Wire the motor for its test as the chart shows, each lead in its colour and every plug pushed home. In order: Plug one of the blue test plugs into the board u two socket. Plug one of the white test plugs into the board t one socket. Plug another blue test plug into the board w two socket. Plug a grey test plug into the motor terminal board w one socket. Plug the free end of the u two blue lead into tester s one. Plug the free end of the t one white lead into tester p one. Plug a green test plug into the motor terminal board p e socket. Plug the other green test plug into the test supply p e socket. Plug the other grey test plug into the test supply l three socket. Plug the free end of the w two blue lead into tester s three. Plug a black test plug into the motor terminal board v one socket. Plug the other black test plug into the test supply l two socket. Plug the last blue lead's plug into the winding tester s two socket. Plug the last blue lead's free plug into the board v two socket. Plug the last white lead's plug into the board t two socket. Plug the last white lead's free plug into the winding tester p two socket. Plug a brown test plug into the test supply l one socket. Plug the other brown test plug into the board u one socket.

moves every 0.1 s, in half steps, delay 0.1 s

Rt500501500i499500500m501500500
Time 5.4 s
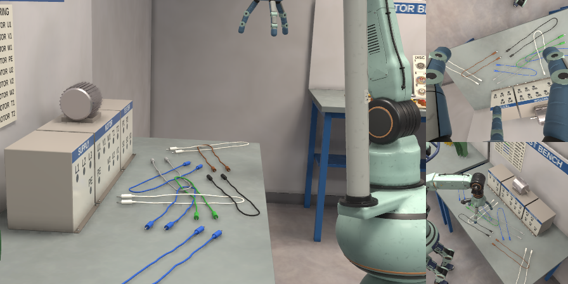C514 R548519699499600501423500436142t500418647i571541647m429541647e605479637

R503504503t500512500i490494500m510494500
R507512505500504500500
R511520509500516500500t500511500i491495500m509495500
R517526512499530502500t500507499i491495499m509495499
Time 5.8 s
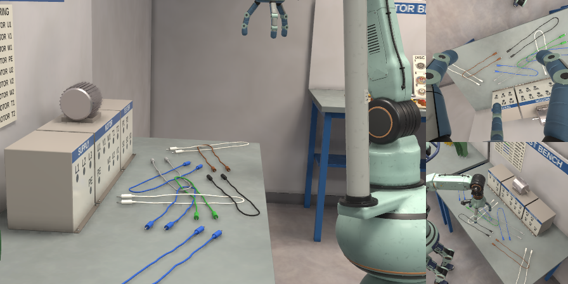C514 R549520700499600501421500439126t500429647i561535647m438535647e606479636

R522534516498544504500t500506500i491495500m509495500
R525544517498556504500t500505500i491495500m509495500
R528550521498562504500t500506500i490494500m510494500
R529550523498564504500t500507500i490494500m510494500
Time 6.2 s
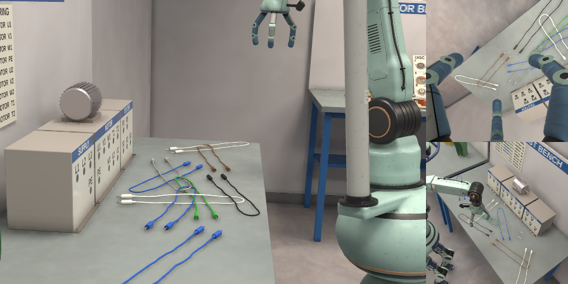C514 R554529703497600500404497471106t500436647i552530647m448530647e608478635

R529552523500564504500t500508500i490494500m510494500
R528552521501562503500t500508500i490494500m510494500
R528552521501562503500t500508500i490494500m510494500
R529554523503562503500t500508500i490494500m510494500
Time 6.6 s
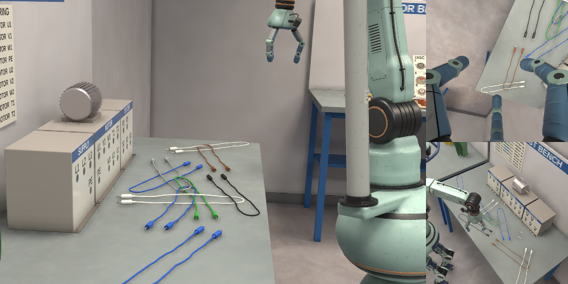C514 R561541708494600501402494520082t500446647i540523647m460523647e611478634

R529554523503562503500t500508500i489494500m511494500
R528552525503562503500t500511500i489494500m511494500
R527554524503564503500t500512500i489494500m511494500
R527556524503564503500t500512500i495497500m505497500
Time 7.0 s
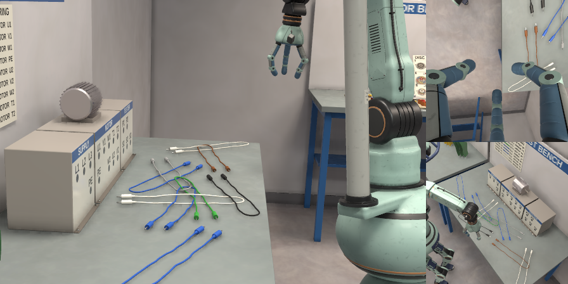C514 R567551713493600505419491558060t500455647i530517647m470517647e611477633

R527554524504562502500t500512500i495497500m505497500
R527554524504562500500t500513500i496498500m504498500
R528554525506564501500t500503499i494497498m506497498
R528554527506564501500t500511496i484491493m516490493
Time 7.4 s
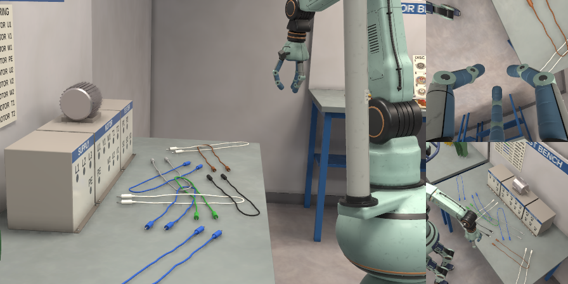C514 R573565719496599511462488592037t500472647i522513647m478513647e611478636

R526554526506562501500t500504499i495497498m505497498
R526556526504562500500t500512497i490494495m510494495
R525554528504562500500t500499502i508504503m492505503
R525554528505562498500i508504503m492505503
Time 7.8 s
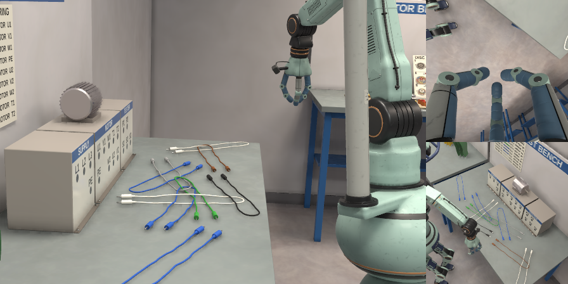C514 R580577725502599515508484598015t500480644i512507643m488507643e609480641

R526554526505564498500i509505504
R525552528505564498500
R527552529505564498500
R527552529506564496500
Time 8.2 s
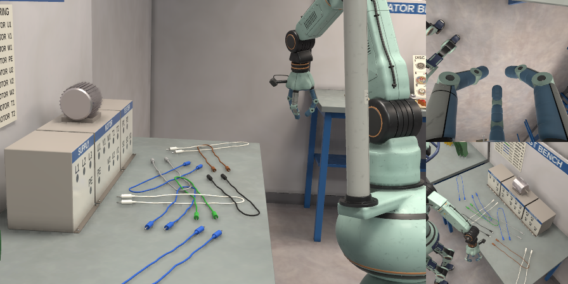C514 R586589732511598515553481583031t500476646i520512646m480512646e606483650

R527550529506564496500
R524550530504562495500
R522546525503558497500
R519536521503550497500
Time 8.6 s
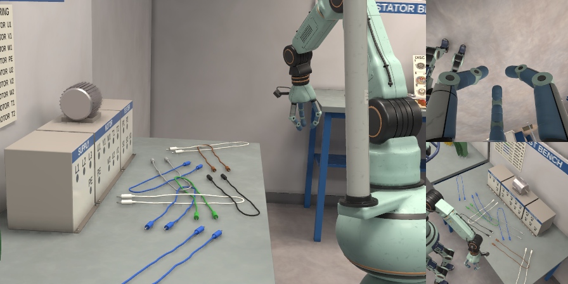C514 R592601738520597511585478548032t500476646i520512646m479512646e603490661

R515528515502534496500
R511522511501516498500
R506512507
hold
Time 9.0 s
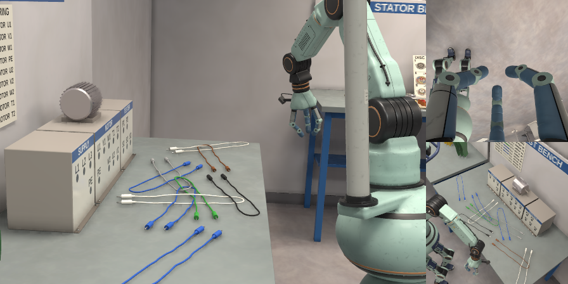C514 R595606741523597507593476529032t500476646i520512646m479512646e601495668

R500500500500500500500
R500500500
hold
B501499503
B503498511
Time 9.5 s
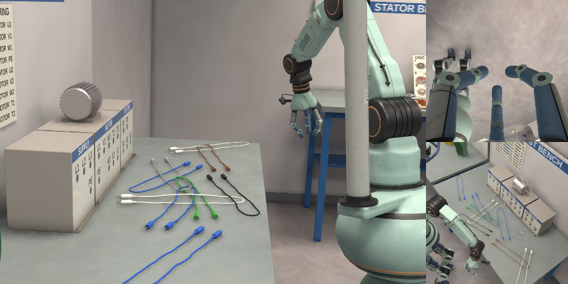C514 R595607741523597507593476529032t500476646i520512646m479512646e601495669

B505496522
B508495533
B511493543
B513491553
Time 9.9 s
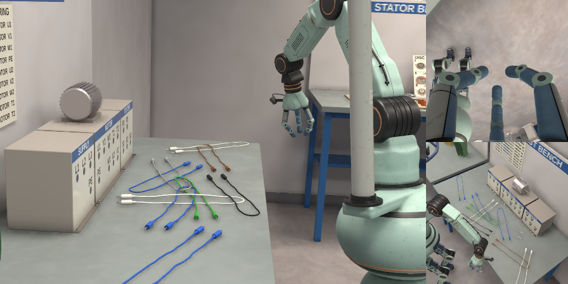C514 R585607742522597509590476536032t500476646i520512646m479512646e598495670

B515490560
B516489566
B517488571
B518488574
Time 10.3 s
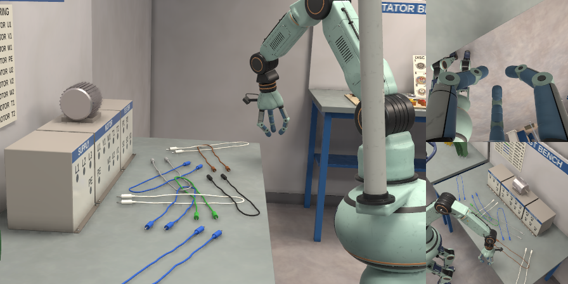C514 R561607741520597513582476552032t500476646i520512646m479512646e588495673

B519488577
B519488576
B519488575
B519488574
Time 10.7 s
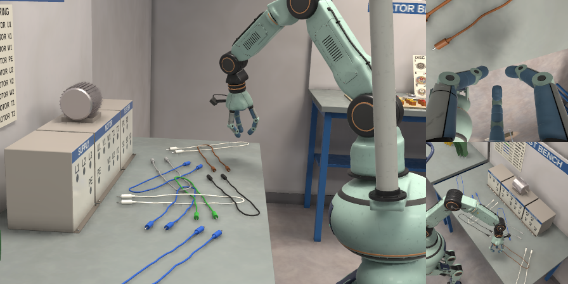C514 R533607734517597517567476570032t500476646i520512646m479512646e575495674

B517489568
B515490561
B513491556
B512492548
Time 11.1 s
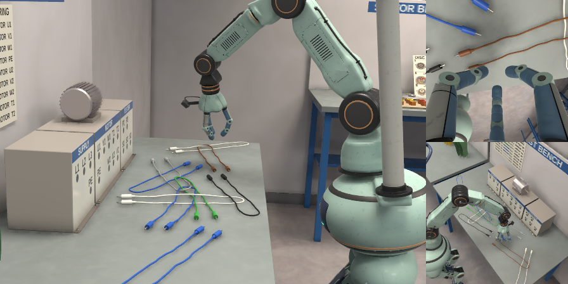C514 R510607722513597520551476582032t500476646i520512646m479512646e564495672

B509494537
B507495527
B504497517
hold
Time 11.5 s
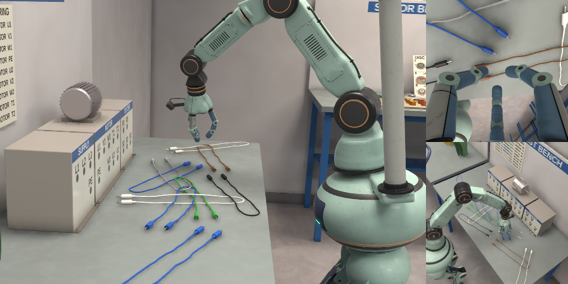C514 R500607715511597522542476587032t500476646i520512646m479512646e557495670

hold
B500500500
Rt500496502i504502502m497502502
Rt500481505i516510505m484509505
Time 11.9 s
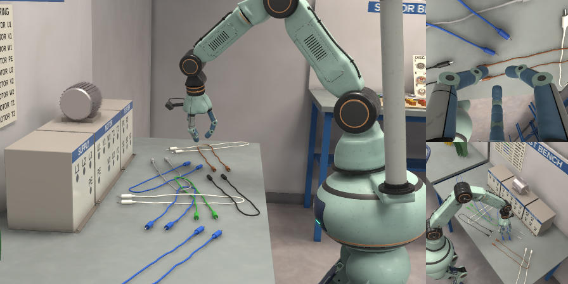C514 R499607714510597522542476588032t500476647i521512646m479512646e557495670

Rt500465505i534520505m467519505
Rt500453500i540523500m460523500
Rt500459495i537521495m463521495
Rt500475495
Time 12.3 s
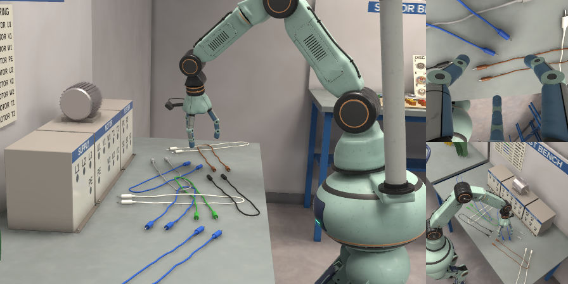C514 R499607714510597522542476588110t500436651i554532652m446531651e556495670

Rt500488496
Rt500496499
hold
hold
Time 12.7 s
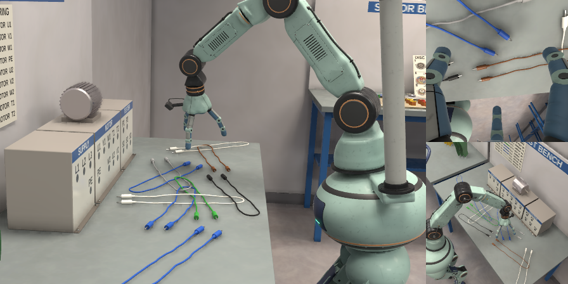C514 R499607714510597522542476588142t500418647i571541647m430540646e556495670

R500502500t500502500i499499500m501499500
R500510500t500513500i489494500m511494500
R500520500
R501538498t500511500i490495500m510494500
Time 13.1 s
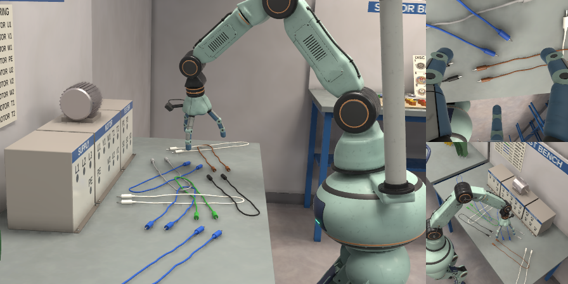C514 R499608714510597522542476588134t500425647i565537647m435537647e556495670

R501554498t500507500i491495500m510494500
R501562498t500506500i490494500m511494500
R500560500t500505500i491494500m511494500
R500546500t500506500i491494500m510494500
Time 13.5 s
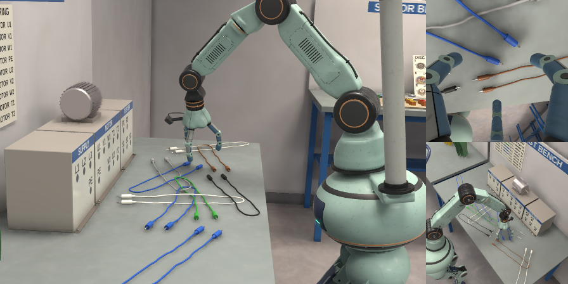C514 R499620714511597521542476588108t500435647i553531647m448530647e551500672

R500526500t500507500i490494500m510494500
R501512498t500508499i490495499m510494499
Rt500508499i490495498m510494495
Rt500509499i490494493m510494491
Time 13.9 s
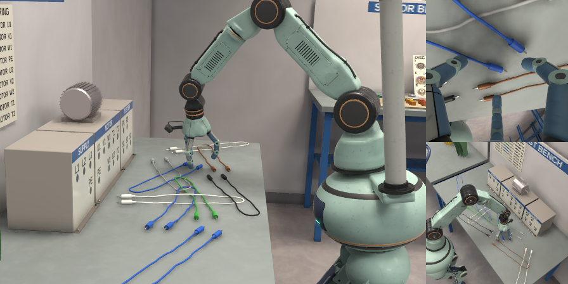C514 R499625714511597521542476588085t500443647i542524646m459523646e548503673

Rt500509500i490494490m512493487
Rt500510499i489493488m511494490
Rt500512494i490494492m510494495
Rt500512490i490494495m503498498
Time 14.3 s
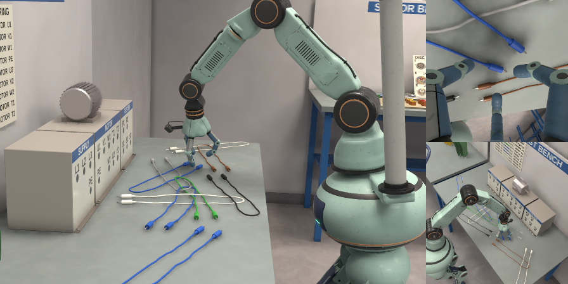C514 R499625714510597521542476588057t500455646i529517635m473515633e548503673

Rt500513488i497498499m505497500
Rt500511492i496498500
Rt500509496i498499500
Rt500506499
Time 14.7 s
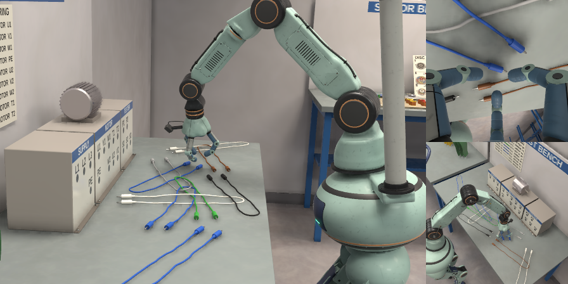C514 R499625714510597521542476588038t500470634i523513633m479512633e548503673

Rt500498502i497499499m502499499
Rt500499500i491495495m509495495
Rt500503499i499500500m500500499
Ri502501501m498501501
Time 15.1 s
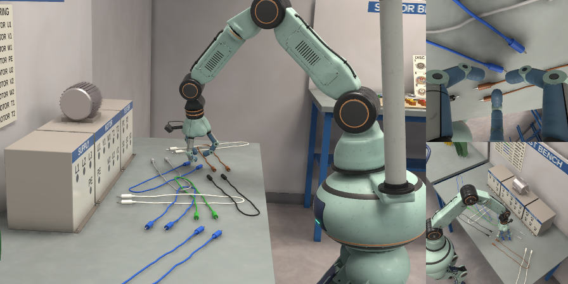C514 R499625714510597521542476588032t500472634i519511632m481511632e548503673

hold
hold
Ri501500500
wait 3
Rt500511503
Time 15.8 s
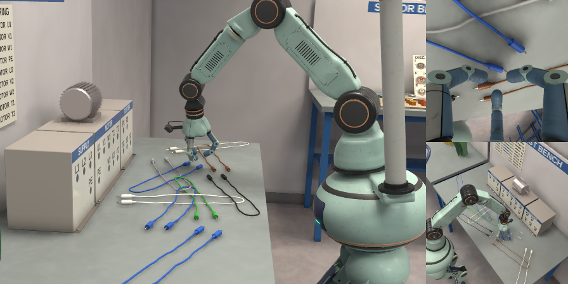C514 R499625714510597521542476588031t500476633i521512633m480512633e548503673

Rt500510504
Rt500516497
Rt500519490
Rt500519489
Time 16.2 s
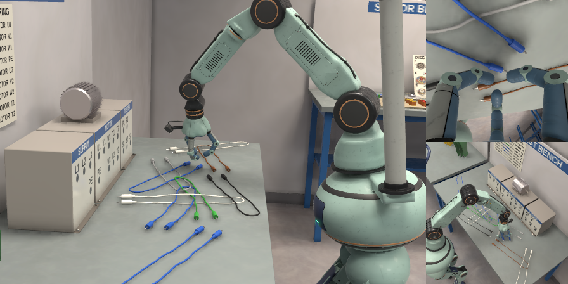C514 R499625714510597521542476588022t500490634i521512633m480512633e548503673

Rt500517488
Rt500516486
Rt500515485
Rt500513485
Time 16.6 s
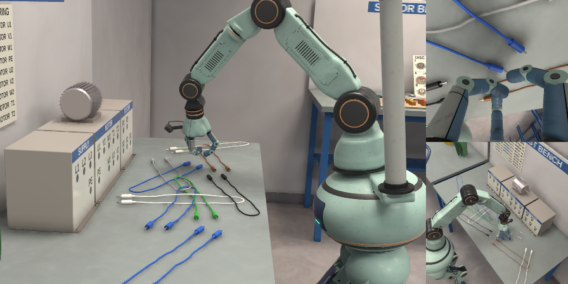C514 R499625714510597521542476588024t500512618i521512633m480512633e548503673

Rt500512486
Rt500509489
hold
hold
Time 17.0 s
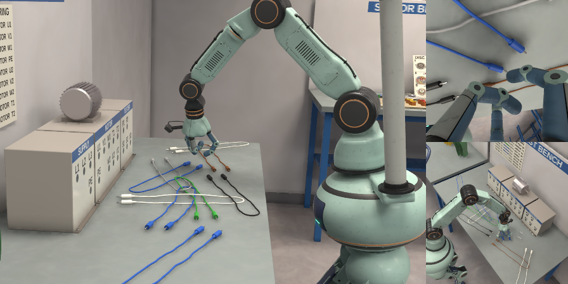C514 R499625714510597521542476588033t500526601i521512633m480512633e548503673

R499502497t500501500
R498506495
R495512491500498500500t500501502
R493518486
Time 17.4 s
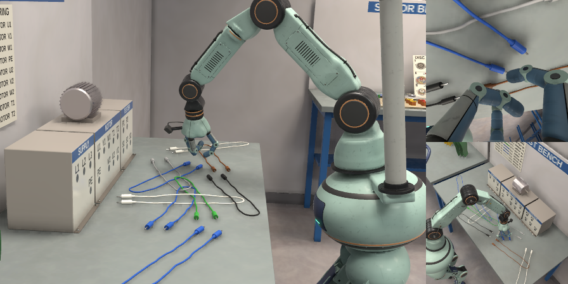C514 R499626713510597522542476588034t500528600i521512633m480512633e548503673

R492524483500496500500t500500502
R491530485
R494530489
R498526495
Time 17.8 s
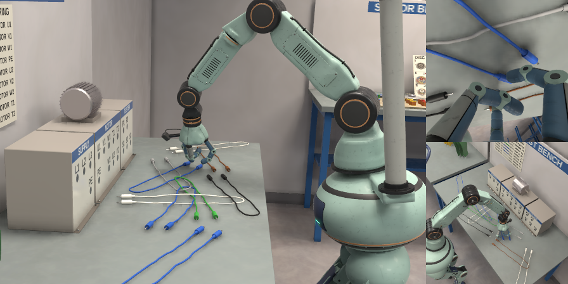C514 R497632710510597522540476589034t500528603i521512633m479512633e545506672

R501518498
R500510500
hold
R500502500
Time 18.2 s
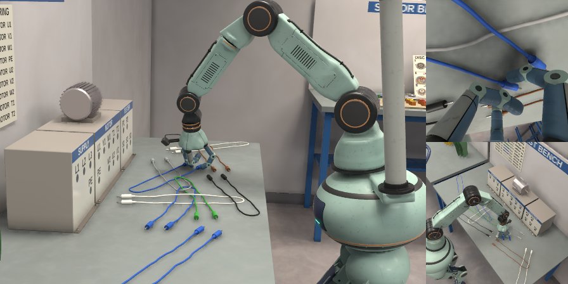C514 R497635709510597522540476589034t500528603i521512633m479512633e543508673

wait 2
Ri494497502m506496502
hold
Ri494496502m507497502
Ri492496500m508496499
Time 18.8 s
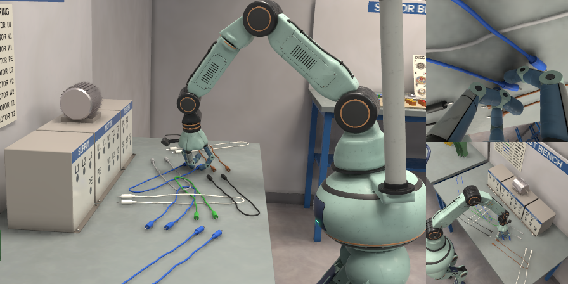C514 R497635709510597522540476589028t500528603i517510634m484509635e543508673

Ri492495499m509495498
Ri491495498m509495497
Ri491495496m509495496
Rt500500498i490495495m509495495
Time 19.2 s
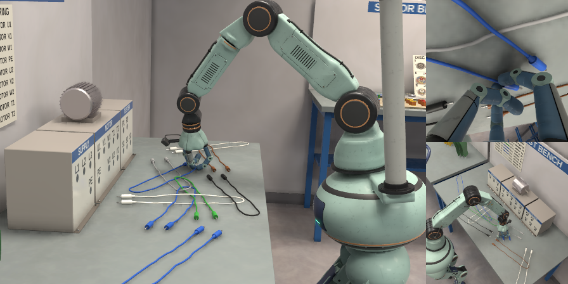C514 R497635709510597522540476589016t500528603i509505634m491504634e543508673

Rt500500497m510496495
hold
Ri491499495m509499495
hold
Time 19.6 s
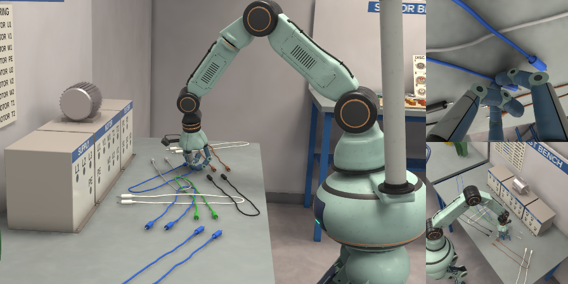C514 R497635709510597522540476589014t500528600i509502634m492501634e543508673

Rt500500501
hold
hold
hold
R498488499
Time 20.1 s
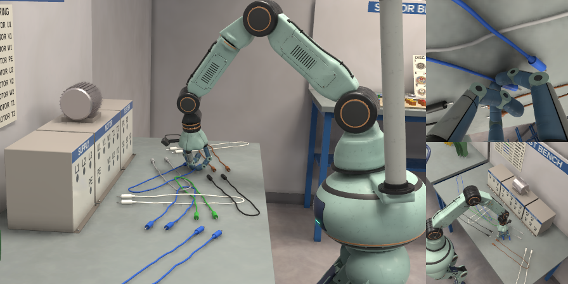C514 R497635709510597522540476589014t500528601i508502634m492501634e543508673

R497476497500498500500
R491462490500490500500
R484452480500478500500
R479456472500462500500
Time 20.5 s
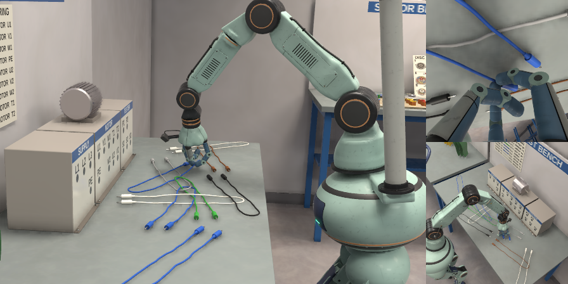C514 R496630708509597522537476590014t500528601i508502634m492501634e545506671

R475466467500448500500
R471474466498444499500
R471480466498444499500
R471486466498442499500
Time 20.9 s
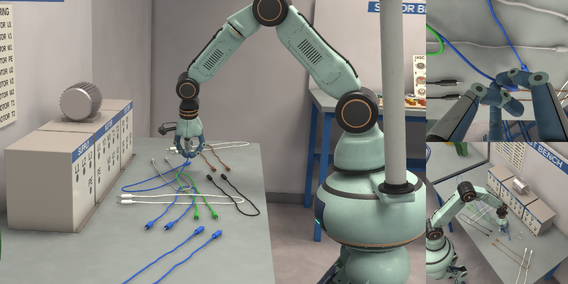C514 R490622702501597524503476597014t500528601i508502634m492501634e549501666

R471490466498442499500
R469492465497442501500
R469494465497444501500
R467496466500442500500
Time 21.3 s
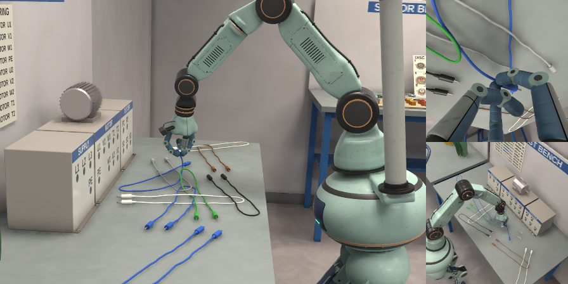C514 R483620694491597521461477589014t500528601i508502634m492501634e550499663

R464498467500442500500
R464500467497444501500
R463500469497444501500
R459500469498442499500
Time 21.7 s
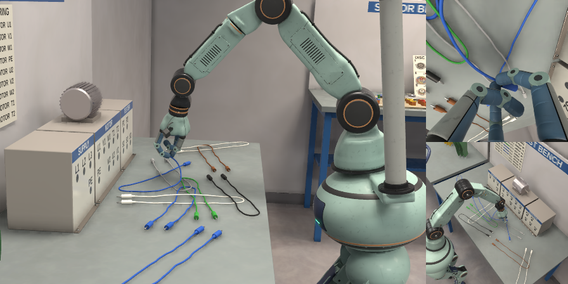C514 R475619686483597515427477564014t500528601i508502634m492501634e549500662

R455502468498442499500
R451506466499442502500
R448508469499444502500
R442512473498458499500
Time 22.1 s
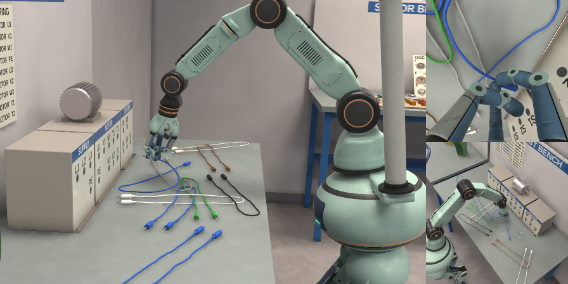C514 R465620679478597507406477527014t500528601i508502634m492501634e545503661

R440512479498474499500
R453512488
R471508496
R486504498
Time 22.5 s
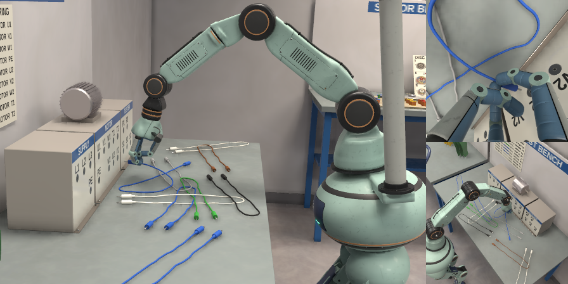C514 R453622675478598501403478506014t500528601i508502634m492501634e538511661

R496502498501500503500
R500500500
hold
R499500502
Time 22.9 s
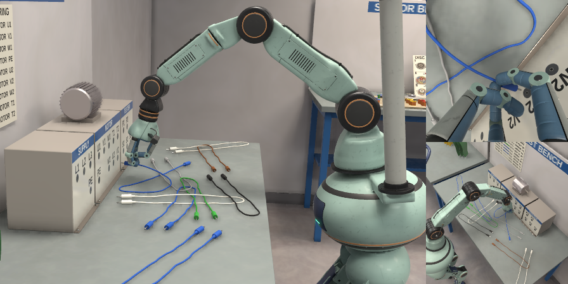C514 R452623674477597502403477506014t500528601i508502634m492501634e537513661

R492500503500498500500
R484502506499496497500
R482504507
R482504507501498498500
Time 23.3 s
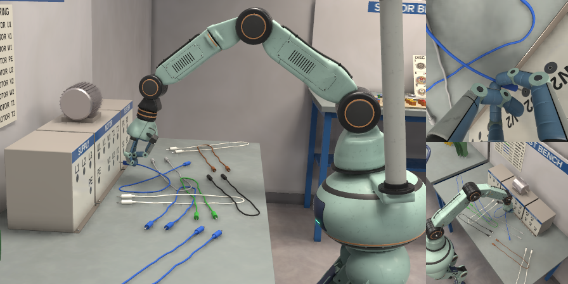C514 R450623675478598501403478504014t500528601i508502634m492501634e536514661

R485500504
R490500502
R491500501
R491500501499500502500
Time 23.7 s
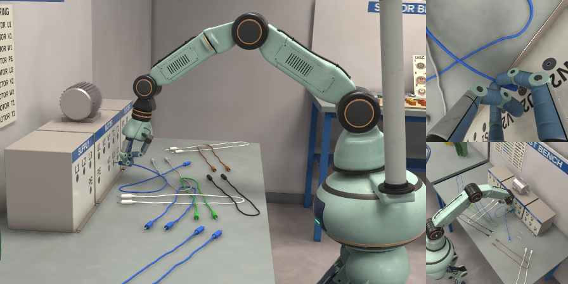C514 R447623676479598501402479503014t500528601i508502634m492501634e533517662

R489500500499500506500
R487498501500502511500
R485496500500502515500
R482496501502500516500
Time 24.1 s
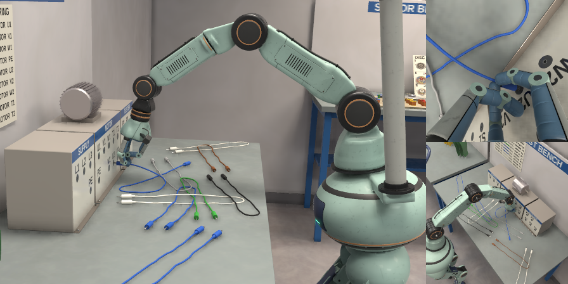C514 R444623676475597501403475504013t500528601i508500634m492500633e533518662

R481498503501500513500
R480500502499502513500
R480500502501502509500t500499499
R482500501i491505497m509505497
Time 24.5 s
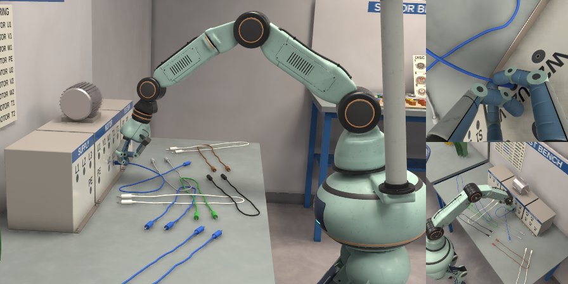C514 R442623677465594501406465505015t500528601i508496632m492496632e534516662

hold
R491498501i491506498
R498498499t500501501i491507498
R506498501
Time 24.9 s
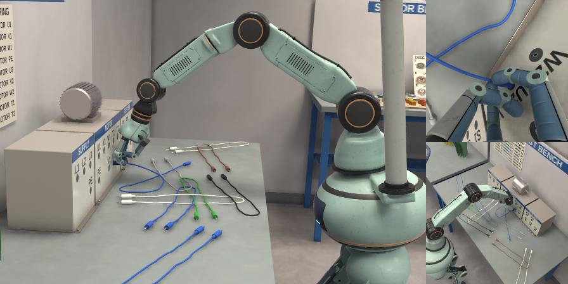C514 R441623677464593502407464505014t500527600i509496632m492496632e534517662

R511498500
R513498499
hold
R504500500
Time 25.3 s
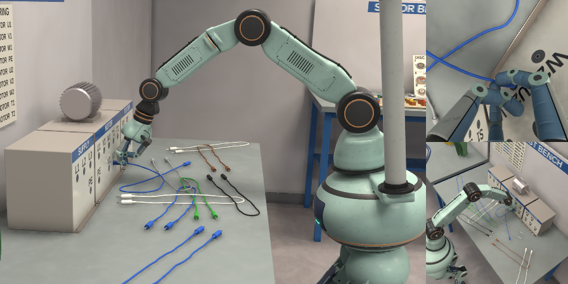C514 R443623676464593502407464505014t500528601i508502635m492502634e536514662

hold
hold
Ri509505503m491505503
Ri511507505m489507505
R502498501i513508507m487508507
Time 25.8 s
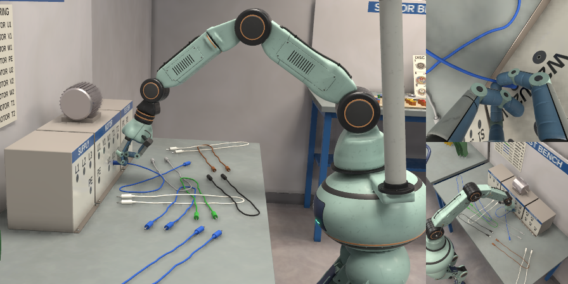C514 R443623676464593502407464505015t500528601i509504635m492503635e536514662

Rt500500501i513508506m487508506
Rt500500502i503503504m497503504
Ri498500503m501500503
Rt500500498m504498502
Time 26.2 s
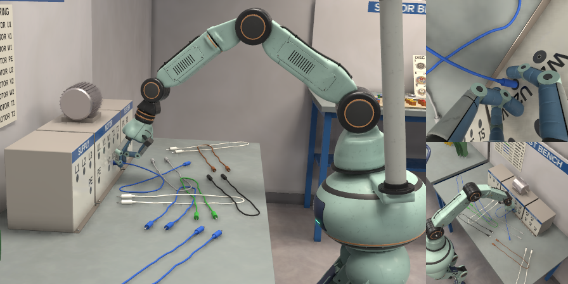C514 R443623676464593502407464505037t500528602i523512642m477512642e536514662

Rt500499497i497499502m503499502
Ri500500503m500500503
Rm500501502
hold
hold
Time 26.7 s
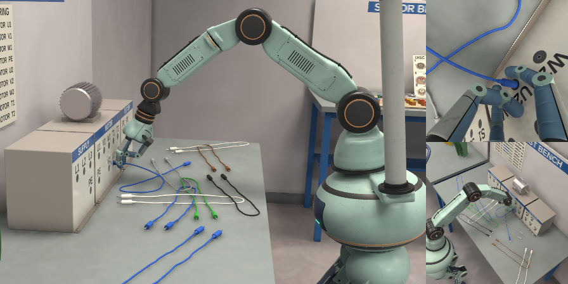C514 R443623676464593502407464505033t500527599i520512647m480511646e536514662

R504490500t500478522i500500486m499501486
R510476496t500449534
R520454489500498500500t500454528
R528436475501496498500t500469514
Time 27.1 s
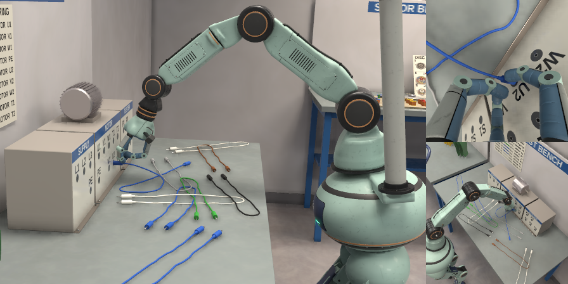C514 R444620676464593502407464505018t500509619i518510637m482511636e537512662

R529438443499492497500t500488504
R525452411500486496500
R516480392500484496500t500498500
R507512386500484496500
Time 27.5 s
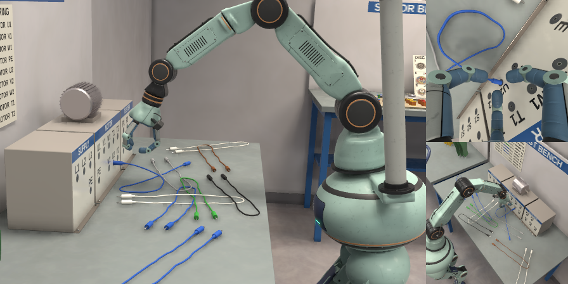C514 R451607661465594499406465497031t500476634i520512633m479512632e545502656

R500542389500484496500
R495560404500484496500
R497568431499488497500
R498570454499492497500
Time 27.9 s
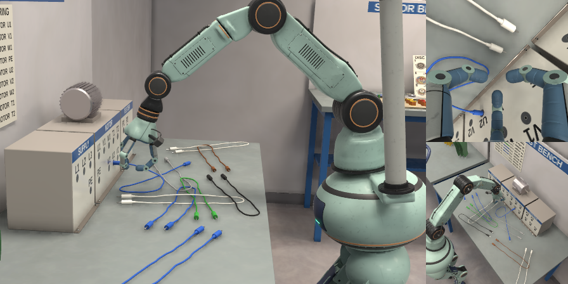C514 R451615640469595496406468487031t500476633i520512633m479512632e542506647

R499554478
R499534493
R500516500
hold
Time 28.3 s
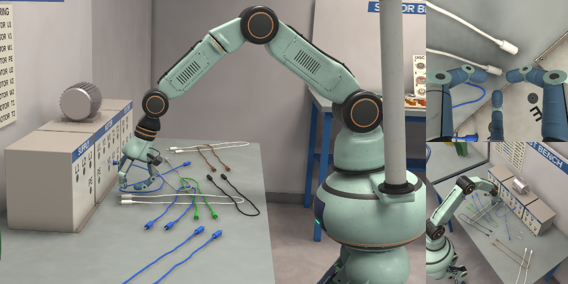C514 R450628634470595495406470484031t500476633i520512633m479512632e536512644

hold
Rt500508502
Rt500508506
Rt500514499
Rt500519491
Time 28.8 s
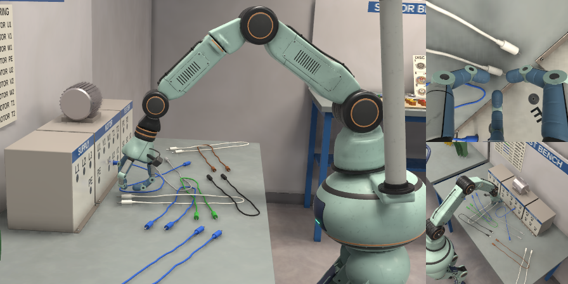C514 R450628634470595495406469484028t500482635i520512633m479512632e536513644

Rt500519490
Rt500518488
Rt500516487
Rt500515486
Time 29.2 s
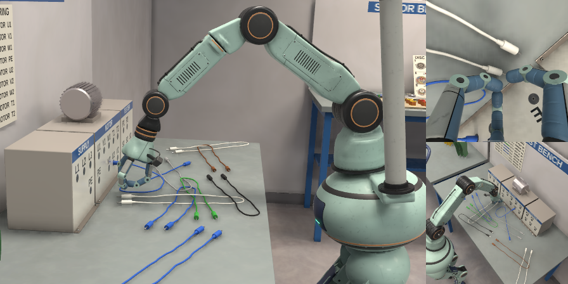C514 R450628634470595495406469484017t500503626i520512633m479512632e536513644

Rt500514485
Rt500512486
Rt500511487
hold
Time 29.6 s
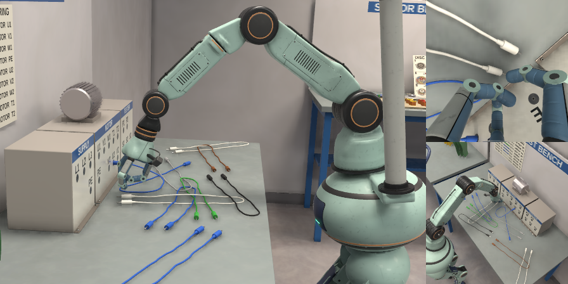C514 R450628634470595495406469484029t500521608i520512633m479512632e536513644

hold
R504502500
R506504501
R510506502502500496500t500500501
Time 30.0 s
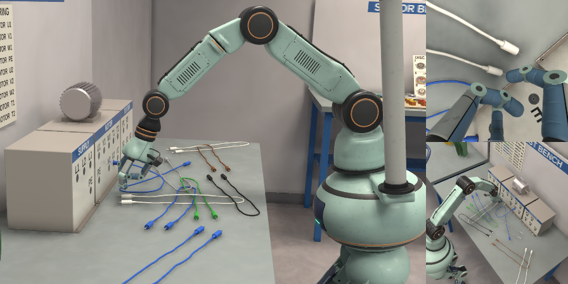C514 R451628634470595495406469484034t500528600i520512633m479512632e536513644

R516510503502500494500t500500502
R518516503501502492500
R518520503502502490500
R514522504501500492500
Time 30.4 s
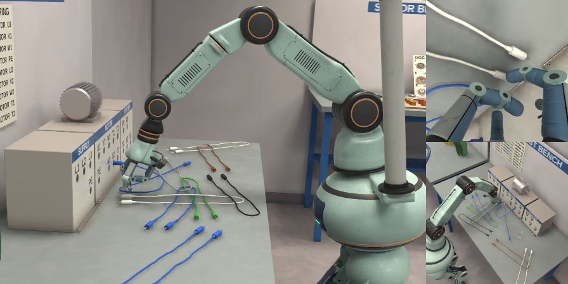C514 R454630634473596496405473484034t500528602i520512633m479512632e536513644

R508520501
R504514500
R503510499
R500504500
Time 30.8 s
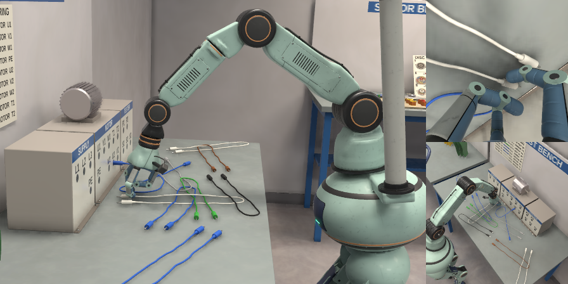C514 R456634635477597496404477484034t500528602i520512633m479512632e535515644

hold
hold
hold
Ri494496502m506496502
hold
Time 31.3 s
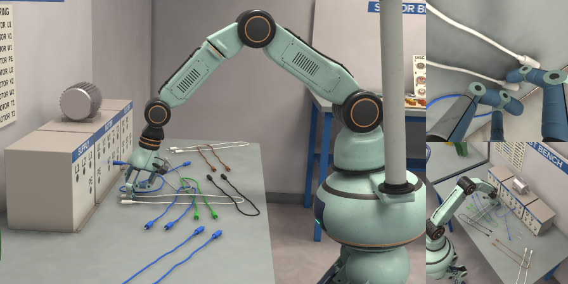C514 R456635635477597496404477484034t500528602i520512633m479512632e535515644

Ri494496502m506496502
Ri492496499m507496500
Ri491495498m508495499
Ri491495497m509495498
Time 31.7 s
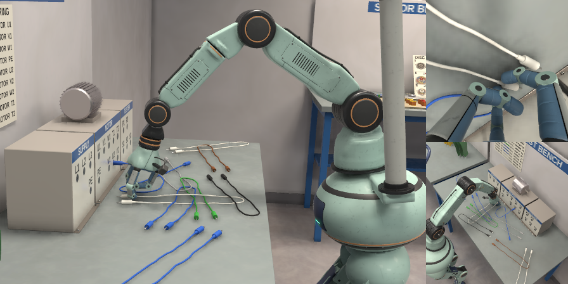C514 R456635635477597496404477484022t500528602i512507635m487508634e535515644

Ri491495496m509495497
Rt500500498i490495495m510495496
Rt500500497m510496494
Ri491498495m510497494
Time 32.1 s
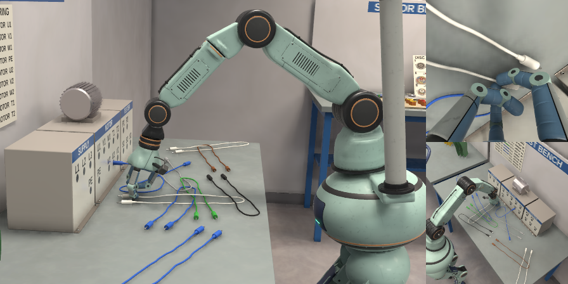C514 R456635635477597496404477484015t500528601i508501634m490503636e535515644

Ri492501496
Ri493503497
Rt500500501i493503498
R500498500
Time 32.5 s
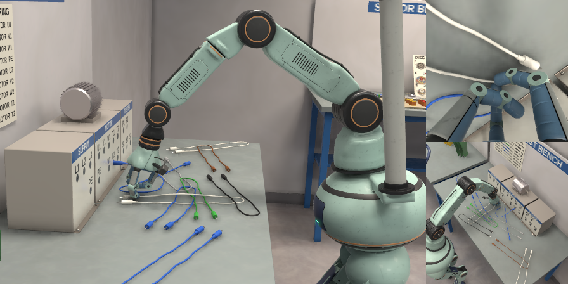C514 R456635635477597496404477484014t500528599i507500633m491504635e535515644

R499490502
R500476504
R503456514500502500500
R505440528500504500500
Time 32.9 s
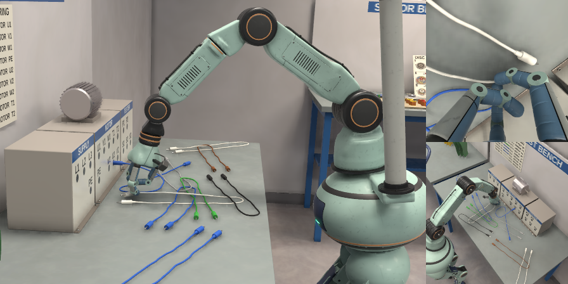C514 R456631635477597496404477484014t500528600i508500634m492505635e536514644

R510430552500508500500
R513428571501512498500
R511430585501516498500
R507442590501516498500
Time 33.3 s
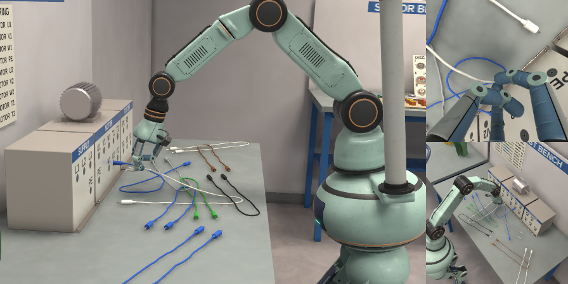C514 R459616648477597498403477491014t500528600i508500634m492505635e543505649

R500450596501516498500
R490458594500516500500
R474476580500512500500
R460492559501508498500
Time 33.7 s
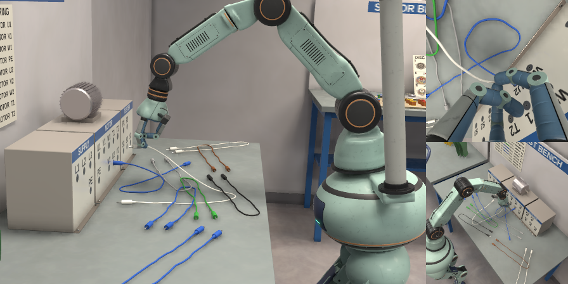C514 R458605669477597501403477503014t500528600i508500634m492505635e547500657

R461504529
R474506511
R488504503
hold
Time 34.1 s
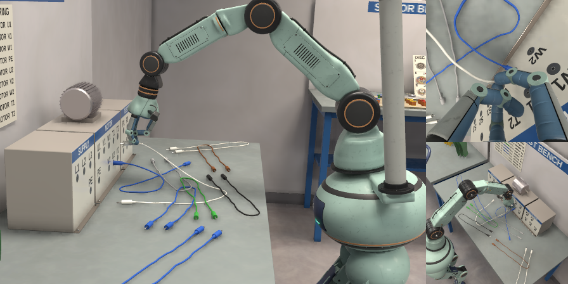C514 R451606675478598501403478505014t500528600i508500634m492505635e542506660

hold
hold
R498500499502508505500
R496500500502516510500
R496498500503522514500
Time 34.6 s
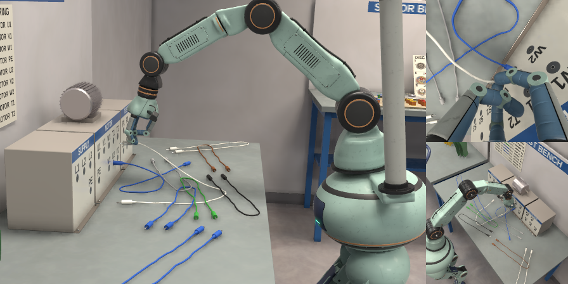C514 R450606675476597502403476508014t500528600i508500634m492505635e542506660

R496498500504526515500
R495498502504528515500
R493498501504528515500
R493498501503524514500
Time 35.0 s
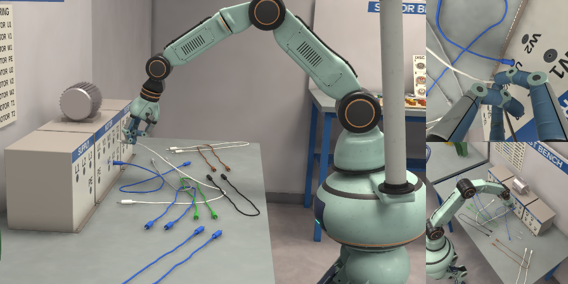C514 R449606676467594510409466525014t500528600i508500634m492505635e544503658

R496500500502518512500
R497500501501510507500
R500500500501504503500
hold
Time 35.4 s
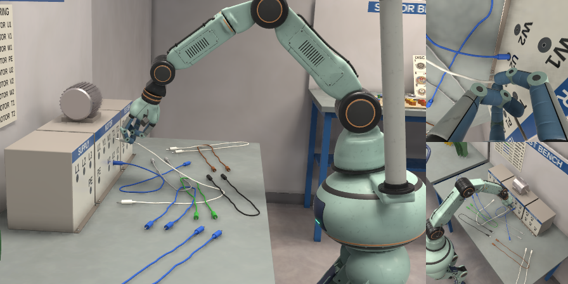C514 R448605676461591516417458536014t500528600i508500634m492505635e545502657

hold
R507500509
R516500520501500498500
R526504537500504496500
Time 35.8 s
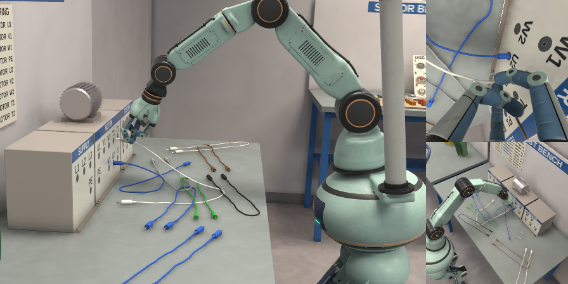C514 R448605677461591517417458537014t500528600i508500634m492505635e546502657

R531512555497510492500
R531528570493518486500
R528546577490524483500
R522568566490522483500
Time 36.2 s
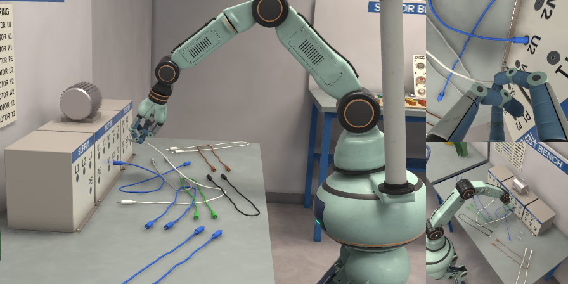C514 R455608688468593517418464544014t500528600i508500634m492505635e546502662

R514584548493518486500
R506582527497510492500
R503572514499504497500
R502550505
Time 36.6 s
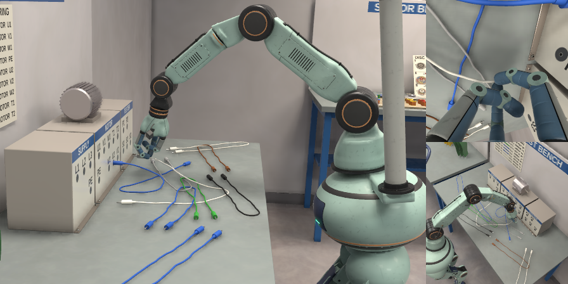C514 R459623699480597515421475556014t500528600i508500634m492505635e538513669

R502532501
R500514500500500500500
R500504500
hold
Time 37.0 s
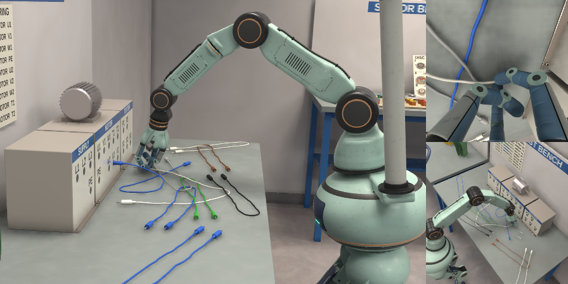C514 R459633700481597515422476557014t500528600i508500634m492505635e535517670

hold
Ri509505502m493504500
Ri512510508m488507506
Ri511511507m486507507
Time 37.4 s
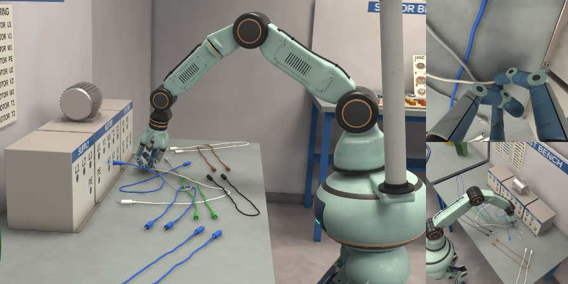C514 R459633700481597515422476557014t500528600i508500634m492506634e535517670

Rt500500501i512510506m488506506
Rt500500502i504504504m497501504
Ri500501503m502499503
Ri497499502m504497502
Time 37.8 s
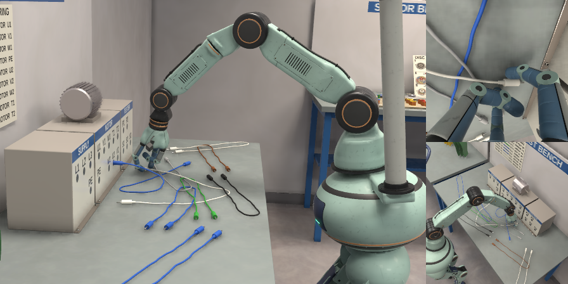C514 R459633700481597515422476557036t500528601i522512642m478513641e535517670

Ri498499503m502498503
Rm500500503
Ri500500502m499501503
Ri500501501
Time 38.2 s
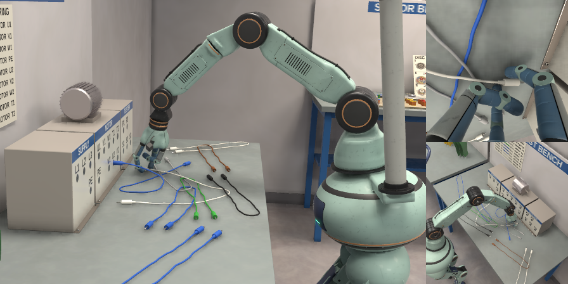C514 R459633700481597515422476557032t500528602i520511646m481511645e535517670

Ri501501501
R500500500t500490511i501501491m499500490
R500490500t500463527i505503486m496502485
R497476501500498500500t500452527i505503488m496502488
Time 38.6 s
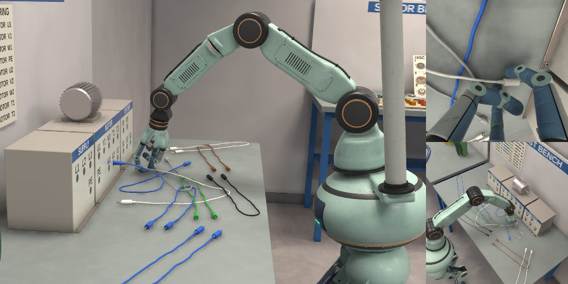C514 R459633700481597515422476557031t500527604i519511645m481511645e535517670

R494456499500486500500t500463518i502501492m498501493
R489444500500472500500t500478508i499500498m500500499
R484456502498456499500t500491504
R481484503498444499500t500495502
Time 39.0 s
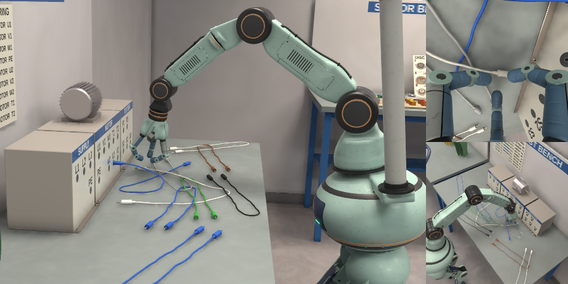C514 R458626700480597513418476551029t500483631i522513632m478512632e538513670

R483514504499446502500
R488530503499456502500t500499499
R493528501500468500500t500500499
R496516500500482500500
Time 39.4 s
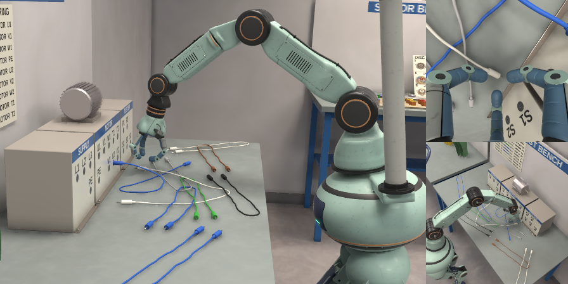C514 R454625700476597504404476513032t500476633i521512632m479512633e537516673

R500508500500492500500
hold
hold
hold
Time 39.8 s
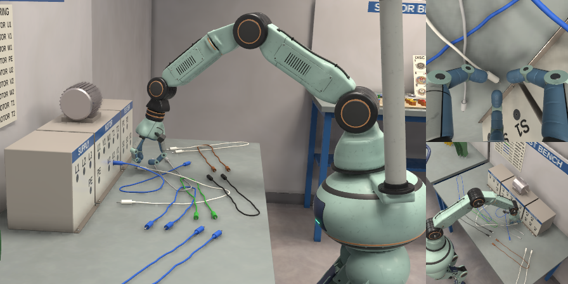C514 R454628700476597502403476505032t500476633i521512632m479512633e536517674

Rt500509505
Rt500511503
Rt500517495
Rt500519490
Rt500519489
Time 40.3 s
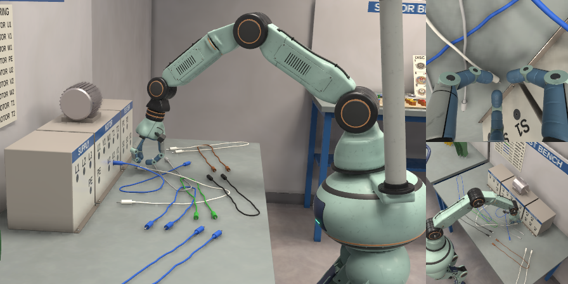C514 R454628700476597502403476505025t500487635i521512632m479512633e536517674

Rt500517488
Rt500516486
Rt500515485
Rt500513486
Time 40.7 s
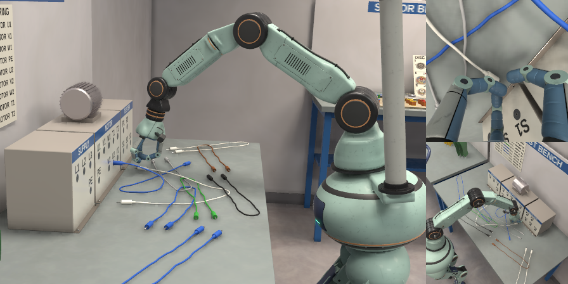C514 R454628700476597502403476505022t500509620i521512632m479512633e536517674

Rt500512487
Rt500509489
Rt500506493
hold
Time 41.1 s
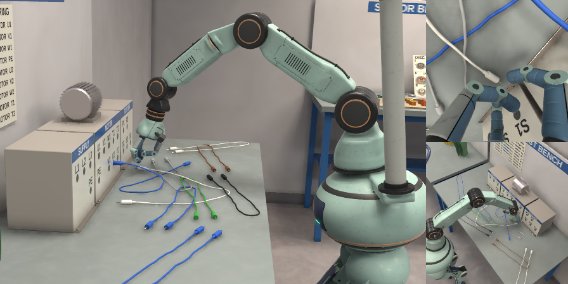C514 R454628700476597502403476505033t500525603i521512632m479512633e536517674

R502500501500502500500
R506504502500506500500t500501501
R509508504498514499500
R513510506499522497500t500500502
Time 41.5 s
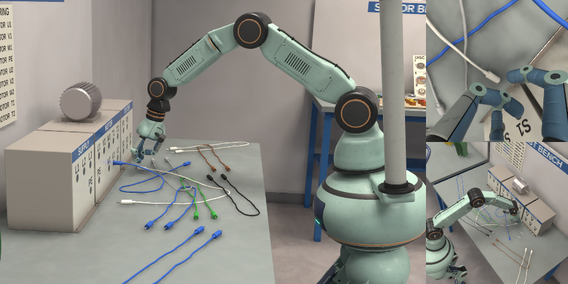C514 R454628700476597502403476507035t500528600i521512632m479512633e536517674

R515514506500530496500
R515518504500534496500t500500501
R514520504500526496500
R509520504501514498500
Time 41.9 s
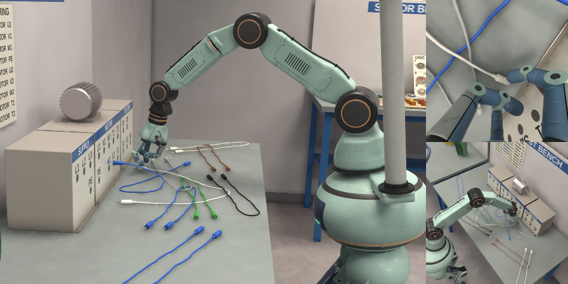C514 R458631702479598506406478528035t500528602i521512632m479512633e536518673

R504516502
R500510500
R500506500
hold
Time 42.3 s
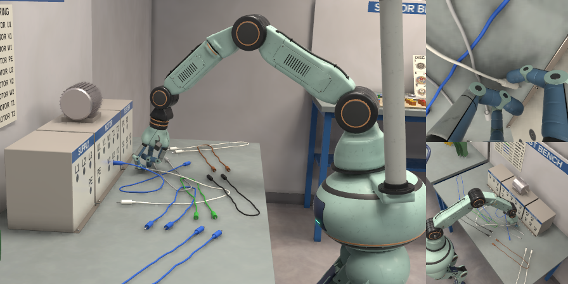C514 R459634702480598507408479533035t500528602i521512632m479512633e535519673

hold
hold
Ri494496502m506496502
hold
Ri494496502m506496502
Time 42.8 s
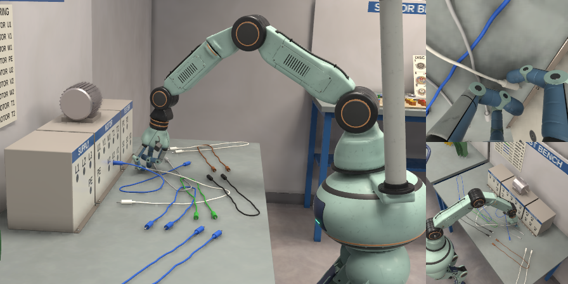C514 R459635702480598507408479533034t500528602i520512633m480512633e535519674

Ri492496500m508496499
Ri492495498m509495498
Ri491495497m509495497
Ri491495497m509495497
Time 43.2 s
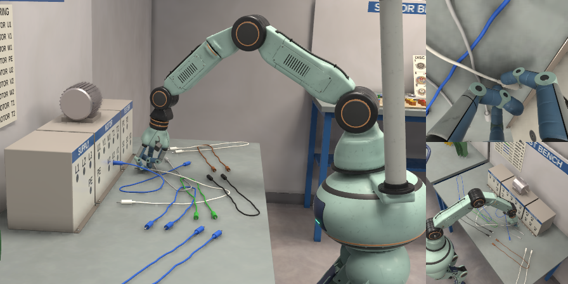C514 R459635702480598507408479533020t500528602i511507634m489506634e535519674

Rt500500498i491495496m509495496
Rt500499497i490496495m510497495
Ri490497495m510498495
Ri490499495
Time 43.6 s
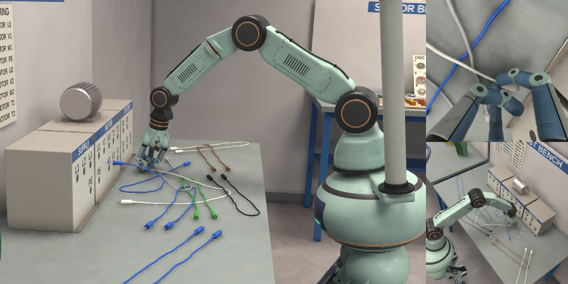C514 R459635702480598507408479533014t500528601i508502634m492502634e535519674

hold
R500498500t500501501
R501488498
R502476496
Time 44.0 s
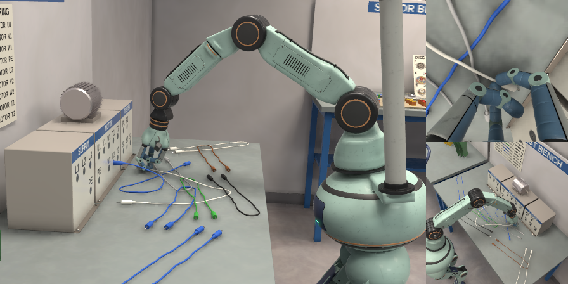C514 R459635702480598507408479533013t500527599i508502635m492502634e535519673

R502456486500496500500
R503436473500492500500
R507422453500486500500
R507418433500478500500
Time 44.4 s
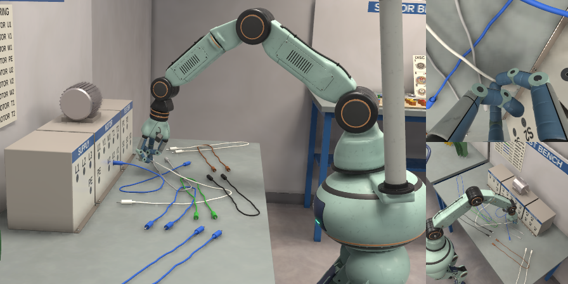C514 R459625699480598507407479530014t500528600i508502635m492502634e539513671

R501420420500474500500
R492432418499472502500
R473456430499476502500
R457478447498484499500
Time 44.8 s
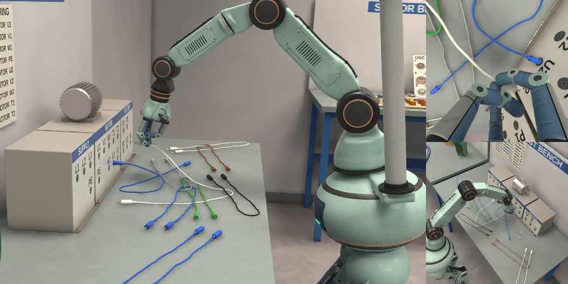C514 R460610685478597504404478515014t500528600i508502635m492501634e546502663

R458496471
R471504492500498500500
R487506499
hold
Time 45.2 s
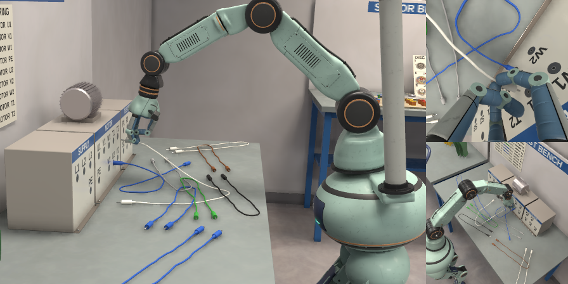C514 R451606675478598502403478506014t500528600i508502635m492501634e542506660

R500500500
hold
R497500501
R493500501500496500500
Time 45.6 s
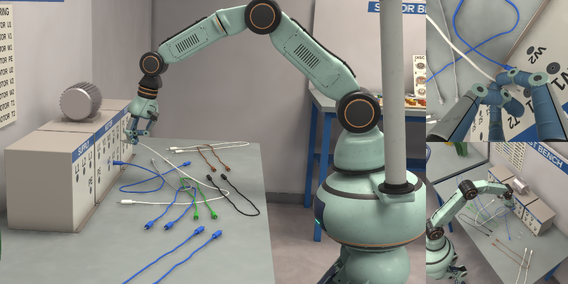C514 R451606675478597502403478505014t500528600i508502635m492501634e542506660

R488500503498494499500
R485500504499492497500
R486500503501492498500
R488500502
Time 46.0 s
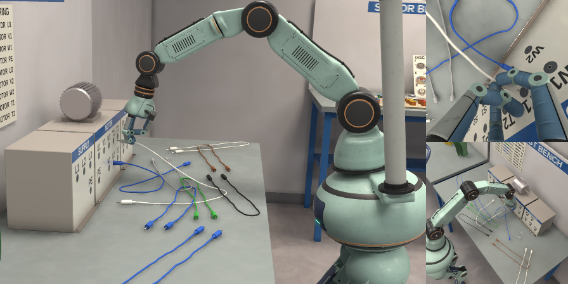C514 R448606676479598500402479501014t500528600i508502635m492501634e540509661

R491500501
R491500501
R491500501499500502500
R488498502499502506500
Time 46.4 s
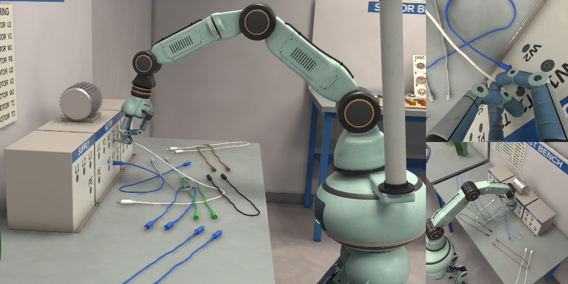C514 R446606676479598500402479500014t500528600i508502635m492501634e538511661

R487498501500502511500
R485496500500502515500
R482496501500504515500
R482498501501504513500
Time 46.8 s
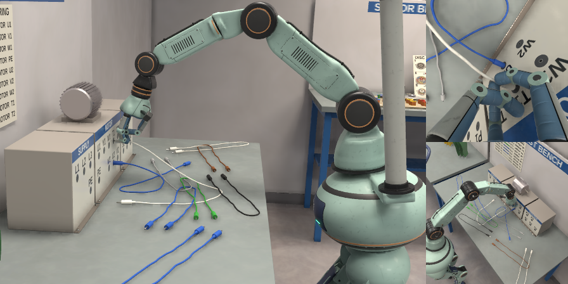C514 R443606676472596500404472501014t500528600i508500634m492500634e539510661

R480500502501502513500
R480500500
R482498501t500500503
Rt500500502
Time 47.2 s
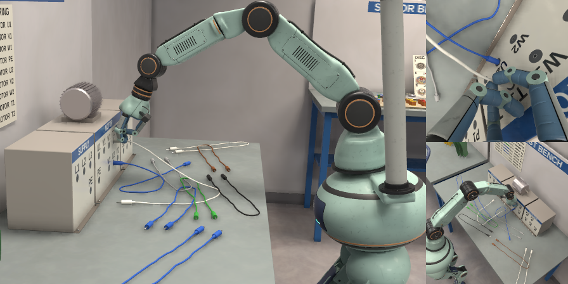C514 R441605676465594501407465503015t500528600i508496633m492496632e540509661

R491498501t500499499i490506497m509506497
R500500500
R506500501
R513500501
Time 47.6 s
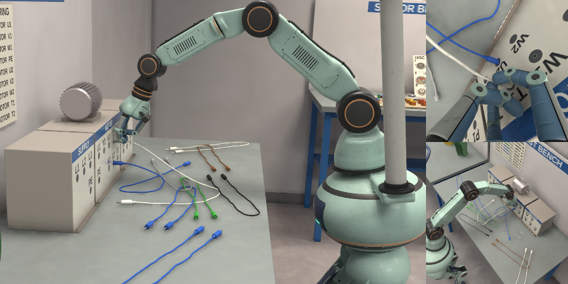C514 R441605676464593501407464503014t500528600i508498633m492497633e540509661

R513498499
R509498499
hold
hold
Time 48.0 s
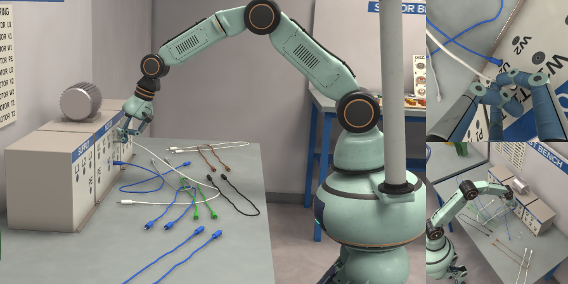C514 R443605676464593501407464502014t500527600i508503635m491503635e542507661

Rt500501502i509505503m491505503
Ri511506505m489507505
Rt500500499i512507506m488508506
Ri514509506m487509506
Ri505504504m496503504
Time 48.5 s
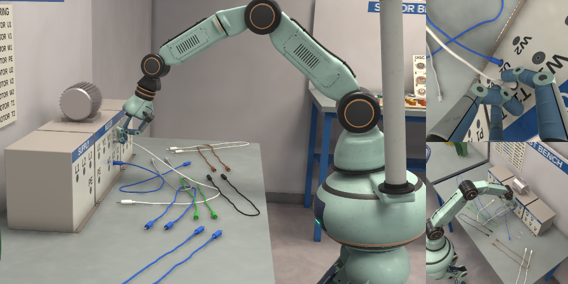C514 R443605676464593501407464502028t500528601i516508639m483508639e542507661

Ri500501503m501500503
Ri496498502m504498502
Rt500500501i497499502m503499502
Ri499500503m501500503
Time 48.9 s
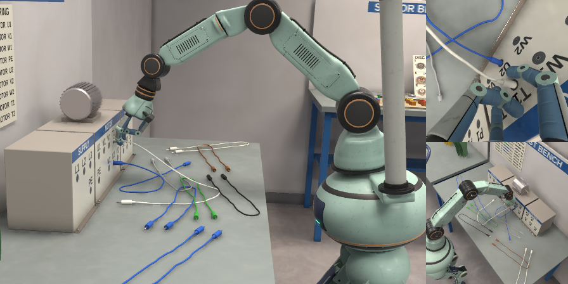C514 R443605676464593501407464502034t500528599i521512644m479511644e542507661

Rt500501502i500500502
Rt500501502
hold
R503500499t500490512i500500491m500500491
R507492499t500463527i503502488m498502488
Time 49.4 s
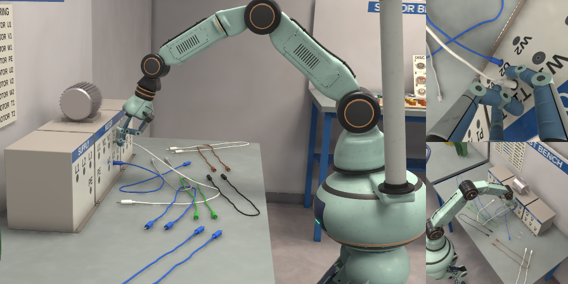C514 R443605676464593501407464502033t500528602i520511646m480511647e542507661

R514480493t500451528i503502490m497502490
R525470476500492500500t500462517i502501493m498501493
R535466454501482498500t500478507
R542470427499470497500t500493501
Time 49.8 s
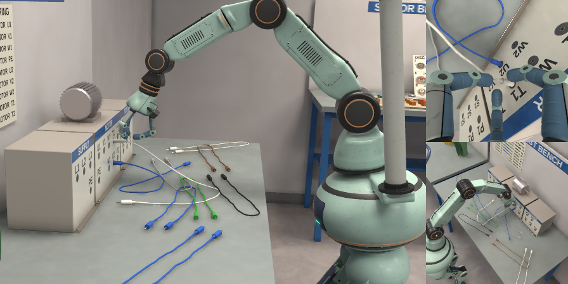C514 R447600672464593500407464498028t500482631i521512634m479512634e545503660

R543482403499460497500t500496501m500500499
R539494393499454497500t500498501
R532502394499454497500t500498501
R528508394499454497500
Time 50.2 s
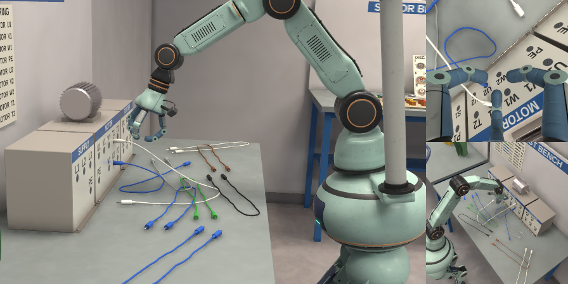C514 R456597651467594489411465470031t500477632i521512633m479512633e552496654

R529514393499454497500
R527520390501454498500
R525524391501454498500
R522526392499456497500
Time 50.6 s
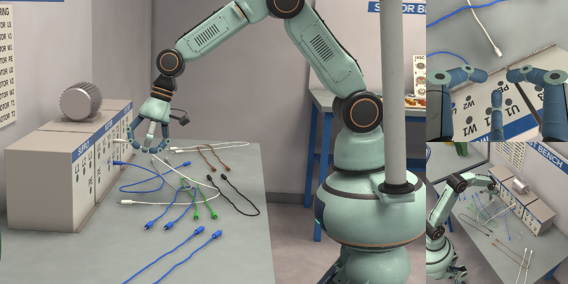C514 R462601626474594480426467441032t500476633i521512633m479512633e553495647

R521530394499456497500
R522538397501456498500
R520542398500456500500
R518550401498456499500
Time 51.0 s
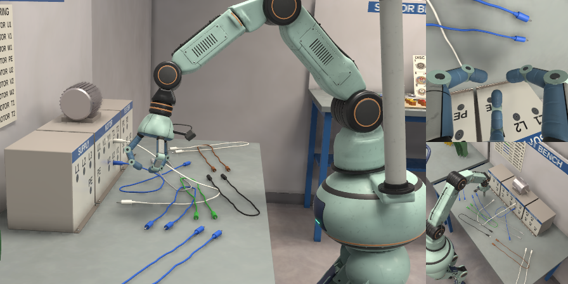C514 R467608603483595474450469419032t500476633i521512633m479512633e549500639

R518562408498460499500
R512566431500470500500
R508562456500482500500
R506548476
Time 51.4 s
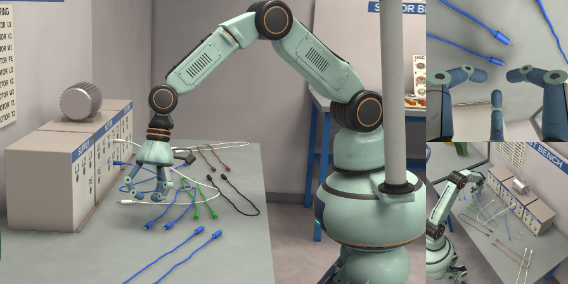C514 R471622585491595471473470409032t500476633i521512633m479512633e542509629

R502532490
R501514498
R500504500500500500500
hold
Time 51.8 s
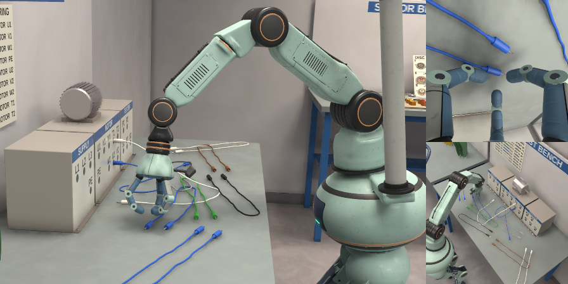C514 R471628583492595471474469408032t500476633i521512633m479512633e539513627

hold
Rt500509505
Rt500510503
Rt500517495
Rt500519491
Rt500519490
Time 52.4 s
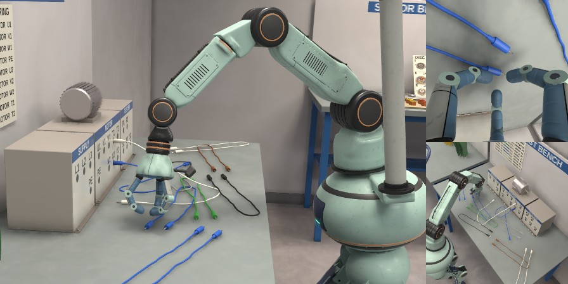C514 R471628583492595471474469408025t500486635i521512633m479512633e539513627

Rt500517488
Rt500516487
Rt500515486
Rt500513485
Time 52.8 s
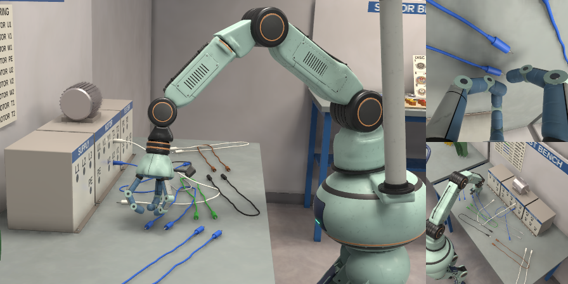C514 R471628583492595471474469408022t500509620i521512633m479512633e539513627

Rt500512486
Rt500510488
hold
R499500502
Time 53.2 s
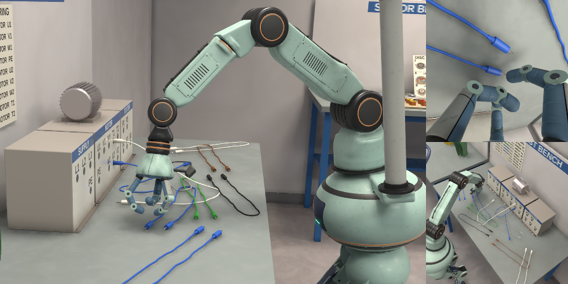C514 R471628583492595471474469408032t500525603i521512633m479512633e539513627

R500502504t500501499
R502504505t500500501
R502508510t500500501
R502512516t500500502
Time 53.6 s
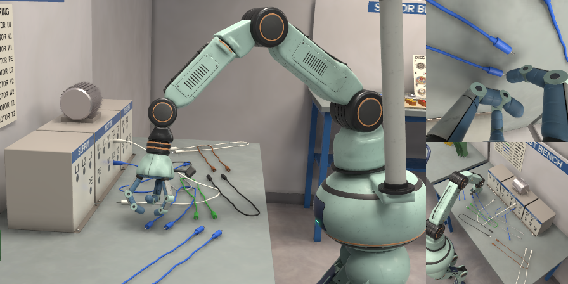C514 R471628583492595471474469408034t500528600i521512633m479512633e539513627

R503518519500502500500t500501502
R503522519
R501524513
R501520509
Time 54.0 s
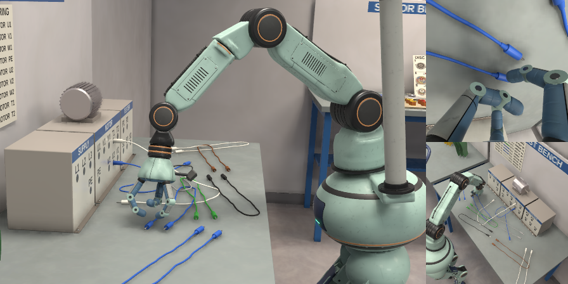C514 R472632587492595471473469409035t500528603i521512633m479512633e538514629

R501514503
R500510500
hold
hold
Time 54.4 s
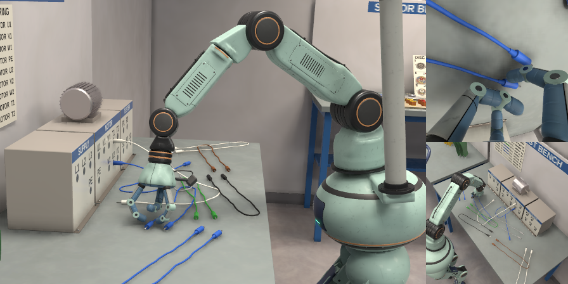C514 R472635588492595471473469409035t500529603i521512633m479512633e537516629

hold
Ri494496502m507497502
hold
Ri494496502m506497502
Ri492496500m508495500
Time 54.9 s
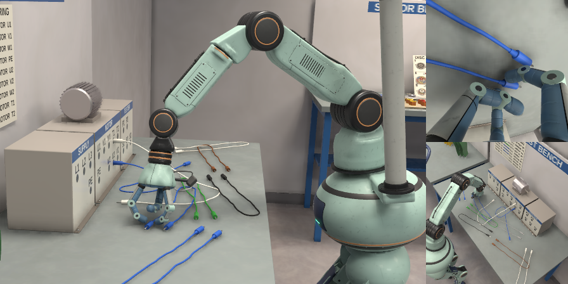C514 R472635588491595471473470409030t500529603i517510634m483510634e537516629

Ri491495498m508495498
Ri491495497m509495497
Ri491495496m509495496
Ri490495495m510495495
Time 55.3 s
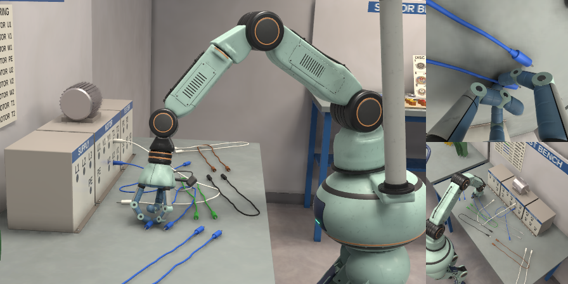C514 R472635588491595471473470409017t500529603i509505634m491505634e537516629

Rt500499498i490497495
Rt500499497
Rm509499495
hold
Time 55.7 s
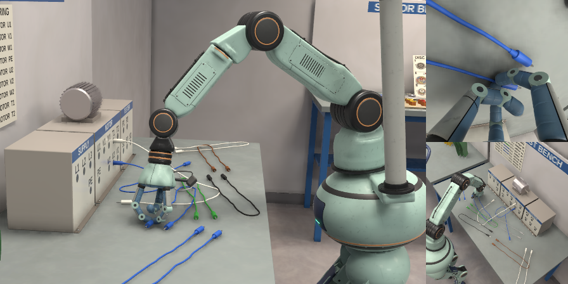C514 R472635588491595471473470409014t500528601i508501634m492502634e537516629

R500498500
R499490502
R498478504
R495458511500502500500
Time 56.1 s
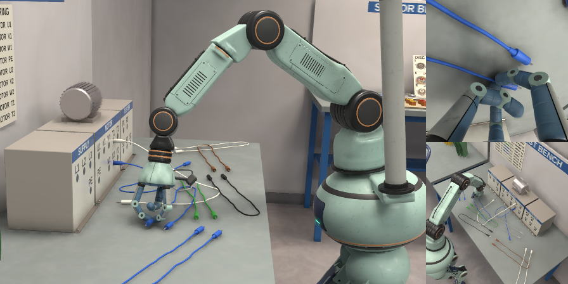C514 R472635588491595471473470409014t500528600i508502634m492502634e537515629

R489438521500506500500
R481424535500516500500
R474418550501528498500
R471422564503536499500
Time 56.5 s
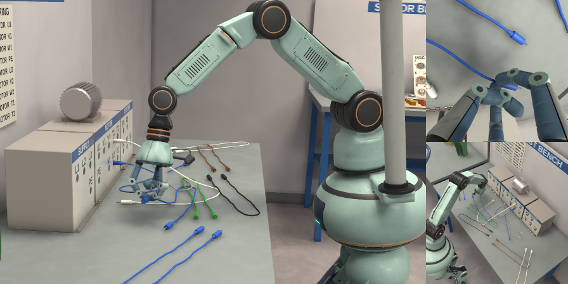C514 R469620595489595471465469411013t500528600i508502634m492502634e541509632

R469430572503542499500
R470440581503548497500
R471452588503552497500
R475468589503554497500
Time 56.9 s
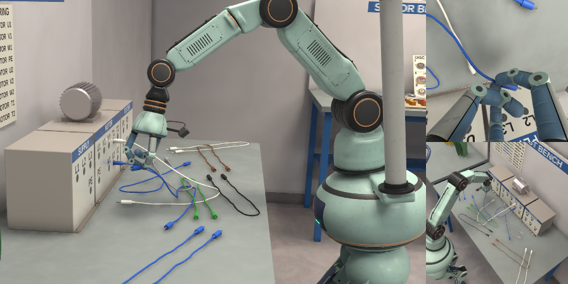C514 R462605611482596478437471428014t500528600i508502634m492502634e547501639

R479484589503554497500
R482500592503554497500
R487512592503554497500
R489528591504554495500
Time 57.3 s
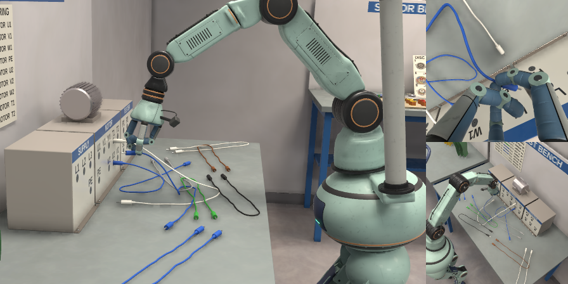C514 R458602632477597488413474459013t500528600i508501634m492502634e548499645

R490542589504552495500
R488556584503550497500
R487564577501544498500
R483562560501530498500
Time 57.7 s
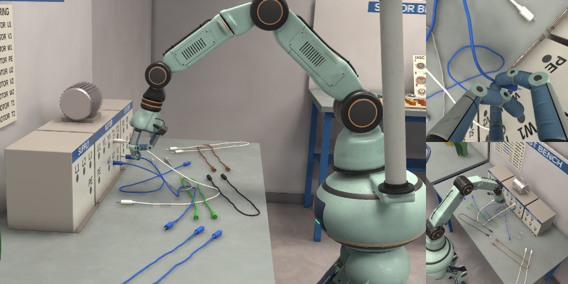C514 R455613652477597498403477495014t500528600i508501634m492502634e544503651

R477554544503516499500
R477538523
R481520509
R490508502
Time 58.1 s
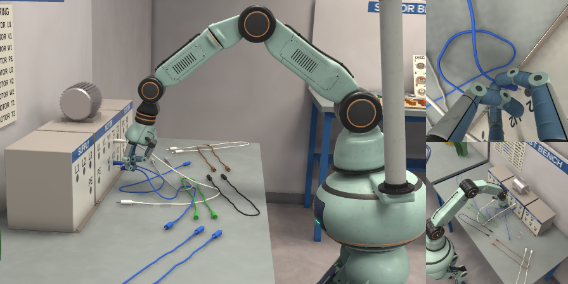C514 R451623660478598501403478506014t500528600i508501634m492502634e537512654

hold
R500500500499500502500
hold
hold
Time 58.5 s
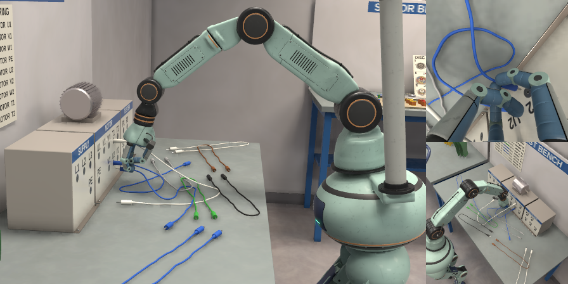C514 R450624660478597501403478506013t500528600i508501634m492502634e536513654

R494498499
R487498501501500498500
R486500503
R485500504499500497500
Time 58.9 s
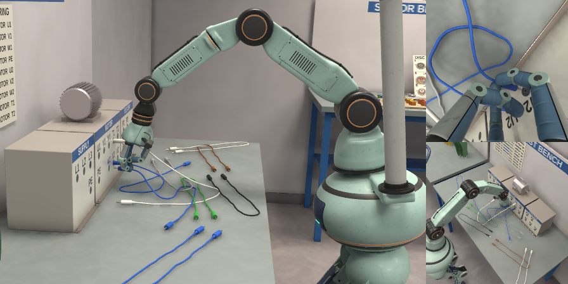C514 R448623660478598502403478506014t500528600i508501634m492502634e535514655

R488498503
R489500500
R492502499
R491500501501500503500
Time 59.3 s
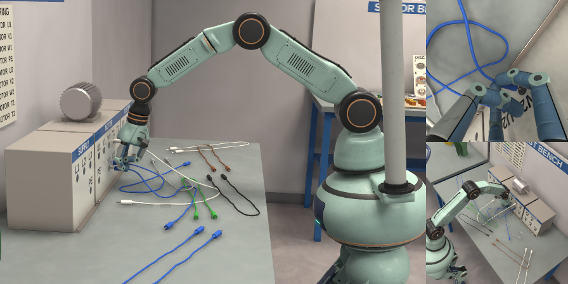C514 R446623661479598501402479506013t500528600i508501634m492502634e533517655

R488498502501500507500
R488498502502500512500
R485498500500500515500
R480498500500500515500
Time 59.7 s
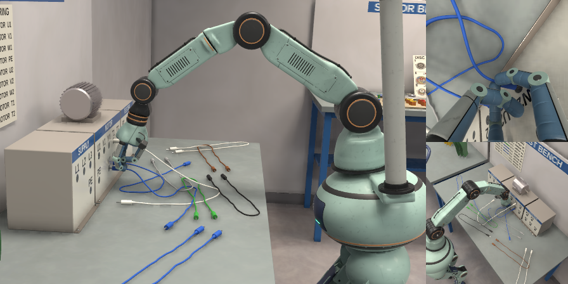C514 R444623661475597502403475506013t500528600i508500634m492501634e533517655

R482500501501500513500
R482498501502500512500
R480498500
R480498500500500504500t500500502
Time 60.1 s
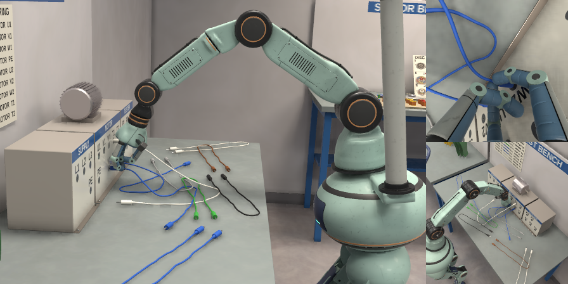C514 R441623661465594502406465505015t500528600i508496632m492496632e534515655

hold
R491500501
R499500502t500500498
R508500501
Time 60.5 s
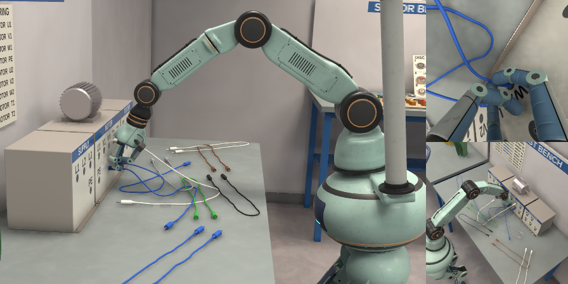C514 R440623661464593502407464505015t500528602i508496632m492496632e534516655

R513500499
R513498499
R509498499
R506500501
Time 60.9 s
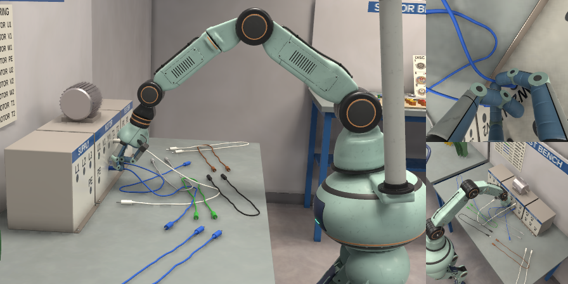C514 R442623661464593502407464505014t500528599i508502635m492502635e535514655

R504500500
hold
Rt500501503i509505504m491505504
Ri511507505m489507505
Rt500500499i512508506m488508506
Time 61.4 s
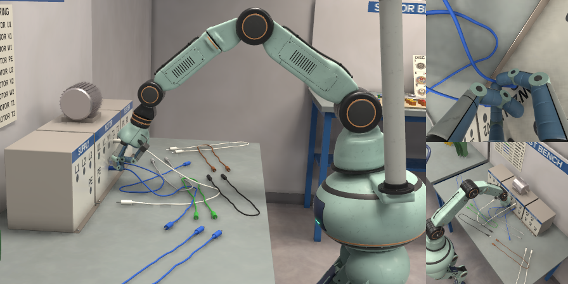C514 R442623661464593502407464505015t500528600i509503635m491503635e535514655

Ri513509506m487509506
Rt500499498i504503504m496503504
Ri499500503m501500503
Ri496498502m504498502
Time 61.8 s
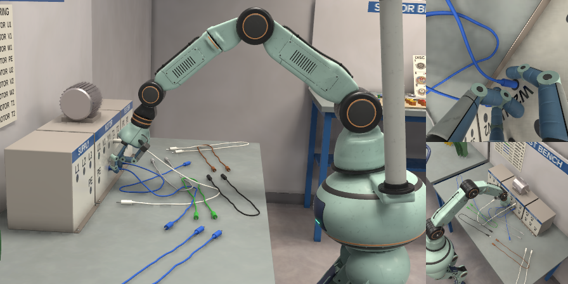C514 R442623661464593502407464505037t500528599i523512642m477513642e536513655

Rt500500501i497499503m503499503
Ri500500503m501500503
Rt500501502i500501502
Rt500501502
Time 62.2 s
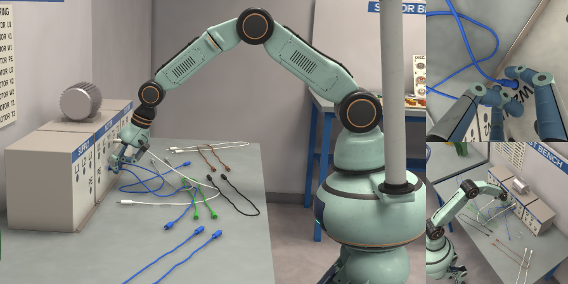C514 R442623661464593502407464505033t500528600i520511646m480511646e536513655

hold
Rt500500501
R502500501t500489511i500500491m500500491
R511496500t500463527i503501489m497502489
R524488499t500452528m496502490
R545472497t500463517i502501493m498501493
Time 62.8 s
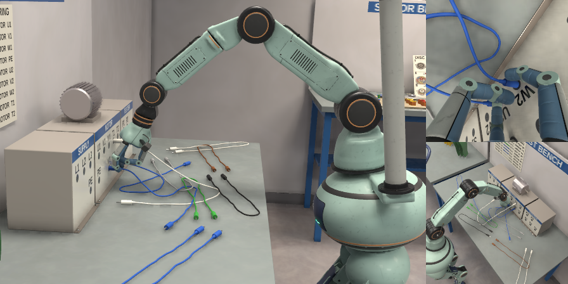C514 R443623661464593502407464505024t500518614i519511640m481511640e536513655

R563456501t500479505
R572432509t500491502m501500497
R571414522499502497500m499500498
R560406543499514497500t500497502
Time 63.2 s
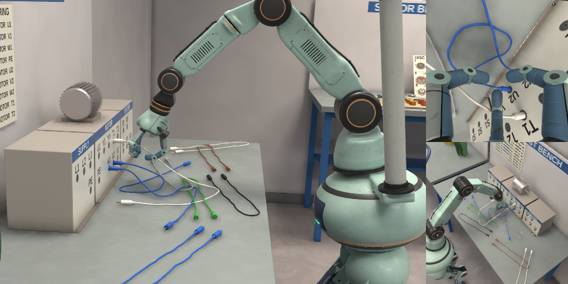C514 R456613662463593503407463505029t500479631i521512633m480512633e547501655

R542414566500528496500m499500500
R524432586499546493500t500499500
R510452600499562493500
R494478606499568493500
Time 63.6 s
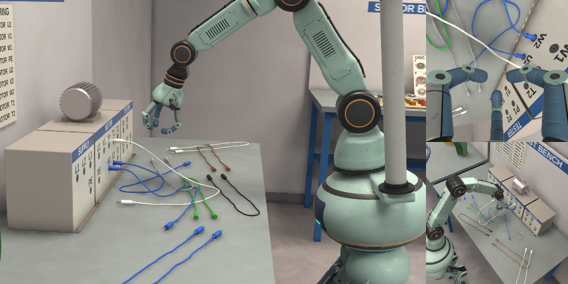C514 R466593678468594510411466530032t500476633i521512633m479512632e560490657

R488498610499570493500
R482520614499570493500
R481536611498566495500
R478552608497562497500
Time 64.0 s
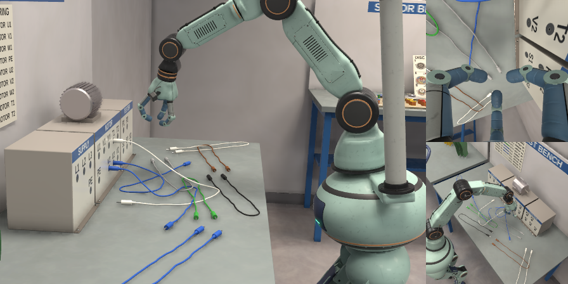C514 R464593699479596520432471567032t500476633i521512633m479512632e553496664

R479566600497556497500
R481584585499548497500
R484594569498538499500
R490594548499524502500
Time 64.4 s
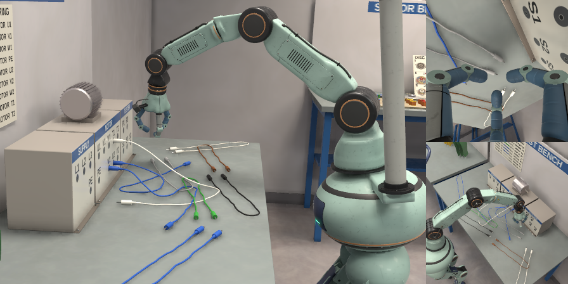C514 R460610723493597523469476592032t500476633i521512633m479512632e540513675

R495584528
R497558512
R499534502
R500516500
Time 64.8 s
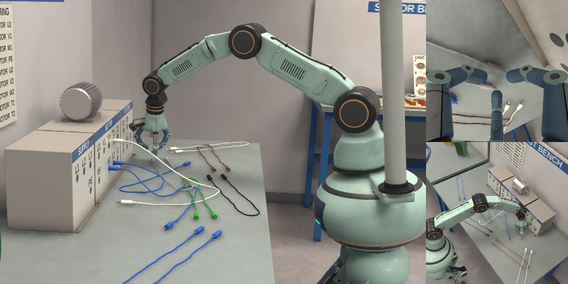C514 R459626728494597523476476594032t500476633i521512633m479512632e534525681

hold
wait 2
Rt500510504
hold
Rt500516496
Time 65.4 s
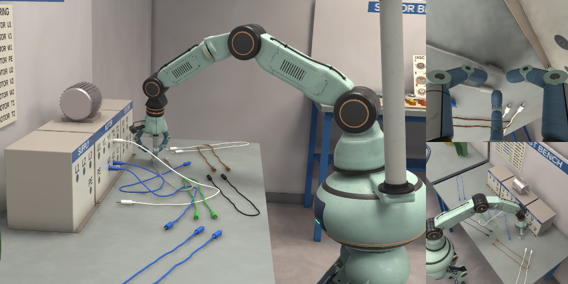C514 R459627728494597523476476594031t500477633i521512633m479512632e533526681

Rt500519490
Rt500519490
Rt500517488
Rt500516487
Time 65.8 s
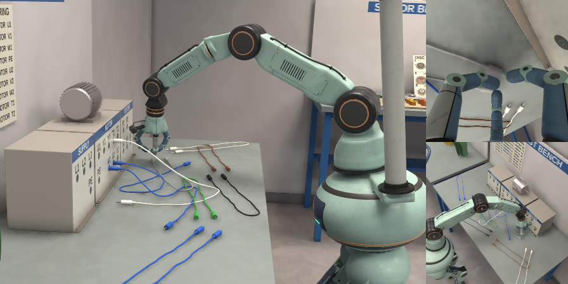C514 R459627728494597523476476594017t500499628i521512633m479512632e533526681

Rt500515486
Rt500514485
Rt500512486
Rt500510488
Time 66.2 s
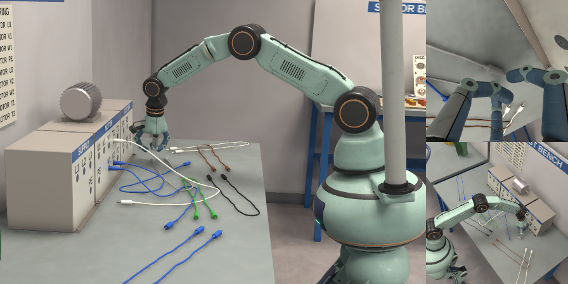C514 R459627728494597523476476594028t500518612i521512633m479512632e533526681

hold
hold
R502502496t500501499
R501504494500502500500t500501500
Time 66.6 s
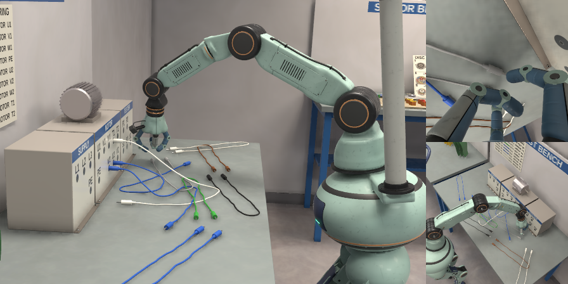C514 R459627728494597523476476594034t500527600i521512633m479512632e533526681

R501508487t500500501
R503512484498504499500t500500502
R503516482498506499500t500500502
R504520480498508499500
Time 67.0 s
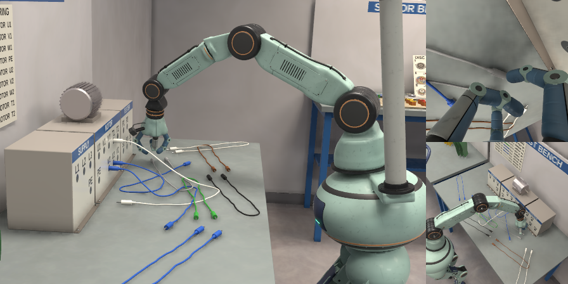C514 R460629726494597523477476594035t500528601i521512633m479512632e533526680

R503522484498506499500
R500520489
R500514496
R500510500
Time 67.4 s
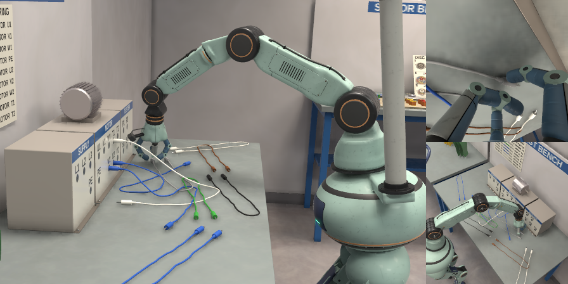C514 R460634722496597522481477596035t500528602i521512633m479512632e532528679

hold
hold
hold
Ri494496502m506497502
hold
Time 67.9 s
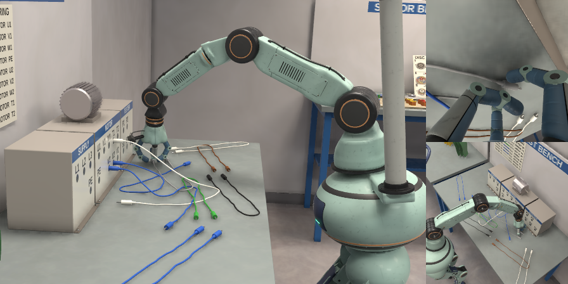C514 R460635722495597522481477596035t500528602i521512633m479512632e531528679

Ri494496502m506497502
Ri492496499m508496500
Ri491495498m508495499
Ri491495497m509495498
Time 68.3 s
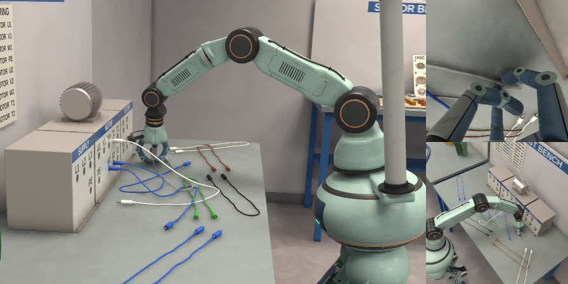C514 R460635722495597522481477596025t500528602i514508635m485509635e531528679

Ri491495497m509495497
Ri490495496m510495496
Rt500500498i490497495m510496495
Rt500500497m510497494
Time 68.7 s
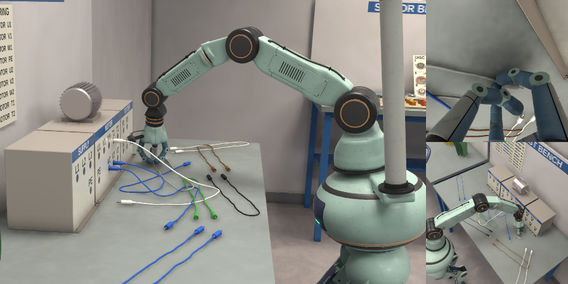C514 R460635722495597522481477596016t500528602i509502634m490504636e531528679

Ri491500495
Ri493502497
Ri494500497
Rt500500501
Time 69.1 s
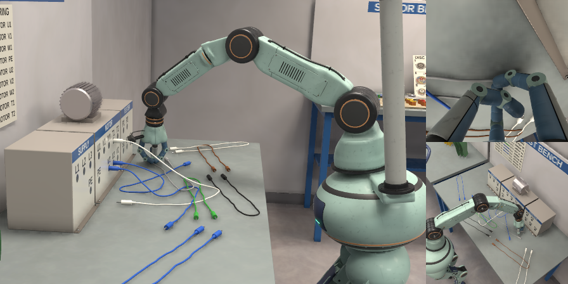C514 R460635722495597522481477596011t500528599i504500632m493504634e531528679

R500500500t500500502
R500492500
R500484500t500500502m507497496
R500488500
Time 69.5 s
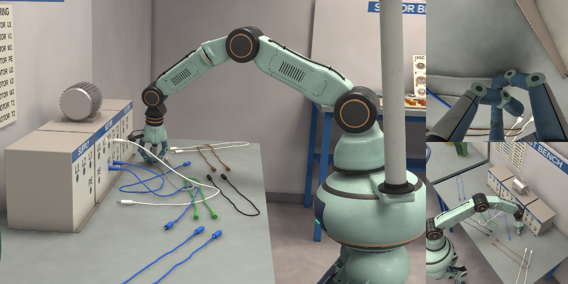C514 R460634722495597522481477596011t500528601i504499631m493504634e532528679

R500496500t500500498
hold
hold
Ri501504505m497502505
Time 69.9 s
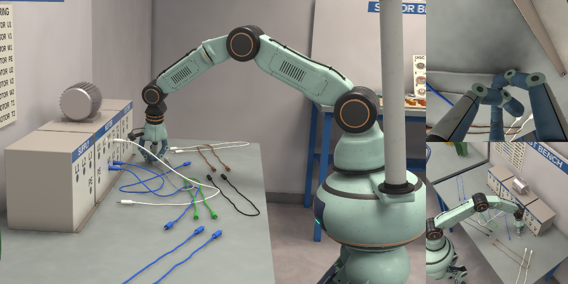C514 R460633722496597522481477596011t500528600i504499632m493503634e532527679

Ri507508507m495504505
Rt500500501i508508507m494504506
Ri509507506m493504505
Rt500500502i507504505m494503505
Rt500500502i506504505m495503504
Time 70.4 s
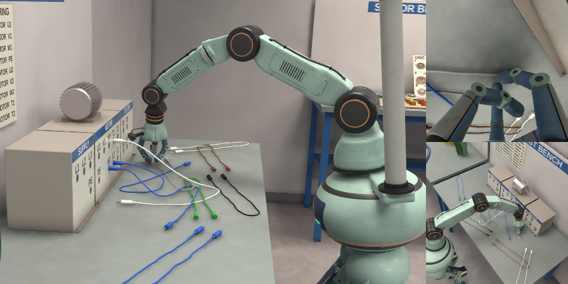C514 R460633722495597522481477596021t500528600i511506639m488507640e532527679

Ri507504505m496502504
Rt500500498i507504504m496502503
Ri508505504
Ri508504504
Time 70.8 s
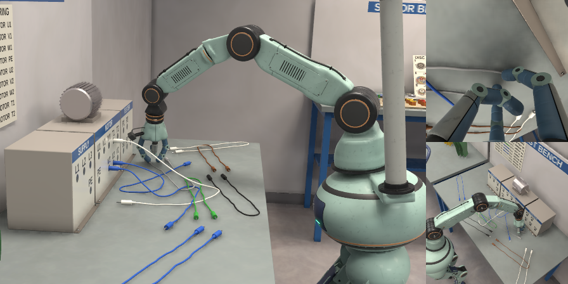C514 R460632722495597522481477595029t500528602i515509642m482511645e532527679

Ri507504504
Ri506503504
Rt500500501i504504504
Ri503504504
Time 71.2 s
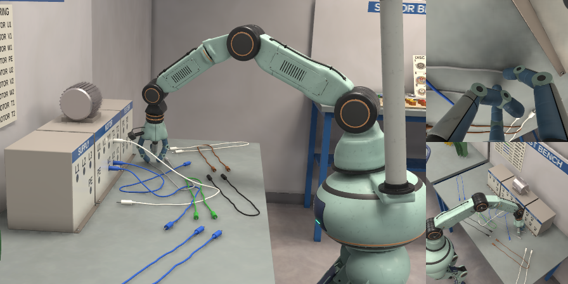C514 R460632722495597522481477595031t500528600i517509643m480511646e532527679

Rt500498505i500503502m502499499
R501502503t500474524i506504490m497502489
R500496504t500453531i509506487
R497486512t500456525i508504486
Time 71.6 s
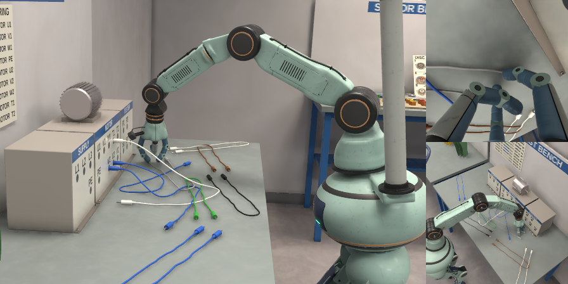C514 R460632722495597522481477595028t500527603i515509644m481511646e532527679

R497476523t500472512i502501495m499501495
R496478524t500486504i499499500
R496490520
R499498513i499499502m500500499
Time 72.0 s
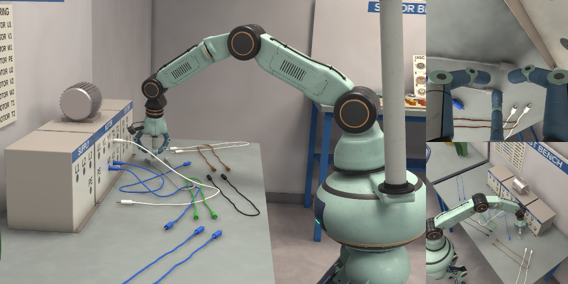C514 R460628726495597522481477596031t500480633i522513631m479512634e533527680

Rt500499499
hold
hold
Rt500500501
Rt500508506
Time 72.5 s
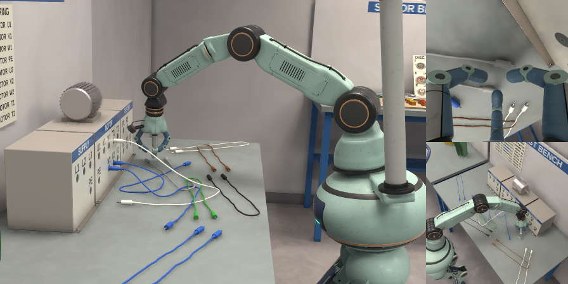C514 R460627728495597522481477596032t500476633i521512633m479512633e533527681

Rt500511503
Rt500518494
Rt500519491
Rt500519490
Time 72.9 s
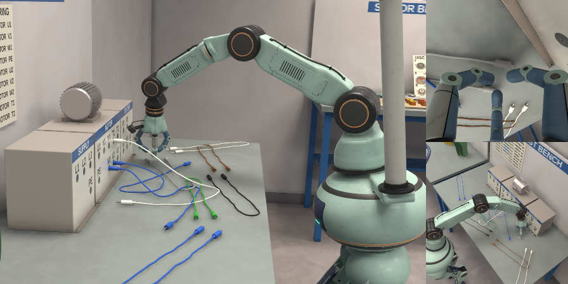C514 R460627728495597522481477596023t500490633i521512633m479512633e533527681

Rt500517488
Rt500516487
Rt500515486
Rt500514485
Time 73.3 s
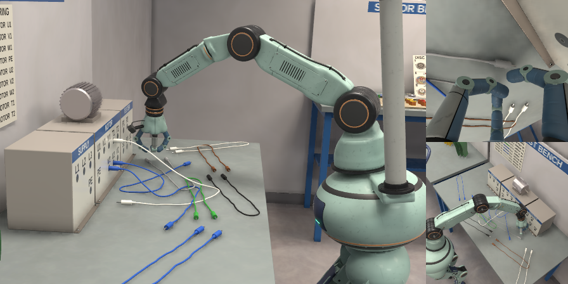C514 R460627728495597522481477596024t500512619i521512633m479512633e533527681

Rt500512485
Rt500509488
hold
hold
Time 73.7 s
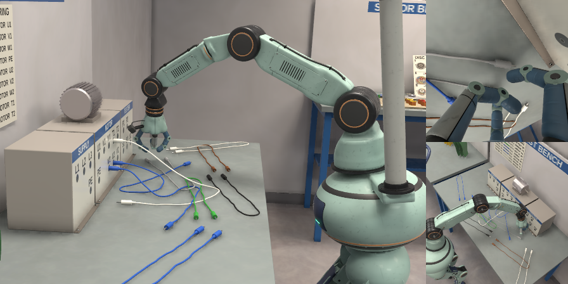C514 R460627728495597522481477596033t500526602i521512633m479512633e533527681

R498502499500498500500
R497504497500496500500t500501501
R496508490500490500500
R496512485500482500500t500501502
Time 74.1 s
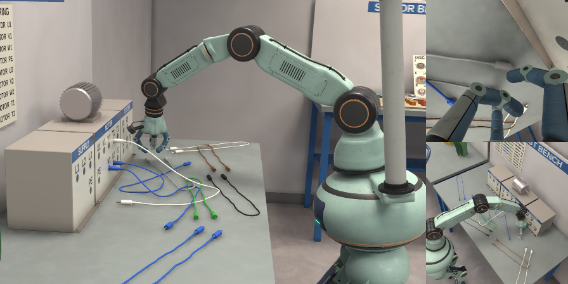C514 R459628727495597522479477595035t500528601i521512633m479512633e533527681

R494518484500474500500
R493522486500472500500
R496522490498480499500
R499520493498490499500
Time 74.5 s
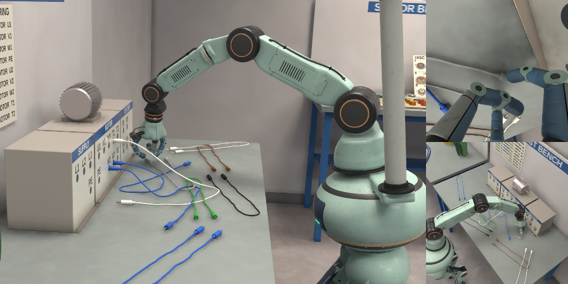C514 R458632724491597521461478589035t500529602i521512633m479512633e532528680

R500516496
R499510497
hold
hold
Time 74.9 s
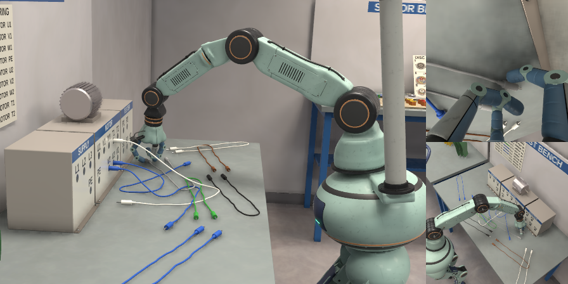C514 R457635723491598520459478589035t500529603i521512633m479512633e531529680

R500500500
hold
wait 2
R503500499
hold
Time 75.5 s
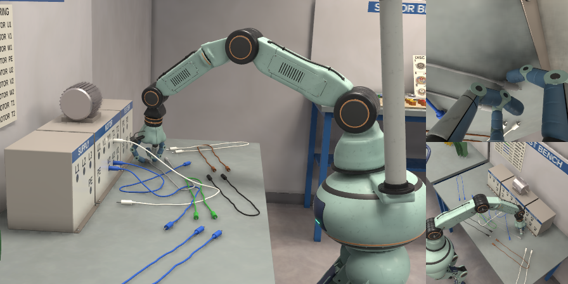C514 R457635723491598520459478589035t500529603i521512633m479512633e531529680

hold
hold
Ri494496502m506496502
hold
Ri494496502m506496502
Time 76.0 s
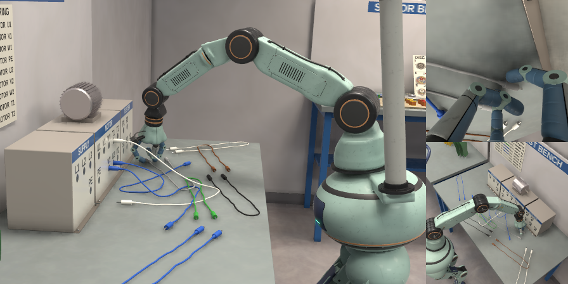C514 R458635723491598520459478589032t500529602i519511634m481511634e532529680

Ri492496499m508496499
Ri491495498m509495498
Ri491495497m509495497
Ri491495497m509495497
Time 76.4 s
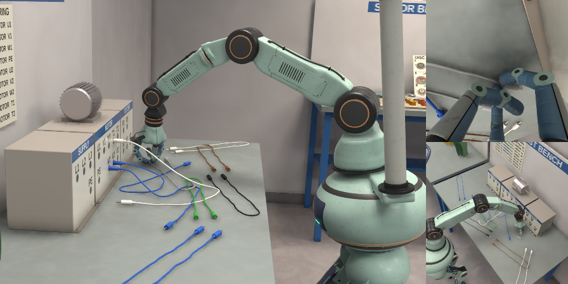C514 R458635723491598520459478589018t500529603i510506634m490506634e532529680

Rt500499498i491495496m509495496
Rt500499497i490496495m510496495
Ri490498495
hold
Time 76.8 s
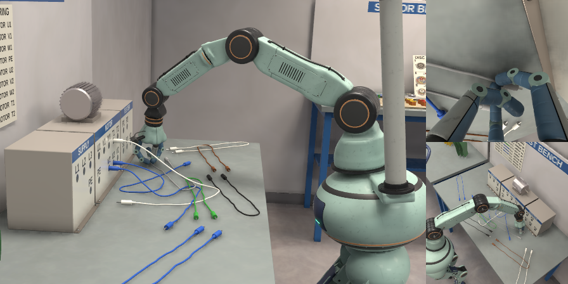C514 R458635723491598520459478589013t500528600i508501634m492502634e532529680

Rm509499495
R500498500t500500501
R501490498
R502476494
R506454485500498500500
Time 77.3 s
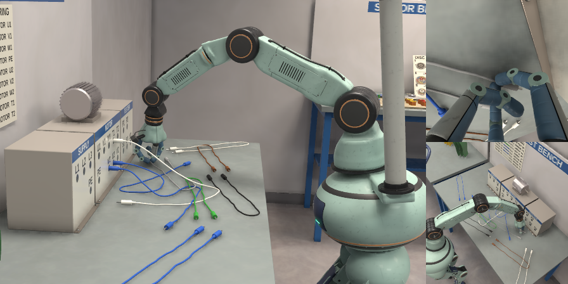C514 R458633723491598520459478589013t500528600i508501634m492502634e532528680

R509436473500492500500
R509422454500478500500
R510418437500466500500
R511422424500458500500
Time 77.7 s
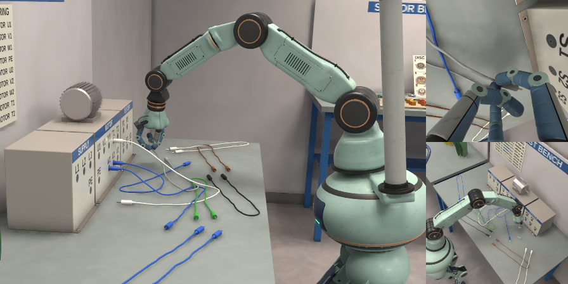C514 R459619715488597519449477583013t500528601i508501634m492502634e537517675

R509430413500452500500
R506442405499450497500
R504454399499446497500
R500468398498444499500
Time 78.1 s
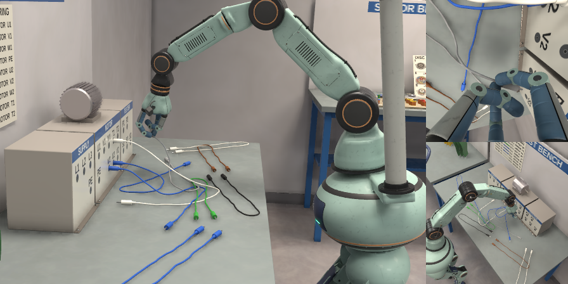C514 R461605697483597515426477563013t500528600i508501634m492502634e545504666

R495478394498444499500
R488494395498444499500
R479506397498446499500
R466520418498460499500
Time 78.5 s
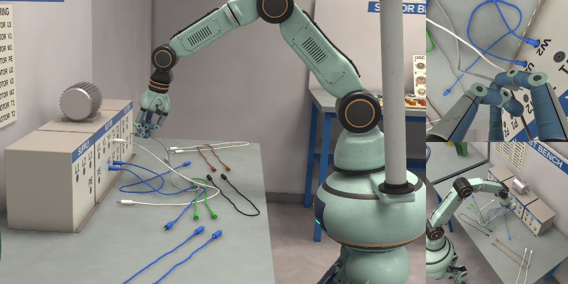C514 R459601671478597506405477521013t500528601i508501634m492502634e549499658

R457526443498476499500
R463524469498488499500
R474514489
R487506499499500502500
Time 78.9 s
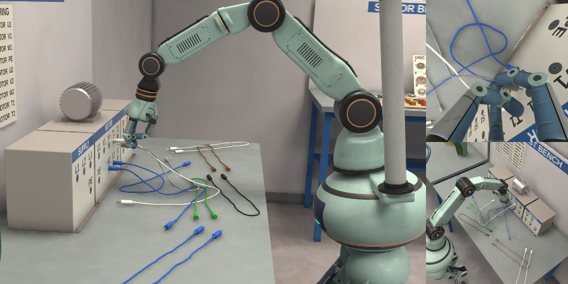C514 R451606660479598501402478505013t500528600i508501634m492502634e543505654

hold
hold
hold
R495500502500504500500
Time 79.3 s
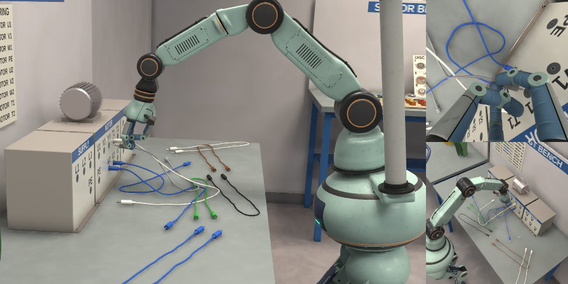C514 R450606660478598501403478505013t500528600i508501634m492502634e542506654

R488500503501506498500
R486502503499508497500
R486502503499508497500
R488500503
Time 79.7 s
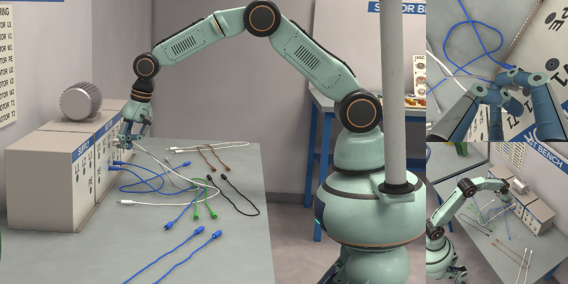C514 R448606661479598502403479509013t500528601i508501634m492502634e540508654

R491500501
R491500501501500503500
R491500501
R491498501501498507500
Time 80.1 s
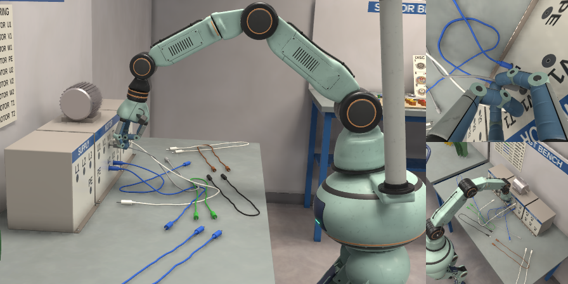C514 R445606661479598503403479511013t500528600i508501634m492502634e538510654

R488496502502498512500
R485494500501496513500
R482496501500496515500
R481500503500498515500
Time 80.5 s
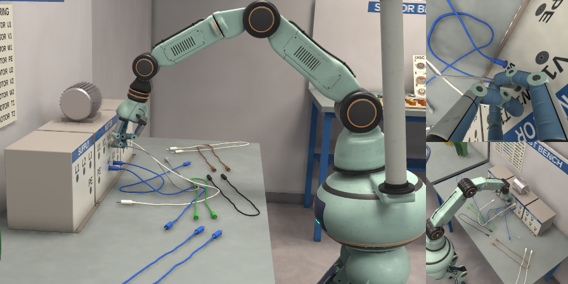C514 R443605661471596503405471509013t500528601i508499634m492499634e539509654

R480498502502498512500
R478498499501498507500
R478500499t500500499
Rm509505497
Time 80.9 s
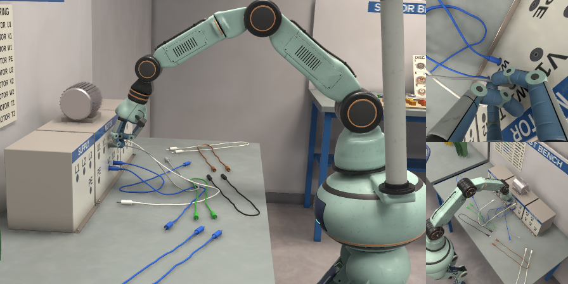C514 R440605661465594503407465507015t500528600i508495632m492496632e540508654

R491498501t500500501i491507497
R500498500i491507498
R508498501
R513498501t500500502i491505497
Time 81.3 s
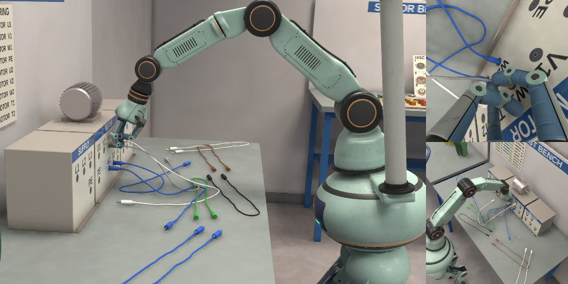C514 R440605661465593503407464507014t500528601i508497633m492497633e540508654

R513500499
R509500499
R506498501
hold
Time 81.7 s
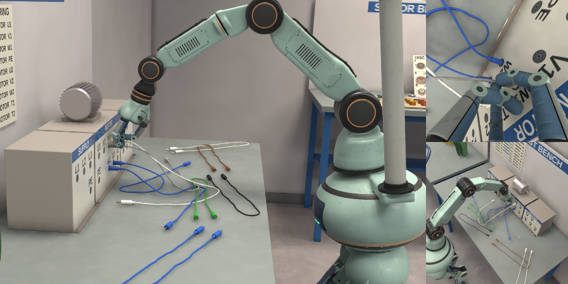C514 R442605661464593503407464507014t500528603i508502635m492503635e541506654

hold
Rt500500498i509505504m491505504
Ri510507504m489507504
Rt500500499i512508506m488508506
Rt500500501i513509506m486509506
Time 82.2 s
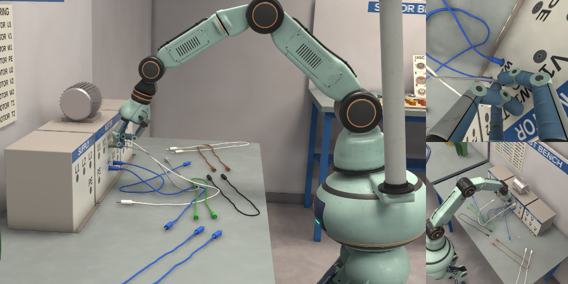C514 R443605661464593503407464507021t500528601i512505637m487506637e542506654

Ri504503504m496503504
Ri500500503m501500503
Rt500500498i497498502m504498502
Rt500500497i498499502m503499502
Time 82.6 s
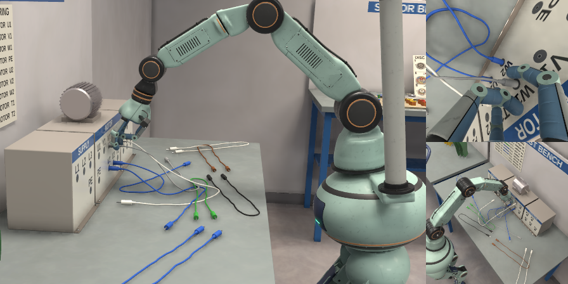C514 R443605661464593503407464507036t500528602i521512643m478512643e542506654

Ri500500503m501500503
hold
hold
R506492501t500477522i500501486m499501486
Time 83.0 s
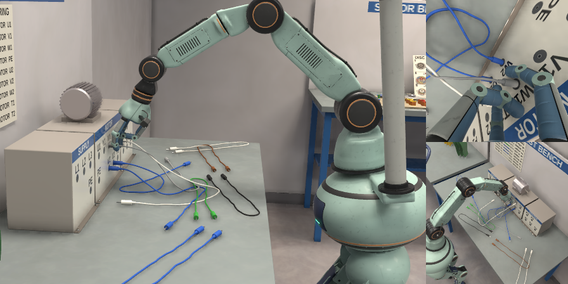C514 R443605661464593503407464507034t500528599i520511646m480511647e542506654

R515480504500502500500t500449533
R532468516500514500500i501501488m498501488
R548464529501530498500t500468514
R555472545500546496500t500488503
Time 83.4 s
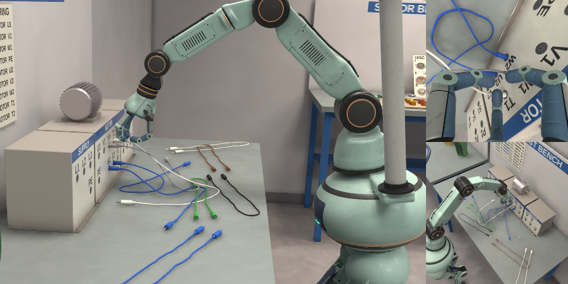C514 R448600664465593506408464514026t500483631i520511633m480512633e546502654

R555484558500560496500t500496501
R554494567500566496500
R552502568500568496500
R547508568497568497500
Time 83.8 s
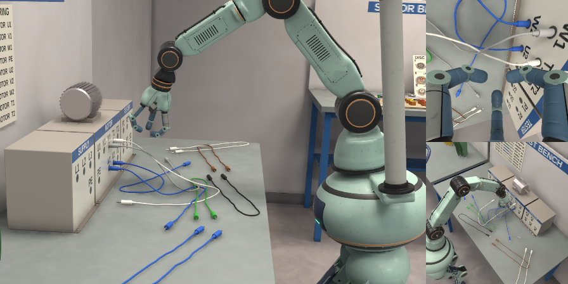C514 R460597677473594518422467553032t500476633i520512632m479512633e553496656

R546514572497568497500
R544518571499568497500
R544522571499568497500
R541524572497568497500
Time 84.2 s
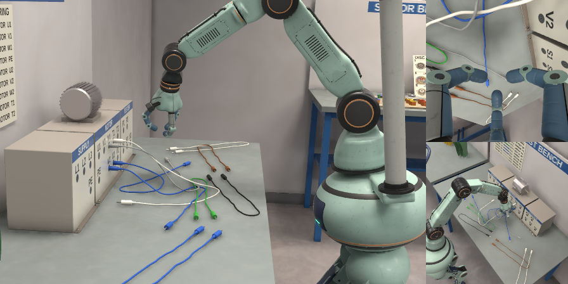C514 R471600693487595527459470586032t500476633i520512632m479512633e553496660

R539528571497566497500
R537536570498566499500
R537542570497566501500
R537550570497566501500
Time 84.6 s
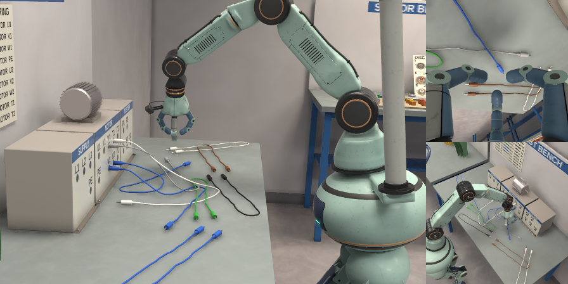C514 R479606707500596527500473596032t500476633i520512632m479512633e550500666

R536560568498564499500
R527568555498550499500
R518568538497532501500
R509552519499516502500
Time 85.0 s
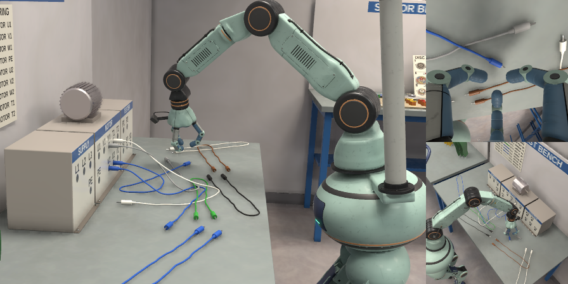C514 R488621722512597521546476586032t500476633i520512632m479512633e544508676

R504532506
R502516501
hold
hold
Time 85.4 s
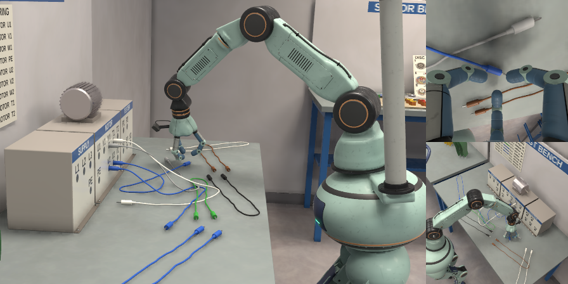C514 R489628723512597521550476583032t500476633i520512632m479512633e542513679

hold
Rt500509505
Rt500510504
Rt500516496
Rt500519490
Rt500519490
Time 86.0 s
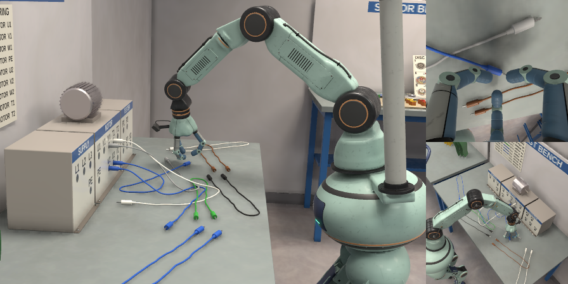C514 R489627723512597521549476584027t500484637i520512632m479512633e542513679

Rt500517488
Rt500516487
Rt500515486
Rt500514485
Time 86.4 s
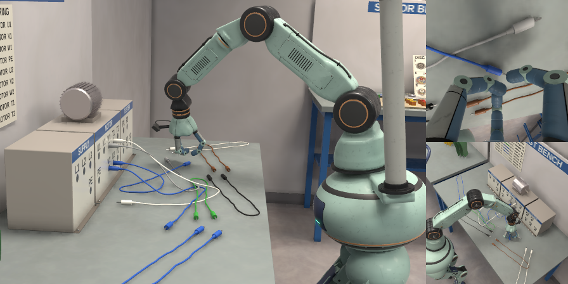C514 R489627723512597521549476584021t500508621i520512632m479512633e542513679

Rt500512486
Rt500510488
hold
hold
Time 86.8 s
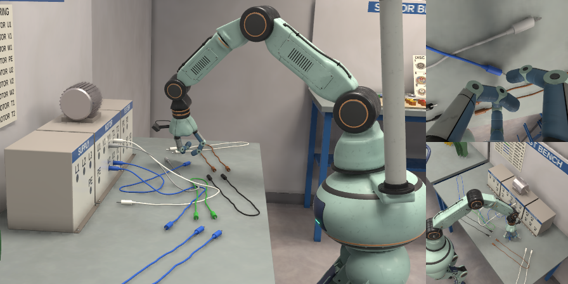C514 R489627723512597521549476584032t500525604i520512632m479512633e542513679

R499502497
R496504494t500501500
R494508489t500501501
R491512485499502502500t500500502
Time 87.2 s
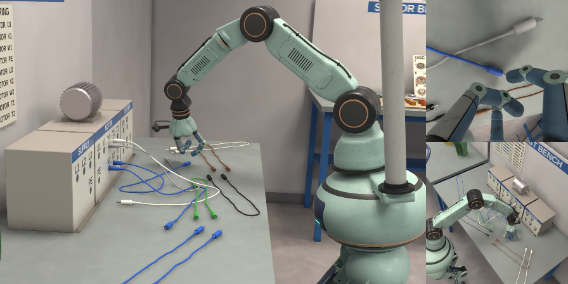C514 R488628723512597521549476584034t500528600i520512632m479512633e541513679

R490518483497504501500t500500502
R490524483
R493524486497502501500
R495520491
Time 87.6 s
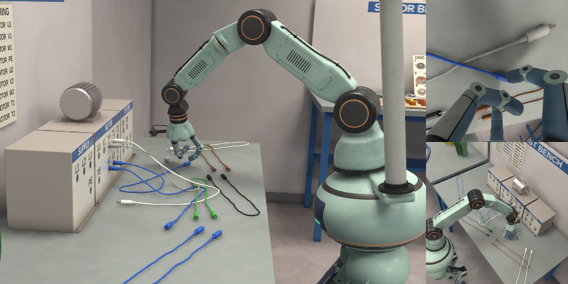C514 R486631720512597519551477583035t500528602i520512632m479512633e539515678

R497514497
R498510499
hold
hold
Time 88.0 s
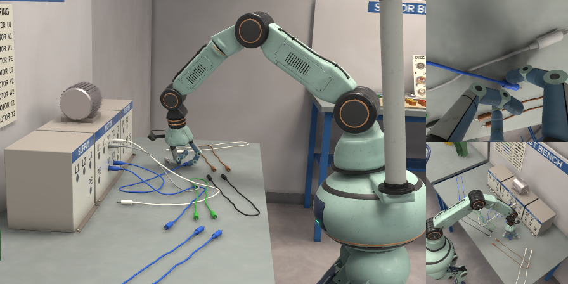C514 R485635718512598518552478583034t500528603i520512632m479512633e538517678

hold
Ri494496502m506496502
hold
Ri494496502m506496502
Ri492496500m508496500
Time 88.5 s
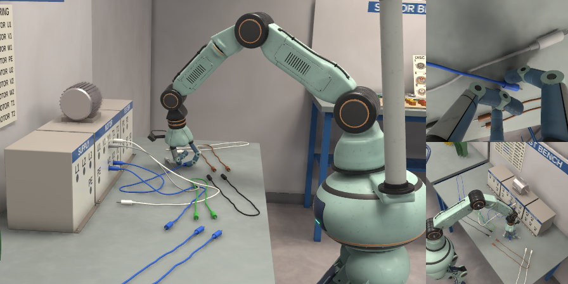C514 R485635718512598519552478583029t500528603i517510634m482510634e538517678

Ri491495498m509495498
Ri491495497m509495497
Ri491495496m509495496
Rt500500498i490495496m509495496
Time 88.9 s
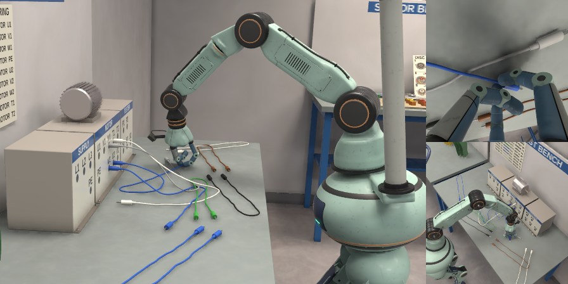C514 R485635718512598519552478583016t500528603i509505634m491505634e538517678

Rt500500497i490496495m510496495
Ri491498495m510498495
hold
hold
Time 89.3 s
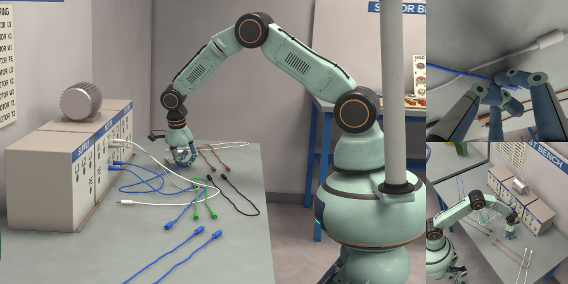C514 R485635718512598518552478583014t500528600i508501634m492501634e538517678

R500490500t500500501
R500476500500498500500
R496458498500490500500
R492448494500478500500
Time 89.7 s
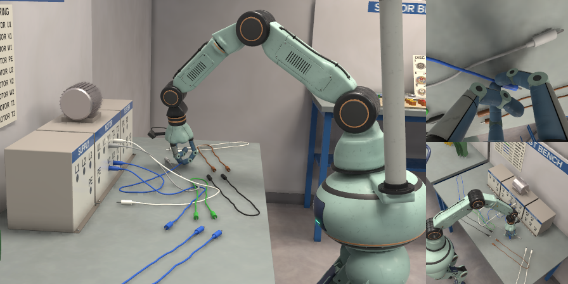C514 R485632718511598519550478584014t500528601i508501634m492501634e539516678

R489452491500462500500
R489458491500450500500
R489466491500444500500
R486472492500442500500
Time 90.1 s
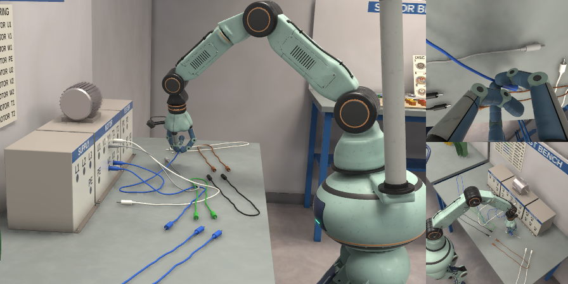C514 R482621716505598522522478595014t500528601i508501634m492501634e543509674

R486476492498442499500
R486480492498444499500
R487484494500444500500
R487486494500442500500
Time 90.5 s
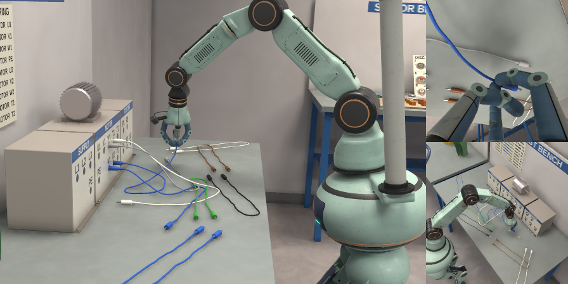C514 R479616714495598522479478595014t500528601i508501634m492501634e547504673

R485488494500442500500
R485490494499442502500
R485492496497442501500
R484494497498442499500
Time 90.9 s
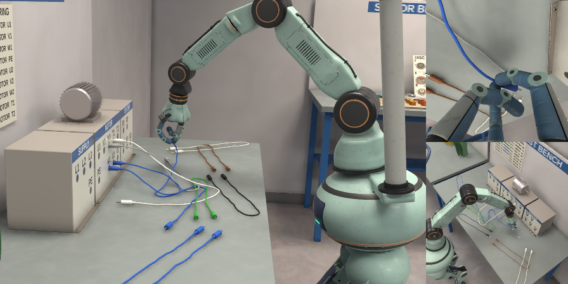C514 R476614713486597518440477577013t500528601i508501634m492501634e549502672

R481498498500442500500
R479502498500442500500
R475506498499442502500
R470508498499444502500
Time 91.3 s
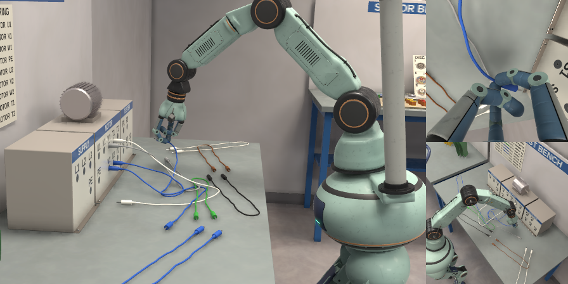C514 R471614712480598510413478543014t500528601i508501634m492501634e549503674

R463516500500444500500
R454526500500450500500
R443534502499470502500
R440536503499490502500
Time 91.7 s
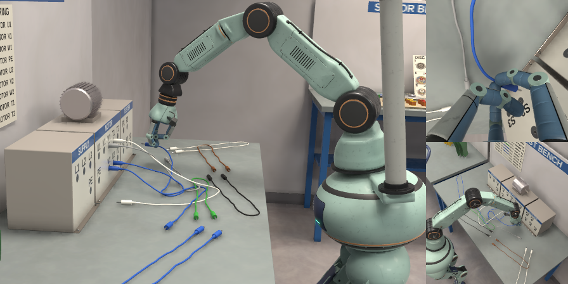C514 R464617712478598503403478510014t500528601i508501634m492501634e543510677

R452528501
R470516500
R487506499
hold
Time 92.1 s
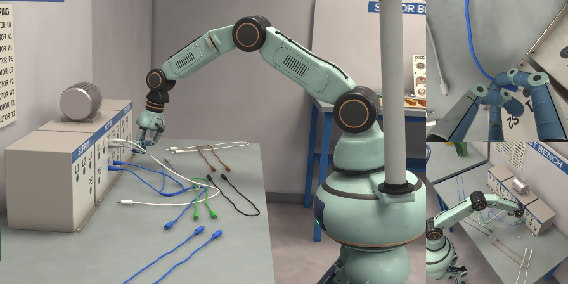C514 R453623712478597501403478505014t500528601i508501634m492501634e536520679

hold
R494500504500500500500
R489502506501498498500
R489502506
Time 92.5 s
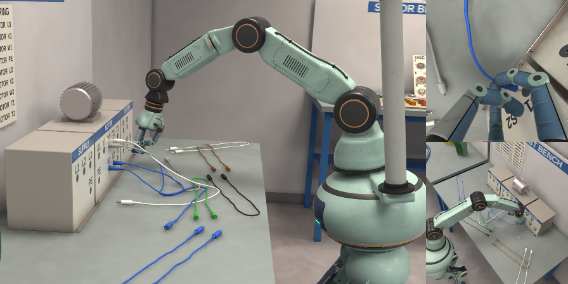C514 R452623713478597501403478505014t500528601i508501634m492501634e536521680

R490500504499498497500
R490500502
R491502501
R489500500
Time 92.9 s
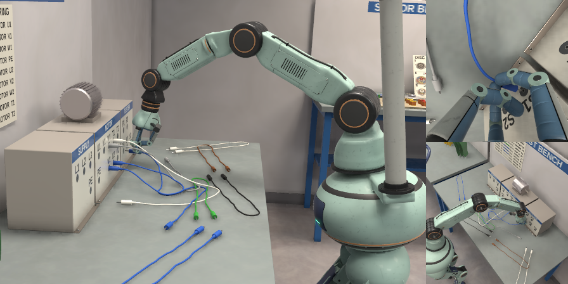C514 R450624714479598501402479504013t500528601i508501634m492501634e534524680

R491498501501500503500
R491498501501500507500
R489498500500502511500
R485496500500502515500
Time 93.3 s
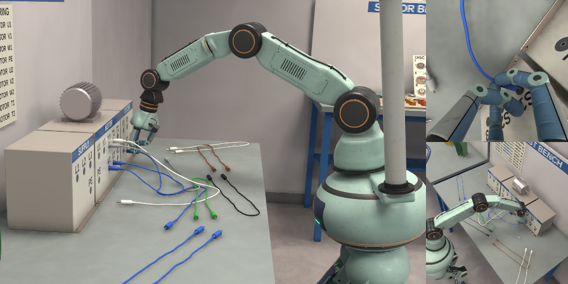C514 R448623714476597501403476504013t500528601i508500634m492501634e534525680

R480494500502500516500
R481498503501500513500
R480500502502500512500
R480500500501500509500
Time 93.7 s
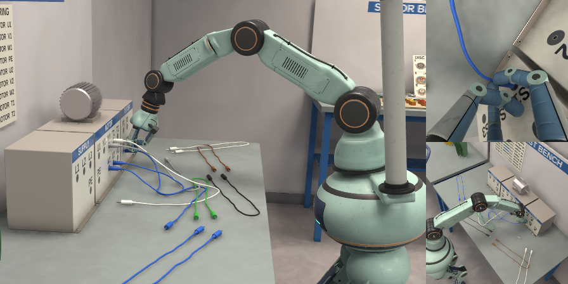C514 R445623714467594502406467505014t500528601i508496632m492497632e535523680

R480498500
Rt500500499
Rt500499498
R498498499
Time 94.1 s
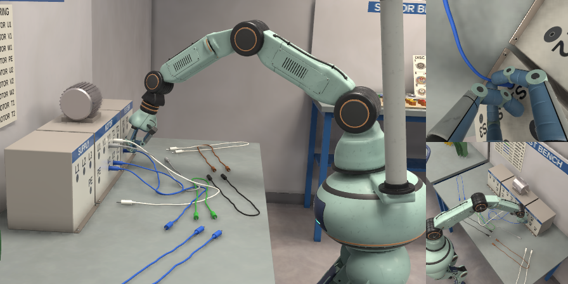C514 R443623714464593502407464505015t500528600i508495632m492495632e535523680

R508498497500500500500
R514500497t500500501
R513500499i491502495m510502495
R509498499
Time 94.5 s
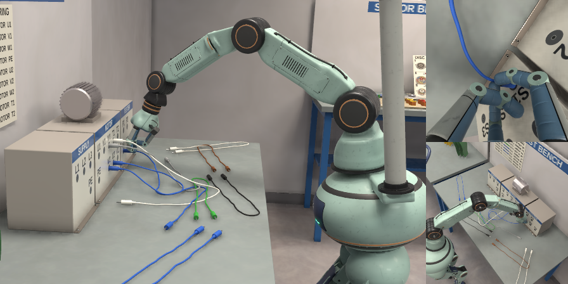C514 R445623714464593502407464505013t500527599i508500634m492501634e536521680

hold
hold
Rt500501502i508505504m492504504
Rt500500499i510507505m490507505
Ri512509507m488509507
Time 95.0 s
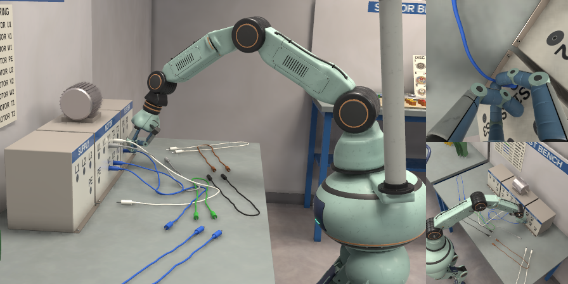C514 R446623714464593502407464505014t500528601i509502635m492502635e536521680

Ri513509506m487509506
R500502500i504504504m495504504
Ri499501503m500501503
Rt500500501i496499502m503499502
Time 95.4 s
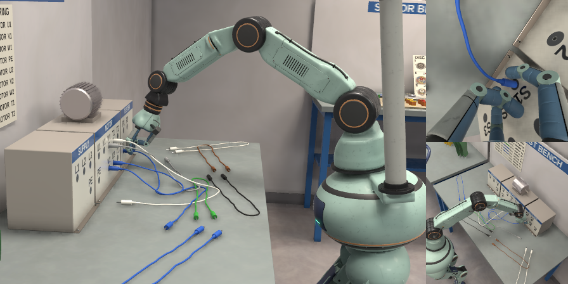C514 R446623714464593502407464505035t500528599i522512642m478512642e536520680

Rt500500502i497499503m502499503
Rt500501502i500500503m500500503
Rt500501502
hold
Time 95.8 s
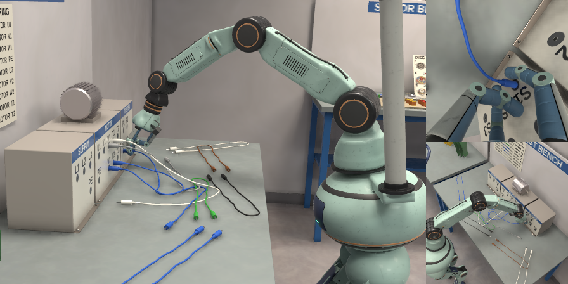C514 R446623714464593502407464505033t500528601i520511646m480511646e536520680

Rt500500501
R502498501t500489511i500500491m500500491
R504488500t500463527i503502488m498502488
R510474498t500452528i503502490
R520452493t500463517i502501493m498501493
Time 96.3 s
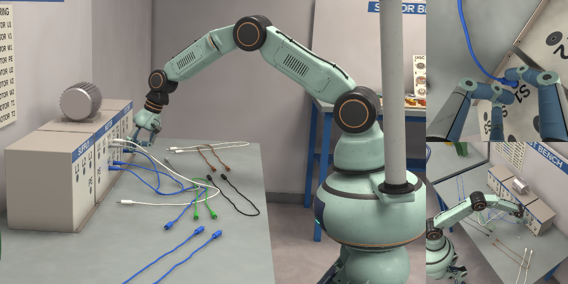C514 R447621714464593502407464505020t500508620i520511637m480511638e537520680

R529434484t500478508
R529426453501500498500t500491503
R525430421500498496500t500495502
R516448396499498493500t500497501
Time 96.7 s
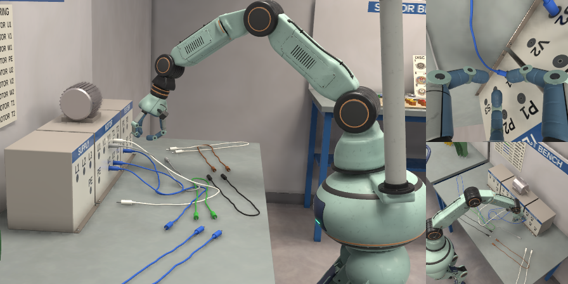C514 R452609709464593502407464505030t500478633i521512633m479512633e544509675

R510468385499498491500t500499499
R504482380
R500492378500498496500
R501498376499498493500
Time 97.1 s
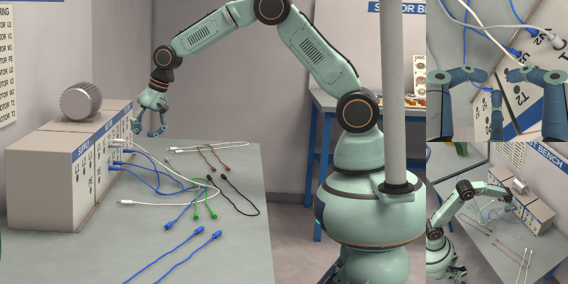C514 R454600681468595502405468503032t500476633i521512633m479512633e549500663

R498502377499498493500
R496510377500498496500
R497518379500498496500
R498528384
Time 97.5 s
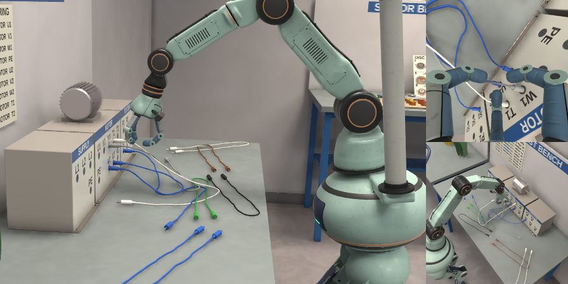C514 R454602653472596501404472502032t500476632i521512633m479512633e548500653

R496540387499498497500
R495556395500498496500
R496572407
R498580434498500499500
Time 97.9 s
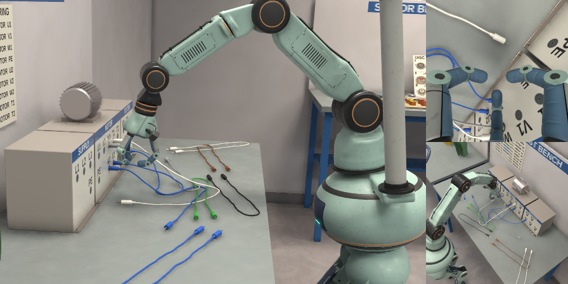C514 R453612629475597501403475501032t500476632i521512633m479512633e543505642

R499576462498500499500
R500554485
R502536496
R502516501
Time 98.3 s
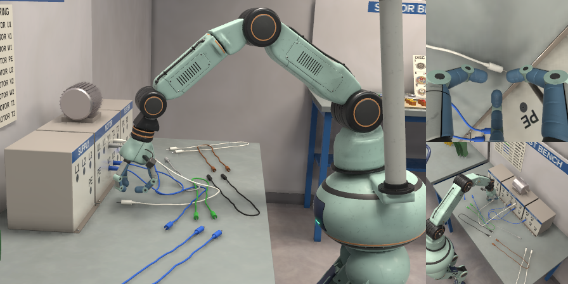C514 R452626621476597501403476501032t500476632i521512633m479512633e537514637

R500504500
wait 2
Rt500508502
Rt500507507
Rt500513500
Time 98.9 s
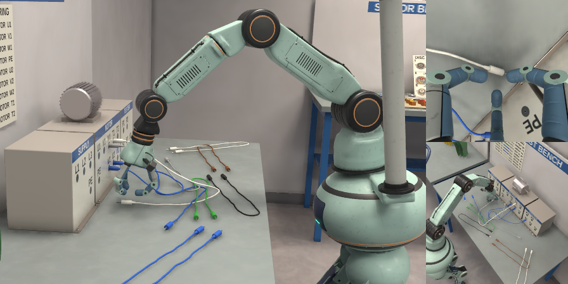C514 R453628621476597500403476501031t500477633i521512633m479512633e536515636

Rt500519491
Rt500519490
Rt500518489
Rt500516487
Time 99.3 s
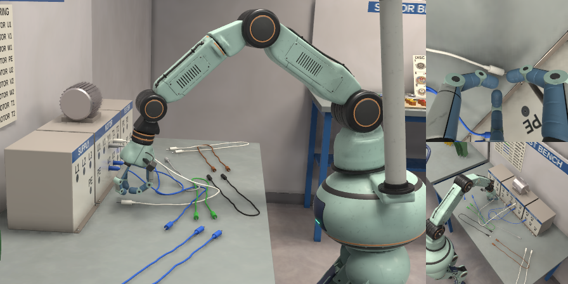C514 R453628621476597500403476501018t500497629i521512633m479512633e536515636

Rt500516486
Rt500514485
Rt500513486
Rt500511486
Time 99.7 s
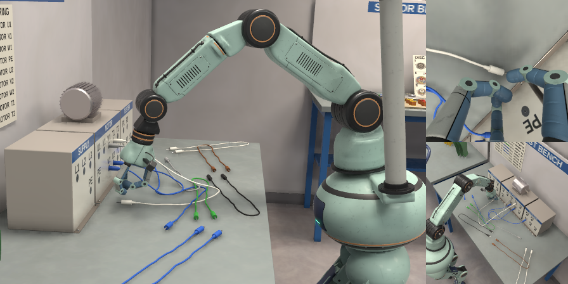C514 R453628621476597500403476501027t500516614i521512633m479512633e536515636

hold
Rt500504495
R502502501
R506504501
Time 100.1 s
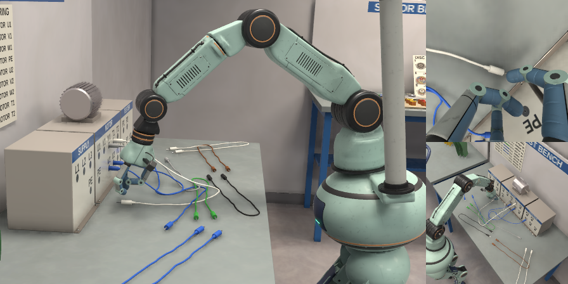C514 R453628621476597500403476501034t500527600i521512633m479512633e536515636

R511508500500498500500t500501501
R515512500t500501502
R517518501500496500500
R517524501
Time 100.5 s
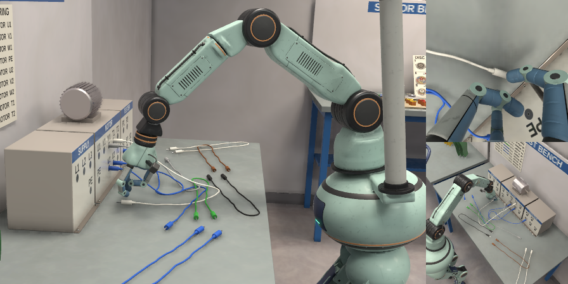C514 R454629621476597500403476500035t500528601i521512633m479512633e536514636

R513526499501498498500
R507522499
R504514500
R502508501
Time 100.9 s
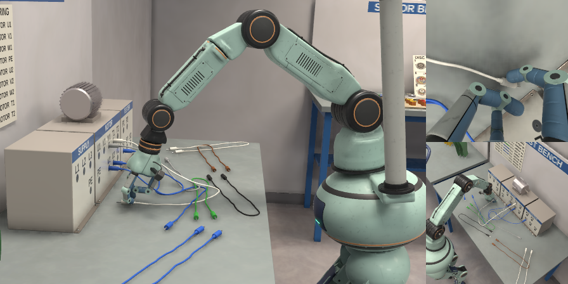C514 R458634621477597500403477498035t500529602i521512633m479512633e536515636

R500504500
hold
hold
hold
Ri494496502m506497502
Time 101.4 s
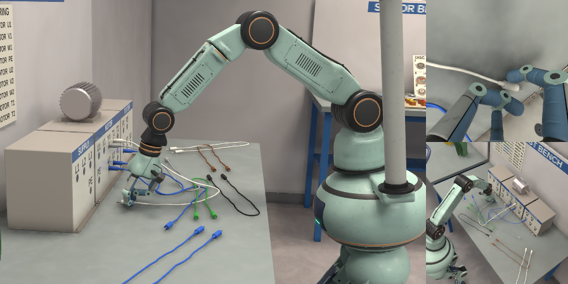C514 R458635621477597500403477498035t500529602i521512633m479512633e535516636

hold
Ri494496502m506497502
Ri492496500m508496500
Ri491496498m509495498
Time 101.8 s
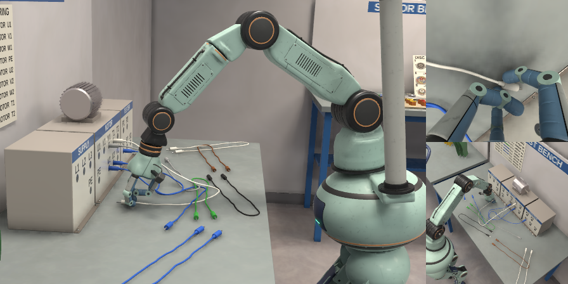C514 R458635621477597500403477498026t500529602i515508635m485509635e535516636

Ri491495497m509495497
Ri491495496m509494496
Rt500499499i491495496m509495496
Rt500499497i490496495m510496495
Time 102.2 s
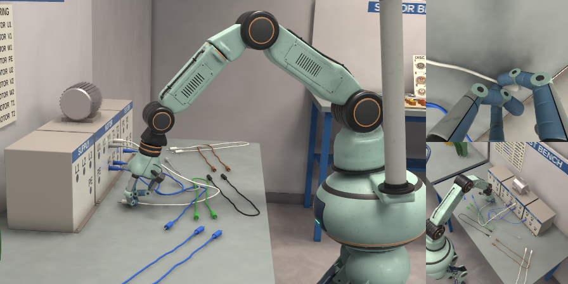C514 R458635621477597500403477498015t500529602i509503634m491503634e535516636

Rt500499498
Ri491499495m509499495
hold
R500498500t500500501
R500490500
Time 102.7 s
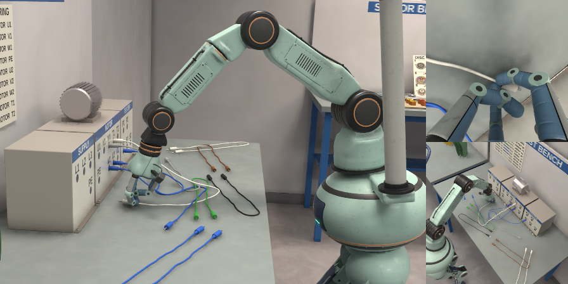C514 R458635621477597500403477498013t500528600i508502634m492502634e535516636

R501476503
R501452509
R501430518
R504416536
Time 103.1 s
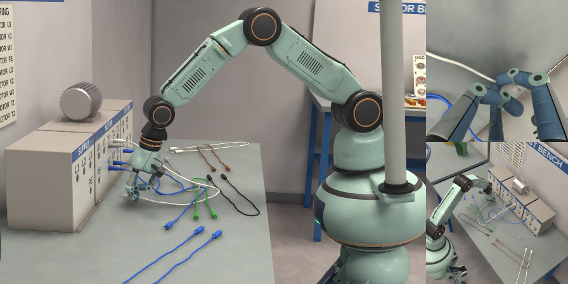C514 R458630622476597500403476498013t500528601i508502634m492502634e537512637

R505412559
R507420579498502499500
R508440593
R507454601501502498500
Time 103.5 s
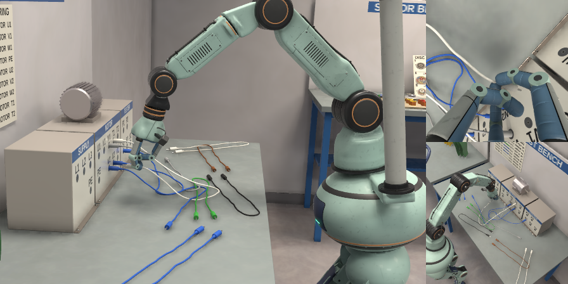C514 R459613632476597500403476498013t500528601i508502634m492502634e546502644

R506464607501504498500
R507476612
R507484612501502498500
R504488613501504498500
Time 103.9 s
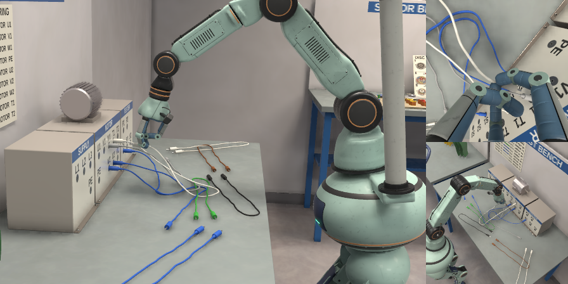C514 R461603655477597500403477501013t500528601i508502634m492502634e550497654

R502492612
R499498615502504501500
R496502616
R491506612501504498500
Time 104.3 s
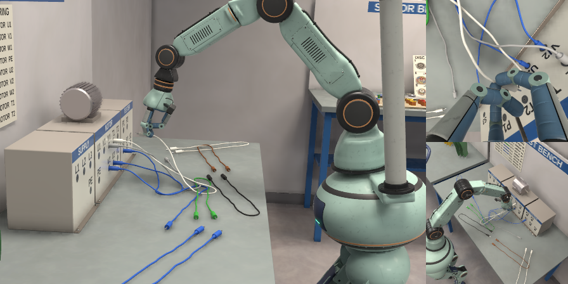C514 R462601684477597501403477503013t500528601i508502634m492502634e550499663

R483510610
R473516593
R466518568502502501500
R468516539
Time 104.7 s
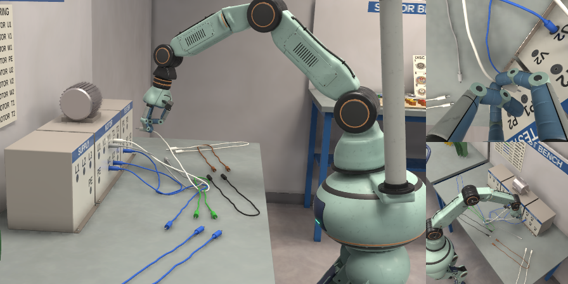C514 R458603707478598501403478505013t500528601i508502634m492502634e545507674

R476510516
R485504504
hold
hold
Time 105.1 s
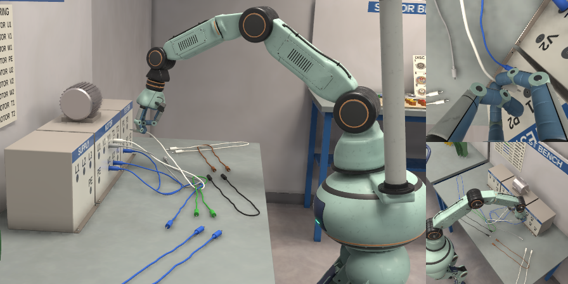C514 R453606713478598502403478506013t500528601i508502634m492502634e541513678

hold
hold
R495502502500498500500
R490502504498494499500
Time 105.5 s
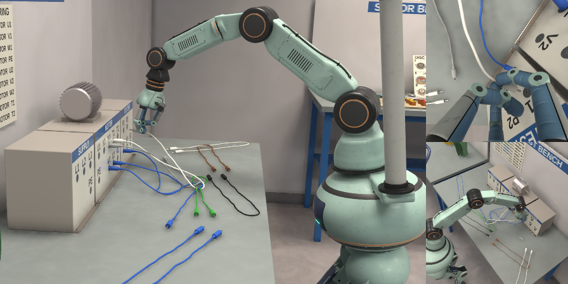C514 R453606713478597502403478505013t500528601i508502634m492502634e541513678

R487502505499492497500
R485500504501494498500
R488500502
R488500502500498500500
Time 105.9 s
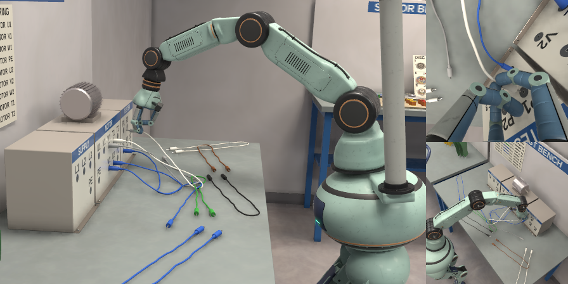C514 R450606714479598500402479501013t500528601i508502634m492502634e538517679

R491500501
R491500501499500502500
R489498500499502506500
R488496502502502512500
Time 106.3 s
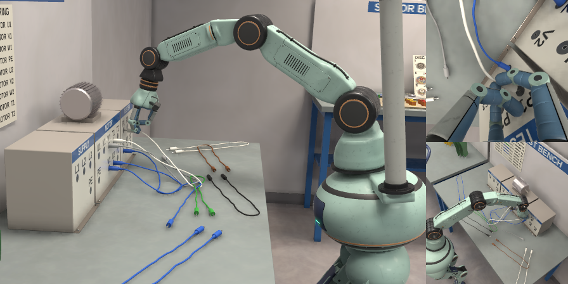C514 R448606714478598500402478501013t500528601i508502634m492502634e537519679

R487496501500502515500
R482496501499504517500
R480498502501504513500
R480498502502502512500
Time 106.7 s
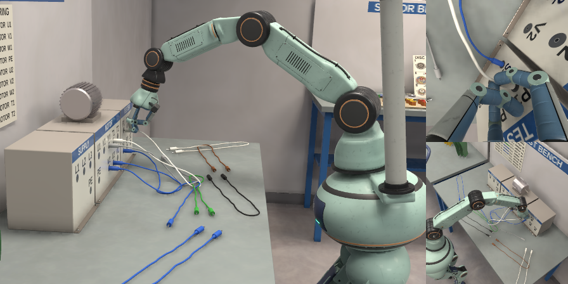C514 R445605714468595501405468503014t500528601i508498633m492498633e539516679

R480498500t500500501
R483500499t500501502i491506498m508506498
R487500501
R491498501t500500499
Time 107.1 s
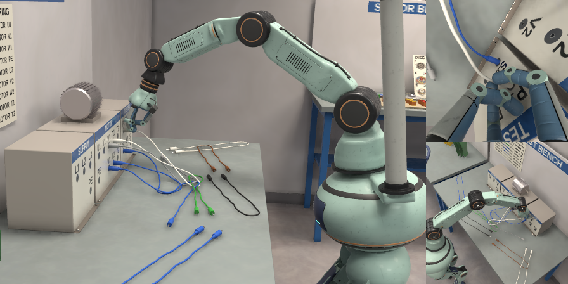C514 R443606714465594501406465503015t500528602i508496632m492496632e539516679

R498498499t500499497
R507498499
R513498499
R513498499
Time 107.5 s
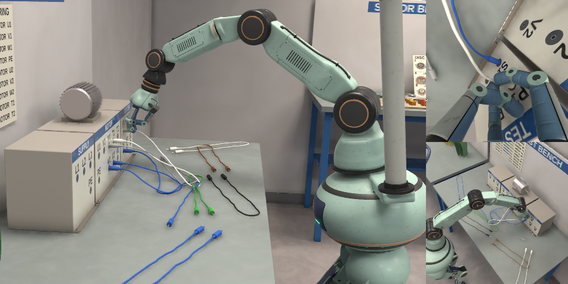C514 R444605714465593502407465503013t500528599i508500634m491500634e540515678

R509498499
hold
hold
Rt500501502i509505503m491505503
Ri511506504m489507504
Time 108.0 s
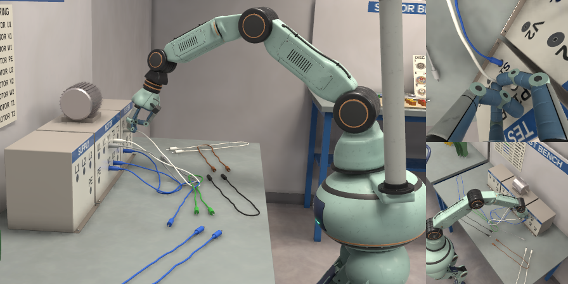C514 R445605714465593502407465503014t500527599i508504635m491504635e541513678

Rt500500499i512507506m488508506
Ri513508506m487508506
R500502500i504503504m497502504
Ri499500503m502500503
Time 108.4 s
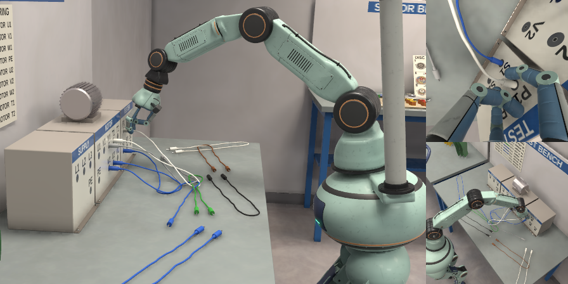C514 R446605714465593502407464503033t500528599i520510641m480511641e541513678

Rt500500501i496498502m504498502
Ri497499502m503499502
Rt500500502i500500503m500500503
hold
Rt500501502
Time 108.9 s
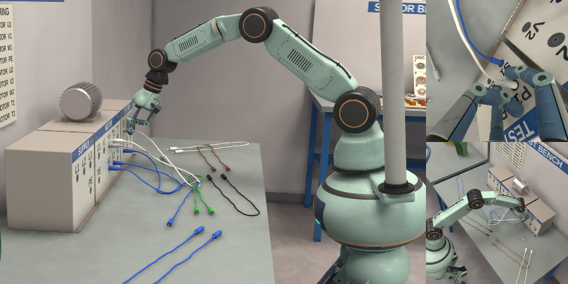C514 R446605714465593502407465503033t500528600i520511646m480511646e541513678

Rt500501502
R502498501t500490512i500500491m500500491
R506490501t500463527i502502488m498501488
R514478497t500451528m497502490
R529462488t500462517i502501493m498501493
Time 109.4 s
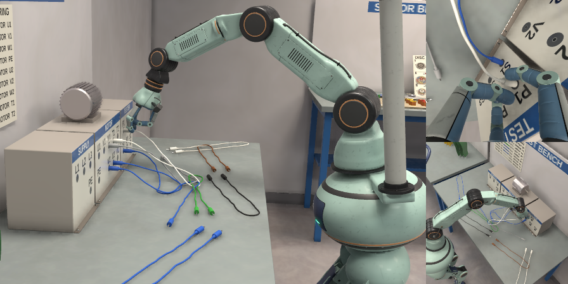C514 R447604714465594502407465503020t500509620i520511638m480511638e541512678

R543452475500494500500t500478507
R554460456500470500500t500493501
R557478437498446499500t500496501
R556490426499436497500t500498501
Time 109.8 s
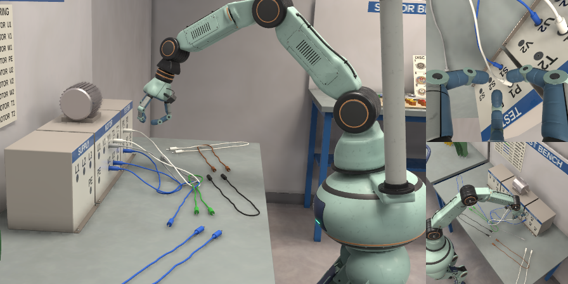C514 R457595706464593497407464489031t500478632i521512633m479512633e549502674

R553498416499434497500
R555506408499434497500
R556510404499434497500
R555514402499436497500
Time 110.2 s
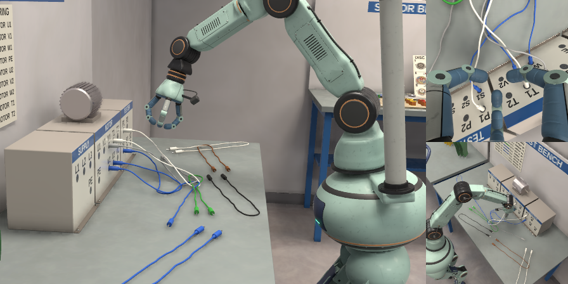C514 R469596687471594481423466446032t500476633i521512633m479512633e556495669

R555518397499436497500
R554518399501438498500
R554520399501440498500
R554524399501444498500
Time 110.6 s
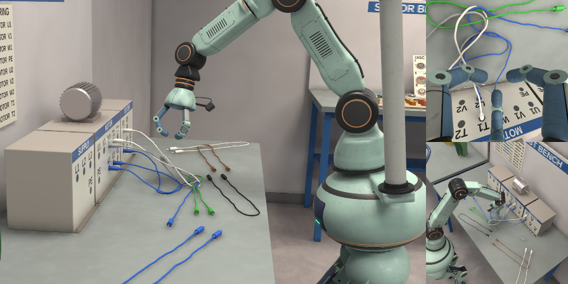C514 R481599664484594471456467416032t500476633i521512633m479512633e560491663

R552526398501446498500
R552528398499446497500
R552530398499448497500
R551536400500450500500
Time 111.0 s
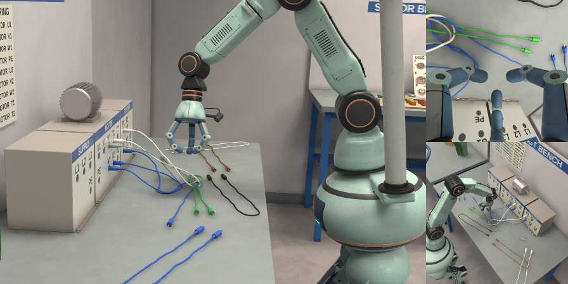C514 R493605642498595468493468405032t500476633i521512633m479512633e561490655

R550540404500452500500
R547548405500452500500
R542554411500458500500
R537560429500470500500
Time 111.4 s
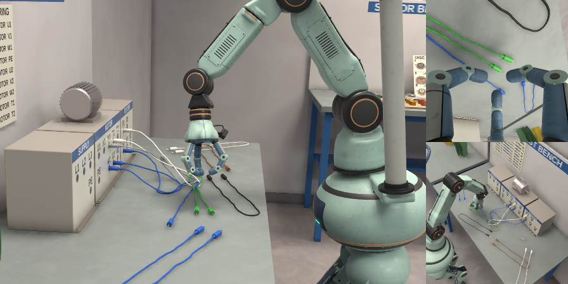C514 R504615620509595471528469409032t500476633i521512633m479512633e558491647

R528558451500484500500
R513546475498494499500
R504532491
R501514498
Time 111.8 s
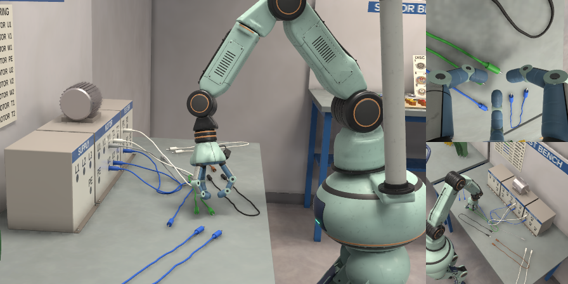C514 R509627611513595472538469413032t500476633i521512633m479512633e552496641

hold
hold
hold
Rt500508502
Rt500508506
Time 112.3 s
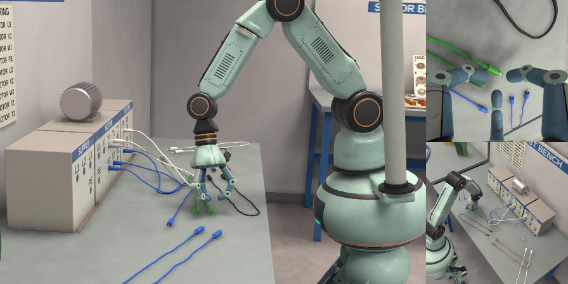C514 R509628611513595472538469413032t500476633i521512633m479512633e551497641

Rt500514499
Rt500519491
Rt500519490
Rt500518489
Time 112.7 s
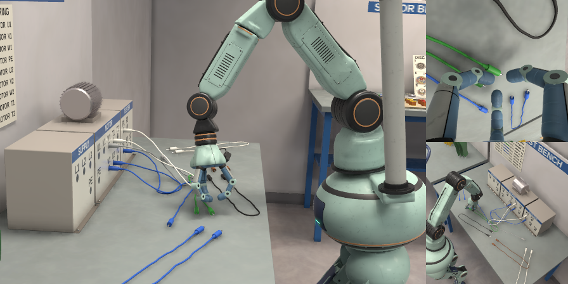C514 R509628611513595472538469413022t500491633i521512633m479512633e551497641

Rt500516487
Rt500516486
Rt500514485
Rt500513485
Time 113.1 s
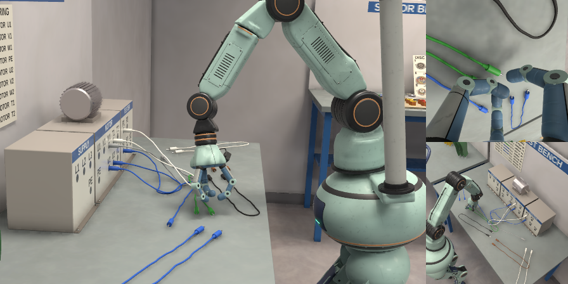C514 R509628611513595472538469413024t500513618i521512633m479512633e551497641

Rt500510487
Rt500507491
hold
R498502504
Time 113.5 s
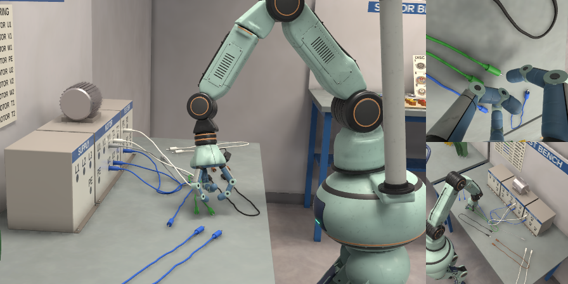C514 R509628611513595472538469413034t500527602i521512633m479512633e551497641

R499502508t500501500
R498506514500502500500t500500501
R497510518t500500502
R497520518500502500500t500500502
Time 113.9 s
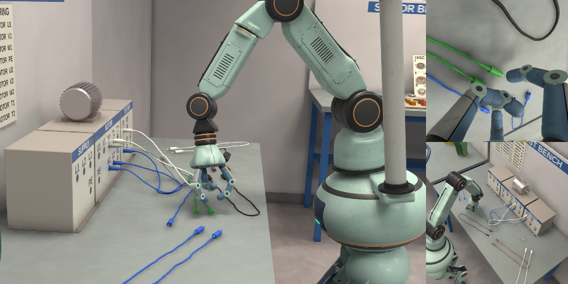C514 R509628613512595472537469413035t500528600i521512633m479512633e551498641

R497526516
R499528513500502500500
R499524506
R499518502
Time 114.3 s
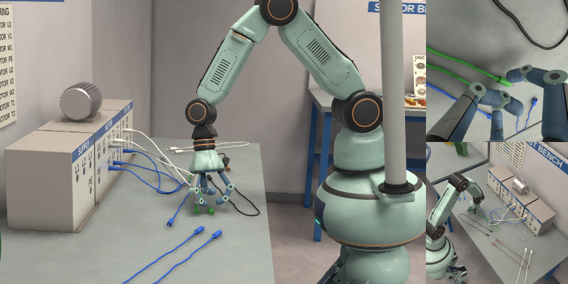C514 R508633616512595471536469412035t500528602i521512633m479512633e547500643

R498510499
R496504498
R494500499
hold
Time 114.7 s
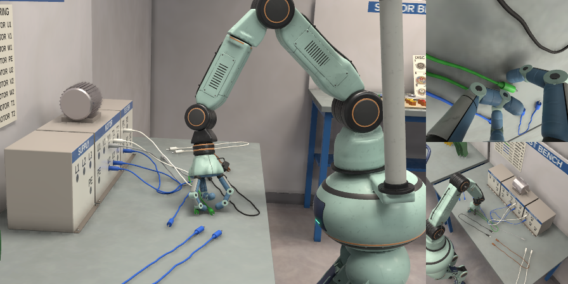C514 R508636616512595471536469412035t500528603i521512633m479512633e546502642

R498500499
hold
hold
Ri494497502m506497502
hold
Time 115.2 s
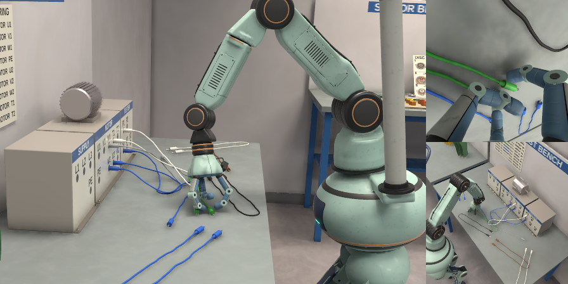C514 R507636616512595471536469412035t500528602i521512633m479512633e545502642

Ri493497502m506496502
Ri492496500m508495500
Ri491495498m509495498
Ri491494497m509495498
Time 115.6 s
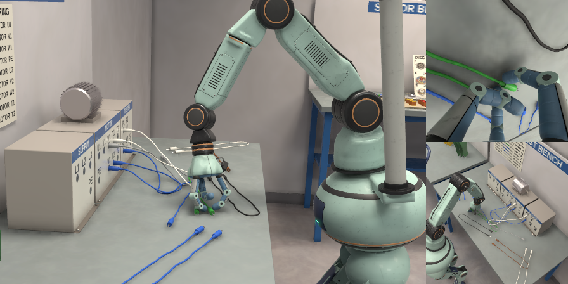C514 R507636616512595471536469412025t500528602i514508635m486508635e545502642

Ri491494496m509495496
Rt500500498i491494495m510495495
Rt500499497i490496494
Ri490497495
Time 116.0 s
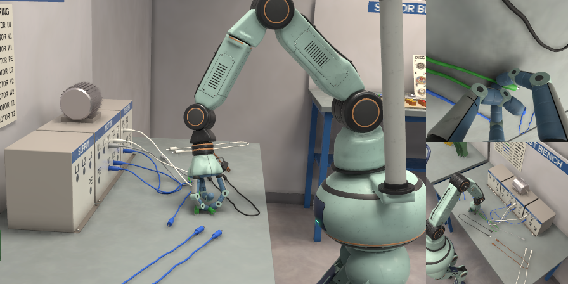C514 R507636616512595471536469412015t500528602i508503634m492503634e545502642

Ri491499495
Rm509499495
R500500500t500500501i491499495
R500490500
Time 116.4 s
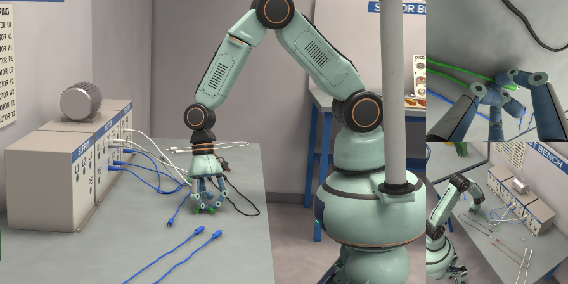C514 R507636616512595471536469412013t500527599i508502634m492502634e545502642

R497476501
R487456505502506501500
R476442509502516501500
R469442513502534501500
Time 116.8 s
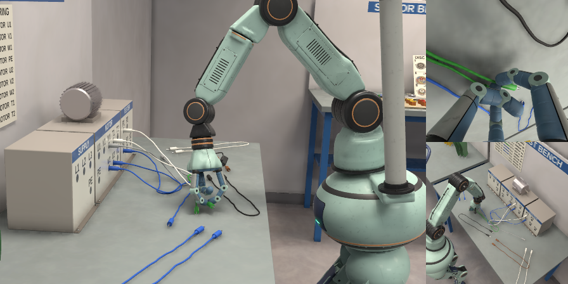C514 R506630616511595472535469411013t500527601i508502634m492502634e549499643

R463450515503550499500
R459460515503556499500
R459470515503556499500
R459476515502558501500
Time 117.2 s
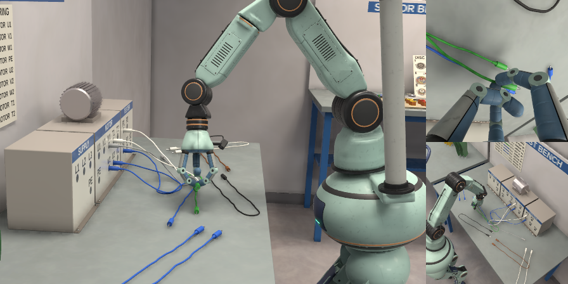C514 R498619620501596471503471404013t500528600i508502634m492502634e555494645

R460480513502558501500
R460484511503558499500
R462488512503556499500
R460490511504556500500
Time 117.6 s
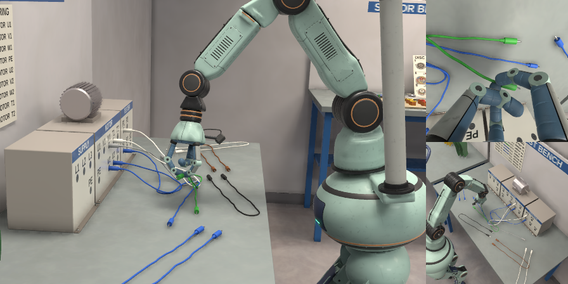C514 R488614623489596474461472412013t500528600i508501634m492502634e557493646

R460492511504558500500
R461496509503558499500
R459498509503558499500
R459500509502558496500
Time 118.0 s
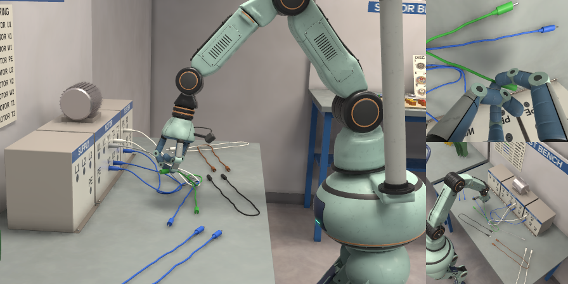C514 R479613626480597483427474437013t500527601i508501634m492502634e555493645

R457504508502560496500
R456508507503558499500
R451512507503556499500
R442522508501554498500
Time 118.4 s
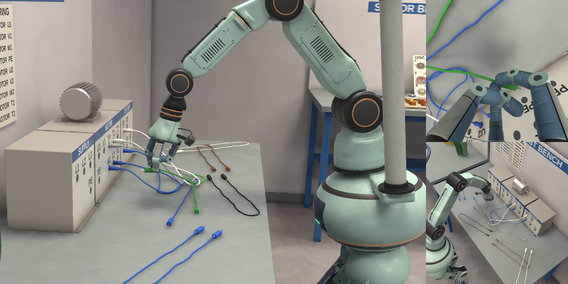C514 R471613627478597492408477469013t500528600i508501634m492502634e551497643

R433530508500546500500
R430534507502528501500
R435534505
R451526503
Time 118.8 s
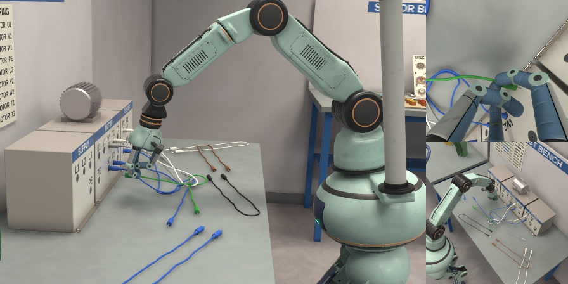C514 R456619630478598501403478505013t500527601i508501634m492502634e540508641

R471514503499500502500
R488506502
hold
hold
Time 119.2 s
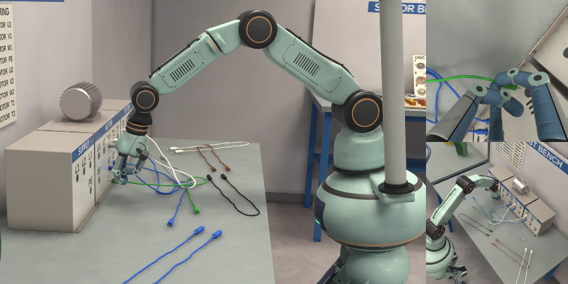C514 R448623630478598501403478506013t500528600i508501634m492502634e535515640

R491500501500502500500
R484498502
R483498504501504498500
R483500504499504497500
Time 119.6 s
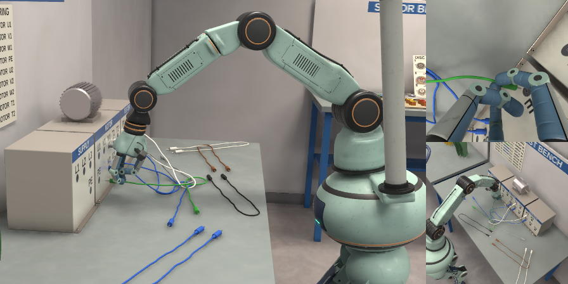C514 R447623630478598502403478506013t500528600i508501634m492502634e534517640

R487500501
R491500501
R491500501
R489500500501500503500
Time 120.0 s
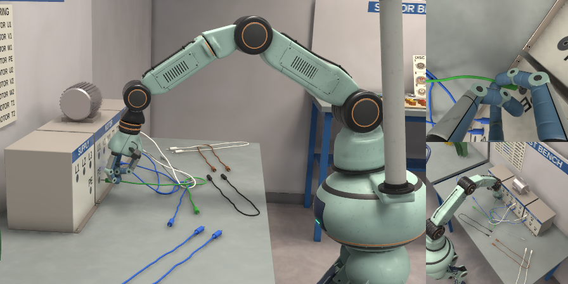C514 R444623631479598501403479508013t500527601i508501634m492502634e532519641

R488500502501500507500
R487500501502500512500
R485498500501498513500
R482498501500498515500
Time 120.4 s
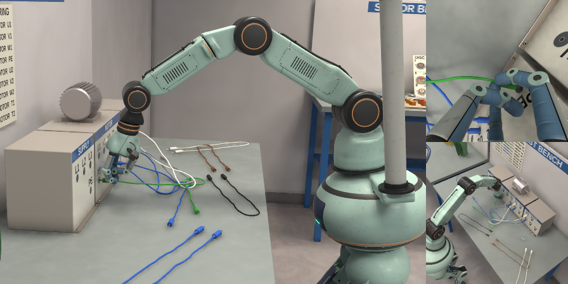C514 R441623631475597502404475508013t500528600i508500634m492500634e532520640

R482500501500498515500
R480500500501498513500
R480500500501500507500
R480500500t500500499
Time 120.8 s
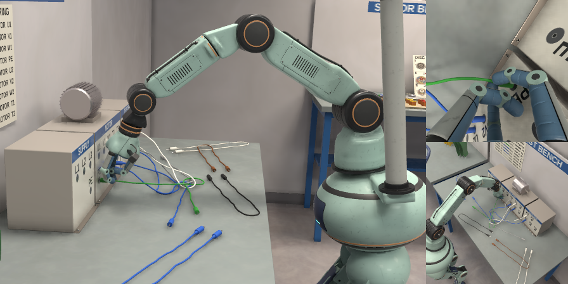C514 R439623631465594502406465506014t500527601i508496632m492496632e533518641

R487500501t500500498
Rm509506498
R498500499i492506498
R506500501t500500501
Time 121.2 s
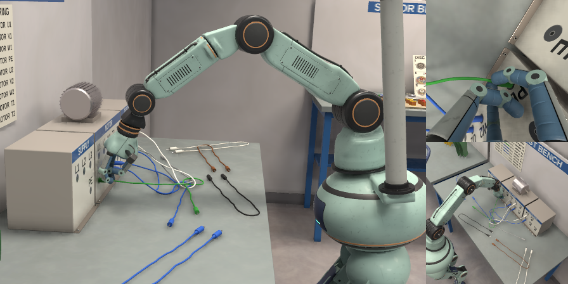C514 R437623631465594503407465506015t500527599i508495632m492495632e532519640

R513500501i491505497m509505497
R513500499
R509500499
hold
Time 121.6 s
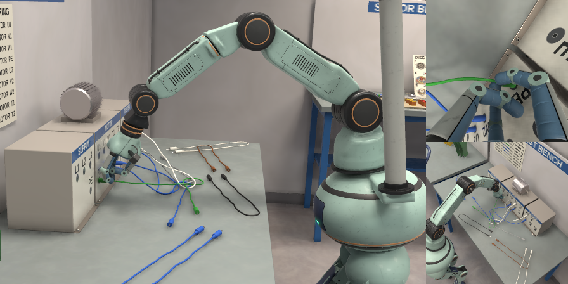C514 R439623631464593503407464506013t500528600i508501634m492502635e534516640

R504500500
hold
Rt500500499i508504504m491505504
Ri511507505m489507505
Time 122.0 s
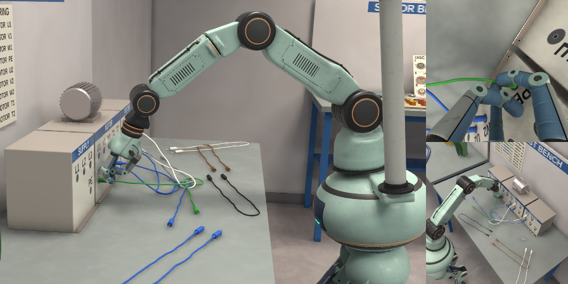C514 R440623631464593503407464506014t500527600i508502635m492503635e534516640

Ri512508506m488508506
Rt500500501i513509506m487509506
Ri505504504m495504504
Rt500500502i500501503m501500503
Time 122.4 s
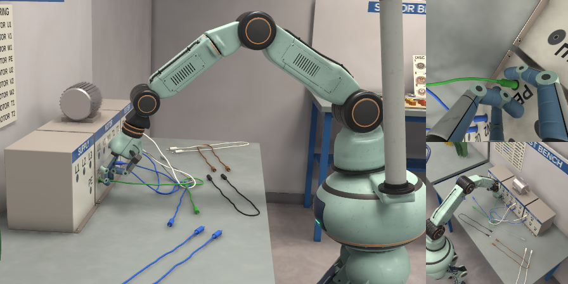C514 R440623631464593503407464506035t500528599i521511642m478512642e534516640

Ri496499502m504498502
Rt500501502i497499502m503498502
Ri499500503m501500503
hold
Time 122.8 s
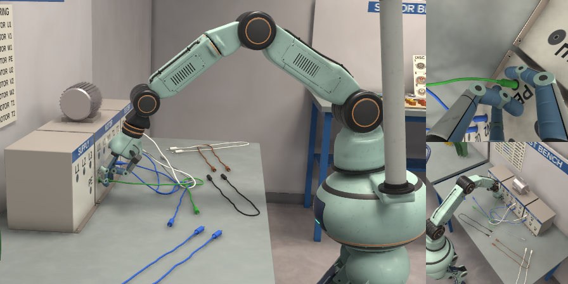C514 R440623631464593503407464506033t500528602i520511645m480511645e534516640

hold
R504488500t500477520i501500486m499501486
R511474500t500452529
R522454499t500454526
R535436495500496500500t500469513i502502496m498501496
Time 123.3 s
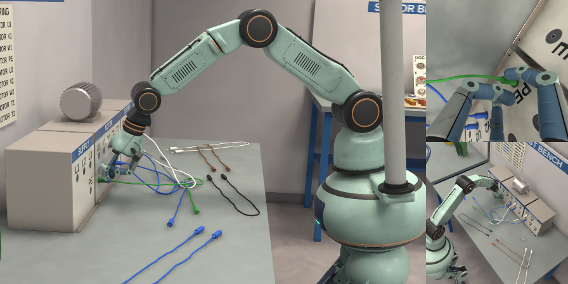C514 R441621631464593503407464506019t500510619i519510636m481511637e536514641

R550432491499476497500t500485505
R559442488500456496500
R560462487500442496500t500497500
R559478484501436494500
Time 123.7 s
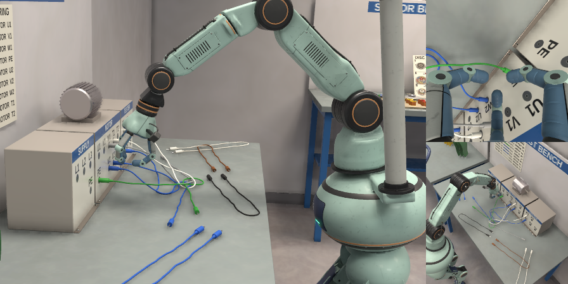C514 R451607629465594497407465490031t500477633i521512632m480512633e546502643

R557488483501432494500
R558496481501432494500
R559502479500434496500
R561506478502434496500
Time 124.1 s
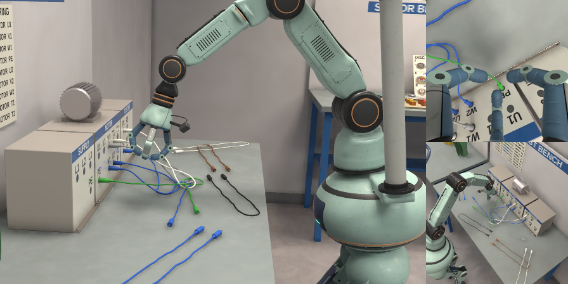C514 R463604626472595484419468451032t500476632i521512632m479512633e553495645

R564512477504434495500
R563516475503434497500
R566522474502434496500
R567530474503434497500
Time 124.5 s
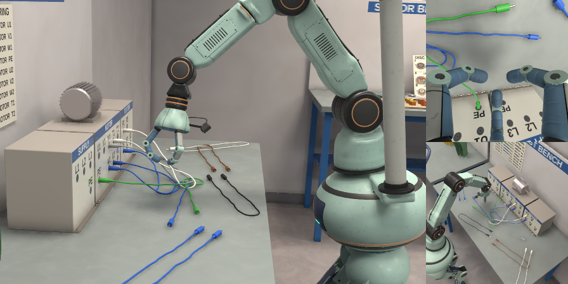C514 R479606620487596475458472414032t500476632i521512632m479512633e556493645

R567542474505434498500
R566554474504438500500
R553566477503454499500
R537568485501472498500
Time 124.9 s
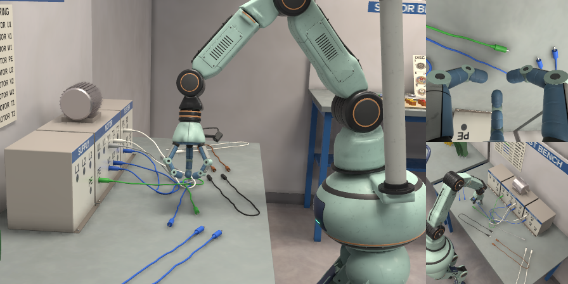C514 R494615614500597475503475403032t500476632i521512632m479512633e555494642

R518554493501488498500
R505532498
R503516499
hold
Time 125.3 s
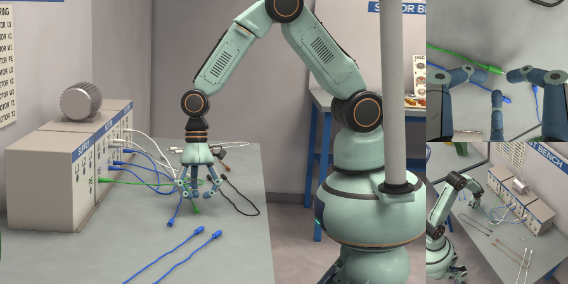C514 R500627612504597477516476404032t500476632i521512632m479512633e550498640

hold
hold
Rt500509505
Rt500510504
Rt500516495
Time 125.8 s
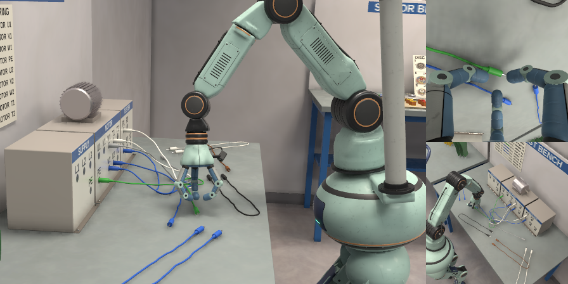C514 R500628612504597477516476404029t500480635i521512632m479512633e550499640

Rt500519490
Rt500519489
Rt500517488
Rt500516486
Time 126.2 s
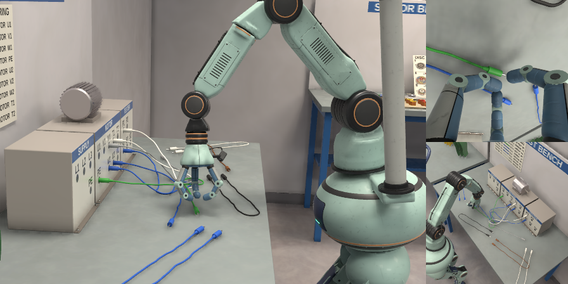C514 R500628612504597477515476404017t500502626i521512632m479512633e550499640

Rt500515485
Rt500513486
Rt500512487
Rt500510489
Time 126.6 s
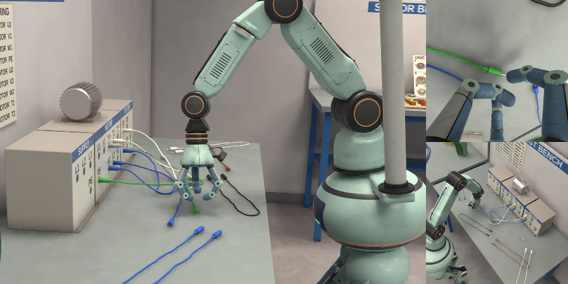C514 R500628612504597477515476404029t500520609i521512632m479512633e550499640

hold
R499500502
R498502504t500501499
R498504506t500500501
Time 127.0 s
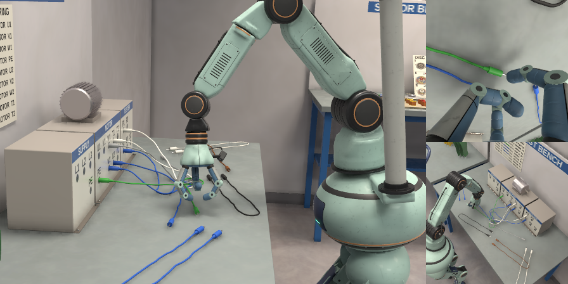C514 R500628612504597477516476404034t500528600i521512632m479512633e550499640

R496508509499498502500
R494514515t500500502
R494520519498498499500
R495524517
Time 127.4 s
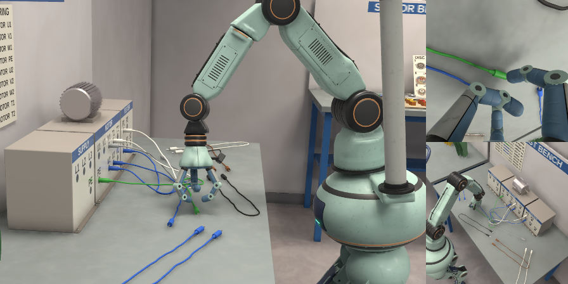C514 R499630614504597476517476404034t500528601i521512632m479512633e548500641

R497524512
R497522507
R498516504
R499510502
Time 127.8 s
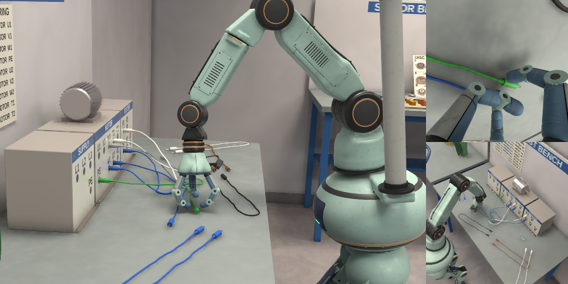C514 R498635617505597476517475405034t500528602i521512632m479512633e545503642

R500504500
hold
hold
Ri494496502m506496502
hold
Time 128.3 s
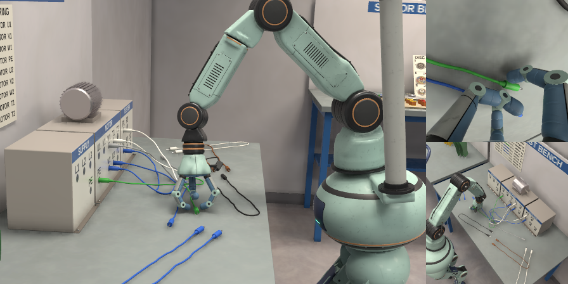C514 R498636617504597476517475405034t500528602i521512633m480512633e544504641

Ri494496502m506496502
Ri492495500m508496500
Ri492495498m509495498
Ri491495497m509496498
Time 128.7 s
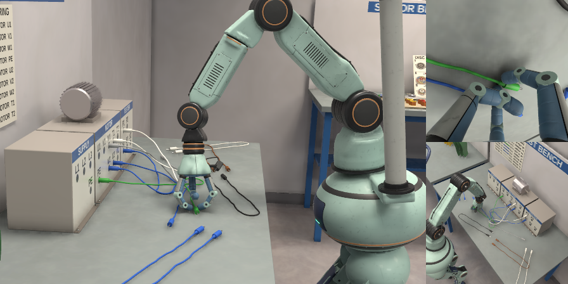C514 R498636617504597476517475405022t500528602i513507635m487507635e544504641

Ri491495496m509495497
Ri491495496m509495496
Rt500500498i490496495m510496495
Rt500500497m509497495
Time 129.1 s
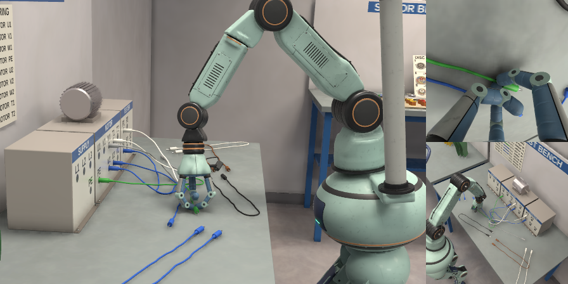C514 R498636617504597476517475405014t500528602i509503634m492502634e544504641

hold
Rt500500499i490499495
R500500500
R500490500
R498476499
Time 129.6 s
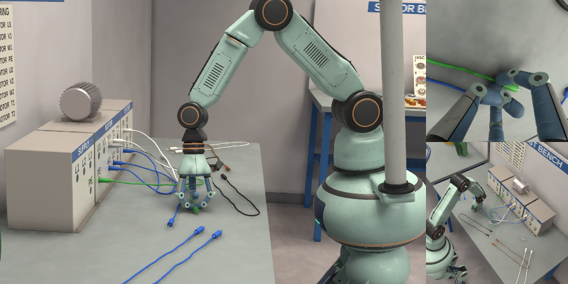C514 R498636617504597476517475405014t500528599i508502634m492502634e544503641

R488456497500506500500
R479442493500518500500
R473442491500534500500
R467450490501550498500
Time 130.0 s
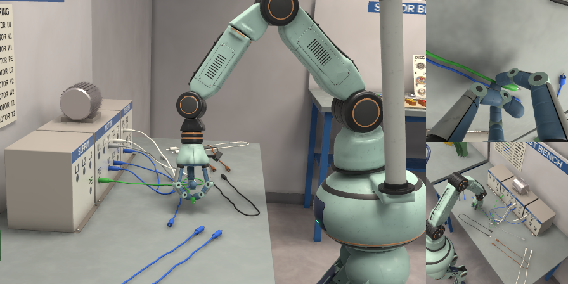C514 R496627616503597475511475404013t500528599i508502634m492502634e549499642

R463462489501556498500
R463470489502558501500
R463476489502558501500
R464480487502556501500
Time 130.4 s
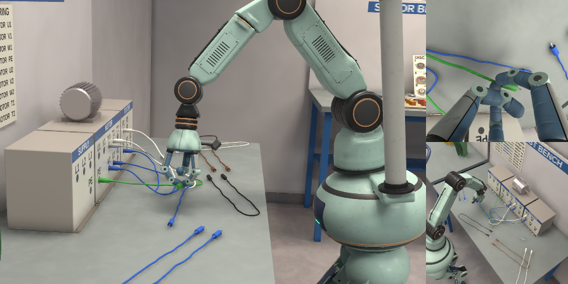C514 R489618614495597476477476406013t500528599i508502634m492502634e553496642

R464484487502558501500
R463486489500560500500
R465490490500558500500
R463494489503558499500
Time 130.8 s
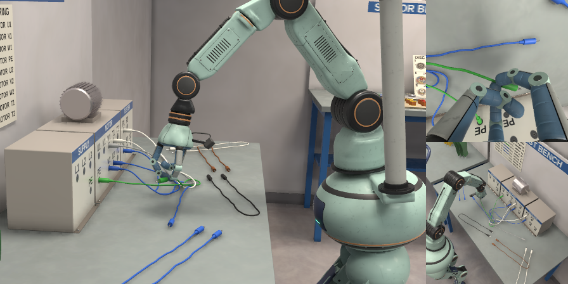C514 R479614611484597482434476428013t500528599i508502634m492502634e553496639

R462498488503558499500
R459502489500560500500
R458506491500558500500
R454510491502558501500
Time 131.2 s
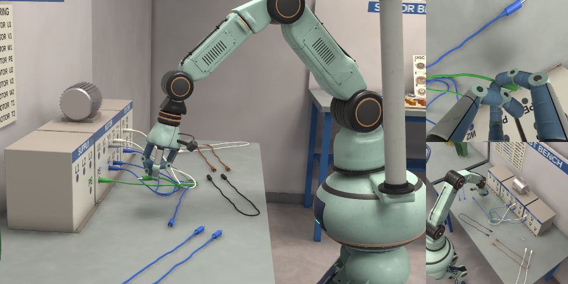C514 R471613609479597491410477463013t500528599i508502634m492502634e550499636

R443520491502554501500
R434530491500548500500
R432536497499528502500
R435536500
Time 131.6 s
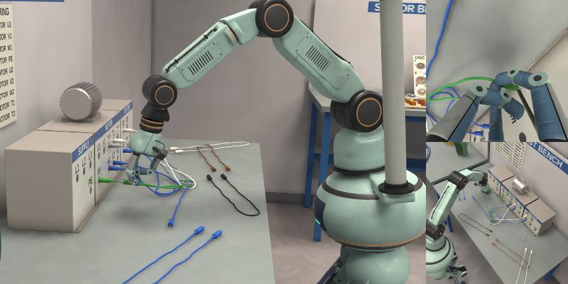C514 R458617607478598500402478502013t500528599i508502634m492502634e541509631

R452526501
R470514500
R487506501
hold
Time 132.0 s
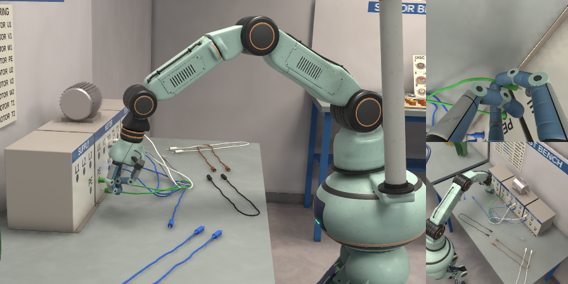C514 R447623608478598501403478506013t500528599i508502634m492502634e534520630

R500500500
hold
R498500499
R493500501501502498500
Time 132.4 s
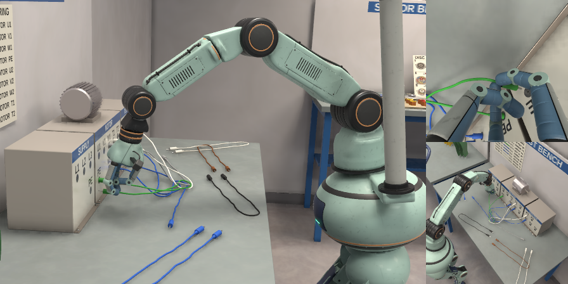C514 R447624608477597501403477505014t500528599i508502634m492502634e534520630

R488500503501504498500
R484500502499506497500
R484498502
R487498501501502498500
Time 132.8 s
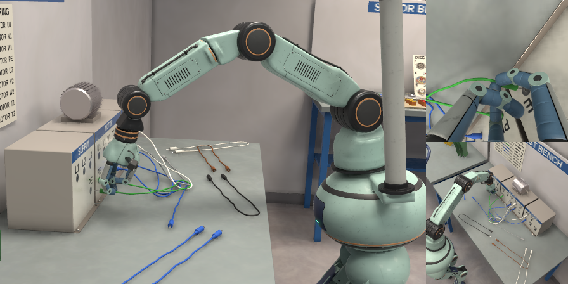C514 R444623608479598502403479509014t500528599i508502634m492502634e532523629

R489500500
R491500501499500502500
R491500501500500504500
R488500502501500507500
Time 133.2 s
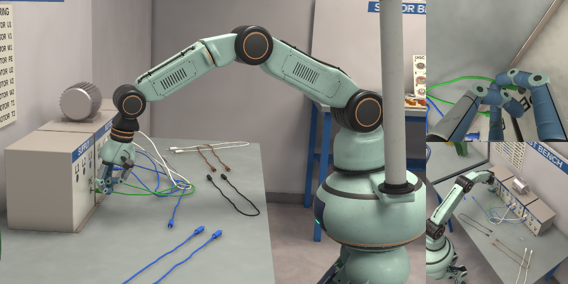C514 R442623608479598502403479509013t500528599i508502634m492502634e531525629

R487500501501498509500
R484498502501498513500
R482498501502498516500
R482498501500498515500
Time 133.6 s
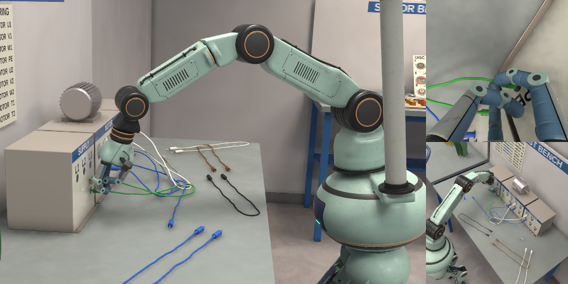C514 R439623609471596503405471508013t500528599i508499634m492499634e531524629

R480498500501498513500t500500502
R480500500t500500503m509503497
R482500501i491506497m509505497
R487500501t500500499
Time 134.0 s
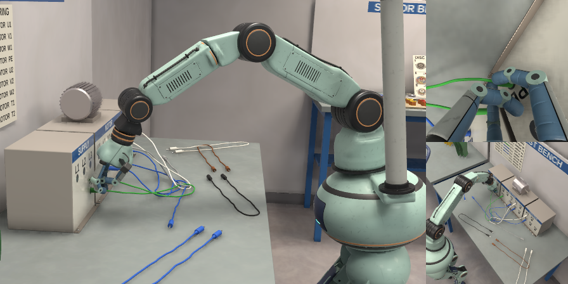C514 R436623609465593503407465507015t500528602i508496632m491496633e532523629

R491500501
R500498500t500500498i491507498m509506498
R506498501
R511500500
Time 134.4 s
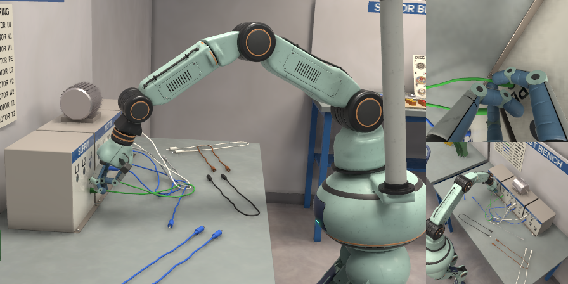C514 R437623609464593503407464507014t500528600i508497633m492498633e532523629

R513500499
R509500499
hold
hold
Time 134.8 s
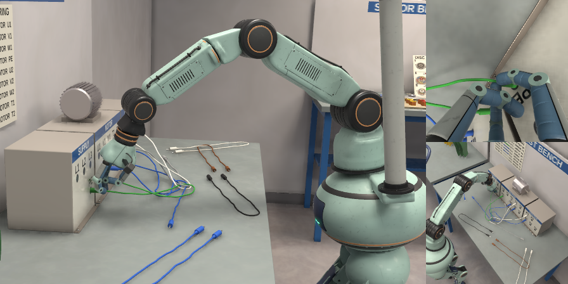C514 R439623609464593503407464507014t500528600i508503635m492503635e533521629

hold
Ri508505501m492505501
Rt500500499i511507505m489507505
R502498501i513508506m487508506
Ri513508506m487508506
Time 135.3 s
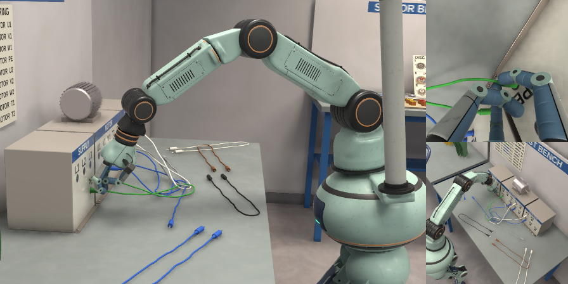C514 R439623609464593503407464507021t500528600i512506636m488506636e533521629

Rt500500501i504503504m496503504
Ri499500503m501500503
Rt500500502i496498502m505498502
Rt500500502i497499502m503499502
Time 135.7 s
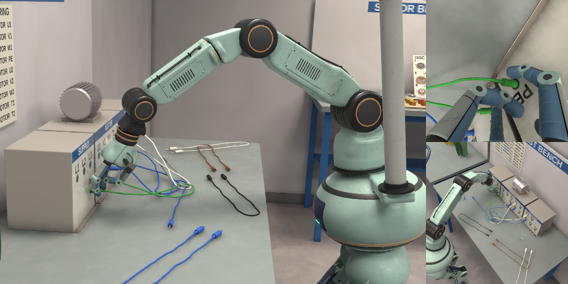C514 R439623609464593503407464507036t500528600i522512643m478512643e533521629

Rt500500502i499500503m501500503
hold
hold
R503490499t500477521i501501487m499501487
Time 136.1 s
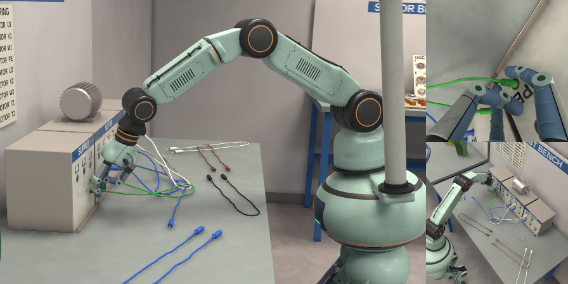C514 R439623609464593503407464507033t500528602i520511646m480511646e533521629

R508474501t500452530i501501486
R515450511m498501488
R519430521t500470513
R527422544500504500500t500487503
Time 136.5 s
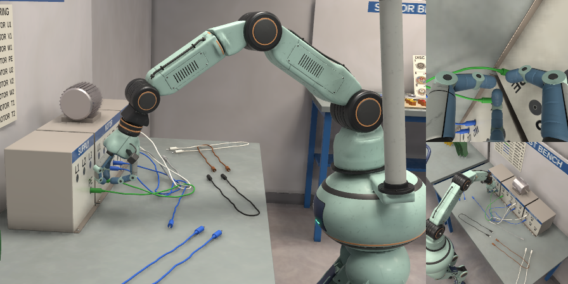C514 R441617609464593503407464507021t500490629i520511634m481511634e536516631

R533424571499510497500t500494502
R534436593500516496500t500496502
R530454604500520496500
R527470609500524496500t500499499
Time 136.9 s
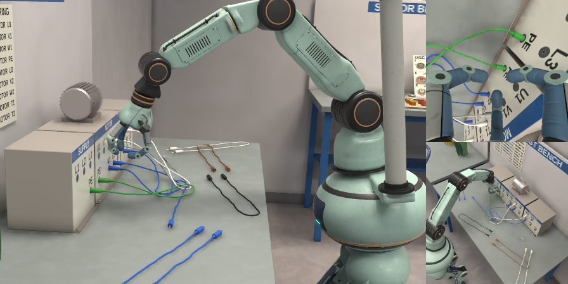C514 R448600627465594505408465515032t500476634i521512633m479512633e545503638

R526482613500526496500
R524492617500526496500
R522500616500524496500
R521504618502526496500
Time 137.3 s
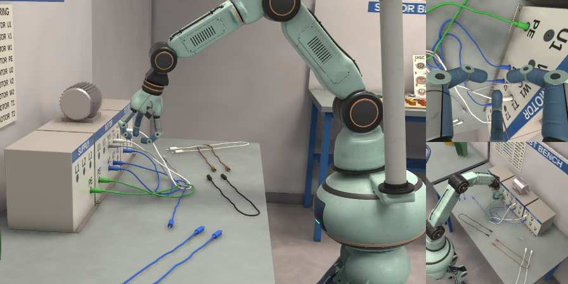C514 R454596652470595510411468533032t500476633i521512633m479512633e550497648

R520510615501526498500
R520514617499526497500
R519518614500526496500
R518522616500526496500
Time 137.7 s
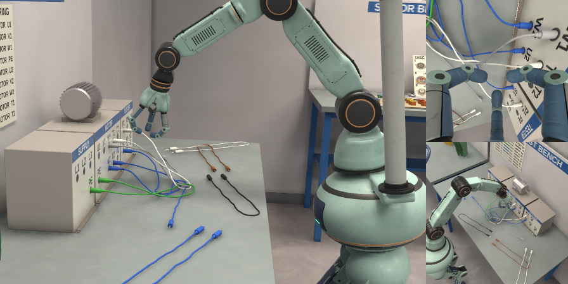C514 R459598675473595515417470548032t500476633i521512633m479512633e551497657

R518524616499526497500
R516526616499526497500
R517530614499526497500
R516538611499526497500
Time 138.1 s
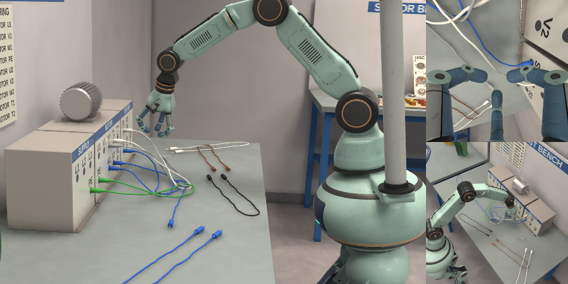C514 R463604705480596518429473565032t500476633i521512633m479512633e548501667

R515542608501526498500
R513550608501526498500
R512556599498524499500
R511562581498518499500
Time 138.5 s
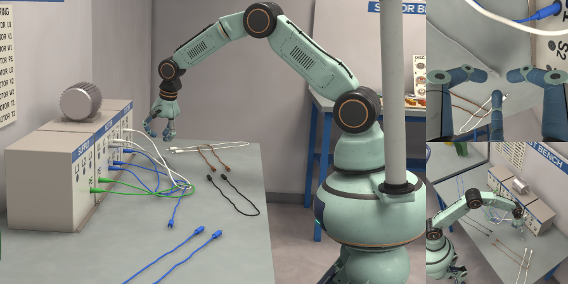C514 R467615729486597520443475579032t500476633i521512633m479512633e544510678

R509560556500512500500
R505548528
R501530509
R499514502
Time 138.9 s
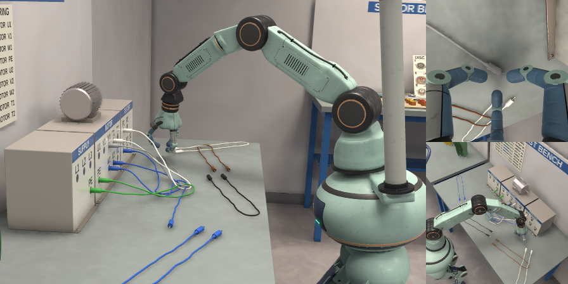C514 R469626739488597520449476583032t500476633i521512633m479512633e540520687

hold
R500502500
hold
R500500500t500508502
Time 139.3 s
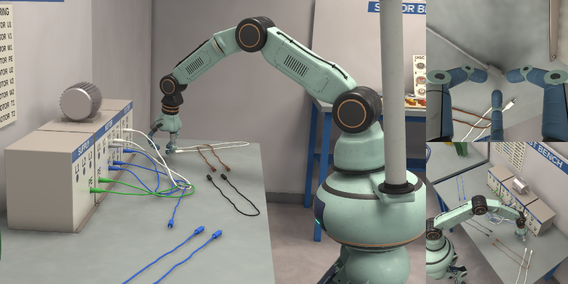C514 R469628739487597521449476583032t500476633i521512633m479512633e539521687

Rt500507507
Rt500513500
Rt500519491
Rt500519490
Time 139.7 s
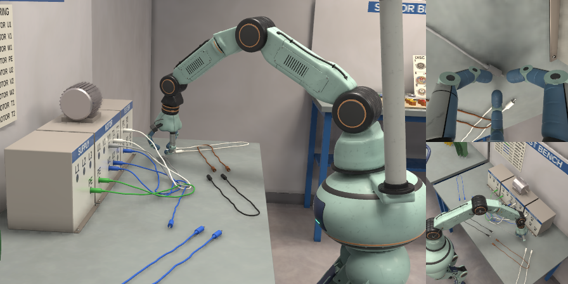C514 R469627739487597521449476583025t500486636i521512633m479512633e539521687

Rt500518489
Rt500516487
Rt500516486
Rt500514485
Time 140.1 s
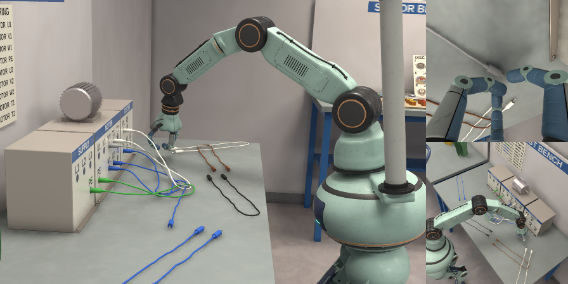C514 R469627739487597521449476583022t500509620i521512633m479512633e539521687

Rt500513486
Rt500511486
hold
Rt500504495
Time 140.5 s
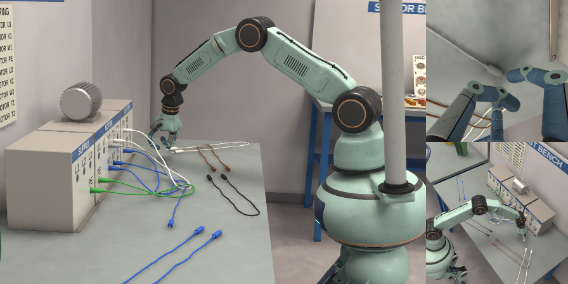C514 R469627739487597521449476583033t500525603i521512633m479512633e539521687

hold
R501502498t500501500
R502504494500504500500t500501501
R505506489500508500500t500501502
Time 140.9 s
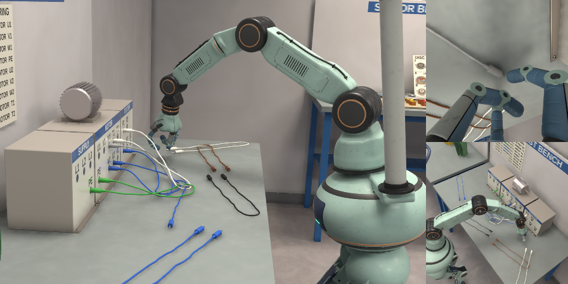C514 R469628739487597521450476583035t500528600i521512633m479512633e539521687

R507510483500512500500
R506518481500520500500
R506524481498524499500
R506524487499516497500
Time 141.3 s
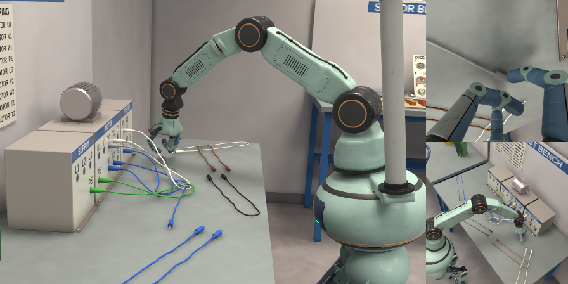C514 R470631735490597522460476589035t500529602i521512633m479512633e539520685

R506522492501508498500
R502514494
R501508498
hold
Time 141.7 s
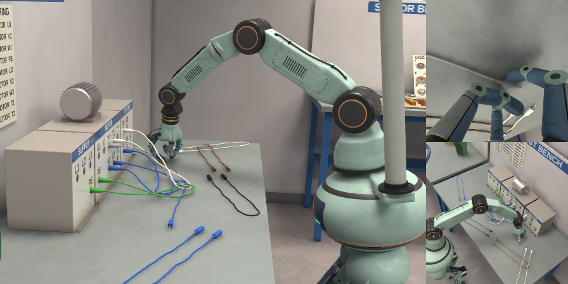C514 R471635734492597522465476591035t500529602i521512633m479512633e537522685

hold
hold
Ri494496502m506496502
hold
Ri494496502m506496502
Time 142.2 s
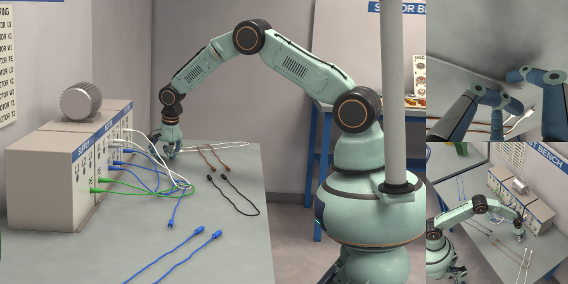C514 R471635734492597522465477591032t500529602i519511634m481511634e537523685

Ri492496500m508496500
Ri492495498m509495498
Ri491495497m509495497
Ri491495496m509495496
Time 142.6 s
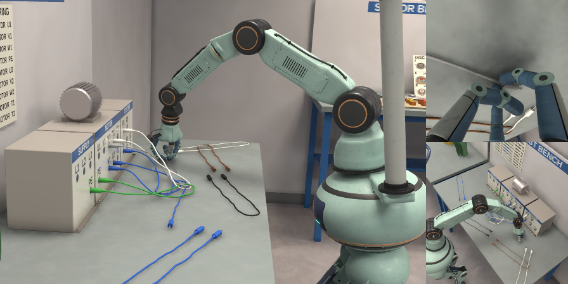C514 R471635734492597522465477591019t500529602i510506634m490506634e537523685

Rt500499498i491495496m509495496
Rt500499497i490496495m510496495
Ri489498495
Rm509499495
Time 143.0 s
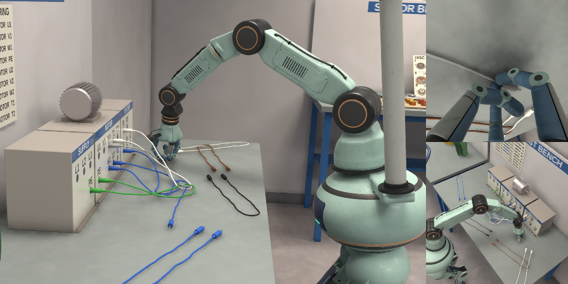C514 R471635734492597522465477591013t500528600i508502634m492501634e537523685

hold
Rt500500501
R498490499
R499476497
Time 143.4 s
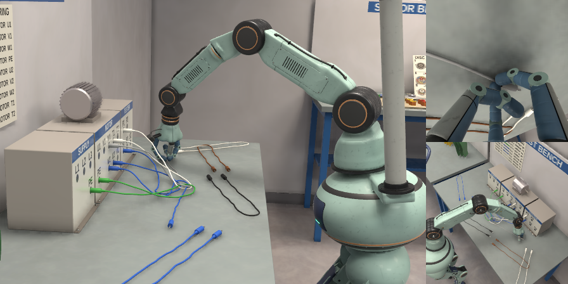C514 R471635734492597522465477591013t500528600i508502634m492501634e537523685

R500454489
R499432478
R497422455500496500500
R495422435500492500500
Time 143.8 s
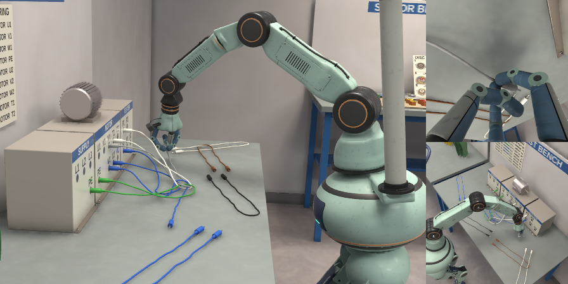C514 R471623730492597522465476591013t500528600i508502634m492501634e540517682

R495430415498486499500
R493444405498478499500
R491456398500472500500
R493466395499470497500
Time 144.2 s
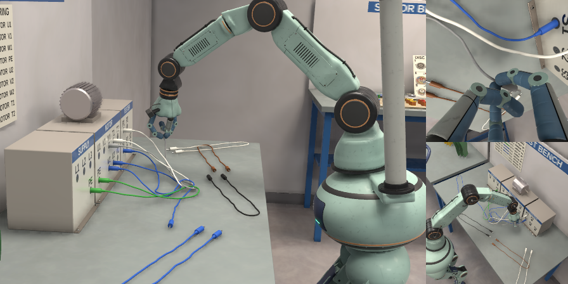C514 R469609711488597521453476585013t500528600i508502634m492501634e546505672

R492474392498470499500
R490480391498468499500
R490484391498468499500
R490486391498468499500
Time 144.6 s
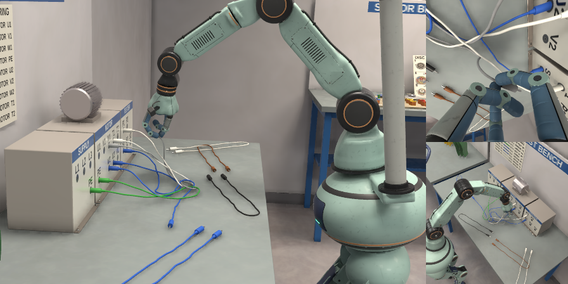C514 R467603687484597518434476571013t500528600i508502634m492501634e550499662

R488490391498468499500
R489494393498468499500
R487496392498468499500
R487496392498468499500
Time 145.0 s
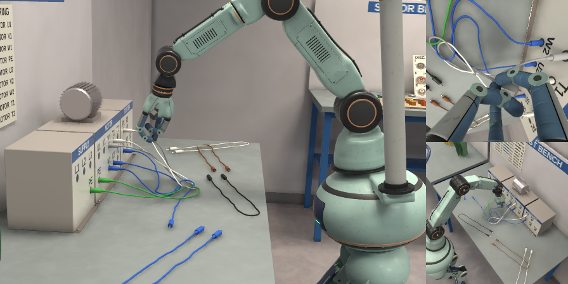C514 R464601662481597513418477553013t500528600i508502634m492501634e551497653

R484500391498466499500
R481502392498466499500
R479502391498468499500
R478504393497468501500
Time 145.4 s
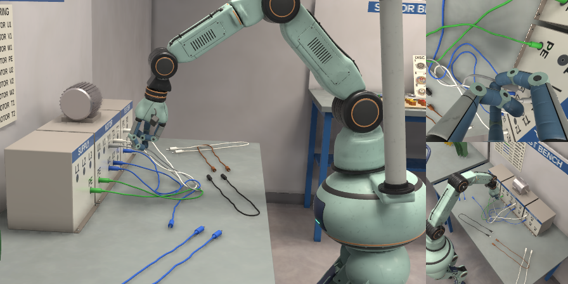C514 R460601638479597508407478530013t500528600i508502634m492501634e550498645

R474508393499468502500
R468510397500470500500
R461514414498478499500
R460516435497488501500
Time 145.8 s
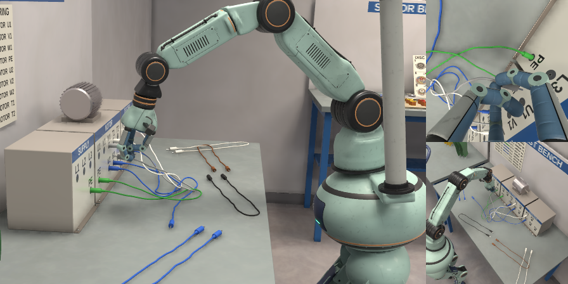C514 R453603614478598503403478508013t500528600i508502635m492501634e544505636

R466514464
R476508485
R488504497
hold
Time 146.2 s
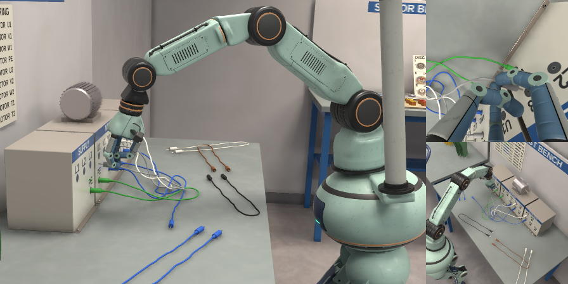C514 R447606608478598501403478505013t500528600i508502635m492501634e538513631

R500500500
hold
R498500499
R493502501500502500500
R488502503501506498500
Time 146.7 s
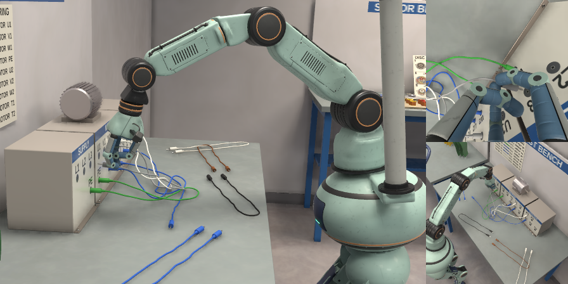C514 R447606607477597501403477506013t500528600i508502635m492501634e538513631

R486504503500508496500
R484502502499508497500
R487502501
R489500500
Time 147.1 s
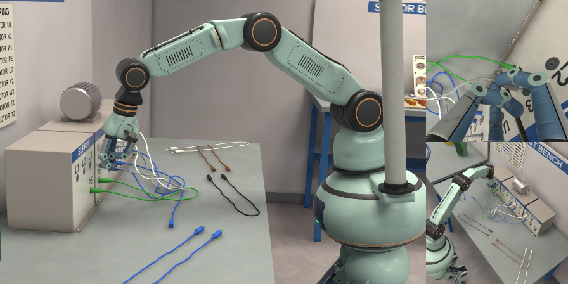C514 R444607608480598502403480511013t500528600i508502635m492501634e536517630

R491500501
R491500501501500503500
R491498501501498507500
R489494500502498512500
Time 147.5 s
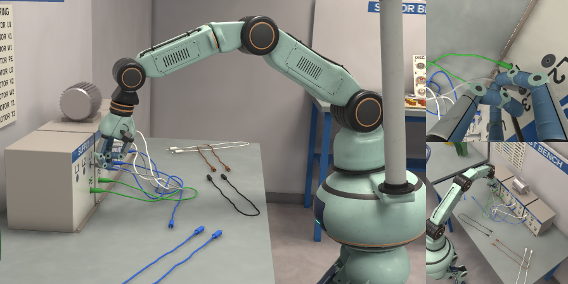C514 R442606608479598502403479511013t500528600i508502635m492501634e534519630

R485494500503498514500
R480496500502496516500
R480496500500496515500
R482496501499498513500
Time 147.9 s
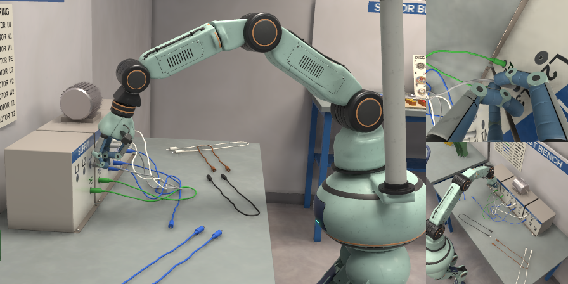C514 R439606608470595503405469508013t500528600i507499634m491499633e536517630

R481498503
R480500502
Ri491506497m510506497
Rt500500501
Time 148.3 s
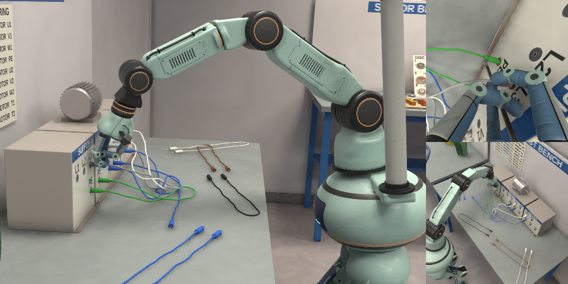C514 R436605608465594503407465508015t500528600i507495632m491495632e536516631

R500498500
R508498501t500501502
R513498501m510504496
R513498499
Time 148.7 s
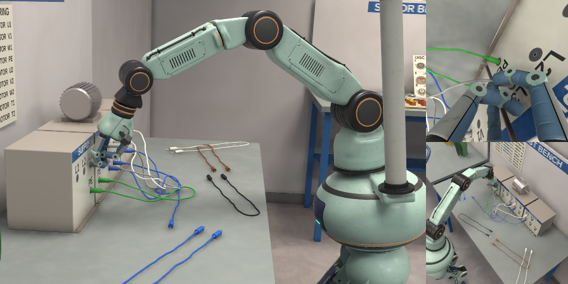C514 R437605609464593503407464508014t500528602i508498634m491499634e537515631

R511498500
hold
hold
hold
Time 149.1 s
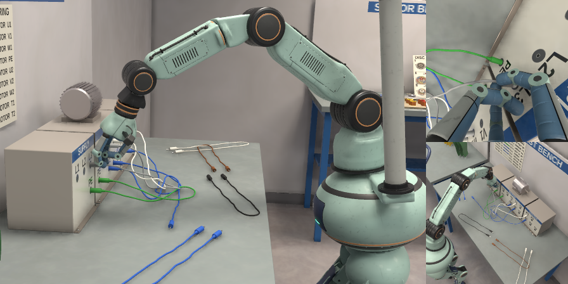C514 R439605609464593502407464508015t500529602i508503635m492503635e538513631

Rt500499499i508505501m492505501
Ri511507505m489507505
R503498499502500501500t500499500i512508507m487509507
Rt500500501i513508506m487508506
R500502500i504503504m497503504
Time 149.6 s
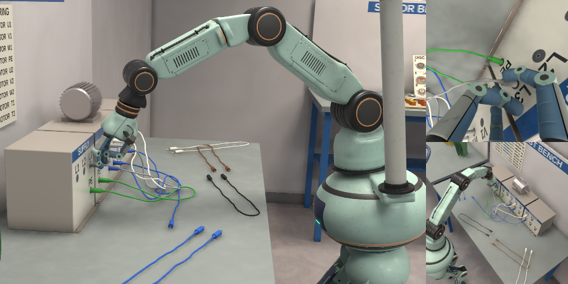C514 R439605608464593503407464508028t500528602i516508639m483509639e538513631

Rt500500498i500500503m502500503
Rt500500497i496498502m505498502
Ri497499502m503499502
Ri499500503m500500503
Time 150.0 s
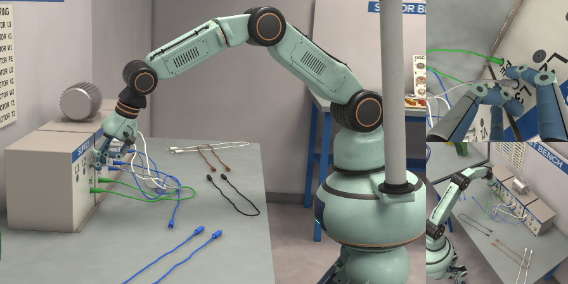C514 R439605608464593503407464507032t500528600i520511644m481511644e538513631

hold
Rt500500501
hold
R500498500t500490513i500500491m500500491
R506490501t500463528i503502488m497501488
R515478500t500454529m497502490
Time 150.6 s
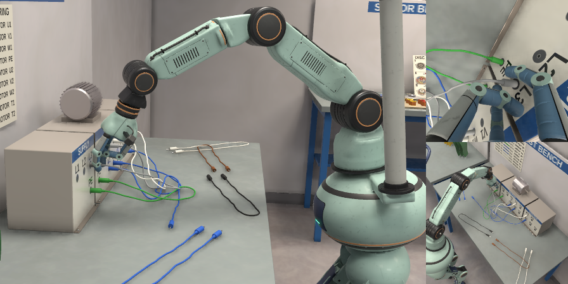C514 R439605608464593503407464507033t500528601i520511647m480512647e538513631

R530460496500496500500t500462520i502501493m498501493
R545450491499488497500t500478509
R553460488500466496500t500489504
R553480483500444496500i500500499
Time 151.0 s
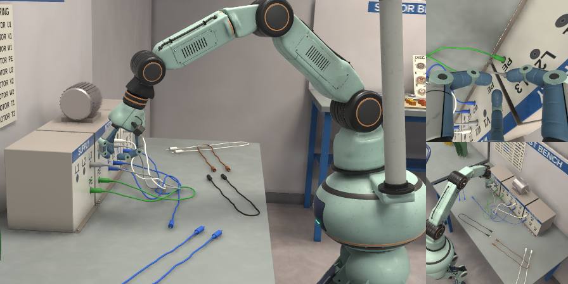C514 R445597607464593501407464504028t500481632i521512634m479512633e544506632

R551494478501434494500
R549506477501432494500t500500499
R550514476501432494500
R550520474501432494500
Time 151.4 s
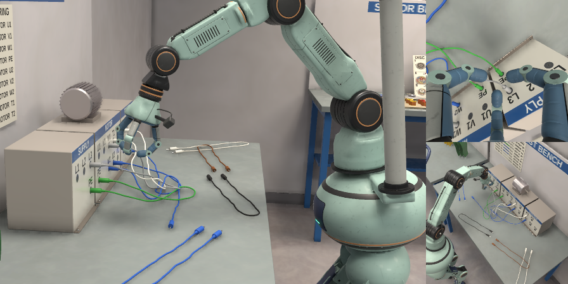C514 R457595603470595487414467461032t500475634i521512633m479512633e551499635

R551526472502432494500t500500499
R550532469504432495500
R553538468503432497500
R554546466503432497500
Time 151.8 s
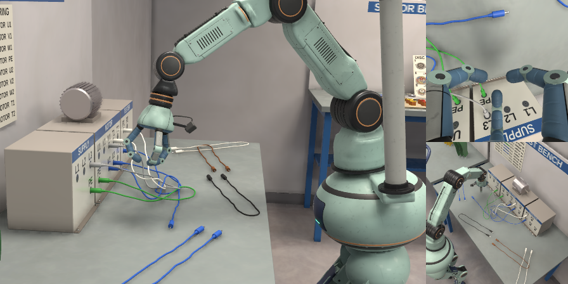C514 R469601596483596478443472423032t500476633i521512633m479512633e551498635

R554562464503432497500
R552574466503438497500
R540580473503454499500
R525574482500474500500
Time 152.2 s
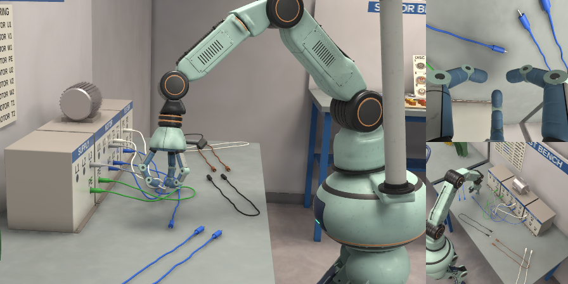C514 R481614589497597475488475404032t500476632i521512633m479512633e548502631

R514554493500490500500
R505536498
hold
R500504500500500500500
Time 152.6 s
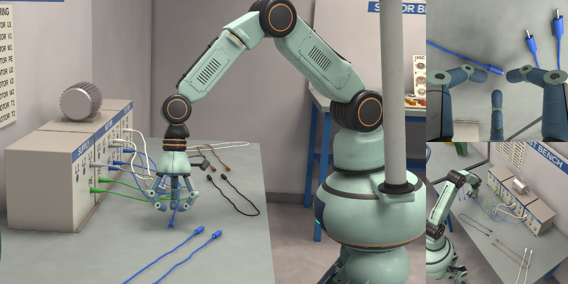C514 R485626586500597476499476403032t500476632i521512633m479512633e544508627

R500500500
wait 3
Rt500509505
Rt500511503
Rt500517495
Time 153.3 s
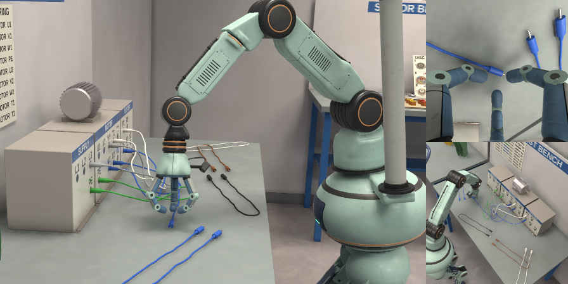C514 R485627586500597476499476403031t500477633i521512633m479512633e544508627

Rt500519490
Rt500519489
Rt500517488
Rt500516487
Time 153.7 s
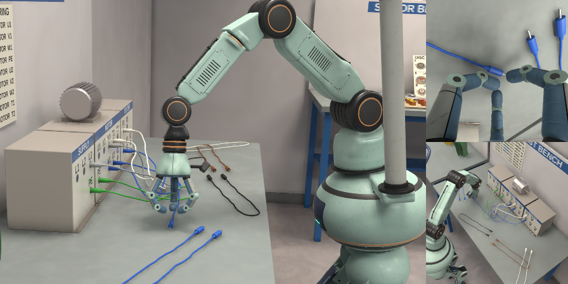C514 R484627586500597476499476403016t500499627i521512633m479512633e544508627

Rt500515485
Rt500513486
Rt500512487
Rt500509489
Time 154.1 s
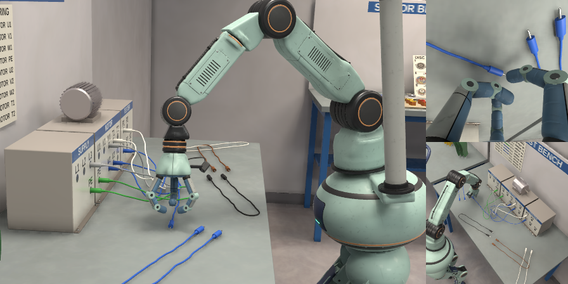C514 R484627586500597476499476403028t500518611i521512633m479512633e544508627

Rt500506493
hold
R499502502
R499504506t500501501
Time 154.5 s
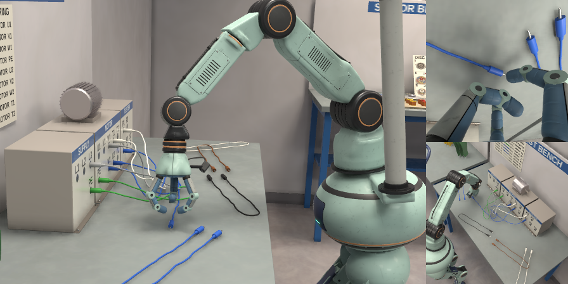C514 R484627586500597476499476403034t500527600i521512633m479512633e544508627

R500508511500502500500
R500514515t500501502
R499520517500504500500
R499526517t500500501
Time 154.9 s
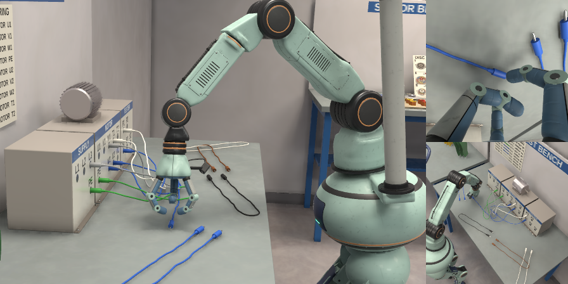C514 R484629588499597476499476403035t500528601i521512633m479512633e543508628

R499526513500502500500
R499522506
R499514502
R499510502
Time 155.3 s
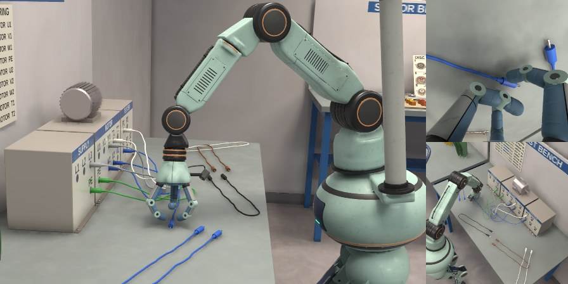C514 R484635591499597476497476403035t500528602i521512633m479512633e541511629

hold
hold
hold
Ri494496502m506496502
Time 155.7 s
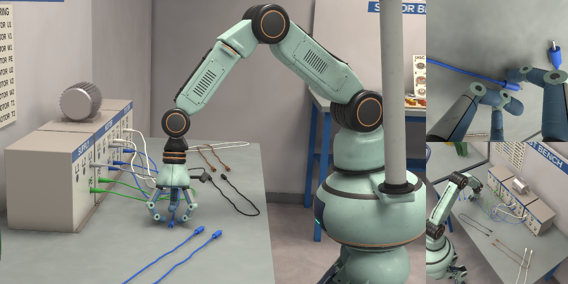C514 R484636591499597476497476403035t500528602i521512633m479512633e540511629

hold
Ri494496502m506496502
Ri492496499m508496499
Ri491496498m509495498
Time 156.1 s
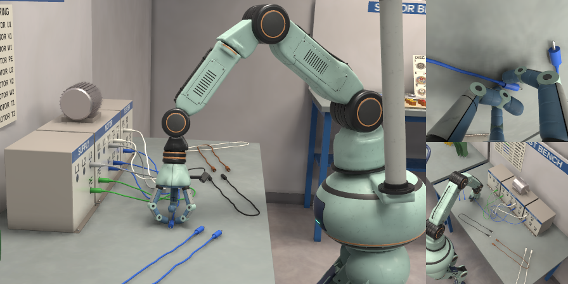C514 R484636591499597476497476403027t500528602i516508635m484509635e540511629

Ri491495497m509495497
Ri491495497m509495497
Rt500500498i491495496m509495496
Rt500499497i490496495m510496495
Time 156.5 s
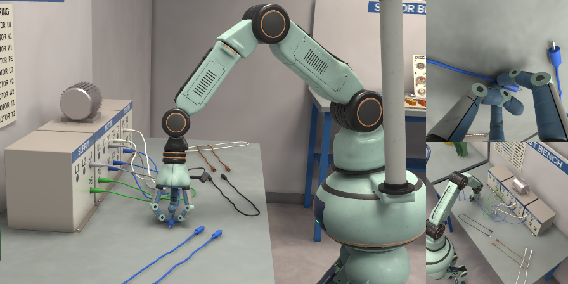C514 R484636591499597476497476403015t500528602i509504634m491504634e540511629

Ri490497495
Rm510499495
Ri490499495
R500500500t500501501
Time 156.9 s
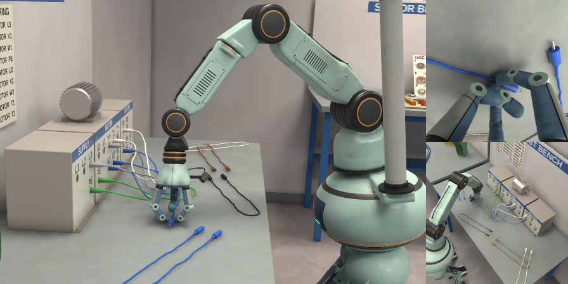C514 R484636591499597476497476403013t500527599i508502634m492502634e540511629

R502490501
R504476506
R509458519
R516446539500502500500
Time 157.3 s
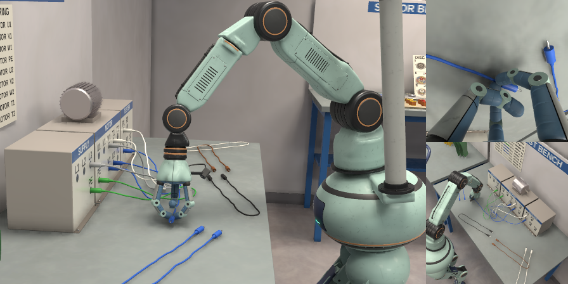C514 R485632592499597476497476403014t500528600i508502635m492502635e542510629

R524444565500514500500
R530446587501526498500
R531456600501532498500
R527466605501534498500
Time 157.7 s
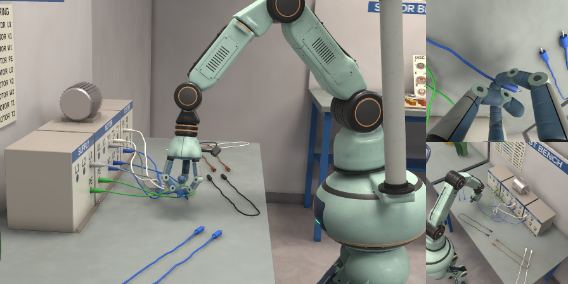C514 R490620608496597476484475404014t500528600i508502635m492502635e551498638

R521474609501536498500
R516480609503538499500
R513484612503538499500
R509488612501538498500
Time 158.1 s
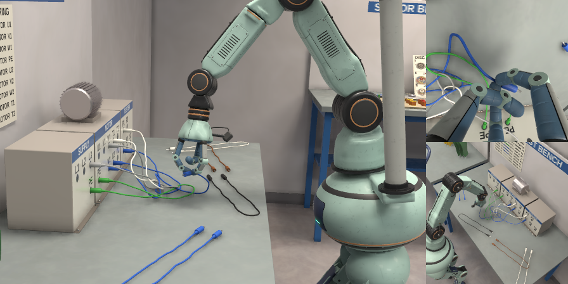C514 R495614632489597478458476413014t500528600i508502635m492502635e560490648

R501492614501538498500
R496496611503538499500
R491498613503538499500
R486500614503538499500
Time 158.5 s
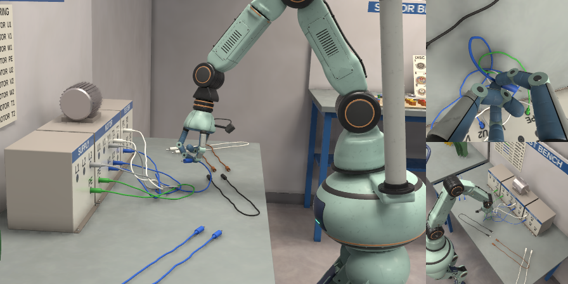C514 R495613657484597482434476429014t500528600i508502635m492502635e564488656

R483502612503538499500
R478504608503536499500
R473506608503536499500
R469506608502536501500
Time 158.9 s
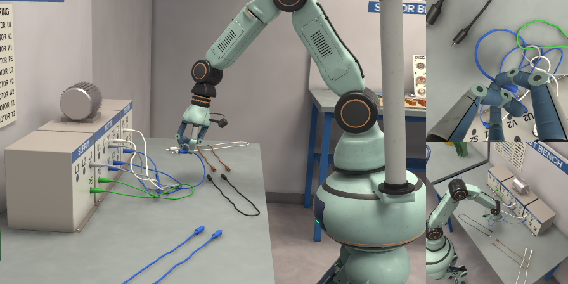C514 R491613682481597487416477450014t500528600i508502635m492502635e561490664

R464508604502534501500
R458510604503534499500
R453512604503534499500
R450514601502534501500
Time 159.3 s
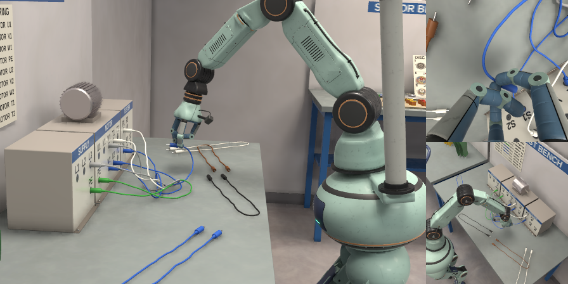C514 R483615706479597493406477474014t500528600i508502635m492502635e555497674

R446516596502532501500
R441516592502530501500
R434518589502528501500
R431520586502524501500
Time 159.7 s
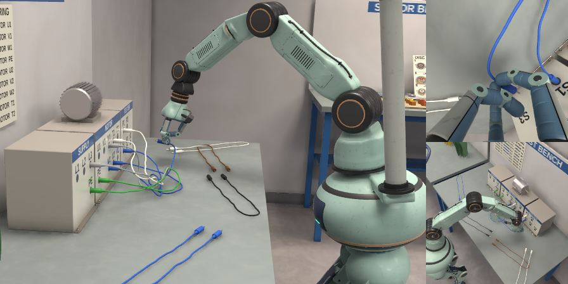C514 R471618728478597498403478497014t500528600i508502635m492501635e547510685

R433522569502514501500
R439520550
R454514531
R472510514
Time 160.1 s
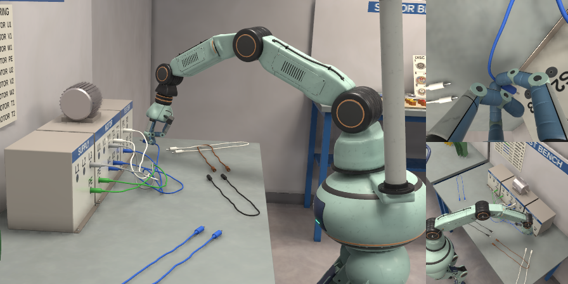C514 R457622742478598500403478505014t500528600i508502635m492501635e538529694

R486504503
R494502499502502501500
hold
R500500500
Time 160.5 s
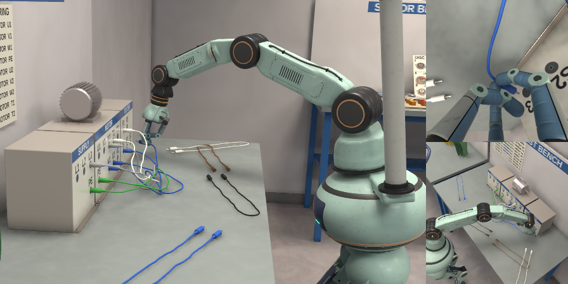C514 R455623743478598501403478506014t500528600i508502635m492501635e536534695

R500500500500498500500
R495500502501492498500
R490502504500484496500
R487502505501482494500
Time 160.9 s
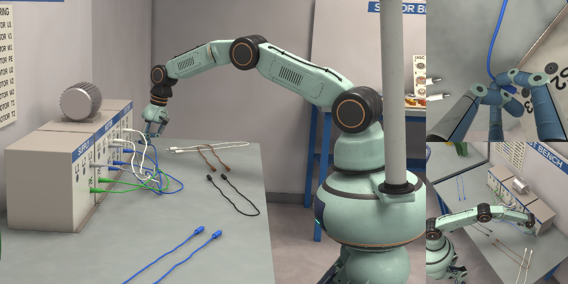C514 R454623743478598501402478503014t500528600i508502635m492501635e536535695

R489504506501482494500
R490502504
R490502502
R491500501499500502500
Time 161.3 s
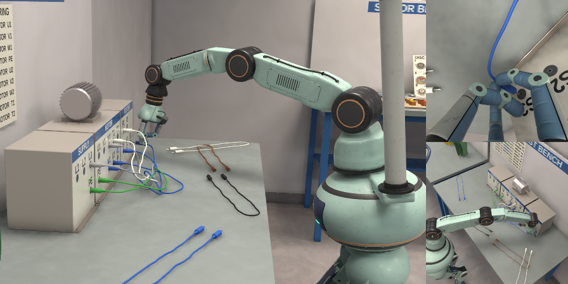C514 R451624744482598499402482492014t500528600i508502635m492501635e534544697

R489500500498500504500
R489498500499502508500
R489496500499506513500
R485492500499508517500
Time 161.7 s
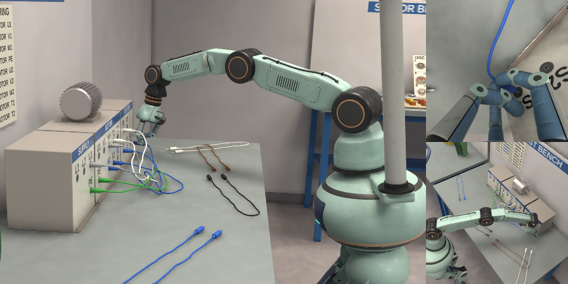C514 R449624744478598498403478493014t500528600i508501634m492500634e533546698

R482494501501508518500
R481498503499508517500
R480498502500506515500t500500501
R482498501501504509500i490504496m509505496
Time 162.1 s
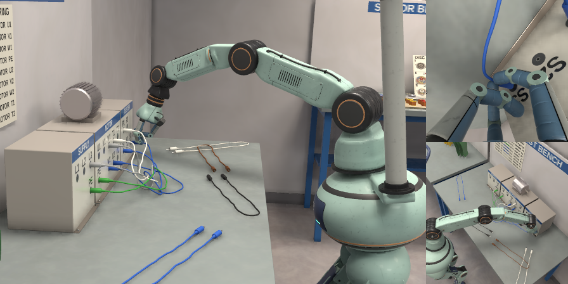C514 R446623744467594499406467499015t500528600i509497633m492496633e535539697

R485500500t500500502i490506497m509506497
R487500501
Rt500499498
R498498499
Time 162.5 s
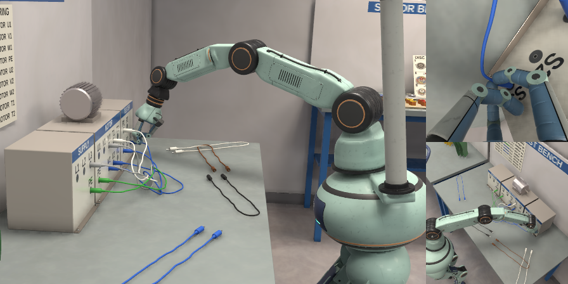C514 R445623744465594500406465500015t500528602i509496633m492496632e535539697

R507498499
R513498499
R513498499
R509498499
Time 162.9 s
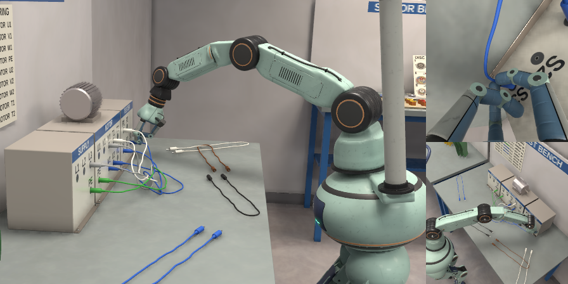C514 R447623744464593500407464500013t500527599i508502635m492501635e536536696

hold
hold
R502498501t500501502i509505503m491505503
Ri511506504m489507504
Rt500500499i512507506m488508506
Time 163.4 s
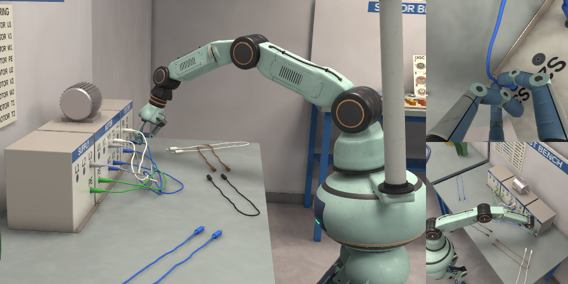C514 R448623744464593500407464500017t500528601i510505636m490504636e537535696

Ri514508506m487508506
Ri504503504m497503504
Ri499500503m501500503
Ri496498502m504498502
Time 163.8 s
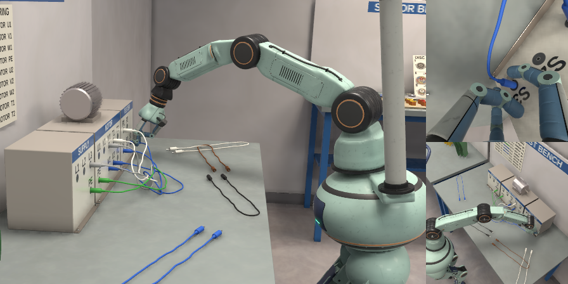C514 R448623744464593500407464500037t500528599i523513643m478512643e537534696

Rt500500501i497499502m502499502
Rt500500502i499500503m500500503
Rt500501502i500500502
Rt500501502
Rt500501502
R502498501t500490512i500500491m500500491
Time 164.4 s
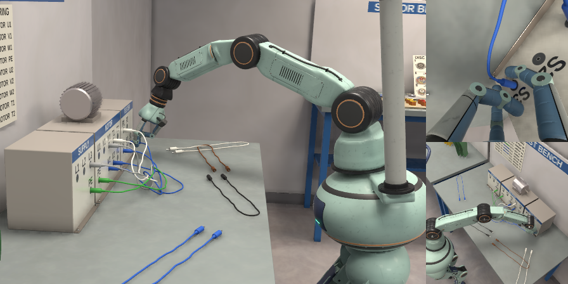C514 R448623744464593500407464500034t500528602i520511647m480511647e537534696

R504490500t500463527i503502488m498502488
R511476500t500451528
R521454496t500461517i502501493m498501493
R535436489500504500500t500478507
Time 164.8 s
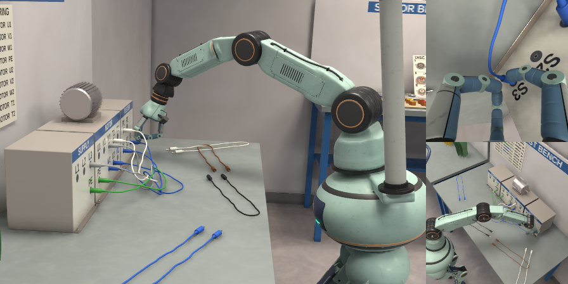C514 R450619744464593500407464500023t500491629i521512635m479512635e538532696

R555432469501522498500t500493501
R572440448499542497500t500496501
R580460430500554496500t500498501
R582480420500562496500
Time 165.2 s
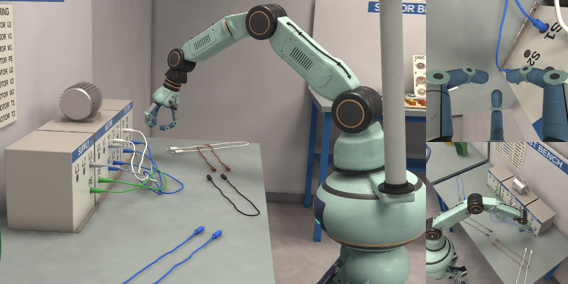C514 R460606738465593506408464516031t500478632i520512633m479512633e547511688

R581496413498564495500
R582504409498564495500
R580512410500562496500
R577518411500558496500
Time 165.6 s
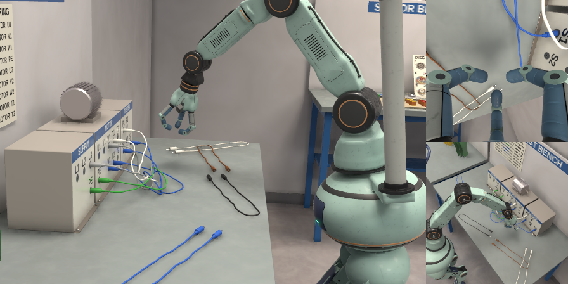C514 R481604717474594521428466560032t500476633i521512633m479512633e558494672

R577526411499556497500
R576534415499554497500
R573546416497550497500
R565556424498544499500
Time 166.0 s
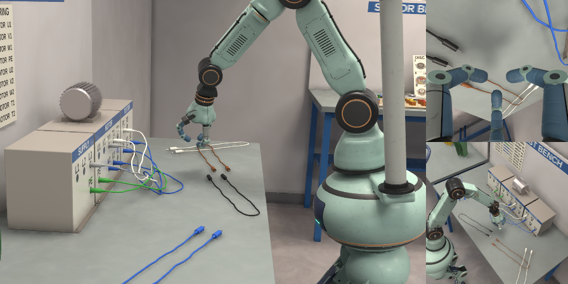C514 R498611697485595529458468585032t500476633i521512633m479512633e564488662

R549564442498532499500
R531564463498518499500
R517552481
R508534492
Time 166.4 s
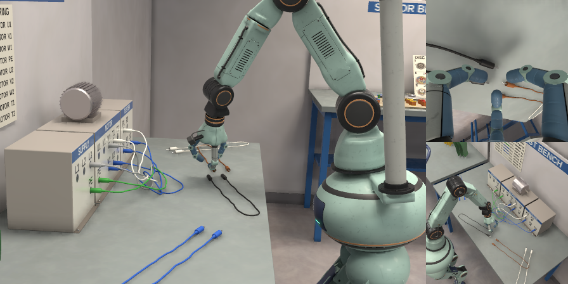C514 R507623686491595530475469592032t500476633i521512633m479512633e560491658

R503516497
hold
R500500500
hold
hold
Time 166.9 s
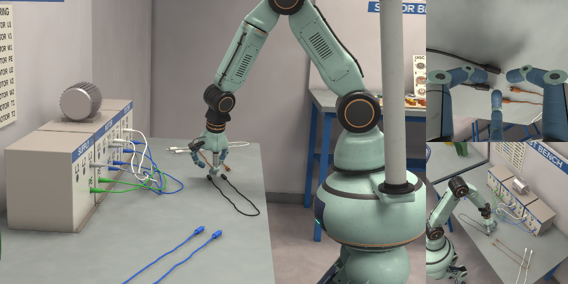C514 R508627685492595530476469592032t500476633i521512633m479512633e557493658

hold
Rt500509505
Rt500511503
Rt500517495
Rt500519491
Rt500519490
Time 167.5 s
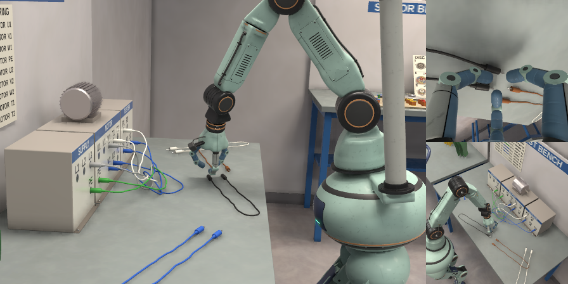C514 R508627685492595530476469592024t500487635i521512633m479512633e557493658

Rt500517488
Rt500516487
Rt500515486
Rt500514485
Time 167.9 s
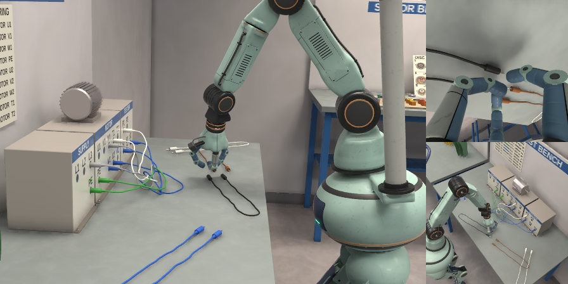C514 R508627685492595530476469592020t500507623i521512633m479512633e557493658

Rt500512485
Rt500509488
hold
hold
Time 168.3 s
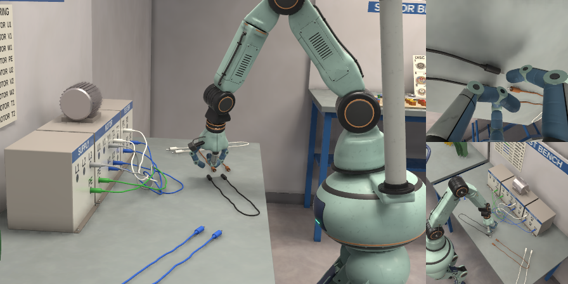C514 R508627685492595530476469592033t500525603i521512633m479512633e557493658

R499502497500502500500
R501504494t500501501
R503508488
R505512483t500501502
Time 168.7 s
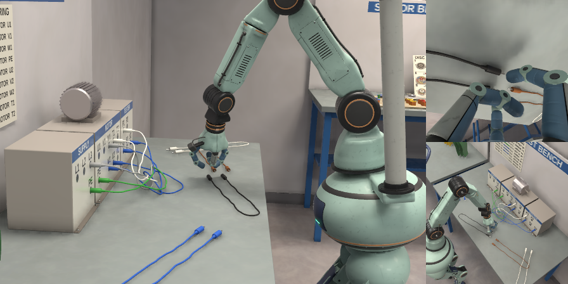C514 R508628684492595530477469592034t500528600i521512633m479512633e556493658

R506518481
R504524480500502500500
R503526484
R502524490
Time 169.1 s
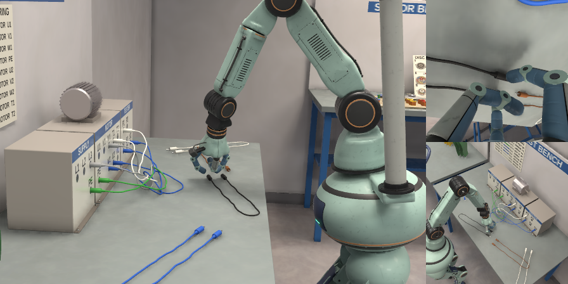C514 R509632680492595530477469592035t500529602i521512633m479512633e554495656

R502516496
R501510498
hold
hold
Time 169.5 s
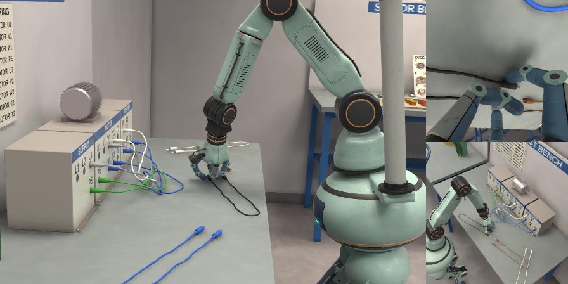C514 R510636679493595530477469592035t500529603i521512633m479512633e551497656

hold
Ri494496502m507497502
hold
Ri494496502m507497502
Ri492496499m508495499
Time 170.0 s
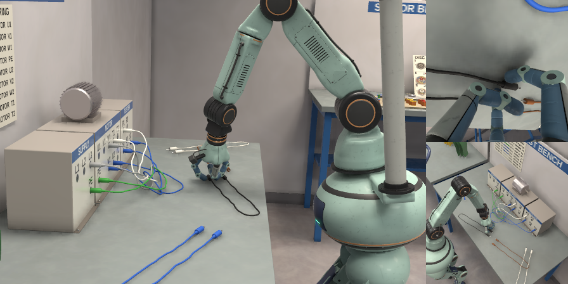C514 R510636679493595530477469592030t500529602i517510634m483510635e551497656

Ri491495498m509495498
Ri491495497m509494497
Ri491495497m509495496
Rt500499498i490495496m510495495
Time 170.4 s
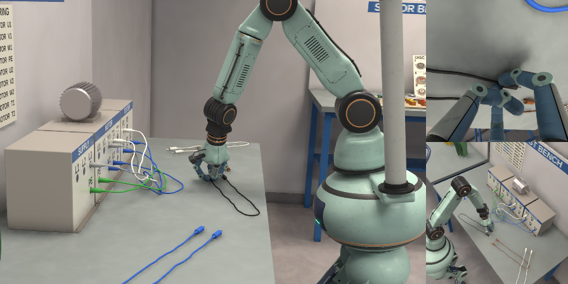C514 R510636679493595530477469592017t500529603i509505634m491505634e551497656

Rt500499497i490497495
hold
Rm510498494
hold
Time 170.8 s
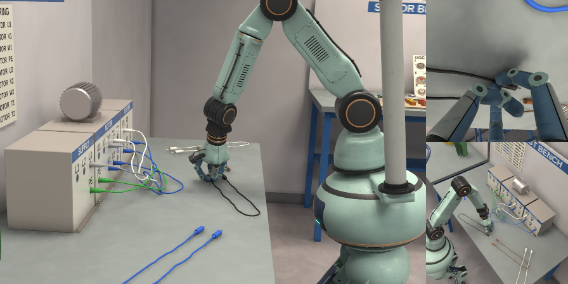C514 R510636679493595530477469592014t500528600i508502634m492502634e551497656

R500500500t500500501
R500490500
R499476497
R491454490500498500500
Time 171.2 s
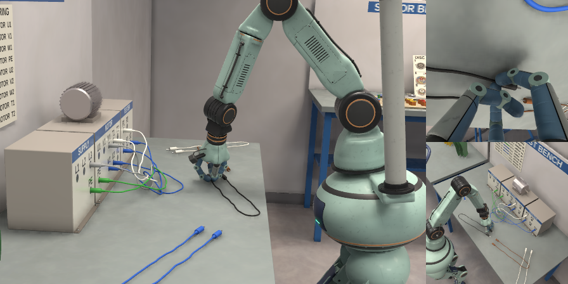C514 R510635679493595530477469592014t500528600i508502634m492502634e552496656

R480434481500492500500
R464420467499478497500
R450418455497462497500
R440424446494450498500
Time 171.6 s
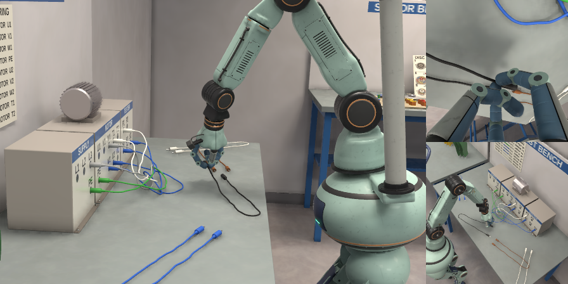C514 R505621675490595529470469590014t500528601i508502634m492502634e560490653

R437434445494446498500
R432442445497442497500
R430450444497440497500
R431460449495440496500
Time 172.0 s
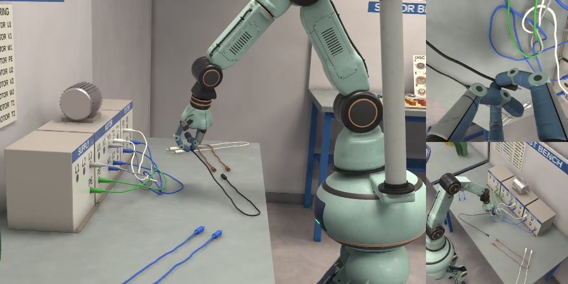C514 R491606663482596521436472572014t500528600i508502634m492502634e566486650

R434470452495440496500
R430478455496440498500
R426488460496442498500
R419504465497446497500
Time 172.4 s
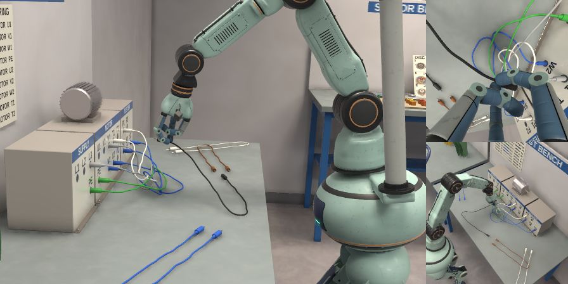C514 R477599653478597511412475541014t500528601i508502634m492502634e561489649

R412518471499454497500
R416530482500472500500
R429534494
R450524500
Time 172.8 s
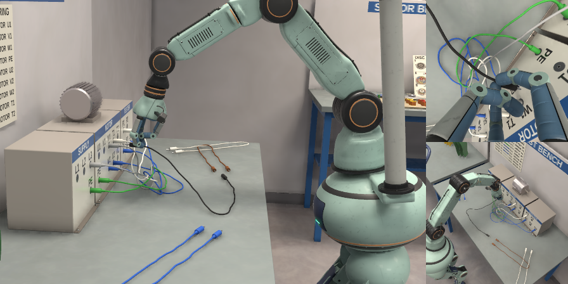C514 R457602645478598502403478506014t500528600i508502634m492502634e547500648

R469514502
R487506501
hold
hold
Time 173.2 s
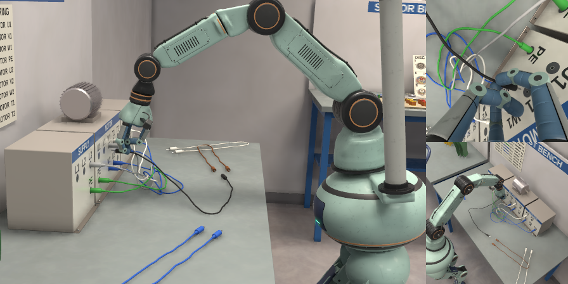C514 R449606645478598501403478505014t500528601i508502634m492502634e541506648

R495500502
R487500505499500497500
R482500506499502497500
R483500504
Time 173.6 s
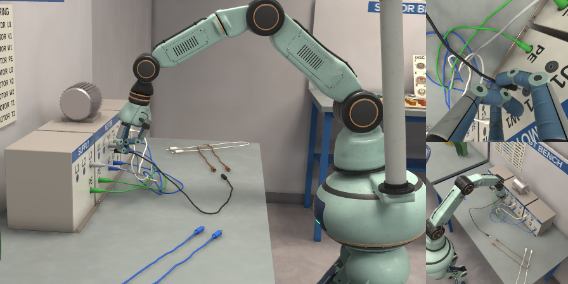C514 R447606645478598501403478506014t500528601i508502634m492502634e540508648

R488500502
R491500501
R491500501
R489500500
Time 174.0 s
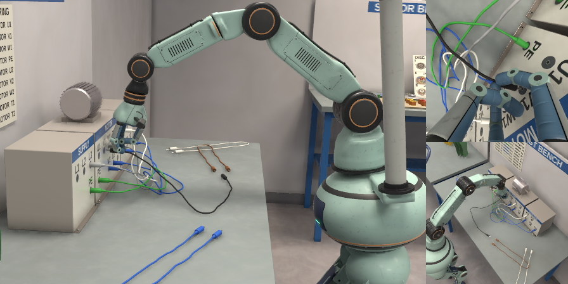C514 R445606646479598501403479506014t500528601i508502634m492502634e538510648

R488500502501500507500
R488500502502500512500
R485496500501500513500
R482496501500500515500
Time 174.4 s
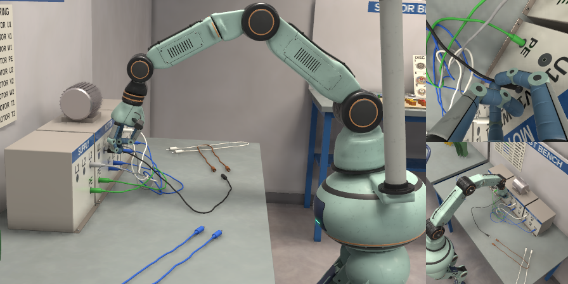C514 R443606646476597502403476506013t500528601i508500634m492501634e538510648

R482500501500500515500
R480500500501500513500
R480498500
R482498501
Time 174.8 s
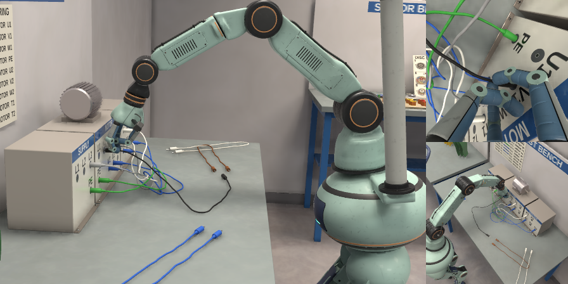C514 R440605646465594502406465506015t500528601i508496632m492496632e539509648

R484500502i491506498
Rm509506497
R498500499t500500501
R509500499t500500502
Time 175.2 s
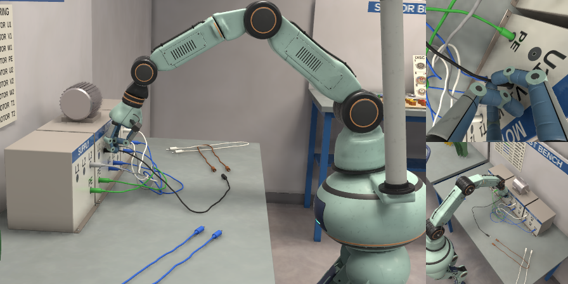C514 R438605646465593502407464506015t500528601i508495632m492495632e539509648

R513500499m510505496
R513498499
R509498499
hold
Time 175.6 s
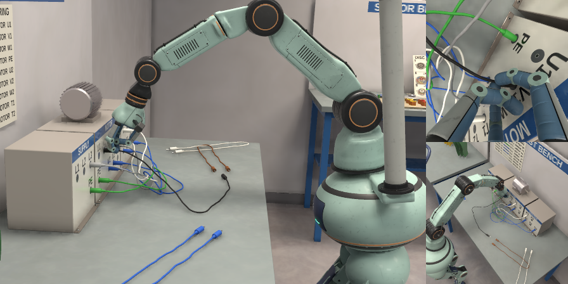C514 R440605646464593502407464506013t500528602i508501634m492501634e541507648

hold
Rt500500498i508505503m491505503
Ri510507505m489507505
Rt500500499i512509507m487509507
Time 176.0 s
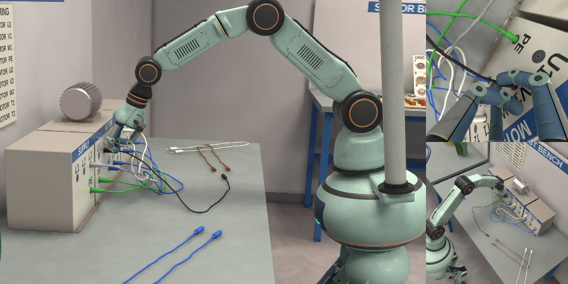C514 R441605646464593502407464506017t500528601i510504636m490504636e541507648

Rt500500501i513509506m487509506
Rt500500502i505503504m497503504
Ri500500503m502500503
Rt500500498i497498502
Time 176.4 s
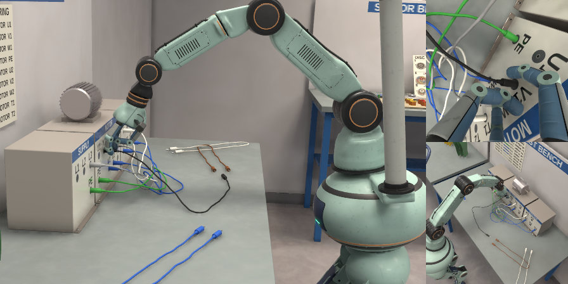C514 R441605646464593502407464506037t500528602i522512643m477513643e541507648

Ri497499502m503499502
Ri499500502m500500502
hold
hold
R508492501t500477521i501501487m499500487
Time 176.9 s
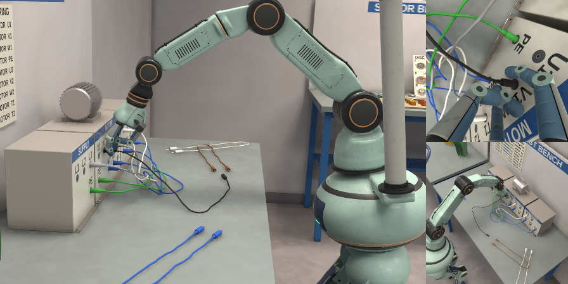C514 R441605646464593502407464506033t500528600i520511646m480512646e541507648

R518480503t500449533
R541468511500506500500t500453528
R563464520499516497500t500468515
R585470534500532496500t500488503m499501499
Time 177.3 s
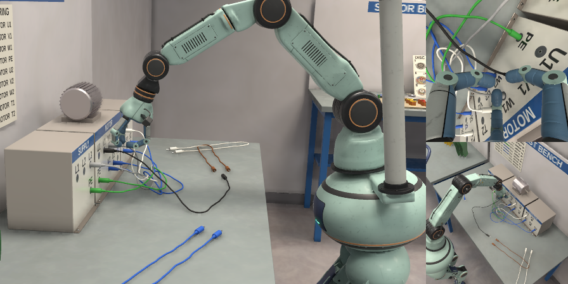C514 R448600648464593503407464509026t500483631i520512633m480511633e545502648

R598482546501542494500
R604496553501548494500t500498500
R603506555498550495500
R603514559498550495500
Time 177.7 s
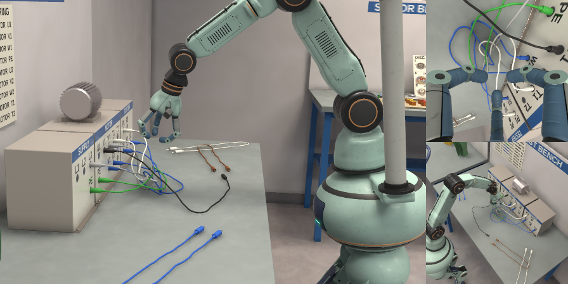C514 R466597657469594512412467534031t500476632i521512633m479512633e559491650

R600520560499550493500
R600526560499552493500
R598532561498552495500
R594538560498550495500
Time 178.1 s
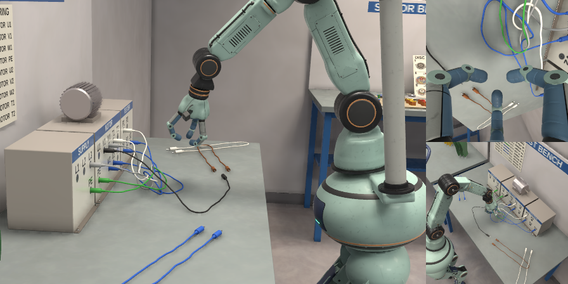C514 R492602671479596520434471569032t500476633i521512633m479512633e569485653

R592546559498550495500
R589556557497550497500
R580564552497546497500
R560570539499534497500
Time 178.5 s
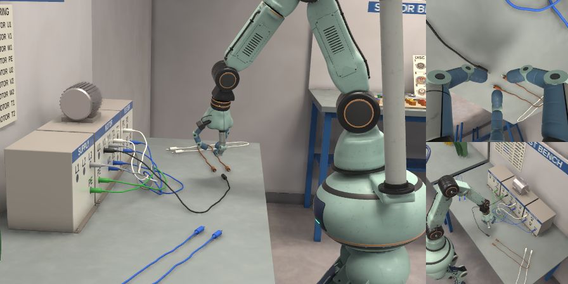C514 R512613684490597523463475590032t500476633i521512633m479512633e572484656

R539568525498520499500
R520554513500510500500
R507532505
R504516502
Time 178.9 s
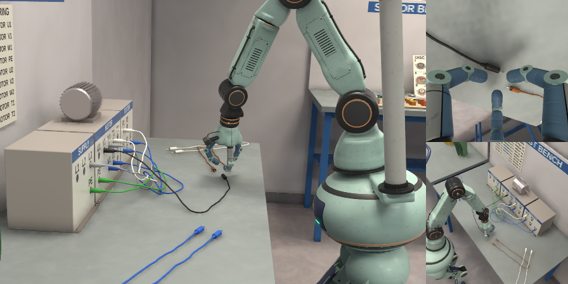C514 R520626689494597523476476594032t500476633i521512633m479512633e564488661

hold
hold
hold
Rt500509505
Rt500511503
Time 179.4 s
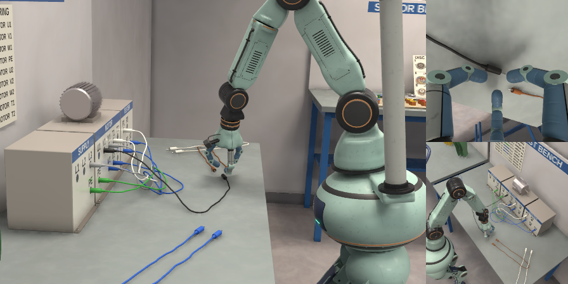C514 R520627689494597523476476594032t500476633i521512633m479512633e562489661

Rt500517495
Rt500519491
Rt500519489
Rt500517488
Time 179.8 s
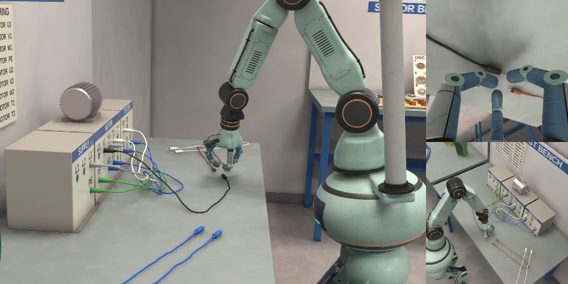C514 R520627689494597523476476594018t500496629i521512633m479512633e562489661

Rt500516487
Rt500515485
Rt500513485
Rt500512486
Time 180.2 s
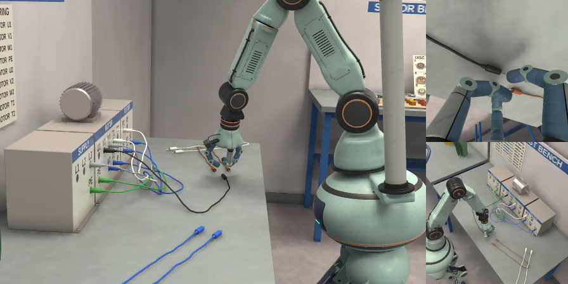C514 R520627689494597523476476594027t500516614i521512633m479512633e562489661

Rt500509489
Rt500506493
hold
R499502497
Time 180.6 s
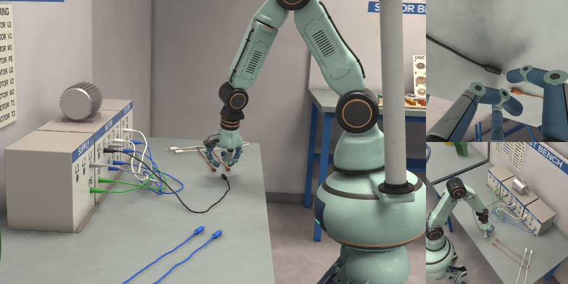C514 R520627689494597523476476594033t500526601i521512633m479512633e562489661

R501504494t500501501
R503508488
R505512483t500501502
R507520479
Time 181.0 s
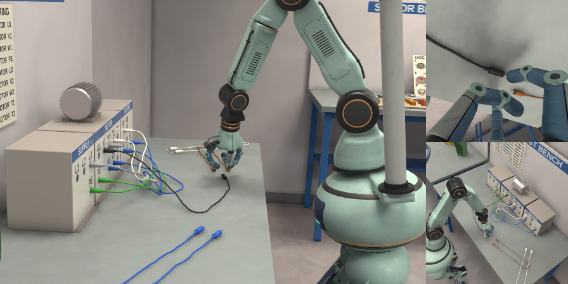C514 R521629687494597523476476594035t500528601i521512633m479512633e562490661

R506524481500498500500t500500501
R504524486
R502522490
R502518496
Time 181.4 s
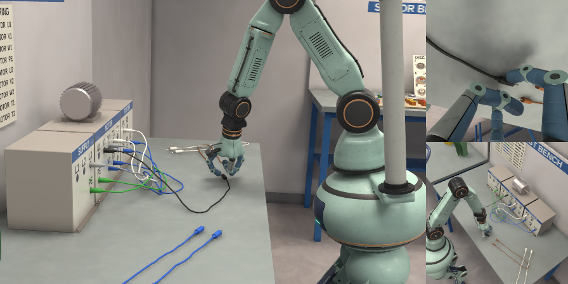C514 R522633683494597523475476594035t500528602i521512633m479512633e558492660

R500510500
R500504500
R500500500502500501500
R500500500
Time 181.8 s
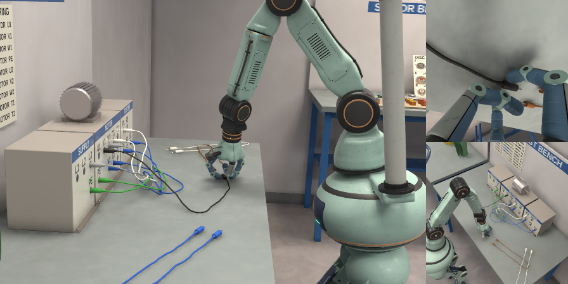C514 R522636683494597523475476594035t500528602i521512633m479512633e556493660

hold
hold
Ri494496502m506496502
hold
Ri494496502m506496502
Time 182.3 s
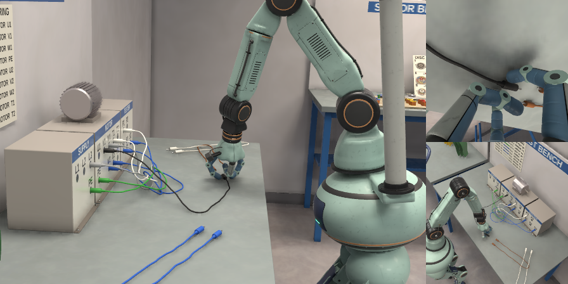C514 R522636683494597524475475594034t500528602i520512633m480512633e556494660

Ri492495499m508496499
Ri491495498m509495498
Ri491495498m509495497
Ri491495497m509495497
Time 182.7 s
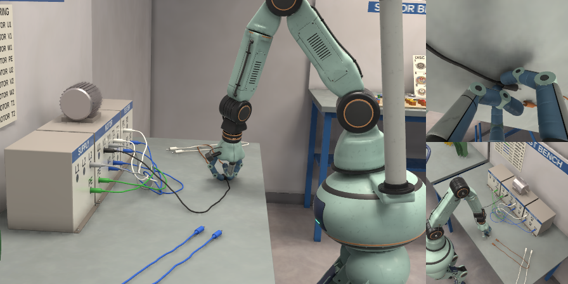C514 R522636683493597524475475594020t500528602i511506634m489506634e556494660

Rt500500498i491495495m509495496
Ri490496495m510496496
Rt500499498m510497495
Rm510499495
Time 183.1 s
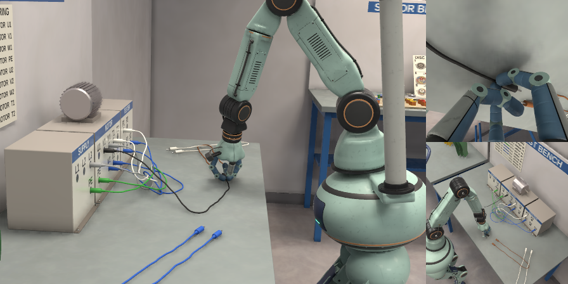C514 R522636683493597524475475594014t500528601i508502634m492502634e556493660

hold
R500500500
R499490497
R496478494
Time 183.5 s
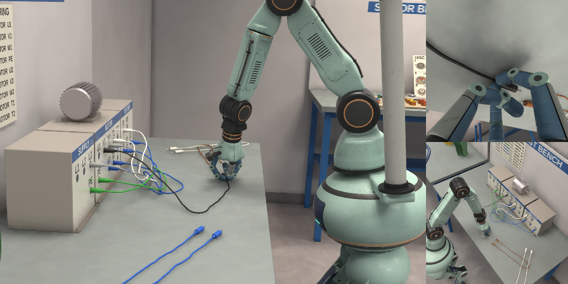C514 R522635683493597524475475594013t500527600i508502634m492502634e556493660

R491460481
R480444465498498499500
R468436443498488499500
R460438426499478497500
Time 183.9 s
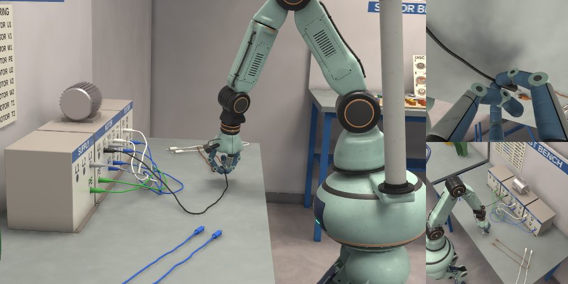C514 R519627679493597524475475593013t500527600i508502635m492502635e563489657

R453444417499472497500
R450450413498470499500
R446456412498468499500
R445460409498466499500
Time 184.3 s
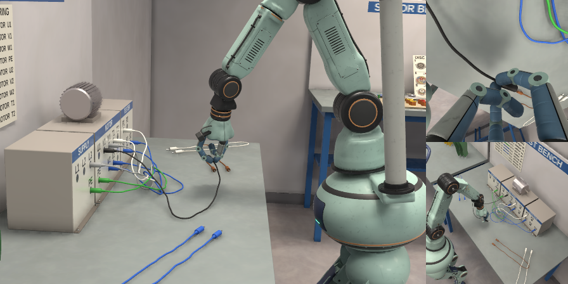C514 R509614661489597522457476587013t500527600i508502635m492502635e569485650

R444464411498466499500
R443466410497464501500
R443470410497464501500
R443474410498464499500
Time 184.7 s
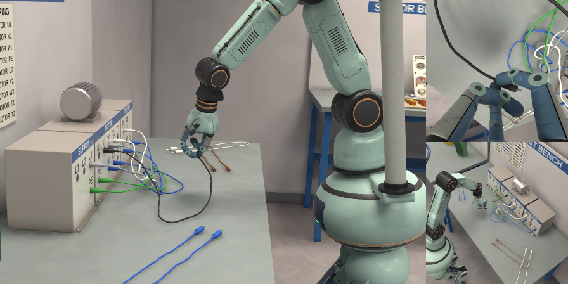C514 R496606641484597518435476572013t500527600i508502635m492502635e568485644

R441476409498462499500
R438478411498460499500
R436482412498458499500
R435486413497458501500
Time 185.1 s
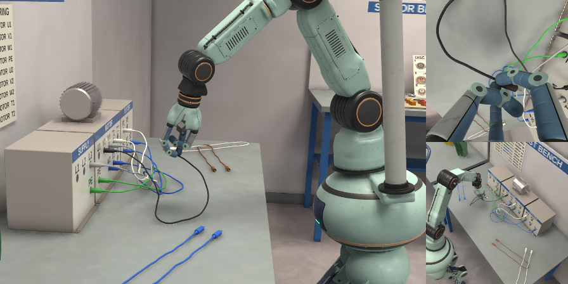C514 R483600621481597512417477550013t500527600i508502635m492502635e562490638

R430492414497456501500
R426498418498456499500
R420510429498460499500
R415522440499468502500
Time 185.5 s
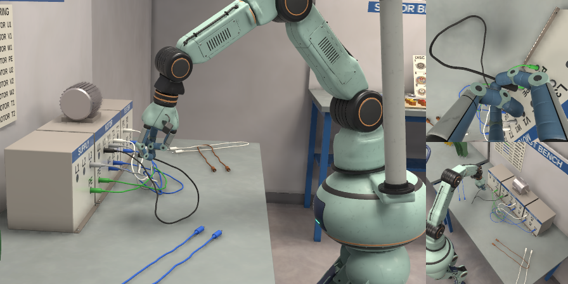C514 R467598602479598505405478520013t500527600i508502635m492502635e552499630

R419530461499480502500
R430532481
R450526496
R469516502
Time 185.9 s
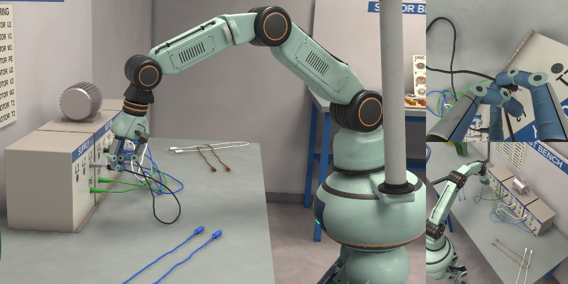C514 R450604592479598502402479505013t500527600i508502635m492502635e539514624

R486506503
hold
hold
hold
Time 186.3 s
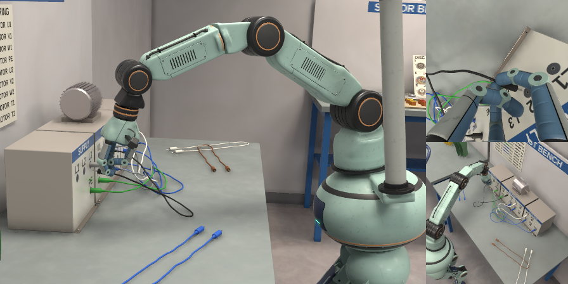C514 R446606592478598501403478505013t500527600i508502635m492502635e537519623

hold
hold
hold
R493500501498502499500
R486502503499502497500
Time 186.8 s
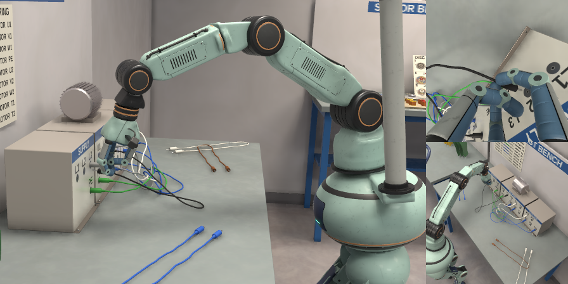C514 R446606592478597501403478505013t500527600i508502635m492502635e537519623

R481504503500502496500
R483504504500502496500
R486502503
R489500500
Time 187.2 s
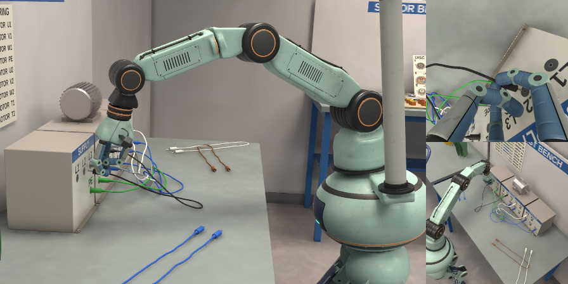C514 R443606593480598501402480507013t500527600i508502635m492502635e534524623

R491498501
R491500501501500503500
R489500500501500507500
R488496502502500512500
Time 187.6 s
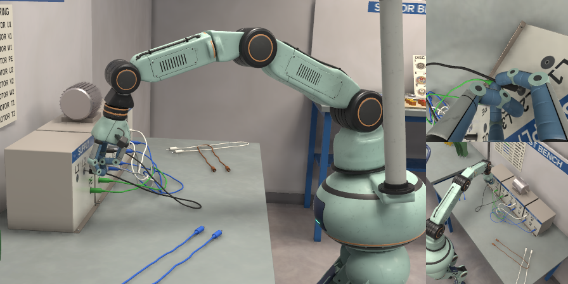C514 R440606593480598501402480507013t500527600i508501635m492502634e532526623

R486494503502500516500
R482494501501498518500
R483496499500498515500
R483498499499498513500
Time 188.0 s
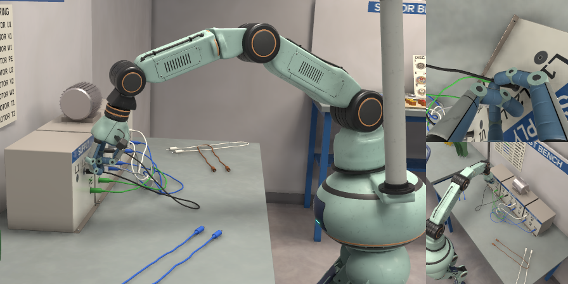C514 R437605593470595502405470506013t500527600i508499634m492499634e534523623

R480500500501500509500t500500499
R482500501i491505497m510506497
R485498500t500501500i492506498m509507498
R491498501t500501502
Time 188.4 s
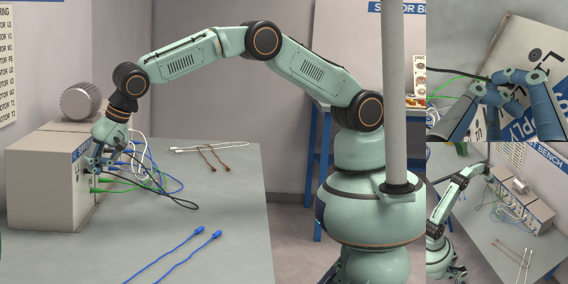C514 R436605593464593502407464506015t500527599i508495632m492495632e535522623

R500500500m509508498
R508500501t500500503
R513498499
R513498499
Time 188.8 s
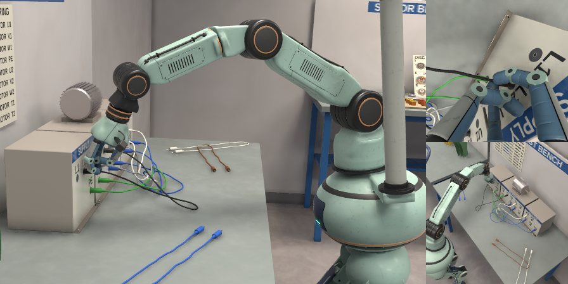C514 R436605594464593502407464506014t500528601i508498634m492498634e536520623

R509498499
hold
hold
R503498499t500500497i509505503m491505503
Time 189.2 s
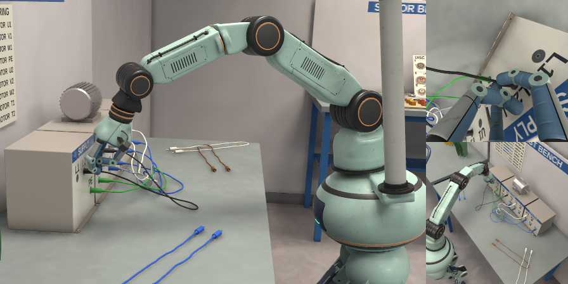C514 R438605593464593502407464506014t500528603i508503635m492504636e537519623

Rt500500498i511507504m489506504
Rt500500499i512508505m488507505
Rt500500501i513508506m486508506
Rt500500502i503503504m496503504
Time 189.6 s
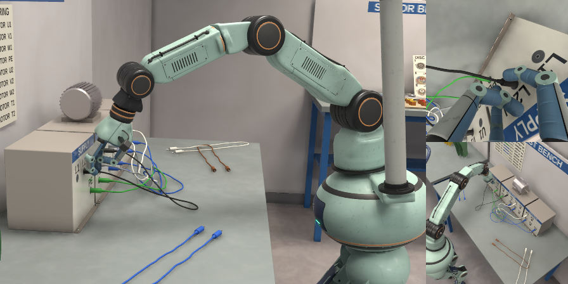C514 R438605593464593502407464506030t500528601i518510640m482509640e537519623

Ri498500503m502500503
Rt500500498i496498502m505498502
Ri497499502m503499502
Ri500500503m500500503
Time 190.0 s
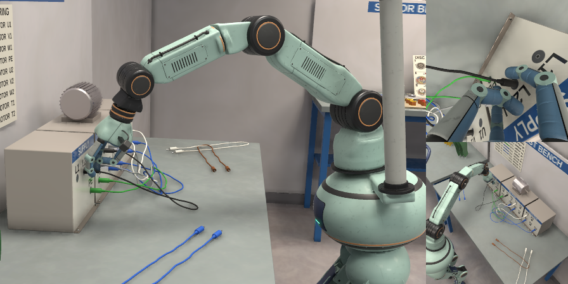C514 R438605593464593502407464506033t500528601i519511644m480511644e537519623

hold
hold
R506492501t500477521i501501486m499501486
R518480499500502500500t500449532
R537470494501512498500i502501488
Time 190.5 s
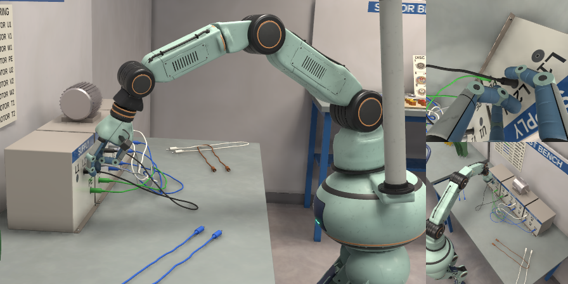C514 R438604593464593502407464506030t500525604i519511644m481511644e537518623

R555464489499526497500t500467515m498501496
R568470483499544497500t500488504
R575482482500558496500
R577494478500564496500
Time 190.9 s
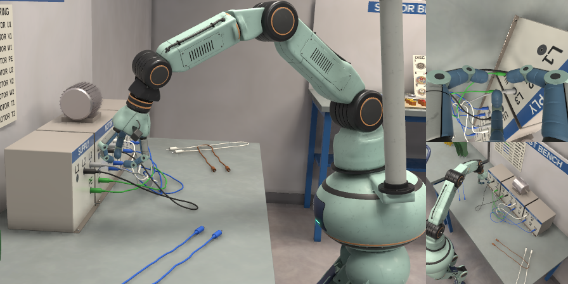C514 R450598591466594508410465524031t500477633i521512632m479512632e544509622

R573502477500566496500
R569508477500566496500
R568514479497566497500
R565518480497564497500
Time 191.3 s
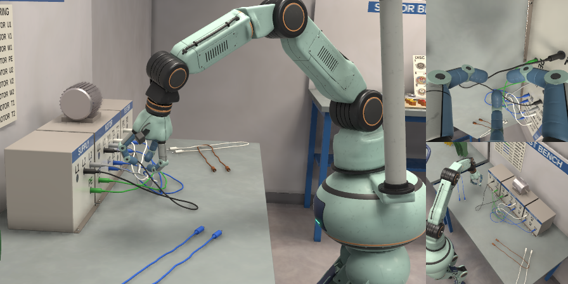C514 R468598586478595523435468569032t500476633i521512632m479512632e549507617

R562520481497564497500
R562526481497564497500
R562530481496564498500
R561534480496566498500
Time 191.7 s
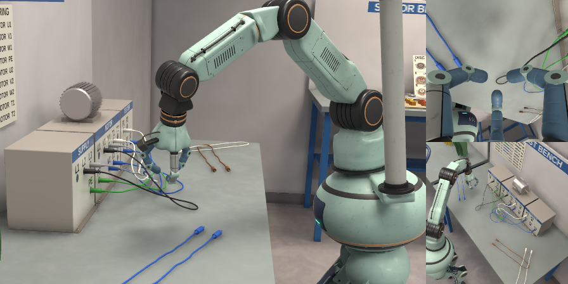C514 R483603582492596527475471593032t500476633i521512632m479512632e551507613

R560540482496566498500
R556552485496564500500
R552560485496562500500
R542566488496548500500
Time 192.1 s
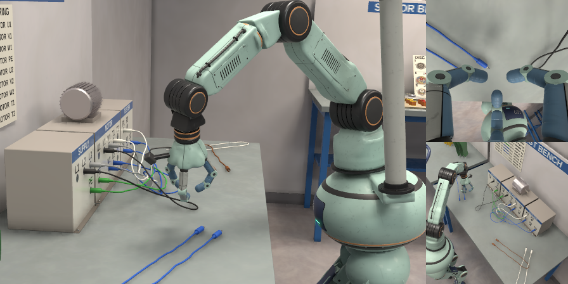C514 R496614578506597525523474594032t500476633i521512632m479512632e551509611

R530566491498530499500
R517552496498514499500
R505532498
R500516500
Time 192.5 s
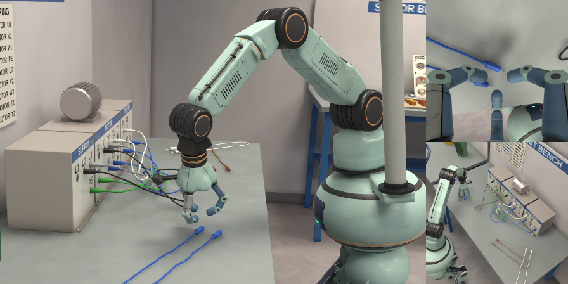C514 R502626576511597522542476588032t500476633i521512632m479512632e549513608

R500506500500500500500
R500500500
hold
Rt500508502
Rt500507506
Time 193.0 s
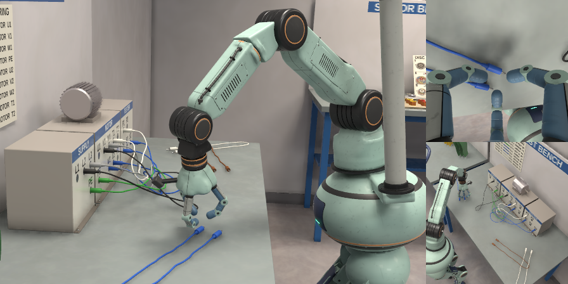C514 R502627576511597522542476588032t500476633i521512632m479512632e548514608

Rt500514499
Rt500519490
Rt500519490
Rt500518488
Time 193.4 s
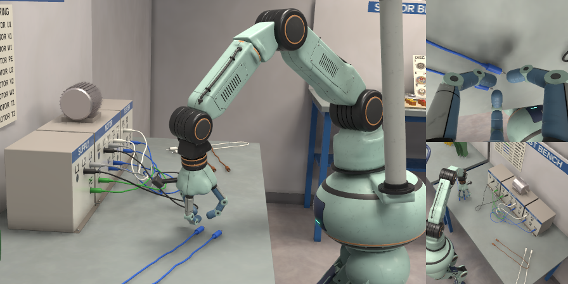C514 R502627576511597522542476588020t500495630i521512632m479512632e548514608

Rt500516487
Rt500515486
Rt500514485
Rt500512486
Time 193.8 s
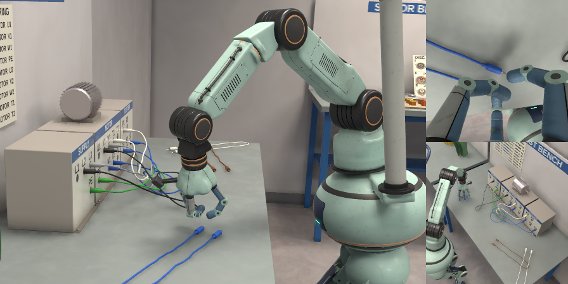C514 R502627576511597522542476588026t500514615i521512632m479512632e548514608

Rt500511487
hold
hold
R499502497
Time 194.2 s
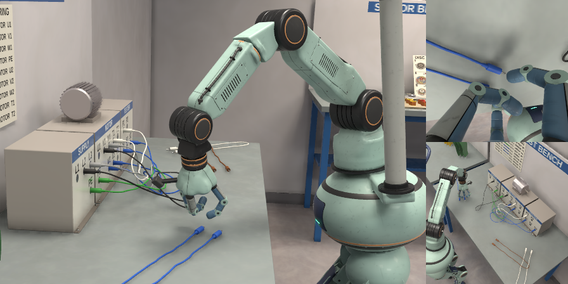C514 R502627576511597522542476588034t500527601i521512632m479512632e548514608

R496504494t500501500
R494508489503502499500t500501501
R491512485505504498500t500501502
R490520483505504498500
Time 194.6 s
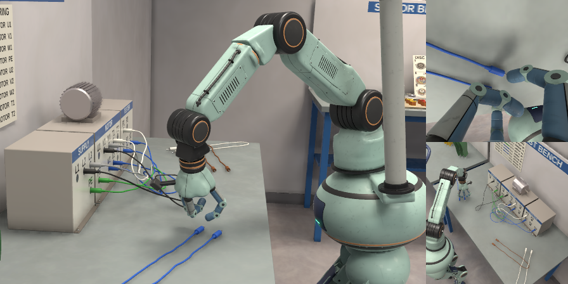C514 R501629574511597523542474587035t500528601i521512632m479512632e547516607

R490526483505504498500t500500501
R493526486505504498500
R495522491
R497516497
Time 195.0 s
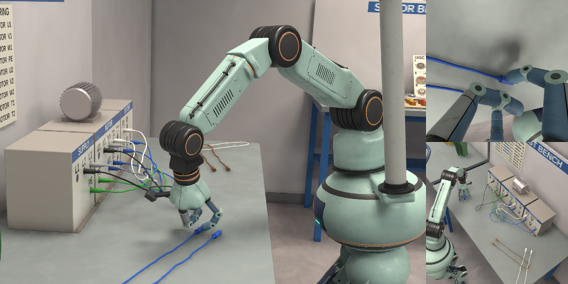C514 R499634571514595526544470585035t500528602i521512632m479512632e544524602

R498510499
hold
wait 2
Ri494496502m506496502
hold
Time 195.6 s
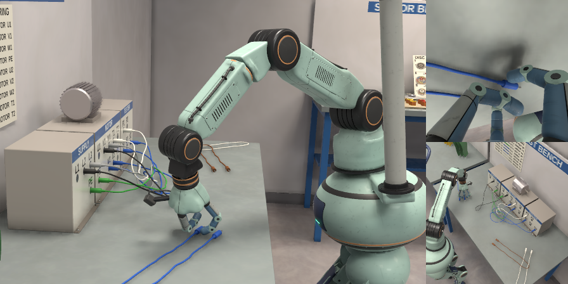C514 R499636571514596526544470585035t500528602i521512632m479512632e544526602

Ri494496502m506496502
Ri492496500m508496500
Ri492496499m509496498
Ri491495498m509495497
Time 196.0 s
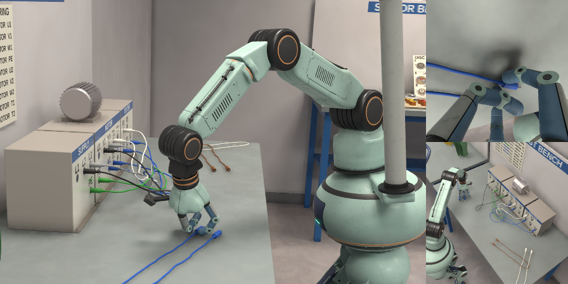C514 R499636571514596526544470585026t500528602i515508635m485508635e544526602

Ri491495496m509495496
Ri491495496m509495496
Rt500500498i490496495m510496495
Rt500499497
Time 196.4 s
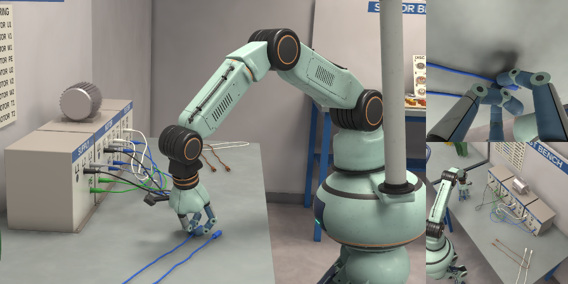C514 R499636571514596526544470585015t500528602i509503634m492503634e544526602

Ri490499495m509499495
hold
R500498500
R499490502
R499478506
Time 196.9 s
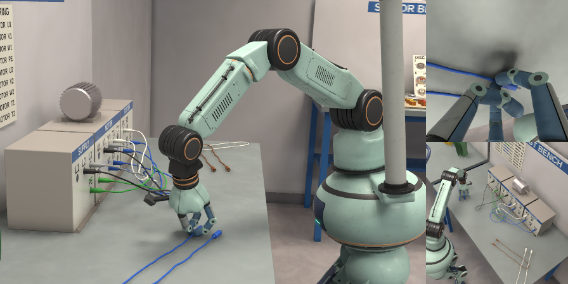C514 R499636571514596526544470585013t500527599i508502634m492501634e544526602

R499462523500498500500
R497450547500494500500
R495446574498480499500
R490452594498464499500
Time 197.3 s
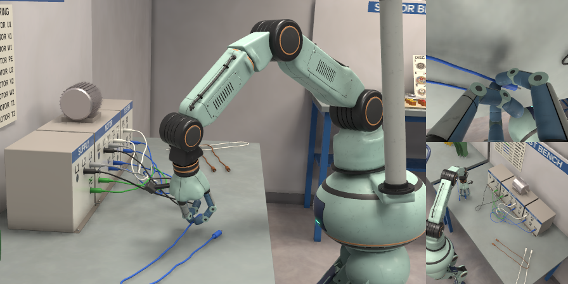C514 R498628576513596526543471586013t500527599i508502634m492501634e546519606

R488462604500458500500
R489470608500456500500
R487476612500454500500
R485480611500454500500
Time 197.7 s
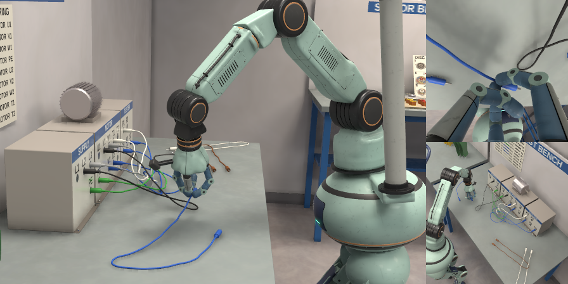C514 R496619599505596528515472595013t500527599i508502634m492501634e550505619

R483484610498456499500
R483486612498456499500
R480488609500456500500
R479490611500456500500
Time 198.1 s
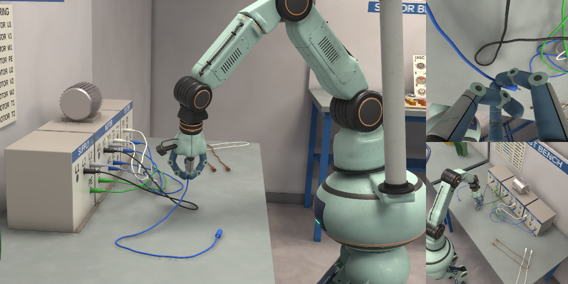C514 R492615623495596526482474595013t500527599i508502634m492501634e554496633

R479492611500456500500
R478494612498454499500
R474496611498456499500
R474496613500456500500
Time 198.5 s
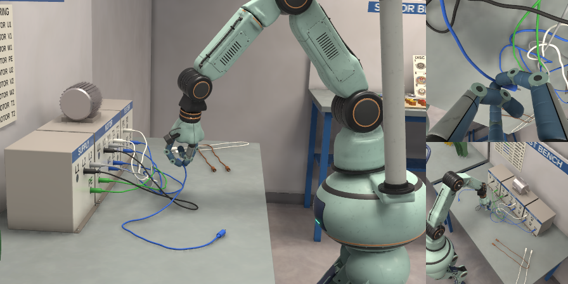C514 R487614648487597522451475584013t500527599i508502634m492501634e557492644

R471498609500456500500
R470498611501454498500
R468500610499456497500
R464502609498456499500
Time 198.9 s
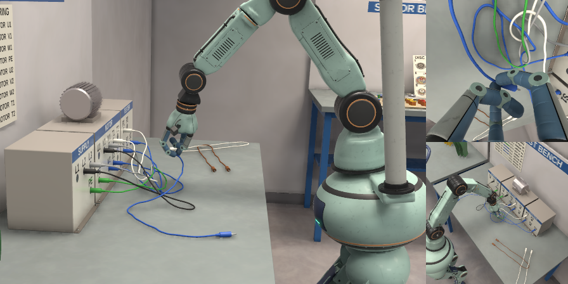C514 R482613669482597516429476566013t500527599i508502634m492501634e556493655

R463506608500456500500
R463508608500456500500
R458508608500458500500
R454510607500458500500
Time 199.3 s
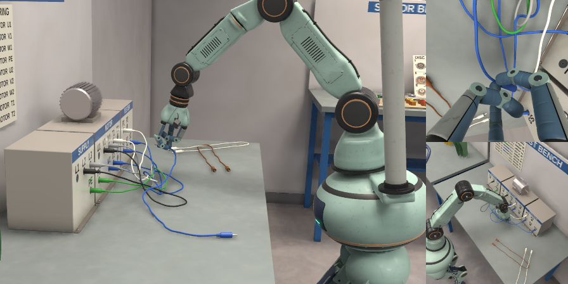C514 R473614697478597508410477536013t500527599i508502634m492501634e551499668

R450516602500460500500
R447522595500466500500
R448528576502480501500
R452530556
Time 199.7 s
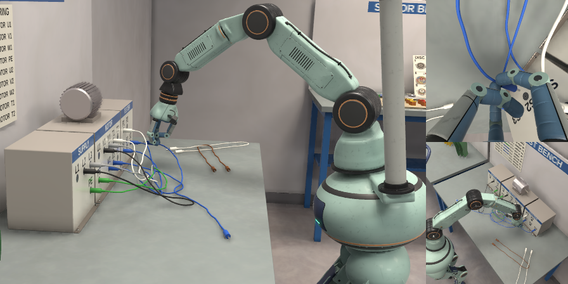C514 R462617719478598501403478509013t500527599i508502634m492501634e542513682

R464524528
R477518512
R488510502
hold
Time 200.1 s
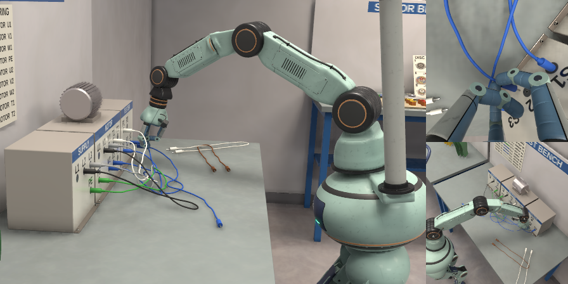C514 R454623728478598501403478506013t500527599i508502634m492501634e537525687

R500500500
hold
R500500500500498500500
R495500502500496500500
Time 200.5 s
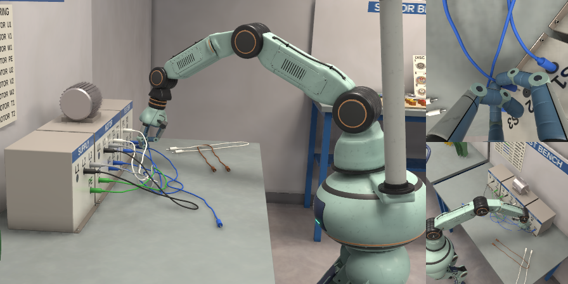C514 R454623728478597501403478506013t500527599i508502634m492501634e536526687

R490500504501494498500
R487500505499492497500
R485500504499492497500
R488500503
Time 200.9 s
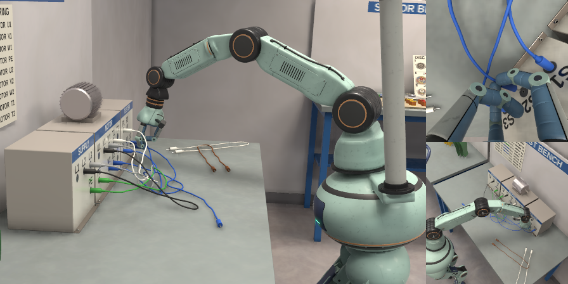C514 R452623728479598500402479501013t500527599i508502634m492501634e535529688

R488498502
R491500501
R491502501500500504500
R489500500501502509500
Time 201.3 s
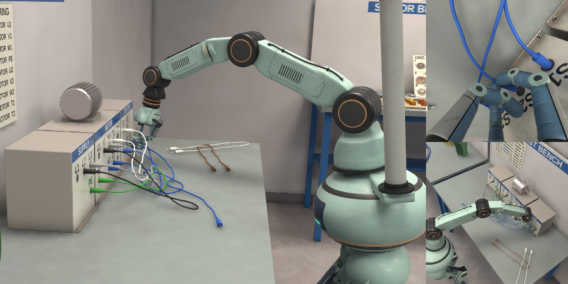C514 R449623729479598500402479500013t500527599i508502634m492501634e534532688

R489498500500502511500
R485496500501502513500
R482498501500504515500
R482498501500504515500
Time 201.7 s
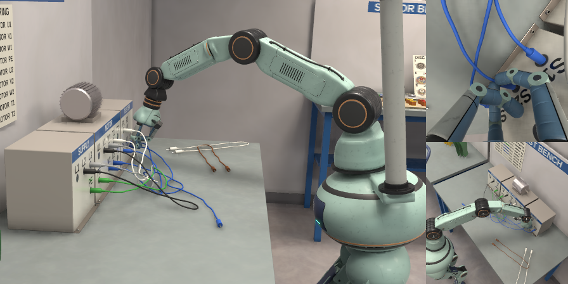C514 R447623729472596500404472501013t500527599i508500634m492500634e535530688

R480498502501502513500
R480498500t500501501
R480500500t500501502i491505497m509505497
Rt500501502
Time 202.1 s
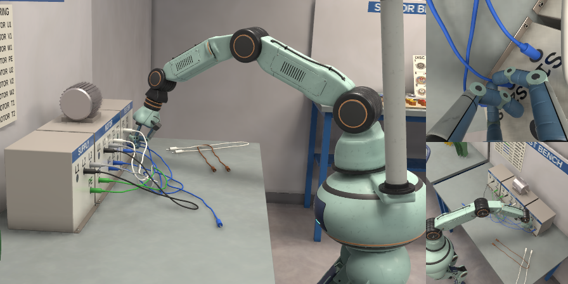C514 R444623729465593501407464503015t500528600i508496632m492496632e535529688

Rt500500502
R498498499t500500499
R507498499t500499498i491507498
R513498499
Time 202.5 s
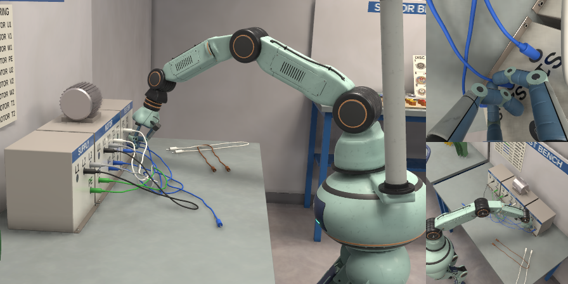C514 R444623729464593501407464503014t500528601i508497633m492497633e535529688

R514498497
R510498498
hold
hold
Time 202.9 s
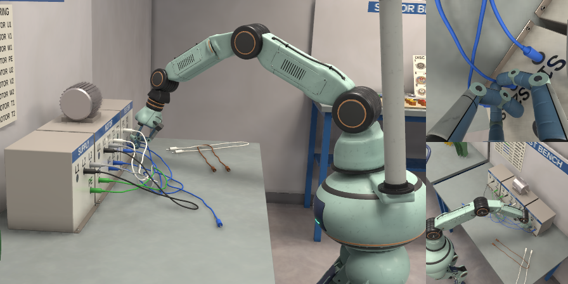C514 R446623729464593501407464503014t500527599i508504635m492503635e536526688

Rt500501502i509505503m491505503
Ri511506505m489507505
Rt500501502i512507506m488508506
Rt500500499i514508506m487509506
R500502500t500499498i504503504m496503504
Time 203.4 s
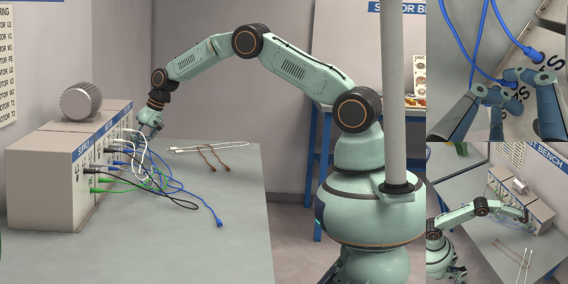C514 R447623729464593501407464503030t500528602i518509640m482509640e537526688

Ri499500503m501500503
Ri496498502m504498502
Ri497499502m503499502
Rt500500501i499500503m501500503
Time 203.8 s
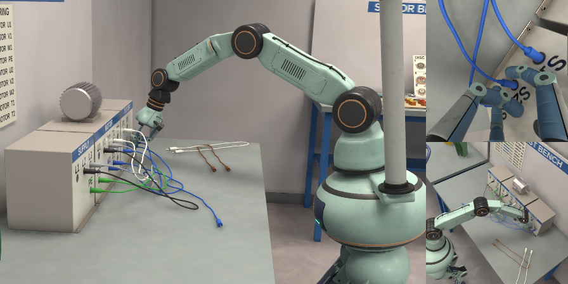C514 R447623729464593501407464503033t500527599i520511644m480511644e537526688

Rt500501501
Rt500501502i500500501
Rt500501502
R502500501t500490513i500500491m500500491
R511496500t500463527i503502488m497502488
R525490498t500453528
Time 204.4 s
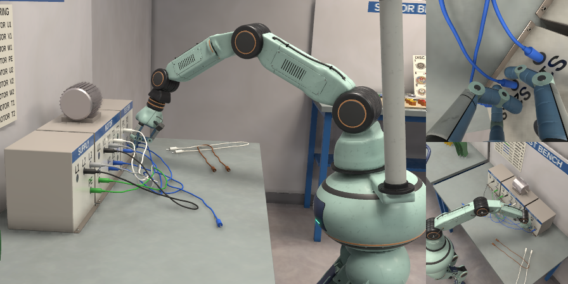C514 R447623729464593501407464503028t500524608i519510643m481511643e537526688

R546480494i502501493m498501493
R568468488t500478507
R582456472t500491502
R587448450498496499500i500500499m500500499
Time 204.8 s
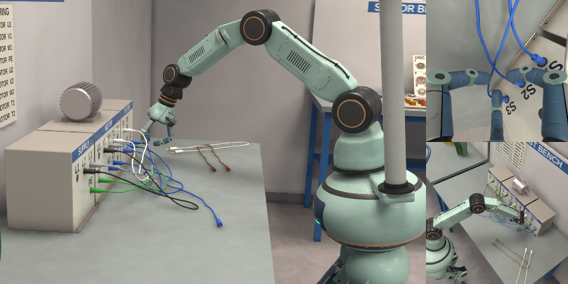C514 R459617727464593502407464503029t500480632i521512633m479512633e543515686

R579452427499480497500t500497502
R570460412500462496500t500499500
R559470401500452496500
R554478395500448496500
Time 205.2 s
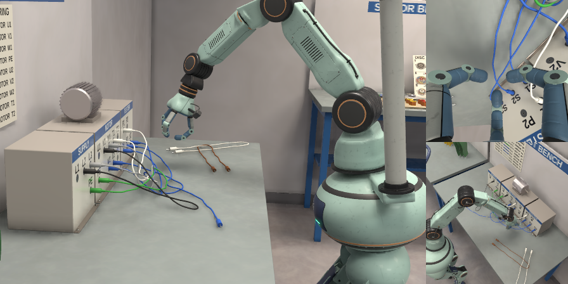C514 R476608710465594495408465485032t500476633i521512632m479512632e556498677

R548484388501448494500
R543490388501448494500
R542494385500448496500
R541496385500450496500
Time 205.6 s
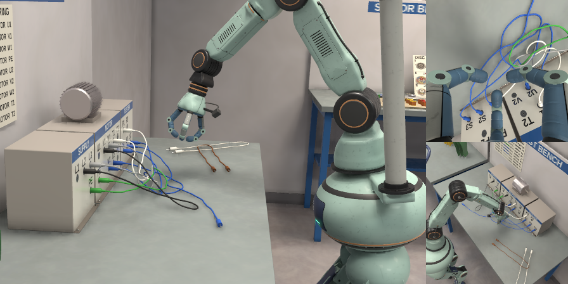C514 R486605685472595484419468451031t500476633i521512632m479512632e563490667

R539498384500450496500
R536502385500452496500
R535506382501452498500
R534508384501454498500
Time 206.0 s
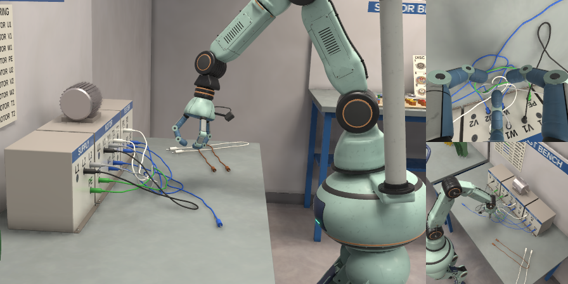C514 R495605659482596477442471424031t500476633i521512632m479512632e568486659

R534510384501456498500
R532514383501456498500
R531516387501458498500
R532520383501458498500
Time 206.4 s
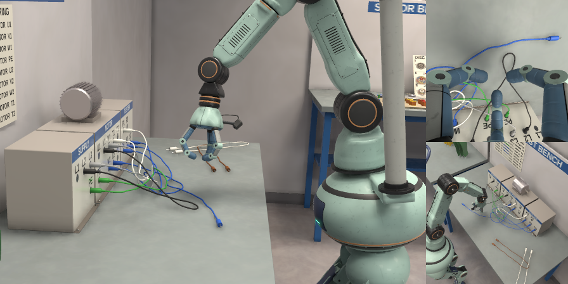C514 R503607634491596475470473409031t500476633i521512632m479512632e569485652

R531524383501458498500
R529528386503458499500
R529536386502460501500
R528544394500464500500
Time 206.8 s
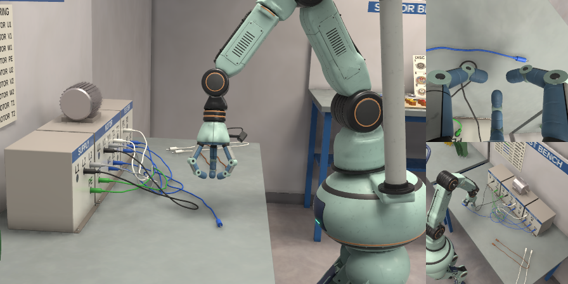C514 R510613608500597476500476403031t500476633i521512632m479512632e566487643

R524552414500474500500
R516554437498486499500
R509546463498494499500
R504532486
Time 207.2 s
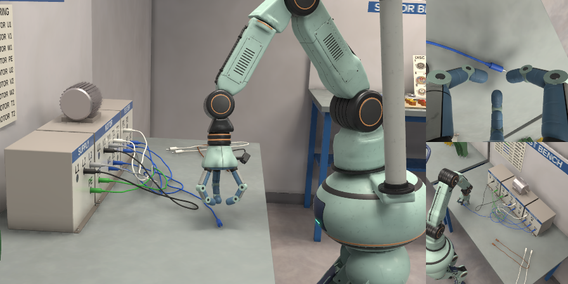C514 R514624591504597477516476404031t500476633i521512632m479512632e559493632

R501516498
R500504500
hold
hold
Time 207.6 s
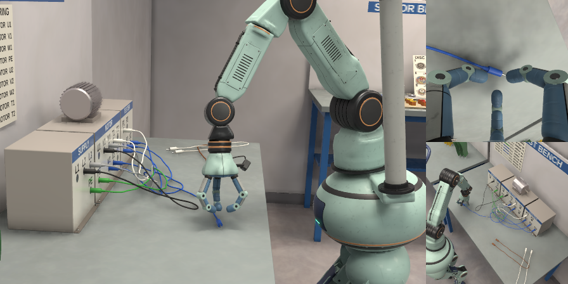C514 R515627590504597476516476404031t500476633i521512632m479512632e556496630

Rt500509505
Rt500511503
Rt500517495
Rt500519490
Rt500519489
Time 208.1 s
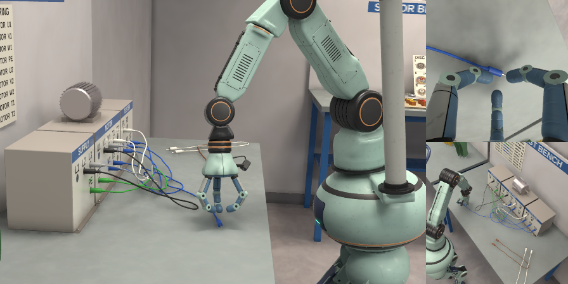C514 R515627591504597476516476404024t500487635i521512632m479512632e556496630

Rt500517488
Rt500516486
Rt500515485
Rt500513486
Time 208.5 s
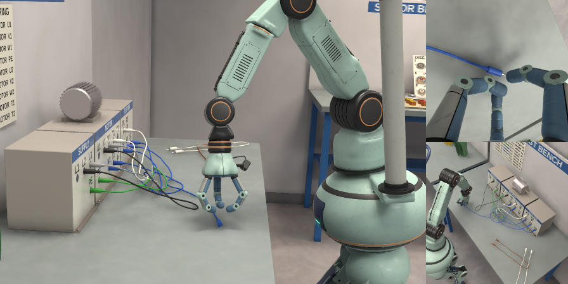C514 R515627591504597476516476404022t500510620i521512632m479512632e556496630

Rt500512486
Rt500509489
hold
hold
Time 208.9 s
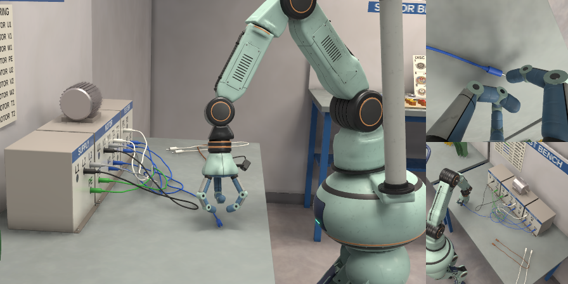C514 R515627591504597476516476404032t500525603i521512632m479512632e556496630

R499502502t500501500
R498504506
R495508511t500501501
R494514515t500501502
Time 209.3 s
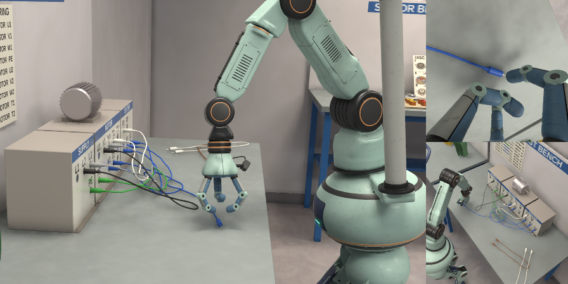C514 R514628591504597476516476404034t500528600i521512632m479512632e556496630

R495520517498500499500
R496524515
R497526512
R497522507
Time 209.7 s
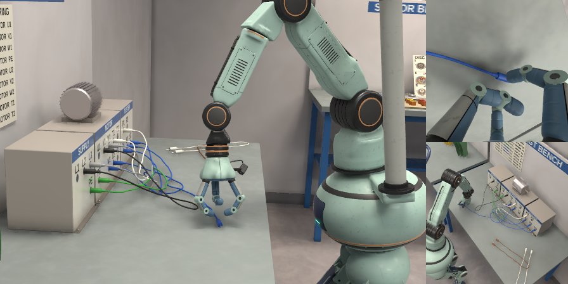C514 R513632594504597475516475404035t500529602i521512632m479512632e553498631

R498516504499500502500
R499510502
R500504500
hold
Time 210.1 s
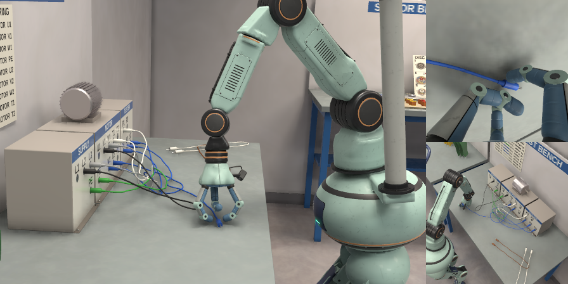C514 R513636596504597475516475405035t500529602i521512632m479512632e550500631

hold
hold
Ri494496502m506496502
hold
Ri494496502m506496502
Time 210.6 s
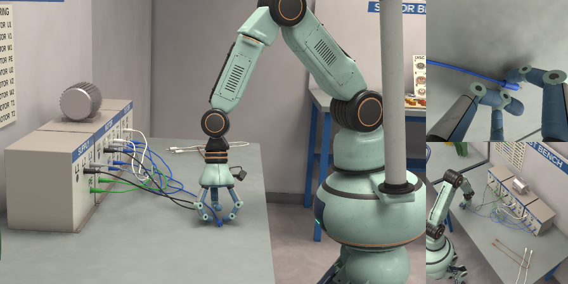C514 R513636596504597475516475405032t500529602i519510634m481511634e550500631

Ri492496500m508496500
Ri491496498m509496498
Ri491495497m509495497
Ri491495496m509495496
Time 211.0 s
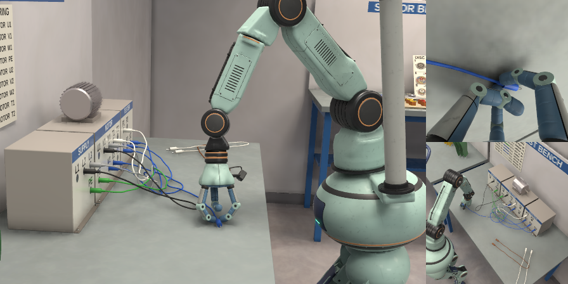C514 R513636596504597475516475405018t500529602i510506634m490506634e550500631

Rt500499498i491495496m509495496
Ri490496496m510496496
Rt500499498m510498495
Ri490499495
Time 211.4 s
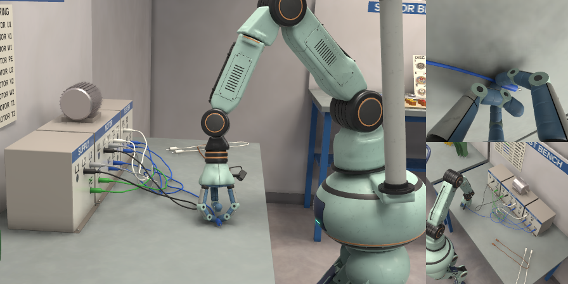C514 R513636595504597475516475405014t500528600i508502634m492502634e550500631

hold
R500500500
R499492502
R499478508
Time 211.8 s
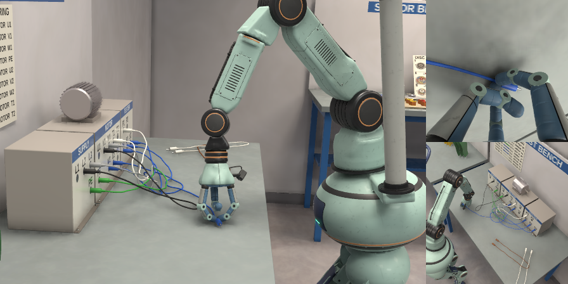C514 R513635596504597475516475405013t500528600i508502634m492502634e550500631

R492460525500504500500
R484448543500512500500
R477442564501524498500
R470440581501534498500
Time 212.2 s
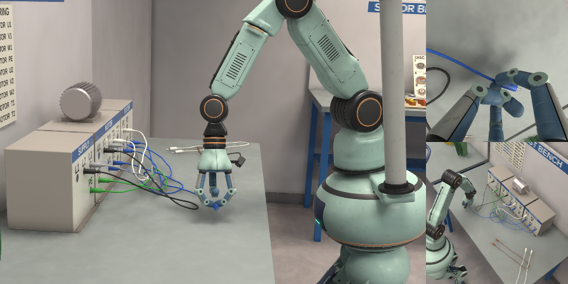C514 R510626603502597475510475404013t500528600i508502634m492502634e555495635

R465444587500540500500
R461450590503544499500
R458454593503546499500
R456460592503548499500
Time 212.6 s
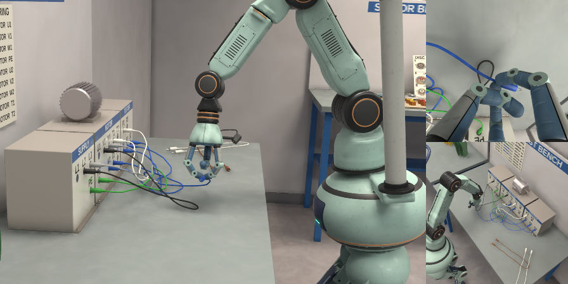C514 R502614622495597475479475406013t500528600i508502634m492502634e562489645

R454464593503550499500
R451464594503552499500
R450468592503552499500
R449474589503554499500
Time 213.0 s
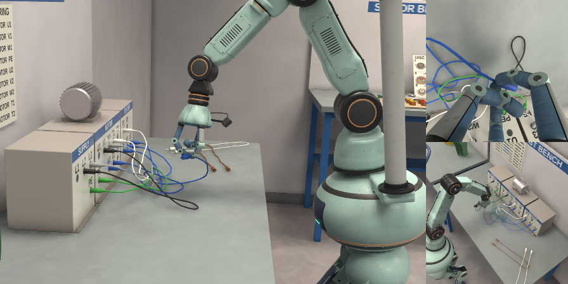C514 R493606641488597479448475418013t500528600i508502634m492502634e565487652

R446478590503556499500
R445482588502556501500
R446488586502556501500
R446492581503556499500
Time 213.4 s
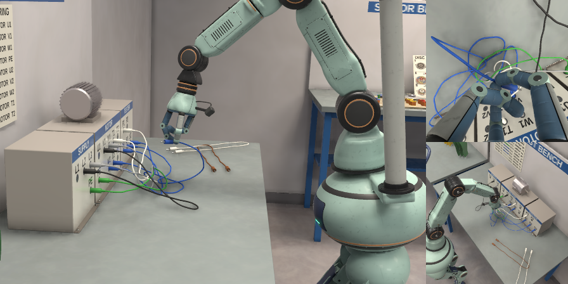C514 R480601664480597487416476451013t500528600i508502634m492502634e563489657

R442498580503558499500
R441506577503556499500
R438520574503550499500
R435534570502544501500
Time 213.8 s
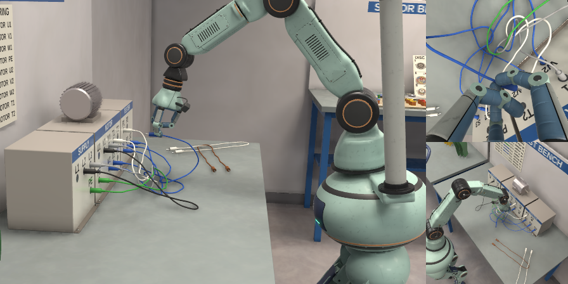C514 R467601682478598497403478490013t500528600i508502634m492502634e555495662

R437558560502526501500
R444578545
R459582515
R475572492501500503500
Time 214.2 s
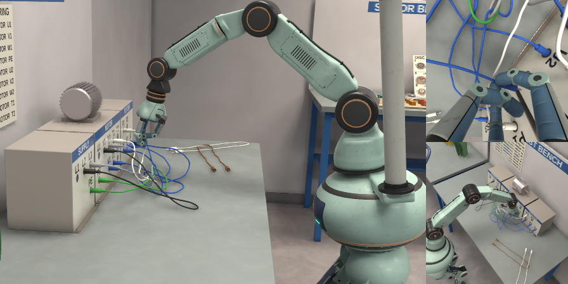C514 R455615694479598501402479506013t500528600i508502634m492502634e542509669

R487546479
R492524477
hold
R500502496
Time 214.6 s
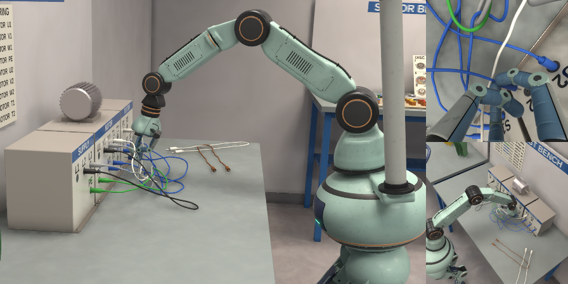C514 R452623690478598501403478506013t500528600i508502634m492502634e536515669

hold
hold
R493500501
R488500503501500498500
R485500504501502498500
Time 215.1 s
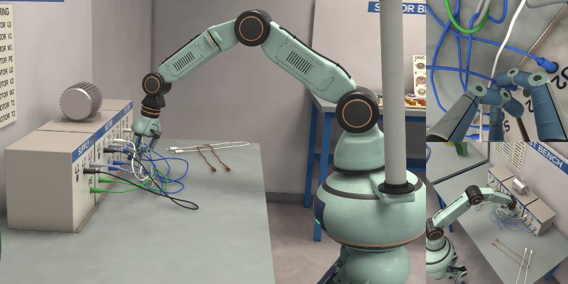C514 R451623690478597501403478506013t500528600i508502634m492502634e536516669

R486500503499502497500
R488500502
R488500502
R491502501
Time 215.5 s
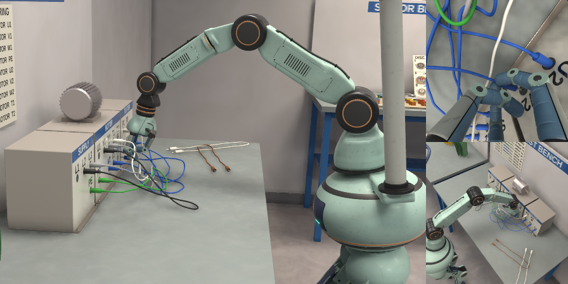C514 R448623691479598501402479507013t500528600i508502634m492502634e534519669

R491500501501500503500
R489498500501500507500
R487498501502500512500
R487498501501498513500
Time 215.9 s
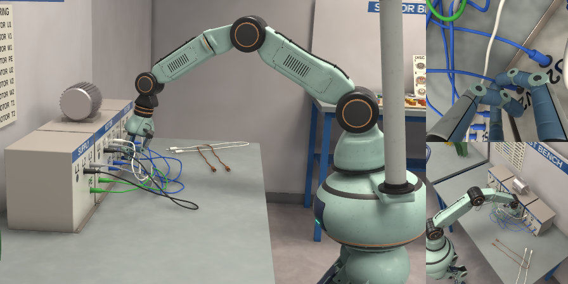C514 R446623691477597501403477507013t500528600i508501634m492502634e534520669

R482496501500498515500
R482498501500500515500
R482498501501500513500
R482498501t500500499
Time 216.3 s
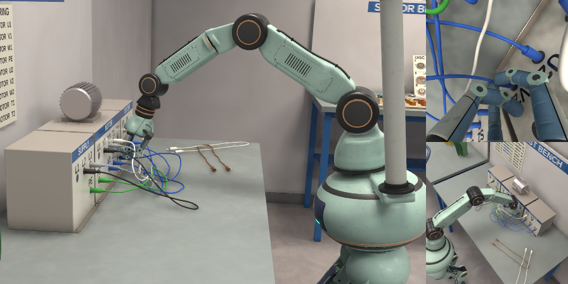C514 R443623691468595502406468506014t500528600i508498633m491498633e535518669

R480498500i491505497m509505497
R482500501t500500501
R488500502i492508498m509508498
R497500501i492508499
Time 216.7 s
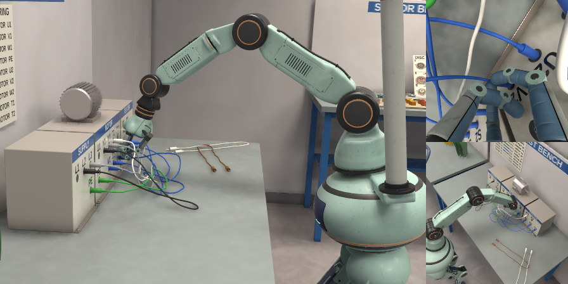C514 R442623691465594502407465506015t500528599i508495632m491495632e534518669

R507498499t500500501
R512498498
R513500499
hold
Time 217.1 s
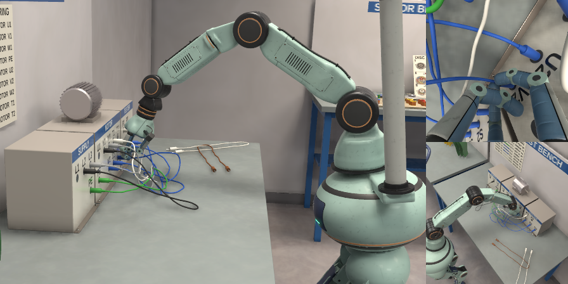C514 R443623691464593502407464506013t500528601i507501635m491501634e536516669

hold
hold
R502498501t500500498i509505503m491505503
Rt500500499i511506504m489507504
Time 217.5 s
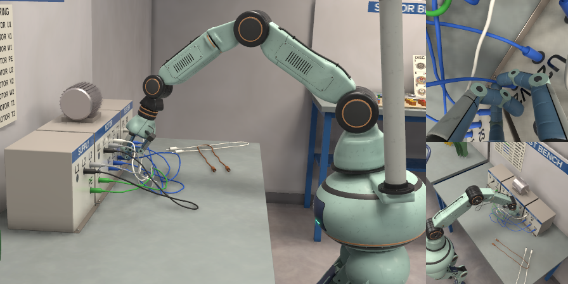C514 R444623691464593502407464506014t500528601i508504635m491504635e536516669

Ri512507506m488508506
Rt500500501i514508506m487508506
Rt500500502i504503504m497502504
Ri499500503m502499503
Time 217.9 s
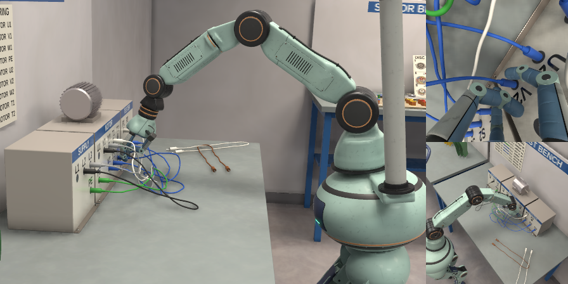C514 R444623691464593502407464506036t500528600i522512642m478512642e536516669

Rt500500502i496498502m505498502
Ri497499502m503499502
Ri500500503m500500503
hold
hold
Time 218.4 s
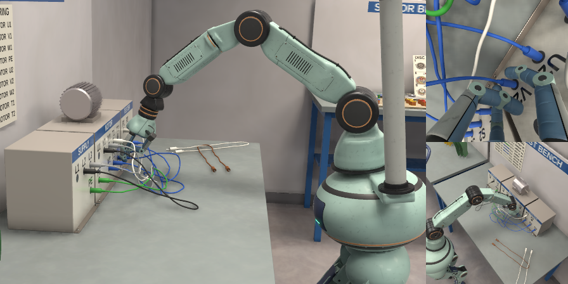C514 R444623691464593502407464506033t500528603i520511645m481511645e536516669

R513498501t500477520i501500486m499501486
R525492502t500451530
R542474509t500453526
R555458519500498500500t500470513m498501496
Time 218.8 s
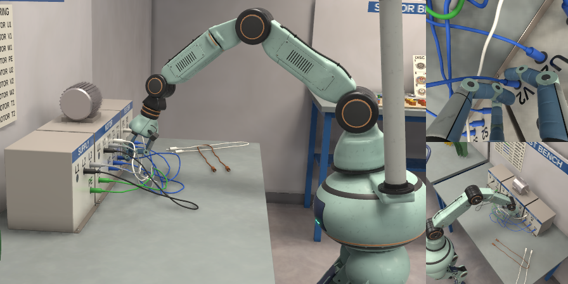C514 R447622691464593502407464506019t500509620i519510637m481511636e538513669

R558434538500490500500t500486504
R551420559500478496500
R542426581499464493500t500497500
R537444596499452493500
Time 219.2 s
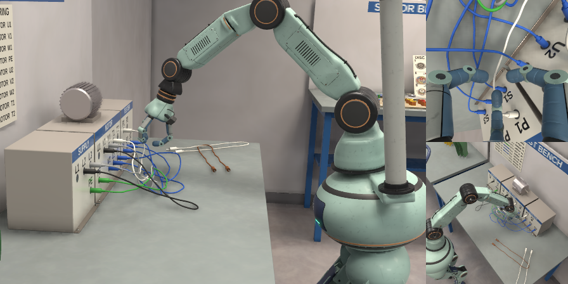C514 R458611698464593500407464500031t500478633i521512632m479512632e548502671

R536466609501448492500t500500499
R536486615503452493500
R534504619502456494500
R532520614502460494500
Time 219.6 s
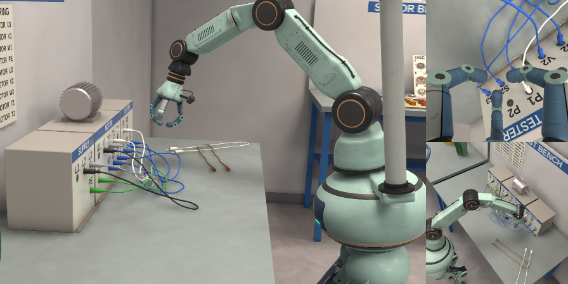C514 R468600723472595489412470463032t500476633i521512632m479512632e551505684

R531536611502464494500
R529546606503466497500
R527560601503470499500
R524574591503476499500
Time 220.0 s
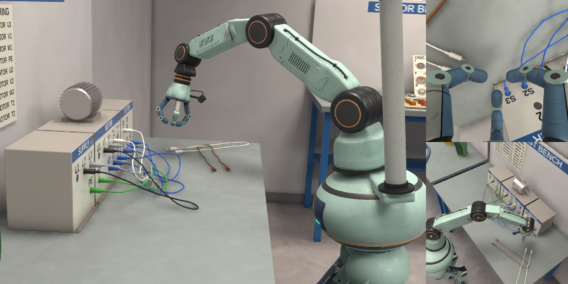C514 R475607747480597483425474439032t500476633i521512632m479512632e548520700

R516576565503486499500
R509570541503494499500
R505554519
R503534508
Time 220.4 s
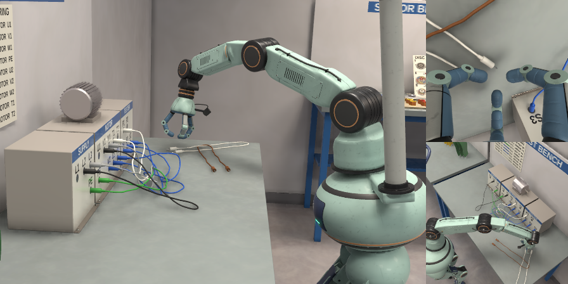C514 R479623762484597482433475430032t500476633i521512632m479512632e546539712

R501514503
hold
hold
Rt500509502
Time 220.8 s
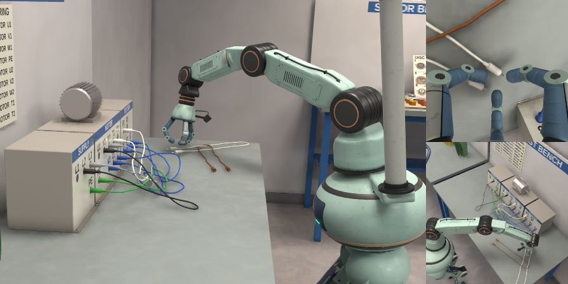C514 R480628763484597482433476430032t500476633i521512632m479512632e546542713

Rt500508506
Rt500514499
Rt500519490
Rt500519490
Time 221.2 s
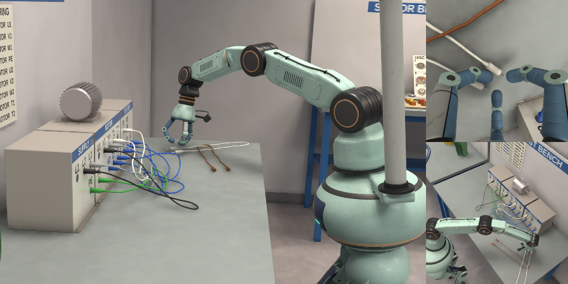C514 R480627763484597482433476430026t500484637i521512632m479512632e546542713

Rt500518488
Rt500516487
Rt500515486
Rt500514485
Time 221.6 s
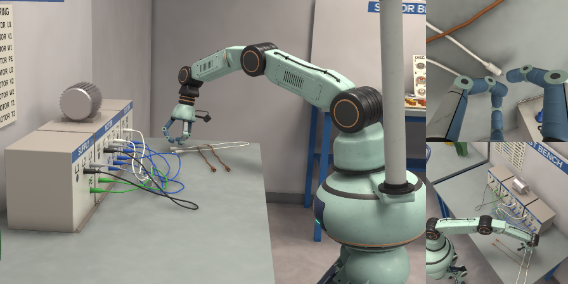C514 R480627763484597482433476430021t500508622i521512632m479512632e546542713

Rt500512486
Rt500511487
hold
hold
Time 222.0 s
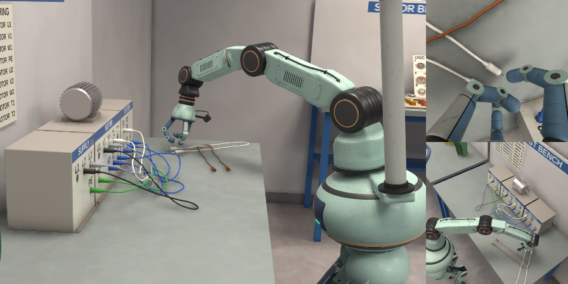C514 R480627763484597482433476430033t500525602i521512632m479512632e546542713

R502502501500502500500
R505504504500504500500t500501500
R512508507500510500500t500501501
R518512510502516501500t500500502
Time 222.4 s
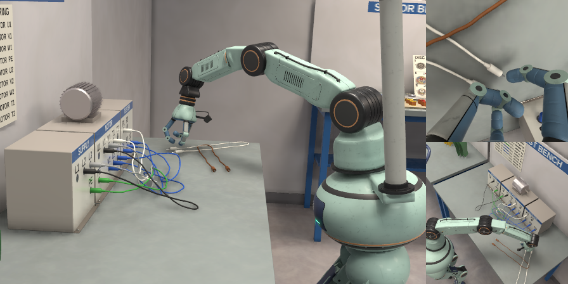C514 R481628764483597483432476431034t500528600i521512632m479512632e546541713

R519516510503526499500t500500502
R520522509502532496500
R515522506501522498500
R509520504500510500500
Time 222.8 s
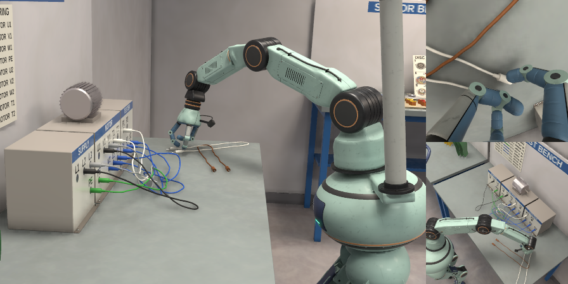C514 R485632766481597487419477446035t500528602i521512632m479512632e548538713

R504516502
R501510503
R499504502
R500502500
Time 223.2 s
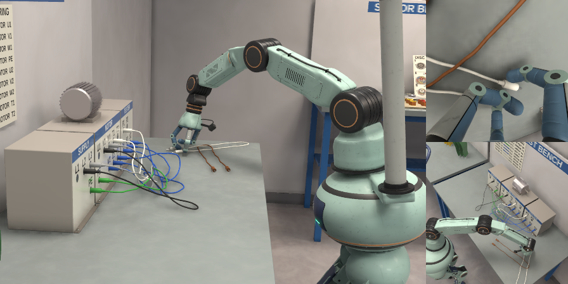C514 R486635767481597487418477447035t500528602i521512632m479512632e548538713

hold
hold
Ri493497502m506496502
hold
Ri493497502m506496502
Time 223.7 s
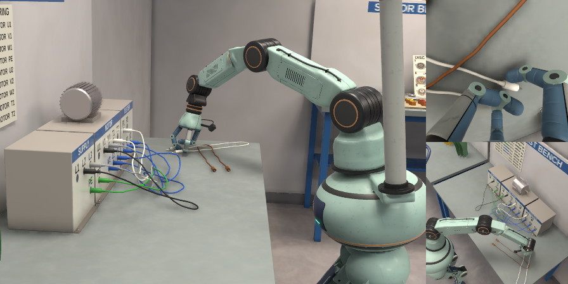C514 R486635766481597488418477447032t500528602i519511634m481511634e548538713

Ri492496500m508496500
Ri492495498m509496498
Ri491495497m509495497
Ri491494496m509495496
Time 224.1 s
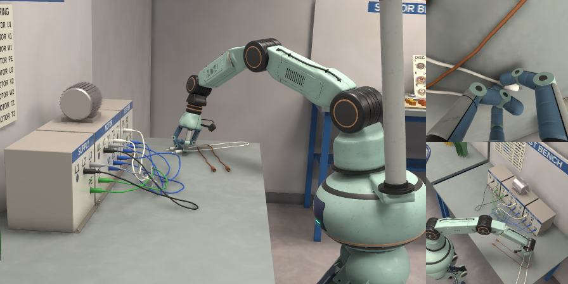C514 R486635766481597488418477447018t500528602i510506634m490506634e548538713

Rt500500498i491495496m509495496
Rt500499497i490496495m510496495
hold
Rm509499495
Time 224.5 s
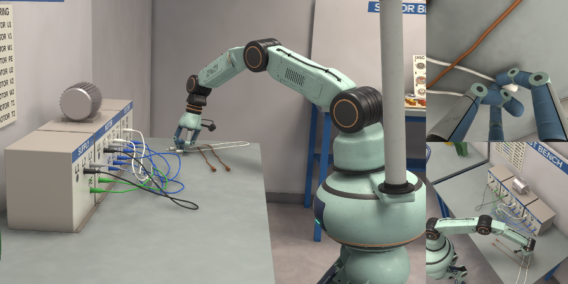C514 R486635766481597488418477447013t500528600i508502634m492501634e548538713

hold
R500498500t500501501
R501488498
R502474494500502500500
R503456482500504500500
R507442464500506500500
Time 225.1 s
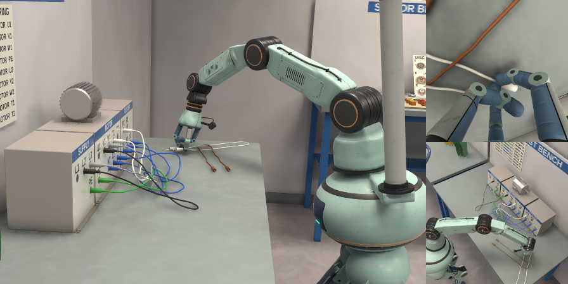C514 R486633766481597488418477447014t500528600i508501634m492501634e549536712

R508434436500512500500
R505436411501520498500
R500444398499526497500
R492452392498526499500
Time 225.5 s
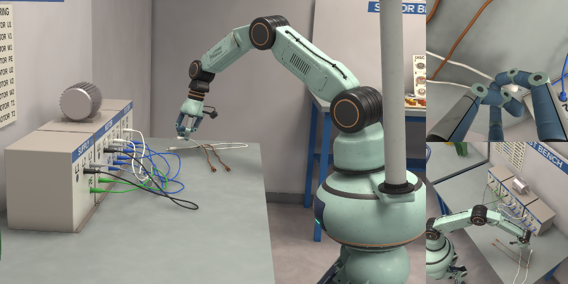C514 R487619753479597491413477456014t500528600i508501634m492501634e552517702

R484462391498526499500
R477468392499526497500
R466472392499526497500
R459474393498526499500
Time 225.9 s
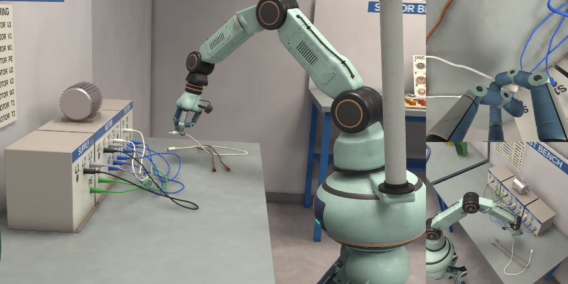C514 R483610729478597495406477475014t500528600i508501634m492501634e554503685

R449480396500526500500
R441482399500526500500
R433488408498524499500
R423492415498522499500
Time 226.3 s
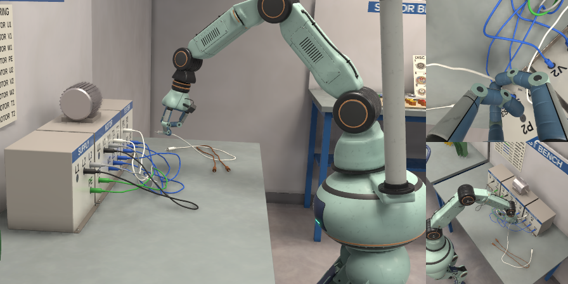C514 R472605706477597499403477494014t500528601i508501634m492501634e553499673

R424500435500514500500
R430506455500506500500
R451508477
R471508492499502502500
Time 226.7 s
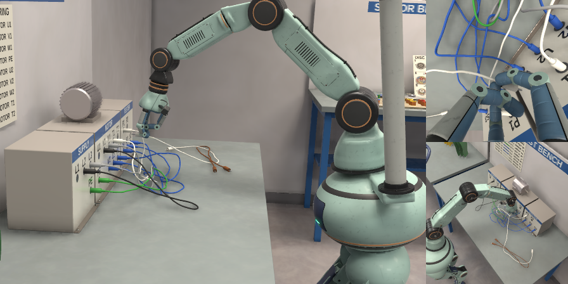C514 R456605691478598501403478505014t500528600i508501634m492501634e544505667

R487504499
hold
hold
hold
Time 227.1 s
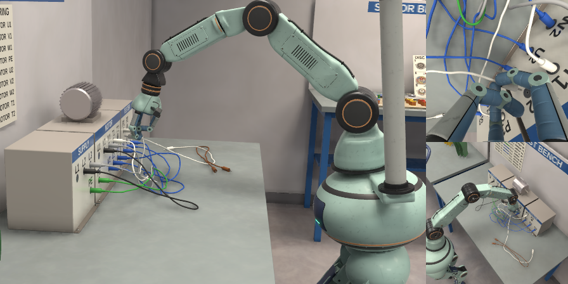C514 R452606690478598501403478506014t500528600i508501634m492501634e542508667

hold
hold
R493500501
R485502504501502498500
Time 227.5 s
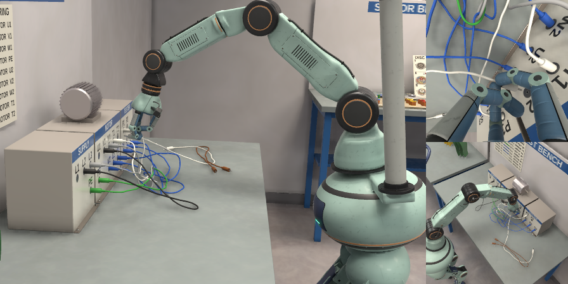C514 R452606690478597501403478506014t500528600i508501634m492501634e542508667

R483504504
R486504503499502497500
R488502502
R490500502
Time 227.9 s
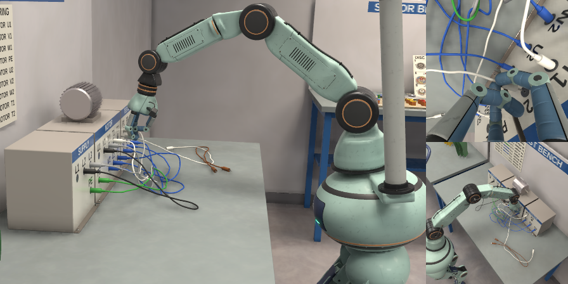C514 R449606691479598501402479507014t500528600i508501634m492501634e539511668

R491500501
R491500501501500503500
R489498500501500507500
R487496501502500512500
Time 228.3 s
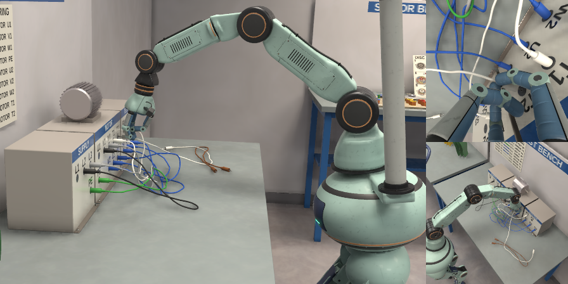C514 R447606691479598502403479507014t500528601i508501634m492501634e538513668

R485494500500498515500
R482496501500498515500
R482498501501500513500
R480498500502500512500
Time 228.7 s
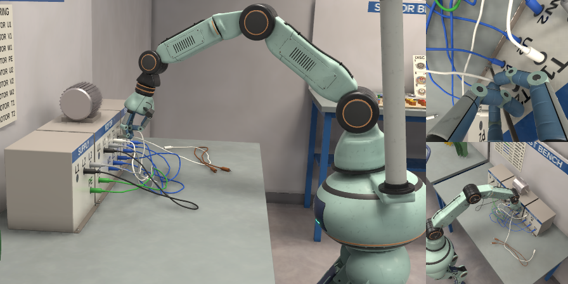C514 R444606691470596502405470506014t500528600i508499633m492499633e539511668

R482500501t500500501
R482500501i491505497m509505497
R484500502499500502500t500500502
R491500501
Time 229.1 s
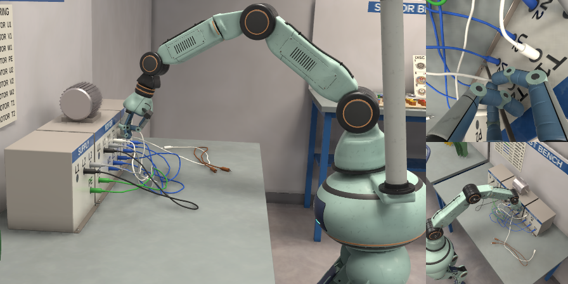C514 R441605691465594502407465506015t500528601i508496632m491496632e539511668

R500498500t500499499m509506498
R507498499t500499497
R513500499
R515500500
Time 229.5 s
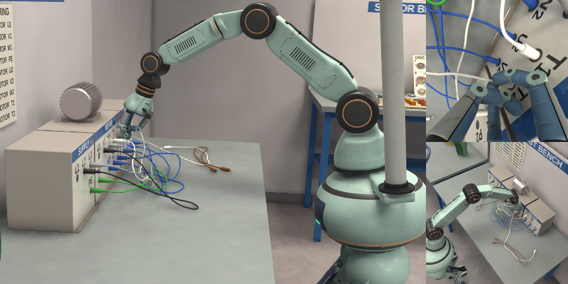C514 R442605691464593502407464506014t500528601i508498633m491498633e540510668

hold
hold
hold
Rt500501502i508505501m492505501
Ri511507505m489507505
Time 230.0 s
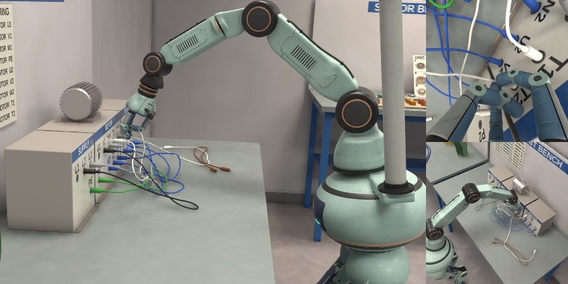C514 R444605691464593502407464506014t500527599i508503635m492503635e541509667

Rt500501502i512509507m487509507
Rt500500499i513508506m487508506
R500500500t500499498i504503504m497503504
Ri499500503m502500503
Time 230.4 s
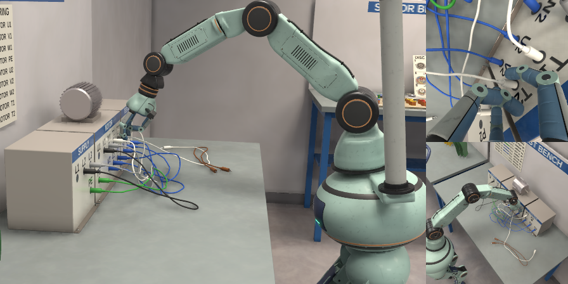C514 R444605691464593502407464506035t500528601i521512641m478512641e541508667

Ri496498502m505498502
Ri497499502m503499502
Rt500500501i500500503m500500503
hold
Rt500501502
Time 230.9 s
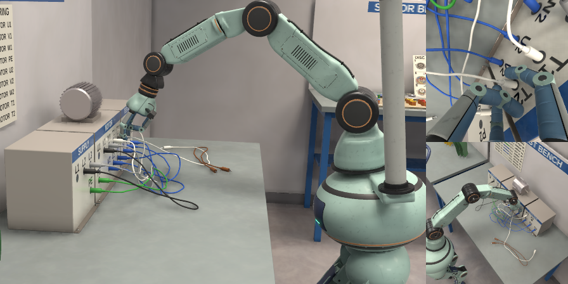C514 R444605691464593502407464506033t500527600i520511646m480511646e541508667

Rt500501502
R503500499t500501502
R507498499
R514494497
R531490494
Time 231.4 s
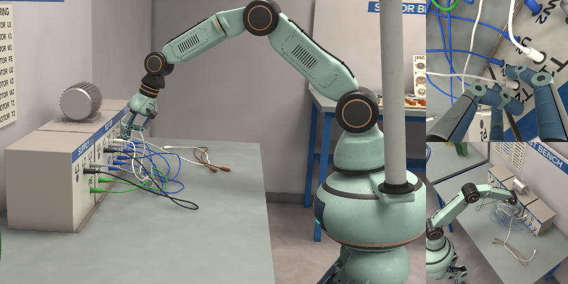C514 R445605691464593502407464506034t500529602i520511647m480511647e542508667

R546494489501498503500
R556506487500498511500
R558520486499500517500
R538532492500500520500
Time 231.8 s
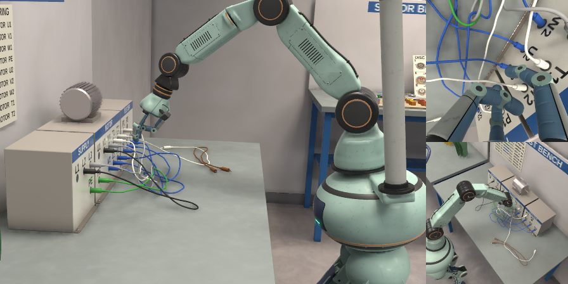C514 R456605688459591502409459506034t500529602i520511647m480511647e549500666

R510542498500498520500
R496546500499498517500
R480548507500500511500
R460548513501500507500
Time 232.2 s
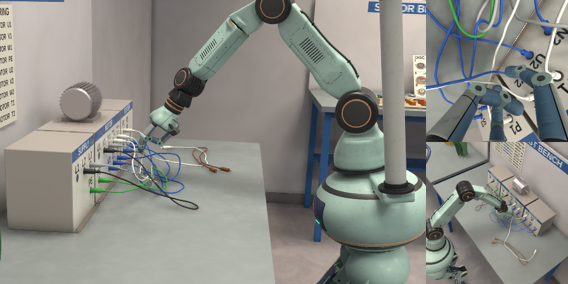C514 R458613688448585502415448505034t500529602i520511647m480512647e550499666

R449540513
R450528509
R463516506
R473512502
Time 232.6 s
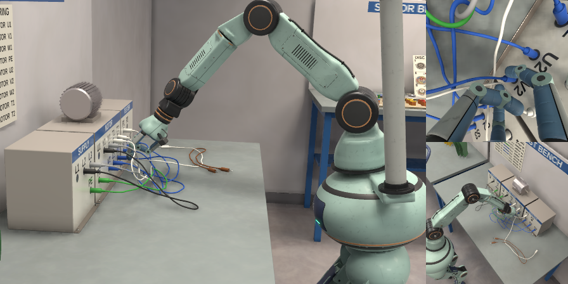C514 R448621691445584503416445504032t500529602i520511647m485514644e542508669

R482508501
R487508501499500497500
hold
hold
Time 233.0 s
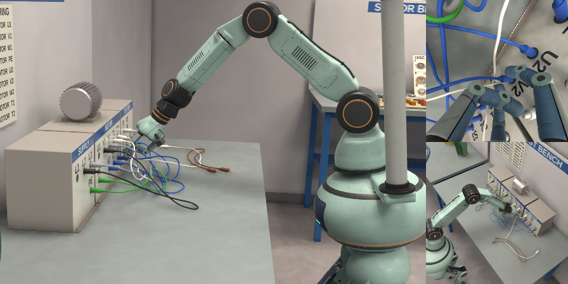C514 R446621691444583504417444505030t500527601i520511647m486514644e541509669

hold
hold
hold
hold
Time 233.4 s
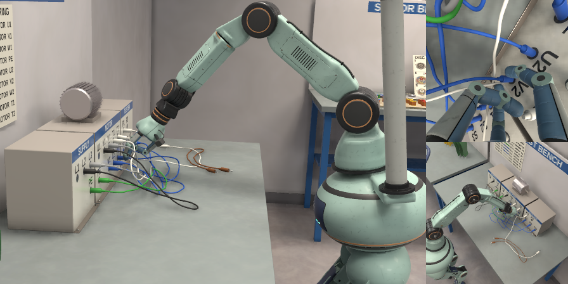C514 R446621691444583504417444505031t500527600i520511647m485513645e541510669

hold
hold
hold
R497508501
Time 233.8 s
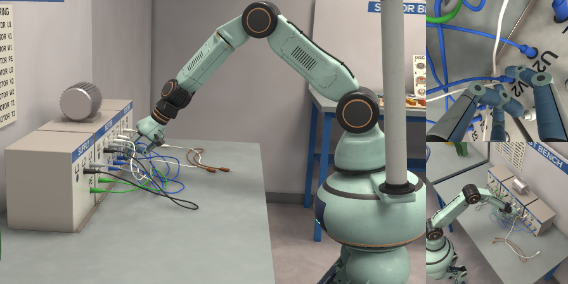C514 R446621691444583504417444505031t500527600i520511647m485513645e541509669

R503506499
R512504498503500493500
R519504497508500491500
R519506497512500488500
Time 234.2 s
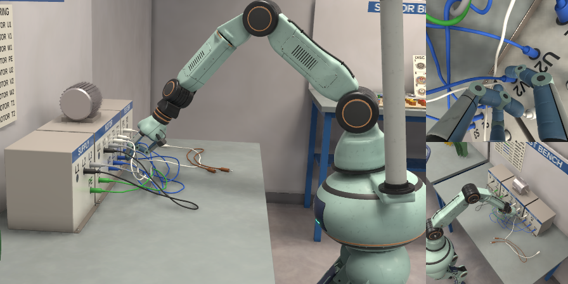C514 R448621691445584506416445504032t500528600i520511647m483512646e542508668

R518504499516500487500
R515500500518502488500
R513498499517502490500
R506500501511502494500
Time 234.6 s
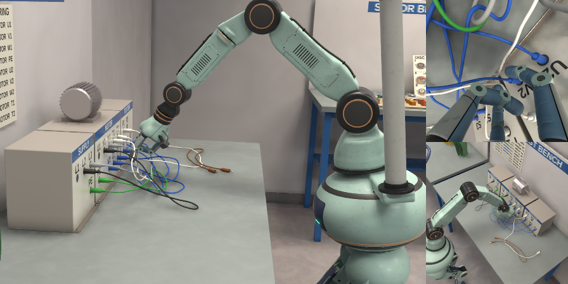C514 R451621690451586514413450499033t500529602i520511647m482513646e542507665

R502500501
hold
R500500500500500500500i496498500m502497500
Ri493496501m506495501
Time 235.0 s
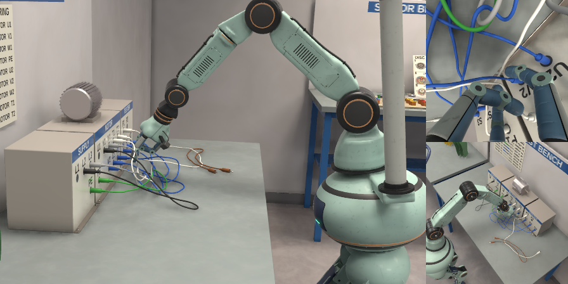C514 R452621690453586518412453497034t500529602i520511647m481513646e543506664

Rm506495501
Ri493496501m506495501
Ri492496499m507494500
Ri493496499m506494499
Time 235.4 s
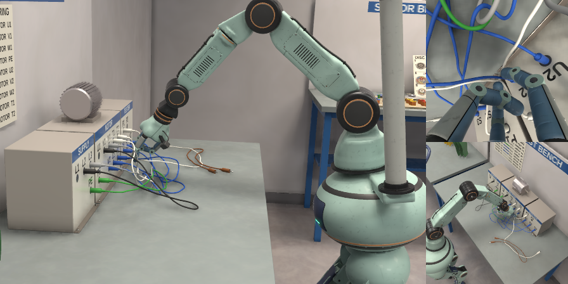C514 R452621690453586518412452497023t500529602i513507648m487510648e543506664

hold
hold
Ri498499499
hold
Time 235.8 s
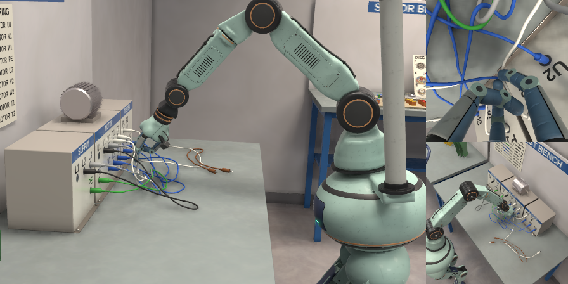C514 R452620690453586518412452497017t500529602i509505647m491507647e543506664

Rt500500499
hold
Rt500499500
Rt500500501
R502500501
R503494499t500500498
R507484499501500498500t500499497
R510472498502500496500
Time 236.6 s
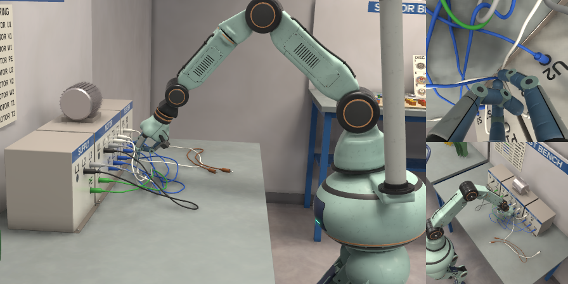C514 R452620690453586518412452497017t500528602i509505647m491507647e543506664

R511462494502500496500
R513456490502502494500
R514458488503502493500t500500501
R513464486503502493500
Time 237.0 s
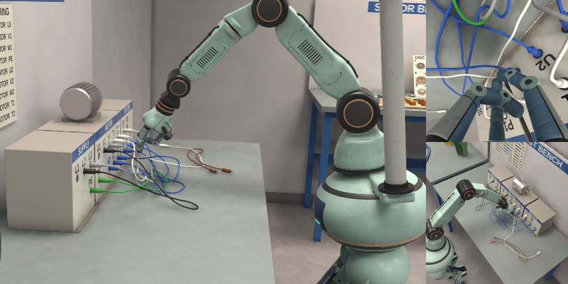C514 R455612689455587519411455497014t500527600i507504647m492504647e547501662

R508478486t500501502
R502488490502500496500t500501502
R501494494
Rt500500498
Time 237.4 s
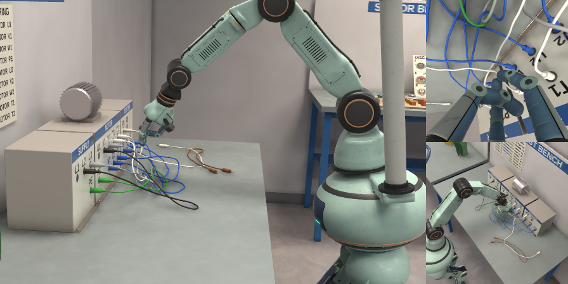C514 R457607686459589521409459496014t500528602i507504647m492504647e550498660

Rt500499497
Rt500499498
Rt500496506i498499496m503498496
R501492503t500471529i505503486m495503486
R500482504t500450531i515509489m486509489
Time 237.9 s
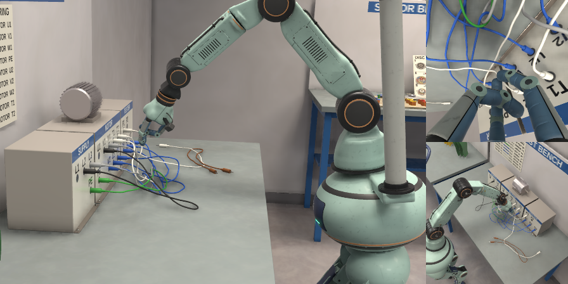C514 R457606686459589521409459496013t500527601i507504646m493504646e551498659

R501468522t500454524i515509493m485509493
R504462547498500499500t500472509i511507496m489506496
R505468576496502498500t500490502
R505478600494506499500t500497501i501501498
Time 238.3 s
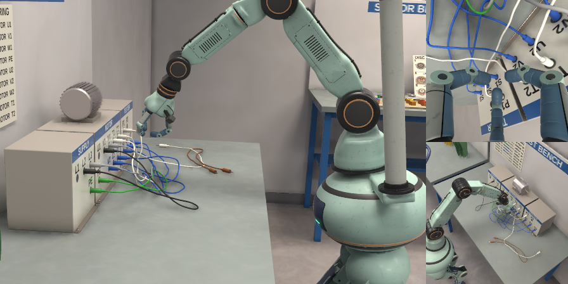C514 R457600691459589521409459497028t500479632i520511635m480511635e553496661

R507492612494506499500t500499500
R509502612494506498500
R507510616494508499500
R506514613494506499500
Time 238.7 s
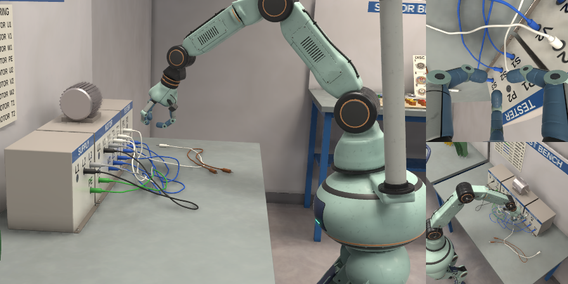C514 R459598715461590519408460503032t500476633i521512633m479512632e553498671

R507518612494506499500
R507524612496506500500
R506528613496508500500
R507530612494508499500
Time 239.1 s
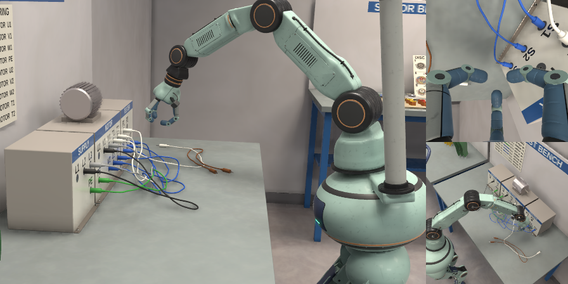C514 R461602740463591516408461509032t500476632i521512633m479512632e549507685

R506534607494506499500
R505540605496506500500
R505552605496506500500
R506560598496506500500
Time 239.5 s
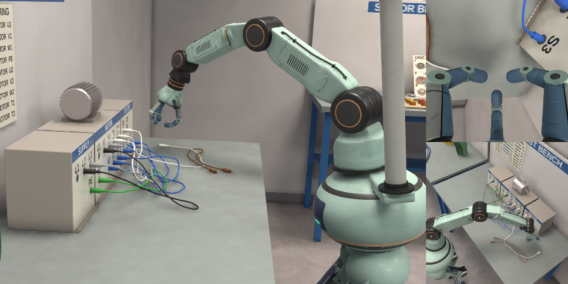C514 R462608761464592513409462515032t500476632i521512633m479512632e546523700

R505566580497506501500
R502564555499504502500
R500552530
R499536513
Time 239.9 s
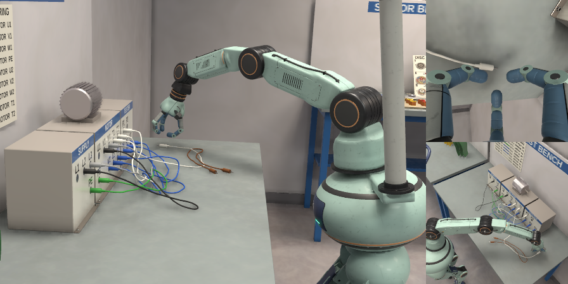C514 R464623782465593511409463520032t500476632i521512633m479512632e545546713

R498520504
hold
R500500500500500500500
hold
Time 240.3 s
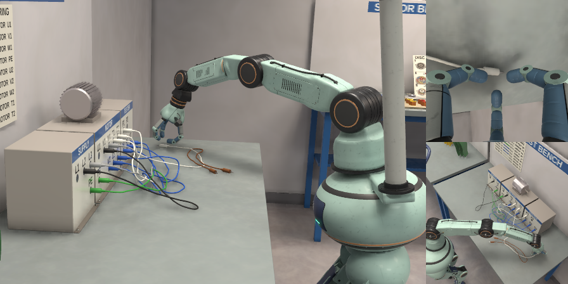C514 R464629783465593512409463520032t500476632i521512633m479512632e544551714

Rt500502501
Rt500507507
Rt500512502
Rt500518493
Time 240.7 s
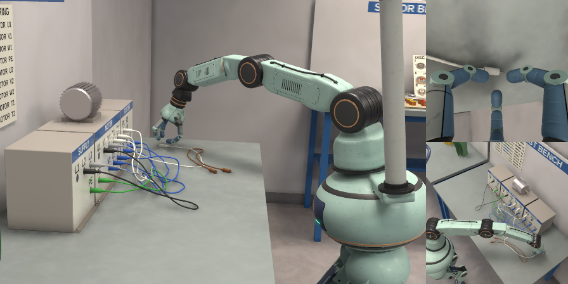C514 R464628783465593512409463520029t500480636i521512633m479512632e544551714

Rt500519490
Rt500518489
Rt500517488
Rt500516486
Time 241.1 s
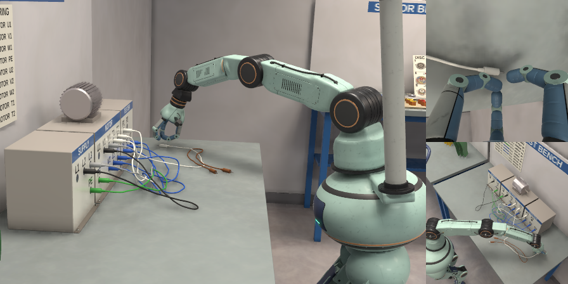C514 R464628783465593512409463520017t500502626i521512633m479512632e544551714

Rt500515485
Rt500513486
Rt500512486
Rt500509489
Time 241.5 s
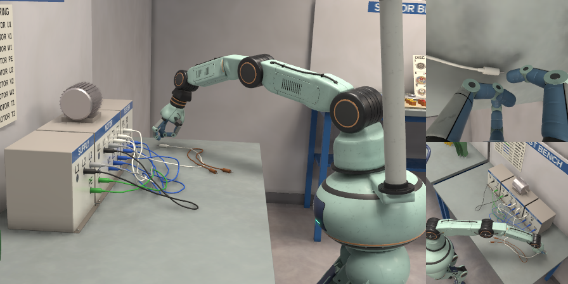C514 R464628783465593512409463520029t500520608i521512633m479512632e544551714

hold
hold
R503502499t500501500
R505504498
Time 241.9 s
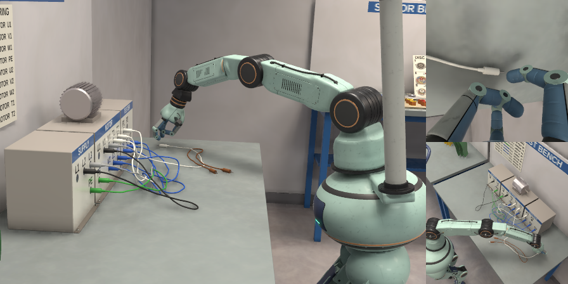C514 R464628783465593512409463520034t500527600i521512633m479512632e544551714

R511504500t500501502
R518508499498500499500
R520512498t500500502
R522518499499498497500t500500501
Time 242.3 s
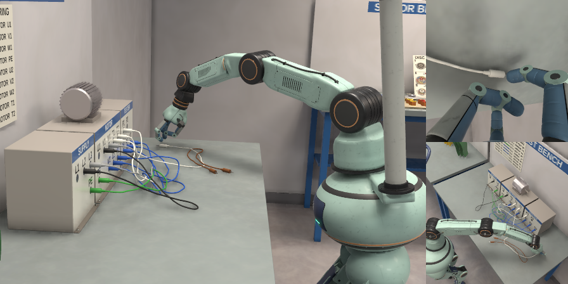C514 R467630783465593511409463521035t500528602i521512633m479512632e545548714

R520522500
R515522500
R509516499
R502510501
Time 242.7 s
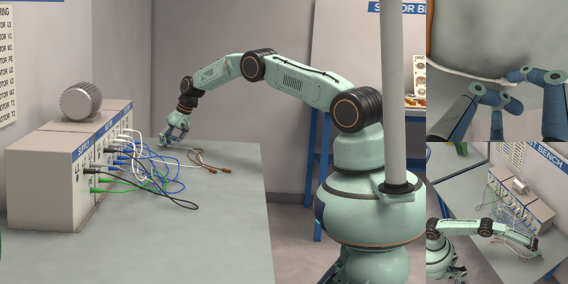C514 R471635783466593511409464520035t500528603i521512633m479512632e546546714

R500506500
hold
R500500500
hold
Ri496498501m504498501
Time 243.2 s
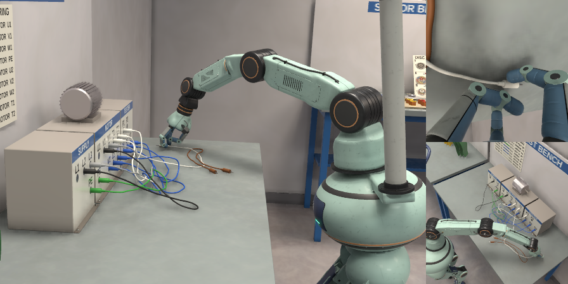C514 R471636783466593511409464520035t500528602i521512633m479512632e546547715

Ri494496502m507497502
Ri494496502
Ri493496501m507496501
Ri492495499m508495499
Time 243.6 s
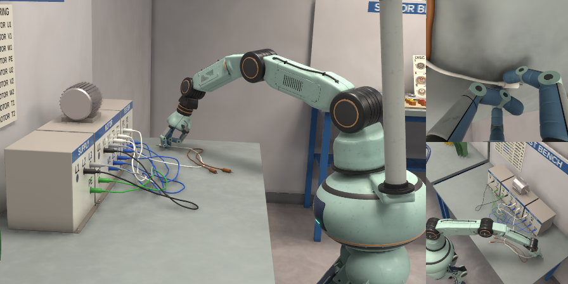C514 R471636783466593511409464520027t500528603i516509635m485509634e546547715

Ri491495498m508495498
Ri491495496m509495497
Rt500500498i491495496m509495496
Rt500499497i490495494m510496495
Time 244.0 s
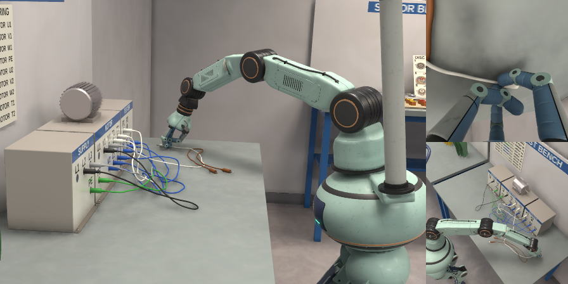C514 R471636783466593511409464520016t500528603i509504634m491504634e546547715

Rm510497495
Ri490498495
hold
Rt500501501
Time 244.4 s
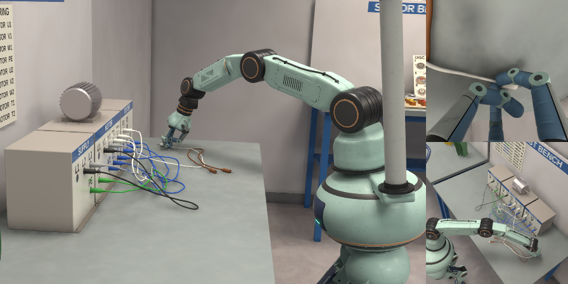C514 R471635783466593511409464520013t500527599i508502634m492502634e546547715

Rt500501502
R500494500
R499482497
R499462487498500499500
R499442471498498499500
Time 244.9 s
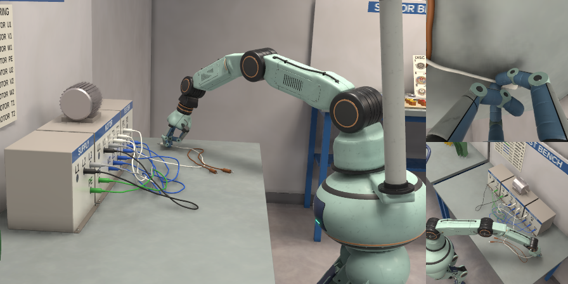C514 R471634783466593511409464520014t500528602i508502634m492502634e546546714

R498430449499496497500
R495430426499494493500
R493436410497492492500
R490446402495490491500
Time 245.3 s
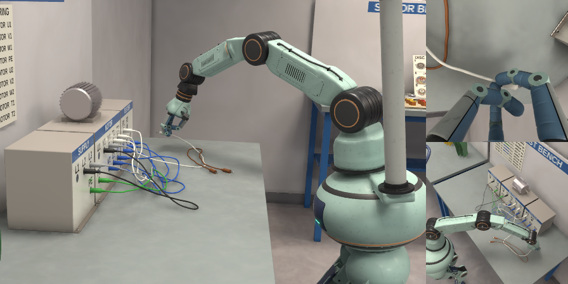C514 R470620772468594509407466518014t500528601i508502634m492502634e547530707

R488454397495490491500
R486460396498490490500
R478466395498490490500
R469472395495490491500
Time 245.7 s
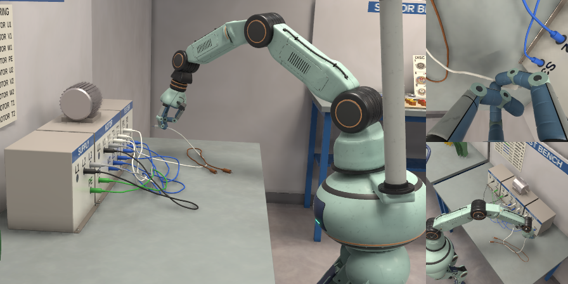C514 R467609749473596505405472511014t500528601i508502634m492502634e547516694

R458484410497492492500
R450496433498494495500
R457506462
R468508484
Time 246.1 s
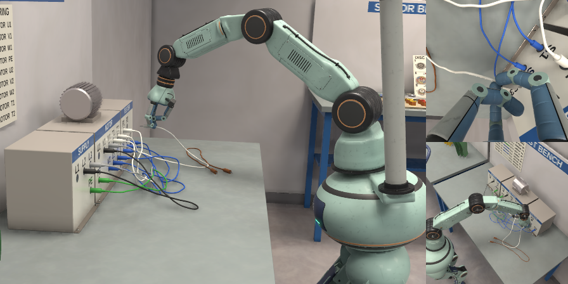C514 R460605731477597502403477506014t500528602i508502634m492502634e543515686

R482506497
hold
hold
R495498502500502500500
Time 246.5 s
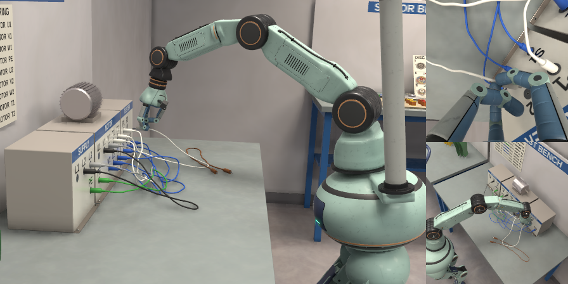C514 R454607728478598501403478506014t500528601i508502634m492501634e540519685

R488498503500506500500
R485498504500508500500
R487498505500506500500
R490498504
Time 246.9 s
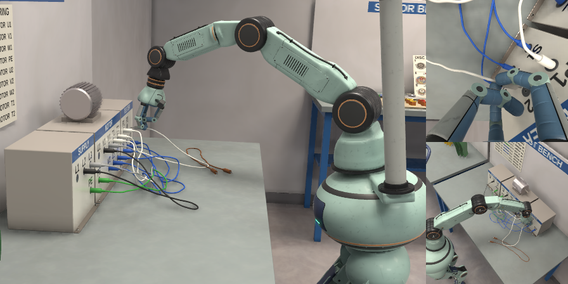C514 R452606728478598502403478509014t500528602i508502634m492501634e539521686

R490500502
R491500501
R491502501501500503500
R489500500501500507500
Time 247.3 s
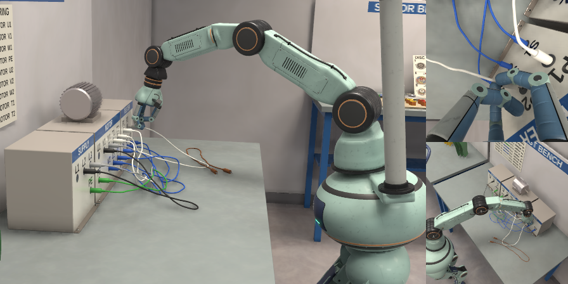C514 R450606729478598502403478511014t500528601i508502634m492501634e537524686

R488500502501498509500
R484500502501496513500
R482500501501496513500
R482500501501498513500
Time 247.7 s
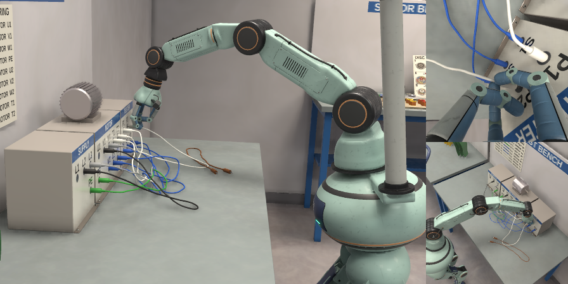C514 R447606729471596502405471509014t500528601i508500634m492500634e538523686

R480500500502498512500
R480500500
R480500500
R483500499t500499498
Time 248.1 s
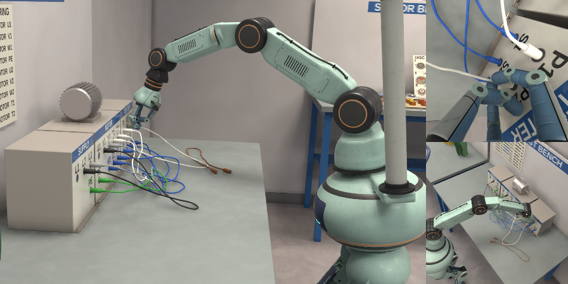C514 R445606729465594503407465507015t500528602i508495632m492495632e538522686

hold
R501502498t500500499
R510502498
R513502499t500500501
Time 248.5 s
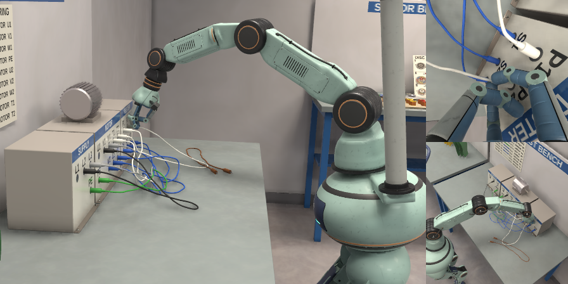C514 R444606729465593503407465507014t500528600i508496632m492496632e538522686

R513502499t500500502i490501495m510501495
R512500498m510498493
hold
R504500500
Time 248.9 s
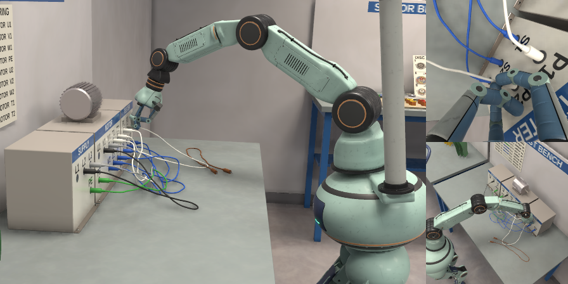C514 R446606729464593503407464507014t500528602i508502635m492502635e540519686

hold
Rt500500497i508504503m492505503
Rt500500498i510507505m490507505
Ri512508506m488508506
Ri513509506m487509506
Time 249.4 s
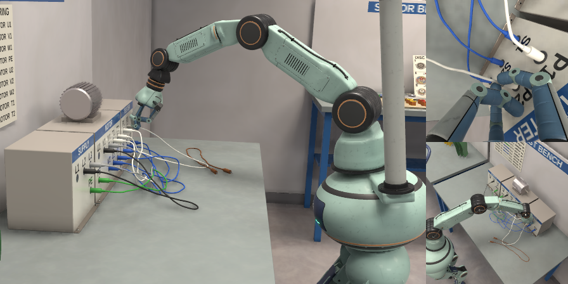C514 R447606729465594503407465507020t500528600i512505637m488505636e540519686

Rt500500501i506504504m495504504
Rt500500502i500501503m501501503
Rt500500502i497499502m504498502
Ri497499502m503499502
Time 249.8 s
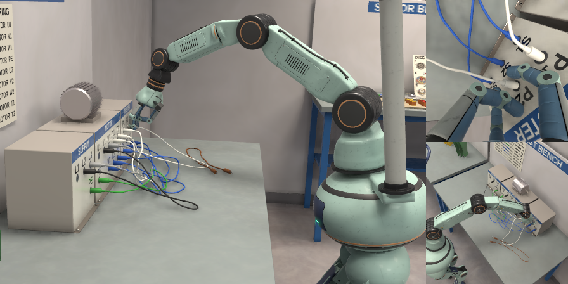C514 R447606729465594503407465507037t500528600i522512643m478512642e540519686

Rt500500501i499500503m501500503
Rm499501503
hold
hold
R506490501t500477520i501501486m499500486
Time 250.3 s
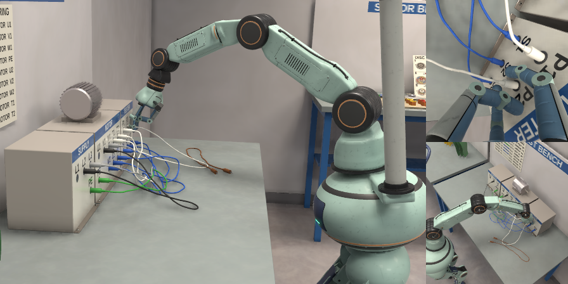C514 R447606729465593503407465507034t500528603i520511646m480512647e540519686

R513478499t500451530
R530462496500498500500t500453526i502501488
R546452494500492500500t500470513
R554460490500470500500t500486504m499501499
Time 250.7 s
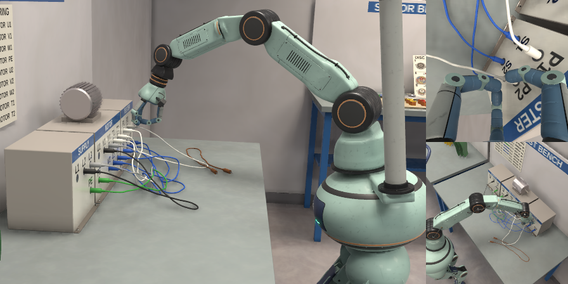C514 R449603729465593503407464507015t500498626i519511634m481511635e543514684

R556476487498446499500
R554490486499436497500t500497500
R554500486499434497500
R555506482499434497500t500500499
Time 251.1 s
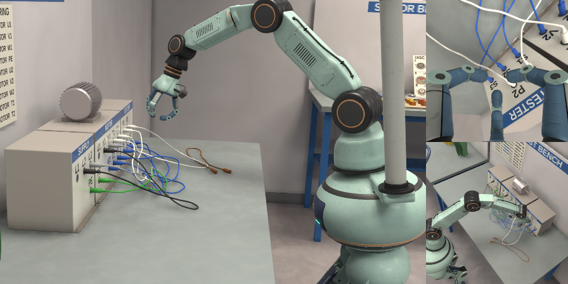C514 R461595726465593493409464481032t500476634i521512632m479512633e551506684

R554510480499436497500
R554512480501436498500
R556516481501434498500
R560520478501434498500
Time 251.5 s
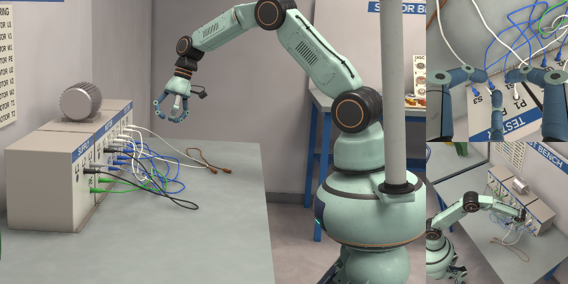C514 R475597721476594477432466435032t500476633i521512632m479512633e553504686

R559524475501436498500
R561526474500436500500
R561530474500434500500
R564536473501434498500
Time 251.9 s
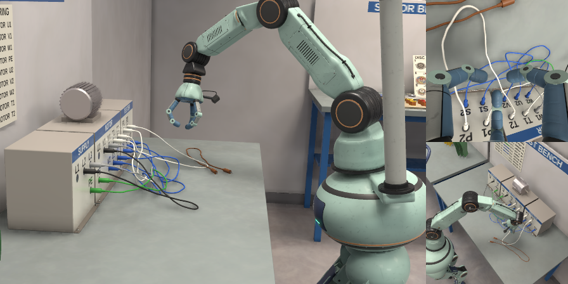C514 R489602715490594469472467410032t500476633i521512632m479512633e555502686

R564542473501436498500
R563552470502436501500
R561564469502440501500
R549570477501456498500
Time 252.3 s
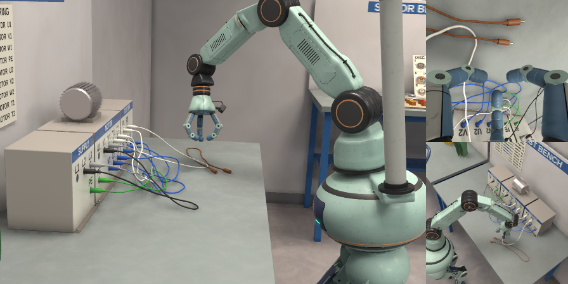C514 R503612708506595469519468407032t500476633i521512632m479512633e555502684

R532568486501476498500
R517552492502490501500
R506532496
R503514499500500500500
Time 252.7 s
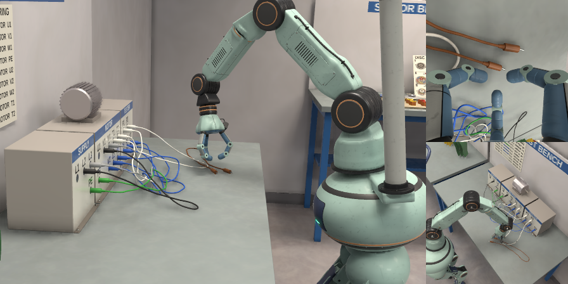C514 R512626705513595471539469414032t500476633i521512632m479512633e552505684

hold
hold
hold
Rt500509505
Rt500511503
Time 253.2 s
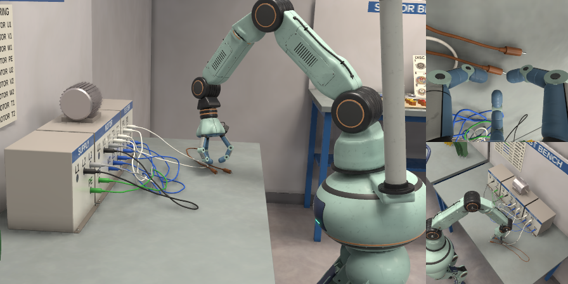C514 R512628704513595471539469414032t500476633i521512632m479512633e551506685

Rt500517495
Rt500519490
Rt500519489
Rt500517488
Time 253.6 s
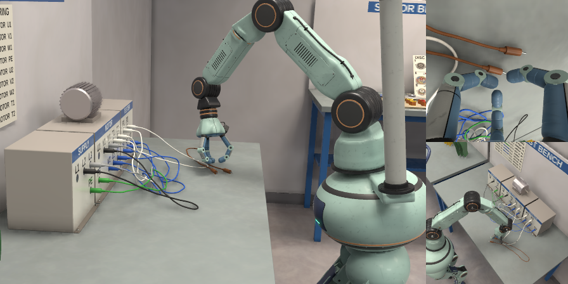C514 R512628705513595471539469414018t500496629i521512632m479512633e551506685

Rt500516486
Rt500515485
Rt500513486
Rt500512487
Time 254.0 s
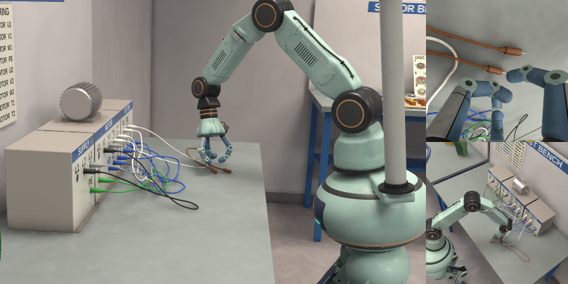C514 R512628705513595471539469414027t500516613i521512632m479512633e551506685

Rt500509489
Rt500506493
R499500502t500503497
R497500503
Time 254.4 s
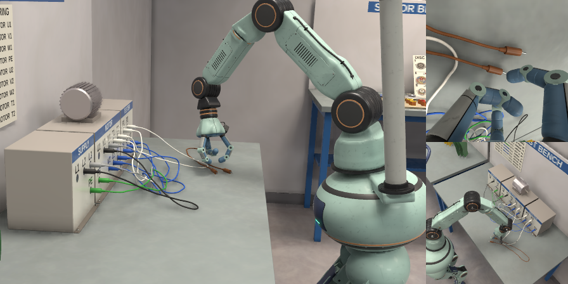C514 R512628705513595471539469414034t500527600i521512632m479512633e551506685

R496502505
R493506510502500501500t500500501
R491510516504498502500t500500502
R489518515
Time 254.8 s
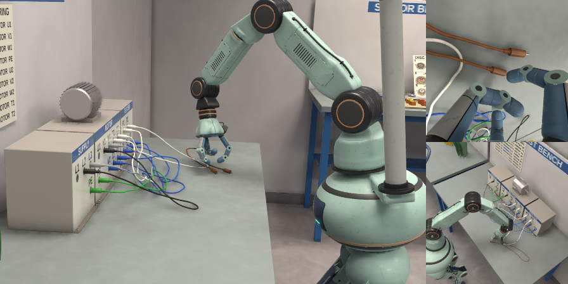C514 R511629706513595472540470413035t500528601i521512632m479512633e550506686

R490524513504498502500
R493526510
R498522506
R499516502
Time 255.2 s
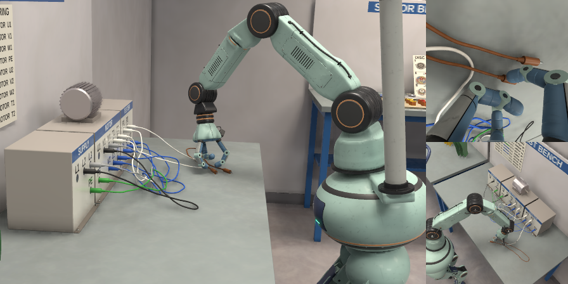C514 R509633709512596474541471413035t500528602i521512632m479512633e548510687

R500510500
R502504501
R506500502
R506500502
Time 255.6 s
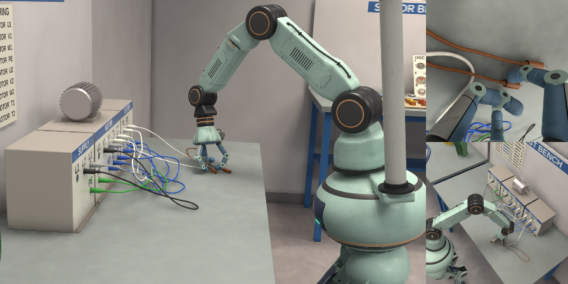C514 R509636709512596474541472413035t500528602i521512632m479512633e547512688

hold
hold
hold
Ri494496502m506496502
hold
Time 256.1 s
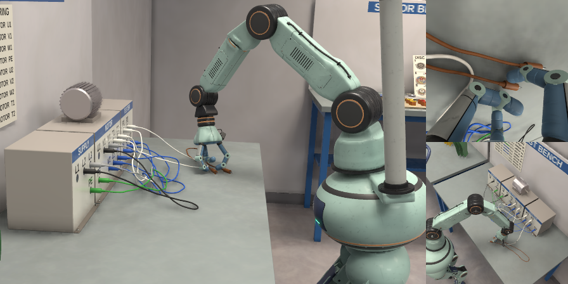C514 R510636710512596474541472413035t500528602i521512632m479512633e547511688

Ri494496502m506496502
Ri492496500m508496500
Ri492496498m509495498
Ri491495498m509495498
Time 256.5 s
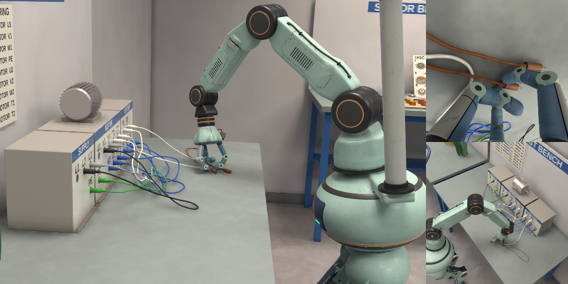C514 R510636709512596474541472413022t500528602i513507635m487507635e547511688

Ri491495497m509495497
Rt500500499i491495497m509495496
Rt500500497i490496495m510496495
hold
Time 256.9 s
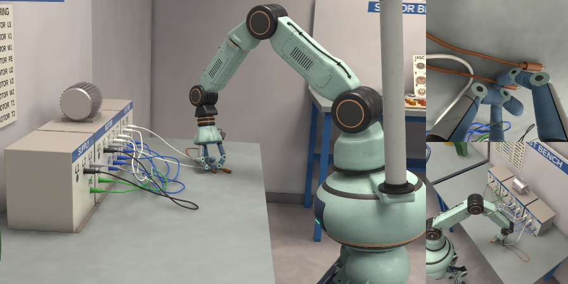C514 R510636709512596474541472413014t500528602i509503634m492503634e547511688

Rt500500499i490498495
Rm509499495
R500500500t500500501
R499490497
R497478492
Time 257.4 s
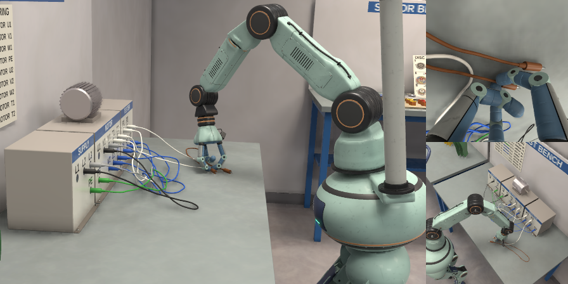C514 R510636709512596474541472413014t500528600i508502635m492502634e548511688

R492460477
R486446457500502500500
R479442432500516500500
R472444412500530500500
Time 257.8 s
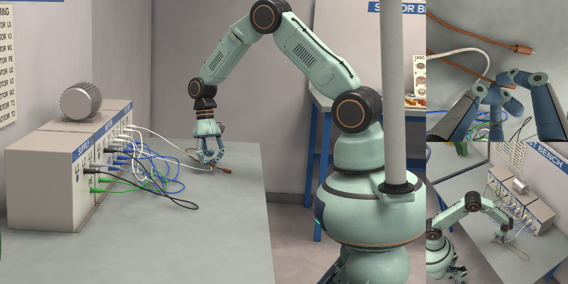C514 R508627704512596475540472413014t500528600i508502635m492502634e550506683

R468450402500538500500
R467456399500540500500
R467460394500542500500
R468464397500544500500
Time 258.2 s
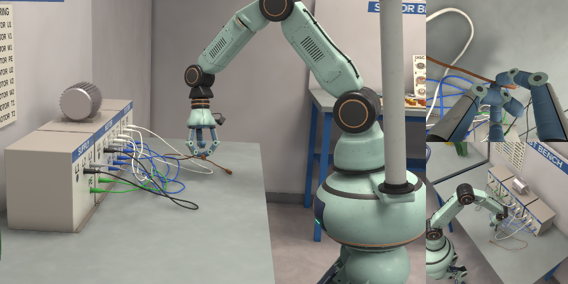C514 R501616683505596473516473405014t500528600i508502635m492502634e555496671

R467466394500546500500
R466470392500546500500
R465474394500546500500
R465474394501546498500
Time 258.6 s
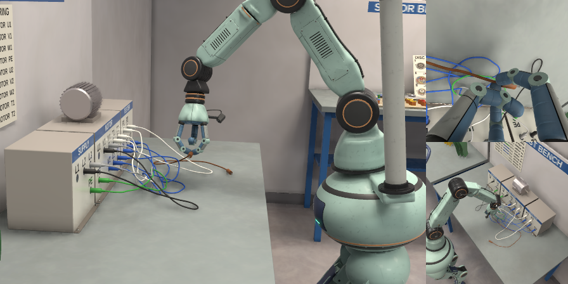C514 R493609660495597474483474405014t500528600i508502635m492502634e560491660

R464474391501548498500
R463478393500550500500
R461480392500554500500
R461480392500554500500
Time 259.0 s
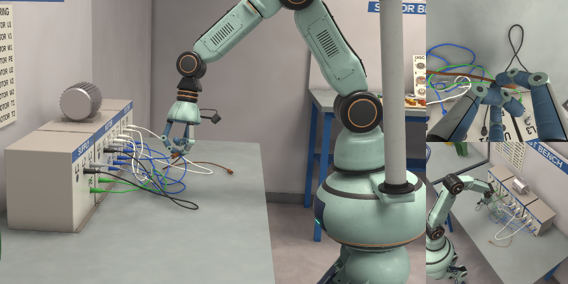C514 R484603636487597479450475417014t500528600i508502635m492502634e561489650

R459484391500556500500
R458486391501558498500
R456488394501558498500
R453492395500560500500
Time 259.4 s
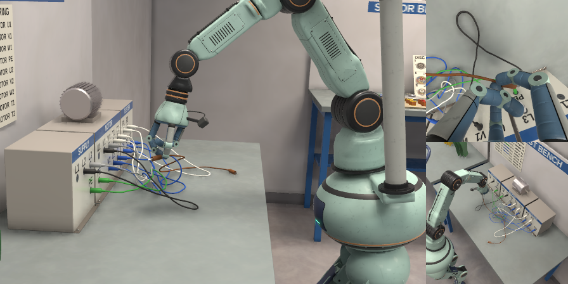C514 R476600615481597485423476441014t500528600i508502635m492502634e558492640

R453496402500560500500
R448502404500560500500
R440512411500552500500
R431520418500544500500
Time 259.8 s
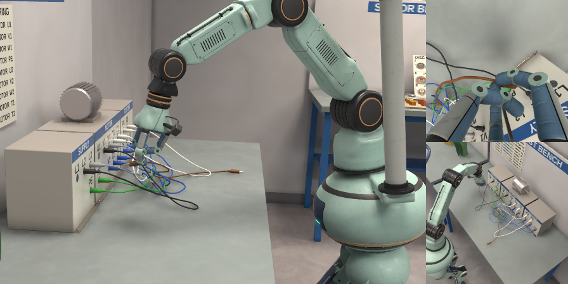C514 R466598592478597495405478480014t500528600i508502635m492502634e550502627

R430528446499526502500
R434532472
R449524491
R467514501499500502500
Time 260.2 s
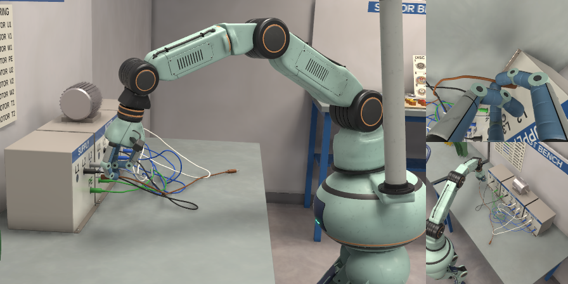C514 R449604577478598501403478506014t500528600i508502635m492502634e538522616

hold
R496502500
R500500500
hold
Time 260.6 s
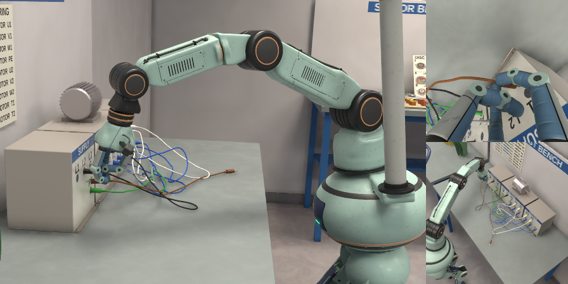C514 R445606577478598501403478506014t500528600i508502635m492502634e535527615

hold
hold
R493498501500502504500
R487498501500504511500
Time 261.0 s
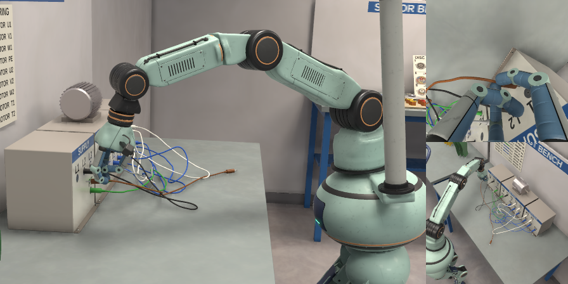C514 R445606577478597501403478506014t500528600i508502635m492502634e535527615

R487498501501504513500
R486498503502504512500
R488498502
R490500502
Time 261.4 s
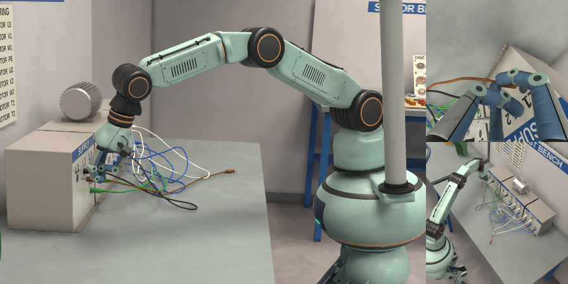C514 R442606578470595502405470508014t500528600i508502635m492502634e536526615

R491500501499500502500
R491500501
R489500500501500503500
R487502501501498503500
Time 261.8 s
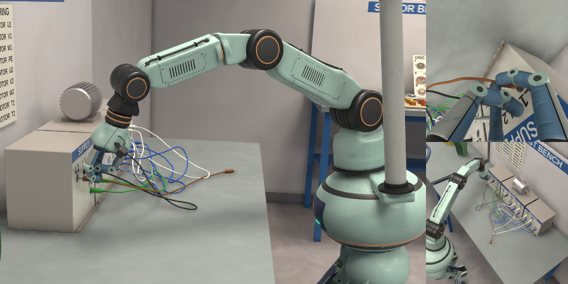C514 R440606578469595502405469509014t500528600i508502635m492502634e535527615

R485502500500498504500
R482500501500498504500
R480500502500498504500
R480500502500498504500
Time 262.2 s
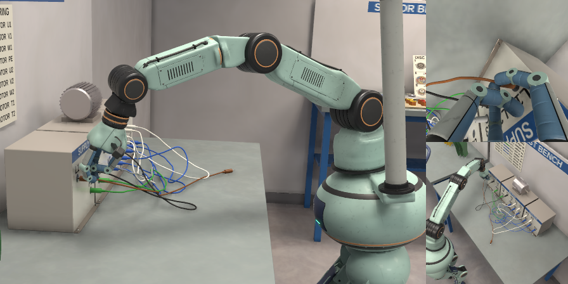C514 R437606578466594503406466507013t500528600i508499634m491499634e534529615

R481500503
R481500503
hold
R493502501
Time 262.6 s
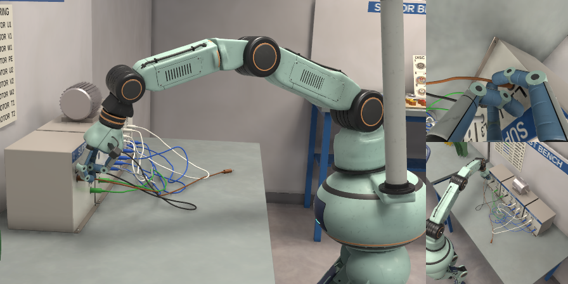C514 R434606578465594502407465506015t500528600i507496633m491496632e533532614

R499500502t500500499
R508500501
R513500499
R515502500i490501495m510502495
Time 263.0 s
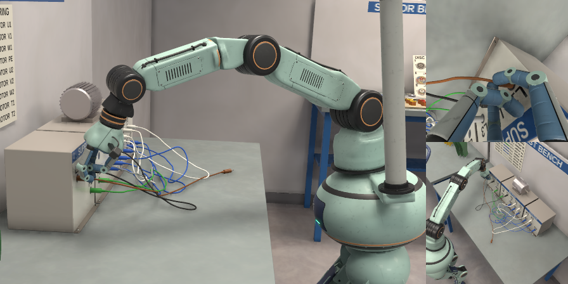C514 R435606578464593502407464506014t500528600i508498634m491498633e534530615

R511500500i490498494m510499494
Rt500500501i490496493m510496493
hold
hold
Rt500500502i508505501m492505501
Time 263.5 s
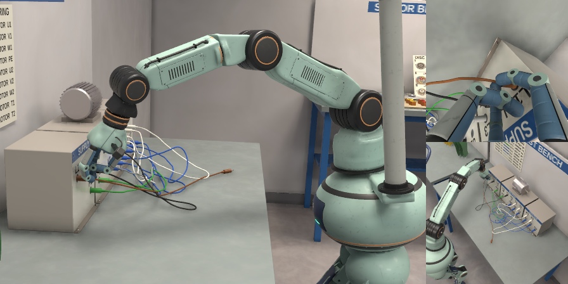C514 R437606578464593502407464506014t500528600i507502635m491502635e535527615

Ri511507505m489508505
Rt500500499i512509507m488510507
Ri513509506m487509506
Ri505504504m496503504
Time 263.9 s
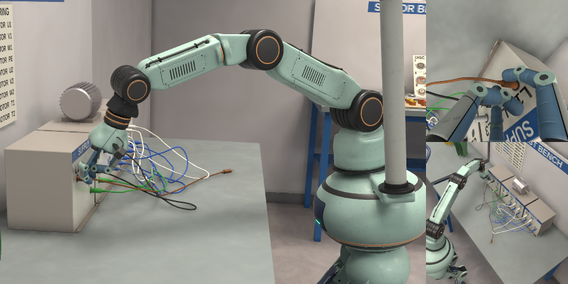C514 R437606578464593502407464506027t500528602i516508639m483509639e535527615

Ri500500503m501500503
Ri496498502m505498502
Ri497499502m503498502
Rt500500502i500500503m501500503
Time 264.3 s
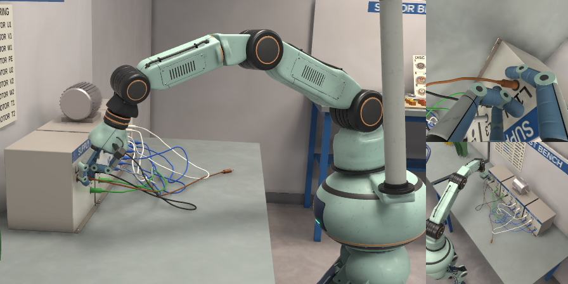C514 R437606578464593502407464506033t500528600i520511644m480511644e535527615

hold
hold
R504490500t500477521i501501486m499500486
R510476502t500451531m499500486
R522454514t500456526i501501488
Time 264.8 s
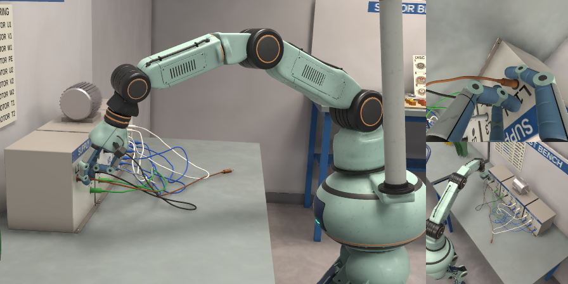C514 R438604578464593502407464506025t500518612i519511640m482511640e535526615

R536442528500502500500t500468513
R552438551500516500500t500486503
R565448571499530497500
R572462587500542496500
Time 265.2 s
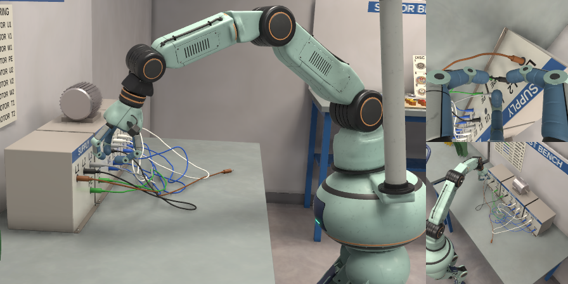C514 R447592587464593505408464514031t500477632i520512633m479512633e543512620

R570478595502552496500
R569490599502556496500
R569500599500558496500
R565506602500560496500
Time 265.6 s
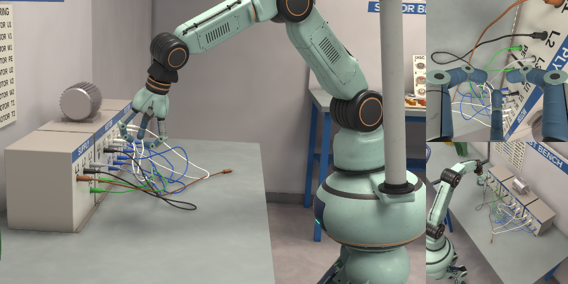C514 R463588607470594516419466548032t500476632i521512633m479512633e554497630

R562510600500560496500
R563514603500562496500
R562518600500560496500
R561522602499560497500
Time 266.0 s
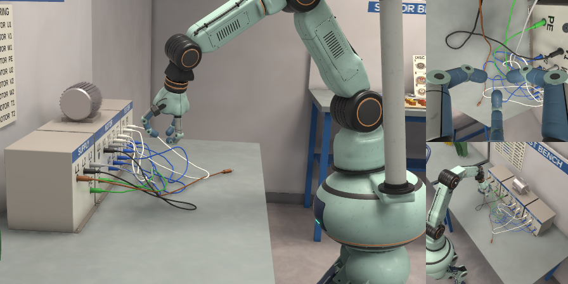C514 R477590630482595526448469579032t500476632i521512633m479512633e561491637

R561524602499560497500
R560526599499560497500
R558528599499560497500
R556532602498560499500
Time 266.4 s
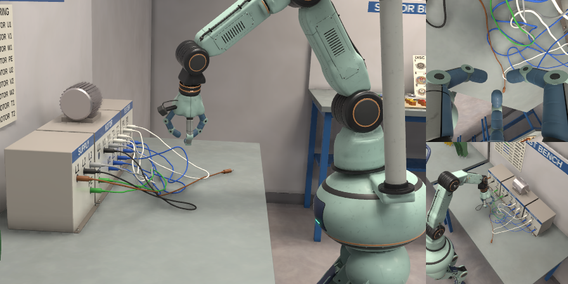C514 R491596652496596529487471595032t500476632i521512633m479512633e565487645

R556534602498560499500
R557536601498560499500
R556538598498560499500
R555544600498560499500
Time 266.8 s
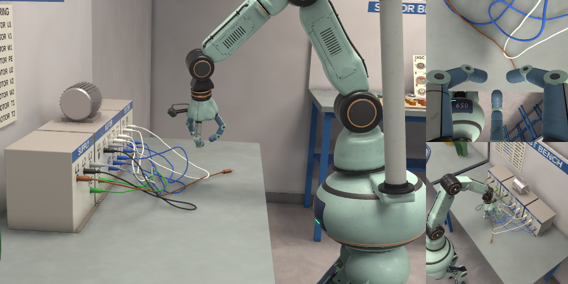C514 R504604674509596525532474591032t500476632i521512633m479512633e566487652

R552548596499560502500
R551554594499558502500
R549560588500556500500
R540564574500542500500
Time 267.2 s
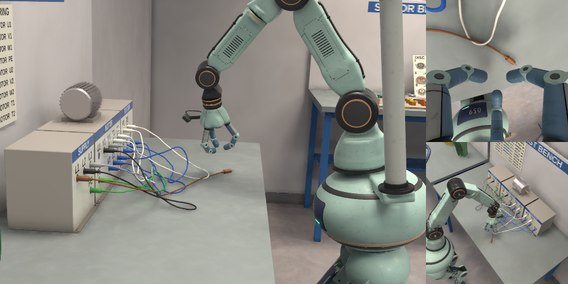C514 R517615695518597517569476568032t500476632i521512633m479512633e562490662

R528562551500526500500
R517548527502512501500
R505532509
R501516503
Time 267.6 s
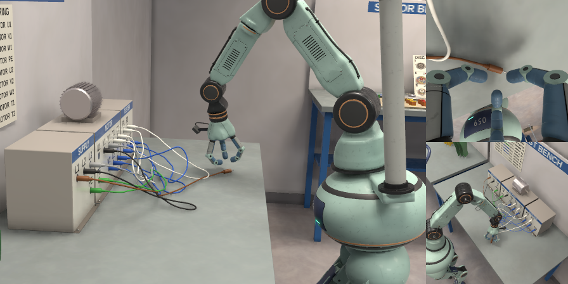C514 R522627705520597513580476555032t500476632i521512633m479512633e556496671

R500504500
hold
hold
Rt500507502
Rt500506507
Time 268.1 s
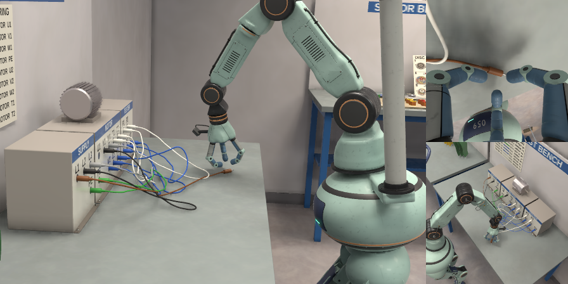C514 R522628705520597514580476555032t500476633i521512633m479512633e555497672

Rt500513501
Rt500519491
Rt500519490
Rt500518489
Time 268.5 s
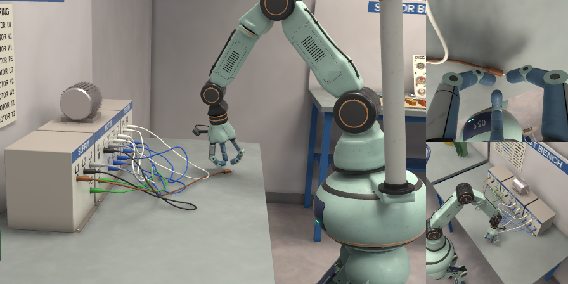C514 R522628705520597514580476555020t500493631i521512633m479512633e555497672

Rt500517487
Rt500516486
Rt500515485
Rt500513485
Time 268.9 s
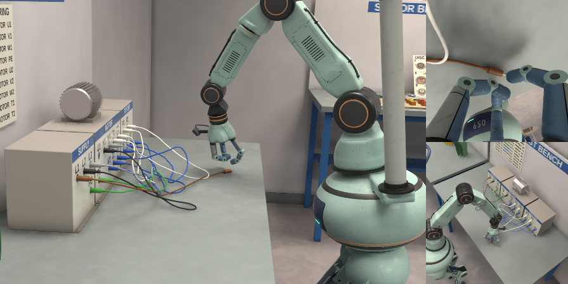C514 R522628705520597514580476555025t500514616i521512633m479512633e555497672

Rt500512486
hold
hold
R498502499
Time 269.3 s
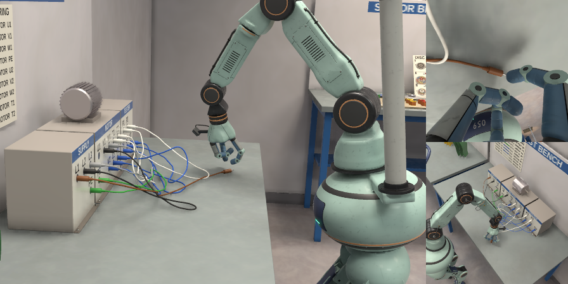C514 R522628705520597514580476555034t500527601i521512633m479512633e555497672

R495504496t500501500
R491508492500498500500t500500501
R489512491t500500502
R488518488500496500500t500500502
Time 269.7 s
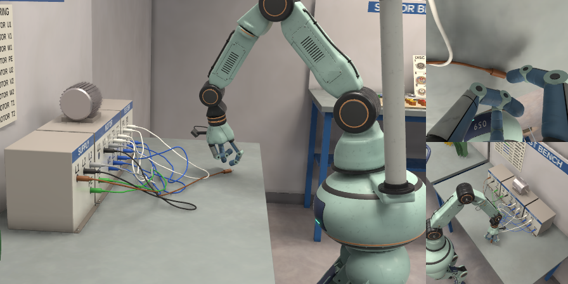C514 R521629704520597514579476556034t500528601i521512633m479512633e554498671

R486524487500494500500
R489524491
R493520495
R497514497
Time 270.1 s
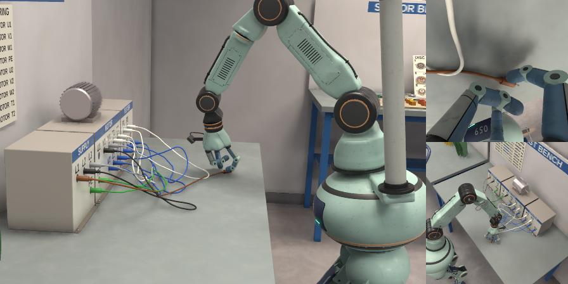C514 R519634702520597514578475558035t500528602i521512633m479512633e550501671

R498510499
R500504500
hold
hold
Ri494496502m506497502
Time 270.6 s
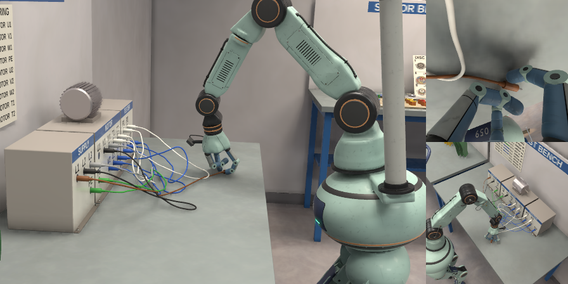C514 R518636701520597514578476558035t500528603i521512633m479512633e549502672

hold
Ri494496502m506496502
Ri492496500m508496500
Ri491495498m508495498
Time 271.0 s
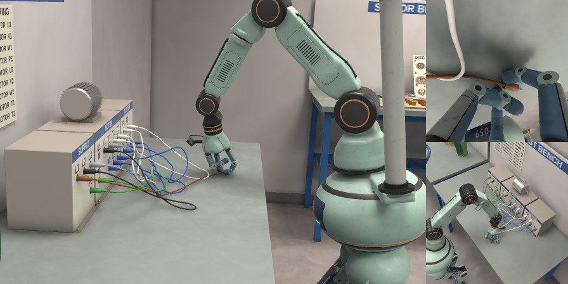C514 R518636701520597514578476558026t500528603i515508635m485509635e549502672

Ri491495497m509495497
Ri491495496m509495496
Ri491495496m509495496
Rt500500498i490496495m510496496
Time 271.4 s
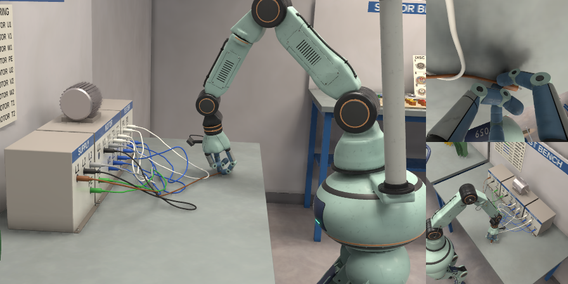C514 R518636701520597514578476558015t500528603i508503634m491504634e549502672

Rt500499497m511498495
hold
R500502500m510499495
R500500500
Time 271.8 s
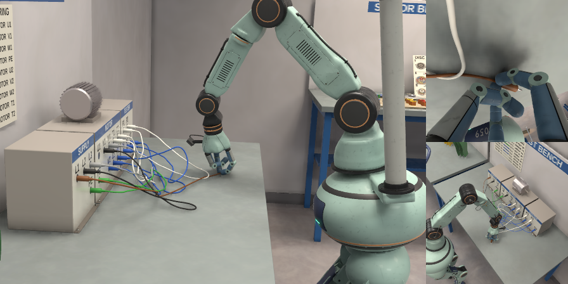C514 R518636701520597514578476558013t500527600i508502634m492502634e549502672

R500490500
R501476498
R502454494
R504434486500498500500
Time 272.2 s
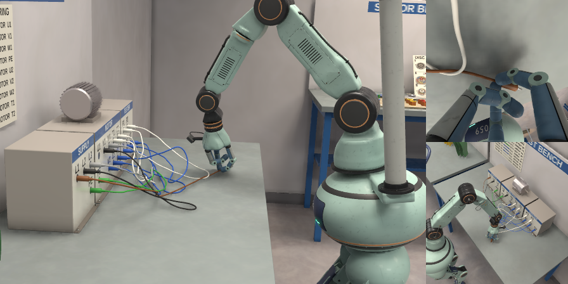C514 R518632701520597514578476558013t500527600i508501634m492502634e550500671

R502416470500490500500
R502408455498482499500
R499420445498466499500
R495438441498450499500
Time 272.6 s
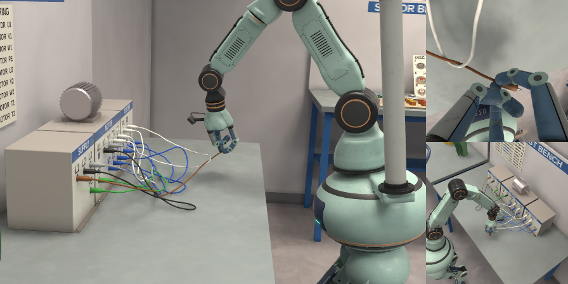C514 R519613694517597516571476566013t500527600i508501634m492502634e562490664

R488456441498444499500
R484466445500444500500
R481472444498444499500
R478478445498446499500
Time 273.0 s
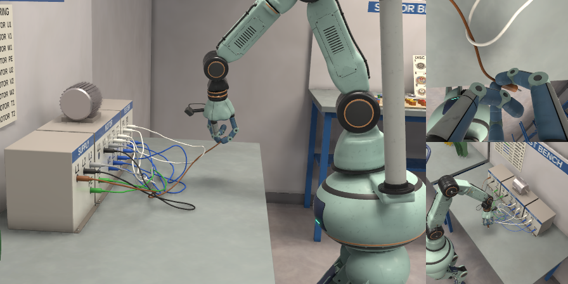C514 R515604681509597522537476590013t500527600i508501634m492502634e572484656

R473484447498446499500
R470486448498444499500
R466488448497442501500
R465492450497446501500
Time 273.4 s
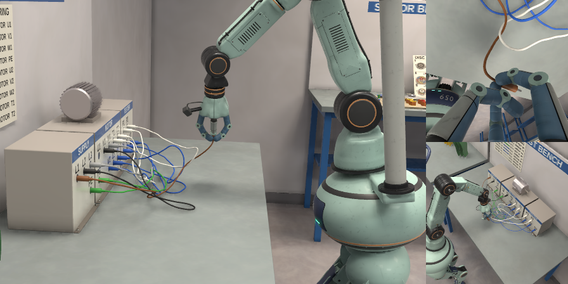C514 R509600669500597524496476597013t500527600i508501634m492502634e575482652

R460494450498446499500
R456496451498444499500
R453498452497444501500
R451500453497444501500
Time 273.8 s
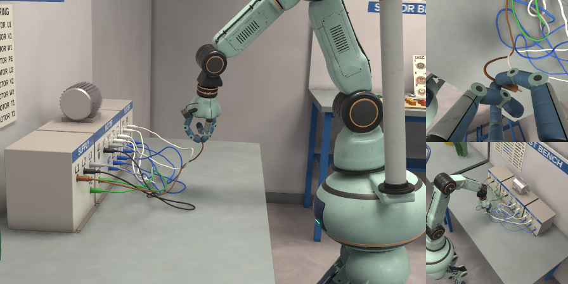C514 R501599659491597521460477589013t500527600i508501634m492502634e573483650

R446502453499444502500
R442504453500444500500
R435506453498444499500
R431508453497444501500
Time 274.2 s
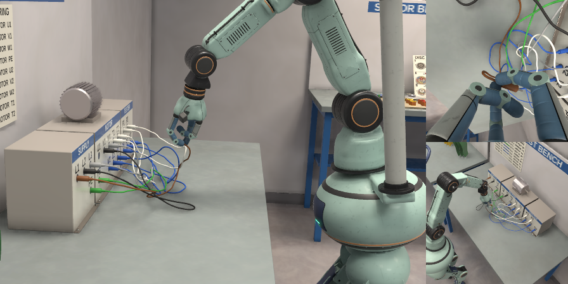C514 R488599648483597516427477564013t500527600i508501634m492502634e568486647

R422510454497444501500
R416510453498444499500
R410514457498446499500
R404518459497450501500
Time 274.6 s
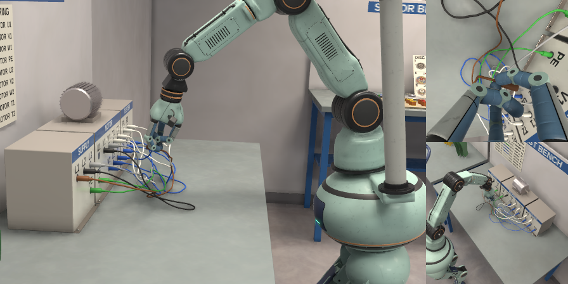C514 R469601637479598506405478523013t500527600i508501634m492502634e557493645

R412518467499470502500
R429516478
R451514488
R469510496
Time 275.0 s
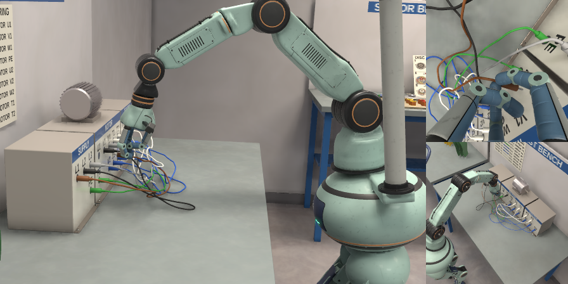C514 R451605630479598502402479505013t500527600i508501634m492502634e543505642

R485504500
R496500500499500502500
hold
R500500500499500502500
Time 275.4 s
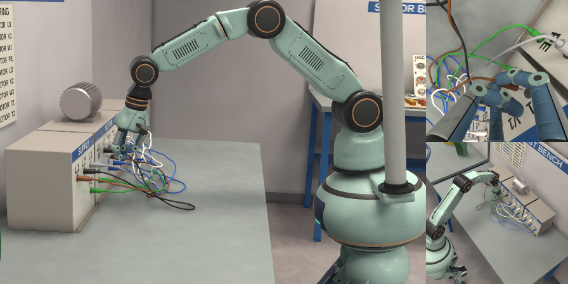C514 R448606630478598501403478505013t500527600i508501634m492502634e540509641

R500500500
hold
hold
R495500502499504497500
R488500503500508496500
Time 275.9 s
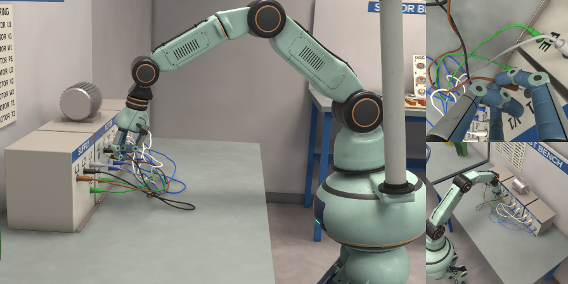C514 R448606630477597501403477506013t500527600i508501634m492502634e540508641

R484502502500510496500
R484502502500508496500
R488502503
R490502502500502500500
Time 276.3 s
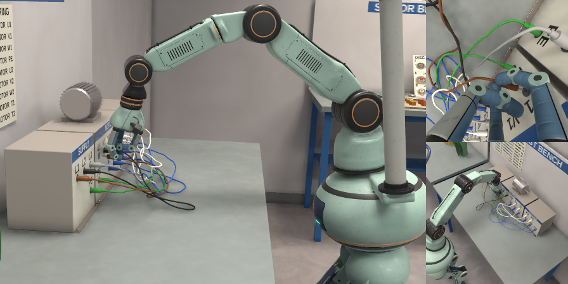C514 R445607631481598502403481512013t500527600i508501634m492502634e537512641

R491500501
R489498500501500503500
R489498500501498507500
R489496500502496512500
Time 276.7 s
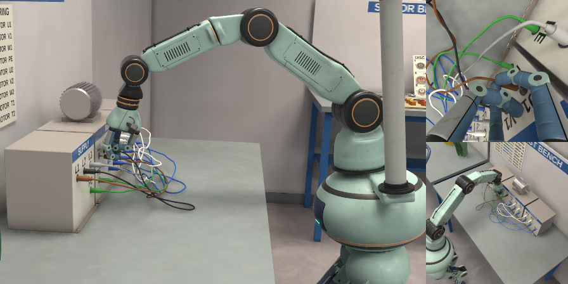C514 R443607631481598502403480512013t500527600i508501634m492502634e536514641

R487494501502496516500
R482494501501496518500
R480496500502496516500
R482500501501498513500t500501502
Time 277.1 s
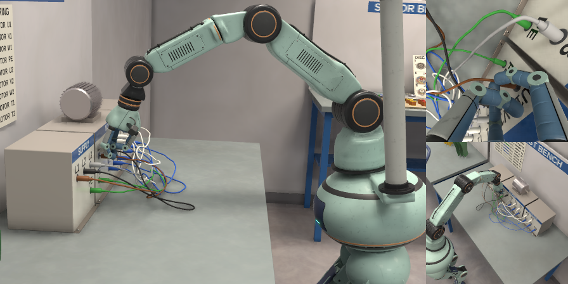C514 R440606631470595503405470509013t500527600i508499634m492499634e538511641

R482500501i491503496m510504496
R482500501i491505497
Rt500500498
hold
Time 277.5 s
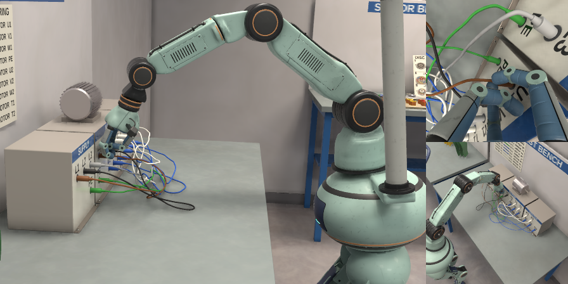C514 R438605631465594503407465508015t500528602i508496632m492496633e538511641

R500498500m509506497
R509500499
R513500499
R513498499
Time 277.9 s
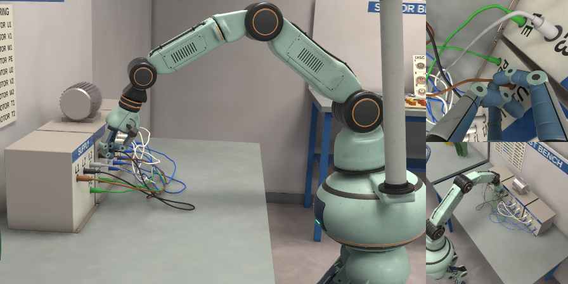C514 R439606631465594503407465508014t500528599i508499634m492499634e539510641

R511500500
hold
hold
R503498499
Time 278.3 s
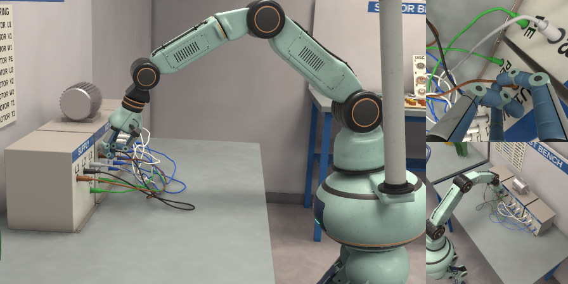C514 R440606631465593503407465509014t500528599i508503635m492504635e540508641

Ri509505503m491505503
Ri511507505m489506505
Ri512508506m488507506
Ri514509506m486508506
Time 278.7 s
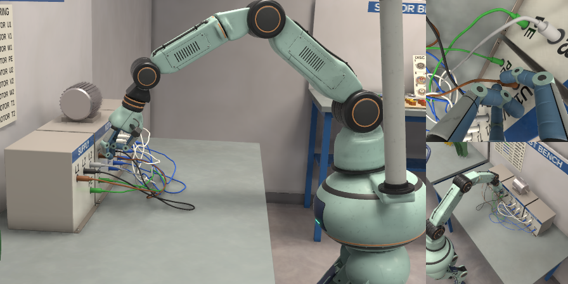C514 R441605631465594503407465509025t500528599i515508638m485508639e540508641

Rt500500501i504503504m496503504
Ri499500503m501500503
Rt500500501i496498502m504498502
Rt500500502i497498503m503499503
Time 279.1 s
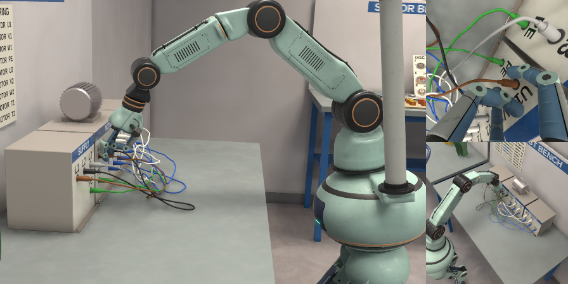C514 R441605631465594503407465508035t500528600i521512644m479512644e540508641

Rt500500502i499500502m501500502
Ri500500502
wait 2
R506492501t500477521i509505489m490505489
R515480500t500449535i513507493m487507494
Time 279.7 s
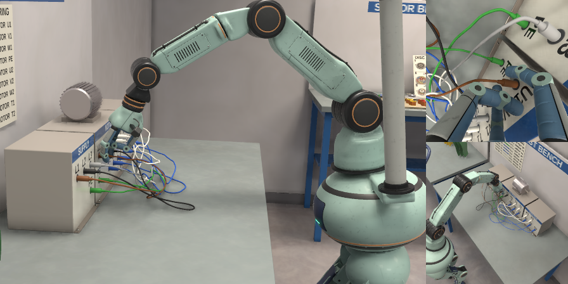C514 R441605631465594503407465508033t500528602i520512647m480512646e540508641

R530464500t500440533m488507495
R547452503t500458518i508505500m492505500
R566442504501498498500t500479504
R582440507501498494500t500491501
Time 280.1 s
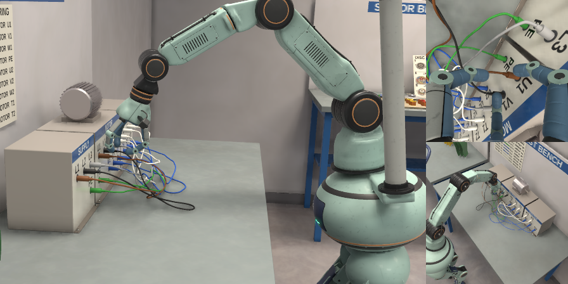C514 R447598631464593503407464508051t500472638i532518640m469518640e547501642

R593444511499498493500t500495500
R598452514499498491500
R600458516499498491500
R600462516499498491500t500499500
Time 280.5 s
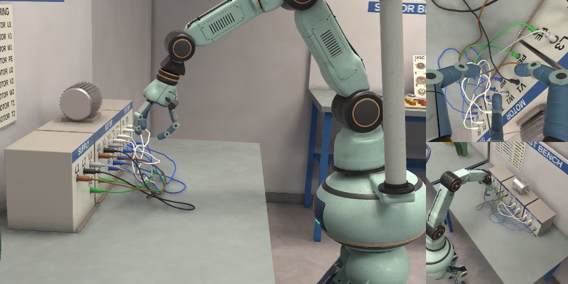C514 R467586633468595502406468507059t500464639i532519640m467519639e564488645

R590470514499498491500t500499501
R573478512499500491500
R553486509
R530492506500500496500
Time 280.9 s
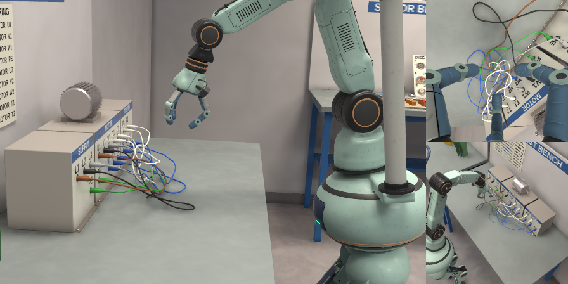C514 R486579636472596501404472506059t500462639i532519640m467519639e581480648

R513498501
hold
R500500500
hold
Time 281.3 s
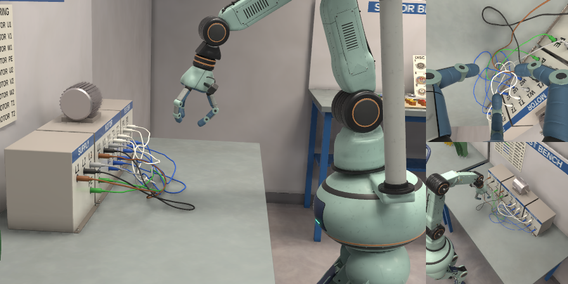C514 R490578637474597501404474506059t500462640i532519640m467519639e584479649

hold
hold
hold
hold
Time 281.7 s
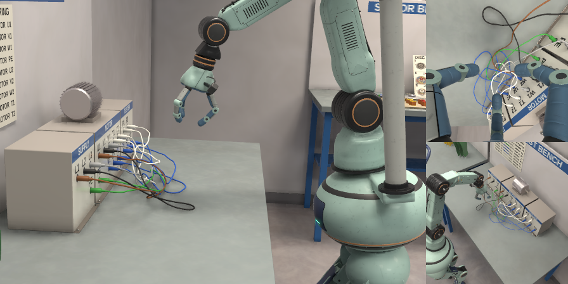C514 R490578637474597501404474506059t500462640i532519640m467519639e584479649

hold
hold
hold
hold
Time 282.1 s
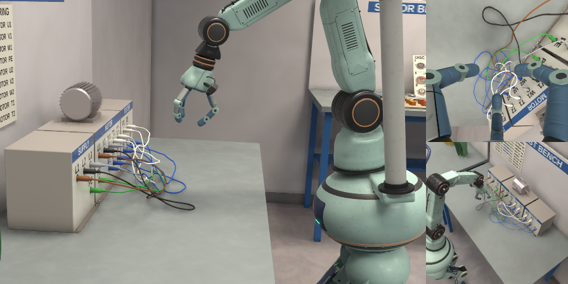C514 R490578637474597501404474506059t500462640i532519640m467519639e584479649

done
